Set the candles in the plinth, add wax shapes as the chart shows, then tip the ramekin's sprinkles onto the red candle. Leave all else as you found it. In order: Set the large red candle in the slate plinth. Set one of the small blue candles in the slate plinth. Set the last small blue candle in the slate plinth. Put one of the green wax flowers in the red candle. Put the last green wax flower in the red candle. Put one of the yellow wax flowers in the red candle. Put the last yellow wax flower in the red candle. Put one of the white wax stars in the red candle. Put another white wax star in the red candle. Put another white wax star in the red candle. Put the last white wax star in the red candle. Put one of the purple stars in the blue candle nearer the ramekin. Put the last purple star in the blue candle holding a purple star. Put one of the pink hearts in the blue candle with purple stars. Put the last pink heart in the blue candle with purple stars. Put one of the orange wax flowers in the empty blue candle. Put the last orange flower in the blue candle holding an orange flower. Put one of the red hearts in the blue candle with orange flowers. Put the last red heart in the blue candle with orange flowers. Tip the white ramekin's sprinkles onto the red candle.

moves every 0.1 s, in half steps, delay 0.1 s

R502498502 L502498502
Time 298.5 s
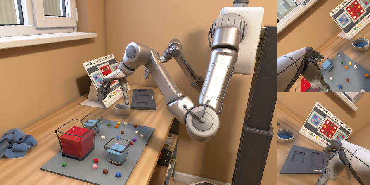C519 R525587578500600500410500544104t509490633i525612635m507613635r489613631e606600564 L474582466500600500590500456104t509510633i525388635m507387635r489387631e551581407

R504494500 L502492502
R504480500e498482500 L504478500e498482500
R502462500e498464500 L504460500e500464500
R502448502e496452500 L504448500e498452500
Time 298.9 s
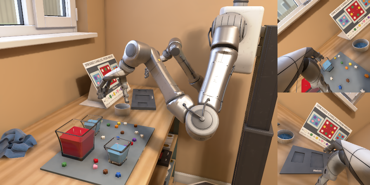C519 R525586578500600500410500544104t509490633i525612635m507613635r489613631e606599564 L474581466501600500590500456104t509510633i525388635m507387635r489387631e551580407

R504448502e494454500 L504448502e494452500
R504452502e496456500 L502452502e496456500
R502464500e506460500 L502464502e504460502
R502482500e508474500 L502480500e506476502
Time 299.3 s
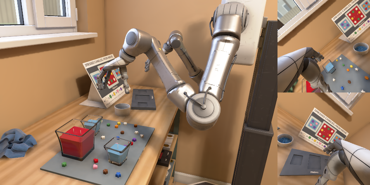C519 R525575578500600500410500544104t509490633i525612635m507613635r489613631e605589564 L474570466500600500590500456104t509510633i525388635m507387635r489387631e550570407

L504494500
hold
hold
hold
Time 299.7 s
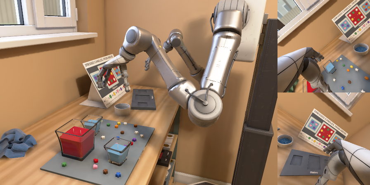C519 R525573578500600500410500544104t509490633i525612635m507613635r489613631e606586564 L474568466500600500590500456104t509510633i525388635m507387635r489387631e551567407

hold
Re499500518
Re499500532
hold
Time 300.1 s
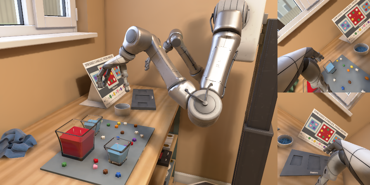C519 R525573578500600500410500544104t509490633i525612635m507613635r489613631e606586566 L474568466500600500590500456104t509510633i525388635m507387635r489387631e551567407

hold
hold
hold
B499499497
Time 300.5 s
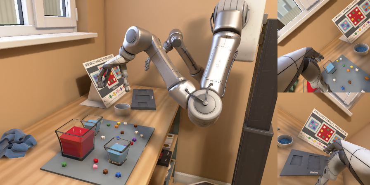C519 R525573578500600500410500544104t509490633i525612635m507613635r489613631e607586568 L474568466500600500590500456104t509510633i525388635m507387635r489387631e551567407

B497496487
B494490471
B490485455
B487480442
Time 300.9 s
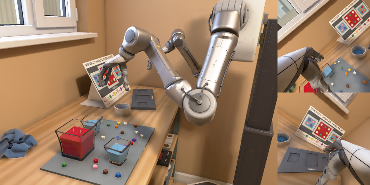C519 R532573584501600501413500549104t509490633i525612635m507613635r489613631e611586570 L474569475501600501587500451104t509510633i525388635m507387635r489387631e549567411

B484478433
B483477430
B484477432
B486479438
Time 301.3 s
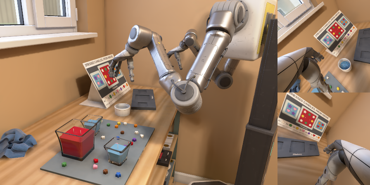C519 R559573607500600500424500565104t509490633i525612635m507613635r489613631e632586576 L481568510500600500576500435104t509510633i525388635m507387635r489387631e543567431

B488483449
B491488463
B496494481
hold
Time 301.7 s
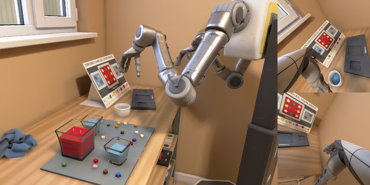C519 R580573618500600500433500574104t509490633i525612635m507613635r489613631e650586578 L490568533500600500567500426104t509510633i525388635m507387635r489387631e540567449

hold
hold
hold
hold
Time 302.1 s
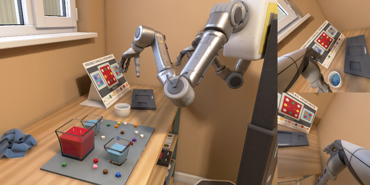C519 R579573618501600500433500574104t509490633i525612635m507613635r489613631e651586579 L489569533501600500567500426104t509510633i525388635m507387635r489387631e540567450

hold
hold
hold
hold
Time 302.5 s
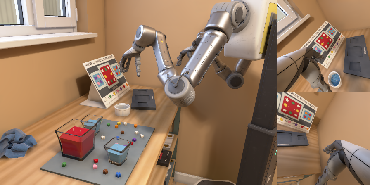C519 R580573618500600500433500574104t509490633i525612635m507613635r489613631e651586579 L490568533500600500567500426104t509510633i525388635m507387635r489387631e540567450

hold
L502498498
L490504488498498500500
L461516463498492498500
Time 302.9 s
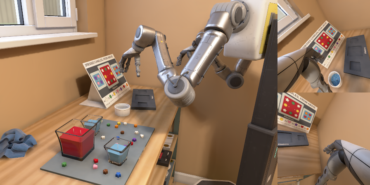C519 R579573618500600500433500574104t509490633i525612635m507613635r489613631e651586579 L489568532500600500567500426104t509510633i525388635m507387635r489387631e540567450

L426532424496486496500
L396544379496480494500e517482453
L377550336496474496500e520478445
L374548296496470498500e524472439
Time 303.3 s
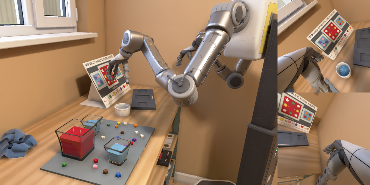C519 R579573618500600500433500574104t509490633i525612635m507613635r489613631e651586579 L475575518504600498573496432104t509510633i525388635m507387635r489387631e542564443

L383540265498466502500
L403528251500464504500
L429516254500466508500
L453504277500470510500
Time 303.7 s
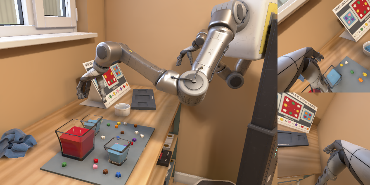C519 R579573618500600500433500574104t509490633i525612635m507613635r489613631e651586579 L448584466506600499588494453104t509510633i525388635m507387635r489387631e546557430

L475496323498474510500
L489494384498482508500
L496496444
L501496482
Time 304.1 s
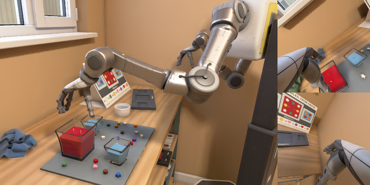C519 R580573618500600500433500574104t509490633i525612635m507613635r489613631e651586579 L442584435501600501594499467104t509510633i525388635m506387635r489387631e550551422

hold
hold
hold
hold
hold
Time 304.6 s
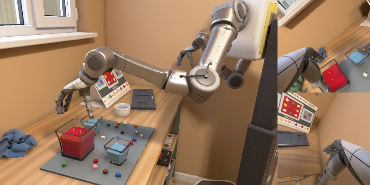C519 R579573618500600500433500574104t509490633i525612635m507613635r489613631e651586579 L442584433501600500594500467104t509510633i525388635m506387635r489387631e551551421

L506496502
hold
L504496500
hold
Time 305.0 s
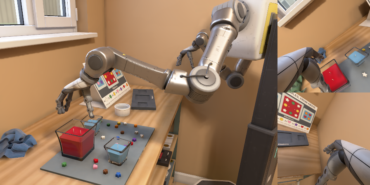C519 R579573618500600500433500574104t509490633i525612635m507613635r489613631e651586579 L442584434500600500594500467104t509510633i525388635m506387635r489387631e551551421

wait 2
Lt499505498i500494497m500497498r500499500
Lt498514494i500484492m500489494r500493496
Lt497523487i500477485m500478486r500484490
Lt498524484i500477481m500477483r500476483
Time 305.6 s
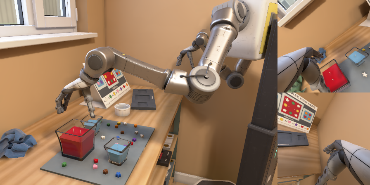C519 R579573618500600500433500574104t509490633i525612635m507613635r489613631e651586579 L442584434501600500594500467104t508519630i525377630m507380631r489383629e551551421

Li500486487m500481484r500478482
Li500492491m500490490
Lt500503496r500494493
hold
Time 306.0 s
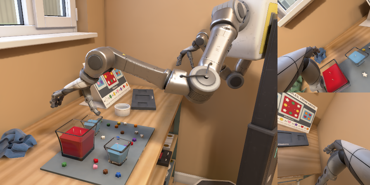C519 R579573618500600500433500574104t509490633i525612635m507613635r489613631e651586579 L442584434500600500594500467104t506538616i525359614m507358614r489359611e551551421

L504500500t500499500i500504503m500503503r500503503
L504516500500498502500t500496503i500508507m500507506r500507507
L504536500t501494504i500510510m500510509r500510510
L504560500t501494504i500504504m500505505r500505505
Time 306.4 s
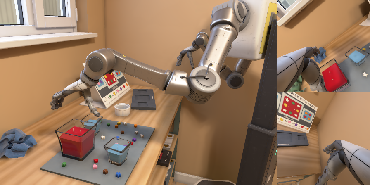C519 R579573618500600500433500574104t509490633i525612635m507613635r489613631e651586579 L442585434500600500595500467104t506537616i525362615m507360616r489360612e551552421

L504572500t500496505i500504504m500505504r500505504
L504568500t500496505i500503502m500504503r500503502
L504554500t499492505i500507504m500503501
L502536500t500501500i500502501m500501501
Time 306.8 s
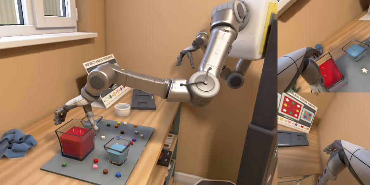C519 R579573618500600500433500574104t509490633i525612635m507613635r489613631e651586579 L442601434500600500595500468104t506530623i525369622m507369623r489368619e553557425

L504522500t500499501
L504508500t499493503i500504502m500503501
Lt500501500i500499500m500501501
Lt499499500i500501500
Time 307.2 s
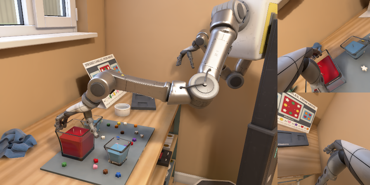C519 R579573618500600500433500574104t509490633i525612635m507613635r489613631e651586579 L442605434500600500595500468104t507527625i525372624m507370623r489369619e553558427

Lt499499501i500500499r500506504
Lt500501499i500501501m500501501r500502502
Lt500499500i500501502m500505504r500504503
Lt501496501r500504503
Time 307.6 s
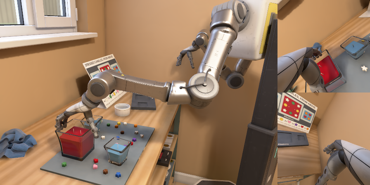C519 R579573618500600500433500574104t509490633i525612635m507613635r489613631e651586579 L442605434500600500595500468104t507526626i525373624m507370624r489372622e553558427

Lt501494501i500504503m500505503r500505504
Lt501495501i500505503m500505503r500505503
Lt501495502i500499500m500505503r500505503
Lt500495503i500499499m500504503r500505503
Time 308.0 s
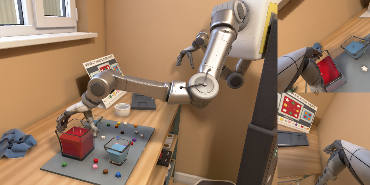C519 R579573618500600500433500574104t509490633i525612635m507613635r489613631e651586579 L442605434500600500595500468104t508520627i525375627m506378629r489378626e553558427

Lm500504503r500504503
Lm500504503r500499500
Lt500497502m500505503
Lt500497502m500505503r500500499
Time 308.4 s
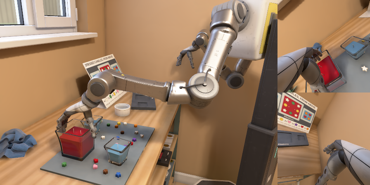C519 R579573618500600500433500574104t509490633i525612635m507613635r489613631e651586579 L442605434500600500595500468104t508515630i525374626m506383633r489379627e553558427

Lt500497502m500505502
Lt500491502i500504502m500503500r500503501
Lt500473504i499513505m500509501r500504501
Lt501457502i499521506m500514500r500506502
Lt500459501i499521506m500516501r500507502
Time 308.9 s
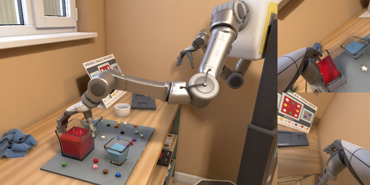C519 R579573618500600500433500574104t509490633i525612635m507613635r489613631e651586579 L442605434500600500595500468104t509511632i525376627m506384634r489379627e553558427

Lt499464501m500517501r500507502
Lt498467501i499519505m500518501r500508502
Lt498467501r500507502
Lt498467501i500518505r500506502
Lt497467501
L504496500t497466501
L504484500t497466501
L504464500t497466501
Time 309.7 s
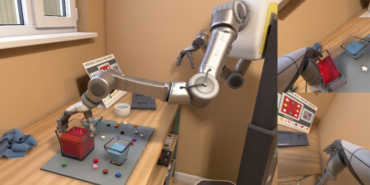C519 R579573618500600500433500574104t509490633i525612635m507613635r489613631e651586579 L442605434500600500595501468104t510504632i525380628m507386634r489382627e553558427

L504432506498502500500t497466501
L509404518498506502500t496466500
L519392541498510500500t496465500i500517505
L530398563498518500500t496466500
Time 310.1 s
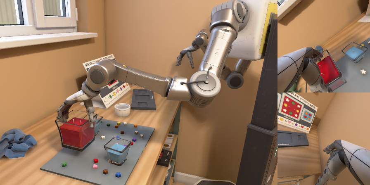C519 R579573618500600500433500574104t509490633i525612635m507613635r489613631e651586579 L443595435500600500594500466104t510504632i525379627m507385634r489381627e553555423

L537422585498524500500t496466499
L541448599500528500500t495467499e496500502
L543466607500530500500t495467499
L545478609500532500500t495468499r501509503
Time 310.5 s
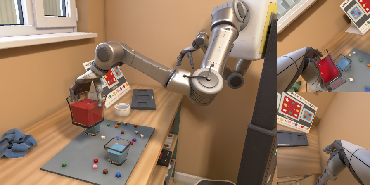C519 R579573618500600500433500574104t509490633i525612635m507613635r489613631e651586579 L451580453500600498587499450104t510503633i525378627m507384634r489380626e554553421

L547490611498532498500t494468499
L547496611500532500500t494468499
L547500611500530500500t494468499r500509503
L547502611500530500500t494468499
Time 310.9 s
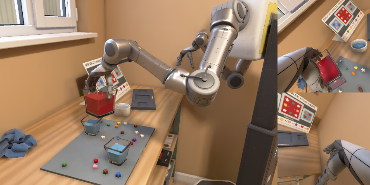C519 R579573618500600500433500574104t509490633i525612635m507613635r489613631e651586579 L460580476500600496574498432104t510502633i525378627m507384634r490380626e553554423

L547502611500530500500t493468499e481518531
L547504611500530500500t493468499e479520533
L547504611500530502500t493468499
L547502609498530502500t493468499
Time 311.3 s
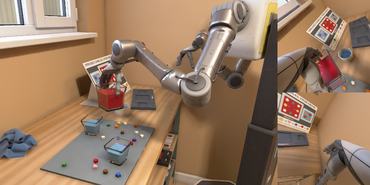C519 R579573618500600500433500574104t509490633i525612635m507613635r489613631e651586579 L468582495500600495560497420104t510502633i525378627m507384634r489380626e550558429

L547502609500528500500t492468499r500510503
L547502609500526500500t492469499
L547502609500524502500t492469499e472524557
L549500609500522502500t492469499m500520502e472526563
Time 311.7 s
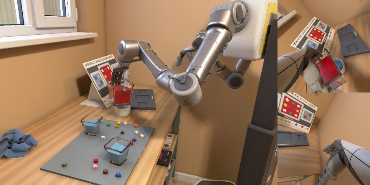C519 R579573618500600500433500574104t509490633i525612635m507613635r489613631e651586579 L478585521498600493541495409104t510503633i525378627m507384634r489380626e543561436

L549502609500520502500t491469499
L547502607500520500500t491469499
L547502607502520500500t491469499
L547502607502520502500t491469499i500519506
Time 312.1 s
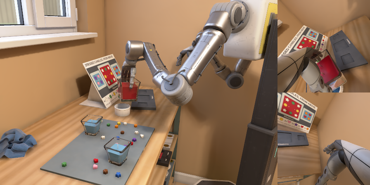C519 R579573618500600500433500574104t509490633i525612635m507613635r489613631e651586579 L488588543497600493527494404104t510502633i525378627m507383634r489380626e537565450

L547504607500520502500t490469499r501510503e480520583
L547502607500522502500t490469499
L549504609502522502500t490469499
L547504607502520502500t490469499
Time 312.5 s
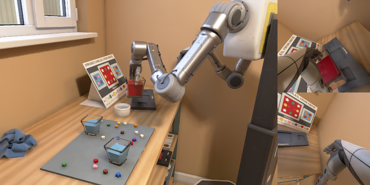C519 R579573618500600500433500574104t509490633i525612635m507613635r489613631e651586578 L496590562495600493514493401104t510503633i526378627m508383634r490380626e533569467

L545506603500516502500t490469499
L543506595502514502500t490469499
L538508579t489469499r500511504
L530508561502504500500t489469498
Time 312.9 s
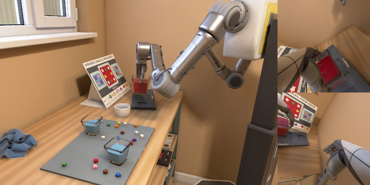C519 R579573618500600500433500574104t509490633i525612635m507613635r489613631e651586578 L505594586494600493500493400104t510502633i526378627m508383634r490380626e530570484

L519508535t489469498
L508508516t489470498r500512504
L506504502502500502500t489470498r500513504
Lt489470498i500519506
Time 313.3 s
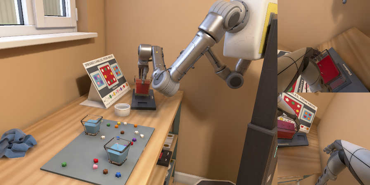C519 R579573618500600500433500574104t509490633i525612635m507613635r489613631e651586578 L508597593494600493500493400104t510502633i526377627m508383634r490379627e531571492

L504490498t488470498m499521501
Lt488470498
Lt488470498
Lt488470498
L502498498t488470498
L504508496t488470498e510508500
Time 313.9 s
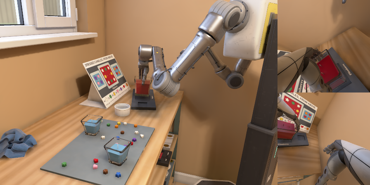C519 R579573618500600500433500574104t509490633i525612635m507613635r489613631e651586578 L508598593494600493499493400104t510502633i526377627m507383634r490379627e532572491

L504514494t488470498r501514504
L504510498t488470498
L506502502t488470498m500521502
L512496508t488470498
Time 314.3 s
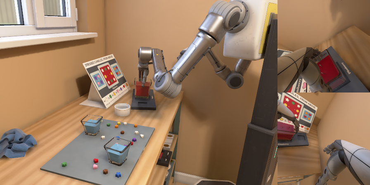C519 R579573618500600500433500574104t509490633i525612635m507613635r489613631e651586578 L508601592494600494500494400104t510502633i526377627m507383634r490380627e534573491

L512494506504500500500t488470498
L506502502506500496500t500465499i498520506m499516501r499505502
L500504498508500492500t500465500
L498506496510500492500t500465499
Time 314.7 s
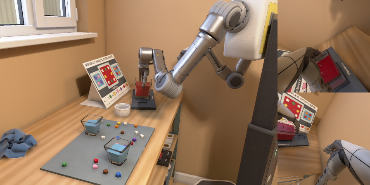C519 R579573618500600500433500574104t509490633i525612635m507613635r489613631e651586578 L509601592494600495500495400104t510502633i526377627m508383634r490380627e534574490

L500508498508500494500t500465499
L502510498t500465499
L502510500t500465499
Lt499466499
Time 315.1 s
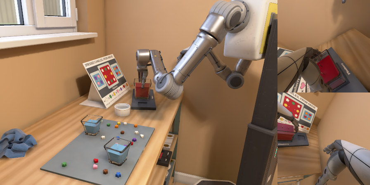C519 R580573618500600500433500574104t509490633i525612635m507613635r489613631e651586579 L508602591499600500499500400104t510502633i525377626m507383634r489378626e535574488

Lt499466499r500507502
Lt499466499
Lt499466499
L504504502t499466499r500505502
L504498500t499466499
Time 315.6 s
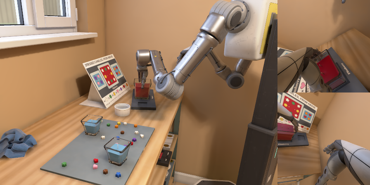C519 R580573618500600500433500574104t509490633i525612635m507613635r489613631e651586579 L508602591499600500499500400104t510502633i525377626m507383633r490379626e535574487

L506494498t499466499
L508492494t499466499r500506502
L510494494t499466499
L508498494t498467500m500517502
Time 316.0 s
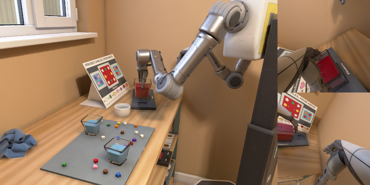C519 R579574618500600500433500574104t509490633i525612635m507613635r489613631e651586579 L508602591499600500499500400104t510501633i525377626m507383633r490378626e535574487

L506502496t498467500
L502504498t498466499
L500506500t498466499i499520506
Lt498466499
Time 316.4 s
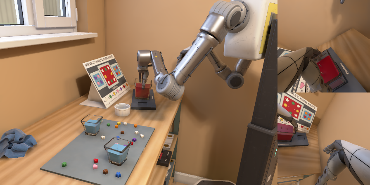C519 R580573618500600500433500574104t509490633i525612635m507613635r489613631e651586578 L509603590498600500499500400104t510501633i526377626m507383633r490378626e536574486

Lt498467500
Lt498467500
Lt498467499
L502498498500500498500t498466499
L504490496500500500500t498467499
L508486496500500502500t497467500
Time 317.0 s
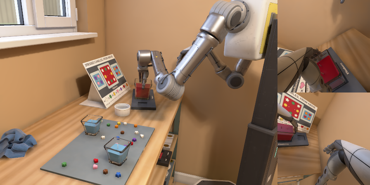C519 R580573618500600500433500574104t509490633i525612635m507613635r489613631e651586579 L509603590498600500499500400104t510501633i526377626m507383633r490378626e536574486

L514484498t497467499
L514486500500500498500t497467499
L508488500500500496500t497466499
L500492500500500494500t497467499
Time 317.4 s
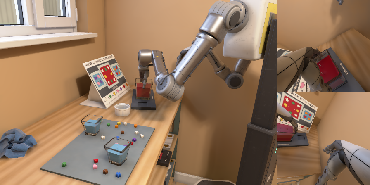C519 R579573618500600500433500574104t509490633i525612635m507613635r489613631e651586578 L510602590498600500499500400104t510501633i526377626m507383633r490379626e536575486

L494496500502500490500t497467499
L494502500t497467499
L498506500t497467499r500507502
L502504500t497467499
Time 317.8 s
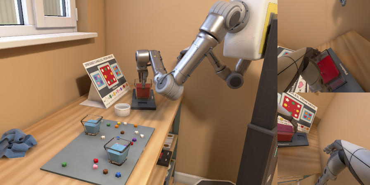C519 R579573618500600500433500574104t509490633i525612635m507613635r489613631e651586578 L509603590503600500500500400104t510501633i525377626m507383633r489379626e535574486

L504496502500500500500t497467499r500506502
Lt496467499
Lt496467499
L502492500t496467499
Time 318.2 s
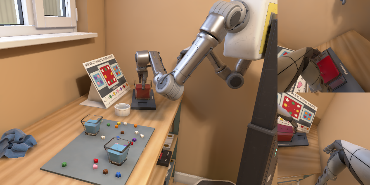C519 R580573618500600500433500574104t509490633i525612635m507613635r489613631e651586578 L509604590503600500500500400104t510501633i526377626m507383633r490379626e535574486

Lt496467499
Lt496467499
Lt496467499
Lt496467499
L504490500t496467499
Lt496467499m501517502
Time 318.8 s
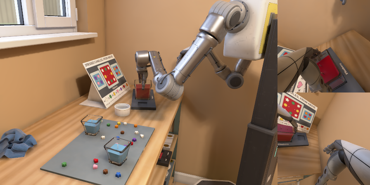C519 R579573618500600500433500574104t509490633i525612635m507613635r489613631e651586578 L509604590504600500500500400104t510501633i525377626m507383633r490379626e535574486

Lt495467499
Lt495467499i499519506
L504498500t497478501i499513505m500511502r500504502
Lt499495501i500503502m500503501r500501500
Lt500501500i499500500m500499500r500500499
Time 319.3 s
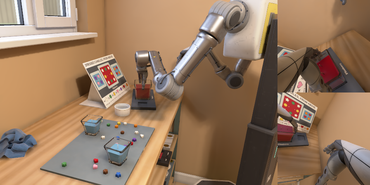C519 R579573618500600500433500574104t509490633i525612635m507613635r489613631e651586578 L509604590504600500500500400104t510502633i526377626m507382633r490379626e535574486

Li500501500r500500499
Lt500499500i500501499m500500499r500499500
Lt500499500i500500499m500500499r500499499
Lt500501501i500496497m500497497r500496498
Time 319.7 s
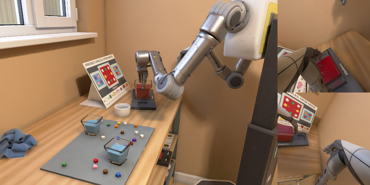C519 R580573618500600500433500574104t509490633i525612635m507613635r489613631e651586578 L509604590503600500499500400104t510505632i526375626m507381633r490378624e535574486

Lt499507500i500489492m499493494r500492494
Lt498514496i499486489m499490492r499490493
Lt497521491i499488490m499490492r499488491
Lt497521489m500491493r499488490
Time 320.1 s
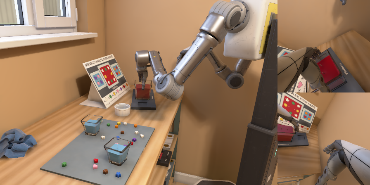C519 R579573618500600500433500574104t509490633i525612635m507613635r489613631e651586578 L509603590504600500500500400104t508512632i526365618m507374627r489370619e535574486

Lt499511495i500497498m500496497r500493493
Lt500502499m500499500r500498498
Lt500497502m500502502r500501501
Lm500503502r500502502
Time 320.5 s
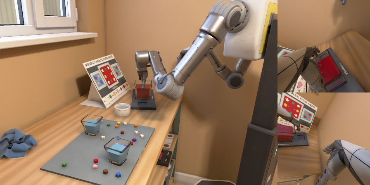C519 R579573618500600500433500574104t509490633i525612635m507613635r489613631e651586578 L509604590504600500500500400104t506531623i525358612m507366621r489359610e535574486

Lm500503502r500502502
Lr500503503
Li500501501r500503503
Li500502502r500503503
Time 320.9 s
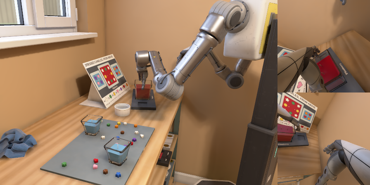C519 R579573618500600500433500574104t509490633i525612635m507613635r489613631e651586578 L509604590504600500500500400104t506529625i525358612m506370624r489362614e535574486

Li500502502r500503503
Li500502503
Li500503503r500503502
Li500503503r500503502
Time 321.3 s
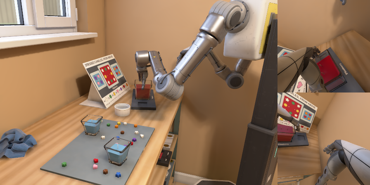C519 R579573618500600500433500574104t509490633i525612635m507613635r489613631e651586578 L509604590504600500500500400104t506529625i525360614m506370624r489365617e535574486

Li500503502r500503502
Li500503502r500502502
Li500503503
Li500503503
hold
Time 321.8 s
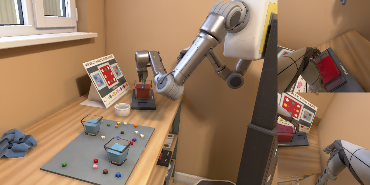C519 R579573618500600500433500574104t509490633i525612635m507613635r489613631e651586578 L509604590504600500500500400104t506529625i525365619m506370624r489369620e535574486

Li500503502
Li500503502
L502494500i500503503
L502482500i500502502
L502462498
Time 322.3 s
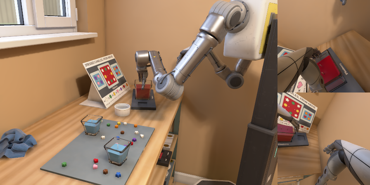C519 R579573618500600500433500574104t509490633i525612635m507613635r489613631e651586578 L509603590504600500500500400104t506529625i525369623m506370624r489369620e535574486

L500438492
L491428476
L472444441498502500500
L457470411498504500500
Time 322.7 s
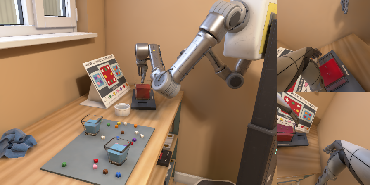C519 R579573618500600500433500574104t509490633i525612635m507613635r489613631e651586578 L507591587503600500499500400104t506529625i525370623m506370624r489369620e531571485

L451490395500506500500e490476416
L451498393500508500500e496476416
L449504393e498474418
L449506395498506500500e500470422
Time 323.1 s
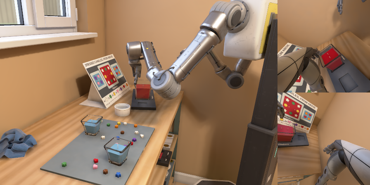C519 R579573618500600500433500574104t509490633i525612635m507613635r489613631e651586578 L496589566503600500495500400104t506529625i525370624m506370624r489369620e528566469

L451506397498506500500e502470426
L451506397498506502500
L451508395500506502500
L449508393
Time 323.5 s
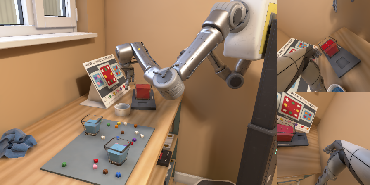C519 R579573618500600500433500574104t509490633i525612635m507613635r489613631e651586579 L485591544502600500491500400104t506529625i525370624m506370624r489369620e529560452

L451508395498504500500
L451506397498506500500e503470458
L451506397498506500500e503474466
L451506395498506500500
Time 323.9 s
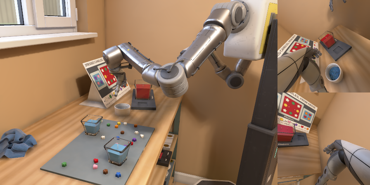C519 R579573618500600500433500574104t509490633i525612635m507613635r489613631e651586579 L474593522502600500487501401104t506529625i525370624m506370624r489369620e530553440

L451508395498506502500
L451508395498508502500
L451506397498508502500
L451506397498508502500
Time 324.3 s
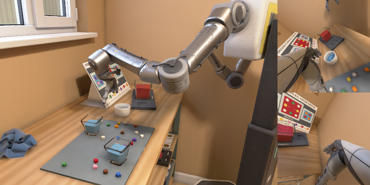C519 R579573618500600500433500574104t509490633i525612635m507613635r489613631e651586579 L463595501501600500481501402104t506529625i525370624m506370624r489369620e530547434

L451510397498508502500
L453510399498508502500
L457512409
L466514427498502502500
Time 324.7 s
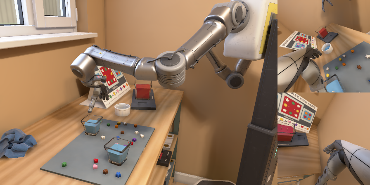C519 R579573618500600500433500574104t509490633i525612635m507613635r489613631e651586579 L453597482500600501476501403104t506529625i525370624m506370624r489369620e527541433

L481518455
L491516478
L500510492498500500500
hold
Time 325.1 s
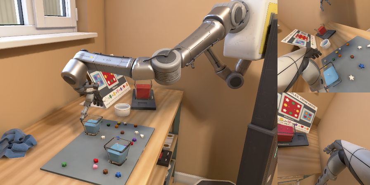C519 R579573618500600500433500574104t509490633i525612635m507613635r489613631e651586579 L448601471500600500475500403104t506529625i525370624m506370624r489369620e523539435

hold
L500514500i500501501m500501501
L500532498t501496501i500505503m500504503r500504503
L502546498t501492503i500508506m500508506r500508506
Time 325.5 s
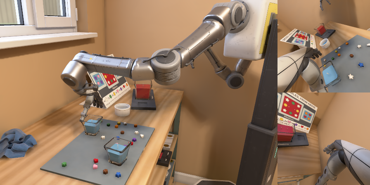C519 R580573618500600500433500574104t509490633i525612635m507613635r489613631e651586579 L447604471500600500475500403104t507529625i525371624m506370625r489369620e523540436

L502548500t501489504i500510507m500510507r500510507
L502538500t501489505i500511507m500511507r500511507
L504524500t501491505i500511506m500511506r500511506
Li500511504m500511503r500511504
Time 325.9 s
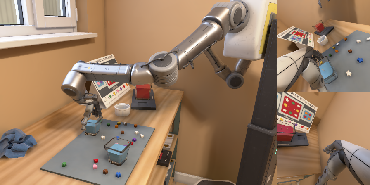C519 R579573618500600500433500574104t509490633i525612635m507613635r489613631e651586579 L447613470500600500475500403104t508516630i525383632m506383633r489382628e521543441

L504500500t500499500i500506502m500505501r500505502
Lt500499500i500503501m500504500r500503501
L504498500t500496501i500501500r500503500
Lt501495502
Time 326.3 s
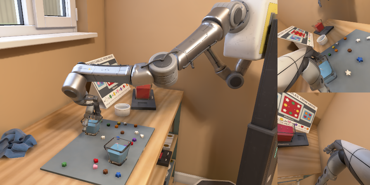C519 R580573618500600500433500574104t509490633i525612635m507613635r489613631e651586579 L447614470500600500475500403104t508513632i524390636m506391635r489389631e521543441

Lm500501500
Lt500497501
Lt500496501i500501500m500501500r500501500
Lt500498500m500502500
Lt501496500i500504500m500505500r500505500
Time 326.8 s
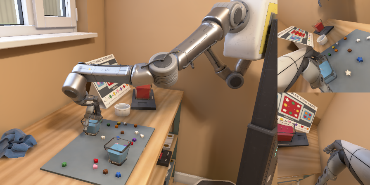C519 R579573618500600500433500574104t509490633i525612635m507613635r489613631e651586579 L447614470500600500475500403099t509507634i524392636m506392635r489392631e522544441

Lt501497500i501504500m500505500
Lt501496500i501504500m500505500r500505500
Lt501496500i500504500m500505500r499505500
Lt501496500i500504500m500505500r499505500
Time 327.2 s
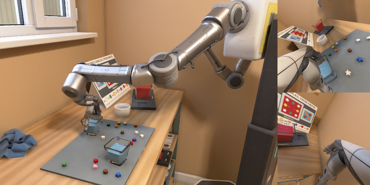C519 R579573618500600500433500574104t509490633i525612635m507613635r489613631e651586579 L447614470500600500475500403089t510502634i525397636m506398635r489397631e522544441

Lt501496500i500504500m500505500r500505500
Lt501496500i500504500m500505500r500505500
Lt501496500i500499500m500505500r500505500
Lt501496500i500499500m500505500r500505500
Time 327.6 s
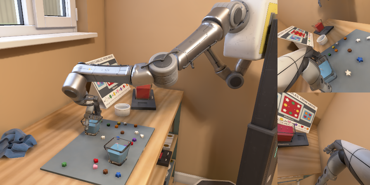C519 R579573618500600500433500574104t509490633i525612635m507613635r489613631e651586579 L447614470500600500475500403078t511497634i525402635m506404635r489404631e522544441

Lt501496500m500505500r501500500
Lt501496500m501500500r500499500
Lt501496500m500499500
Lt501496500
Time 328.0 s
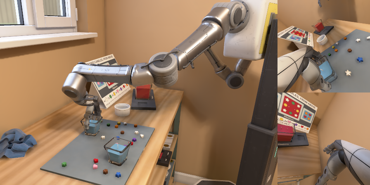C519 R579573618500600500433500574104t509490633i525612635m507613635r489613631e651586579 L447614470500600500475500403071t512491634i525401636m507407635r489406631e522544441

Lt501496500
Lt501496500
Li500502500m500501500r500501500
Lt500490500i500506501m500503500r500502500
Lt501484499i499509501m500505500r500503500
Lt501484498i499508500m500506499
Lt501484498i499508500m500507499r500503500
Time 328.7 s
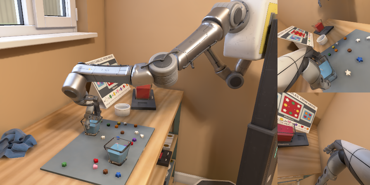C519 R579573618500600500433500574104t509490633i525612635m507613635r489613631e651586579 L447614470500600500475500403064t513486634i525405636m506407635r489407631e522543441

Lt501484498i500507500
Lt500484498r500503500
Lt500484498i500505500
L502494500t500484498
L502482500t500484498
L504468504t500484498
L511448518500498500500t500484498
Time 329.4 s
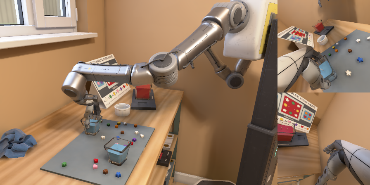C519 R579573618500600500433500574104t509490633i525612635m507613635r489613631e651586579 L447612470500600500475500403063t513486634i525406635m506408635r489407631e522543441

L519436535500494502500t500484498
L528434559498482502500t500484498
L532442575498472502500t500484498
L532454577500466502500t500484498
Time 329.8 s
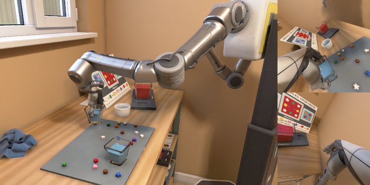C519 R579573618500600500433500574104t509490633i525612635m507613635r489613631e651586579 L451601479499600498484498401063t513486634i525406635m506408635r489407631e526542434

L528462569502462502500t500484498
L526470563502462502500t500484498
L526472561500462502500t500484498
L528472561500462502500t500484498
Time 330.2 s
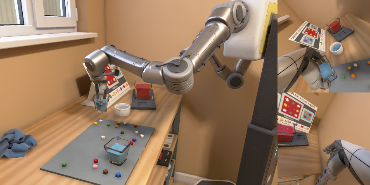C519 R579573618500600500433500574104t509490633i525612635m507613635r489613631e651586579 L456594494498600497511498401063t513486634i525406635m506408635r489407631e533546430

L528470561498462502500t500484498
L528470565498462502500t500484498
L528470571498462502500t499484498e507538532
L532466581500462502500t499484498
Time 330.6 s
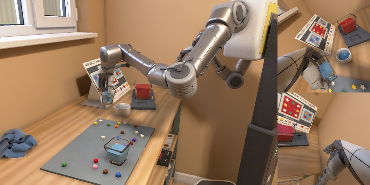C519 R579573618500600500433500574104t509490633i525612635m507613635r489613631e651586579 L461589507498600495538496408063t513486634i525406635m506408635r489407631e537550431

L537464591498462502500t499484498
L539464597498466500500t499484498
L541464601498470500500t499484498
L541466601498474500500t499484498
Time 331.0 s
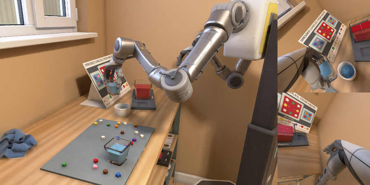C519 R579573618500600500433500574104t509490633i525612635m507613635r489613631e651586579 L467583523499600493558495419063t513486634i525406635m506408635r489407631e535559442

L541468603500476502500t499484498e473530595
L541472603500476500500t499484498e475530605
L541474603498476500500t499484498
L541476605498476500500t499484498
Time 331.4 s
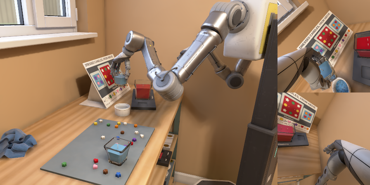C519 R579573618500600500433500574104t509490633i525612635m507613635r489613631e651586579 L476577547500600492574495433063t513486634i525406635m506408635r489407631e530565461

L541478605498478500500t499484498
L543480605498478500500t499484498
L543482605498476500500t499484498
L543486605498476500500t499484498
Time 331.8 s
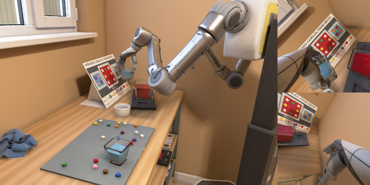C519 R579573618500600500433500574104t509490633i525612635m507613635r489613631e651586579 L483574566502600491583494445063t513486634i525406635m506408635r489407631e526567485

L543488605498476500500t499484498
L543492605500476500500t499484498
L541496605500476500500t499484498
L541504603498476500500t498484498
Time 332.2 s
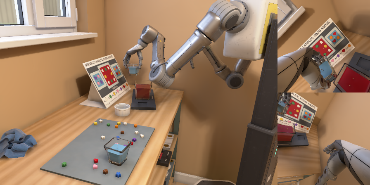C519 R579573618500600500433500574104t509490633i525612635m507613635r489613631e651586579 L493572591504599490593493464063t513486634i525406635m506408635r489407631e528567510

L541512603498476500500t498484498
L541526599500476500500t498484498e535478591
L539542593500476500500t498484498e536480581
L534560581500476500500t498484498
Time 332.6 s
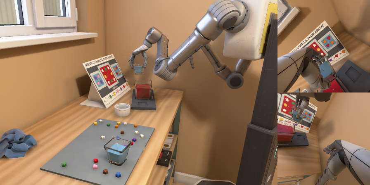C519 R580573618500600500433500574104t509490633i525612635m507613635r489613631e651586578 L501577612507599490598491481063t513486634i525406635m506408635r489407631e535563532

L528576569500476500500t498484498
L519586549500480500500t498484498
L513590532500486500500t498484498
L508578514502492500500t498484498
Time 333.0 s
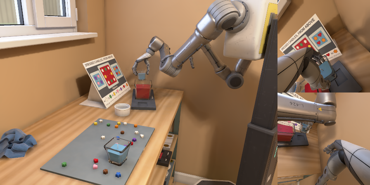C519 R580573618500600500433500574104t509490633i525612635m507613635r489613631e651586578 L506593625509599489600491497063t513486634i525406635m506408635r489407631e544561544

L504564504t498484498
L502546498t498484498
L500530496t498484498
Lt498484498
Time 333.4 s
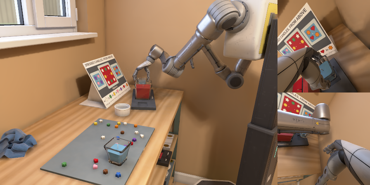C519 R580573618500600500433500574104t509490633i525612635m507613635r489613631e651586578 L507606627509599490600491499063t513486634i525406635m506408635r489407631e548562546

L502502498t498484498
L502496498t498484498
Lt498484498i500505500
Lt498484498
Lt497484498
L500496496t497484498
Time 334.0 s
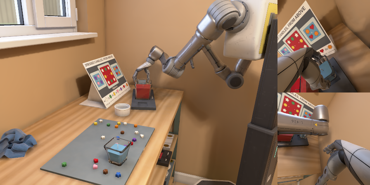C519 R580573618500600500433500574104t509490633i525612635m507613635r489613631e651586578 L507607627509599490600491499063t513486634i525406635m506408635r489407631e548563545

Lt497484498
Lt497484498
Lt497484498
Lt497484498
Lt497484498
L504498496498498500500t497484498
L508500490498498498500t497484498
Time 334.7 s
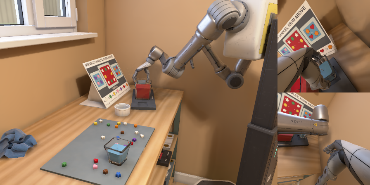C519 R580573618500600500433500574104t509490633i525612635m507613635r489613631e651586578 L506607627509599490600491499063t513486634i525406635m506408635r489407631e548563545

L508506490498500498500t497484498
L506512492t497484498e496498498
L502512496498500500500t497484498
L500508498t497484498
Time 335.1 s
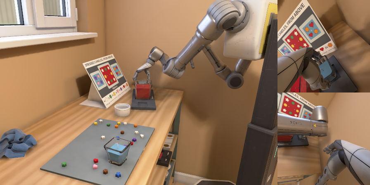C519 R580573618500600500433500574104t509490633i525612635m507613635r489613631e651586578 L508609625510599489599490500063t513486634i525406635m506408635r489407631e549563544

L500504502t497484498i501505501
L494498506t497484498
L494496506504500502500t497484498
L500498500508500508500t497484498
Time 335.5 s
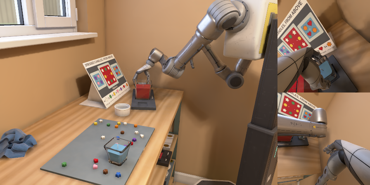C519 R580573618500600500433500574104t509490633i525612635m507613635r489613631e651586578 L507611626510599488599490500063t513486634i526406636m506408635r489407631e548563545

L508504492512500512500t497484498i499506500
L510502488512500514500t497484498
L510504490510500510500t497484498
L508508492t497484498i500505500
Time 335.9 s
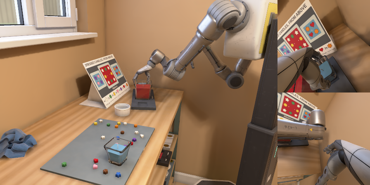C519 R580573618500600500433500574104t509490633i525612635m507613635r489613631e651586578 L507611626504600496600496499063t513486634i525406636m506408635r489407631e549566540

L504506496502500502500t497484498r501503500
Lt497484498
Lt497484498
Lt497484498r500503500
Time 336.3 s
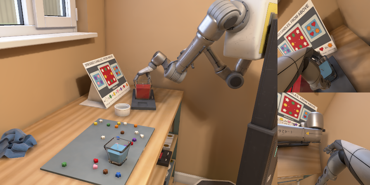C519 R580573618500600500433500574104t509490633i525612635m507613635r489613631e651586578 L508613625501600498600499499063t513486634i525406635m506408635r489407631e550568538

Lt497484498
Lt498492499i500502500m500503499r500502500
Lt500499500i500500501m500501500r501500500
Lt500501500i500499500m500499500r500499500
L502498498r500499500
Lt500501500i500499500m500499500r500499500
Lm500498500r500498500
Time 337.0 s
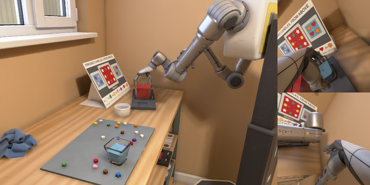C519 R580573618500600500433500574104t509490633i525612635m507613635r489613631e651586578 L508613625501600498600499499067t512488634i525405635m507406635r489406631e550568538

Lt499504500i500495500m500495500r500495500
Lt498511500i500493500m500492500r500492500
Lt498514500i500490500m500490500r499490500
Lt498513500i499490500m500489500r499489500
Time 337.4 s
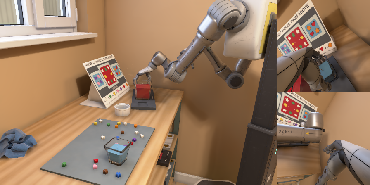C519 R580573618500600500433500574104t509490633i525612635m507613635r489613631e651586578 L508613625501600498600499499076t511493634i525400636m507401635r489401631e550568538

Lt499507500i499495500m500494500r499493500
Lm500498500r500498500
L502490498i500502500
L502476498
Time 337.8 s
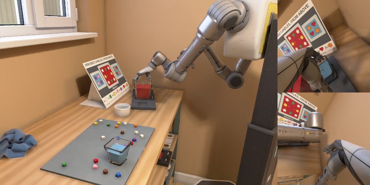C519 R580573618500600500433500574104t509490633i525612635m507613635r489613631e651586578 L508613625501600498600499499098t509506634i525391636m507392635r488391631e550568538

L502454498
L502428498
L502408492500502500500e478486507
L499396480498504500500e472486501
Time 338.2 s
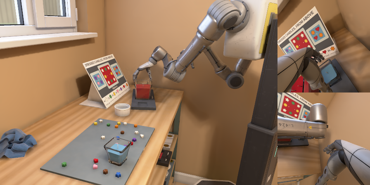C519 R580573618500600500433500574104t509490633i525612635m507613635r489613631e651586578 L508604625501600499600499499097t509506634i525392636m507392635r489392631e549567539

L497396460498508500500e468492487
L494404440498512500500e467500469
L492422418498516500500e466508447
L489440402498520500500
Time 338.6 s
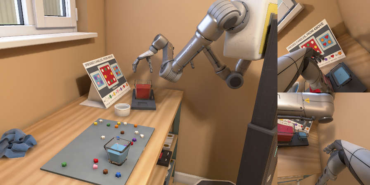C519 R580573618500600500433500574104t509490633i525612635m507613635r489613631e651586578 L507584617501600499600499494097t509506634i525392636m507392635r489392631e543567535

L489458392498522500500
L489474388498524500500
L489486386498524498500
L489496386498526498500e481516385
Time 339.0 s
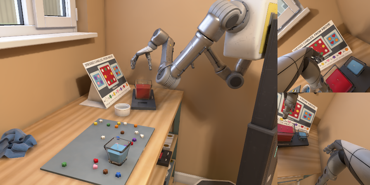C519 R580573618500600500433500574104t509490633i525612635m507613635r489613631e651586578 L504574594500600499597500476097t509506634i525392636m507392635r489392631e537571518

L489504384498528500500
L489508384500528500500
L489510384500528500500
L489512386500530500500
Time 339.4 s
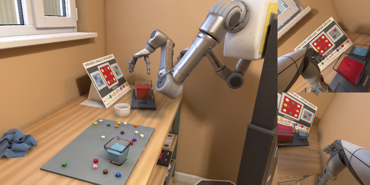C519 R579573618500600500433500574104t509490633i525612635m507613635r489613631e651586578 L501575570500600499590500457097t509506634i525392636m507392635r489392631e535574491

L491512386498532500500
L491512388500532500500
L489512388500534500500
L489512388500534500500
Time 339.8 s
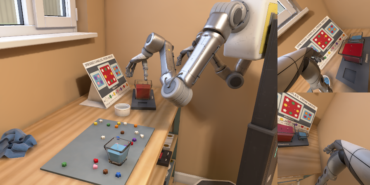C519 R579573618500600500433500574104t509490633i525612635m507613635r489613631e651586578 L499578549499600498580500440097t509506634i525392636m507392635r489392631e539571461

L491512386500536500500
L491512386500536500500
L491512388500536500500
L489512388500536500500
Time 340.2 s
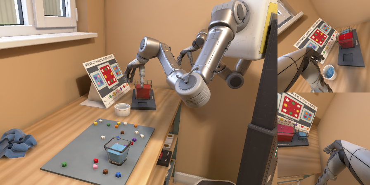C519 R579573618500600500433500574104t509490633i525612635m507613635r489613631e651586579 L495581523499600499559499419097t509506634i525392636m507392635r489392631e547559432

L489512386500538500500
L489512388500538498500
L491512388500536498500e528416435
L489512388500536500500e525428451
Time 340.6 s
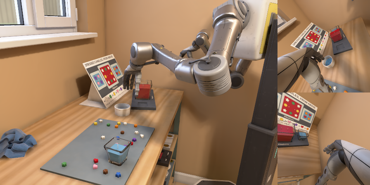C519 R579573618500600500433500574104t509490633i525612635m507613635r489613631e651586579 L492584499499600499534500406097t509506634i525392636m507392635r489392631e555540411

L489512388500536500500e519440463
L491512388498538498500e511452474
L491514388498538498500
L491514388500538498500
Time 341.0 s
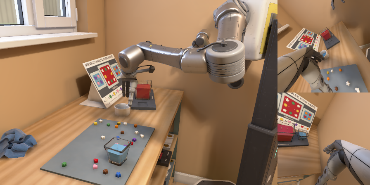C519 R580573618500600500433500574104t509490633i525612635m507613635r489613631e651586579 L490587479499600500512500401097t509506634i525392636m507392635r489392631e560527402

L491514388498538498500
L491514388498538498500
L491516388498538498500
L491518388498536498500
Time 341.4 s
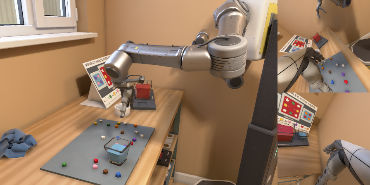C519 R579573618500600500433500574104t509490633i525612635m507613635r489613631e651586579 L486590453499600501481501402097t509506634i525392636m507392635r489392631e560524401

L491520390496534498500
L491524390496528498500
L493528398496520498500
L495530410496514498500
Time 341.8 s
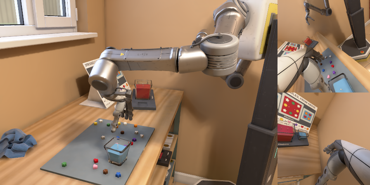C519 R579573618500600500433500574104t509490633i525612635m507613635r489613631e651586579 L483594430499600502461501408097t509506634i525392636m507392635r489392631e555523403

L498530434496508498500
L501530464
L504522488
L504510498
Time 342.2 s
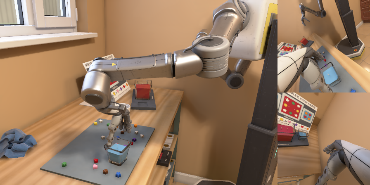C519 R579573618500600500433500574104t509490633i525612635m507613635r489613631e651586579 L482601418499600501456501410097t509506634i525392636m507392635r489392631e550525405

hold
hold
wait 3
L504498502
L506498502
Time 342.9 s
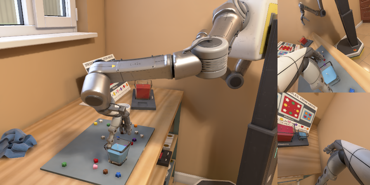C519 R579573618500600500433500574104t509490633i525612635m507613635r489613631e651586579 L482602418500600500456500410097t509506634i525392636m507392635r489392631e550526406

hold
L504498500
hold
L502500502
L504514504
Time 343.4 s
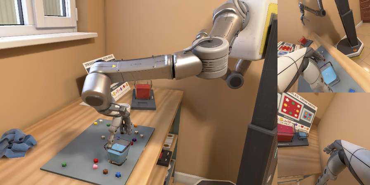C519 R579573618500600500433500574104t509490633i525612635m507613635r489613631e651586579 L483602418500600500456500410097t509506634i525392636m507392635r489392631e550526406

L504532506
L504546506
L502548504e485524520
L504538500
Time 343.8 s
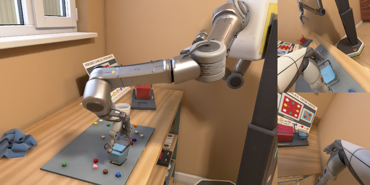C519 R580573618500600500433500574104t509490633i525612635m507613635r489613631e651586579 L483608419500600500456500410097t509506634i525392636m507392635r489392631e549529408

L504524500
L504510502
hold
hold
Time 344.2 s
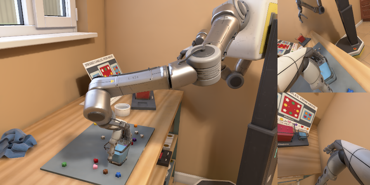C519 R579573618500600500433500574104t509490633i525612635m507613635r489613631e651586579 L483614419500600500456500410097t509506634i525392636m507392635r489392631e548532410

hold
Lt500497500i500503500m500504500r500503500
Lt501496500i500504500m500505500r500505500
Lt501496500i500504500m500505500r500505500
Lt501496500i500504500m500505500r500505500
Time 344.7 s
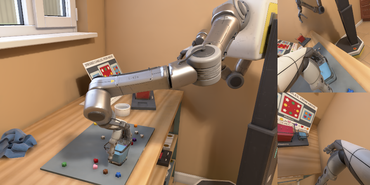C519 R579573618500600500433500574104t509490633i525612635m507613635r489613631e651586579 L483614419500600500456500410092t510503634i525395636m507396635r489394631e548532410

Lt501496500i500504500m500505500r500505500
Lt501496500i500504500m500505500r500505500
Lt501496500i500504500m500505500r500505500
Lt501496500i500504500m500505500r500505500
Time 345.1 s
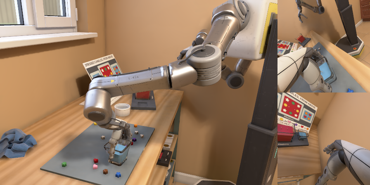C519 R579573618500600500433500574104t509490633i525612635m507613635r489613631e651586579 L483614419500600500456500410081t511498634i525400636m507402635r489401631e548532410

Lt501496500i500504500m500505500r500505500
Lt501496500i500504500m500505500r500505500
Lt501496500i500504500m500505500r500505500
Lt500501500i500504500m500505500r500505500
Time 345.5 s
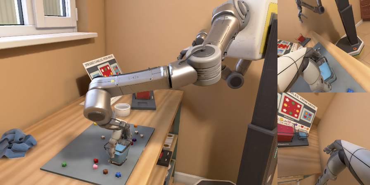C519 R579573618500600500433500574104t509490633i525612635m507613635r489613631e651586579 L483614419500600500456500410072t511494634i525404636m506407635r489406631e548532410

Li500504500m500505500r500505500
Li500504500m500499500r499500500
Li500504500m500499500r500499500
Li500505500
Lt500496500i500501500m500501500
Lt501489500i500504499m500503499r500501500
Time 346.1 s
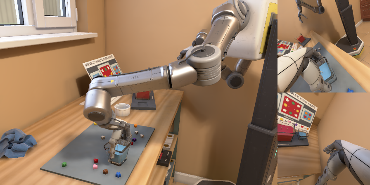C519 R579573618500600500433500574104t509490633i525612635m507613635r489613631e651586579 L483614419500600500456500410068t511495634i525411636m506410635r489409631e548532410

Lt501483499i500508499m500505499r500502500
Lt501482499i499510499m500505499
Lt500482499i499513499m500508499r500503500
Lt500484499m500509499
Lt500484499
Lt500483499m500508499r500503500
Lt500483499
L502490500t500483499
L504476500t500483499
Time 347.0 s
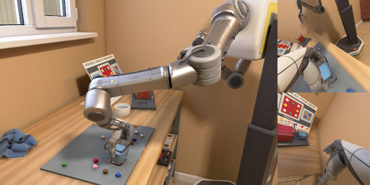C519 R579573618500600500433500574104t509490633i525612635m507613635r489613631e651586579 L483614419500600500456500410062t512490633i525412635m507412635r489410632e548532410

L506460512500502500500t500483499
L509450534500504500500t500483499
L514450562500508502500t500483499
L519462589500516502500t499483499m500507499
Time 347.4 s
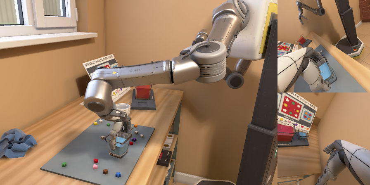C519 R579573618500600500433500574104t509490633i525612635m507613635r489613631e651586579 L483608422500600500455500411062t512491633i525412635m507412635r489411632e550529407

L521478607500522502500t499483499
L521488611500526504500t499483499e488502506
L521492613502528504500t499483499e480504511
L523494611502528504500t499483499
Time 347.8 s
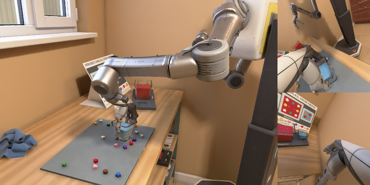C519 R579573618500600500433500574104t509490633i525612635m507613635r489613631e651586579 L487603445497600499441497420062t512491633i525412635m507412635r489411632e551528406

L523494611502530502500t499483499
L521494611502530502500t499483499
L521494613502528504500t499483499
L523494613502528504500t499483499
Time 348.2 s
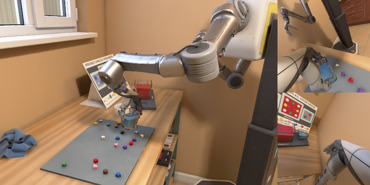C519 R579573618500600500433500574104t509490633i525612635m507613635r489613631e651586579 L492603469495600499425496434062t512491633i525412635m507412635r489411632e545530411

L523494611502528504500t499483499
L521496611504528504500t499483499
L521496611504528504500t499483499
L523494611502530502500t498483499
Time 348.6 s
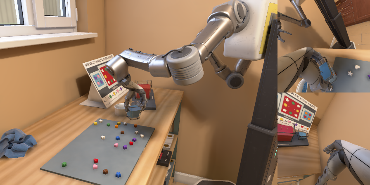C519 R579573618500600500433500574104t509490633i525612635m507613635r489613631e651586579 L496603492493600502413494451062t512491633i525412635m507412635r489411632e536535419

L523494611502530502500t498483499
L521494611504528504500t498483499
L521494611504528504500t498483499
L523494609502528504500t498483499
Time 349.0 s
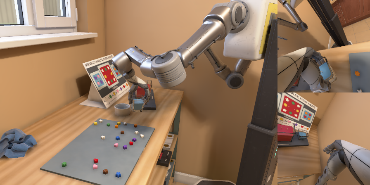C519 R579573618500600500433500574104t509490633i525612635m507613635r489613631e651586579 L500603515491600504405493470062t512491633i525412635m507412635r489411632e525542434

L523494611502528502500t498483499
L523496611504528502500t498483499e469538605
L523498609504526502500t498483499
L521500603504522504500t498483499
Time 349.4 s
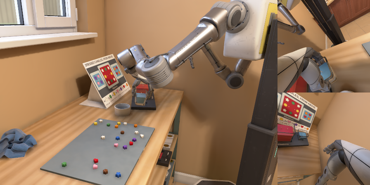C519 R579573618500600500433500574104t509490633i525612635m507613635r489613631e651586579 L504603539491599507401492490062t512491633i525412635m507412635r489411632e517549455

L519500591502516504500t498483499
L516504576502510502500t498483499
L514508552t498483499
L509512526t498483499
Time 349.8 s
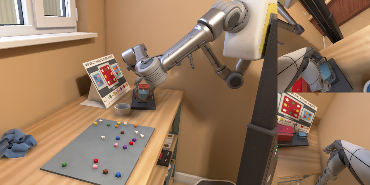C519 R579573618500600500433500574104t509490633i525612635m507613635r489613631e651586579 L507604556491599509400491500062t512491633i525412635m507412635r489411632e514553474

L506510508t497483499
Lt497483499
Lt497483499
L502496500t497483499
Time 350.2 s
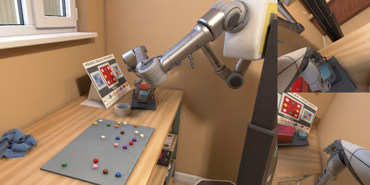C519 R579573618500600500433500574104t509490633i525612635m507613635r489613631e651586578 L508606559491599509400491500062t512491633i525412635m507412635r489411632e514555477

Lt497483499
L502500498t497483499r501503499
L500504494500502500500t497483499
L498510494t497483499
L500514496t497483499
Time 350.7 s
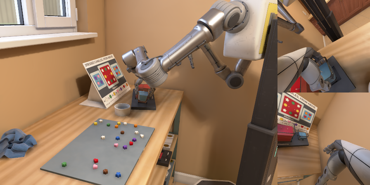C519 R579573618500600500433500574104t509490633i525612635m507613635r489613631e651586579 L507608558491599509400491501062t512491633i525412635m507412635r490411631e515555477

L502514498t497483499r500503500
L504508500500500500500t497483499
L508502498t497483499
L512498492t497483499
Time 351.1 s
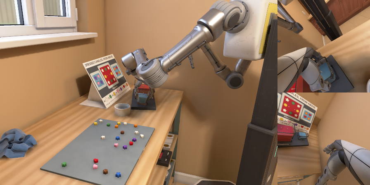C519 R579573618500600500433500574104t509490633i525612635m507613635r489613631e651586579 L507611558491599509400491501062t512491633i525412635m507412635r489411631e515555477

L510498492496500498500t497483499
L502500500492500492500t497483499
L498502506488500488500t497483499
L494502508488500486500t497483499
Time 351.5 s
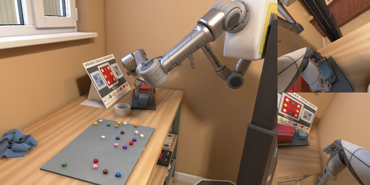C519 R580573618500600500433500574104t509490633i525612635m507613635r489613631e651586579 L508611557495600506400495502062t512491633i525412635m507412635r489411631e515556477

L494500508490500490500t497483499e483484535
L498502504t497483499e483480521
L500502502t496483499e488486510
Lt496483499e494494506
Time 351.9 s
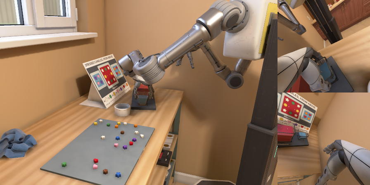C519 R579573618500600500433500574104t509490633i525612635m507613635r489613631e651586578 L507613559500600499400500502062t512491633i525412635m507412635r489411631e512553483

L502496500t496483499
Lt496483499
Lt496483499
L502498500t498491500i500506500m500504500r500501500
Lt500501500i500501500m500501500r500501500
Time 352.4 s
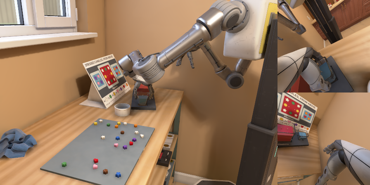C519 R579573618500600500433500574104t509490633i525612635m507613635r489613631e651586578 L507613559500600500400500502062t512491633i525412635m507412635r489411631e512552483

Li500499500m500499500r500499500
hold
Lt500499500i500499500m500499500r500498500
Lt500501500i500499500m500499500
Lt499504500i500495500m500495500r500495500
Lt499508500i500489500m500490500r500492500
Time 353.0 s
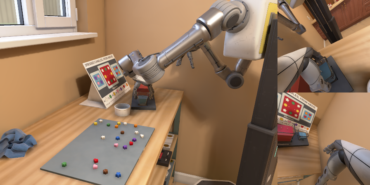C519 R579573618500600500433500574104t509490633i525612635m507613635r489613631e651586578 L507613559500600500400500502067t511493633i525410635m507410636r489408631e512552483

Lt498510500i500488500m500488500r500489500
Lt498509500i500489500m500489500r499489500
Lt499506500i500493500m500492499r499491500
Lt500502500
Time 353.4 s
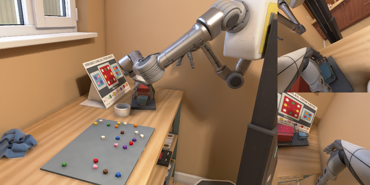C519 R579573618500600500433500574104t509490633i525612635m507613635r489613631e651586578 L507613559500600500400500502088t510502633i525398636m507399636r489399632e512552483

hold
hold
L504492500
L504482500
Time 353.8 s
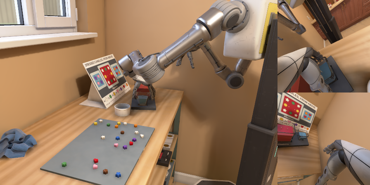C519 R579573618500600500433500574104t509490633i525612635m507613635r489613631e651586578 L507613559500600500400500502097t509506633i525393636m507393635r488392632e512552483

L502470500
L502458500e484480498
L502454500e478470497
L502462498e478468497
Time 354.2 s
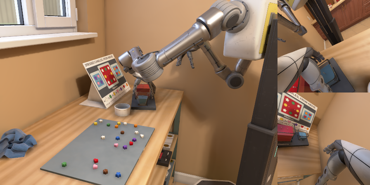C519 R579573618500600500433500574104t509490633i525612635m507613635r489613631e651586578 L507607559500600500400500502097t509506633i525393636m507393635r488392632e510550482

L504476500e484478500
hold
hold
hold
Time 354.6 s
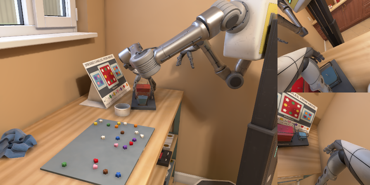C519 R579573618500600500433500574104t509490633i525612635m507613635r489613631e651586579 L507603559500600500400500502097t509506633i525393636m507393635r488392632e507546481

L502496498
Li498499500m499507500r500502500
Lt500502500i496497499m498526493r499521498
Lt499503500i493496499m499550473r499552481
Lt499504500i493496499m500548455r500559455
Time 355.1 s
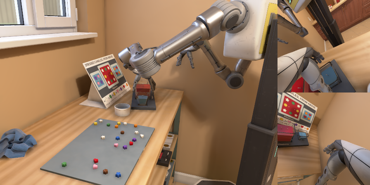C519 R579573618500600500433500574104t509490633i525612635m507613635r489613631e651586579 L507602558500600500400500502093t509506633i523391635m506403634r488398632e507545481

Lm500530456r501538448
Lr502513464
Lr501502486
Lm501501496r501501493
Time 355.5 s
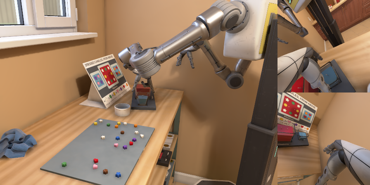C519 R579573618500600500433500574104t509490633i525612635m507613635r489613631e651586579 L507602558500600500400500502073t509510633i517388634m506452584r488456578e507545481

L502498498t501496501i500502501r500500495
L494498488500498500500t501493501i500505501
L483498472500496500500t502490501i500509501
L468498449500486500500t502490500i500510500
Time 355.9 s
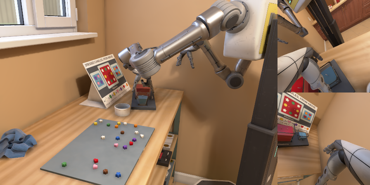C519 R579573618500600500433500574104t509490633i525612635m507613635r489613631e651586579 L506603558500600500400500501068t509506634i516391635m507453580r489457571e507545480

L458496429500474500500t502490500i500510500
L450494417500466500500t502491500i500510500
L445496414500462500500t502490500i500510500
L445500412500462500500t502490500i500510500
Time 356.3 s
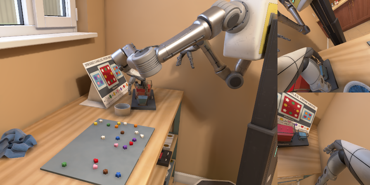C519 R579573618500600500433500574104t509490633i525612635m507613635r489613631e651586578 L497602545500600500401500485049t511493634i516404636m507453580r489457571e507541467

L443504412500464502500t502490500i500510500
L443508412500464502500t502490500i500511500
L441510410500464500500t502492500i500511500
L443514410500464500500t501493500i500511500
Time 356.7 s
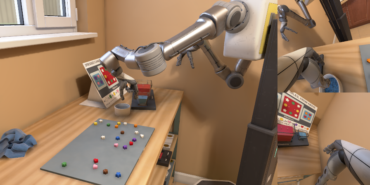C519 R579573618500600500433500574104t509490633i525612635m507613635r489613631e651586579 L485603526500600500409500459030t513481634i516418636m507453580r489457571e511536452

L445520412500464502500t501493500i500506500
L450522417498462502500t500502500
L452522423498462502500t500496499i500508498m500500499r500500499
L454524429500464502500t500499500i500502500m499500500r500500501
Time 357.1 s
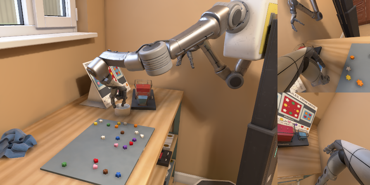C519 R579573618500600500433500574104t509490633i525612635m507613635r489613631e651586579 L474607510501600500421501439017t515474634i517427636m507453580r489457571e514533442

L458526433500468502500t501496500m500500501r500500501
L466528443500478502500t501497501m500500501
L473528455498488502500t500495499i500505498m500500499r500500499
L485524474498494500500t500498500i499500500m499500500r500500499
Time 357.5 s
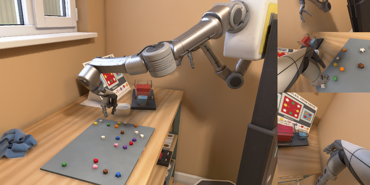C519 R579573618500600500433500574104t509490633i525612635m507613635r489613631e651586579 L463613494500600501439501421014t515471634i517429636m507453580r489457572e517534439

L496518492
L502510500m500500501r500500501
L504502500i500499500
hold
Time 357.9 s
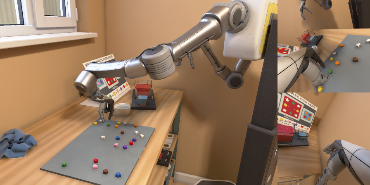C519 R579573618500600500433500574104t509490633i525612635m507613635r489613631e651586579 L460618491501600500441500419012t515469634i516429636m506453580r489457571e517536441

hold
hold
L508508500
L512518500
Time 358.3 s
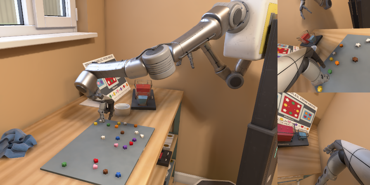C519 R579573618500600500433500574104t509490633i525612635m507613635r489613631e651586579 L460618491500600500441500419012t515470634i516429635m507453580r489457572e517536441

L512522498
L510520498
L506518500
L504512502
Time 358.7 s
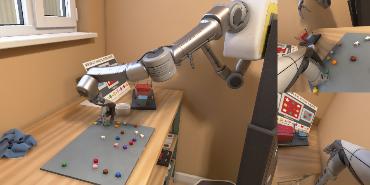C519 R579573618500600500433500574104t509490633i525612635m507613635r489613631e651586579 L462622490501600500441500419012t515470634i516429635m507453580r489457572e518539442

hold
hold
L502500500t501496500i500503500
L502498500t501495500i500504500
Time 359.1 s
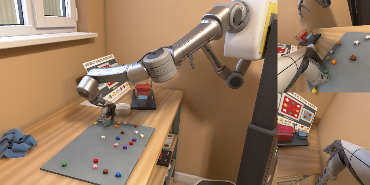C519 R580573618500600500433500574104t509490633i525612635m507613635r489613631e651586579 L462624491500600500441500419012t515470634i517430635m507453580r489457572e518540443

hold
L502498498500500502500t500496500i500505500
Lt500496500i500505500
Lt501496500i501506500
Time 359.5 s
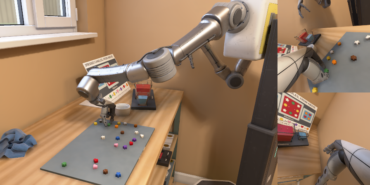C519 R579573618500600500433500574104t509490633i525612635m507613635r489613631e651586579 L462623491500600500441500419005t516464634i517433636m507453580r489457572e518539442

Lt500498500
Lt500497499i501506498m500500499r500500499
L502498500t500495498i501506497m500500497r500500497
L502484500t501493498i501507498m500500496
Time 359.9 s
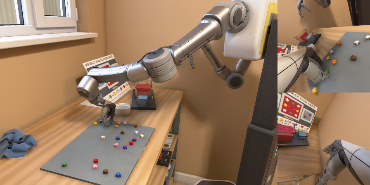C519 R579573618500600500433500574104t509490633i525612635m507613635r489613631e651586579 L462623491500600500441500419003t516464635i517436636m507453580r489457571e518539442

L506466504r500500497e496478488
L517448524500496500500m500500497r500500497
L527440549500492500500m500500497r500500497
L538444573500484500500
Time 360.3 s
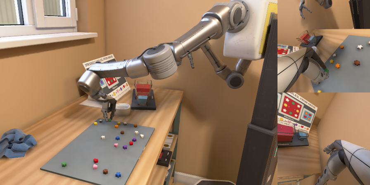C519 R579573618500600500433500574104t509490633i525612635m507613635r489613631e651586579 L463618492500600500442500419003t516463634i517436636m507453576r489457568e518535439

L547454589502478500500m500500498r500499498
L551462595502474500500
L551466599502474500500
L549468599502476500500
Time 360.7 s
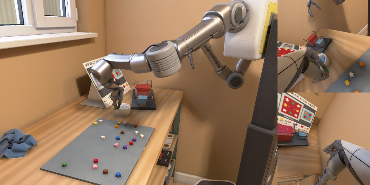C519 R580573618500600500433500574104t509490633i525612635m507613635r489613631e651586579 L472608509500600499454499411003t516463634i517436636m507453573r489456565e520533434

L549470601502480500500
L547470603502482500500
L543470605502482500500
L541468603502482500500
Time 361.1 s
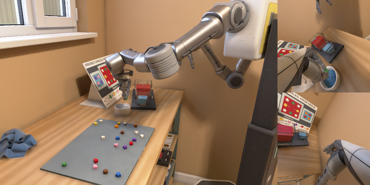C519 R579573618500600500433500574104t509490633i525612635m507613635r489613631e651586579 L481602530500600499468499405003t516463634i517436636m507453573r489456565e519535437

L539470603502482500500
L537470603502482502500
L533470605502482502500
L531470607502484500500
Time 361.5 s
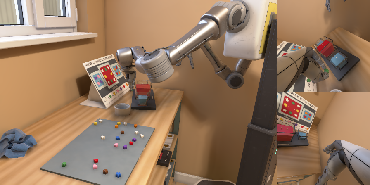C519 R579573618500600500433500574104t509490633i525612635m507613635r489613631e651586579 L490596554500600499482499402003t516463634i517436636m507453573r489456565e516542448

L529470607502484500500
L529472605502484502500
L529478601502486502500
L527486595500488502500
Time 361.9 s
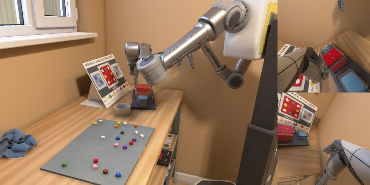C519 R579573618500600500433500574104t509490633i525612635m507613635r489613631e651586578 L495590577500600500494500400003t516463634i517436636m507453573r489456565e513549465

L522498583500492502500
L516520558
L511540530502498500500
L506546510
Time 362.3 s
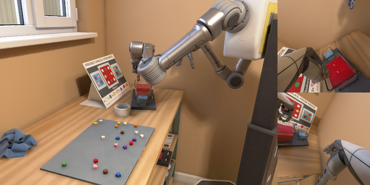C519 R579573618500600500433500574104t509490633i525612635m507613635r489613631e651586578 L499592592500600499498499400003t516463634i517436636m507453573r489456565e514554482

L504540502
L502530500
L502522498
hold
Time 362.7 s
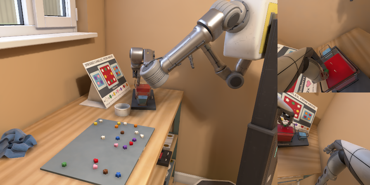C519 R579573618500600500433500574104t509490633i525612635m507613635r489613631e651586578 L499600593500600500499500400003t516463634i517436636m507453573r489456565e517558483

L504502500
hold
hold
Lt501495499i500505499
Lt500498500i500502500
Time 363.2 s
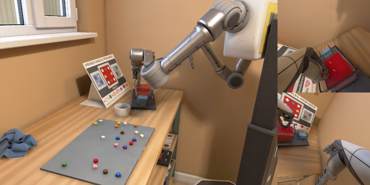C519 R579573618500600500433500574104t509490633i525612635m507613635r489613631e651586578 L499601593500600500499500400003t516463634i517436636m507453573r489456565e517558483

Lt500501500i500499500
hold
Lt500501500i500499500
Lt500501500i500499500
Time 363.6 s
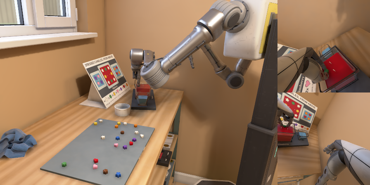C519 R579573618500600500433500574104t509490633i525612635m507613635r489613631e651586578 L499601593500600500499500400005t516465635i517435636m507453573r489456565e517558483

Lt500502500i500497500
hold
hold
Lt500499500
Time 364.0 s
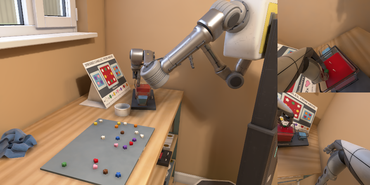C519 R579573618500600500433500574104t509490633i525612635m507613635r489613631e651586578 L499601592500600500499500400007t516467635i517433636m507453573r489456565e517558483

L502496500t500499500
L502484500i499499500
L502468498m500500502r500500501
L500450486m500501503r500501504
L495442468i500501500m500500505r500501505
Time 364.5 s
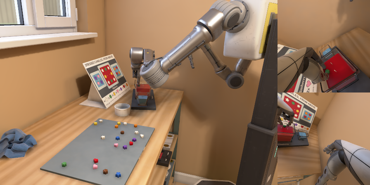C519 R579573618500600500433500574104t509490633i525612635m507613635r489613631e651586578 L499600592500600500499500400007t516466635i517432636m507453573r489456565e516557482

L486454436500494500500m500501503r500500504
L477478407500490500500m500500502r500500503
L473494391500484500500m500500502e515486404
L471502389500480500500e525490405
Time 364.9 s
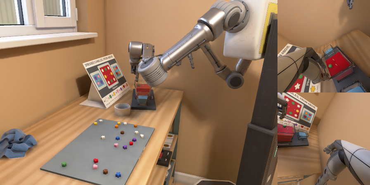C519 R579573618500600500433500574104t509490633i525612635m507613635r489613631e651586578 L496590580500600500503500400007t516466635i517433636m507454578r489456570e514552471

L473506393498476500500
L473508393498476500500
L473510393498474500500
L473512393498474500500
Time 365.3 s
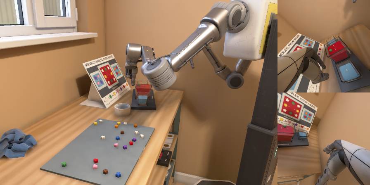C519 R579573618500600500433500574104t509490633i525612635m507613635r489613631e651586579 L489591558500600500518501402007t516466635i517433636m507453580r489457571e521550450

L473512393500474500500
L471512393500474500500
L471512393498472500500
L471512393498470500500e552490442
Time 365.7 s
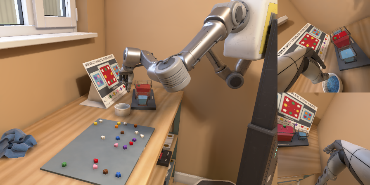C519 R579573618500600500433500574104t509490633i525612635m507613635r489613631e651586579 L483594535500600501537501407007t516466635i517433636m507453580r489457571e530545433

L471512395498468500500
L469512395498466500500
L469510399498462502500
L471510405498462502500
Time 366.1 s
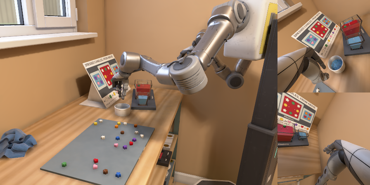C519 R579573618500600500433500574104t509490633i525612635m507613635r489613631e651586579 L476596513501600500557500418007t516466635i517433636m507453580r489457571e541543421

L471512407498460500500
L471512409498460500500
L469512409498460502500
L469510409500462502500
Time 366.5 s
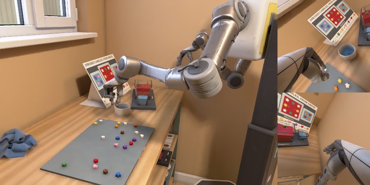C519 R579573618500600500433500574104t509490633i525612635m507613635r489613631e651586579 L469599493501600500578500437007t516466635i517433636m507453580r489457571e551545416

L469510409500462500500
L469510411498462500500
L467512411498460500500
L465512411498460502500
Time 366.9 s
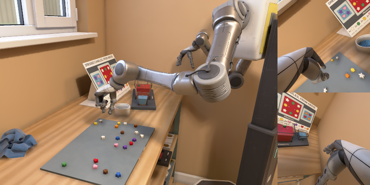C519 R579573618500600500433500574104t509490633i525612635m507613635r489613631e651586579 L462601474501600501592500460007t516466635i517433636m507453580r489457571e558547414

L465510411498460502500
L465510411498460500500
L465510411498460500500
L465512411498460502500
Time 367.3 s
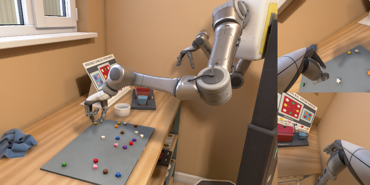C519 R579573618500600500433500574104t509490633i525612635m507613635r489613631e651586579 L455603458500600501599500484007t516466635i517433636m507453580r489457571e560550416

L465512413498462502500
L463514413498462500500
L463514409498460500500
L461518409498462502500
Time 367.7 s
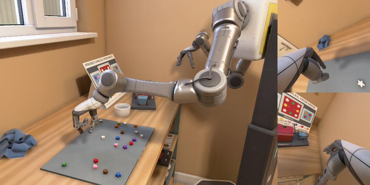C519 R579573618500600500433500574104t509490633i525612635m507613635r489613631e651586579 L446606436500600501599499515007t516466635i517433636m507453580r489457571e557553419

L463520411498468502500
L465524415498476500500
L472526429498486500500
L478528449498492502500
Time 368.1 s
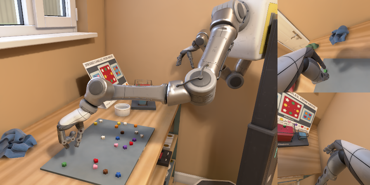C519 R579573618500600500433500574104t509490633i525612635m507613635r489613631e651586579 L438611417501600501593499537007t516466635i517433636m507453580r489457571e550553423

L489526472
L498522492
L502514502
hold
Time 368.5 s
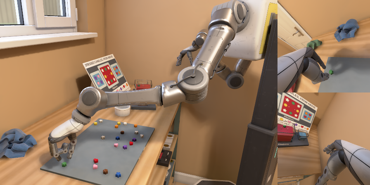C519 R579573618500600500433500574104t509490633i525612635m507613635r489613631e651586579 L434616410500600500591500541007t516466635i517433636m507453580r489457571e545553426

hold
hold
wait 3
L502500502t500502499i500498499
L500504502500498500500t499504499i499496499
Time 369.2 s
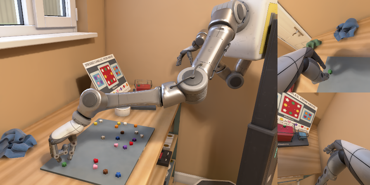C519 R579573618500600500433500574104t509490633i525612635m507613635r489613631e651586579 L434617410500600500591500541007t516466635i517433636m507453580r489457571e545554427

L498510504500496500500t499504500
L496514504500494500500
L496516504i500499500
L500518502500498500500
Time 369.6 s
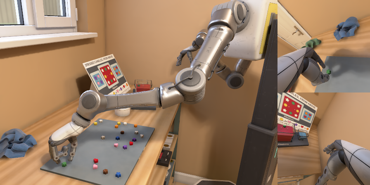C519 R579573618500600500433500574104t509490633i525612635m507613635r489613631e651586579 L434619410500600500591500542012t515470634i516430635m507453580r489457571e544555429

L502514502
L502510502
hold
hold
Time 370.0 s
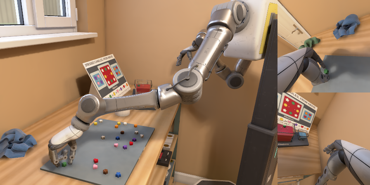C519 R579573618500600500433500574104t509490633i525612635m507613635r489613631e651586579 L433623411500600500590500544013t515470634i516429635m507453580r489457571e542556431

hold
Lt501497500
Lt501494500i500504500
hold
Lt501494500
Lt501494500i500504501
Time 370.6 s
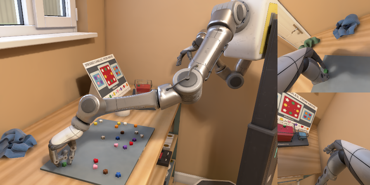C519 R580573618500600500433500574104t509490633i525612635m507613635r489613631e651586579 L433623411500600500590500544009t516468635i516431635m507453580r489457571e542556432

Lt501494500
Lt501493499i501505500
Lt501496499i501504499
L504500500t501493498i501507498m500500498r500500498
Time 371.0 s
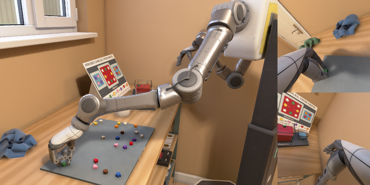C519 R580573618500600500433500574104t509490633i525612635m507613635r489613631e651586579 L433623411500600500590500544003t516463635i517435636m507453580r489457571e542556432

Lt501494498m500500497r500500497
Lm500500496r500500497
Li501506498m500500497r500500497
Lm500500497r500499497
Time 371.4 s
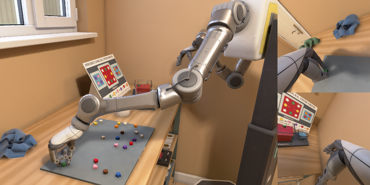C519 R579573618500600500433500574104t509490633i525612635m507613635r489613631e651586579 L433623411500600500590500544002t516463635i517435636m507453577r489457569e542556432

hold
Lm500499498r500499498
L504496500
L504484500
L506466504
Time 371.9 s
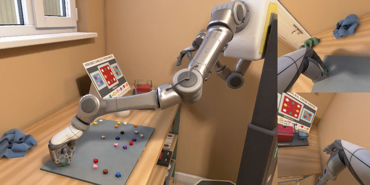C519 R579573618500600500433500574104t509490633i525612635m507613635r489613631e651586579 L433623411500600500590500544003t516463635i517435636m507452573r489455565e542556431

L515450530500502500500
L528446559500506500500
L541452585500512500500
L547460597500518500500e543508481
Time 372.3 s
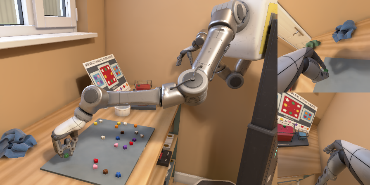C519 R579573618500600500433500574104t509490633i525612635m507613635r489613631e651586579 L435615417500600500591500542003t516463635i517435636m507452573r489455565e547556428

L547468603502524500500e537502481
L547472605502530498500
L547474605502532498500
L549476605502532498500
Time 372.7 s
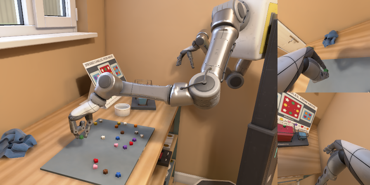C519 R580573618500600500433500574104t509490633i525612635m507613635r489613631e651586579 L445608437499600499596501527003t516463635i517435636m507452573r489455565e556557424

L549476607502532498500
L549476607502530498500
L549476607502530500500
L549478607502532500500
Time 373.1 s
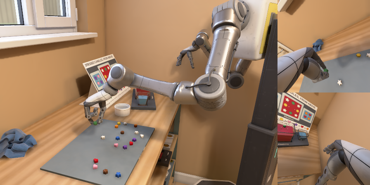C519 R579573618500600500433500574104t509490633i525612635m507613635r489613631e651586579 L455604459500600499600500506003t516463635i517435636m507452573r489455565e560558423

L549478607502532498500
L547478607502532498500
L547476607502532498500e480498507
L549476607502530500500e476498509
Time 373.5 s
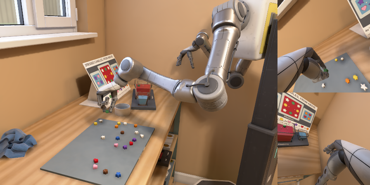C519 R579573618500600500433500574104t509490633i525612635m507613635r489613631e651586579 L464599481500600499599500484003t516463635i517435636m507452573r489455565e560559424

L549476605502530500500e472500515
L549476607502532498500
L549476607502530498500
L549476607502530500500
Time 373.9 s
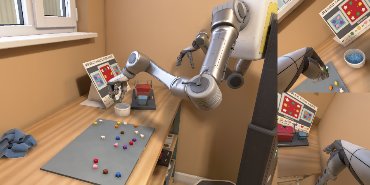C519 R579573618500600500433500574104t509490633i525612635m507613635r489613631e651586579 L474595502500600499593500463003t516463635i517435636m507452573r489455565e555559427

L549478607500528500500
L549476607500526498500
L549476607502524498500
L549476605502524498500
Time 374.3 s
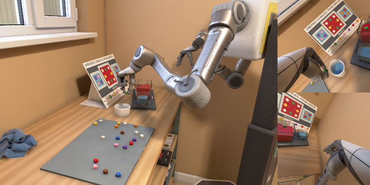C519 R579573618500600500433500574104t509490633i525612635m507613635r489613631e651586579 L483591521499600499585500447003t516463635i517435636m507452573r489455565e547562435

L549476605502526500500
L549476605502526500500
L549478607502524500500
L549478607500524498500
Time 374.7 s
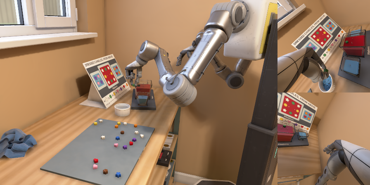C519 R579573618500600500433500574104t509490633i525612635m507613635r489613631e651586579 L493587543499600500574500433003t516463635i517435636m507452573r489455565e538565449

L549478605500526498500
L549480605502526500500
L549484603502524500500
L549486601502522500500
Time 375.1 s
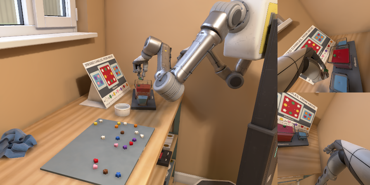C519 R579573618500600500433500574104t509490633i525612635m507613635r489613631e651586579 L504583568500600499560500420003t516463635i517435636m507452573r489455565e530567468

L545490593502516500500
L538500583500510500500
L530518559
L521534535502502500500
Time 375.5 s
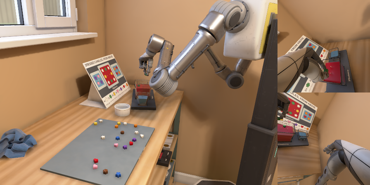C519 R579573618500600500433500574104t509490633i525612635m507613635r489613631e651586578 L512581587500600499550500413003t516463635i517435636m507452573r489455565e527568486

L512544514
L504542502
L502532498
L502520500
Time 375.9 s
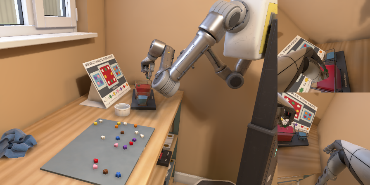C519 R580573618500600500433500574104t509490633i525612635m507613635r489613631e651586578 L515590592500600500549500413003t516463635i517435636m507452573r489455565e531571488

L502510500
hold
hold
L504498500
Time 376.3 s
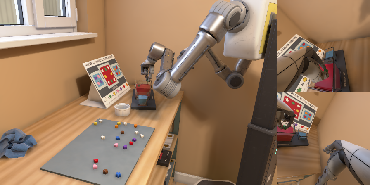C519 R579573618500600500433500574104t509490633i525612635m507613635r489613631e651586578 L515593592500600500549500413003t516463635i517435636m507452573r489455565e532572487

Le490494500
Le458468489
L502496500e427440482
Le415422482
L502498500e418416486
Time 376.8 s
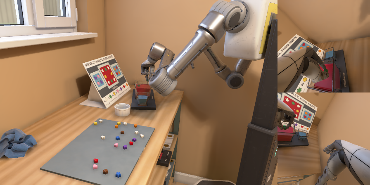C519 R580573618500600500433500574104t509490633i525612635m507613635r489613631e651586579 L515593592499600500549500413003t516463635i517435636m507452573r489455565e525566485

Le424412494
Le430410500
Le436408506
Le446414510
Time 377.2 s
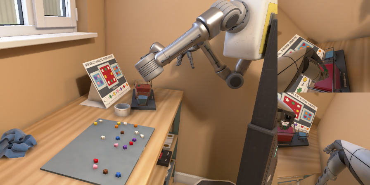C519 R579573618500600500433500574104t509490633i525612635m507613635r489613631e651586578 L515593592499600500549500413003t516463635i517435636m507452573r489455565e509549484

hold
hold
hold
hold
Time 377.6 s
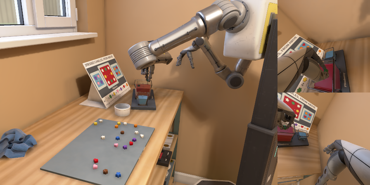C519 R579573618500600500433500574104t509490633i525612635m507613635r489613631e651586578 L515593592500600500549500413003t516463635i517435636m507452573r489455565e502538485

hold
L502512500e500500502
L502526500
L502532500
L502530498
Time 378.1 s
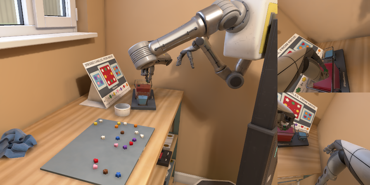C519 R579573618500600500433500574104t509490633i525612635m507613635r489613631e651586578 L515595592500600500549500413003t516463635i517435636m507452573r489455565e503538485

L504524498
L504516500
hold
hold
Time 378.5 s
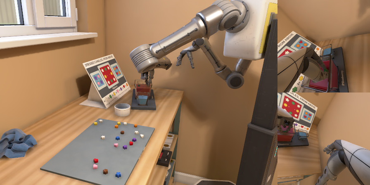C519 R579573618500600500433500574104t509490633i525612635m507613635r489613631e651586578 L515601592500600500549500413003t516463635i517435636m507452573r489455565e504541484

hold
Lt500497499i500503499
Lt500501500i500501500
Li500499500
Li500499500
Lt500501500i500498500
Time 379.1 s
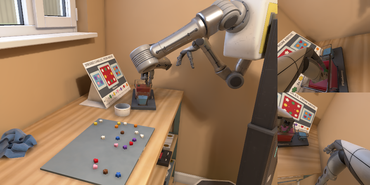C519 R579573618500600500433500574104t509490633i525612635m507613635r489613631e651586578 L515601592500600500549500413005t516464635i517435636m507452573r489455565e504542484

hold
Lt500503500i500497500
hold
Li500499500
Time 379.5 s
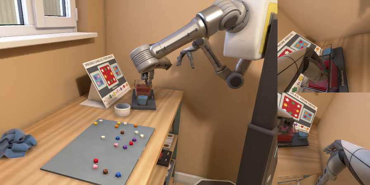C519 R579573618500600500433500574104t509490633i525612635m507613635r489613631e651586578 L515601592500600500549500413008t516466635i517432636m507452573r489455565e504542484

hold
L504492500
L504478500
L500460494t500501500m500500501r500500501
L496442484m500501503r500501503
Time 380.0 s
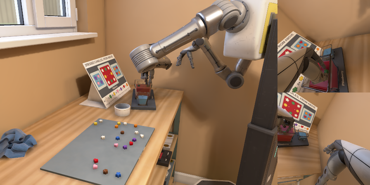C519 R579573618500600500433500574104t509490633i525612635m507613635r489613631e651586578 L515599592500600500549500413009t516467635i517432636m507452573r489455565e504541484

L487446460500502500500t500499500m500502504r500501505
L474470429500506498500i499501500m500501504r500501505e484444428
L463496405500508498500
L461510397500508500500m499500502
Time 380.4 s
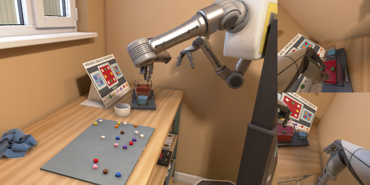C519 R579573618500600500433500574104t509490633i525612635m507613635r489613631e651586578 L511590584500600500547500412008t516467635i517432636m507454577r489457569e501532475

L461516399498508500500m499499502r500500501
L463520401498508500500i500500499
L463522403500506500500
L461522401500506500500
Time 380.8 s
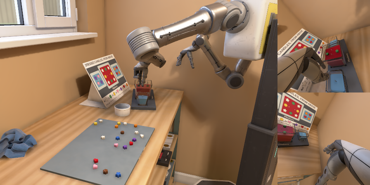C519 R579573618500600500433500574104t509490633i525612635m507613635r489613631e651586579 L503593563500600500542500409008t516466635i516432636m506453580r489457571e503521455

L461522399500508500500
L461522399500508500500e520436441
L461522399500508500500
L461520401500506500500
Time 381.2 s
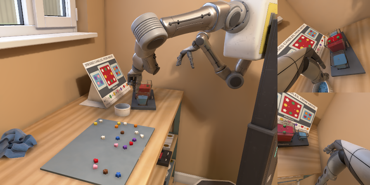C519 R579573618500600500433500574104t509490633i525612635m507613635r489613631e651586579 L494598542500600500537500407008t516466635i517433635m506453580r489457571e507509440

L463522401500506500500
L463522401500508500500
L463522401500508500500
L461524401500508500500
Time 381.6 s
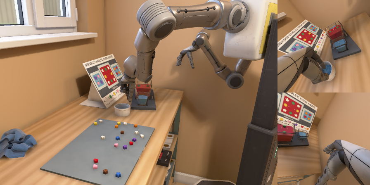C519 R579573618500600500433500574104t509490633i525612635m507613635r489613631e651586579 L486603524500600500533500406008t516466635i517433635m506453580r489457571e512500431

L463528403498508500500
L465532409498506500500
L474534425500504500500
L480536445500502500500
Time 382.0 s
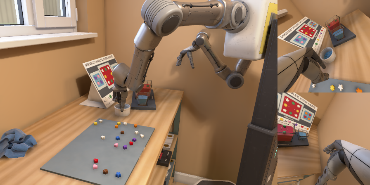C519 R579573618500600500433500574104t509490633i525612635m507613635r489613631e651586579 L478608504500600500527500404008t516466635i517433635m506453580r489457571e516497427

L489534466
L496526484
L502516496
L504506500
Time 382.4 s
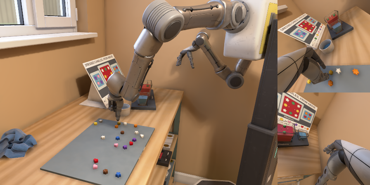C519 R579573618500600500433500574104t509490633i525612635m507613635r489613631e651586579 L473616494501600500526500403008t516466635i517433635m506453580r489457571e517502426

hold
hold
hold
L504500502t500503499i500496500
L506504502
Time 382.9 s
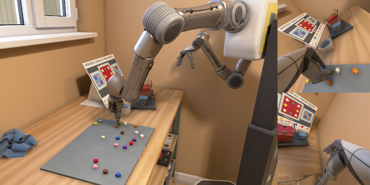C519 R579573618500600500433500574104t509490633i525612635m507613635r489613631e651586579 L473617494500600500526500403008t516466635i517433635m506453580r489457571e517503426

L508510502
L508514502t500502500
L508518504
L506518502
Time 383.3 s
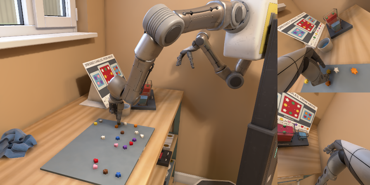C519 R579573618500600500433500574104t509490633i525612635m507613635r489613631e651586579 L474620494500600500526500403012t515469634i517429635m506453580r489457571e517505426

L506514502
L504510500
hold
hold
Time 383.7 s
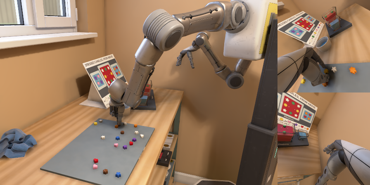C519 R579573618500600500433500574104t509490633i525612635m507613635r489613631e651586579 L475623495500600500526500403013t515470634i517429635m506453580r489457571e517508426

Lt500499500
Lt500495499i500503499m500500498r500500498
Lm500500496r500500497
Lt500496499r500500497
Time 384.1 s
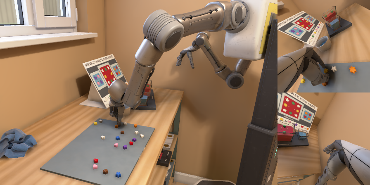C519 R579573618500600500433500574104t509490633i525612635m507613635r489613631e651586579 L475624494500600500526500403010t516467634i517431634m506452579r489457570e517509426

Li500501500m500500497r500500497
Lt500501501i499498501m500501504r500500503
Lt500500501i499500501
Lt500499501i500501501
Lt500497501i500503501
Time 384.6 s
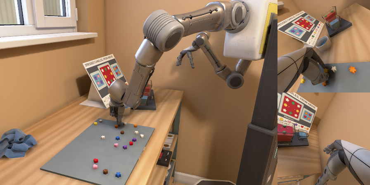C519 R579573618500600500433500574104t509490633i525612635m507613635r489613631e651586579 L475624494500600500526500403008t516466634i517431635m507454579r489457570e517509426

Lt500496500i500504500
Lt501496500i501506500
Lt501495500i501507500
Lt500496499i500505499m500500499r500500499
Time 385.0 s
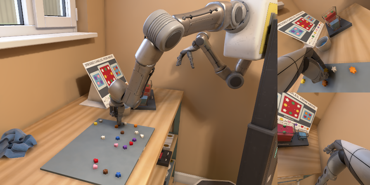C519 R579573618500600500433500574104t509490633i525612635m507613635r489613631e651586579 L475623495500600500526500403004t516463634i517433636m507453581r489457571e517509426

Lt501495498i501506497m500500497r500500497
Lm500500496
Li501505498r500500497
Lm500500497r500500497
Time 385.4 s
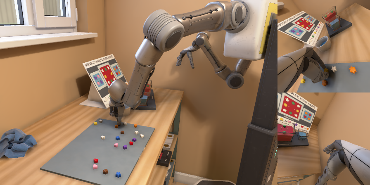C519 R579573618500600500433500574104t509490633i525612635m507613635r489613631e651586579 L475624494500600500526500403003t516463634i517435635m507453578r489457569e517509426

Li500504499m500500497
Lm500500497r500499498
L502496500
L502484500
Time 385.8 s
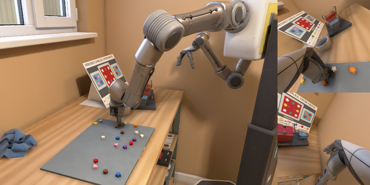C519 R579573618500600500433500574104t509490633i525612635m507613635r489613631e651586579 L475624494500600500526500403003t516463634i517435635m507453575r489457566e517509426

L504466504500502500500
L511450524500510500500
L519440547500518500500
L524448557500528500500
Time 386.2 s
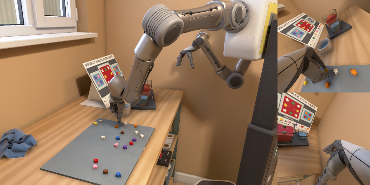C519 R579573618500600500433500574104t509490633i525612635m507613635r489613631e651586579 L475618496500600500523500403003t516463634i517435635m507453574r489456565e516503427

L524462559500536500500
L524470557500540500500
L524474557500540498500
L524476559500538498500
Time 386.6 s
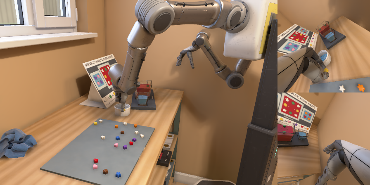C519 R579573618500600500433500574104t509490633i525612635m507613635r489613631e651586579 L480610508499600500500500400003t516463634i517435635m507453574r489456565e509495435

L526476563500540498500
L528476569500540498500
L528476571500540500500
L528476575500540500500
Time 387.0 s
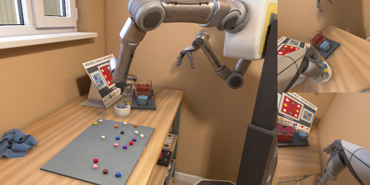C519 R579573618500600500433500574104t509490633i525612635m507613635r489613631e651586579 L484605521500600500472500404003t516463634i517435635m507453574r489456565e503494445

L528474577500540498500
L530474577500540498500
L530474577500540500500
L530474577500538500500
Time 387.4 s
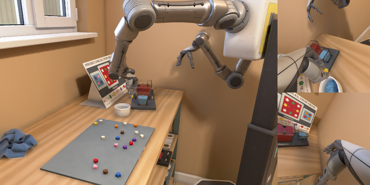C519 R579573618500600500433500574104t509490633i525612635m507613635r489613631e651586579 L490600537500600500446500416003t516463634i517435635m507453574r489456565e497494457

L530472577498538500500
L530474577498538498500
L528474577500540498500
L530474577500540500500
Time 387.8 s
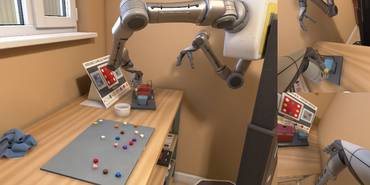C519 R579573618500600500433500574104t509490633i525612635m507613635r489613631e651586579 L495596551500600500427499431003t516463634i517435635m507453574r489456565e493495472

L530474575500538500500
L530478573500538500500
L530482573500536500500
L530486575500532500500
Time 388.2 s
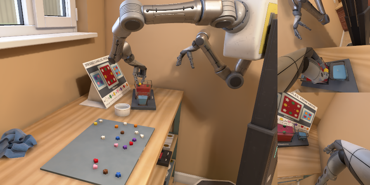C519 R579573618500600500433500574104t509490633i525612635m507613635r489613631e651586579 L501591567500600500411500454003t516463634i517435635m507453574r489456565e490497490

L530496573500526500500
L524520553500514502500
L513540530500506502500
L506546510
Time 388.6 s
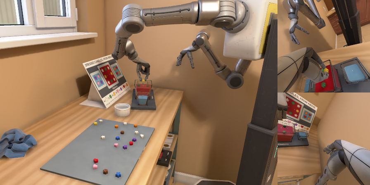C519 R579573618500600500433500574104t509490633i525612635m507613635r489613631e651586578 L506590582501600500403501475003t516463634i517435635m507453574r489456565e492501506

L504540502
L504530498
L504520500
L504508500
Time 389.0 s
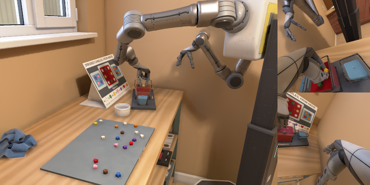C519 R579573618500600500433500574104t509490633i525612635m507613635r489613631e651586578 L507599584500600500403500476003t516463634i517435635m507453574r489456565e493507510

hold
hold
hold
hold
Lt500496499i500503499m500500499r500500499
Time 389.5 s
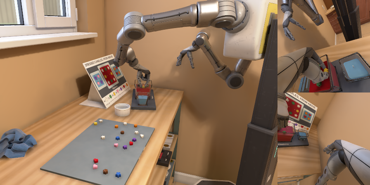C519 R579573618500600500433500574104t509490633i525612635m507613635r489613631e651586578 L507601584500600500403500476003t516463634i517435635m507453574r489456565e493508510

Lt500499500i500501500
Lt500501500i500499500m500500501r500500501
Lm500500501r500500501
Lt500501500i500499500
Lt500501500i500499500
L502496500t500501500i500499500
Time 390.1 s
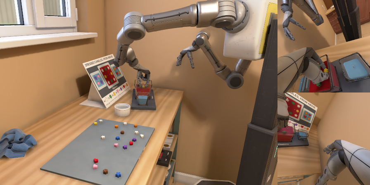C519 R579573618500600500433500574104t509490633i525612635m507613635r489613631e651586578 L507601584500600500403500476005t516464634i517433636m507453574r489456566e493508510

L502484500
L502468498t500501500m500500502r500500502
L500450490500498500500t500501500r500501504
L491440476500496500500t500501500m500500502r500501504
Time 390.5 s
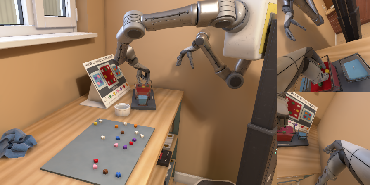C519 R579573618500600500433500574104t509490633i525612635m507613635r489613631e651586578 L507599584500600500403500476006t516465634i517433636m507453574r489456566e493506509

L474456447500486500500t500501500m500500502r500501503
L462482421500476500500m500500502r500500502
L455502409500468498500m500500502e497484408
L455510409500464498500m500500502
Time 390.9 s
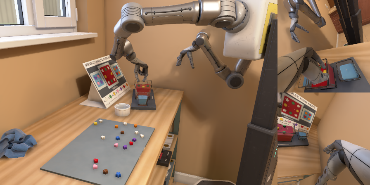C519 R580573618500600500433500574104t509490633i525612635m507613635r489613631e651586578 L503590577500600500405500469008t516466634i517432636m507453577r489457570e491499496

L453516409500462500500m500500502
L453520407500462500500
L451520405500464500500
L449520405500466500500
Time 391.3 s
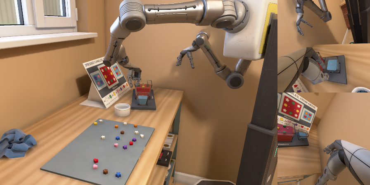C519 R579573618500600500433500574104t509490633i525612635m507613635r489613631e651586578 L491594555500600500418500443008t516467634i517432636m507453580r489457571e492497477

L447520408500468502500
L445520410500470502500
L441520412498472500500
L439520414498472500500
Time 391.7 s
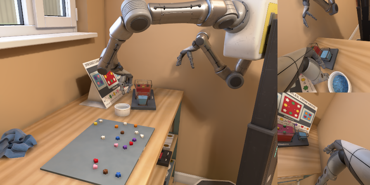C519 R579573618500600500433500574104t509490633i525612635m507613635r489613631e651586578 L480598536500600500434500425008t516467634i517432636m507453580r489457571e496496461

L439520414500470502500
L437520414500468502500
L438518418500466502500
L440520424500464502500
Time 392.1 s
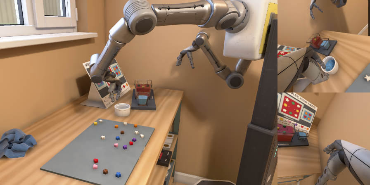C519 R579573618500600500433500574104t509490633i525612635m507613635r489613631e651586579 L466603518501600500452500412008t516467634i517432636m507453580r489457571e499498453

L444520430500462502500
L450520437500462502500e508514488
L452522441500464502500e504522494
L454526445498468502500
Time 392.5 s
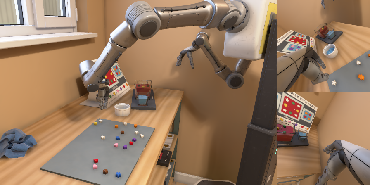C519 R579573618500600500433500574104t509490633i525612635m507613635r489613631e651586579 L453607503501600501476501403008t516467634i517432636m507453580r489457571e501501448

L465532453498478500500
L473536465500486502500
L487532482500494502500
L498522496
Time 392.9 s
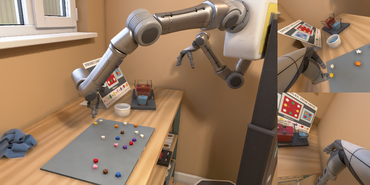C519 R579573618500600500433500574104t509490633i525612635m507613635r489613631e651586579 L445614493501600500493500400008t516467634i517432636m507453580r489457571e502508448

L504512502
hold
hold
hold
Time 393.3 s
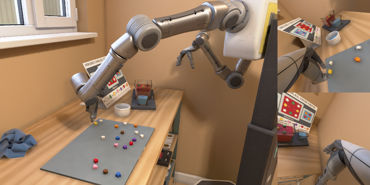C519 R579573618500600500433500574104t509490633i525612635m507613635r489613631e651586579 L444617492500600500494500400008t516467634i517432636m507453580r489457571e502512449

L504500500t500502500i500499500
L506504502t499503500i499497500
L508510502
L510514504
L510516502
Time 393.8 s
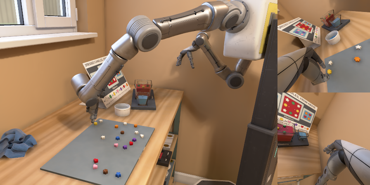C519 R579573618500600500433500574104t509490633i525612635m507613635r489613631e651586579 L444619492500600500494500400011t515469634i516430636m507453580r489457571e503513450

L508518500i500499500
L504516500
L504512502
hold
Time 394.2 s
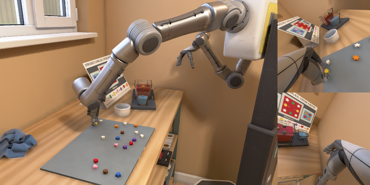C519 R579573618500600500433500574104t509490633i525612635m507613635r489613631e651586579 L445622492500600500494500400012t515469634i516429636m507453580r489457571e503516451

hold
Lt500498500i500502500
Lt501495500i500505500
L504498498
Lt501495500i501506500
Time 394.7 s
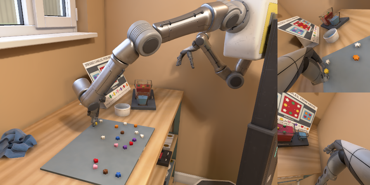C519 R580573618500600500433500574104t509490633i525612635m507613635r489613631e651586579 L445623493500600500494500400010t515468634i516430636m507453580r489457571e503517451

Lt501496500i501507500
Lt501496500i501507500
Lt500499500i500504499
Lt500495498i501507497m500500499r500500499
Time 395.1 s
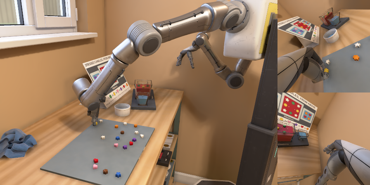C519 R580573618500600500433500574104t509490633i525612635m507613635r489613631e651586579 L445623493500600500494500400004t516464635i517435637m507453580r489457571e503517451

Lm500500497r500500497
Lt501493498i501507498m500500496
Lr500500497
Lt501494499m500500497r500500497
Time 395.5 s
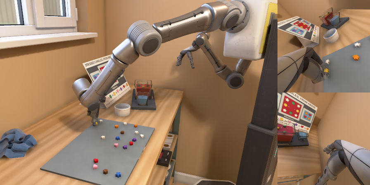C519 R579573618500600500433500574104t509490633i525612635m507613635r489613631e651586579 L445623493500600500494500400003t516464634i517436636m507453577r489456569e503517451

hold
Lm500500497r500499498
hold
L504496500
L504484500
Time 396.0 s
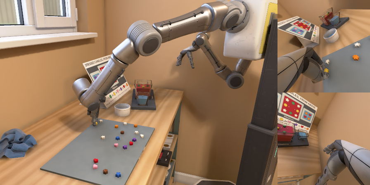C519 R579573618500600500433500574104t509490633i525612635m507613635r489613631e651586579 L445623493500600500494500400003t516464635i517436636m507453573r489456565e503517451

L504466502
L514442514500506500500
L529430527500516500500
L541436541500526500500
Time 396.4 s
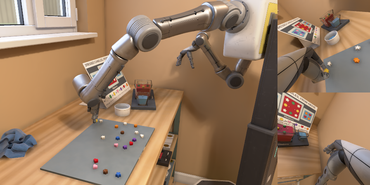C519 R579573618500600500433500574104t509490633i525612635m507613635r489613631e651586579 L446619493500600500494500400003t516464635i517436636m507453573r489455565e503510448

L545452547500534500500
L547466549500538498500
L547474549500540498500
L550476551500540498500
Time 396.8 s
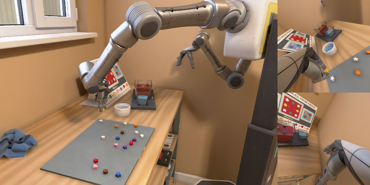C519 R580573618500600500433500574104t509490633i525612635m507613635r489613631e651586579 L455607502499600500471499404003t516464635i517436636m507453573r489455565e501501448

L556478556502540498500
L562478564502538498500
L566480570500538500500
L568478576500540498500
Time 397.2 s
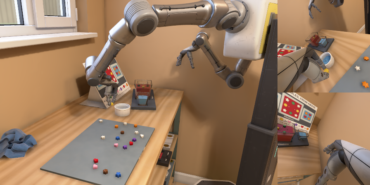C519 R579573618500600500433500574104t509490633i525612635m507613635r489613631e651586579 L465603514500600500446500416003t516464635i517436636m507453573r489455565e499498452

L568478580500540498500e478498553
L567478586500538498500e478500559
L565478590500540500500e476502569
L561478588500540500500
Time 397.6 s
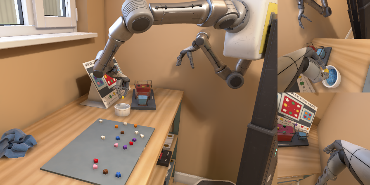C519 R579573618500600500433500574104t509490633i525612635m507613635r489613631e651586579 L477600527500600500427500432003t516464635i517436636m507453573r489455565e496497461

L553478586500538498500
L549480585500538498500
L545482585500538500500
L538482583500538500500
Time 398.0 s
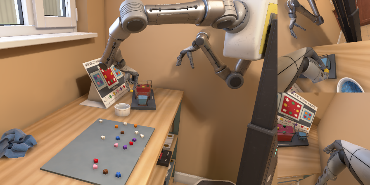C519 R579573618500600500433500574104t509490633i525612635m507613635r489613631e651586579 L490595548500600500409500458003t516464635i517436636m507453573r489455565e492498476

L536480583498538500500
L532480583498538500500
L530482583500538500500
L529484585500538500500
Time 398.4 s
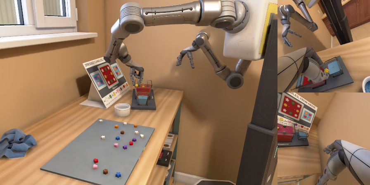C519 R579573618500600500433500574104t509490633i525612635m507613635r489613631e651586579 L497592565500600500401500484003t516464635i517436636m507453573r489455565e491500495

L529484587500538500500
L529486587500538502500
L531490587500534502500
L529496585500528502500
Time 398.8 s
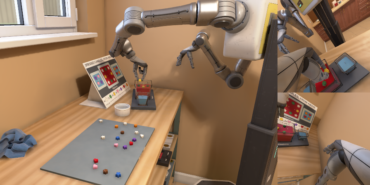C519 R579573618500600500433500574104t509490633i525612635m507613635r489613631e651586578 L502589583501600500401501512003t516464635i517436636m507453573r489455565e494502517

L526506577500518500500
L520524553500510502500
L513542528t501493498i501505499r500500499
L506546508
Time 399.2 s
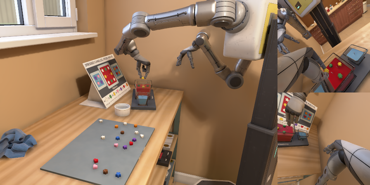C519 R580573618500600500433500574104t509490633i525612635m507613635r489613631e651586578 L507590598501600500404501526003t516464635i517436636m507453573r489455565e502507535

L502540500
L502528498
L504520498
L504508500
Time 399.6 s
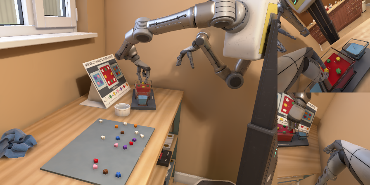C519 R579573618500600500433500574104t509490633i525612635m507613635r489613631e651586578 L507600600500600499404500527003t516463634i517436636m507453573r489455564e505513539

hold
hold
L502498498
Lt501495499i501505499
Lt500498500i500502500
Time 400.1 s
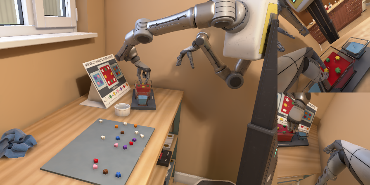C519 R579573618500600500433500574104t509490633i525612635m507613635r489613631e651586578 L507601601500600500404500527003t516463634i517436636m507453573r489455564e505514539

Lt500501500i500499500
hold
Lt500501500i500499500
Li500498500
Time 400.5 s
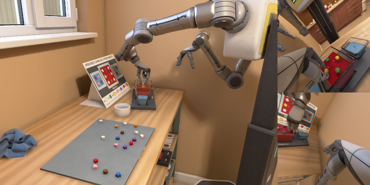C519 R579573618500600500433500574104t509490633i525612635m507613635r489613631e651586578 L507601600500600500404500527004t516464635i517435637m507453573r489455564e505514539

Lt500503500i500496500
Li499496499
Lt500501500i499496500
Li499498500m500500501r500500501
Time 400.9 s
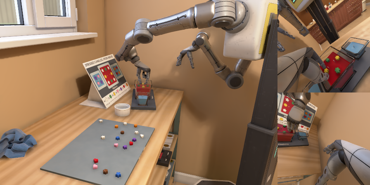C519 R579573618500600500433500574104t509490633i525612635m507613635r489613631e651586578 L507601600500600500404500527008t516467635i517432636m507453573r489455564e505514539

L504494500t500499500i500501500m500500502r500501504
L504482500
L502466496m500501503r500501504
L500448484500502500500m500501504r500500503
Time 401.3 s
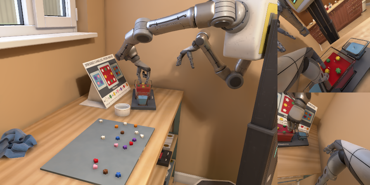C519 R579573618500600500433500574104t509490633i525612635m507613635r489613631e651586578 L507599601500600500404500527008t516466635i517431636m507453575r489456568e505514538

L497438466500504498500i500501500e475450471
L488452434500512498500m499500502r500500502
L481476405500522500500m499499502
L479498387498530500500
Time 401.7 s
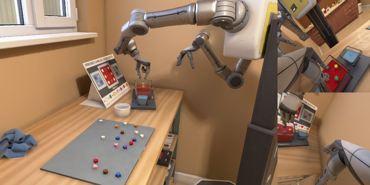C519 R580573618500600500433500574104t509490633i525612635m507613635r489613631e651586578 L505589591500600500406500533007t516466635i517432636m507454578r489457571e499503531

L477506385498536498500m500499502
L477512387498538498500
L479514389498538500500
L479518387498538500500
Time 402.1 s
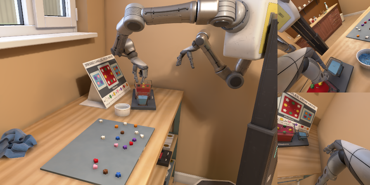C519 R579573618500600500433500574104t509490633i525612635m507613635r489613631e651586578 L500591571500600501415499553008t516466635i517432636m507453580r489457571e493498516

L479522387498540500500
L479524389498540500500
L479526391498540500500
L479528393498540500500
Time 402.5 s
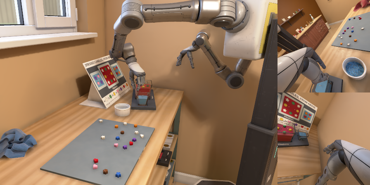C519 R579573618500600500433500574104t509490633i525612635m507613635r489613631e651586578 L495596545500600501435499576008t516466635i517432636m507453580r489457571e491495502

L481528397498540500500e499488456
L483530400498540500500
L483530404498540500500
L483530406498540500500
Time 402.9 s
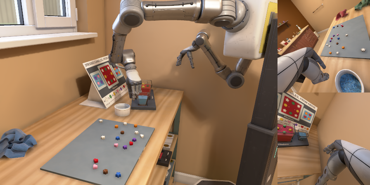C519 R579573618500600500433500574104t509490633i525612635m507613635r489613631e652585578 L490602524500600501460499592008t516466635i517432636m507453580r489457571e490493492

L483530410498540502500
L483532412498538502500
L483534414498532502500
L486534426498522500500
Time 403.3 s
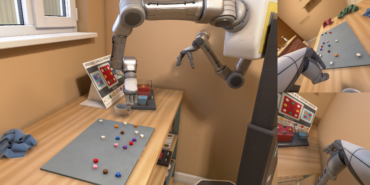C519 R579573618500600500433500574104t509490633i525612635m507613635r489613631e652585578 L486609505500600500487500599008t516466635i517432636m507453580r489457571e491492483

L490530442500514500500
L495526464
L500520484
L504512498
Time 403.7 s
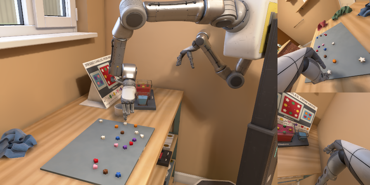C519 R579573618500600500433500574104t509490633i525612635m507613635r489613631e652585578 L483616495501600500495500600008t516466635i517432636m507453580r489457571e492494477

L504502502
hold
hold
hold
hold
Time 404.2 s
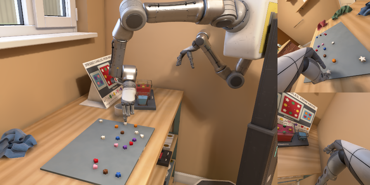C519 R579573618500600500433500574104t509490633i525612635m507613635r489613631e652585578 L483617495500600500495500600008t516466635i517432636m507453580r489457571e492495478

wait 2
L502500498t500502500i500498500
L502504496t499503499i499497499
L500510494
L500514494t500502500
L500518494
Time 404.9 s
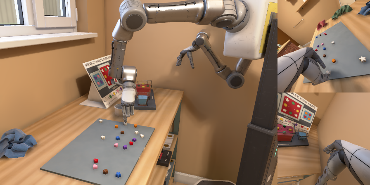C519 R579573618500600500433500574104t509490633i525612635m507613635r489613631e652585578 L483618494500600500495500600011t515469634i516430635m507453581r489457571e492496478

L502520496
L502516498
L502510500
L502504500
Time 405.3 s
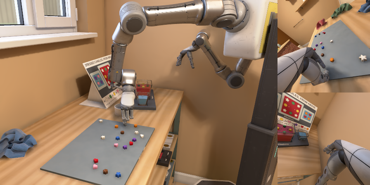C519 R579573618500600500433500574104t509490633i525612635m507613635r489613631e652585578 L483623493500600500495500600013t515470634i516430635m507453581r489457571e492500479

hold
hold
Lt501496500i500502501
Lt501494500i500503501
Li501504500
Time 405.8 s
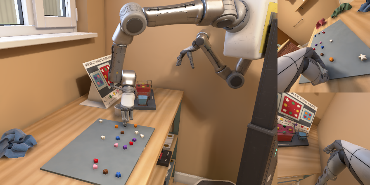C519 R579573618500600500433500574104t509490633i525612635m507613635r489613631e652585578 L483623493500600500495500600012t515469634i516430635m507453581r489457571e492500479

Lt501495500i501507500
Lt501495500i501507500
Lt500498499i500504499m500500499
Lm500500498r500500498
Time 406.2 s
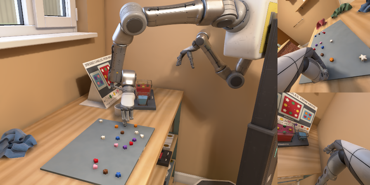C519 R580573618500600500433500574104t509490633i525612635m507613635r489613631e652585578 L483623493500600500495500600005t516464635i517433637m507453580r489457571e492500479

Lm500500497
hold
hold
L504484500e498486502
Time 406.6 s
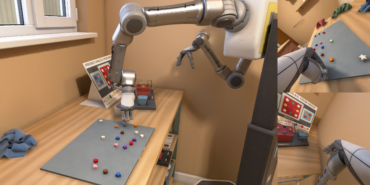C519 R579573618500600500433500574104t509490633i525612635m507613635r489613631e652585578 L483623493500600500495500600006t516465634i516433636m507453578r489457569e492500479

L504466504
L511448526500504500500
L520438553500510498500i500502499m500500499r500499499
L528442577498518496500
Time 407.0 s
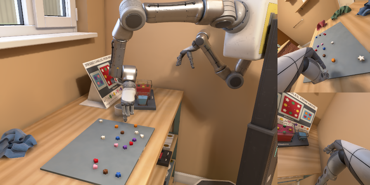C519 R579573618500600500433500574104t509490633i525612635m507613635r489613631e651586579 L484616497500600500497500600006t516465634i517434636m507453578r489457569e491495479

L533450593498526494500
L535460603498530494500
L535464605500530494500
L535466605500530494500
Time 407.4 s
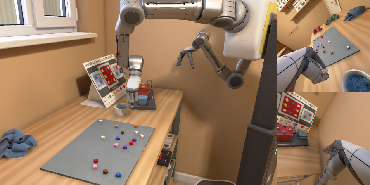C519 R580573618500600500433500574104t509490633i525612635m507613635r489613631e651586579 L489607513503600499513500599006t516465634i517434635m507452577r489456568e490491488

L535466605498530494500e501494586
L537468605498530494500e507496590
L537468605498530494500e511494586
L537468603498530494500e515496586
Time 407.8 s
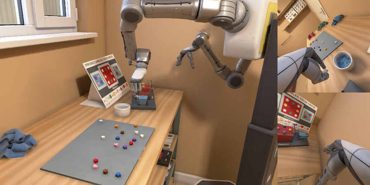C519 R579573618500600500433500574104t509490633i525612635m507613635r489613631e651586578 L496601535507600497534500594006t516465634i517434635m507452577r489456568e491489505

L535466605498530494500e519492585
L537468605498530496500
L537468603498530496500
L537470603496528496500
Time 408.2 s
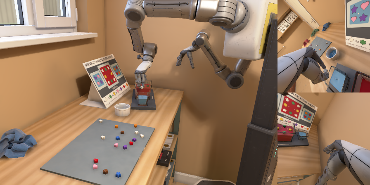C519 R579573618500600500433500574104t509490633i525612635m507613635r489613631e651586578 L503594557511599493553500585006t516465634i517434635m507452577r489456568e495488522

L535474601496526496500
L535484595498522496500
L530494583500518498500
L522518555
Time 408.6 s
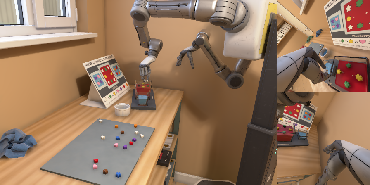C519 R580573618500600500433500574104t509490633i525612635m507613635r489613631e651586578 L511589580512598487569500572006t516465634i517434635m507452577r489456568e502488539

L513540530502504500500
L504548510
L502542502
L502530498
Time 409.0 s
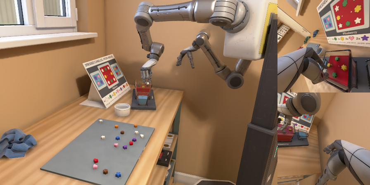C519 R580573618500600500433500574104t509490633i525612635m507613635r489613631e651586578 L513597586512598487572500570006t516465634i517434635m507452577r489456568e506494546

L502520498
L502510498
hold
hold
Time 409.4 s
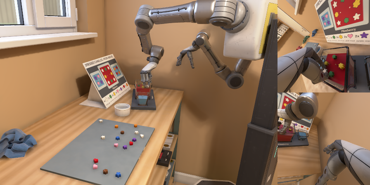C519 R580573618500600500433500574104t509490633i525612635m507613635r489613631e651586578 L513601586512598488572500570006t516465634i517434635m507452577r489456568e507498547

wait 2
Lt500499500i500501500
Lt500499500i500501500
Lt500501500i500499500
hold
Lt500501500i500498500
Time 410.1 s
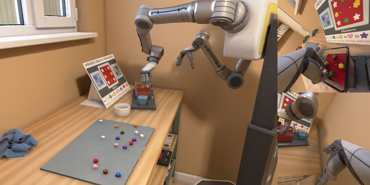C519 R580573618500600500433500574104t509490633i525612635m507613635r489613631e651586578 L513601586512599488572500570007t516466634i517433636m507452577r489456568e507498547

Lt500502500
Lt500502500i500498500
hold
Lt500502500
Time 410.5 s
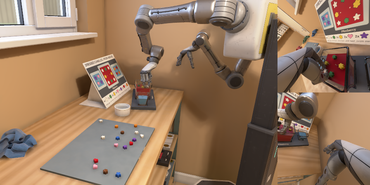C519 R579573618500600500433500574104t509490633i525612635m507613635r489613631e651586578 L513601586512599488572500570008t516466634i517431635m507452577r489456568e507497547

Lt500503500
L504490500
L504478500
L500458494
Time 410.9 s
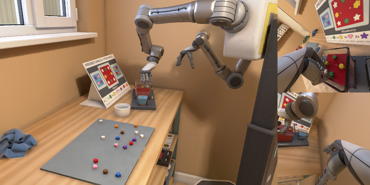C519 R579573618500600500433500574104t509490633i525612635m507613635r489613631e651586578 L513601586512599488572500570009t516467634i517431635m507452577r489456568e507497547

L495442482500498500500
L483446462500488502500m500500501r500500501
L470470439500476502500m500500502r500501502
L462494425502468502500t500499500
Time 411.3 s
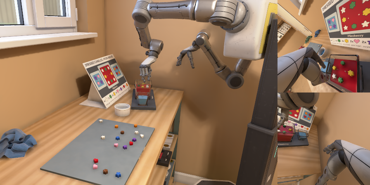C519 R580573618500600500433500574104t509490633i525612635m507613635r489613631e651586578 L512591582512599489569500572011t515469634i517431635m507452577r489456569e504490542

L460506425502464504500m500500502
L464510429502462504500r500500501
L466512431500462504500e478506447
L464514429500462504500e480504447
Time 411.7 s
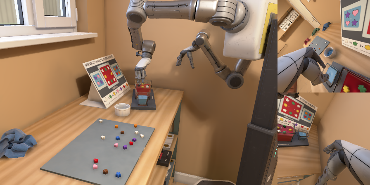C519 R579573618500600500433500574104t509490633i525612635m507613635r489613631e651586578 L502592566512599494546500589011t515468634i517430636m507453580r489457571e497489529

L462516427500462504500
L460516425502462504500
L456518423502462504500
L450518421500462506500
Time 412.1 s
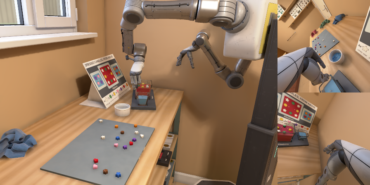C519 R580573618500600500433500574104t509490633i525612635m507613635r489613631e651586578 L495595553510599498524500597011t515468634i517430636m507453580r489457571e493490516

L448518418498462506500
L443520416500462506500
L439520414500464504500
L435520414500466504500
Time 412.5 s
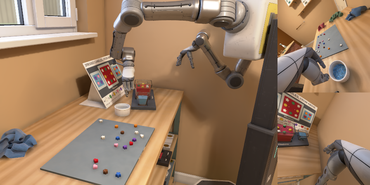C519 R579573618500600500433500574104t509490633i525612635m507613635r489613631e651586578 L481600534506600500493500600011t515468634i517430636m507453580r489457571e491492501

L433522416498466504500
L434522420498466506500
L436522424498464506500
L440524430498464506500
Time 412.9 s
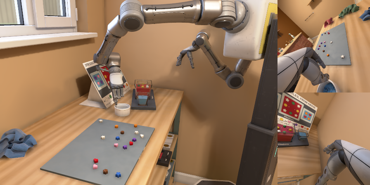C519 R579573618500600500433500574104t509490633i525612635m507613635r489613631e651586578 L468605519504600501471501596011t515468634i517430636m507453580r489457571e490497491

L444528434498466506500
L452532443500474506500
L465536457500484504500
L479534473500492502500
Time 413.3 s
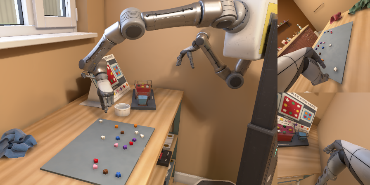C519 R579573618500600500433500574104t509490633i525612635m507613635r489613631e651586578 L455612504501600500448500585011t515468634i517430636m507453580r489457571e491505487

L492526488500496502500
L500516498
hold
hold
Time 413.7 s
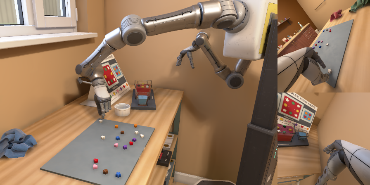C519 R579573618500600500433500574104t509490633i525612635m507613635r489613631e651586579 L452617501501600500446500584011t515468634i517430636m507453580r489457571e492511488

hold
hold
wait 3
L504508496t500502500i500499500
L504518490
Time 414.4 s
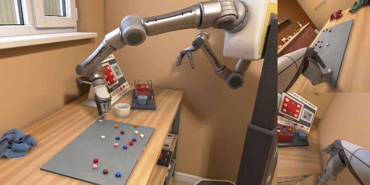C519 R579573618500600500433500574104t509490633i525612635m507613635r489613631e651586578 L452617501500600500446500584011t515468634i517430636m507453580r489457571e492511488

L504524490
L502520494i499499500
L504516498
L504510500
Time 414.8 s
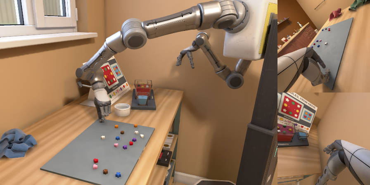C519 R579573618500600500433500574104t509490633i525612635m507613635r489613631e651586578 L452622500500600500446500584013t515470634i517429636m507452580r489457571e493516489

hold
hold
hold
Lt500499500i500502500
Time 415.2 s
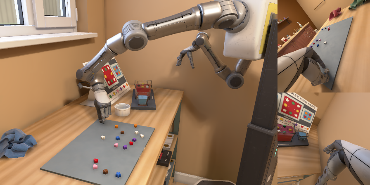C519 R580573618500600500433500574104t509490633i525612635m507613635r489613631e651586578 L452623500500600500446500584013t515470634i516429635m507452580r489457571e494517490

L502498500t501496500i501505500
hold
Lt501496500i501506500
Lt500497500i500505500
Lt500497501i500506500
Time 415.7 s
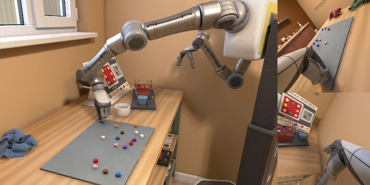C519 R580573618500600500433500574104t509490633i525612635m507613635r489613631e651586579 L452623500500600500446500584007t516466634i517433636m507452580r489457571e494517490

Lt500499500i500504499
Lt500499499m500501499r500500499
L504496502m500501498r500500498
L504482502t500498499
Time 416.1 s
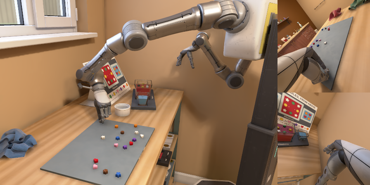C519 R579573618500600500433500574104t509490633i525612635m507613635r489613631e651586579 L452623500500600500446500584007t516466634i517434636m507453579r489457571e494517490

L506464504m500500498r500500498
L525446519498498502500e490448492
L547438541e488440498
L566440562498494504500e490442504
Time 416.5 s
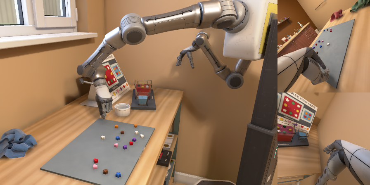C519 R579573618500600500433500574104t509490633i525612635m507613635r489613631e651586579 L455616503499600500445500584007t516467634i517435636m507453577r489457568e492510487

L578450572496492504500
L582460578496492504500
L582464582496494502500
L581466584496494502500
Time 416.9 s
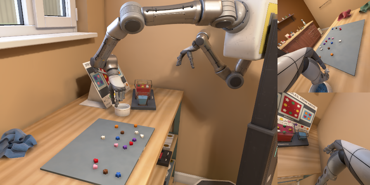C519 R580573618500600500433500574104t509490633i525612635m507613635r489613631e651586579 L470606517495600498441499581007t516467634i517435636m507453577r489457568e491499488

L577468588496492502500
L571468592496492502500
L565466598496494502500
L557466600496494502500e506500582
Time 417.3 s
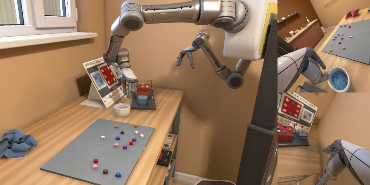C519 R579573618500600500433500574104t509490633i525612635m507613635r489613631e651586579 L483601533493600495438499579007t516467634i517435636m507453577r489457568e491496497

L549466605496492504500
L541468607496492504500
L535468607496492504500
L529470607496494504500
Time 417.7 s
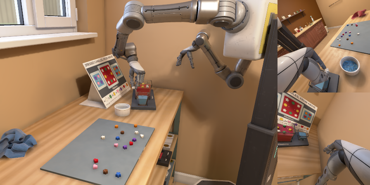C519 R579573618500600500433500574104t509490633i525612635m507613635r489613631e651586578 L494593557490599491434500575007t516467634i517435636m507453577r489457568e493496514

L529474607498494504500
L527482601498496504500
L523496589498496504500
L516518564
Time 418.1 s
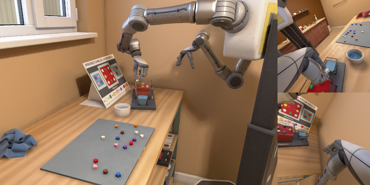C519 R579573618500600500433500574104t509490633i525612635m507613635r489613631e651586578 L499589577489599488431501572007t516467634i517435636m507453577r489457568e499499532

L511538538
L506546514
L504544500
L502532496
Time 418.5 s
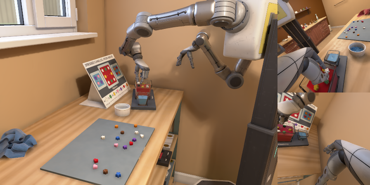C519 R580573618500600500433500574104t509490633i525612635m507613635r489613631e651586578 L501597586488598487430501571007t516467634i517435636m507453577r489457568e505506542

L502522498
hold
hold
hold
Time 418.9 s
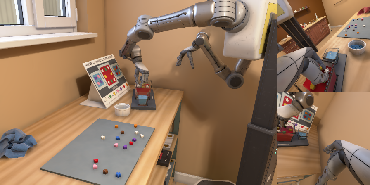C519 R579573618500600500433500574104t509490633i525612635m507613635r489613631e651586578 L501601586488598487430500572007t516467634i517435636m507453577r489457568e507510543

L502498498
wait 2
Lt500499500i500501500
Lt500501500i500501500
Li500499500
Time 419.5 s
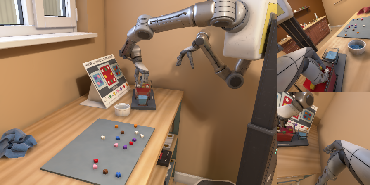C519 R579573618500600500433500574104t509490633i525612635m507613635r489613631e651586578 L501601586487598488430500572007t516467634i517435636m507453577r489457568e507510543

Lt500501500
Lt500501500i500498500
Lt500502500i500498500
Lt500503500i500497500
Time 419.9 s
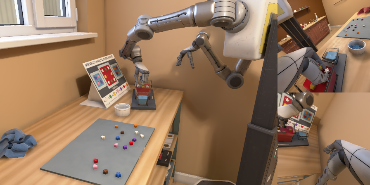C519 R580573618500600500433500574104t509490633i525612635m507613635r489613631e651586578 L501601586487598488430500572008t516468634i517434636m507453577r489457568e507510543

hold
Lt499503500
hold
L502490498t499503500i499499500
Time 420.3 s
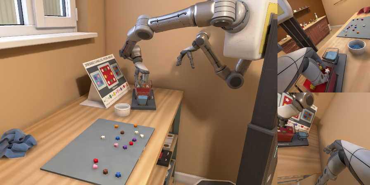C519 R580573618500600500433500574104t509490633i525612635m507613635r489613631e651586578 L501601586487598488430500572011t515469634i517432636m507453577r489457568e507510543

L502476498
L504458492
L503442478t500499500m500500501
L502448448500496498500t500498500i500499500m500500502r500500502
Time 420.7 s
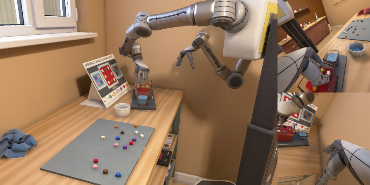C519 R579573618500600500433500574104t509490633i525612635m507613635r489613631e651586578 L501595585487598488430500572014t515472634i516431636m507453577r489457568e505506541

L499472414502490498500t500497500
L497498390502484496500m500500502r500500502e457478405
L497510382502482496500
L497516384502480496500r500500501
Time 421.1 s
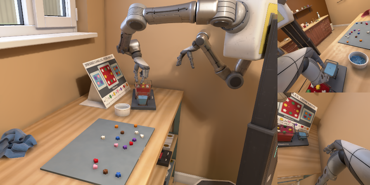C519 R580573618500600500433500574104t509490633i525612635m507613635r489613631e651586578 L500591568489599489425499566011t515469634i516430636m507453580r489457570e496498525

L499518384504478494500
L501520386504476494500
L499520384504476496500
L499522384504476496500
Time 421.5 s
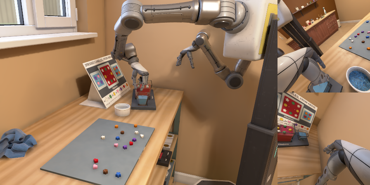C519 R579573618500600500433500574104t509490633i525612635m507613635r489613631e651586579 L499595544493599490416499554011t515469634i516430636m507453580r489457571e491496502

L499520386504474496500
L499520386504474496500
L499520386506476498500
L499520386506476498500
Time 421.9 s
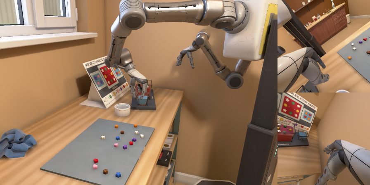C519 R579573618500600500433500574104t509490633i525612635m507613635r489613631e651586579 L498600520497600493407500537011t515469634i516430636m507453580r489457571e491495479

L499520388506474498500
L499522386506474498500e528486423
L499522386506476498500
L499524390504478500500
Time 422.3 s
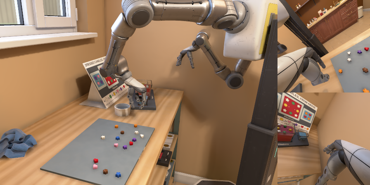C519 R579573618500600500433500574104t509490633i525612635m507613635r489613631e651586579 L497605497500600497402500520011t515469634i516430636m507453580r489457571e496492460

L501530396504480500500
L499534410504484500500
L500536432502490500500
L501534458
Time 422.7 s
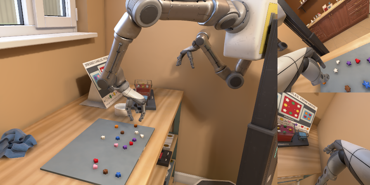C519 R580573618500600500433500574104t509490633i525612635m507613635r489613631e651586579 L496612476501600500400501507011t515469634i516430636m507453580r489457571e501491448

L503528482
L504516496500500502500
L502506500
hold
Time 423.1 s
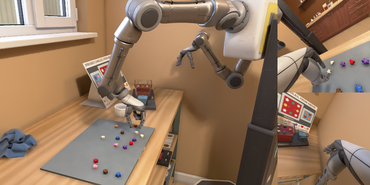C519 R579573618500600500433500574104t509490633i525612635m507613635r489613631e651586579 L496617473500600500400500506011t515469634i516430636m507453580r489457571e502495447

hold
L504498500
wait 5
L506508496t500501500i500499499
L510518494
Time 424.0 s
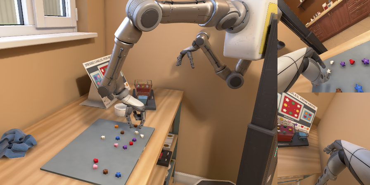C519 R579573618500600500433500574104t509490633i525612635m507613635r489613631e651586579 L496617473500600500400500506011t515469634i516430636m507453580r489457571e502495447

L510522494i500499500
L508522496
L506516498
L504510500
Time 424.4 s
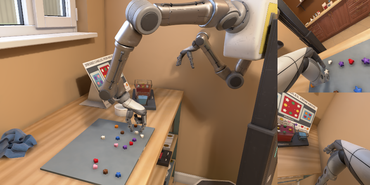C519 R579573618500600500433500574104t509490633i525612635m507613635r489613631e651586579 L498622471500600500400500506013t515470634i516429635m507453580r489457571e501498448

L502504500
hold
hold
Lt500497500i500504500
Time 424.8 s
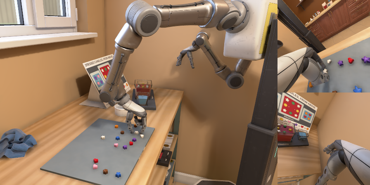C519 R580573618500600500433500574104t509490633i525612635m507613635r489613631e651586579 L498623471500600500400500506013t515470634i516429636m507453580r489457571e501499448

L502498500t501496500i500505500
Li500506500
L502498500t501496501i501506500
Li501506500
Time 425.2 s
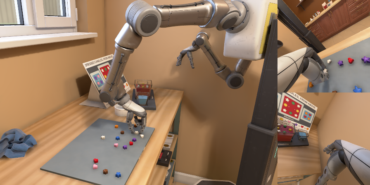C519 R579573618500600500433500574104t509490633i525612635m507613635r489613631e651586579 L498623471500600500400500506007t516466634i516433636m507453580r489457571e501499448

Lt500501500i500503499
Lt500498499i500504499m500500499r500500499
Lm500500498r500500498
Lt501496499i501504499
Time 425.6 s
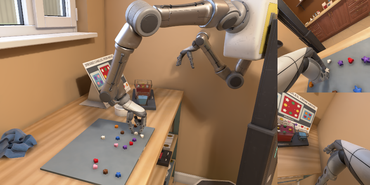C519 R579573618500600500433500574104t509490633i525612635m507613635r489613631e651586579 L498623471500600500400500506004t516465634i517437635m507453580r489457570e501499448

Lm500500498
Lr500500499
hold
Lt500500501i499500501m499500503r500500502
Lt500498501i499501501r500500503
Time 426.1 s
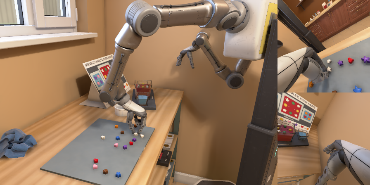C519 R579573618500600500433500574104t509490633i525612635m507613635r489613631e651586579 L498623471500600500400500506000t516462634i518441635m507453577r489457569e501499448

Lt500497501i500503501
Lt501495500i501505500
Lt501494500
Lt501494500
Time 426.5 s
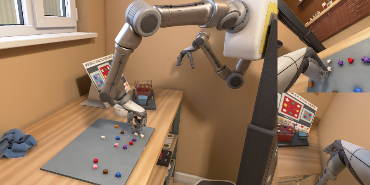C519 R579573618500600500433500574104t509490633i525612635m507613635r489613631e651586579 L498623471500600500400500506000t517460635i517442636m506453580r489457571e501499448

Lt500497499i500504499m500500499r500500499
L504498500m500500498r500500498
Lt500501499i500499500m500500499r500500499
Lt499508500i499491501
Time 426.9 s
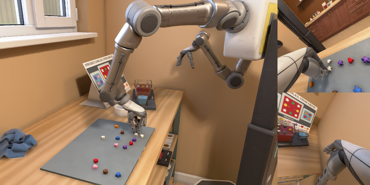C519 R579573618500600500433500574104t509490633i525612635m507613635r489613631e651586579 L498623471500600500400500506000t517457635i518444636m506453579r489457571e501499448

Lt498511500i498482501m500500501r500500501
Lt498511500i498486500
Li499489499r500500501
Li499494498
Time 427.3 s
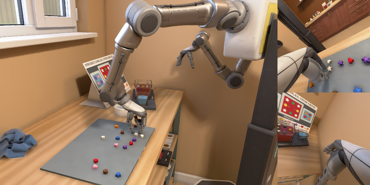C519 R579573618500600500433500574104t509490633i525612635m507613635r489613631e651586579 L498623471500600500400500506009t516467635i517431636m506453580r489457571e501499448

Li500499500
L502496500i500501500
L502484500
L504472500
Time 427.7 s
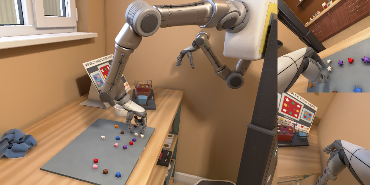C519 R579573618500600500433500574104t509490633i525612635m507613635r489613631e651586579 L498623471500600500400500506014t515470634i516427635m506453580r489457571e501499448

L504468500
L502474500
L502484500
hold
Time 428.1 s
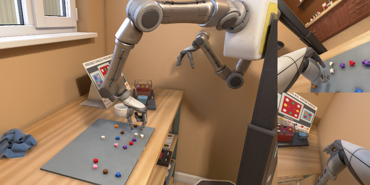C519 R580573618500600500433500574104t509490633i525612635m507613635r489613631e651586579 L498618471500600500400500506014t515470634i517428635m506453580r489457571e502495446

hold
L502498500
hold
L502496500500504500500
L504494498500512500500
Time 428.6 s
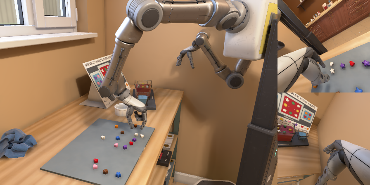C519 R579573618500600500433500574104t509490633i525612635m507613635r489613631e651586579 L498617471500600500400500506014t515470634i517428635m506453580r489457571e502495446

L504492498500522500500
L504492496500530500500
L502492498500534500500
L502492498500536500500
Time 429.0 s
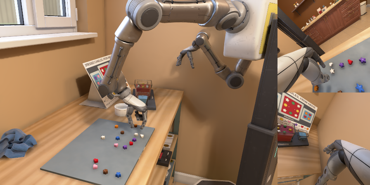C519 R579573618500600500433500574104t509490633i525612635m507613635r489613631e651586579 L498617471500600500401500517014t515470634i517428635m506453580r489457571e502494447

L504492498500536500500e489496518
L504494496498538500500
L504494498498538502500
L504494498498536502500
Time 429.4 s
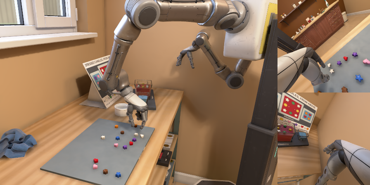C519 R579573618500600500433500574104t509490633i525612635m507613635r489613631e651586579 L498615470500600500411500545014t515470634i517428635m506453580r489457571e500493450

L504492496500536500500
L504492496500536500500
L504492498498536500500
L504494498498538500500
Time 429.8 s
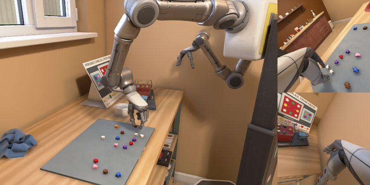C519 R579573618500600500433500574104t509490633i525612635m507613635r489613631e651586579 L498614469500600501426499567014t515470634i517428635m506453580r489457571e499491452

L502494498500538500500
L504496496500536500500
L504500496498536500500
L504502498498536500500
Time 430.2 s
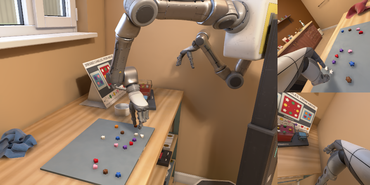C519 R579573618500600500433500574104t509490633i525612635m507613635r489613631e651586579 L498614469500600501446500584014t515470634i517428635m506453580r489457571e499490453

L504504500500536500500
L504504500500532502500e494500514
L504502500500526502500
L502502500498520500500
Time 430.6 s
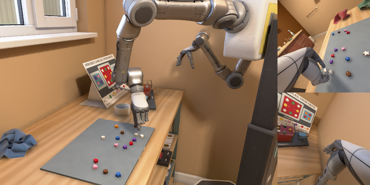C519 R579573618500600500433500574104t509490633i525612635m507613635r489613631e651586579 L498615469501600500467500594014t515470634i517428635m506453580r489457571e498491455

L504508500498514500500
L504512500
hold
L502502500
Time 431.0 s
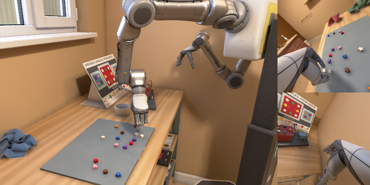C519 R579573618500600500433500574104t509490633i525612635m507613635r489613631e651586579 L498616469500600500480500598014t515470634i517428635m506453580r489457571e497492457

hold
L504498500
hold
hold
hold
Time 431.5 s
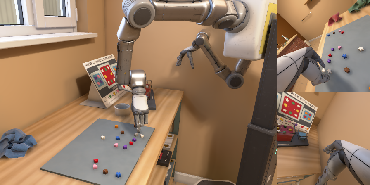C519 R579573618500600500433500574104t509490633i525612635m507613635r489613631e651586579 L498617468500600500479500598014t515470634i517428635m506453580r489457571e497492457

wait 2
L498508494
L494518490
L494522490
L498522494
L500518496
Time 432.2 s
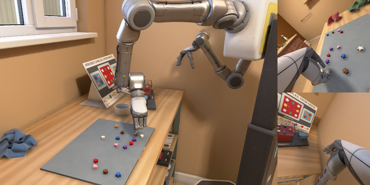C519 R579573618500600500433500574104t509490633i525612635m507613635r489613631e651586579 L497620467500600500479500598014t515470634i517428635m506453580r489457571e497495458

L502510500
L502504500
hold
hold
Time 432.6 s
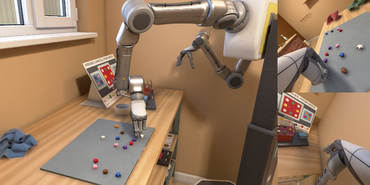C519 R579573618500600500433500574104t509490633i525612635m507613635r489613631e651586579 L497623467500600500479500598013t515470634i517428635m506453580r489457571e496497459

hold
L504498500t501496500i500502500
Lt501495500i500504500
Lt501495500
Lt501495500i500504500
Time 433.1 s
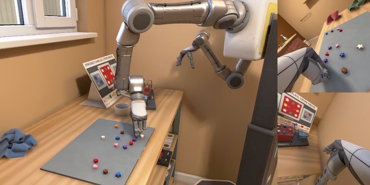C519 R579573618500600500433500574104t509490633i525612635m507613635r489613631e651586579 L497623467500600500479500598009t516467635i517430635m506453580r489457571e496497459

L502498498t501495500i500504500
Lt501495500i500504500
Lt500498499i500501499
L502498500t500497499i500502499m500500499r500500499
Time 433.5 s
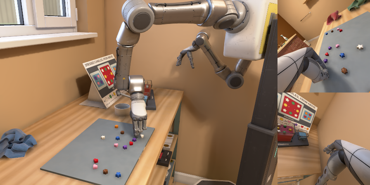C519 R579573618500600500433500574104t509490633i525612635m507613635r489613631e651586579 L497623467500600500479500598005t516464635i517433636m506453580r489457571e496497459

L502496500m500500498r500500498
L502482500
L504466506m500500498r500500498
L507452530500498500500
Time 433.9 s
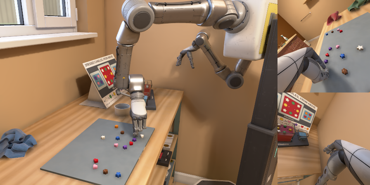C519 R579573618500600500433500574104t509490633i525612635m507613635r489613631e651586579 L497622466500600500479500598004t516464635i517434635m506453578r489457570e497496458

L510446558500496498500
L512450582500492498500i500499501m500500503r500500503e489486532
L510472560500494498500t500496500i500502501
L505490526i500503500
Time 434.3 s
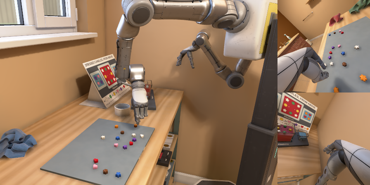C519 R580573618500600500433500574104t509490633i525612635m507613635r489613631e651586579 L498612477500600500476500597002t517462634i517435635m507453578r489457569e496491460

Lt501496500i501506500
L504498498t501496500i501505500
Li501505500
Lt500497500i500505500
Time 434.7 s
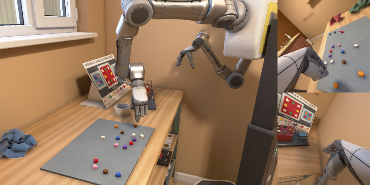C519 R579573618500600500433500574104t509490633i525612635m507613635r489613631e652585578 L498611480501600500476500597000t517456634i518440636m507453580r489456572e495490461

Lt500499499i500503499m500500499r500500499
L500498492t500501500i500500499
L497500480t499507500i500494499m500501500
L493502460500502502500t498511500i498486500m500500501r500500501
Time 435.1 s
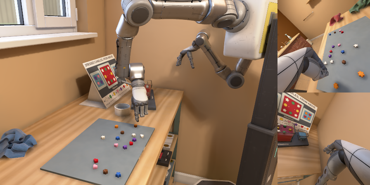C519 R579573618500600500433500574104t509490633i525612635m507613635r489613631e652585578 L498611479501600500476500597000t517458635i518444636m507453579r489456571e496490461

L486504444500506502500t498511500i498485500r500500501
L486510444500506502500i499491500
L491518458500504502500
L497522478
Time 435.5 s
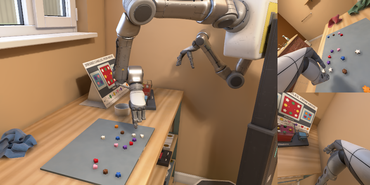C519 R579573618500600500433500574104t509490633i525612635m507613635r489613631e652585578 L495613469500600500479500598012t515469635i516430636m507453581r489456572e497489456

L502520492
L502510498
hold
hold
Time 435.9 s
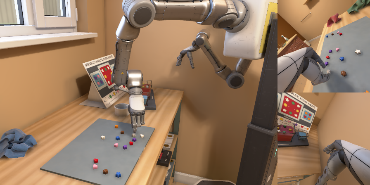C519 R579573618500600500433500574104t509490633i525612635m507613635r489613631e652585578 L494617467500600500479500598012t515470635i517430636m507453581r489456572e497492457

L500508496
L496520494
L496524494
L498522498
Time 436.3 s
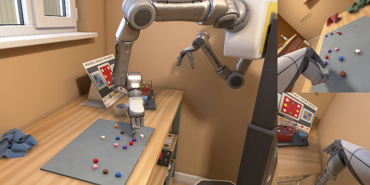C519 R580573618500600500433500574104t509490633i525612635m507613635r489613631e652586578 L494620466500600500479500598012t515470635i517430636m507453581r489456572e497493457

L502516498
L504510500
L504504500
hold
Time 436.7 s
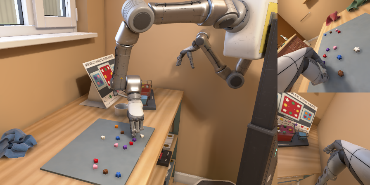C519 R579573618500600500433500574104t509490633i525612635m507613635r489613631e652585578 L493623466500600500479500598012t515470635i517430636m507453581r489456572e497496459

hold
Li499499500
Lt501497500i500502500
L502498500t501494500i500505500
hold
Lt501495500i501506500
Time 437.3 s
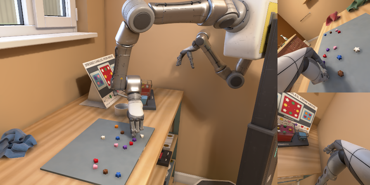C519 R579573618500600500433500574104t509490633i525612635m507613635r489613631e652585578 L493623466500600500479500598007t516466635i517432636m507453581r489456572e497497459

Lt500498499i500503499
Lt500498499i500504499m500500498r500500498
Lt500498499m500500497
Lt500497499r500500498
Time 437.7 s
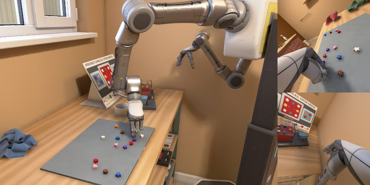C519 R579573618500600500433500574104t509490633i525612635m507613635r489613631e652585578 L493623466500600500479500598006t516465634i516433636m507452580r489456571e497497459

Lr500500498
L502496500
L502482500
L504466506
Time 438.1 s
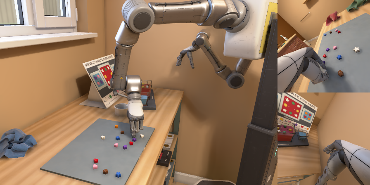C519 R579573618500600500433500574104t509490633i525612635m507613635r489613631e652585578 L493623466500600500479500598006t516465634i517434636m507452578r489456568e497496459

L509452530
L512446558500496498500
Re498500500 L515450586500492498500e487484532
L515458602500488496500
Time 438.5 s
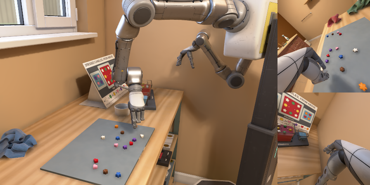C519 R580573618500600500433500574104t509490633i525612635m507613635r489613631e652585578 L495613474500600500477500597006t516465634i517434636m507452578r489456568e497491458

L517466610500486494500
L517470612502486494500
L517474612502486496500
L519476609502484496500
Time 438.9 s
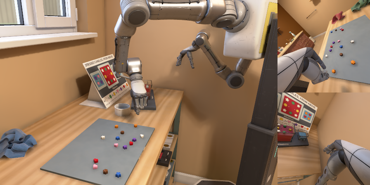C519 R579573618500600500433500574104t509490633i525612635m507613635r489613631e652585578 L498607496503600501468500595006t516465634i517434636m507452578r489456568e494491468

L519476609502484496500
L519476609502486496500
L517476610504486496500e492514568
L517476610504484496500e494512570
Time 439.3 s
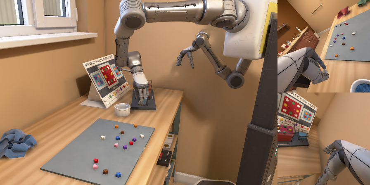C519 R579573618500600500433500574104t509490633i525612635m507613635r489613631e652586578 L501603516506600502459501591006t516465634i517434636m507452578r489456568e491495481

L519474609504484496500e496512574
Re498500502 L519476609504486496500e500516572
L519474609504486496500
L519474607504484496500
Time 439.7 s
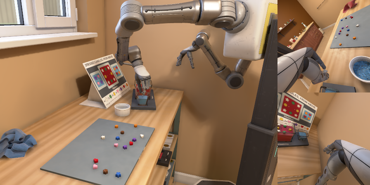C519 R579573618500600500433500574104t509490633i525612635m507613635r489613631e651586578 L505597542509599505448500586006t516465634i517434636m507452578r489456568e490497495

L519476607504484496500
L517476610504486496500
L519478609504486498500
L519478609504486498500
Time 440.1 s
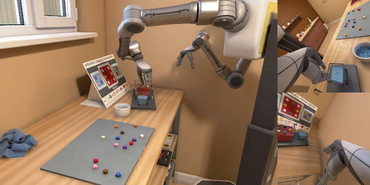C519 R579573618500600500433500574104t509490633i525612635m507613635r489613631e652586578 L508593563511599507440501580006t516465634i517434636m507452578r489456568e492500510

L519480607504486498500
L519484603504486498500
L517492596504490500500
L515502586504494500500
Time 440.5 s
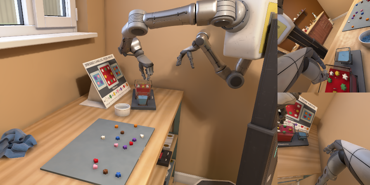C519 R579573618500600500433500574104t509490633i525612635m507613635r489613631e652586578 L512589588513599510432501573006t516465634i517434636m507452578r489456568e497504527

L512522560
L509540534
L504546512
L502540500
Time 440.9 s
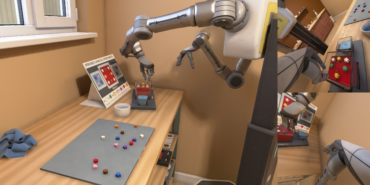C519 R580573618500600500433500574104t509490633i525612635m507613635r489613631e652586578 L514595600513598511430501572006t516465634i517434636m507452578r489456568e504510539

L502530496
L502520498502500502500
L502510500
hold
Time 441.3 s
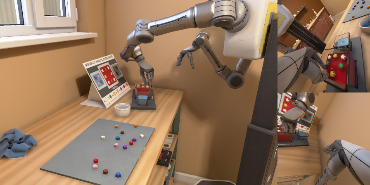C519 R579573618500600500433500574104t509490633i525612635m507613635r489613631e652586578 L514600599513598512430500572005t516464634i516433636m507452578r489456568e506515540

hold
hold
Lt499500500i501502499
Li500501500
Lt500501500i500499500
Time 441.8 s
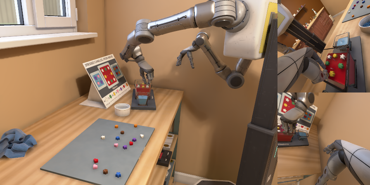C519 R579573618500600500433500574104t509490633i525612635m507613635r489613631e652586578 L513601599512598512430500572005t516463634i516432636m507452578r489456568e506515540

hold
Lt500502500i500499500
Lt500503500
Lt499505500i499498499
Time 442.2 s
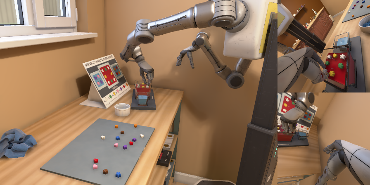C519 R579573618500600500433500574104t509490633i525612635m507613635r489613631e652586578 L513601599512598512430500572005t516463633i516430636m507452578r489456568e506515540

Lt499506500
Lt499507501
Lt498507501i499497500
L504492502t498507502
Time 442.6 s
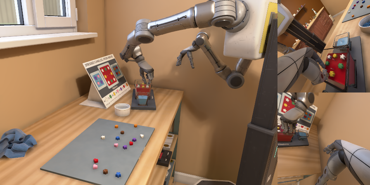C519 R579573618500600500433500574104t509490633i525612635m507613635r489613631e652585578 L513601599512598513430499572007t516464633i516430635m507452578r489456568e506515540

L504478502t498508502i499497501
L502460496t499507501i500499500m500501502r500500503
L497442482500498500500t500501500i501503499r500500502
L487444456498492500500t500501501i501502500m500500502r500500503
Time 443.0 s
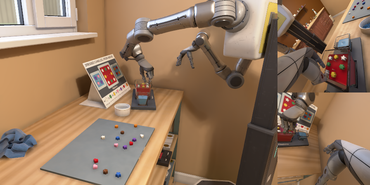C519 R579573618500600500433500574104t509490633i525612635m507613635r489613631e652586578 L513597599512598512430500572012t515469634i516428636m507453578r489457569e505512539

L474466423498484500500t500499500i500501500r500500501e460466421
L465490401498474500500e459476401
L465502397498466500500t500499500
L467508401496462500500
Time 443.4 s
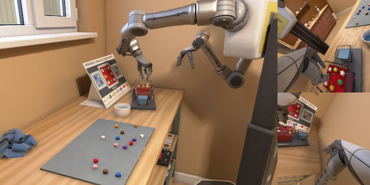C519 R580573618500600500433500574104t509490633i525612635m507613635r489613631e652585578 L508590586510599513423499564012t515469634i517430635m507453580r489457571e496504523

L467510403496462500500
L467510403496462500500
L467512403496462500500
L467512401496462500500
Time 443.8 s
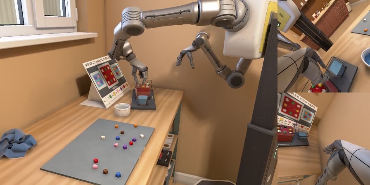C519 R579573618500600500433500574104t509490633i525612635m507613635r489613631e652585578 L501592568506599513410500543011t515469634i517430635m507453580r489457571e491502500

L465514399496462500500
L465514399496462500500
L465514399496462500500
L465514399496462500500
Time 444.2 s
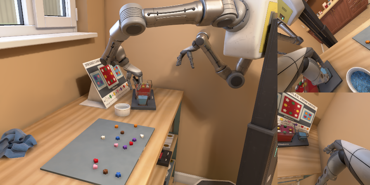C519 R579573618500600500433500574104t509490633i525612635m507613635r489613631e652585578 L492595545502599511401500514011t515468634i517430635m507453580r489457571e492501480

L465514399496462500500
L465514401498462500500
L467514407498462500500e518484441
L469512411496462500500e517490449
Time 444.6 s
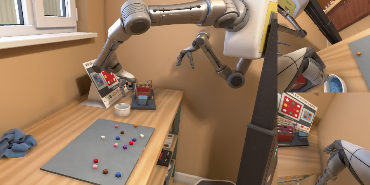C519 R579573618500600500433500574104t509490633i525612635m507613635r489613631e652585578 L485598526499600509401500489011t515468634i517430635m507453580r489457571e495498463

L472510417496462500500e519494451
L474510419496462500500e519494455
L474512421498462500500
L474512423498462500500
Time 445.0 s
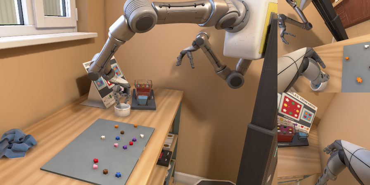C519 R579573618500600500433500574104t509490633i525612635m507613635r489613631e652586578 L477602506498600505409500459011t515468634i517430635m507453580r489457571e499496452

L474510423498462500500
L474510421496462498500
L474512421496462498500
L472514421498462498500
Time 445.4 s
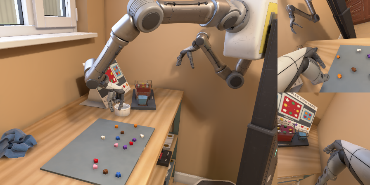C519 R579573618500600500433500574104t509490633i525612635m507613635r489613631e652586578 L471604489498600503424500435011t515468634i517430635m507453580r489457571e503495444

L472516421498462500500
L472520421498464500500
L472524417498468498500
L476528423498476498500
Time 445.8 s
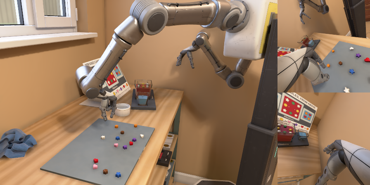C519 R579573618500600500433500574104t509490633i525612635m507613635r489613631e652586578 L465608475499600501441500419011t515468634i517430635m507453580r489457571e506498439

L480532439498486500500
L489532462
L497526482
L502516496
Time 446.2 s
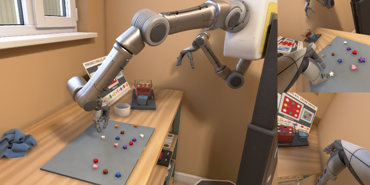C519 R579573618500600500433500574104t509490633i525612635m507613635r489613631e652586579 L459615459501600500454501411011t515468634i517430635m507453580r489457571e507508439

hold
L504500502
hold
hold
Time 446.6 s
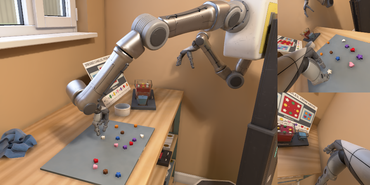C519 R579573618500600500433500574104t509490633i525612635m507613635r489613631e652586579 L459617459500600500454500411011t515468634i517430635m507453580r489457571e508510440

hold
L508506502t500501500i500499500
L514516502
L514524502
L510522500t500501500
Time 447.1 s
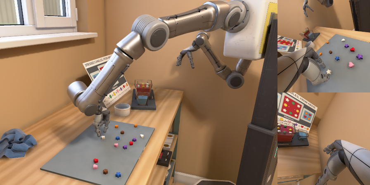C519 R579573618500600500433500574104t509490633i525612635m507613635r489613631e652586579 L460618459500600500454500411012t515469634i517430635m507453580r489457571e508511440

L506516500
L504510500
L502504500
hold
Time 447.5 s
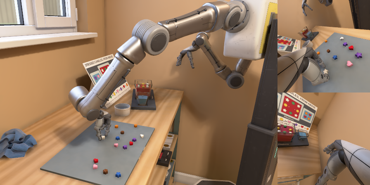C519 R579573618500600500433500574104t509490633i525612635m507613635r489613631e652586579 L461623459500600500454500411013t515470634i517429635m507453580r489457571e508515441

hold
Li499500500
Lt500498500i499501500
L504498500t501495500i500504500
hold
Lt501495500i501505500
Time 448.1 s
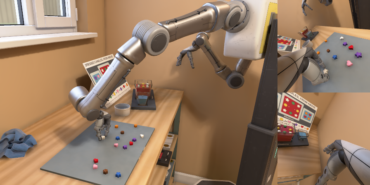C519 R579573618500600500433500574104t509490633i525612635m507613635r489613631e652586579 L461623459500600500454500411011t515468634i516430635m507453580r489457571e508515441

Lt501495500i501505500
Lt501495500i501505500
L504498500t501495500i500506500
Lt501495500i500506500
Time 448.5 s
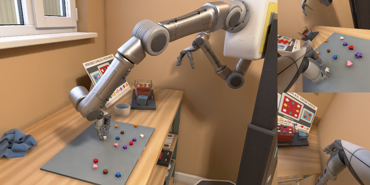C519 R579573618500600500433500574104t509490633i525612635m507613635r489613631e652586579 L461623459500600500454500411002t516462635i517435636m507453580r489457571e508515441

Lt501495500i501507500
Lt501495500i501507500
Lt500502500i500501499
Lt499507500i499494499
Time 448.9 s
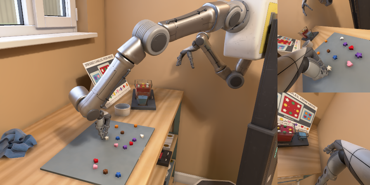C519 R579573618500600500433500574104t509490633i525612635m507613635r489613631e652586579 L461623459500600500454500411000t517456635i518441637m507453580r489457571e508515441

Lt498512500i499489499
Lt498514499i498483499
Lt499508500i499488499
Lt499505500i499494500
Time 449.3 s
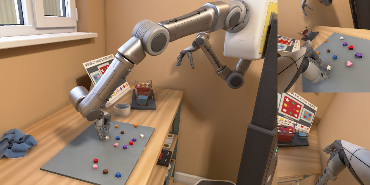C519 R579573618500600500433500574104t509490633i525612635m507613635r489613631e652586579 L461623459500600500454500411008t516466634i517433635m507453580r489457571e508515441

L502494500t500501500i500499500
L502484500t500499500i500502500
L504472500t500499500i500502500
L504468500
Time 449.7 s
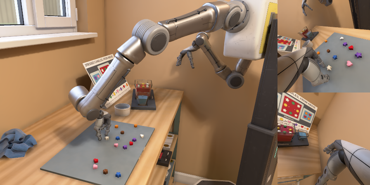C519 R579573618500600500433500574104t509490633i525612635m507613635r489613631e652586579 L461622459500600500454500411015t515471634i516427635m507453580r489457571e508514440

L504472502
L504482502
hold
hold
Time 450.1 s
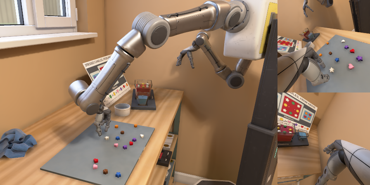C519 R580573618500600500433500574104t509490633i525612635m507613635r489613631e652586579 L461618459500600500454500411013t515470634i516428635m507453580r489457571e508509439

hold
L506492500500502500500
L510486500500506502500
L514480500500514502500
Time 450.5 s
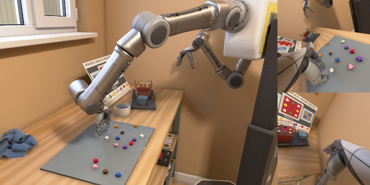C519 R579573618500600500433500574104t509490633i525612635m507613635r489613631e652586579 L461617459500600500453500412013t515470634i516428635m507453580r489457571e508508439

L516478502500518500500
L514490502500518500500
L508506502500514500500
L506516502500508498500
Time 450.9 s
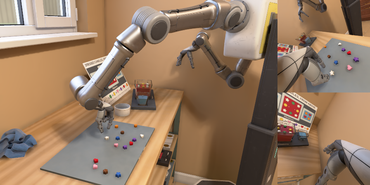C519 R580573618500600500433500574104t509490633i525612635m507613635r489613631e652586579 L464615459499600500443499418013t515470634i516428635m507453580r489457571e508505438

L504512500
L504506500
hold
L504498500
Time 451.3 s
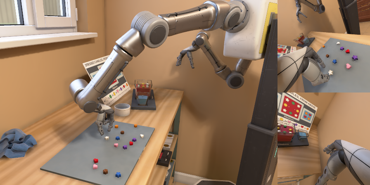C519 R579573618500600500433500574104t509490633i525612635m507613635r489613631e652586579 L464617459500600500441500419013t515470634i516428635m507453580r489457571e507508440

hold
hold
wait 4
L508506496500496502500
L510516492500492502500
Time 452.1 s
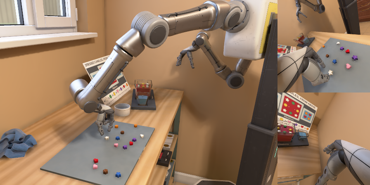C519 R579573618500600500433500574104t509490633i525612635m507613635r489613631e652586579 L464617459500600500441500419013t515470634i516428635m507453580r489457571e507508440

L510522492500492500500
L508522494500494500500e500524508
L506518500e498520510
L504512502
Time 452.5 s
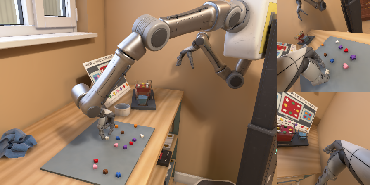C519 R579573618500600500433500574104t509490633i525612635m507613635r489613631e652586578 L465622458500600500445500416013t515470634i516428635m507453580r489457571e508511439

hold
hold
Lt500498500i500501500m500500499
Lm500500498r500500498
Lm500500498
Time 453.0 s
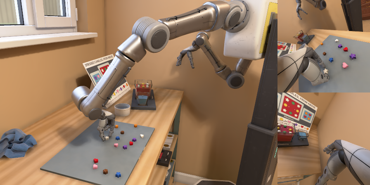C519 R580573618500600500433500574104t509490633i525612635m507613635r489613631e652586578 L465623458500600500445500416013t515470634i516428635m507453580r489457571e508512440

Lt500498500i500502500m500500498r500500498
hold
Li500502500
L502498498t500498500i500503500m500500499r500500499
hold
L504498500
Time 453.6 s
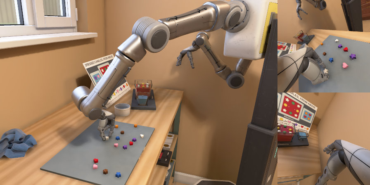C519 R579573618500600500433500574104t509490633i525612635m507613635r489613631e652586578 L465623458500600500445500416009t516467634i516430635m507453577r489457569e508513440

Lt500498499i500503499
hold
hold
hold
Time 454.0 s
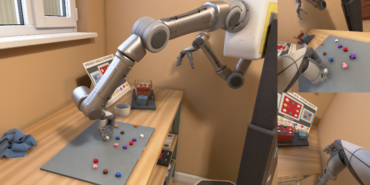C519 R579573618500600500433500574104t509490633i525612635m507613635r489613631e652586578 L465623458500600500445500416006t516464634i517432635m507453577r489457568e508512440

Lt500499500i500502500
Lt500498500m500500499r500499499
hold
Lm500500499
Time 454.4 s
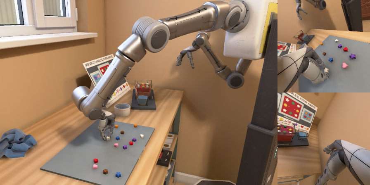C519 R579573618500600500433500574104t509490633i525612635m507613635r489613631e652586578 L465623458500600500445500416004t516463634i517433635m507453576r489456567e508512440

Li500502500m500500499r500500499
hold
Lt500498500
Li500503499
L504494500
L504482500t500497499
L504466504t500497499
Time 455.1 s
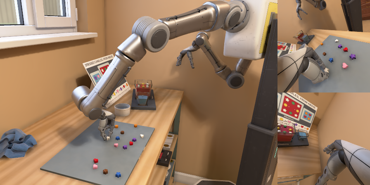C519 R579573618500600500433500574104t509490633i525612635m507613635r489613631e652586578 L465623458500600500445500416003t516463634i517434635m507453575r489456566e508512440

L509452528i500501500
L518446558502502500500
L520456565502504502500t500501501i500499501m499500506r500501505
L513476540t500499501i500502501
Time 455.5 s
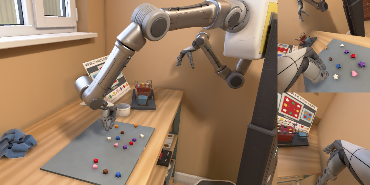C519 R579573618500600500433500574104t509490633i525612635m507613635r489613631e652586578 L467614466499600500445500417000t517461633i517436635m507453575r489456567e508502438

Lm500500504
Lt500497500i500505500
L502498498500500500500t501496500i501506500
Lt500501500i500502500
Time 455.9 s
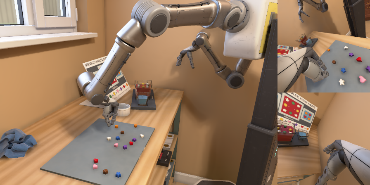C519 R579573618500600500433500574104t509490633i525612635m507613635r489613631e652586578 L468612469499600500444500417000t517459634i517439636m507453580r489457571e507499438

L502496494t499506500i499494499
L502498484t498510500i498489499
L497498464500502500500t499510500i499489500
L494500448500504498500
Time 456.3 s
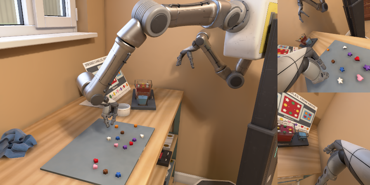C519 R580573618500600500433500574104t509490633i525612635m507613635r489613631e652586578 L467612466499600500444499417005t516465634i517434635m507453580r489457571e508499437

L495508450500506498500
L497520464
L499522482500502500500
L502516494
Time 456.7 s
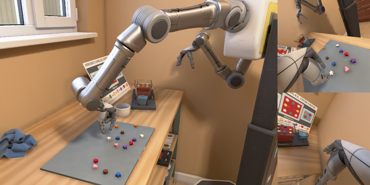C519 R579573618500600500433500574104t509490633i525612635m507613635r489613631e652586578 L466615457500600500441500419012t515470634i517430635m507453580r489457571e508504437

L504508500
hold
hold
L508508498
L514518496
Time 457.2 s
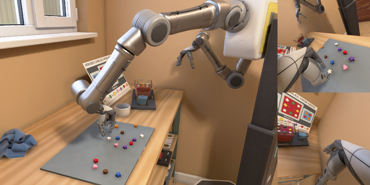C519 R579573618500600500433500574104t509490633i525612635m507613635r489613631e652586578 L466617457500600500441500419012t515470634i517430635m507453580r489457571e508507438

L514524498
L508522498
L504516500
L504510500
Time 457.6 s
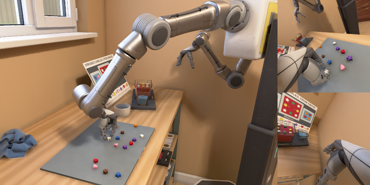C519 R579573618500600500433500574104t509490633i525612635m507613635r489613631e652586578 L467622456500600500441500419012t515470634i517430635m507453580r489457571e509510438

L504504500
hold
Li500499500
hold
Lt500499500i500501500
Lt501496500i500504500
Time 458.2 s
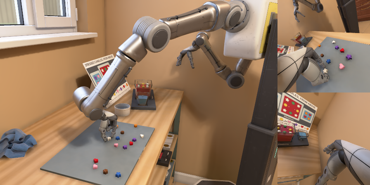C519 R579573618500600500433500574104t509490633i525612635m507613635r489613631e652586578 L467623457500600500441500419012t515470634i517430635m507453580r489457571e509512439

L504498500
Lt500496500i500505500
L502498498t501497500i501505500
Lt501497500i501505500
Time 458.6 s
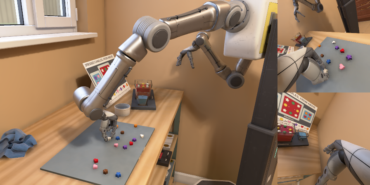C519 R580573618500600500433500574104t509490633i525612635m507613635r489613631e652586578 L467623457500600500441500419007t516466634i516433636m507453580r489457571e509512439

Lt500501500i500502499
Lt500499500i500503499m500500499r500500499
Lm500500498r500500498
L504496500t500497499i500503499
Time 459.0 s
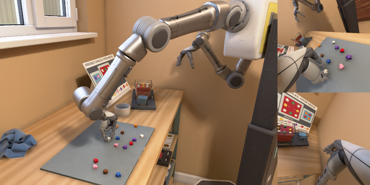C519 R579573618500600500433500574104t509490633i525612635m507613635r489613631e652586578 L467623456500600500441500419006t516466634i517434636m507453580r489457571e509512439

L504482500t500497499m500500498r500499498
L504466506
L509452530500502500500i500501500
L516446560m500500499
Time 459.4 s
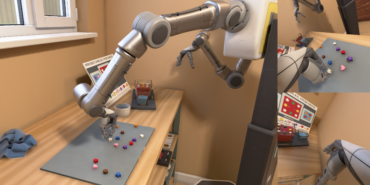C519 R579573618500600500433500574104t509490633i525612635m507613635r489613631e652586578 L468619457500600500441500419002t516464634i517437635m507453578r489456569e509508438

L520450581502502502500t500500501i500500501m500500503r500501503
L518470560502502502500t500498501i500502501
L511488526t500497501i500503501
Lt501495500i501505500
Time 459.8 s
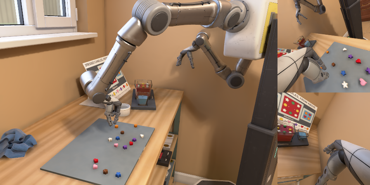C519 R580573618500600500433500574104t509490633i525612635m507613635r489613631e652586579 L470612470498600500440499420002t516463634i517437636m507453580r489457571e508497437

L502498498t501494500i501506500
Lt501495500
Lt501495500
Lt500498499i500504499m500500499
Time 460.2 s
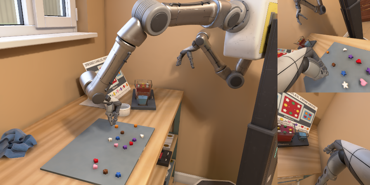C519 R579573618500600500433500574104t509490633i525612635m507613635r489613631e652586578 L470612470499600501440500420000t517457635i518443636m507453580r489457571e508498437

L502498496500504500500t500500499i500501499
L502498490500510500500t499507499i499494500
L500498486500520500500t498511500i498486500m500500501
L500498486500530500500t498510500i497480501
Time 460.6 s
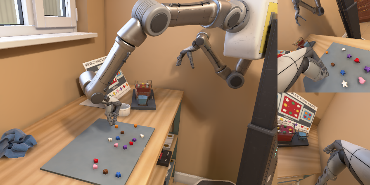C519 R579573618500600500433500574104t509490633i525612635m507613635r489613631e652586578 L470612469499600501436500423000t517461634i518444636m507453579r489457571e508498437

L500500486498538500500t499507500i499487499
L500498486498540500500i500496499
L500498486500540500500
L502498486498540500500
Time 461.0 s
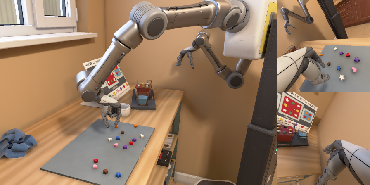C519 R579573618500600500433500574104t509490633i525612635m507613635r489613631e652586578 L470612466499600501418500443013t515469634i516428636m507453581r489457571e506501440

L502500486498540500500
L502500486498540500500
L500498486498540500500
L500498486498540500500
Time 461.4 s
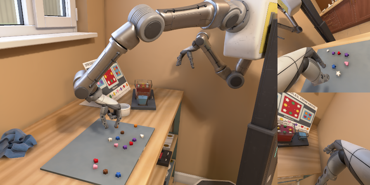C519 R579573618500600500433500574104t509490633i525612635m507613635r489613631e652586578 L469612463499600501406500465012t515469634i516429635m507453581r489457571e504503444

L500498486498540500500
L502498486498540500500
L500498486498540500500
L500500486498540500500
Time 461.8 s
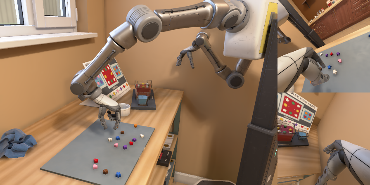C519 R579573618500600500433500574104t509490633i525612635m507613635r489613631e652586578 L469612459500600501400500497012t515469634i516429635m507453581r489457571e502504447

L500502486500540500500
L502504488498538500500
L502506492498532500500
L502508496498526500500
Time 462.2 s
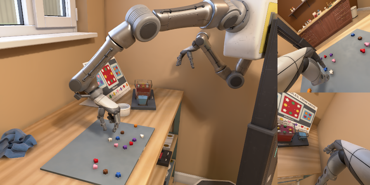C519 R579573618500600500433500574104t509490633i525612635m507613635r489613631e652586578 L468613457500600500403500525012t515469634i516429635m507453581r489457571e501503449

L504512498500518500500
L504516498500510500500
L504512498
hold
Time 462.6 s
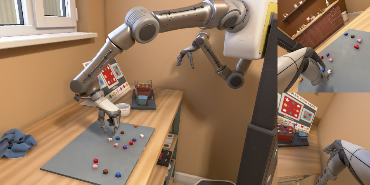C519 R579573618500600500433500574104t509490633i525612635m507613635r489613631e652586578 L468617456500600500407500536012t515469634i516429635m507453581r489457571e501505451

hold
L504508496
L504518490
L506524490
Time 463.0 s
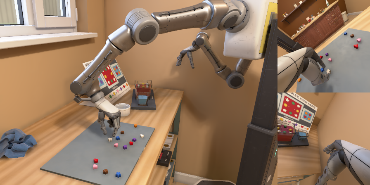C519 R579573618500600500433500574104t509490633i525612635m507613635r489613631e652586578 L468618456500600500407500536012t515469634i516429635m507453581r489457571e501506452

L504522494
L504516498
L504510500
hold
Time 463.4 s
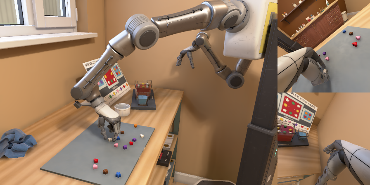C519 R579573618500600500433500574104t509490633i525612635m507613635r489613631e652586578 L468623454500600500407500536012t515469634i516429635m507453581r489457571e501511453

hold
L502500500
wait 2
L502498500t501498500i500502500
Lt501495500i500505500
Lt501495500
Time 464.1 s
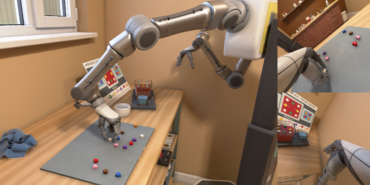C519 R579573618500600500433500574104t509490633i525612635m507613635r489613631e652586578 L468623454500600500407500536011t515469634i516429636m507453581r489457571e501512453

Lt501496500i501506500
Lt501496500i501506500
Lt500499500i501504499m500500499
Lt500499499m500500498r500500498
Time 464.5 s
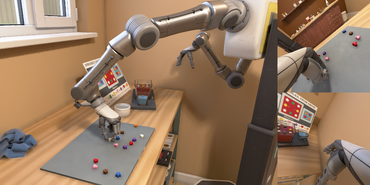C519 R580573618500600500433500574104t509490633i525612635m507613635r489613631e652586578 L468623454500600500407500536006t516465635i517433637m507453581r489457571e501512453

Lm500500497
L504494500t500498499i500502499r500500498
L504482500
L504466506
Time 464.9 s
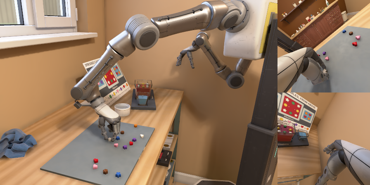C519 R579573618500600500433500574104t509490633i525612635m507613635r489613631e652586578 L468623454500600500407500536006t516466634i517434635m507453578r489457569e501511453

L509452530500496500500
L516446562500492500500e492454506
L523450587502482500500
L525458601504474498500
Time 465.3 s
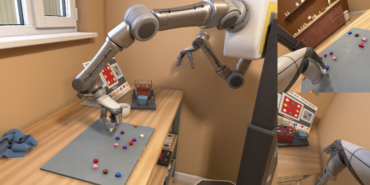C519 R579573618500600500433500574104t509490633i525612635m507613635r489613631e652585578 L470614463499600500405499532006t516466634i517434635m507453578r489457569e500503452

L527468607506468498500
L525472607506466498500
L527474607508464498500
L527476609508464498500
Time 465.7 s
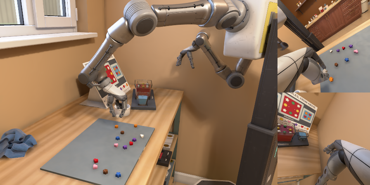C519 R579573618500600500433500574104t509490633i525612635m507613635r489613631e652585578 L475607485500600503401499510006t516466634i517434635m507453578r489457569e499499453

L527476611508464500500
L527476611506464500500
L527476611506466500500
L527478611508468500500
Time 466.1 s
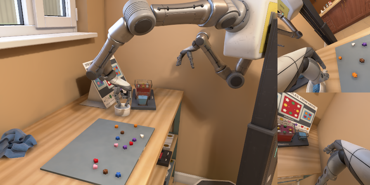C519 R579573618500600500433500574104t509490633i525612635m507613635r489613631e652585578 L480603508498600506401499485006t516466634i517434635m507453578r489457569e498498455

L529478611508470502500e491498524
L527478609506470502500
L527476611506472502500
L529476611506474502500
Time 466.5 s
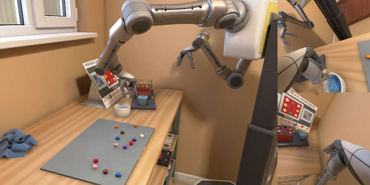C519 R579573618500600500433500574104t509490633i525612635m507613635r489613631e652586578 L485599531496599509407499464006t516466634i517434635m507453578r489457569e496498460

L529476611506476502500
L527478611504478502500
L527478611504478502500
L527478613506478502500
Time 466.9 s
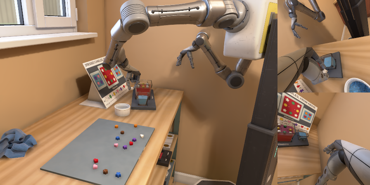C519 R579573618500600500433500574104t509490633i525612635m507613635r489613631e652586578 L491594554493599511414499449006t516466634i517434635m507453578r489457569e494499469

L529478613506478502500
L529478611504480502500
L529482609504482504500
L527486607504482504500
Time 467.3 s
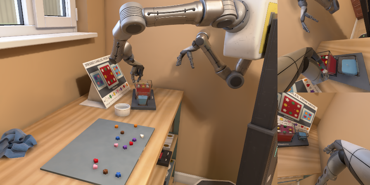C519 R579573618500600500433500574104t509490633i525612635m507613635r489613631e652586578 L496590577490599512422500437006t516466634i517434635m507453578r489457569e491500482

L525492601502486502500
L523502589502492502500
L518522564502496502500
L511538536
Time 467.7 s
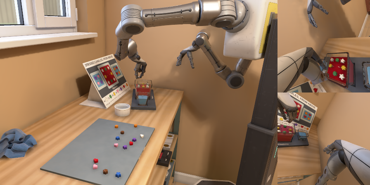C519 R579573618500600500433500574104t509490633i525612635m507613635r489613631e652586578 L500590597488599512428500431006t516466634i517434635m507453578r489457569e491501498

L506544512
L502540502
L502532498
L504520500
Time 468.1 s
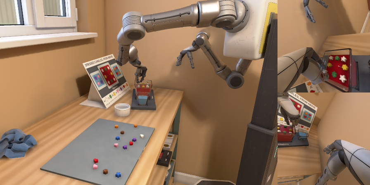C519 R579573618500600500433500574104t509490633i525612635m507613635r489613631e652586578 L501598600488599512428500430006t516466634i517434635m507453578r489457569e492508503

L504510500
hold
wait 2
Lt501499500i500501500
Lt500501500i500500499
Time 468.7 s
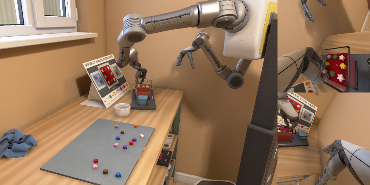C519 R579573618500600500433500574104t509490633i525612635m507613635r489613631e652586578 L501601599488598512428500430006t516466634i517434635m507453578r489457569e493510504

Li500499500
Lt500501500
Lt500501500i500498501
Lt500502500i500497500
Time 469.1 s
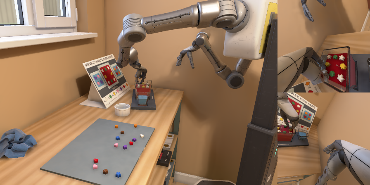C519 R579573618500600500433500574104t509490633i525612635m507613635r489613631e652586578 L501601599488598512428500430007t516467634i517434635m507453578r489457569e493510504

Li499497500
Lt499503500
L502490502i499496500
L502474502t499503500
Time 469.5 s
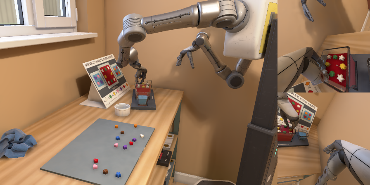C519 R579573618500600500433500574104t509490633i525612635m507613635r489613631e652586578 L501601599488598512428500430008t516467634i517434635m507453578r489457569e493510504

L502456492i499496501
L503442476t499502500
L502448446500504500500t500499500m500500501r500500501
L499470410498510498500i500501500m500500502
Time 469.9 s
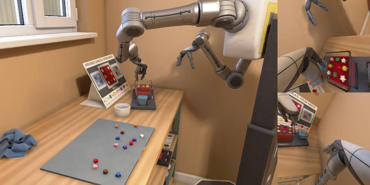C519 R579573618500600500433500574104t509490633i525612635m507613635r489613631e652586578 L501594598487598513428500430013t515470634i516430636m507453578r489457569e491504500

L499494388498518498500i500501500r500500502
R502498498 L497508382498522496500
L497514382496526496500m499500501
L499516384494530496500
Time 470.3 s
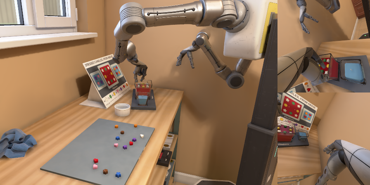C519 R579573618500600500433500574104t509490633i525612635m507613635r489613631e652586578 L500591574490599513420500440011t515469634i516430636m507453579r489457571e491500483

L499516384494532498500e510490442
L499518384494532498500e511492450
L499518384494534498500e511490456
L499520382494536498500
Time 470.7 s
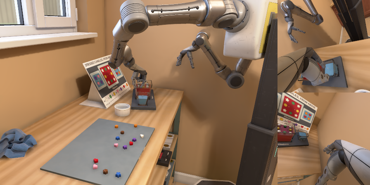C519 R579573618500600500433500574104t509490633i525612635m507613635r489613631e652585578 L499594550494599512409499459011t515469634i516430636m506453580r489457571e493498469

L499520382494538498500
L499518382494538498500
L499518384492538498500
L499518384492538498500
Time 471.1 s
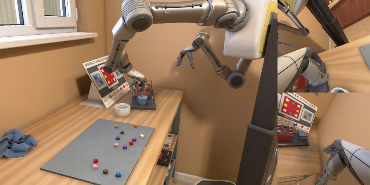C519 R579573618500600500433500574104t509490633i525612635m507613635r489613631e652585578 L498598526498599510401499485011t515469634i516430636m506453580r489457571e496496460

L499518384492538498500
L499518382492538500500
L499518384494538500500
L499518384494536500500
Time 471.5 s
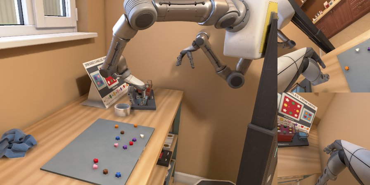C519 R579573618500600500433500574104t509490633i525612635m507613635r489613631e652585578 L497602502500600506401499512011t515469634i516430636m506453580r489457571e499493453

L501518384492536502500
L501520384492538502500
L499524386494536502500
L499528390494530502500
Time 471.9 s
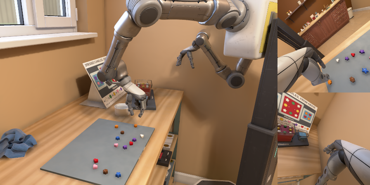C519 R579573618500600500433500574104t509490633i525612635m507613635r489613631e652585578 L496607478501600503407499537011t515469634i516430636m506453580r489457571e502491447

L501532404496522502500
L502534424496514502500
L503532450498508500500
L501526478e492520510
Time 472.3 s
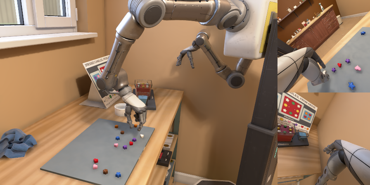C519 R579573618500600500433500574104t509490633i525612635m507613635r489613631e652585578 L496613461500600501413499549011t515469634i516430636m506453580r489457571e504491443

L502518494
hold
hold
hold
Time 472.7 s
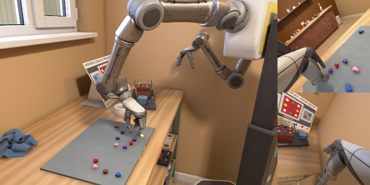C519 R579573618500600500433500574104t509490633i525612635m507613635r489613631e652586579 L496617459500600501414500550011t515469634i516430636m506453580r489457571e503494444

hold
hold
hold
L504508496498504500500t500501501i500499500
L504518490498506500500
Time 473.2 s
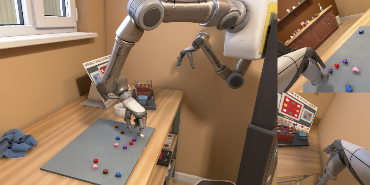C519 R579573618500600500433500574104t509490633i525612635m507613635r489613631e652586578 L496617458500600500414500550011t515469634i516430636m506453580r489457571e503494444

L504524490500506502500t500501500
L504522494
L504516498
L502510500500500500500
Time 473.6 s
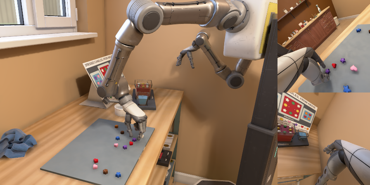C519 R579573618500600500433500574104t509490633i525612635m507613635r489613631e652586578 L496621457500600500415500553012t515470634i517429636m506453580r489457571e503497445

L502504500
hold
hold
L502498500t500498500i499502500
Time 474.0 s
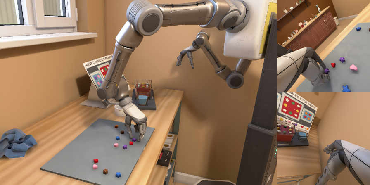C519 R579573618500600500433500574104t509490633i525612635m507613635r489613631e652586578 L496623457500600500415500553012t515470634i517430636m506453580r489457571e502498446

Lt501495500i500505500
hold
Lt501496500i501506500
Lt501496500i501506500
Lt500499500i500504499m500500499r500500499
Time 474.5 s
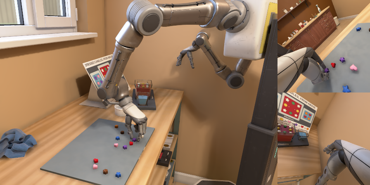C519 R579573618500600500433500574104t509490633i525612635m507613635r489613631e652586578 L496623457500600500415500553007t516466634i517433636m506453580r489457571e502498446

Lm500500498r500500498
Lt500499499
L502496500i500501499m500500498
L502482500r500499499
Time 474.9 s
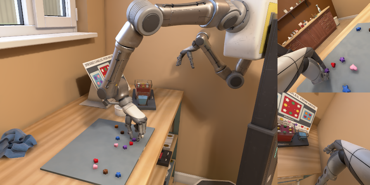C519 R579573618500600500433500574104t509490633i525612635m507613635r489613631e652586578 L496623457500600500415500553007t516467634i517435636m506453579r489457569e502498446

L504466504
L505452528500502500500
L508446558498504500500
L509452586496504502500
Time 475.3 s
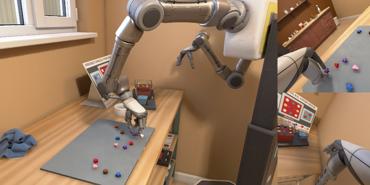C519 R579573618500600500433500574104t509490633i525612635m507613635r489613631e652586578 L496616460500600500416500554007t516467634i517434635m507453578r489456569e503494445

L511466604494506502500
L511476612494508502500
L511480614494508504500
L513482614496508504500
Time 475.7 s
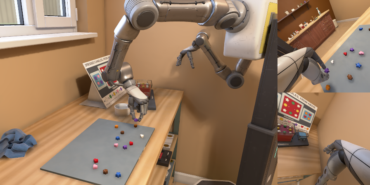C519 R579573618500600500433500574104t509490633i525612635m507613635r489613631e652586579 L498609481497600496419500558007t516467634i517434635m507453578r489456569e499493452

L513482612496508502500e472520577
L513482612496508502500
L511482612494508504500
L511482612494508504500
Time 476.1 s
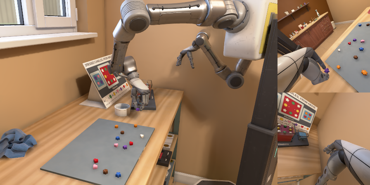C519 R579573618500600500433500574104t509490633i525612635m507613635r489613631e651586578 L500606505495600494422500563007t516467634i517434635m507453578r489456569e494497467

L511482612496508504500
L513482612496508504500
L513482610496508504500
L513484610496508504500
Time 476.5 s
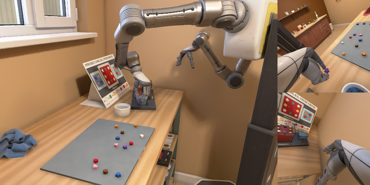C519 R579573618500600500433500574104t509490633i525612635m507613635r489613631e651586578 L502603528491599490426500567007t516467634i517434635m507453578r489456569e491502485

L513484608496508504500
L511488600496506504500
L511494588498504504500
L508506568500504504500
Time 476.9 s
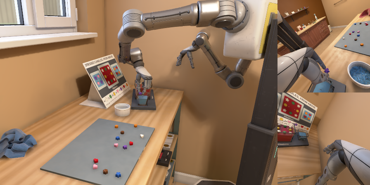C519 R579573618500600500433500574104t509490633i525612635m507613635r489613631e651586578 L503600550489599488429501571007t516467634i517434635m507453578r489456569e492505505

L507518548
L505530524
L504534508
L502528498
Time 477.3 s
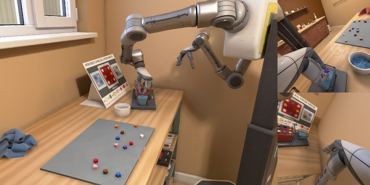C519 R579573618500600500433500574104t509490633i525612635m507613635r489613631e651586578 L504605558488598488430500572007t516467634i517434635m507453578r489456569e495510516

L502518498
L502508500
hold
L504498500
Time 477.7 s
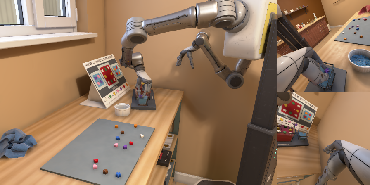C519 R579573618500600500433500574104t509490633i525612635m507613635r489613631e651586578 L504609558487598488430500572007t516467634i517434635m507453578r489456569e496513517

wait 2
Lt500499500i500501500
Lt500501500i500499500
hold
Lt500501500i500498500
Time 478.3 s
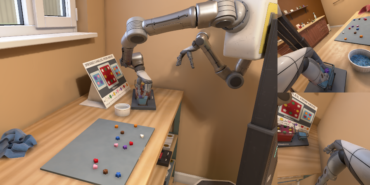C519 R579573618500600500433500574104t509490633i525612635m507613635r489613631e651586578 L504609558487598488430500572007t516467634i517434635m507453578r489456569e496513517

Lt500501500
Lt500502500i500498500
Lt500501500i499497500m500500501r500500501
L502496500m500500502r500501502
L502484500i499497500
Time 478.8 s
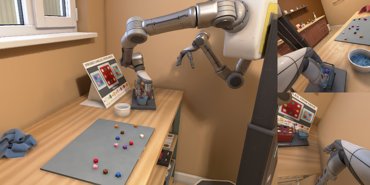C519 R579573618500600500433500574104t509490633i525612635m507613635r489613631e651586578 L504609558487598488430500572010t515469634i517433635m507453578r489456569e496513517

L502468496
L501454480r500500501
L499450456500504500500
L492464422500510498500
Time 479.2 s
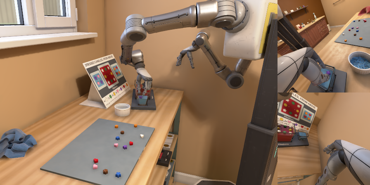C519 R579573618500600500433500574104t509490633i525612635m507613635r489613631e651586578 L504605558487598488430500572011t515469634i516431635m507452580r489457570e494509514

L487484398502516496500e484462424
L487502386502522496500e490472418
L487508386502524496500m500501501e494476422
L487512386502524494500
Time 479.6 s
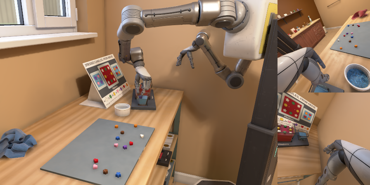C519 R579573618500600500433500574104t509490633i525612635m507613635r489613631e651586578 L501599538488599491439499579011t515469634i516430635m507452580r489457571e491501498

L487512388502524494500
L487512386502524496500
L487514386500524496500
L487514384500524496500
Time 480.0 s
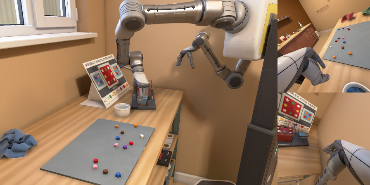C519 R579573618500600500433500574104t509490633i525612635m507613635r489613631e651586579 L498602518490599495452499588011t515469634i516430635m507453581r489457571e491496481

L485512388502524494500
L487512388502524494500
L487512386500522496500
L487512388500522496500
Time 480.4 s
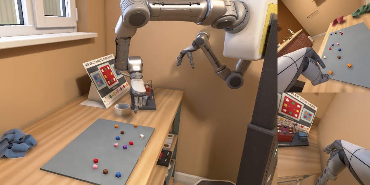C519 R579573618500600500433500574104t509490633i525612635m507613635r489613631e651586579 L494606491494600499470499595011t515469634i516430635m507453581r489457571e494492465

L485512388500524496500e521476449
L485514386500524496500
L485514388500524496500
L489516392500522496500
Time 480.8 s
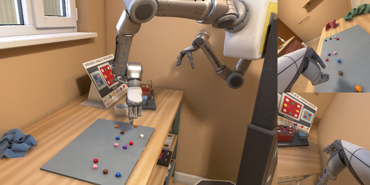C519 R579573618500600500433500574104t509490633i525612635m507613635r489613631e652585578 L490609468497600500486500599011t515469634i516430635m507453581r489457571e499487453

L489516400500518498500
L490516416500512498500
L492516434500506500500
L497518462
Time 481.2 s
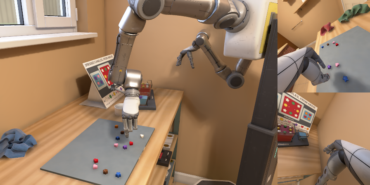C519 R579573618500600500433500574104t509490633i525612635m507613635r489613631e652586578 L487613447500600500499500600011t515469634i516430635m507453581r489457571e503485445

L502518484
L502510498
hold
L504498500
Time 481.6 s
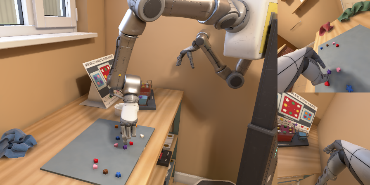C519 R579573618500600500433500574104t509490633i525612635m507613635r489613631e652586578 L486617442500600500500500600011t515469634i516430635m507453581r489457571e503487444

hold
hold
hold
L498508498t500501500i500499500
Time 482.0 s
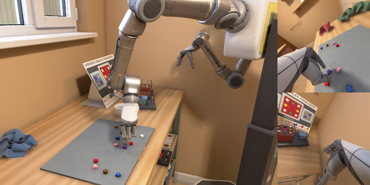C519 R579573618500600500433500574104t509490633i525612635m507613635r489613631e652586578 L487617442500600500500500600011t515469634i516430635m507453581r489457571e503487444

L496518496
L496524494
L498522498i500499500
L500516498
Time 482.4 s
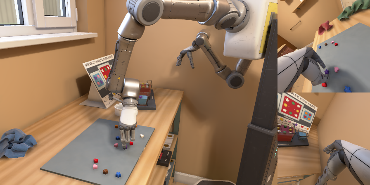C519 R579573618500600500433500574104t509490633i525612635m507613635r489613631e652586578 L485621441500600500500500600012t515470634i516430635m507453581r489457571e502490446

L504510500
hold
L502500500
hold
hold
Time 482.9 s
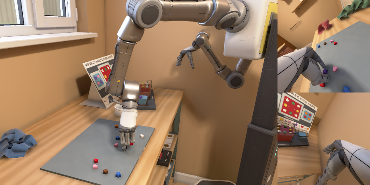C519 R579573618500600500433500574104t509490633i525612635m507613635r489613631e652586578 L485623441500600500500500600012t515470634i517430635m507453581r489457571e502492447

L502498500t500498500
Lt501495500i500503500
hold
Lt501495500i500503500
Lt501496500i500504500
hold
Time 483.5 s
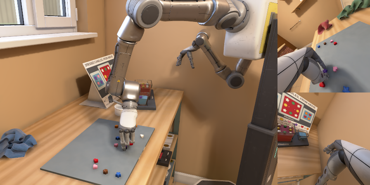C519 R579573618500600500433500574104t509490633i525612635m507613635r489613631e652586578 L485623441500600500500500600007t516465634i517431635m507453581r489457571e502492447

Lt500499499i500502499m500500499
Lm500500498r500500499
Lm500500497r500500498
Lt500498500i500501500
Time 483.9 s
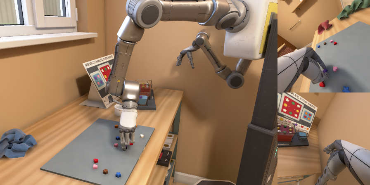C519 R579573618500600500433500574104t509490633i525612635m507613635r489613631e652586578 L485623441500600500500500600006t516465634i517432635m507453580r489457571e502492447

Lm500500498r500500498
hold
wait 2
L502482500
L504466504
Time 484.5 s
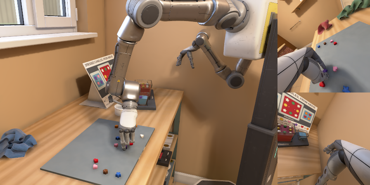C519 R579573618500600500433500574104t509490633i525612635m507613635r489613631e652586578 L485623441500600500500500600006t516465634i517432635m507453577r489457568e502492447

L509452528500498500500
L514450558500494498500
L519456585500488496500e489486522
L519468601500482496500
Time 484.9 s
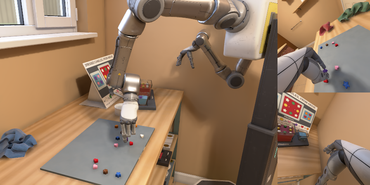C519 R579573618500600500433500574104t509490633i525612635m507613635r489613631e652586578 L486615447500600500498500600006t516465634i517432635m507453577r489457568e503486445

L521476611500480494500
L521482611502478494500
L523484611502476494500
L523486609502478494500
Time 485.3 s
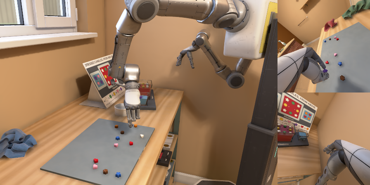C519 R579573618500600500433500574104t509490633i525612635m507613635r489613631e652585578 L490610468503600500485500599006t516465634i517432635m507453577r489457568e499487453

L523486611502478494500
L521486611502478494500
L521486611502478494500e480520565
L521486609502478496500
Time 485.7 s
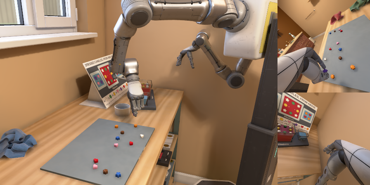C519 R579573618500600500433500574104t509490633i525612635m507613635r489613631e652585578 L495607491507600502469500595006t516465634i517432635m507453577r489457568e495492464

L523484607504478496500
L523484607504478496500
L523486607504478496500
L523486607504478496500
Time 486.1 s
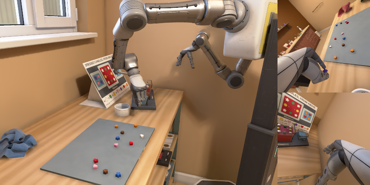C519 R579573618500600500433500574104t509490633i525612635m507613635r489613631e652586578 L499604514509599505454500589006t516465634i517432635m507453577r489457568e492496476

L523486609504478496500
L521486609504478496500
L521486605504478496500
L523488601504480496500
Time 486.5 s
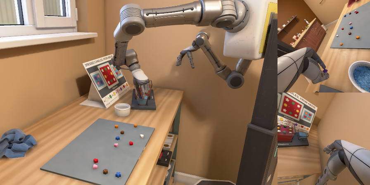C519 R579573618500600500433500574104t509490633i525612635m507613635r489613631e652586578 L504602537511599508441500580006t516465634i517432635m507453577r489457568e491502490

L521492593504484498500
L518496583504488498500
L514508566e510518554
L511520548
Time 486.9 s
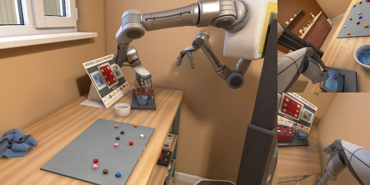C519 R579573618500600500433500574104t509490633i525612635m507613635r489613631e652586578 L507600557513599511431501573006t516465634i517432635m507453577r489457568e492507502

L509530526502498502500
L504534508
L502528498
L502518498
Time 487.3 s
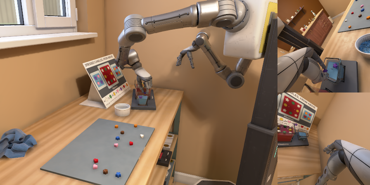C519 R579573618500600500433500574104t509490633i525612635m507613635r489613631e652585578 L509606564513599512430501571006t516464634i517432635m507453577r489457568e494511509

L504508500
hold
hold
hold
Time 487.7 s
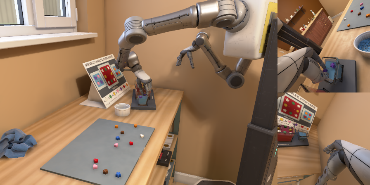C519 R579573618500600500433500574104t509490633i525612635m507613635r489613631e652585578 L509609564512598512430500571005t516464634i517432635m507453577r489457568e494513509

Lt499499500
Li500501500
Lt500501500i500499500
hold
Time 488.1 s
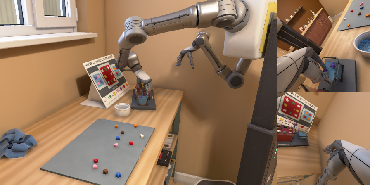C519 R579573618500600500433500574104t509490633i525612635m507613635r489613631e652585578 L509609564512598512430500572005t516464634i517432635m507453577r489457568e494513509

Lt500502500i500499500
Lt500502500i500498500
Lt500503500i500497500
Lt499504500
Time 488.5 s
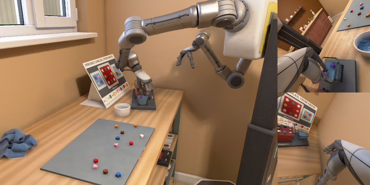C519 R579573618500600500433500574104t509490633i525612635m507613635r489613631e652585578 L509609564512598512430500572006t516464634i517431635m507453577r489457568e494513509

L502496500i499497500
L504486500t499505500i499497500
L504472498t499505501i499497500
L500456484
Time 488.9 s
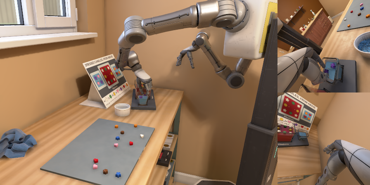C519 R579573618500600500433500574104t509490633i525612635m507613635r489613631e652585578 L509607564512598512430500572010t516467634i516428635m507453577r489457568e494512509

L493448464m500500503r500500503
L484462432498496500500t500498500i500502500m500500502r500500502
L479482407496492502500t500499500i500501500m500500503r500500503
L475500395496488502500t500499500i500499500r500500501
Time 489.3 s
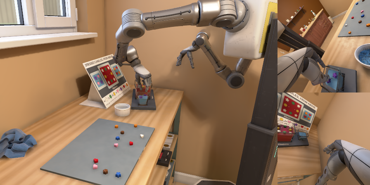C519 R579573618500600500433500574104t509490633i525612635m507613635r489613631e652585578 L506599554511599512429500570012t515469634i516427635m507453579r489457570e492505501

L475506395496488502500t500498499i500501500m500499500r500500499
L475510395496488502500t500501500i500502500m500499500r499500500
L475510397496488504500t500501500i500503500r500500501
L477510397494486504500m500500501r500500501
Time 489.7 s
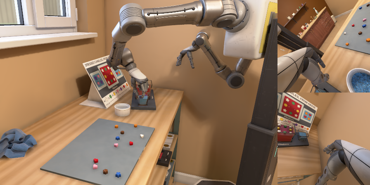C519 R579573618500600500433500574104t509490633i525612635m507613635r489613631e652585578 L500601532508599511423499564012t515468634i516428635m507453580r489457571e491501482

L477512395494486502500e510482440
L475512395496488502500
L475512397496488502500
L475512395494488502500
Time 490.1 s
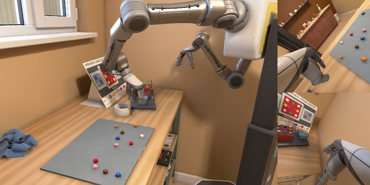C519 R579573618500600500433500574104t509490633i525612635m507613635r489613631e652586578 L495603513506599509418500557012t515469634i517430635m507453580r489457572e494497468

L475512395494488504500
L475512397496488504500
L477512397496488504500
L477512397494486502500
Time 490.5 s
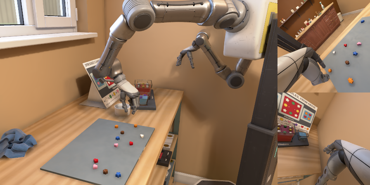C519 R579573618500600500433500574104t509490633i525612635m507613635r489613631e652586578 L488607488503600506412500548012t515469634i517430635m507453580r489457572e497494456

L475512395494486502500
L475512397496488502500
L475514397496488504500
L477516403496490504500
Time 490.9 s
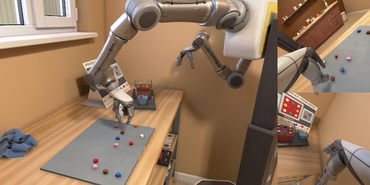C519 R579573618500600500433500574104t509490633i525612635m507613635r489613631e652586578 L482610466502600503408500540012t515469634i517430635m507453580r489457572e501494449

L479516409496492502500
L484516424496494502500
L488518442
L495518468
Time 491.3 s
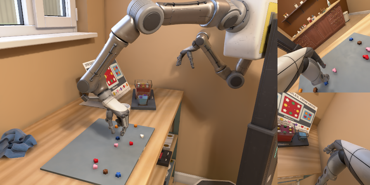C519 R579573618500600500433500574104t509490633i525612635m507613635r489613631e652586578 L477613450501600501406500535012t515469634i517430635m507453580r489457572e503497445

L500516486e494520510
L502510498
hold
hold
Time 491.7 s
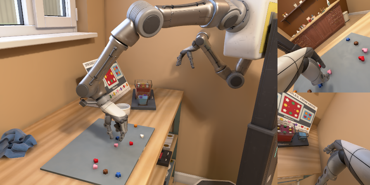C519 R579573618500600500433500574104t509490633i525612635m507613635r489613631e652585578 L476617445500600500406500534012t515469634i517430635m507453580r489457572e503500445

hold
L504508494t500501500i500499500
L502518492
L502524492
L502522496
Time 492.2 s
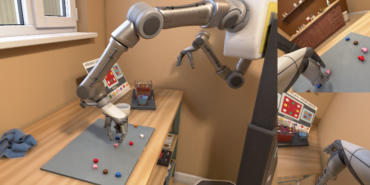C519 R579573618500600500433500574104t509490633i525612635m507613635r489613631e652585578 L476619445500600500406500535013t515470634i517429635m507453580r489457572e503502446

L504516498
L504510500
hold
hold
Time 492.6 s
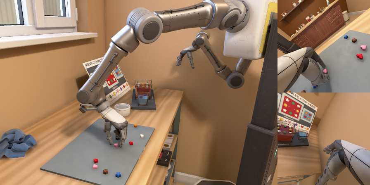C519 R579573618500600500433500574104t509490633i525612635m507613635r489613631e652585578 L476623444500600500406500535013t515470634i517429635m507453580r489457572e503505447

hold
Lt500498500i499501500
Lt501495500i500504500
hold
L502498500t501495500i501505500
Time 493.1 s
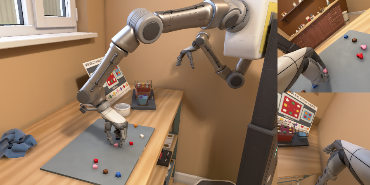C519 R579573618500600500433500574104t509490633i525612635m507613635r489613631e652585578 L476623444500600500406500535010t516467634i516430635m507453580r489457572e503506447

L502498500t501496500i501505500
Lt500496500i500505500
Lt501496500i500505500
Lt500498499i500503499m500500499r500500499
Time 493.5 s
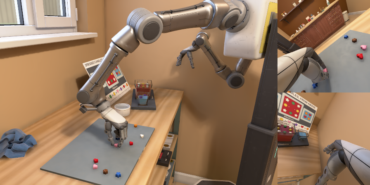C519 R579573618500600500433500574104t509490633i525612635m507613635r489613631e652585578 L476623444500600500406500535004t516464635i517434636m507453580r489457572e503506447

Lt500497499i500503499m500500497r500500497
Lm500500496
Lt501495499i501505499r500500497
Lt500495499m500500497r500499498
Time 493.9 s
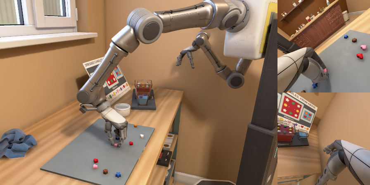C519 R579573618500600500433500574104t509490633i525612635m507613635r489613631e652585578 L476623444500600500406500535004t516463634i517435636m507452577r489457569e503506447

hold
hold
L502484500
L504468504
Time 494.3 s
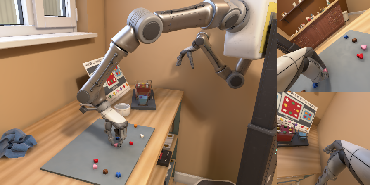C519 R579573618500600500433500574104t509490633i525612635m507613635r489613631e652585578 L476623444500600500406500535003t516463635i517435636m507452575r489456567e503506447

L509452528500496500500
L516448556502492500500
L520454581504482498500
L523466597504474498500
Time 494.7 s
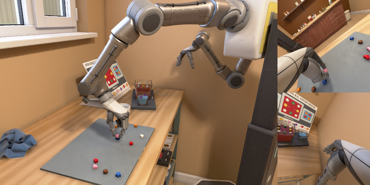C519 R579573618500600500433500574104t509490633i525612635m507613635r489613631e652585578 L478614452499600501405499531003t516463635i517435636m507452575r489456567e503498445

L525476605504470498500
L525480607506468498500
L527482607508466498500
L527484607508466500500e490498516
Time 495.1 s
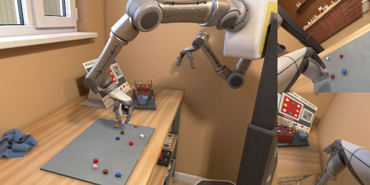C519 R579573618500600500433500574104t509490633i525612635m507613635r489613631e652585578 L483609473500600503400500510003t516463635i517435636m507452575r489456567e502495446

L529484607506466500500
L527484609506466500500
L527486609508466500500
L527486607508468500500
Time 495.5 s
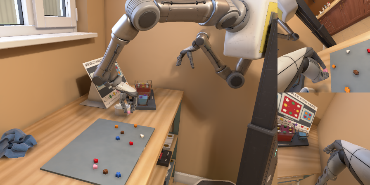C519 R579573618500600500433500574104t509490633i525612635m507613635r489613631e652585578 L487607493499600506401500488003t516463635i517435636m507452575r489456567e500494449

L529484607506468502500
L527484607506466502500
L527484609508466502500
L529484607508466502500
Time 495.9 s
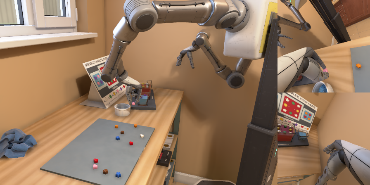C519 R579573618500600500433500574104t509490633i525612635m507613635r489613631e652585578 L493604518496599509407499463003t516463635i517435636m507452575r489456567e499495453

L529484609506468502500
L527486609506468504500
L527486607506468504500
L527488603506470504500e483506549
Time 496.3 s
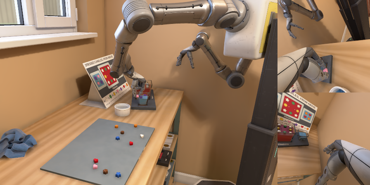C519 R579573618500600500433500574104t509490633i525612635m507613635r489613631e652585578 L498601541491599511418499443003t516463635i517435636m507452575r489456567e497497459

L525490593504478502500
L522496583504484502500
L518508567
L515520546502496502500
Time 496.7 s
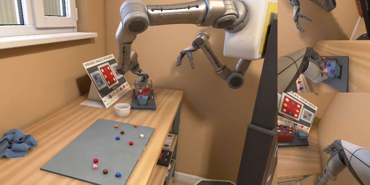C519 R579573618500600500433500574104t509490633i525612635m507613635r489613631e651586578 L503600559489599512427500431003t516463635i517435636m507452575r489456567e493498469

L509528524
L504532508
L504528500
L504518500
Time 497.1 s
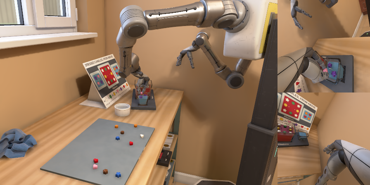C519 R579573618500600500433500574104t509490633i525612635m507613635r489613631e651586578 L503607564488599512428500430003t516463635i517435636m507452575r489456567e493503475

L504508500
hold
hold
hold
L502498500t500497499i501503499r500500499
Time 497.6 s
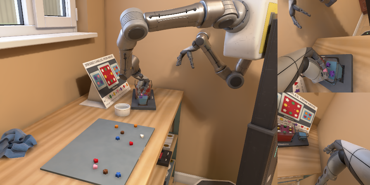C519 R579573618500600500433500574104t509490633i525612635m507613635r489613631e651586578 L504609564488598513428500430003t516463635i517435636m507452575r489456567e493506476

Lt500499500i500501500r500500499
Lt500501500i499500500r500500501
Li499500500r500500501
Lt500502500i500500499
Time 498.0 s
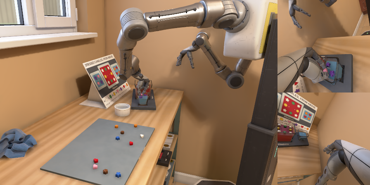C519 R579573618500600500433500574104t509490633i525612635m507613635r489613631e651586578 L504609564488598513428500430004t516463635i517434636m507452575r489456567e493506476

Li500499500
Lt499504500i500497500
Lt499505500i500496500
Lt499506500
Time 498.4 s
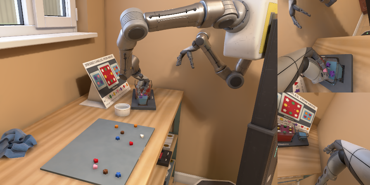C519 R579573618500600500433500574104t509490633i525612635m507613635r489613631e651586578 L504609564488598513428500430005t516464634i517433636m507452575r489456567e493506476

Li500496500
L502496500t499505501
L502484500
L502470498t500499500i500502500m500501505r500501503
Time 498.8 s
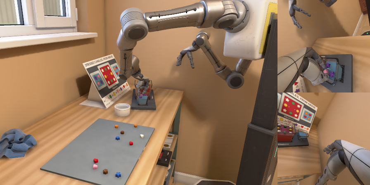C519 R579573618500600500433500574104t509490633i525612635m507613635r489613631e651586578 L504609564488598513428500430008t516466634i517432635m507452575r489456567e493506475

L497456482500502500500t500497499m500501503r500501502
L493450458500506500500t500496499i499504499m499500500r500500499
L484462426500514498500t500500501i499500500m499499502r500500502
L477480405498524498500
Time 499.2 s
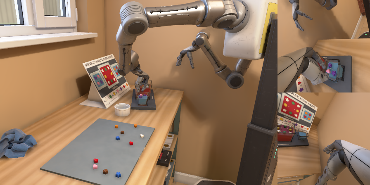C519 R579573618500600500433500574104t509490633i525612635m507613635r489613631e651586578 L502601560488598513427500432006t516465634i517433635m507453578r489456569e493499471

L475494399496532498500t500502501
L475500403496536498500m500500501
L475504409496538498500
L477506409496540498500
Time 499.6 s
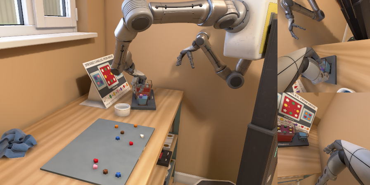C519 R579573618500600500433500574104t509490633i525612635m507613635r489613631e651586578 L497598540491599514415500448008t516467635i517432635m506453580r489457571e496495459

L477506409496540498500
L477506409494540498500
L479508411494540498500
L477508411494540500500
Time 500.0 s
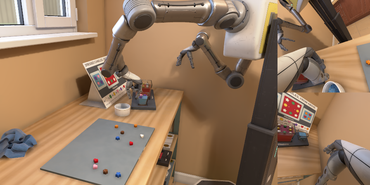C519 R579573618500600500433500574104t509490633i525612635m507613635r489613631e652586578 L492600521496599514403500474008t516467635i517432635m506453580r489457571e498494455

L477506411494540500500
L477506411494540500500
L479508411494538500500
L479508411496538500500e500496500
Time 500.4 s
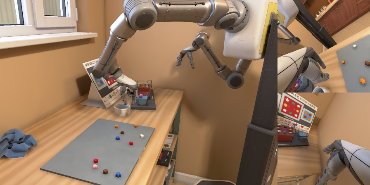C519 R579573618500600500433500574104t509490633i525612635m507613635r489613631e652586578 L487601503500599512400500502008t516467635i517432635m506453580r489457571e499493453

L479506411496540500500
L477506411494540502500
L479508409494540502500
L479508409494540502500
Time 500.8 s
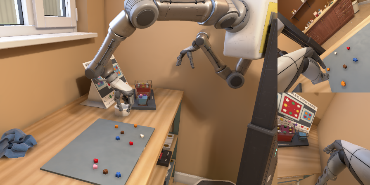C519 R579573618500600500433500574104t509490633i525612635m507613635r489613631e652585578 L482603484503600509404500530008t516467635i517432635m506453580r489457571e500492451

L479506411494540502500
L479506411496540504500
L477506411496540504500
L479506409496540504500
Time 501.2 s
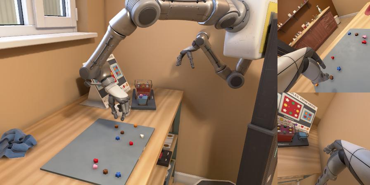C519 R579573618500600500433500574104t509490633i525612635m507613635r489613631e652585578 L477605465504600506416500555008t516467635i517432635m506453580r489457571e501491448

L479506411496540502500
L479506411496538504500
L479508411496538504500
L479508409496540504500
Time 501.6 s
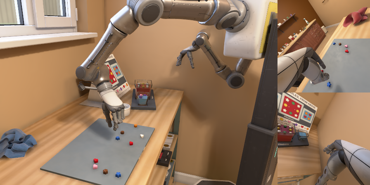C519 R579573618500600500433500574104t509490633i525612635m507613635r489613631e652585578 L472606447503600503435500576008t516467635i517432635m506453580r489457571e503489445

L479510409496540504500
L479512407498540504500
L479516407498534504500
L477520409498528504500
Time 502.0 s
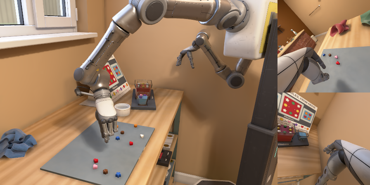C519 R579573618500600500433500574104t509490633i525612635m507613635r489613631e652585578 L467609428502600501458500591008t516467635i517432635m506453580r489457571e505489441

L482526423498520504500
L488528440498512504500e498534502
L495526466e496530508
L500522490
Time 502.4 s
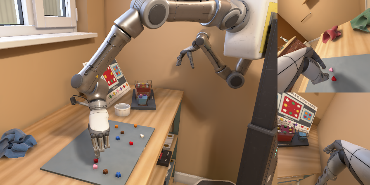C519 R579573618500600500433500574104t509490633i525612635m507613635r489613631e652585578 L462614411501600500472500596008t516467635i517432635m506453580r489457571e506493439

L502512498
hold
hold
hold
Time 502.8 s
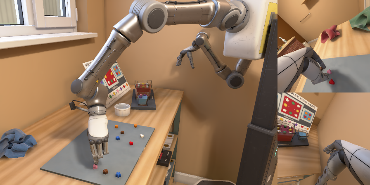C519 R579573618500600500433500574104t509490633i525612635m507613635r489613631e652586579 L462617410500600500473500596008t516467635i517432635m506453580r489457571e506497440

L500500500t500503500i500497500
L498504498
L498510496
L498514494
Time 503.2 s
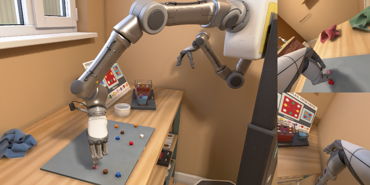C519 R579573618500600500433500574104t509490633i525612635m507613635r489613631e652586578 L461618409500600500473500596012t515469635i517430635m506453580r489457571e505498441

L498518496
L500520496
L500516498
L502510500
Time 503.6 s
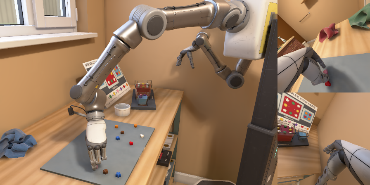C519 R579573618500600500433500574104t509490633i525612635m507613635r489613631e652586578 L460622409500600500473500596013t515470635i517430635m506453580r489457571e505502442

hold
L504500500
Lt500500499
Li499499500
Lt501496500i500501500
Li500504500
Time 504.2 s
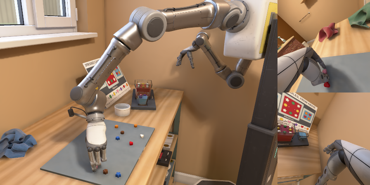C519 R579573618500600500433500574104t509490633i525612635m507613635r489613631e652586578 L460623408500600500473500596012t515470634i517430635m506453580r489457571e505504442

L504498502t501496500
Lt501495500i500505500
L502498500t501495500i500505500
Li500505500
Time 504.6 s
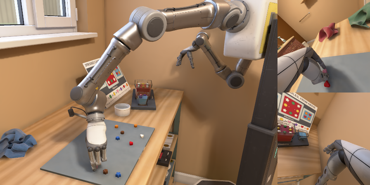C519 R579573618500600500433500574104t509490633i525612635m507613635r489613631e652586578 L460623408500600500473500596006t516465634i517433635m507453580r489457571e505504442

hold
Lt500497499i501504499m500500499r500500499
Lm500500497r500500497
L504496502t501495498i501506498m500500496
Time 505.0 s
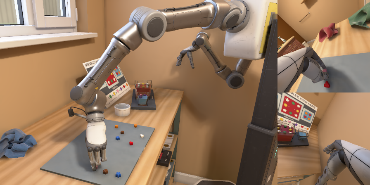C519 R579573618500600500433500574104t509490633i525612635m507613635r489613631e652586578 L460623408500600500473500596003t516463635i517435636m506453580r489457571e505504442

L504484502r500500497
L504468504i500505499m500500498r500499498
L513454530500496500500
L522450559500488500500
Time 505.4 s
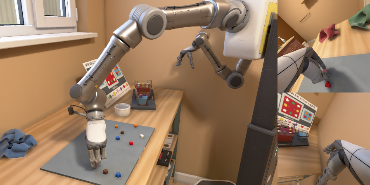C519 R579573618500600500433500574104t509490633i525612635m507613635r489613631e652586578 L460620409500600500473500596003t516463634i517436636m507453576r489456567e505501441

L528458583500478500500
L533470593500470502500
L533480593500464502500
L531484591500460502500
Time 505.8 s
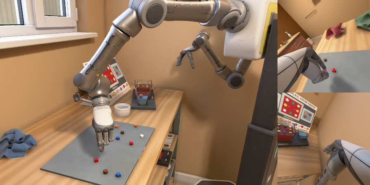C519 R580573618500600500433500574104t509490633i525612635m507613635r489613631e652586579 L465612424498600499460500592003t516463634i517436636m507452576r489456567e505491442

L531486589498460500500
L533488587498460500500
L533490589498460500500
L531490591498460500500e487506526
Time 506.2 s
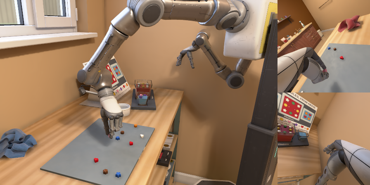C519 R579573618500600500433500574104t509490633i525612635m507613635r489613631e652586578 L471610442497600497436500577003t516463634i517436636m507453576r489456567e503490445

L531490591498460500500e485508528
L531490591498460502500
L531490589498460502500
L533490589500460500500
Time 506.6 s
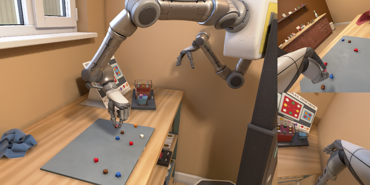C519 R579573618500600500433500574104t509490633i525612635m507613635r489613631e652586578 L477608460496600494417500556003t516463634i517436636m507453576r489456567e500491450

L533490589500460500500
L531490589498460500500
L531488589498460500500
L531490591498460500500
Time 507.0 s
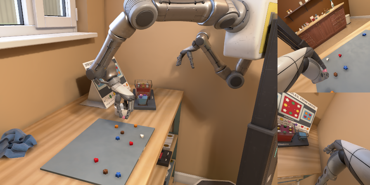C519 R579573618500600500433500574104t509490633i525612635m507613635r489613631e652586578 L483606478497600492405499531003t516463634i517436636m507453576r489456567e499493453

L531490589498462500500
L531490589498462500500
L531488589498460498500e491508526
L531488589498460498500
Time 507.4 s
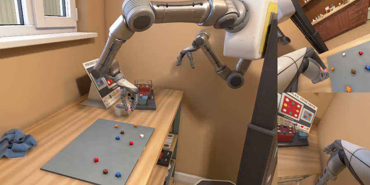C519 R579573618500600500433500574104t509490633i525612635m507613635r489613631e652586578 L489604497499599489400499504003t516463634i517436636m507453576r489456567e497495458

L531490589498460500500
L531490589498460500500
L531490589500460498500
L531490589500460498500
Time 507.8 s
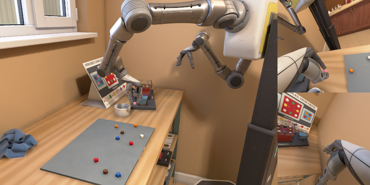C519 R579573618500600500433500574104t509490633i525612635m507613635r489613631e652586578 L494603513502599486402499479003t516463634i517436636m507453576r489456567e495497463

L531490589500460500500
L531490591500460500500
L531490591498462498500
L533492591498464498500
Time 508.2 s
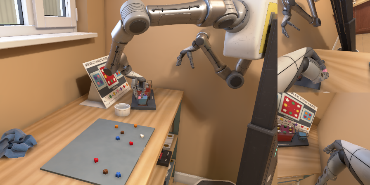C519 R579573618500600500433500574104t509490633i525612635m507613635r489613631e652586578 L500601531507599486412500452003t516463634i517436636m507453576r489456567e494499468

L531494589500470498500
L528498583502478500500e491512548
L524508567502488500500
L519518549502494500500
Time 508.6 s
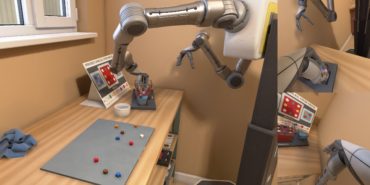C519 R579573618500600500433500574104t509490633i525612635m507613635r489613631e652586578 L506600549512598486425500433003t516463634i517436636m507453576r489456567e492501476

L513530526
L506534510
L504530500
L502520500
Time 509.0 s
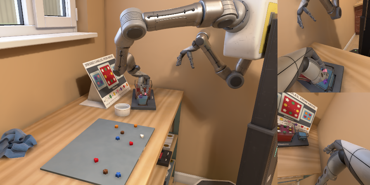C519 R579573618500600500433500574104t509490633i525612635m507613635r489613631e652586578 L509606558513598487428500431003t516463634i517436636m507453576r489456567e492506482

L502508500
hold
hold
hold
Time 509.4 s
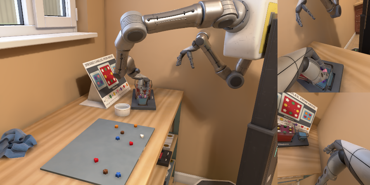C519 R579573618500600500433500574104t509490633i525612635m507613635r489613631e652586578 L509609558512598488428500431003t516463634i517436636m507453576r489456567e492508483

Lt501497500i501504499m500500499
Lt500499500i500501500
Lt500500499i500499500m500500501
Lt500501500m500500501
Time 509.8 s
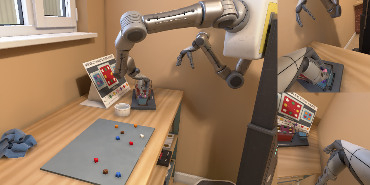C519 R579573618500600500433500574104t509490633i525612635m507613635r489613631e652586578 L509609558512598488428500431004t516464634i517436636m507452575r489456567e492508483

Lt500501500i500499500
Lt500501500i500498500
Lt499503500i499497500
Li499496500
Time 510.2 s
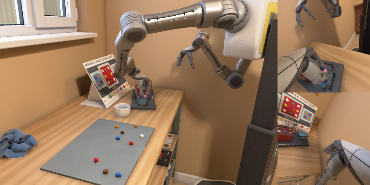C519 R579573618500600500433500574104t509490633i525612635m507613635r489613631e652586578 L509609558512598488428500431005t516465634i517435636m507452576r489456567e492508483

Lt499503500i499496500
Lt499503500i499496500
L504496500i499496500
L504484500
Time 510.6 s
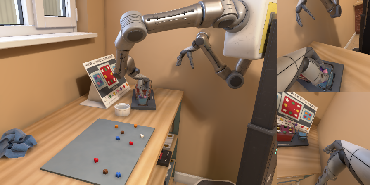C519 R579573618500600500433500574104t509490633i525612635m507613635r489613631e652586578 L509609558512598488428500431007t516466634i517433635m507452576r489456567e492508483

L504470498i499496501
L502454486500506502500i500499500m500501504r500501504
L497448472500514502500t500497500i501504499m500501502r500501503
L497462460502524502500t500499500i500503499m500500503r500501504
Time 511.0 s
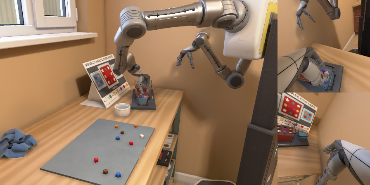C519 R579573618500600500433500574104t509490633i525612635m507613635r489613631e652586578 L509602557511599488426500433010t516468634i516430636m507453578r489456569e492504481

L497484454502534500500i500502500r500500501
L495500454502538500500t500498500i500503500m500500499r500500499
L495504456502538502500m500500497r500500497
L497506458502538502500t500500501i500499500m500500501r500500501
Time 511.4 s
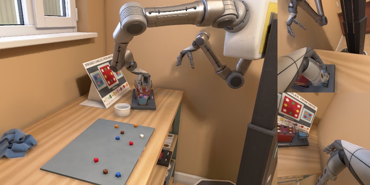C519 R579573618500600500433500574104t509490633i525612635m507613635r489613631e652586578 L507599547507599488413501452006t516466634i517434635m507453579r489457570e492500477

L497508458502540502500t500501500
L497508456502540502500t500501500m500500502
L497508456502540502500
L497508456502538500500
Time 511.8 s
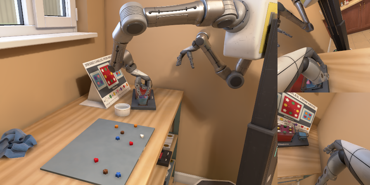C519 R579573618500600500433500574104t509490633i525612635m507613635r489613631e652586578 L506601539503599489403500474007t516466634i517433635m507453580r489457571e492500477

L497510456500538500500
L497510456500538500500
L495508458502540502500
L495508456504540500500
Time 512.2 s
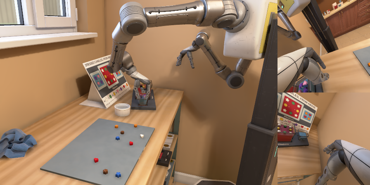C519 R579573618500600500433500574104t509490633i525612635m507613635r489613631e652586578 L504603529500600490400501505007t516466634i517433635m507453580r489457571e492500476

L497508456502538500500
L497508456502538500500
L497508456502538500500
L497508456502538500500e498492504
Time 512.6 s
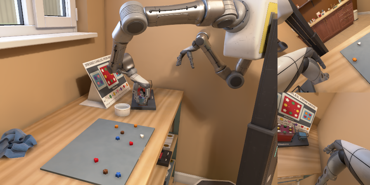C519 R579573618500600500433500574104t509490633i525612635m507613635r489613631e652586578 L502605520498600494406500533007t516466634i517433635m507453580r489457571e492499475

L497508456502538500500e498490504
L495508458502538498500e500496500
L495508456502538498500
L495508456502538498500
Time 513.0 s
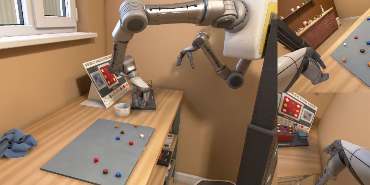C519 R579573618500600500433500574104t509490633i525612635m507613635r489613631e651586578 L501608511498600497418500558007t516466634i517433635m507453580r489457571e492498474

L497508456502538498500
L497508456500538500500
L497510456500538500500
L495510458500538498500
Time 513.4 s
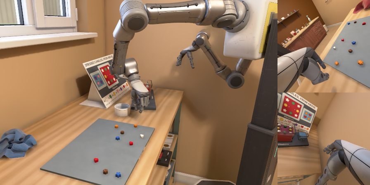C519 R579573618500600500433500574104t509490633i525612635m507613635r489613631e652586578 L499610502498600499437500578007t516466634i517433635m507453580r489457571e493497471

L495512458502534498500
L495516456502528498500
L497520458500520498500
L499522472500510500500
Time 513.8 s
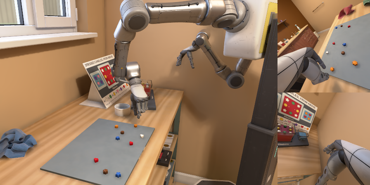C519 R579573618500600500433500574104t509490633i525612635m507613635r489613631e652586578 L498613494500600500455500589007t516466634i517433635m507453580r489457571e493496469

L502520488
L502512498
L502502502
hold
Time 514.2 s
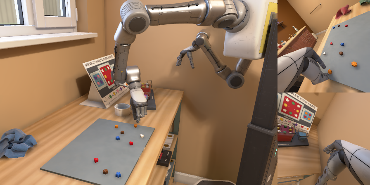C519 R579573618500600500433500574104t509490633i525612635m507613635r489613631e652586578 L497617490500600500459500591007t516466634i517433635m507453580r489457571e494498468

hold
hold
L502500498t499504500i499496500
L500504498
L498510496
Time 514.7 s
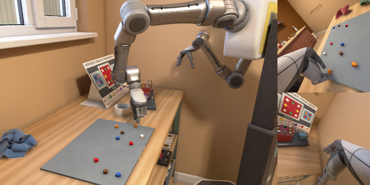C519 R579573618500600500433500574104t509490633i525612635m507613635r489613631e652586578 L497617490500600500459500591010t515468634i516431635m507453580r489457571e494498468

L498516496t500501500i500499500
L498520494
L500520496
L502514498
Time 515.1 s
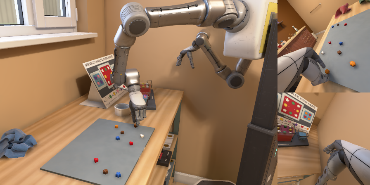C519 R579573618500600500433500574104t509490633i525612635m507613635r489613631e652586578 L496621490500600500459500591013t515470634i516429635m507453580r489457571e494501469

L504510500
hold
hold
L502498500
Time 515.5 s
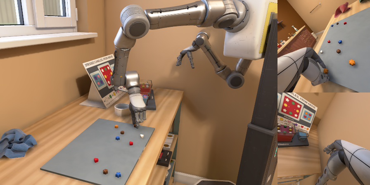C519 R579573618500600500433500574104t509490633i525612635m507613635r489613631e652585578 L496623489500600500459500591013t515470634i516430635m507453580r489457571e494503470

hold
Lt500498500i500501500
Lt501495500i500504500
hold
Lt501496500i501505500
Lt501496500i501505500
Li500505500
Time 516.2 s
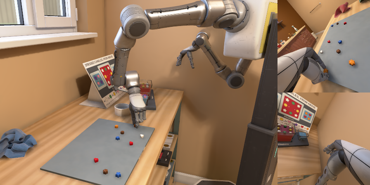C519 R579573618500600500433500574104t509490633i525612635m507613635r489613631e652586578 L496623489500600500459500591005t516465634i517434635m507453580r489457571e494503470

Lt500496500i500505500
Lt500497499i500504499r500500499
Lt500495498i501505498m500500497r500500497
Lt500493498i501507498
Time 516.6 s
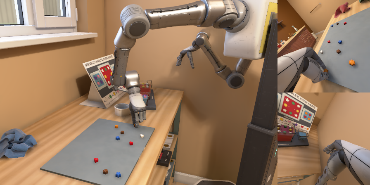C519 R579573618500600500433500574104t509490633i525612635m507613635r489613631e652585578 L496623489500600500459500591003t516464635i517436636m507453580r489457571e494503470

Lm500500496r500500497
Lt500493499m500500497r500500497
Lm500500497
Lt500493498m500500497r500499498
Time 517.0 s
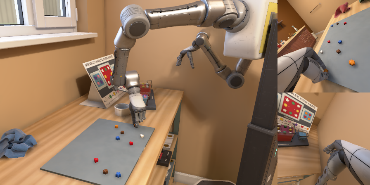C519 R579573618500600500433500574104t509490633i525612635m507613635r489613631e652585578 L496623489500600500459500591003t516463635i517436636m507453575r489456567e494503470

hold
L502496500
L502482500
L504466504500502500500
L505448528500510500500
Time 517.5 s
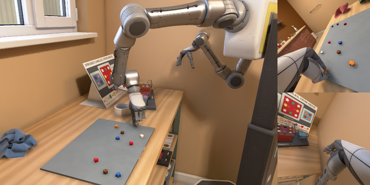C519 R579573618500600500433500574104t509490633i525612635m507613635r489613631e652586578 L496621489500600500459500591003t516463634i517436636m507453573r489456565e494502469

L506442554500520500500
L506448566500530498500
L506462564500538498500e489488548
L506474556500540498500t500494499r500500499e490490554
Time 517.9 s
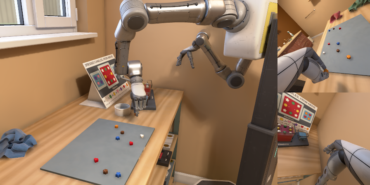C519 R580573618500600500433500574104t509490633i525612635m507613635r489613631e652586578 L497611500501600501475499597003t516463634i517436636m507453573r489455565e493496472

L505478550498540498500e491492546
L505480548500540498500t500494498e493494544
L505480548500540498500t500493498e495496542
L505480550500540498500e495494542
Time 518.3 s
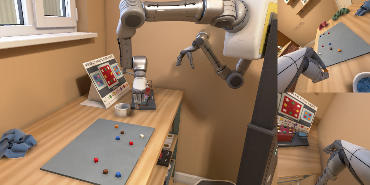C519 R579573618500600500433500574104t509490633i525612635m507613635r489613631e652586578 L497607509503600500500500600003t516464635i517436636m507453573r489456565e491494481

L508480552498540498500t500493498
L508482552498540498500t500493498
L506480552500540498500t500493498
L505482550500540498500t500493498
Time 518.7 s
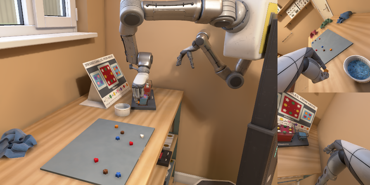C519 R579573618500600500433500574104t509490633i525612635m507613635r489613631e651586578 L498603521505600498533500595003t516463635i517436636m507453573r489456565e490492490

L505482550498540500500t500493498
L506482552498540500500t500493498
L506484552500540498500t500493498
L506484552500540498500t500494498
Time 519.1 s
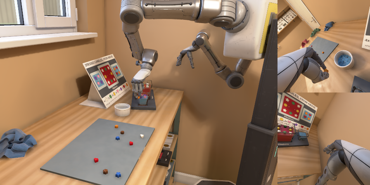C519 R579573618500600500433500574104t509490633i525612635m507613635r489613631e651586578 L499600532505600496559500581003t516463634i517436636m507453573r489456565e490490499

L507484550498540498500t500494498
L508484552498540500500t500493498
L508484552498540500500t500493499
L506484554500540500500t499493499
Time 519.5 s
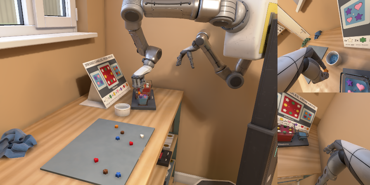C519 R579573618500600500433500574104t509490633i525612635m507613635r489613631e651586578 L500597543505600493579500561003t516464634i517436636m507453573r489456565e491488506

L508484554500540498500t499493498e507480538
L506484554498538500500t499493498e507480538
Re498498502 L508486556498540500500t499493498
L508486558498540500500t499493498
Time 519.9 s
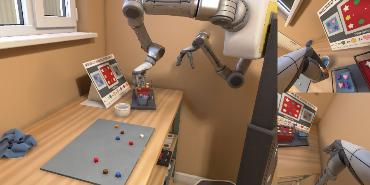C519 R579573618500600500433500574104t509490633i525612635m507613635r489613631e652585578 L500594554504599490593500536003t516463635i517436636m507453573r489456565e493485514

L508486560498540500500t499493498
L506484562500540500500t499493498
L508486562498540500500t499493498
L508484564498540500500t499493498
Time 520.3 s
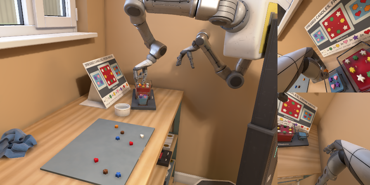C519 R579573618500600500433500574104t509490633i525612635m507613635r489613631e652586578 L501592566501599488600500507003t516463635i517436636m507453573r489456565e494482521

L508486568498540500500t499493498
L508486570500540500500t499493498
L508486572500540500500t499493498
L508486576500540502500t499493498
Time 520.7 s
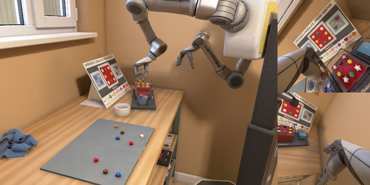C519 R579573618500600500433500574104t509490633i525612635m507613635r489613631e652586578 L502589581497599486598499478003t516463635i517436636m507453573r489456565e497480527

L508488580500540502500t499493498
L510492584498540502500t499493498e519494541
L511496588498540502500t499493498e521500545
L511504594500540500500t499493498e523512549
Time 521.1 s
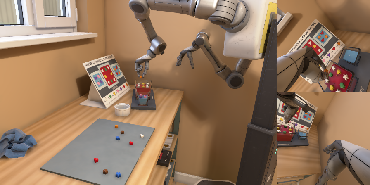C519 R579573618500600500433500574104t509490633i525612635m507613635r489613631e652586578 L503588595493599486589500454003t516463635i517436636m507453573r489456565e500478535

L509514596500538500500t499493498
L508532584502530502500t499493498
L506548568502522502500t499493498
L505560544502512500500t499493498
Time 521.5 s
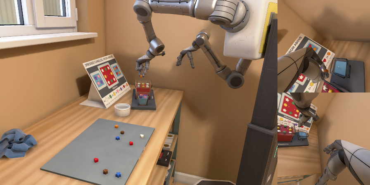C519 R580573618500600500433500574104t509490633i525612635m507613635r489613631e652586578 L505592617488598487573500431003t516463635i517436636m507453573r489456564e505481545

L503562522502506500500t499493498
L502556506t499493498
L502546498t499493498
L504534496t499493498
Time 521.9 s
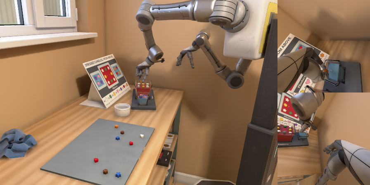C519 R579573618500600500433500574104t509490633i525612635m507613635r489613631e652586578 L505604621487598487569499428003t516463635i517436636m507453573r489456564e509492550

L502522496t499493498
Lt499493498
L502502498t499493498
Lt499493498
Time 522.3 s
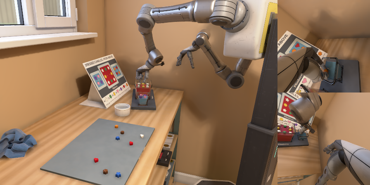C519 R580573618500600500433500574104t509490633i525612635m507613635r489613631e652586578 L505609621487598488570500428003t516463635i517436636m507453573r489456564e510496551

Lt499493498
Lt499495499i501505499
Lt499498500i500502500
Lt500501500i500499500
hold
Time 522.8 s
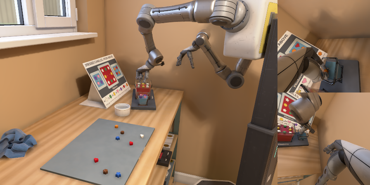C519 R580573618500600500433500574104t509490633i525612635m507613635r489613631e652586578 L505609621487598488570500428004t516464635i517436636m507453573r489456564e510496551

Lt500501499
Lt500501500i500499500
Lt499503500i499497500
Lt499504500i499496499
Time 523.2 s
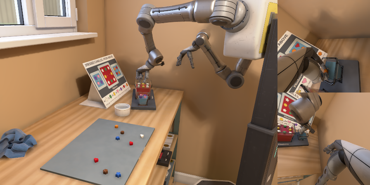C519 R580573618500600500433500574104t509490633i525612635m507613635r489613631e652586578 L505609621487598488570500428005t516465635i517434636m507453573r489456564e510496551

Li499498500
Lt499504500i500499500
L502496498
L502484498t499504501
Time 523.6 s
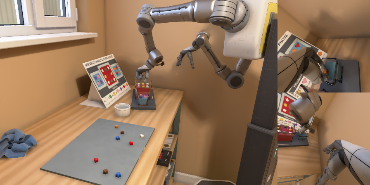C519 R580573618500600500433500574104t509490633i525612635m507613635r489613631e652586578 L505609621487598488570500428009t516467634i516432636m507453573r489456564e510496551

L502468498
L500444494
L500426484500496500500t501498500m500500502r500500502
L493422456500490498500t501496500m500501503r500501504
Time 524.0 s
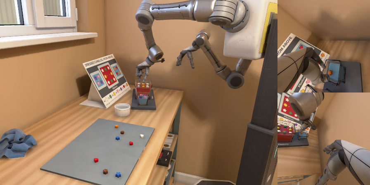C519 R579573618500600500433500574104t509490633i525612635m507613635r489613631e652586578 L504601621487598488570500428012t515471635i517432636m507453573r489456565e508492549

L486432426500484498500t501496499m500501504r500501505
L479454405502478498500i500501499m500501504r500501504
L477474395502474498500r500500503
L477492389500470498500i500501500m499500502
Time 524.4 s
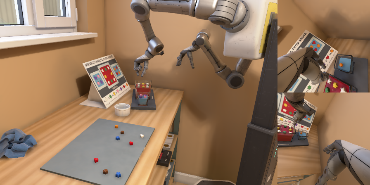C519 R580573618500600500433500574104t509490633i525612635m507613635r489613631e652586578 L501589605490599489578501438007t516466634i517432635m507454578r489457570e502479539

L477502389500468498500m499499502
L479508389500468498500
L479512389500468498500
L479514389502466498500e482502436
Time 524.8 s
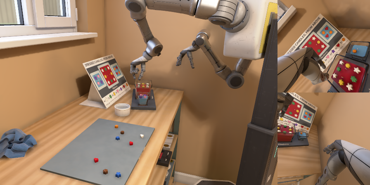C519 R579573618500600500433500574104t509490633i525612635m507613635r489613631e652586578 L496589583494599488590500456007t516466634i517433636m506453580r489456571e496477524

L477516389502464498500
L479516391502464500500
L479518391502464500500
L479520393502464500500
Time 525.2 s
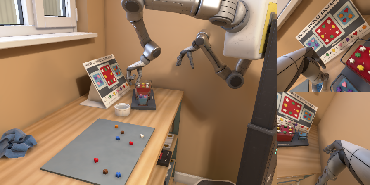C519 R579573618500600500433500574104t509490633i525612635m507613635r489613631e651586578 L491592563497599490597500477007t516466634i517433636m506453580r489456571e492478509

L479522393502462500500
L481522395502462500500
L481522397502462500500
L481522403504462500500e502512446
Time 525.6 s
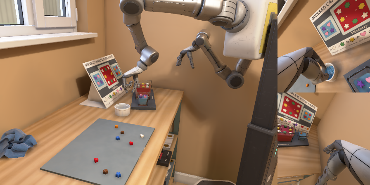C519 R579573618500600500433500574104t509490633i525612635m507613635r489613631e652586578 L486598538501600492600500507007t516466634i517433636m506453580r489456571e491481494

Re498498502 L481522407504462502500e503510452
L483522412502462502500
L484520418502462502500
L488522426502462502500
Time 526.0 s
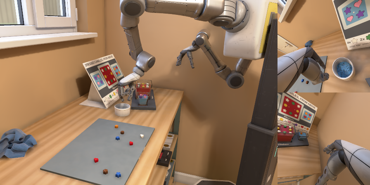C519 R579573618500600500433500574104t509490633i525612635m507613635r489613631e652585578 L482603519502600495594500534007t516466634i517433636m506453580r489456571e491483482

L488518430502462502500
L488518432504462502500
L486520430504462502500
L488524424502464502500
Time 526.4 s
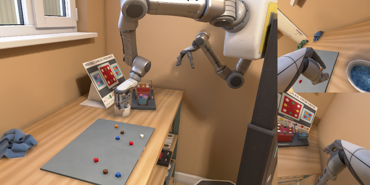C519 R579573618500600500433500574104t509490633i525612635m507613635r489613631e652586578 L479607506502600498583500556007t516466634i517433636m506453580r489456571e492485474

L488526422500468502500
L488526430500478502500
L490526442500488502500
L495522464e500512500
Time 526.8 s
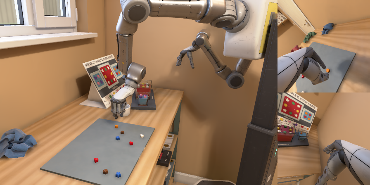C519 R579573618500600500433500574104t509490633i525612635m507613635r489613631e652586578 L475614489501600500568500573007t516466634i517433636m506453580r489456571e494488468

L502518486
L502508500
hold
L502498500
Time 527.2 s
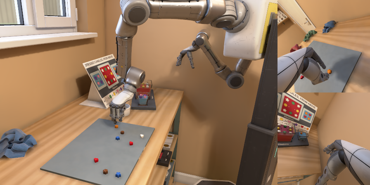C519 R579573618500600500433500574104t509490633i525612635m507613635r489613631e652586578 L474617486500600500567500574007t516466634i517433636m506453580r489456571e494490468

hold
hold
hold
hold
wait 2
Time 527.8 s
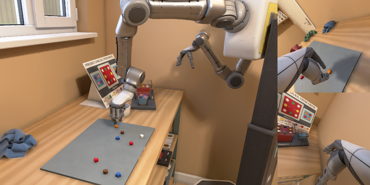C519 R579573618500600500433500574104t509490633i525612635m507613635r489613631e651586578 L474617486500600500567500574007t516466634i517433636m506453580r489456571e494490468

L502500500t499504500i499497500
L500504500i499496500
L498510500
L496516500i500498500
L496518500
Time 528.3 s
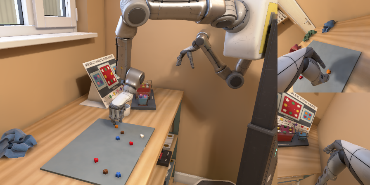C519 R579573618500600500433500574104t509490633i525612635m507613635r489613631e651586578 L474619486500600500567500574012t515470634i516430636m506453580r489456571e493491469

L498520500
L500516500
L502510500
hold
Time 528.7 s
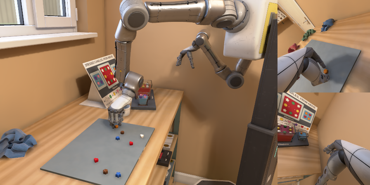C519 R579573618500600500433500574104t509490633i525612635m507613635r489613631e651586578 L473623486500600500567500574012t515470634i517429636m506453580r489456571e493495471

hold
Lt500499500i500502500
Lt501495500i500505500
Li500506500
Li501506499
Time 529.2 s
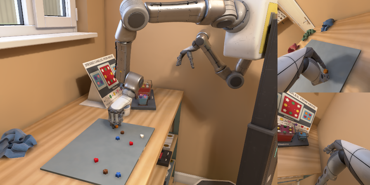C519 R579573618500600500433500574104t509490633i525612635m507613635r489613631e651586578 L473623486500600500567500574009t516467634i517432636m506453580r489456571e493495471

Lt501497500i501507499
Lt500497500i500505500
Lt500499500i500501500
Lt500496498i500503498m500500498r500500498
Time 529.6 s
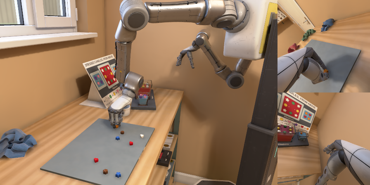C519 R579573618500600500433500574104t509490633i525612635m507613635r489613631e651586578 L473623486500600500567500574004t516465634i517436636m506453580r489456571e493495471

Lm500500496r500500497
Lt501493499i501506499r500500497
Lm500500497r500500497
Lm500500497r500500497
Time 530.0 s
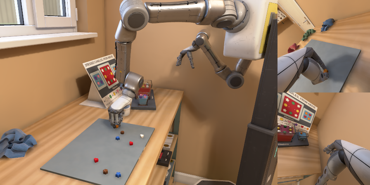C519 R579573618500600500433500574104t509490633i525612635m507613635r489613631e651586578 L473623486500600500567500574004t516465634i517437635m506453577r489456568e493495471

Lm500500497r500499497
L502498500
hold
L502496500
L502484500
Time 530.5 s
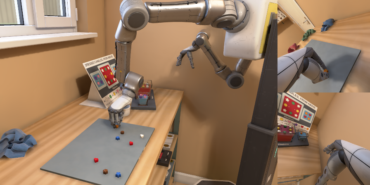C519 R579573618500600500433500574104t509490633i525612635m507613635r489613631e651586578 L473623486500600500567500574003t516464635i517437636m507453573r489455565e493495471

L504466504
L511448528502506500500
L518438554502512502500
L522442571502524502500
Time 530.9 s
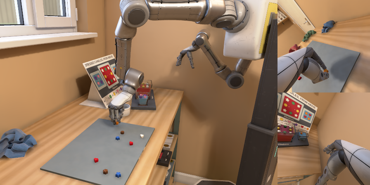C519 R579573618500600500433500574104t509490633i525612635m507613635r489613631e651586578 L473617488500600500568500573003t516464635i517437636m507453573r489455565e493491469

L522452577502532502500
L522462575502538502500e495480526
L522466573504538504500
L522468573504538504500
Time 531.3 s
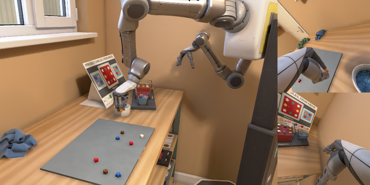C519 R579573618500600500433500574104t509490633i525612635m507613635r489613631e652586578 L477607503499600502582500557003t516464635i517437636m507453573r489455565e493485472

L524468575504540502500
L526468581504540502500
L527466589504538502500
L527466597504538502500
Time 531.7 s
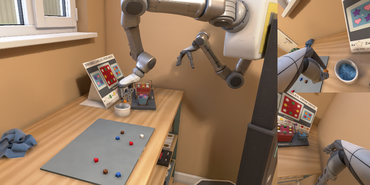C519 R579573618500600500433500574104t509490633i525612635m507613635r489613631e651586578 L482601519498600505595500532003t516464635i517437636m507453573r489455565e492482476

L529468601504538500500e493482550
L531470603506538500500
L531470605506536500500
L531474607504536500500
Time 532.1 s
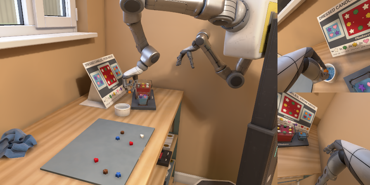C519 R579573618500600500433500574104t509490633i525612635m507613635r489613631e652585578 L487595540500600508600500505003t516464635i517437636m507453573r489455565e491479486

L529478607504536500500
L529482609506536500500e502492564
L531484607506534500500e506496570
L531488607504534498500e508496572
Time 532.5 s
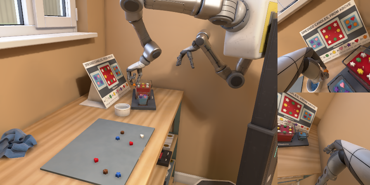C519 R579573618500600500433500574104t509490633i525612635m507613635r489613631e652585578 L493590563502599510598500479003t516464635i517437636m507453573r489455565e491478499

L531490607504534498500
L529494609506532498500
L531498609506532498500
L529502609504532498500
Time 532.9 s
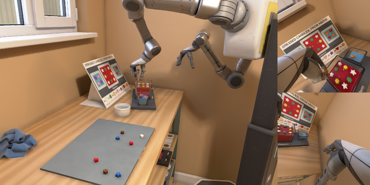C519 R579573618500600500433500574104t509490633i525612635m507613635r489613631e652585578 L499589586506599512590500456003t516464635i517437636m507453573r489455565e493477513

L529506609504532500500
L529512605504528500500
L529518601504526498500e528522575
L527526589504520498500e530530573
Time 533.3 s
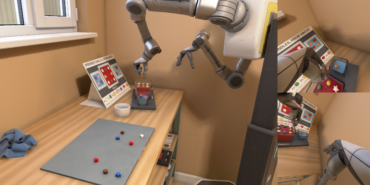C519 R579573618500600500433500574104t509490633i525612635m507613635r489613631e652585578 L505591609510599511578500437003t516464635i517437636m507453573r489455565e497480529

L522536575504514498500e530538565
L515546550504508500500
L507554526
L502550508
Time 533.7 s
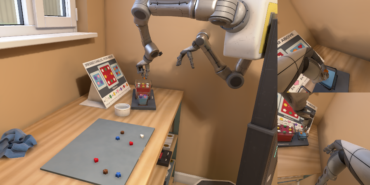C519 R580573618500600500433500574104t509490633i525612635m507613635r489613631e651586578 L510598625513599511570499428003t516464635i517437636m507453573r489455565e503487542

L502542500
L502530498
L502520498500500500500
L502510498
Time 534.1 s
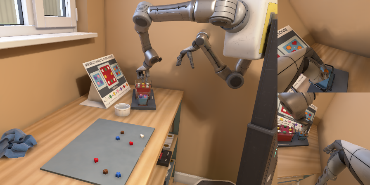C519 R579573618500600500433500574104t509490633i525612635m507613635r489613631e651586578 L510607626512598512570500428003t516464635i517437636m507453573r489455565e505495544

hold
hold
hold
Lt500497499i500503499
Lt500501500i500501500
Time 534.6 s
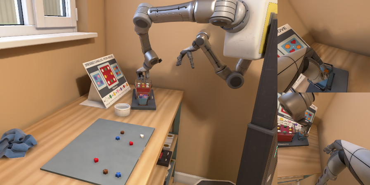C519 R579573618500600500433500574104t509490633i525612635m507613635r489613631e651586578 L510609626513598512569500428003t516464635i517437636m507453573r489455565e505496544

Li500499500
Lt500501500
Lt500501500i500498500
L504498500t500502500
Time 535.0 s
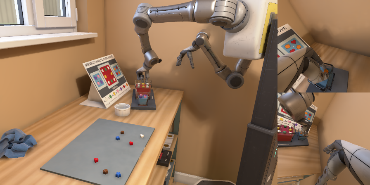C519 R579573618500600500433500574104t509490633i525612635m507613635r489613631e651586578 L510609626513598512570500428004t516465635i517436636m507453573r489455565e505496544

Lt499504500i499496500
Lt499504500i499495500
Lt499504500
Lt499504500
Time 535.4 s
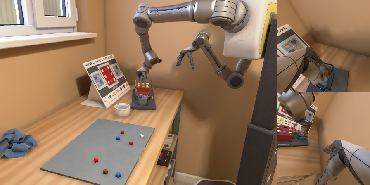C519 R579573618500600500433500574104t509490633i525612635m507613635r489613631e651586578 L510609626513598512570500428006t516466634i517435636m507453573r489455565e505496544

L504490500i499495500
L504478500t499504501i500495501
L504456496t500501500i500498500m500500507r500501507
L504432488500498500500t500497499i500502499r500501506
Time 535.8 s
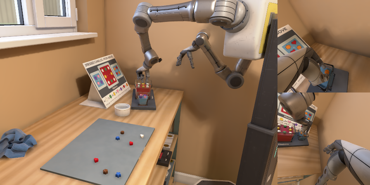C519 R579573618500600500433500574104t509490633i525612635m507613635r489613631e651586578 L510607626513598512570500428011t515469634i517431635m507453573r489455565e505494544

L499422466500492500500t500493498i500507498m500500503r500500503
L496430434498486500500m500500497r500500497
L493448406498478500500t500500501i500500501m500500501r500500501
L493466392498470502500t500501501i500499501m500500502e474468435
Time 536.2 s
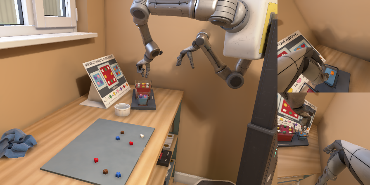C519 R580573618500600500433500574104t509490633i525612635m507613635r489613631e651586578 L510594622512598513572500431006t516466633i517435634m507453579r489456570e501483536

L493482390496464502500t500499500i500501500m500499500r500499500e480482445
L493492392496462500500t500501500i500499500m500500501r500500501e482492446
L495500398496460500500t500500501
L495504402494460500500t500501501m500500502
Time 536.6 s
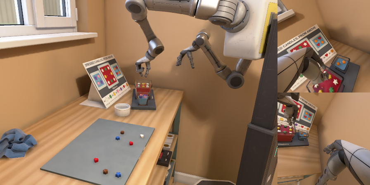C519 R579573618500600500433500574104t509490633i525612635m507613635r489613631e652586578 L507588600508599515586501448005t516465634i517435635m507453578r489456570e495479523

L495506404494460502500
L495508408496460502500
L497508412496460500500
L495508414494460500500
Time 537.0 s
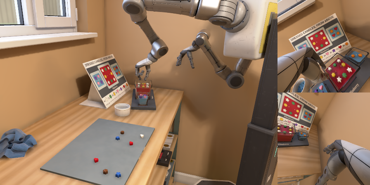C519 R579573618500600500433500574104t509490633i525612635m507613635r489613631e652586578 L505589580504599514597500474007t516466635i517433635m507453580r489456571e493480513

L496510416494460500500
L496510420496460500500
L496510422496460500500e497512480
L496510424496460500500
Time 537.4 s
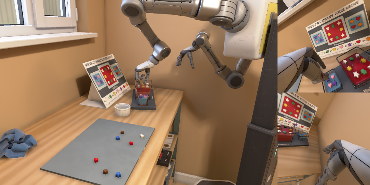C519 R579573618500600500433500574104t509490633i525612635m507613635r489613631e652586578 L504591561500599513600500506007t516466635i517433635m507453580r489456571e491483506

L498510426494460500500
L498510426496460500500
L498510428496460498500
L496510426496460498500
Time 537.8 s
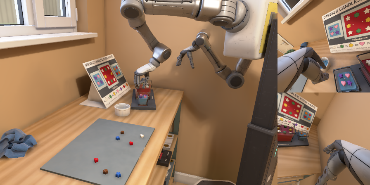C519 R579573618500600500433500574104t509490633i525612635m507613635r489613631e652586578 L502593547497599510595500530007t516466635i517433635m507453580r489456571e491485500

L496508444496470500500
L499502470
L504498494498496500500
hold
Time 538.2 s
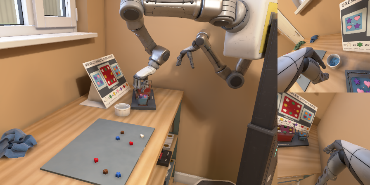C519 R579573618500600500433500574104t509490633i525612635m507613635r489613631e652586578 L501595534495600508585500552007t516466635i517433635m507453580r489456571e490487494

hold
L499504470500484500500
L496508440500468498500
L496512426498462498500
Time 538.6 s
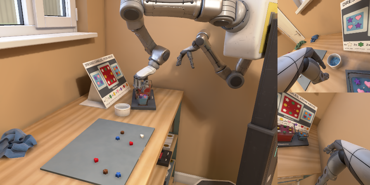C519 R579573618500600500433500574104t509490633i525612635m507613635r489613631e652586578 L501595533495600507583500556007t516466635i517433635m507453580r489456571e490487493

L496512428498462498500
L496512428498462498500
L496510430498460498500
L496510430498460498500
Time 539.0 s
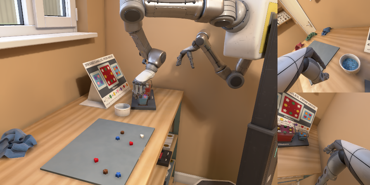C519 R579573618500600500433500574104t509490633i525612635m507613635r489613631e652586578 L499597519495600505567499574007t516466635i517433635m507453580r489456571e491488483

L496512428498460498500
L496512428498462498500e509498458
L496512428498462498500e509494462
L496514430498462498500
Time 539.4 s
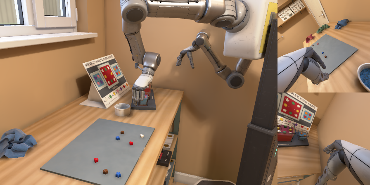C519 R579573618500600500433500574104t509490633i525612635m507613635r489613631e652586578 L498601502495600502540500592007t516466635i517433635m507453580r489456571e492488473

L496514428498462496500
L496514428500460496500
L496514428500460498500
L496514428500462498500
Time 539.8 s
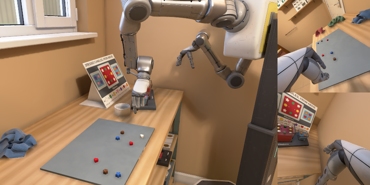C519 R579573618500600500433500574104t509490633i525612635m507613635r489613631e652585578 L496604489497600500517500599007t516466635i517433635m507453580r489456571e495487463

L496514428500462498500
L496516426500462498500
L496518422500462498500
L493520414502466498500
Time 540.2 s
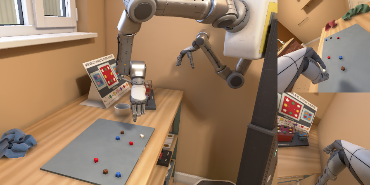C519 R579573618500600500433500574104t509490633i525612635m507613635r489613631e652585578 L495608472498600500485500599007t516466635i517433635m507453580r489456571e498487455

L493522410502472498500
L496524420502482498500
L498522438500490500500
L499520464500496500500
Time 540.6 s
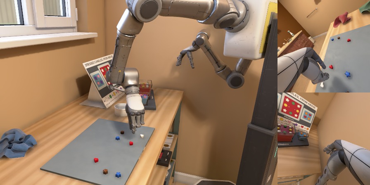C519 R579573618500600500433500574104t509490633i525612635m507613635r489613631e652585578 L493613454500600500465500594007t516466635i517433635m507453580r489456571e502487447

L502518484
L502510496
hold
hold
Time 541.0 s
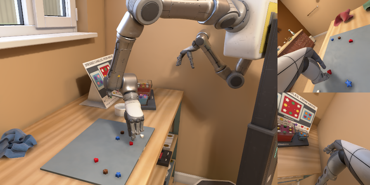C519 R579573618500600500433500574104t509490633i525612635m507613635r489613631e652585578 L492617449500600500463500593007t516466635i517433635m507453580r489456571e502489447

hold
hold
hold
hold
L502502500t499503500i499497500
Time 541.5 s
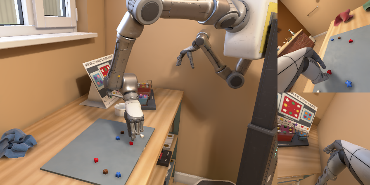C519 R579573618500600500433500574104t509490633i525612635m507613635r489613631e652585578 L492617449500600500463500593007t516466635i517433635m507453580r489456571e502489447

L502506498t499504500i499496500
L500510494
L500514494
L500518494
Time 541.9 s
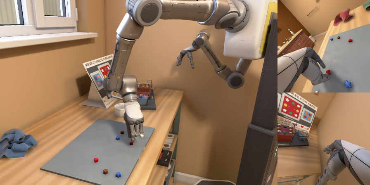C519 R579573618500600500433500574104t509490633i525612635m507613635r489613631e652585578 L492619449500600500463500593012t515470635i516430635m507453580r489456571e502490447

L500520496
L502516498
L502510500
hold
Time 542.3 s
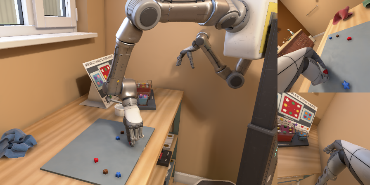C519 R579573618500600500433500574104t509490633i525612635m507613635r489613631e652585578 L492623448500600500463500593013t515470635i516430635m507453580r489456571e501494449

hold
Lt501496500i500501500
Lt501493500i500504500
hold
Lt501494500i500505500
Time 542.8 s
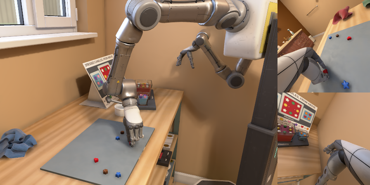C519 R579573618500600500433500574104t509490633i525612635m507613635r489613631e652585578 L491623448500600500463500593008t516466635i516431635m507453580r489456571e501494449

Lt501494500i501505500
Lt501494499i501505500
Lt500497499i500502500
Lt500495498i500504498m500500498r500500498
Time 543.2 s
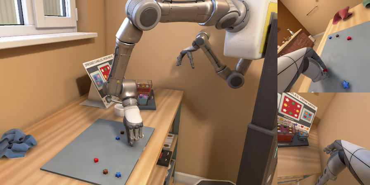C519 R579573618500600500433500574104t509490633i525612635m507613635r489613631e652585578 L491623448500600500463500593003t516463635i517435636m507453580r489456571e501494449

Lm500500497r500500497
Lm500500496r500500497
Lm500500497r500499497
hold
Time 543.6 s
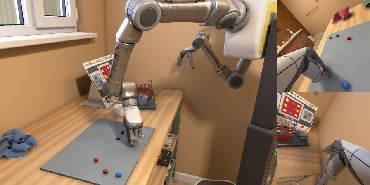C519 R579573618500600500433500574104t509490633i525612635m507613635r489613631e652585578 L491623448500600500463500593003t516463635i517435635m507453577r489456568e501494449

hold
L504482500
Re498502500 L504464504e502474496
L505444524500496500500e502460498
L505434550500490500500e502462498
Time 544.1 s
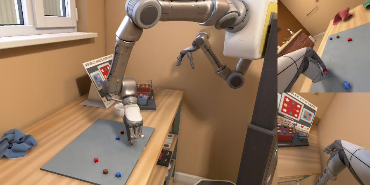C519 R579573618500600500433500574104t509490633i525612635m507613635r489613631e652586578 L492620448500600500463500593003t516463635i517435635m507452576r489455567e501491448

L508438578500480498500
L509452594500472496500
L507466600502466496500
L507472598502462496500
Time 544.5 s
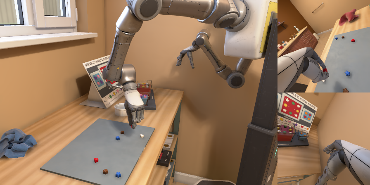C519 R580573618500600500433500574104t509490633i525612635m507613635r489613631e652585578 L493608462501600500452500588003t516463635i517435635m507452576r489455567e501486449

L509478598502460496500
L511480598504460496500
L509482598504460498500
L509484600504460498500
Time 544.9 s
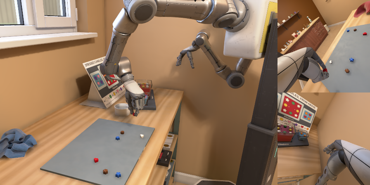C519 R579573618500600500433500574104t509490633i525612635m507613635r489613631e652585578 L494604483503600502430501571003t516463635i517435635m507452576r489455567e498488455

Re498502500 L509484600504460498500e485516538
L509484598504460498500e485514536
L509484600504460498500e489512536
L511486600506460500500e491516530
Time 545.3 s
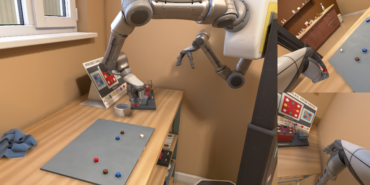C519 R579573618500600500433500574104t509490633i525612635m507613635r489613631e652585578 L495601501503600504414500551003t516463635i517435635m507452576r489455567e495491462

L509486598506460500500e491518530
L511486598506460500500
L509484600506460500500
L511484600506460500500
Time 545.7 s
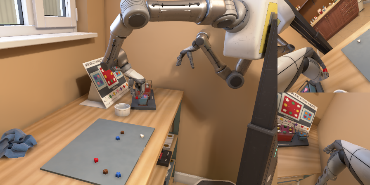C519 R579573618500600500433500574104t509490633i525612635m507613635r489613631e652586578 L497598524502600508402500521003t516463635i517435635m507452576r489455567e493494468

L511484600504460500500
L511484602506460500500
L511484606506460500500
L511484610506460502500
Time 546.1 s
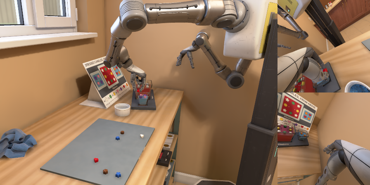C519 R579573618500600500433500574104t509490633i525612635m507613635r489613631e652586578 L499595545500599510400500493003t516463635i517435635m507452576r489455567e492496475

L511482614506462502500
L511482614504462502500
L511482614504464502500e496504562
L511482614506466504500
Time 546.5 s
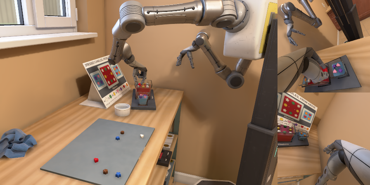C519 R579573618500600500433500574104t509490633i525612635m507613635r489613631e652586578 L500592568496599512406500466003t516463635i517435635m507452576r489455567e491499485

L511484614506470504500
L511486616504472502500
L511490616504472502500
L511496616504474504500
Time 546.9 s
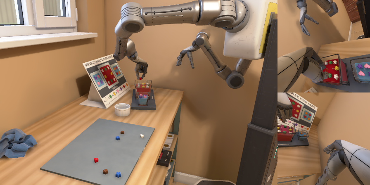C519 R579573618500600500433500574104t509490633i525612635m507613635r489613631e652586578 L502589592492599512415500447003t516463635i517435635m507452576r489455567e491499500

L513506612504478504500
L513516608504482502500
L511530594502486502500
L508544574502490504500
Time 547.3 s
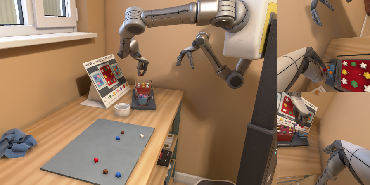C519 R579573618500600500433500574104t509490633i525612635m507613635r489613631e652586578 L504590615490599512425500434003t516463635i517435635m507452576r489455567e494503518

L505554546
L505558524
L504554508
L504544502
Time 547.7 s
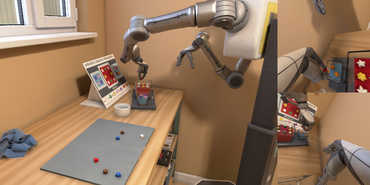C519 R579573618500600500433500574104t509490633i525612635m507613635r489613631e652586578 L505601626488599512428500431003t516463635i517435635m507452576r489455567e500512529

L502532498
L504520500
L502510498
hold
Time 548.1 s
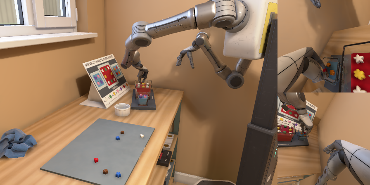C519 R579573618500600500433500574104t509490633i525612635m507613635r489613631e652586578 L505608626488598512428500431003t516463635i517435635m507452576r489455567e502518530

hold
hold
Lt500498500i500502500
Lt500501500i500501500
Li500499500
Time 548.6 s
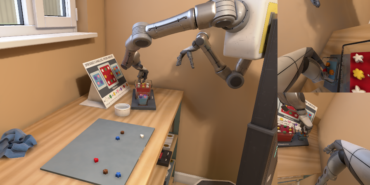C519 R579573618500600500433500574104t509490633i525612635m507613635r489613631e652586578 L505609626488598513428500431003t516463634i517435635m507452576r489455567e502519530

hold
L502498500t500501500i500498500
Lt500502500
Lt500503500i500498500
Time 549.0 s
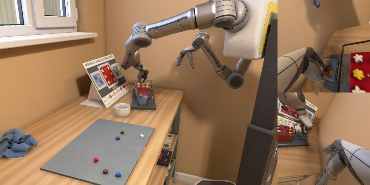C519 R579573618500600500433500574104t509490633i525612635m507613635r489613631e652586578 L505609626488598513428500431004t516463634i517434635m507453576r489455567e502519530

Li499498500
L502490500
L502476500t499503501i499497500
L502454494
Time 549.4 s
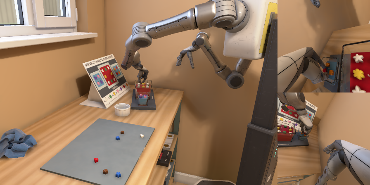C519 R579573618500600500433500574104t509490633i525612635m507613635r489613631e652586578 L505608626488598513428500431006t516464634i517433635m507453576r489455567e502518530

L502432484t500502500i500499500m500500501r500500501
L497424460500502498500i500501500m500500502r500501503
L488434426500506498500t500500499i500502500m500500502
L481452401498510498500m500500502r500501503
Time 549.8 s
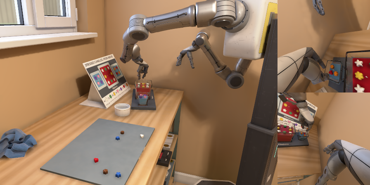C519 R579573618500600500433500574104t509490633i525612635m507613635r489613631e652586578 L504598624487598513428500431009t516467635i516431635m507453576r489455567e497508525

L479472389498512498500i500501500m500500502
L479488385498516498500
L479498383496518498500m500500502r500500501
L479500385496518498500
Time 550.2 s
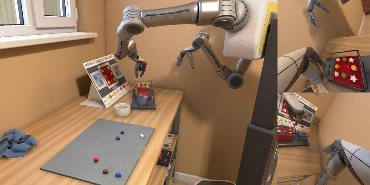C519 R579573618500600500433500574104t509490633i525612635m507613635r489613631e652586578 L500590604488598514423500436008t516467634i517432635m507453579r489457571e492501505

L479506385496518496500
L479510385496520496500
L479512385498520498500
L479512385498522498500
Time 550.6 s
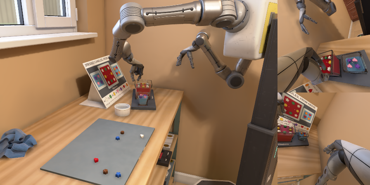C519 R579573618500600500433500574104t509490633i525612635m507613635r489613631e652586578 L494591577492599513415500448008t516467634i517432635m507453580r489457571e491500488

L479514385496522498500
L479514385496522498500
L479514385496522498500e509490454
L479512385496524498500
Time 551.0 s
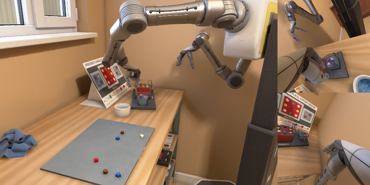C519 R579573618500600500433500574104t509490633i525612635m507613635r489613631e652586578 L489593554495599513408500461008t516467634i517432635m507453580r489457571e493498473

L477512387496526500500
L477514385494526500500
L479514383494528500500
L479512383494530500500
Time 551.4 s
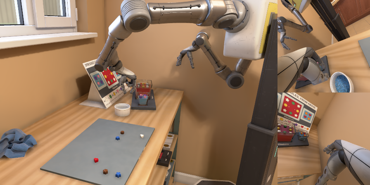C519 R579573618500600500433500574104t509490633i525612635m507613635r489613631e651586578 L484596530497599512402500478008t516467634i517432635m507453580r489457571e495496464

L479512385494534500500
L479512387494536500500
L479514387494538500500
L479514385494538500500
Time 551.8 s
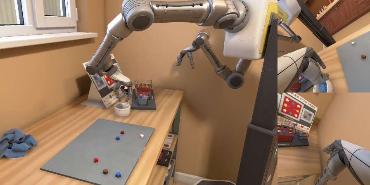C519 R579573618500600500433500574104t509490633i525612635m507613635r489613631e652586578 L479599506500599510400499501008t516467634i517432635m507453580r489457571e497494458

L479512383494538500500
L479512385494538500500e504498492
L479512385494538502500
L479512385494538502500
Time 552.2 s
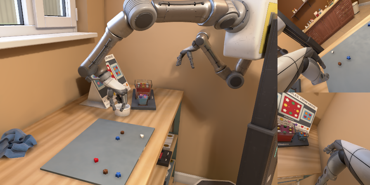C519 R579573618500600500433500574104t509490633i525612635m507613635r489613631e652586578 L474602483502600507404500528008t516467634i517432635m507453580r489457571e499494454

L481512385494538502500
L481514385494538502500
L479514385494538504500
L479516385494536504500
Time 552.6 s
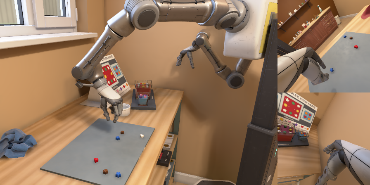C519 R579573618500600500433500574104t509490633i525612635m507613635r489613631e652586578 L469605459502600504415500552008t516467634i517432635m507453580r489457571e500493450

L481516387496534504500
L483520388496530504500
L481522391496524504500
L483524402496516502500
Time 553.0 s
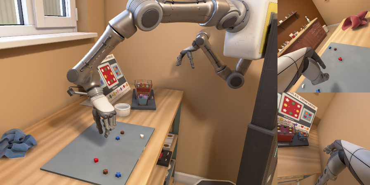C519 R579573618500600500433500574104t509490633i525612635m507613635r489613631e652586578 L464609436501600502430500571008t516467634i517432635m507453580r489457571e502495446

L488528422498510502500
L492528448
L499526474
L502518492
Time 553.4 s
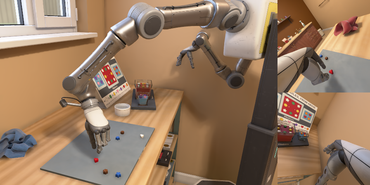C519 R579573618500600500433500574104t509490633i525612635m507613635r489613631e652586578 L460615419501600501436500576008t516467634i517432635m507453580r489457571e504502444

hold
L504500500
hold
hold
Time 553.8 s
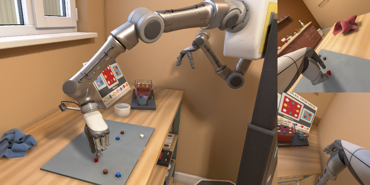C519 R579573618500600500433500574104t509490633i525612635m507613635r489613631e652586578 L460617418500600500436500577008t516467634i517432635m507453580r489457571e504505445

hold
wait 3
L502506498500506500500t500503500i500496500
L502516496500508500500
L502522496500508500500
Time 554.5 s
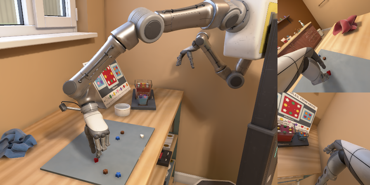C519 R579573618500600500433500574104t509490633i525612635m507613635r489613631e652586578 L460618418500600500437500578009t516467634i517432635m507453581r489457571e504505445

L502522498
L502518500
L502510500
hold
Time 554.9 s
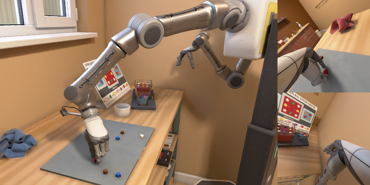C519 R579573618500600500433500574104t509490633i525612635m507613635r489613631e652586578 L460622418501600500440500580013t515470634i517429635m507453581r489457571e504510446

L504500502500502502500
hold
L504500500500500500500
Li499500500
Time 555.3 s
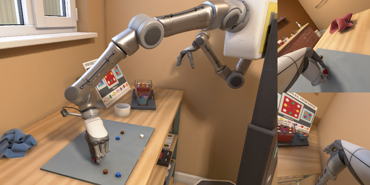C519 R580573618500600500433500574104t509490633i525612635m507613635r489613631e652586578 L460623418500600500440500580013t515470634i517429635m507453581r489457571e504510446

hold
Lt500499501
L504498502t500496501i500503501
hold
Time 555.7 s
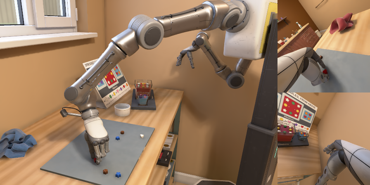C519 R579573618500600500433500574104t509490633i525612635m507613635r489613631e652586578 L460623418500600500440500580012t515469634i516429635m507453581r489457571e504511446

Lt501494500i501505500
Lt501494500i501507500
Lt501494500i501507500
Lt501495500i501507500
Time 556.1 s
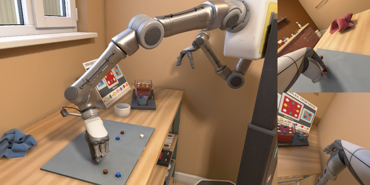C519 R579573618500600500433500574104t509490633i525612635m507613635r489613631e652586578 L460623417500600500440500580004t516463635i517433636m507453581r489457571e504510446

L502500502t501497499i501506498m500500499
Lt500496498i501507497m500500497r500500498
L502498502m500500496r500500497
L504482500i500505498r500500497
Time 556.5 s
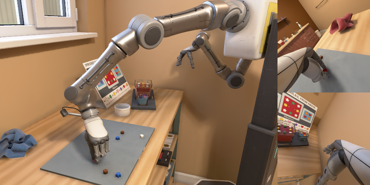C519 R579573618500600500433500574104t509490633i525612635m507613635r489613631e652586578 L460623418500600500440500580003t516463635i517435636m507453579r489457570e504510446

L504464504i500504499m500500497r500499497
L509442526500498500500
L516432554500494500500e492428502
L522434579498486502500
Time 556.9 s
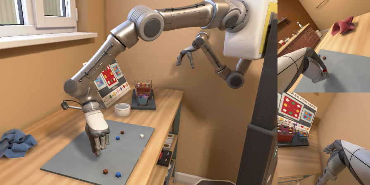C519 R579573618500600500433500574104t509490633i525612635m507613635r489613631e652586578 L460617420500600500440500580003t516463635i517435636m507452575r489456567e504503445

L527446599498480500500
L529458609500472500500
L529464609500468500500
L529468611498464500500
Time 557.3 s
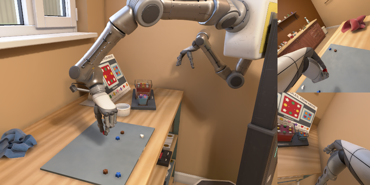C519 R579573618500600500433500574104t509490633i525612635m507613635r489613631e652585578 L466605441498600499427499569003t516463635i517435636m507452575r489456567e502491446

L529470613498464500500
L529474613498464500500
L529476615498464500500
L529478615498464500500
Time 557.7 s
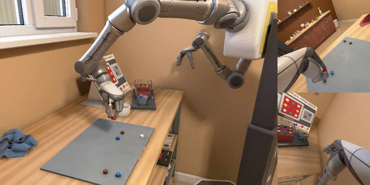C519 R579573618500600500433500574104t509490633i525612635m507613635r489613631e652585578 L471600461497600496414499551003t516463635i517435636m507452575r489456567e501488449

L529478615498464500500
L531480615498464500500
L531482617498464500500e483508541
L529480617498464500500
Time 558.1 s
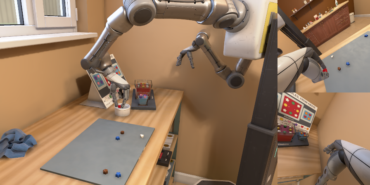C519 R579573618500600500433500574104t509490633i525612635m507613635r489613631e652585578 L477596487498600493403499525003t516463635i517435636m507452575r489456567e498490455

L529480617498466500500
L531482615498466498500
L529484615498466498500
L529484615498466500500
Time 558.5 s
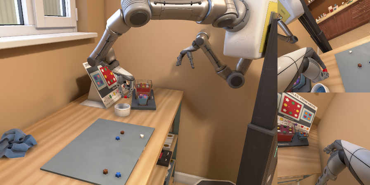C519 R579573618500600500433500574104t509490633i525612635m507613635r489613631e652585578 L483592511500599490400500501003t516463635i517435636m507452575r489456567e495491463

L531486615498468500500
L531484617500470500500
L531486617500472498500e488514562
L529486617500474498500
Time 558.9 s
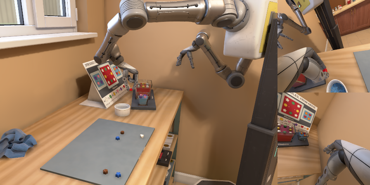C519 R579573618500600500433500574104t509490633i525612635m507613635r489613631e652585578 L489589535502599488402500479003t516463635i517435636m507452575r489456567e492494473

L529488617500474500500
L529488615500474500500
L531488615500474500500
L531490615500474500500
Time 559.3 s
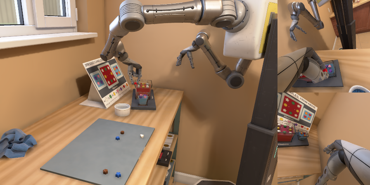C519 R579573618500600500433500574104t509490633i525612635m507613635r489613631e652586578 L495587559505599487408500462003t516463635i517435636m507452575r489456567e491497487

L531492615500476500500
L529494615500476498500
L529498615500476498500
L529502617500478500500
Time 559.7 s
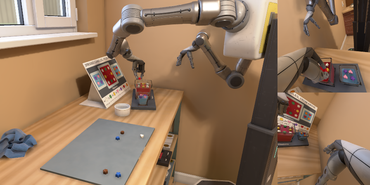C519 R579573618500600500433500574104t509490633i525612635m507613635r489613631e652586578 L500586582509599487416500446003t516463635i517435636m507452575r489456567e491500502

L531506615500478500500
L531512613500480500500
L529522607500482500500
L527536595500488502500
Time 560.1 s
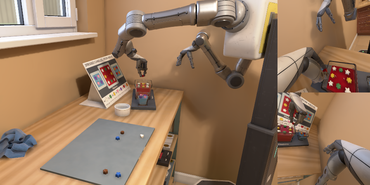C519 R579573618500600500433500574104t509490633i525612635m507613635r489613631e652586578 L506588606512598487424500435003t516463635i517435636m507452575r489456567e495506520

L522548577502492502500
L516558552502494502500
L511560526
L506554510
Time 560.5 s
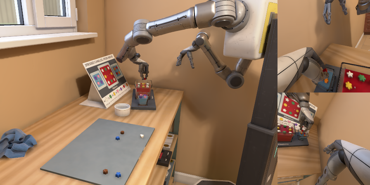C519 R579573618500600500433500574104t509490633i525612635m507613635r489613631e652586578 L510599620513598487428500431003t516463635i517435636m507452575r489456567e504515535

L504546502
L504532500
L504522498
hold
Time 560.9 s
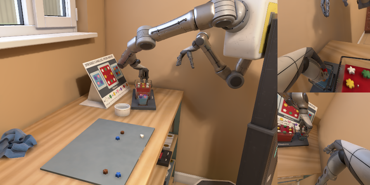C519 R579573618500600500433500574104t509490633i525612635m507613635r489613631e652586578 L510608621512598487428500430003t516463635i517435636m507452575r489456567e508523539

hold
L502498498
hold
Lt500496499i500503499
Lt500499500i500501500
Lt500501500i500499500
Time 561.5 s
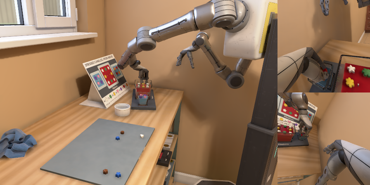C519 R579573618500600500433500574104t509490633i525612635m507613635r489613631e652586578 L510609621512599488428500430003t516463635i517435636m507452575r489456567e509524539

hold
Lt500502500i500499500
hold
Lt499504500i499497500
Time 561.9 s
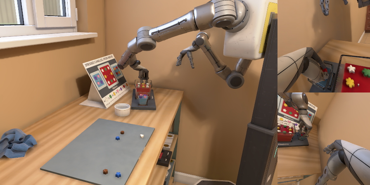C519 R579573618500600500433500574104t509490633i525612635m507613635r489613631e652586578 L510609621512599488428500430004t516463634i517434636m507452575r489456567e509524539

Lt499505500i499496500
Lt499505500
Lt499504500
L504496498i499497500
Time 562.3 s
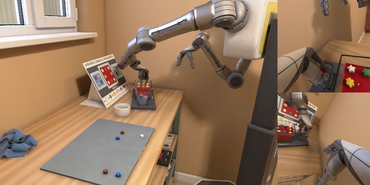C519 R579573618500600500433500574104t509490633i525612635m507613635r489613631e652586578 L510609621512599488428500430008t516466634i516432636m507452575r489456567e509524539

L504484498t499504501i499496500
L504468498
L504444496t500501501i500500499m499501505r500501505
L502426488500500498500t501495499i501505499m499501504r500501504
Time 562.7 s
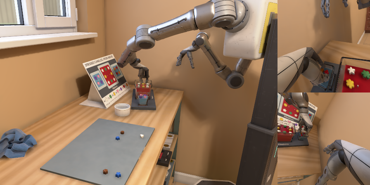C519 R579573618500600500433500574104t509490633i525612635m507613635r489613631e652586578 L510605620512599488428500430013t515470635i516428636m507453575r489456567e507522538

L495418466498500496500m500500501r500500501
L488422442496500494500t500499500i500501501m500499502r500500501
L484442416494502494500t500498500i499500500m500500501r500500501e462448437
L481466401492502494500i500501500m500500499r500500499
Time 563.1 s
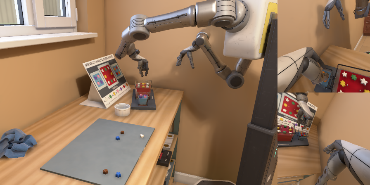C519 R579573618500600500433500574104t509490633i525612635m507613635r489613631e652586578 L508589612514598486428500430007t516466634i517432635m507453579r489456570e499510529

L479486395492502492500t500501500i500501500m500500501r500500501
L477500393492502490500r500500501
L475508395492502492500i500499500
L473514395492502492500
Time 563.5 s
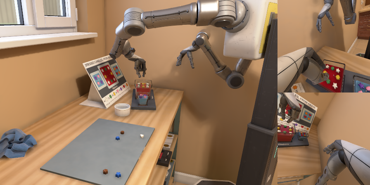C519 R579573618500600500433500574104t509490633i525612635m507613635r489613631e652586578 L504587593517597482427500431007t516466634i517432635m507453580r489457571e493503512

L469516397492502492500
L465520397492502492500
L463522399492502492500
L461526403492502494500
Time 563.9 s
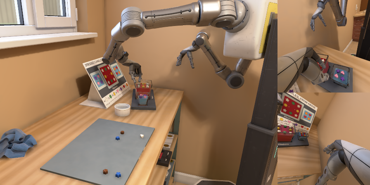C519 R579573618500600500433500574104t509490633i525612635m507613635r489613631e652586578 L496591569522595476426501432008t516467634i517432635m507453580r489456572e491503498

L459528405492502494500
L457532405492502494500
L455534407492500494500
L455534411494500496500
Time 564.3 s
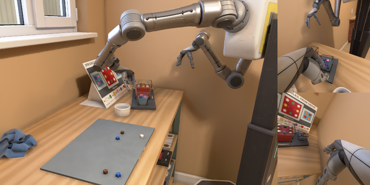C519 R579573618500600500433500574104t509490633i525612635m507613635r489613631e652586578 L487597549526592472426501433008t516467634i517432635m507453581r489456572e492507490

L462534421496502498500
L470534435496502498500
L483530460
L493522482
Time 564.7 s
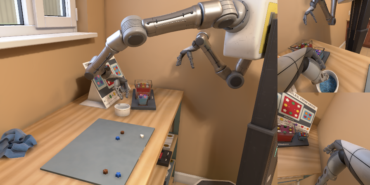C519 R579573618500600500433500574104t509490633i525612635m507613635r489613631e652586578 L479604535529591469426501433008t516467634i517432635m507453581r489456572e493512486

L502512496
hold
hold
hold
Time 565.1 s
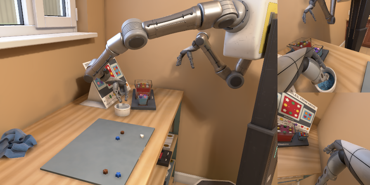C519 R579573618500600500433500574104t509490633i525612635m507613635r489613631e652586578 L478607532529591469425500433008t516467634i517432635m507453581r489456572e494515487

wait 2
Lt499505501i500495501m500500504r500500501
Lt498514502i501484503m499496521r500502513
Lt495529502i502470503m497474545r498489541
Lt495533499i505470500m496444547r497459556
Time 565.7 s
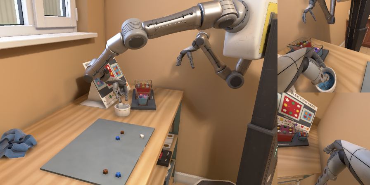C519 R579573618500600500433500574104t509490633i525612635m507613635r489613631e652586578 L478607532528591469425500433016t515472635i517426637m507453588r489458575e494515487

Lt496529496i506475497m500447530r498433543
Li506486497m503466509r500442517
Li503489497m503486500r502469501
Lm501490500r502489498
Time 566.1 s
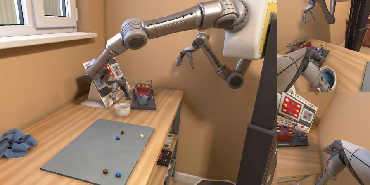C519 R579573618500600500433500574104t509490633i525612635m507613635r489613631e652586578 L478607532528591469425500433097t509508634i523393636m505397635r487397633e494515487

hold
hold
hold
L504500498
L504516498
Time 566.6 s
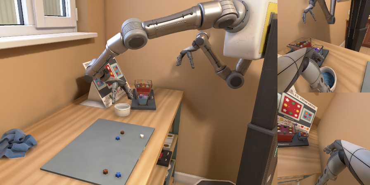C519 R579573618500600500433500574104t509490633i525612635m507613635r489613631e652586578 L478607532528591469425500433104t509510633i524391636m506387635r489387631e494515487

L502534498
L502548498
L504554500
L504544500
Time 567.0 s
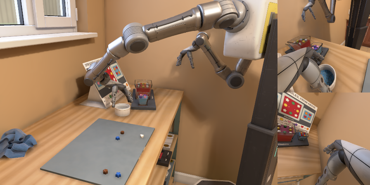C519 R579573618500600500433500574104t509490633i525612635m507613635r489613631e652586578 L478614532529590469426501433104t509510633i524391636m506387635r489387631e495521489

L504528500
L504510500
hold
hold
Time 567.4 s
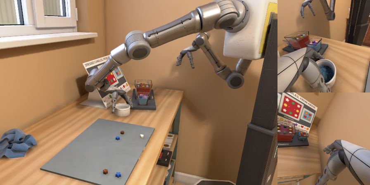C519 R579573618500600500433500574104t509490633i525612635m507613635r489613631e652586578 L478621532529590469425501433104t509510633i524391636m506387635r489387631e497528493

Lt501495501i501498499m500502500r500503500
Lt501492501i501501500m500505500r500506500
Li500499500r500506500
Lt501495500i500495498m500505500r500506500
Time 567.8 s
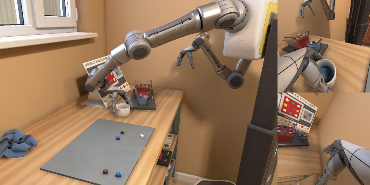C519 R579573618500600500433500574104t509490633i525612635m507613635r489613631e652586578 L478621532528591469425500433096t510504634i525394637m506391635r489391631e497527493

Lt500501500m500505500r500506500
Lm500505500r500506500
Lm500505500r500506500
Lm500505500r500506500
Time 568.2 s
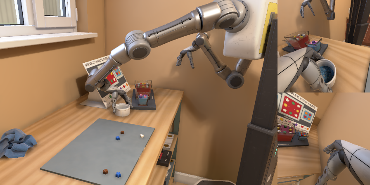C519 R579573618500600500433500574104t509490633i525612635m507613635r489613631e652586578 L478621532528591469425500433094t510504634i525392636m506397635r489398631e497527493

Lm500505500r500506500
Lm500505500r500506500
Lm500505500r500506500
Lt500496501i500498499m500501500r500495500
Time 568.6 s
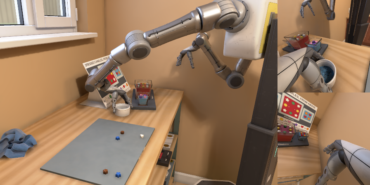C519 R579573618500600500433500574104t509490633i525612635m507613635r489613631e652586578 L478621532528591469425500433092t510505634i525392636m506401635r489405631e497527493

Lt500486502i500502501m500502500r500493500
Lt501477502i500507502m500504500
Lt500478501i500507501m500507499
Lt499483500i500508501m500510499r500502500
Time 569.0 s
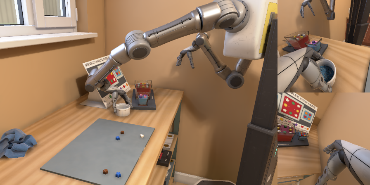C519 R579573618500600500433500574104t509490633i525612635m507613635r489613631e652586578 L477621532528591469425500433085t511498635i525394637m506400635r489400631e497527493

Lt499484500i499508501m500512499r500503501
Lt499484500
Lt499484500i500505501r499500500
Lt498484500i500504501
Lt498484500r500499500
Lt498484500i500505501
Lt498484500
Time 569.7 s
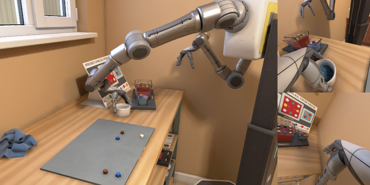C519 R579573618500600500433500574104t509490633i525612635m507613635r489613631e652586578 L478621532528591469425500433083t511498634i525397637m506401635r488402631e497527493

Lt498484500r500502500
Lt498484500
Lt498484500r500501500
Lt498484500r500498500
L504488498t497484500
L504476498t497484500r500499500
L504456502500502502500t497484500r500502500
L508434508504504504500t497483500e479438479
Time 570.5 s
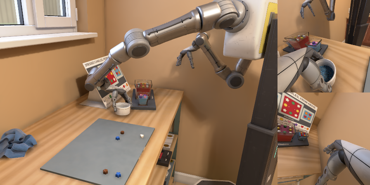C519 R579573618500600500433500574104t509490633i525612635m507613635r489613631e652586578 L478618532528591468425500433083t511498634i525397637m506401635r489401632e497525492

L512414516508512508500t497483500r500501500
L519404529514520510500t497483500r500498500
L527406545518526511500t497483500
L532416555520528511500t497483500r500499500
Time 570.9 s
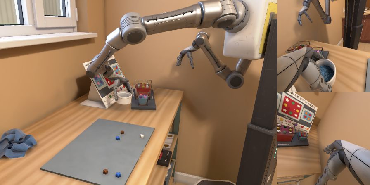C519 R579573618500600500433500574104t509490633i525612635m507613635r489613631e652586578 L480602536519594473419500442083t511498634i525397637m506401635r489402632e492510485

L536426563520530511500t497484500r500502500
L536436567522530511500t496484500
L538444571522530509500t496483500r500501500
L538452571522528507500t496483500r500498500
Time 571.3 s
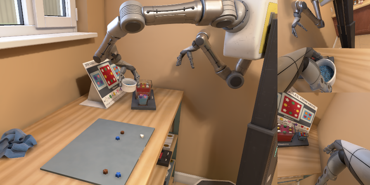C519 R579573618500600500433500574104t509490633i525612635m507613635r489613631e652586578 L486588550506599485408499461083t511498634i525397637m506401635r489403632e491498485

L540458571522528505500t496484500
L540466569524528505500t496484500r500499500
L538472569524530505500t496484500r500502500
L536476569524530503500t496483500
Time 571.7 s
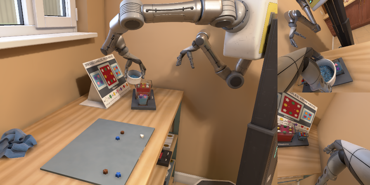C519 R579573618500600500433500574104t509490633i525612635m507613635r489613631e652586578 L493581565500600501402500480083t511498634i525397637m506401635r489401632e490495490

L536482569526528501500t496483500r500501500
L534488567526528501500t496484500r500498500
L534496565524528501500t495484500
L534498565524528499500t495484500r500499500e505520550
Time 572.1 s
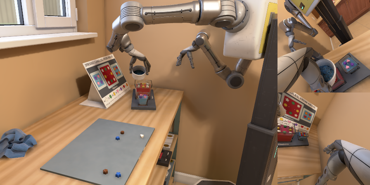C519 R579573618500600500433500574104t509490633i525612635m507613635r489613631e652586578 L500578580500598518400500502083t511498634i525397637m506401635r489402632e491498497

L534504565526528497500t495484500r500502500
L530506563526530497500t496481500i500507501m500513499
L532508561522526497500t496481500r500503500
L532508563518520497500t496481500
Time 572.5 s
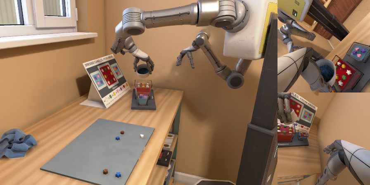C519 R579573618500600500433500574104t509490633i525612635m507613635r489613631e652586578 L506579595508594534403500523082t511498634i525398637m507401635r489403632e492503507

L528512555512514498500t496481500i500505501r500502500
L519512537508508498500t496481499
L513506520t495481500m500513499
Lt495481500i500506501
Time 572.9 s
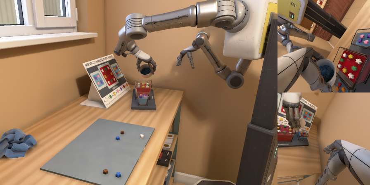C519 R579573618500600500433500574104t509490633i525612635m507613635r489613631e652586578 L511582605514591540405501532082t511498634i525398637m507401635r489404632e495509517

L504498500t495481500
Lt495480500
Lt495480500
L504496500t495480499
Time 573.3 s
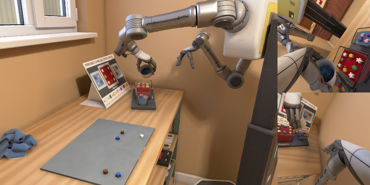C519 R579573618500600500433500574104t509490633i525612635m507613635r489613631e652586578 L511583605514590540405500531082t511498634i526398637m507402635r489404632e495509518

Lt495480499
Lt495480499r501500500
L502496496506500500500t495480500
L502498494512500498500t495480500
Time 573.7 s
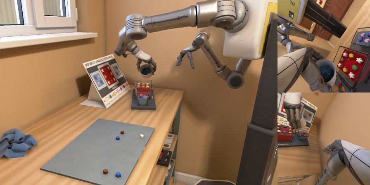C519 R579573618500600500433500574104t509490633i525612635m507613635r489613631e652586578 L511583605514590541405500531082t511498634i526398637m507402635r489404632e495509518

L500500490520500493500t495480500r500501500
L500500490528500491500t495480500
L500504488534500489500t495480500
L500506486536500489500t495480500
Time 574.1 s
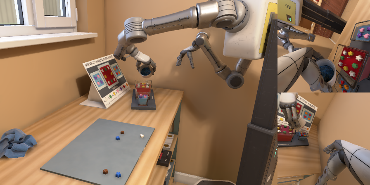C519 R579573618500600500433500574104t509490633i525612635m507613635r489613631e652586578 L511583604518582554405500531082t511498634i526398637m508402635r489404632e495513511

L498506484538500489500t495480500
L500508484538500489500t495480500
L500510484536500489500t495480500m499513499
L500510486534500489500t495480500
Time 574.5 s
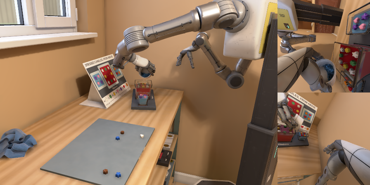C519 R579573618500600500433500574104t509490633i525612635m507613635r489613631e652586578 L510584602524563573405500531082t511498634i526398637m508402635r489404632e496522499

L498510488532500489500t495480500i499505500
L500510490530498491500t495480500
L502506490528498491500t495480500
L502502490524500493500t495480500i500503501
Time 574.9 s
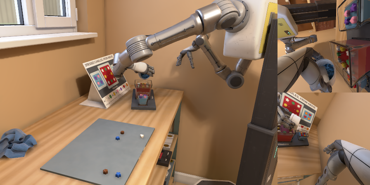C519 R579573618500600500433500574104t509490633i525612635m507613635r489613631e652586578 L510586600528544585405500531081t511498634i525400637m507401635r489404632e499532493

L500500490522500493500t495480500
L502498492522500493500t495480500
L502500492522500493500t495480500
L500500492522500493500t495480500
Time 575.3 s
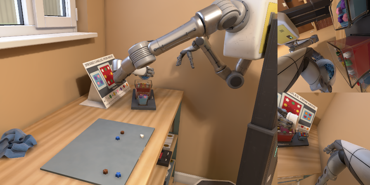C519 R579573618500600500433500574104t509490633i525612635m507613635r489613631e652586578 L509586599530530591405500531082t511498634i525398637m507401635r489404632e502538490

L502502492520500493500t495480500
L502498494520500493500t495480500
L502500492522500495500t495480500
L500502492522498495500t495480500
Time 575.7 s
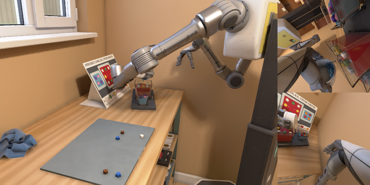C519 R579573618500600500433500574104t509490633i525612635m507613635r489613631e652586578 L509586597531513594405500532082t511498634i525398637m507401635r489404632e506544489

L502502492520498493500t495480500
L504502494520500493500t495480500
L502500494522500493500t495480500
L502502494520500493500t495480499
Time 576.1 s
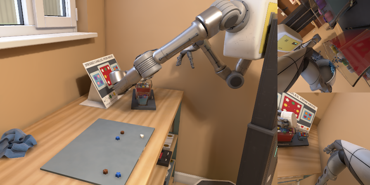C519 R579573618500600500433500574104t509490633i525612635m507613635r489613631e652586578 L508586596531497595405500531082t511498634i525398637m507401635r489404632e509549490

L502502494518500493500t495480499
L502500496514500496500t495480500
L502498498508500498500t495480500
Lt495480500r501501500
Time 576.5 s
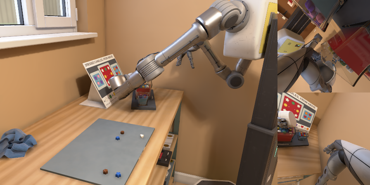C519 R579573618500600500433500574104t509490633i525612635m507613635r489613631e652586578 L508586595531485594405500531082t511498634i525398637m507401635r489404632e513553493

Lt495480500m499513499
Lt494480500
Lt494480500
Lt494480499r500501500
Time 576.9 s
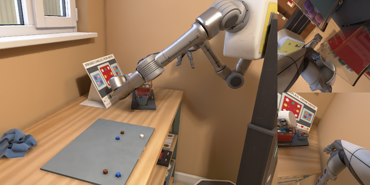C519 R579573618500600500433500574104t509490633i525612635m507613635r489613631e652586578 L508586595531484594405500531082t511498634i525398637m507401635r490404632e513554494

Lt494480499
Lt494480499
Lt494480500
L504496502492500504500t494480500
L506492506482500507500t494480500
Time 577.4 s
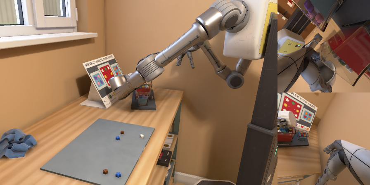C519 R579573618500600500433500574104t509490633i525612635m507613635r489613631e652586578 L508586595531484594405500531082t511498634i525398637m507401635r490404632e513554494

L506490510472500509500t494480500
L506490510464500511500t494480500e468454485
L508490512462500513500t494480499
L508488512462500513500t494480499
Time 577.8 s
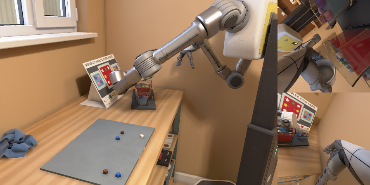C519 R579573618500600500433500574104t509490633i525612635m507613635r489613631e652586578 L508586597531503595405500531082t511498634i525398637m507401635r490404632e508548490

L506490512460500513500t494480499
L506492514460500513500t494480500
L508490514462500513500t494480500
L508488514462500511500t494480500
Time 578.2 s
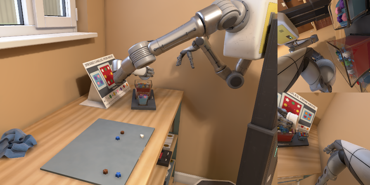C519 R579573618500600500433500574104t509490633i525612635m507613635r489613631e652586578 L509586599529532590405500531082t511498634i525398637m507401635r490404632e502537490

L508484514460500511500t494480500
L506482514460502513500t494480499
L506480514462502513500t494480499
L508482516462500513500t494480499
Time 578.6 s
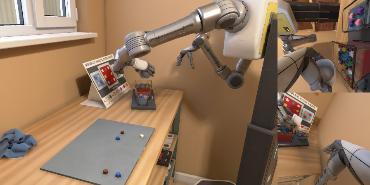C519 R579573618500600500433500574104t509490633i525612635m507613635r489613631e652586578 L510585601525555579405500531082t511498634i525398637m507401635r490404632e497526496

L510484514460500511500t494480500
L508486514460500511500t494480500
L506488514462500513500t494480500
L506488508462500513500t494480499
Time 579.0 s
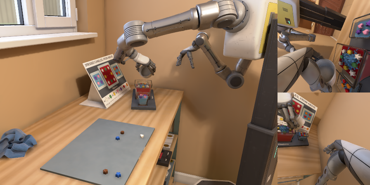C519 R579573618500600500433500574104t509490633i525612635m507613635r489613631e652586578 L511583604519579558405500531082t511498634i525398637m507402635r490404632e495515507

L495482480468496509500t494480499
L482474448474490507500t494480499
L472476429478480507500t494480500
L472480425476474505500t494480500
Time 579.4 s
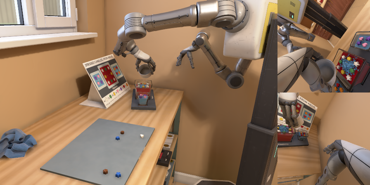C519 R579574618500600500433500574104t509490633i525612635m507613635r489613631e651586578 L509581600511592539404500527082t511498634i525398637m507401635r490404632e493507512

L474486429474470503500t494480500
L474488433474470503500t494480499e493464460
L472494433474470501500t494480499
L470498431474470499500t494480499i500504500
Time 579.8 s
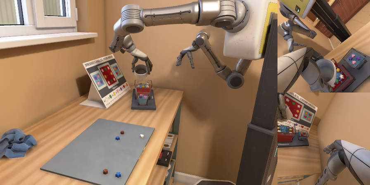C519 R579573618500600500433500574104t509490633i525612635m507613635r489613631e652585578 L502578584501597523400500507082t511498634i525398637m507402635r490404632e491499501

L470506427474470497500t494480500
L468510427474470497500t494480500
L468518425474470497500t494480500i500502501
L468524425474470495500t494480500
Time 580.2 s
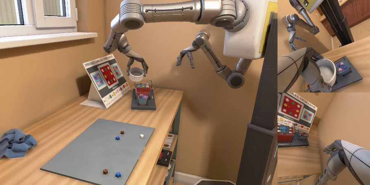C519 R579573618500600500433500574104t509490633i525612635m507613635r489613631e652585578 L495580569500600505401500485081t511498634i525400637m507401635r490404632e490495492

L468530427476470493500t494480500i500503501
L466538427476468493500t494481499
L466546427476468491500t494481499
L466554427476470489500t494480499
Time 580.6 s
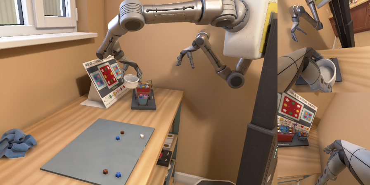C519 R579573618500600500433500574104t509490633i525612635m507613635r489613631e652585578 L487587552506599487407500463082t511498634i525398637m507401636r490404632e491497486

L468564431478470489500t494480499
L472572439480470489500t494480500
L478580449480472489500t494480500
L485586462484478490500t494480500
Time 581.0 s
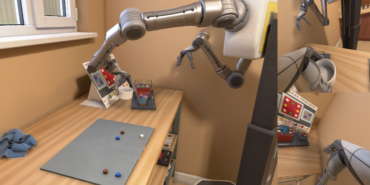C519 R579573618500600500433500574104t509490633i525612635m507613635r489613631e652585578 L480600538519595474418501443082t511498634i525398637m507401636r490404632e492507484

L491578480490486494500t494480499
L498564492494492498500t493480499
L502544498t493480499
L504528500t493480499
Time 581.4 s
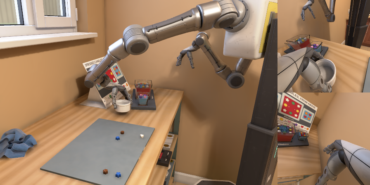C519 R579573618500600500433500574104t509490633i525612635m507613635r489613631e652585578 L478616532529590469426501433082t511498634i525398637m507401636r490404632e496523491

L504512502t493480499
Lt493480499
L504496500t493480500
Lt493480500
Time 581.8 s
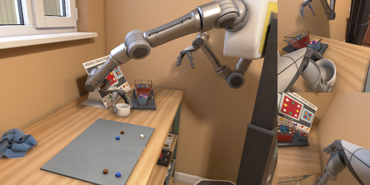C519 R579573618500600500433500574104t509490633i525612635m507613635r489613631e652585578 L478621532528591468426500433082t511498634i525398637m507401636r490404632e497527493

L504496500t495485500i500503500m500510499
Lt498495500i500501500m500503500r500501500
Lt500501500i500499500m500499500r500499500
hold
Li500499500m500499500r500498500
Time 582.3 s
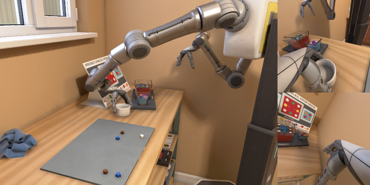C519 R579573618500600500433500574104t509490633i525612635m507613635r489613631e652585578 L478621532528591468426500433083t511499634i525398637m507401636r490404632e497527493

Lt500501500i500499500m500499500
Lt500502500i500498500m500497500r500496500
Lt499508500i500496500m500492500r500491500
Lt499510499i500495499m500489500r500489500
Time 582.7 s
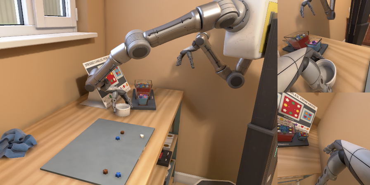C519 R579573618500600500433500574104t509490633i525612635m507613635r489613631e652585578 L478621532528591468426500433090t510502634i526394637m507398636r490400632e497527493

Lt499507499i499495499r499490500
Lr499493500
Li500497499
L504494500t500499500
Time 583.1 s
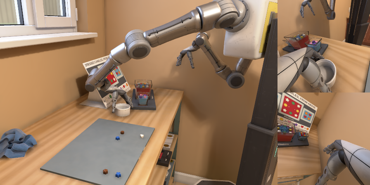C519 R579573618500600500433500574104t509490633i525612635m507613635r489613631e652585578 L478621532528591468426500433104t509511633i525390636m507388636r489388632e497527493

L504482500
L502466500
L504440500
L504418498e479432473
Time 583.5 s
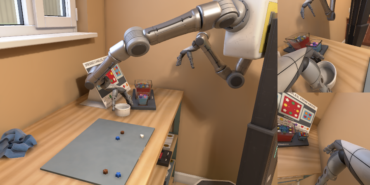C519 R579573618500600500433500574104t509490633i525612635m507613635r489613631e652585578 L478616532528591468426500433104t509510633i525389635m507388636r489387632e496524491

L504406498
L504404500
L504412500
L504426500
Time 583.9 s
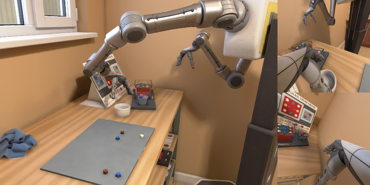C519 R579573618500600500433500574104t509490633i525612635m507613635r489613631e652585578 L478600532527591469425499433104t509510633i525389635m507388636r489387632e492508484

L504448500
L502466500
L502482500
L504492500
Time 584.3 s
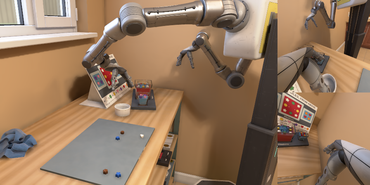C519 R579573618500600500433500574104t509490633i525612635m507613635r489613631e652585578 L478589532527591469426499433104t509510633i525389635m507388636r489387632e492501480

hold
hold
hold
hold
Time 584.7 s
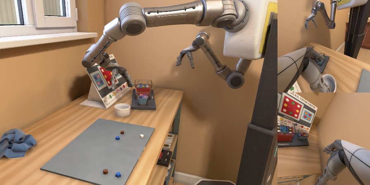C519 R579573618500600500433500574104t509490633i525612635m507613635r489613631e652585578 L478588532528591468426500433104t509510633i525389635m507388636r489387632e492500480

hold
hold
hold
hold
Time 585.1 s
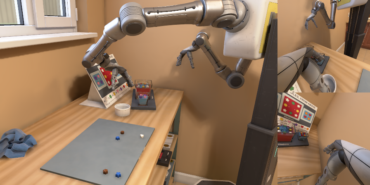C519 R579573618500600500433500574104t509490633i525612635m507613635r489613631e652585578 L478588532528591468426500433104t509510633i525389635m507388636r489387632e492500480

done
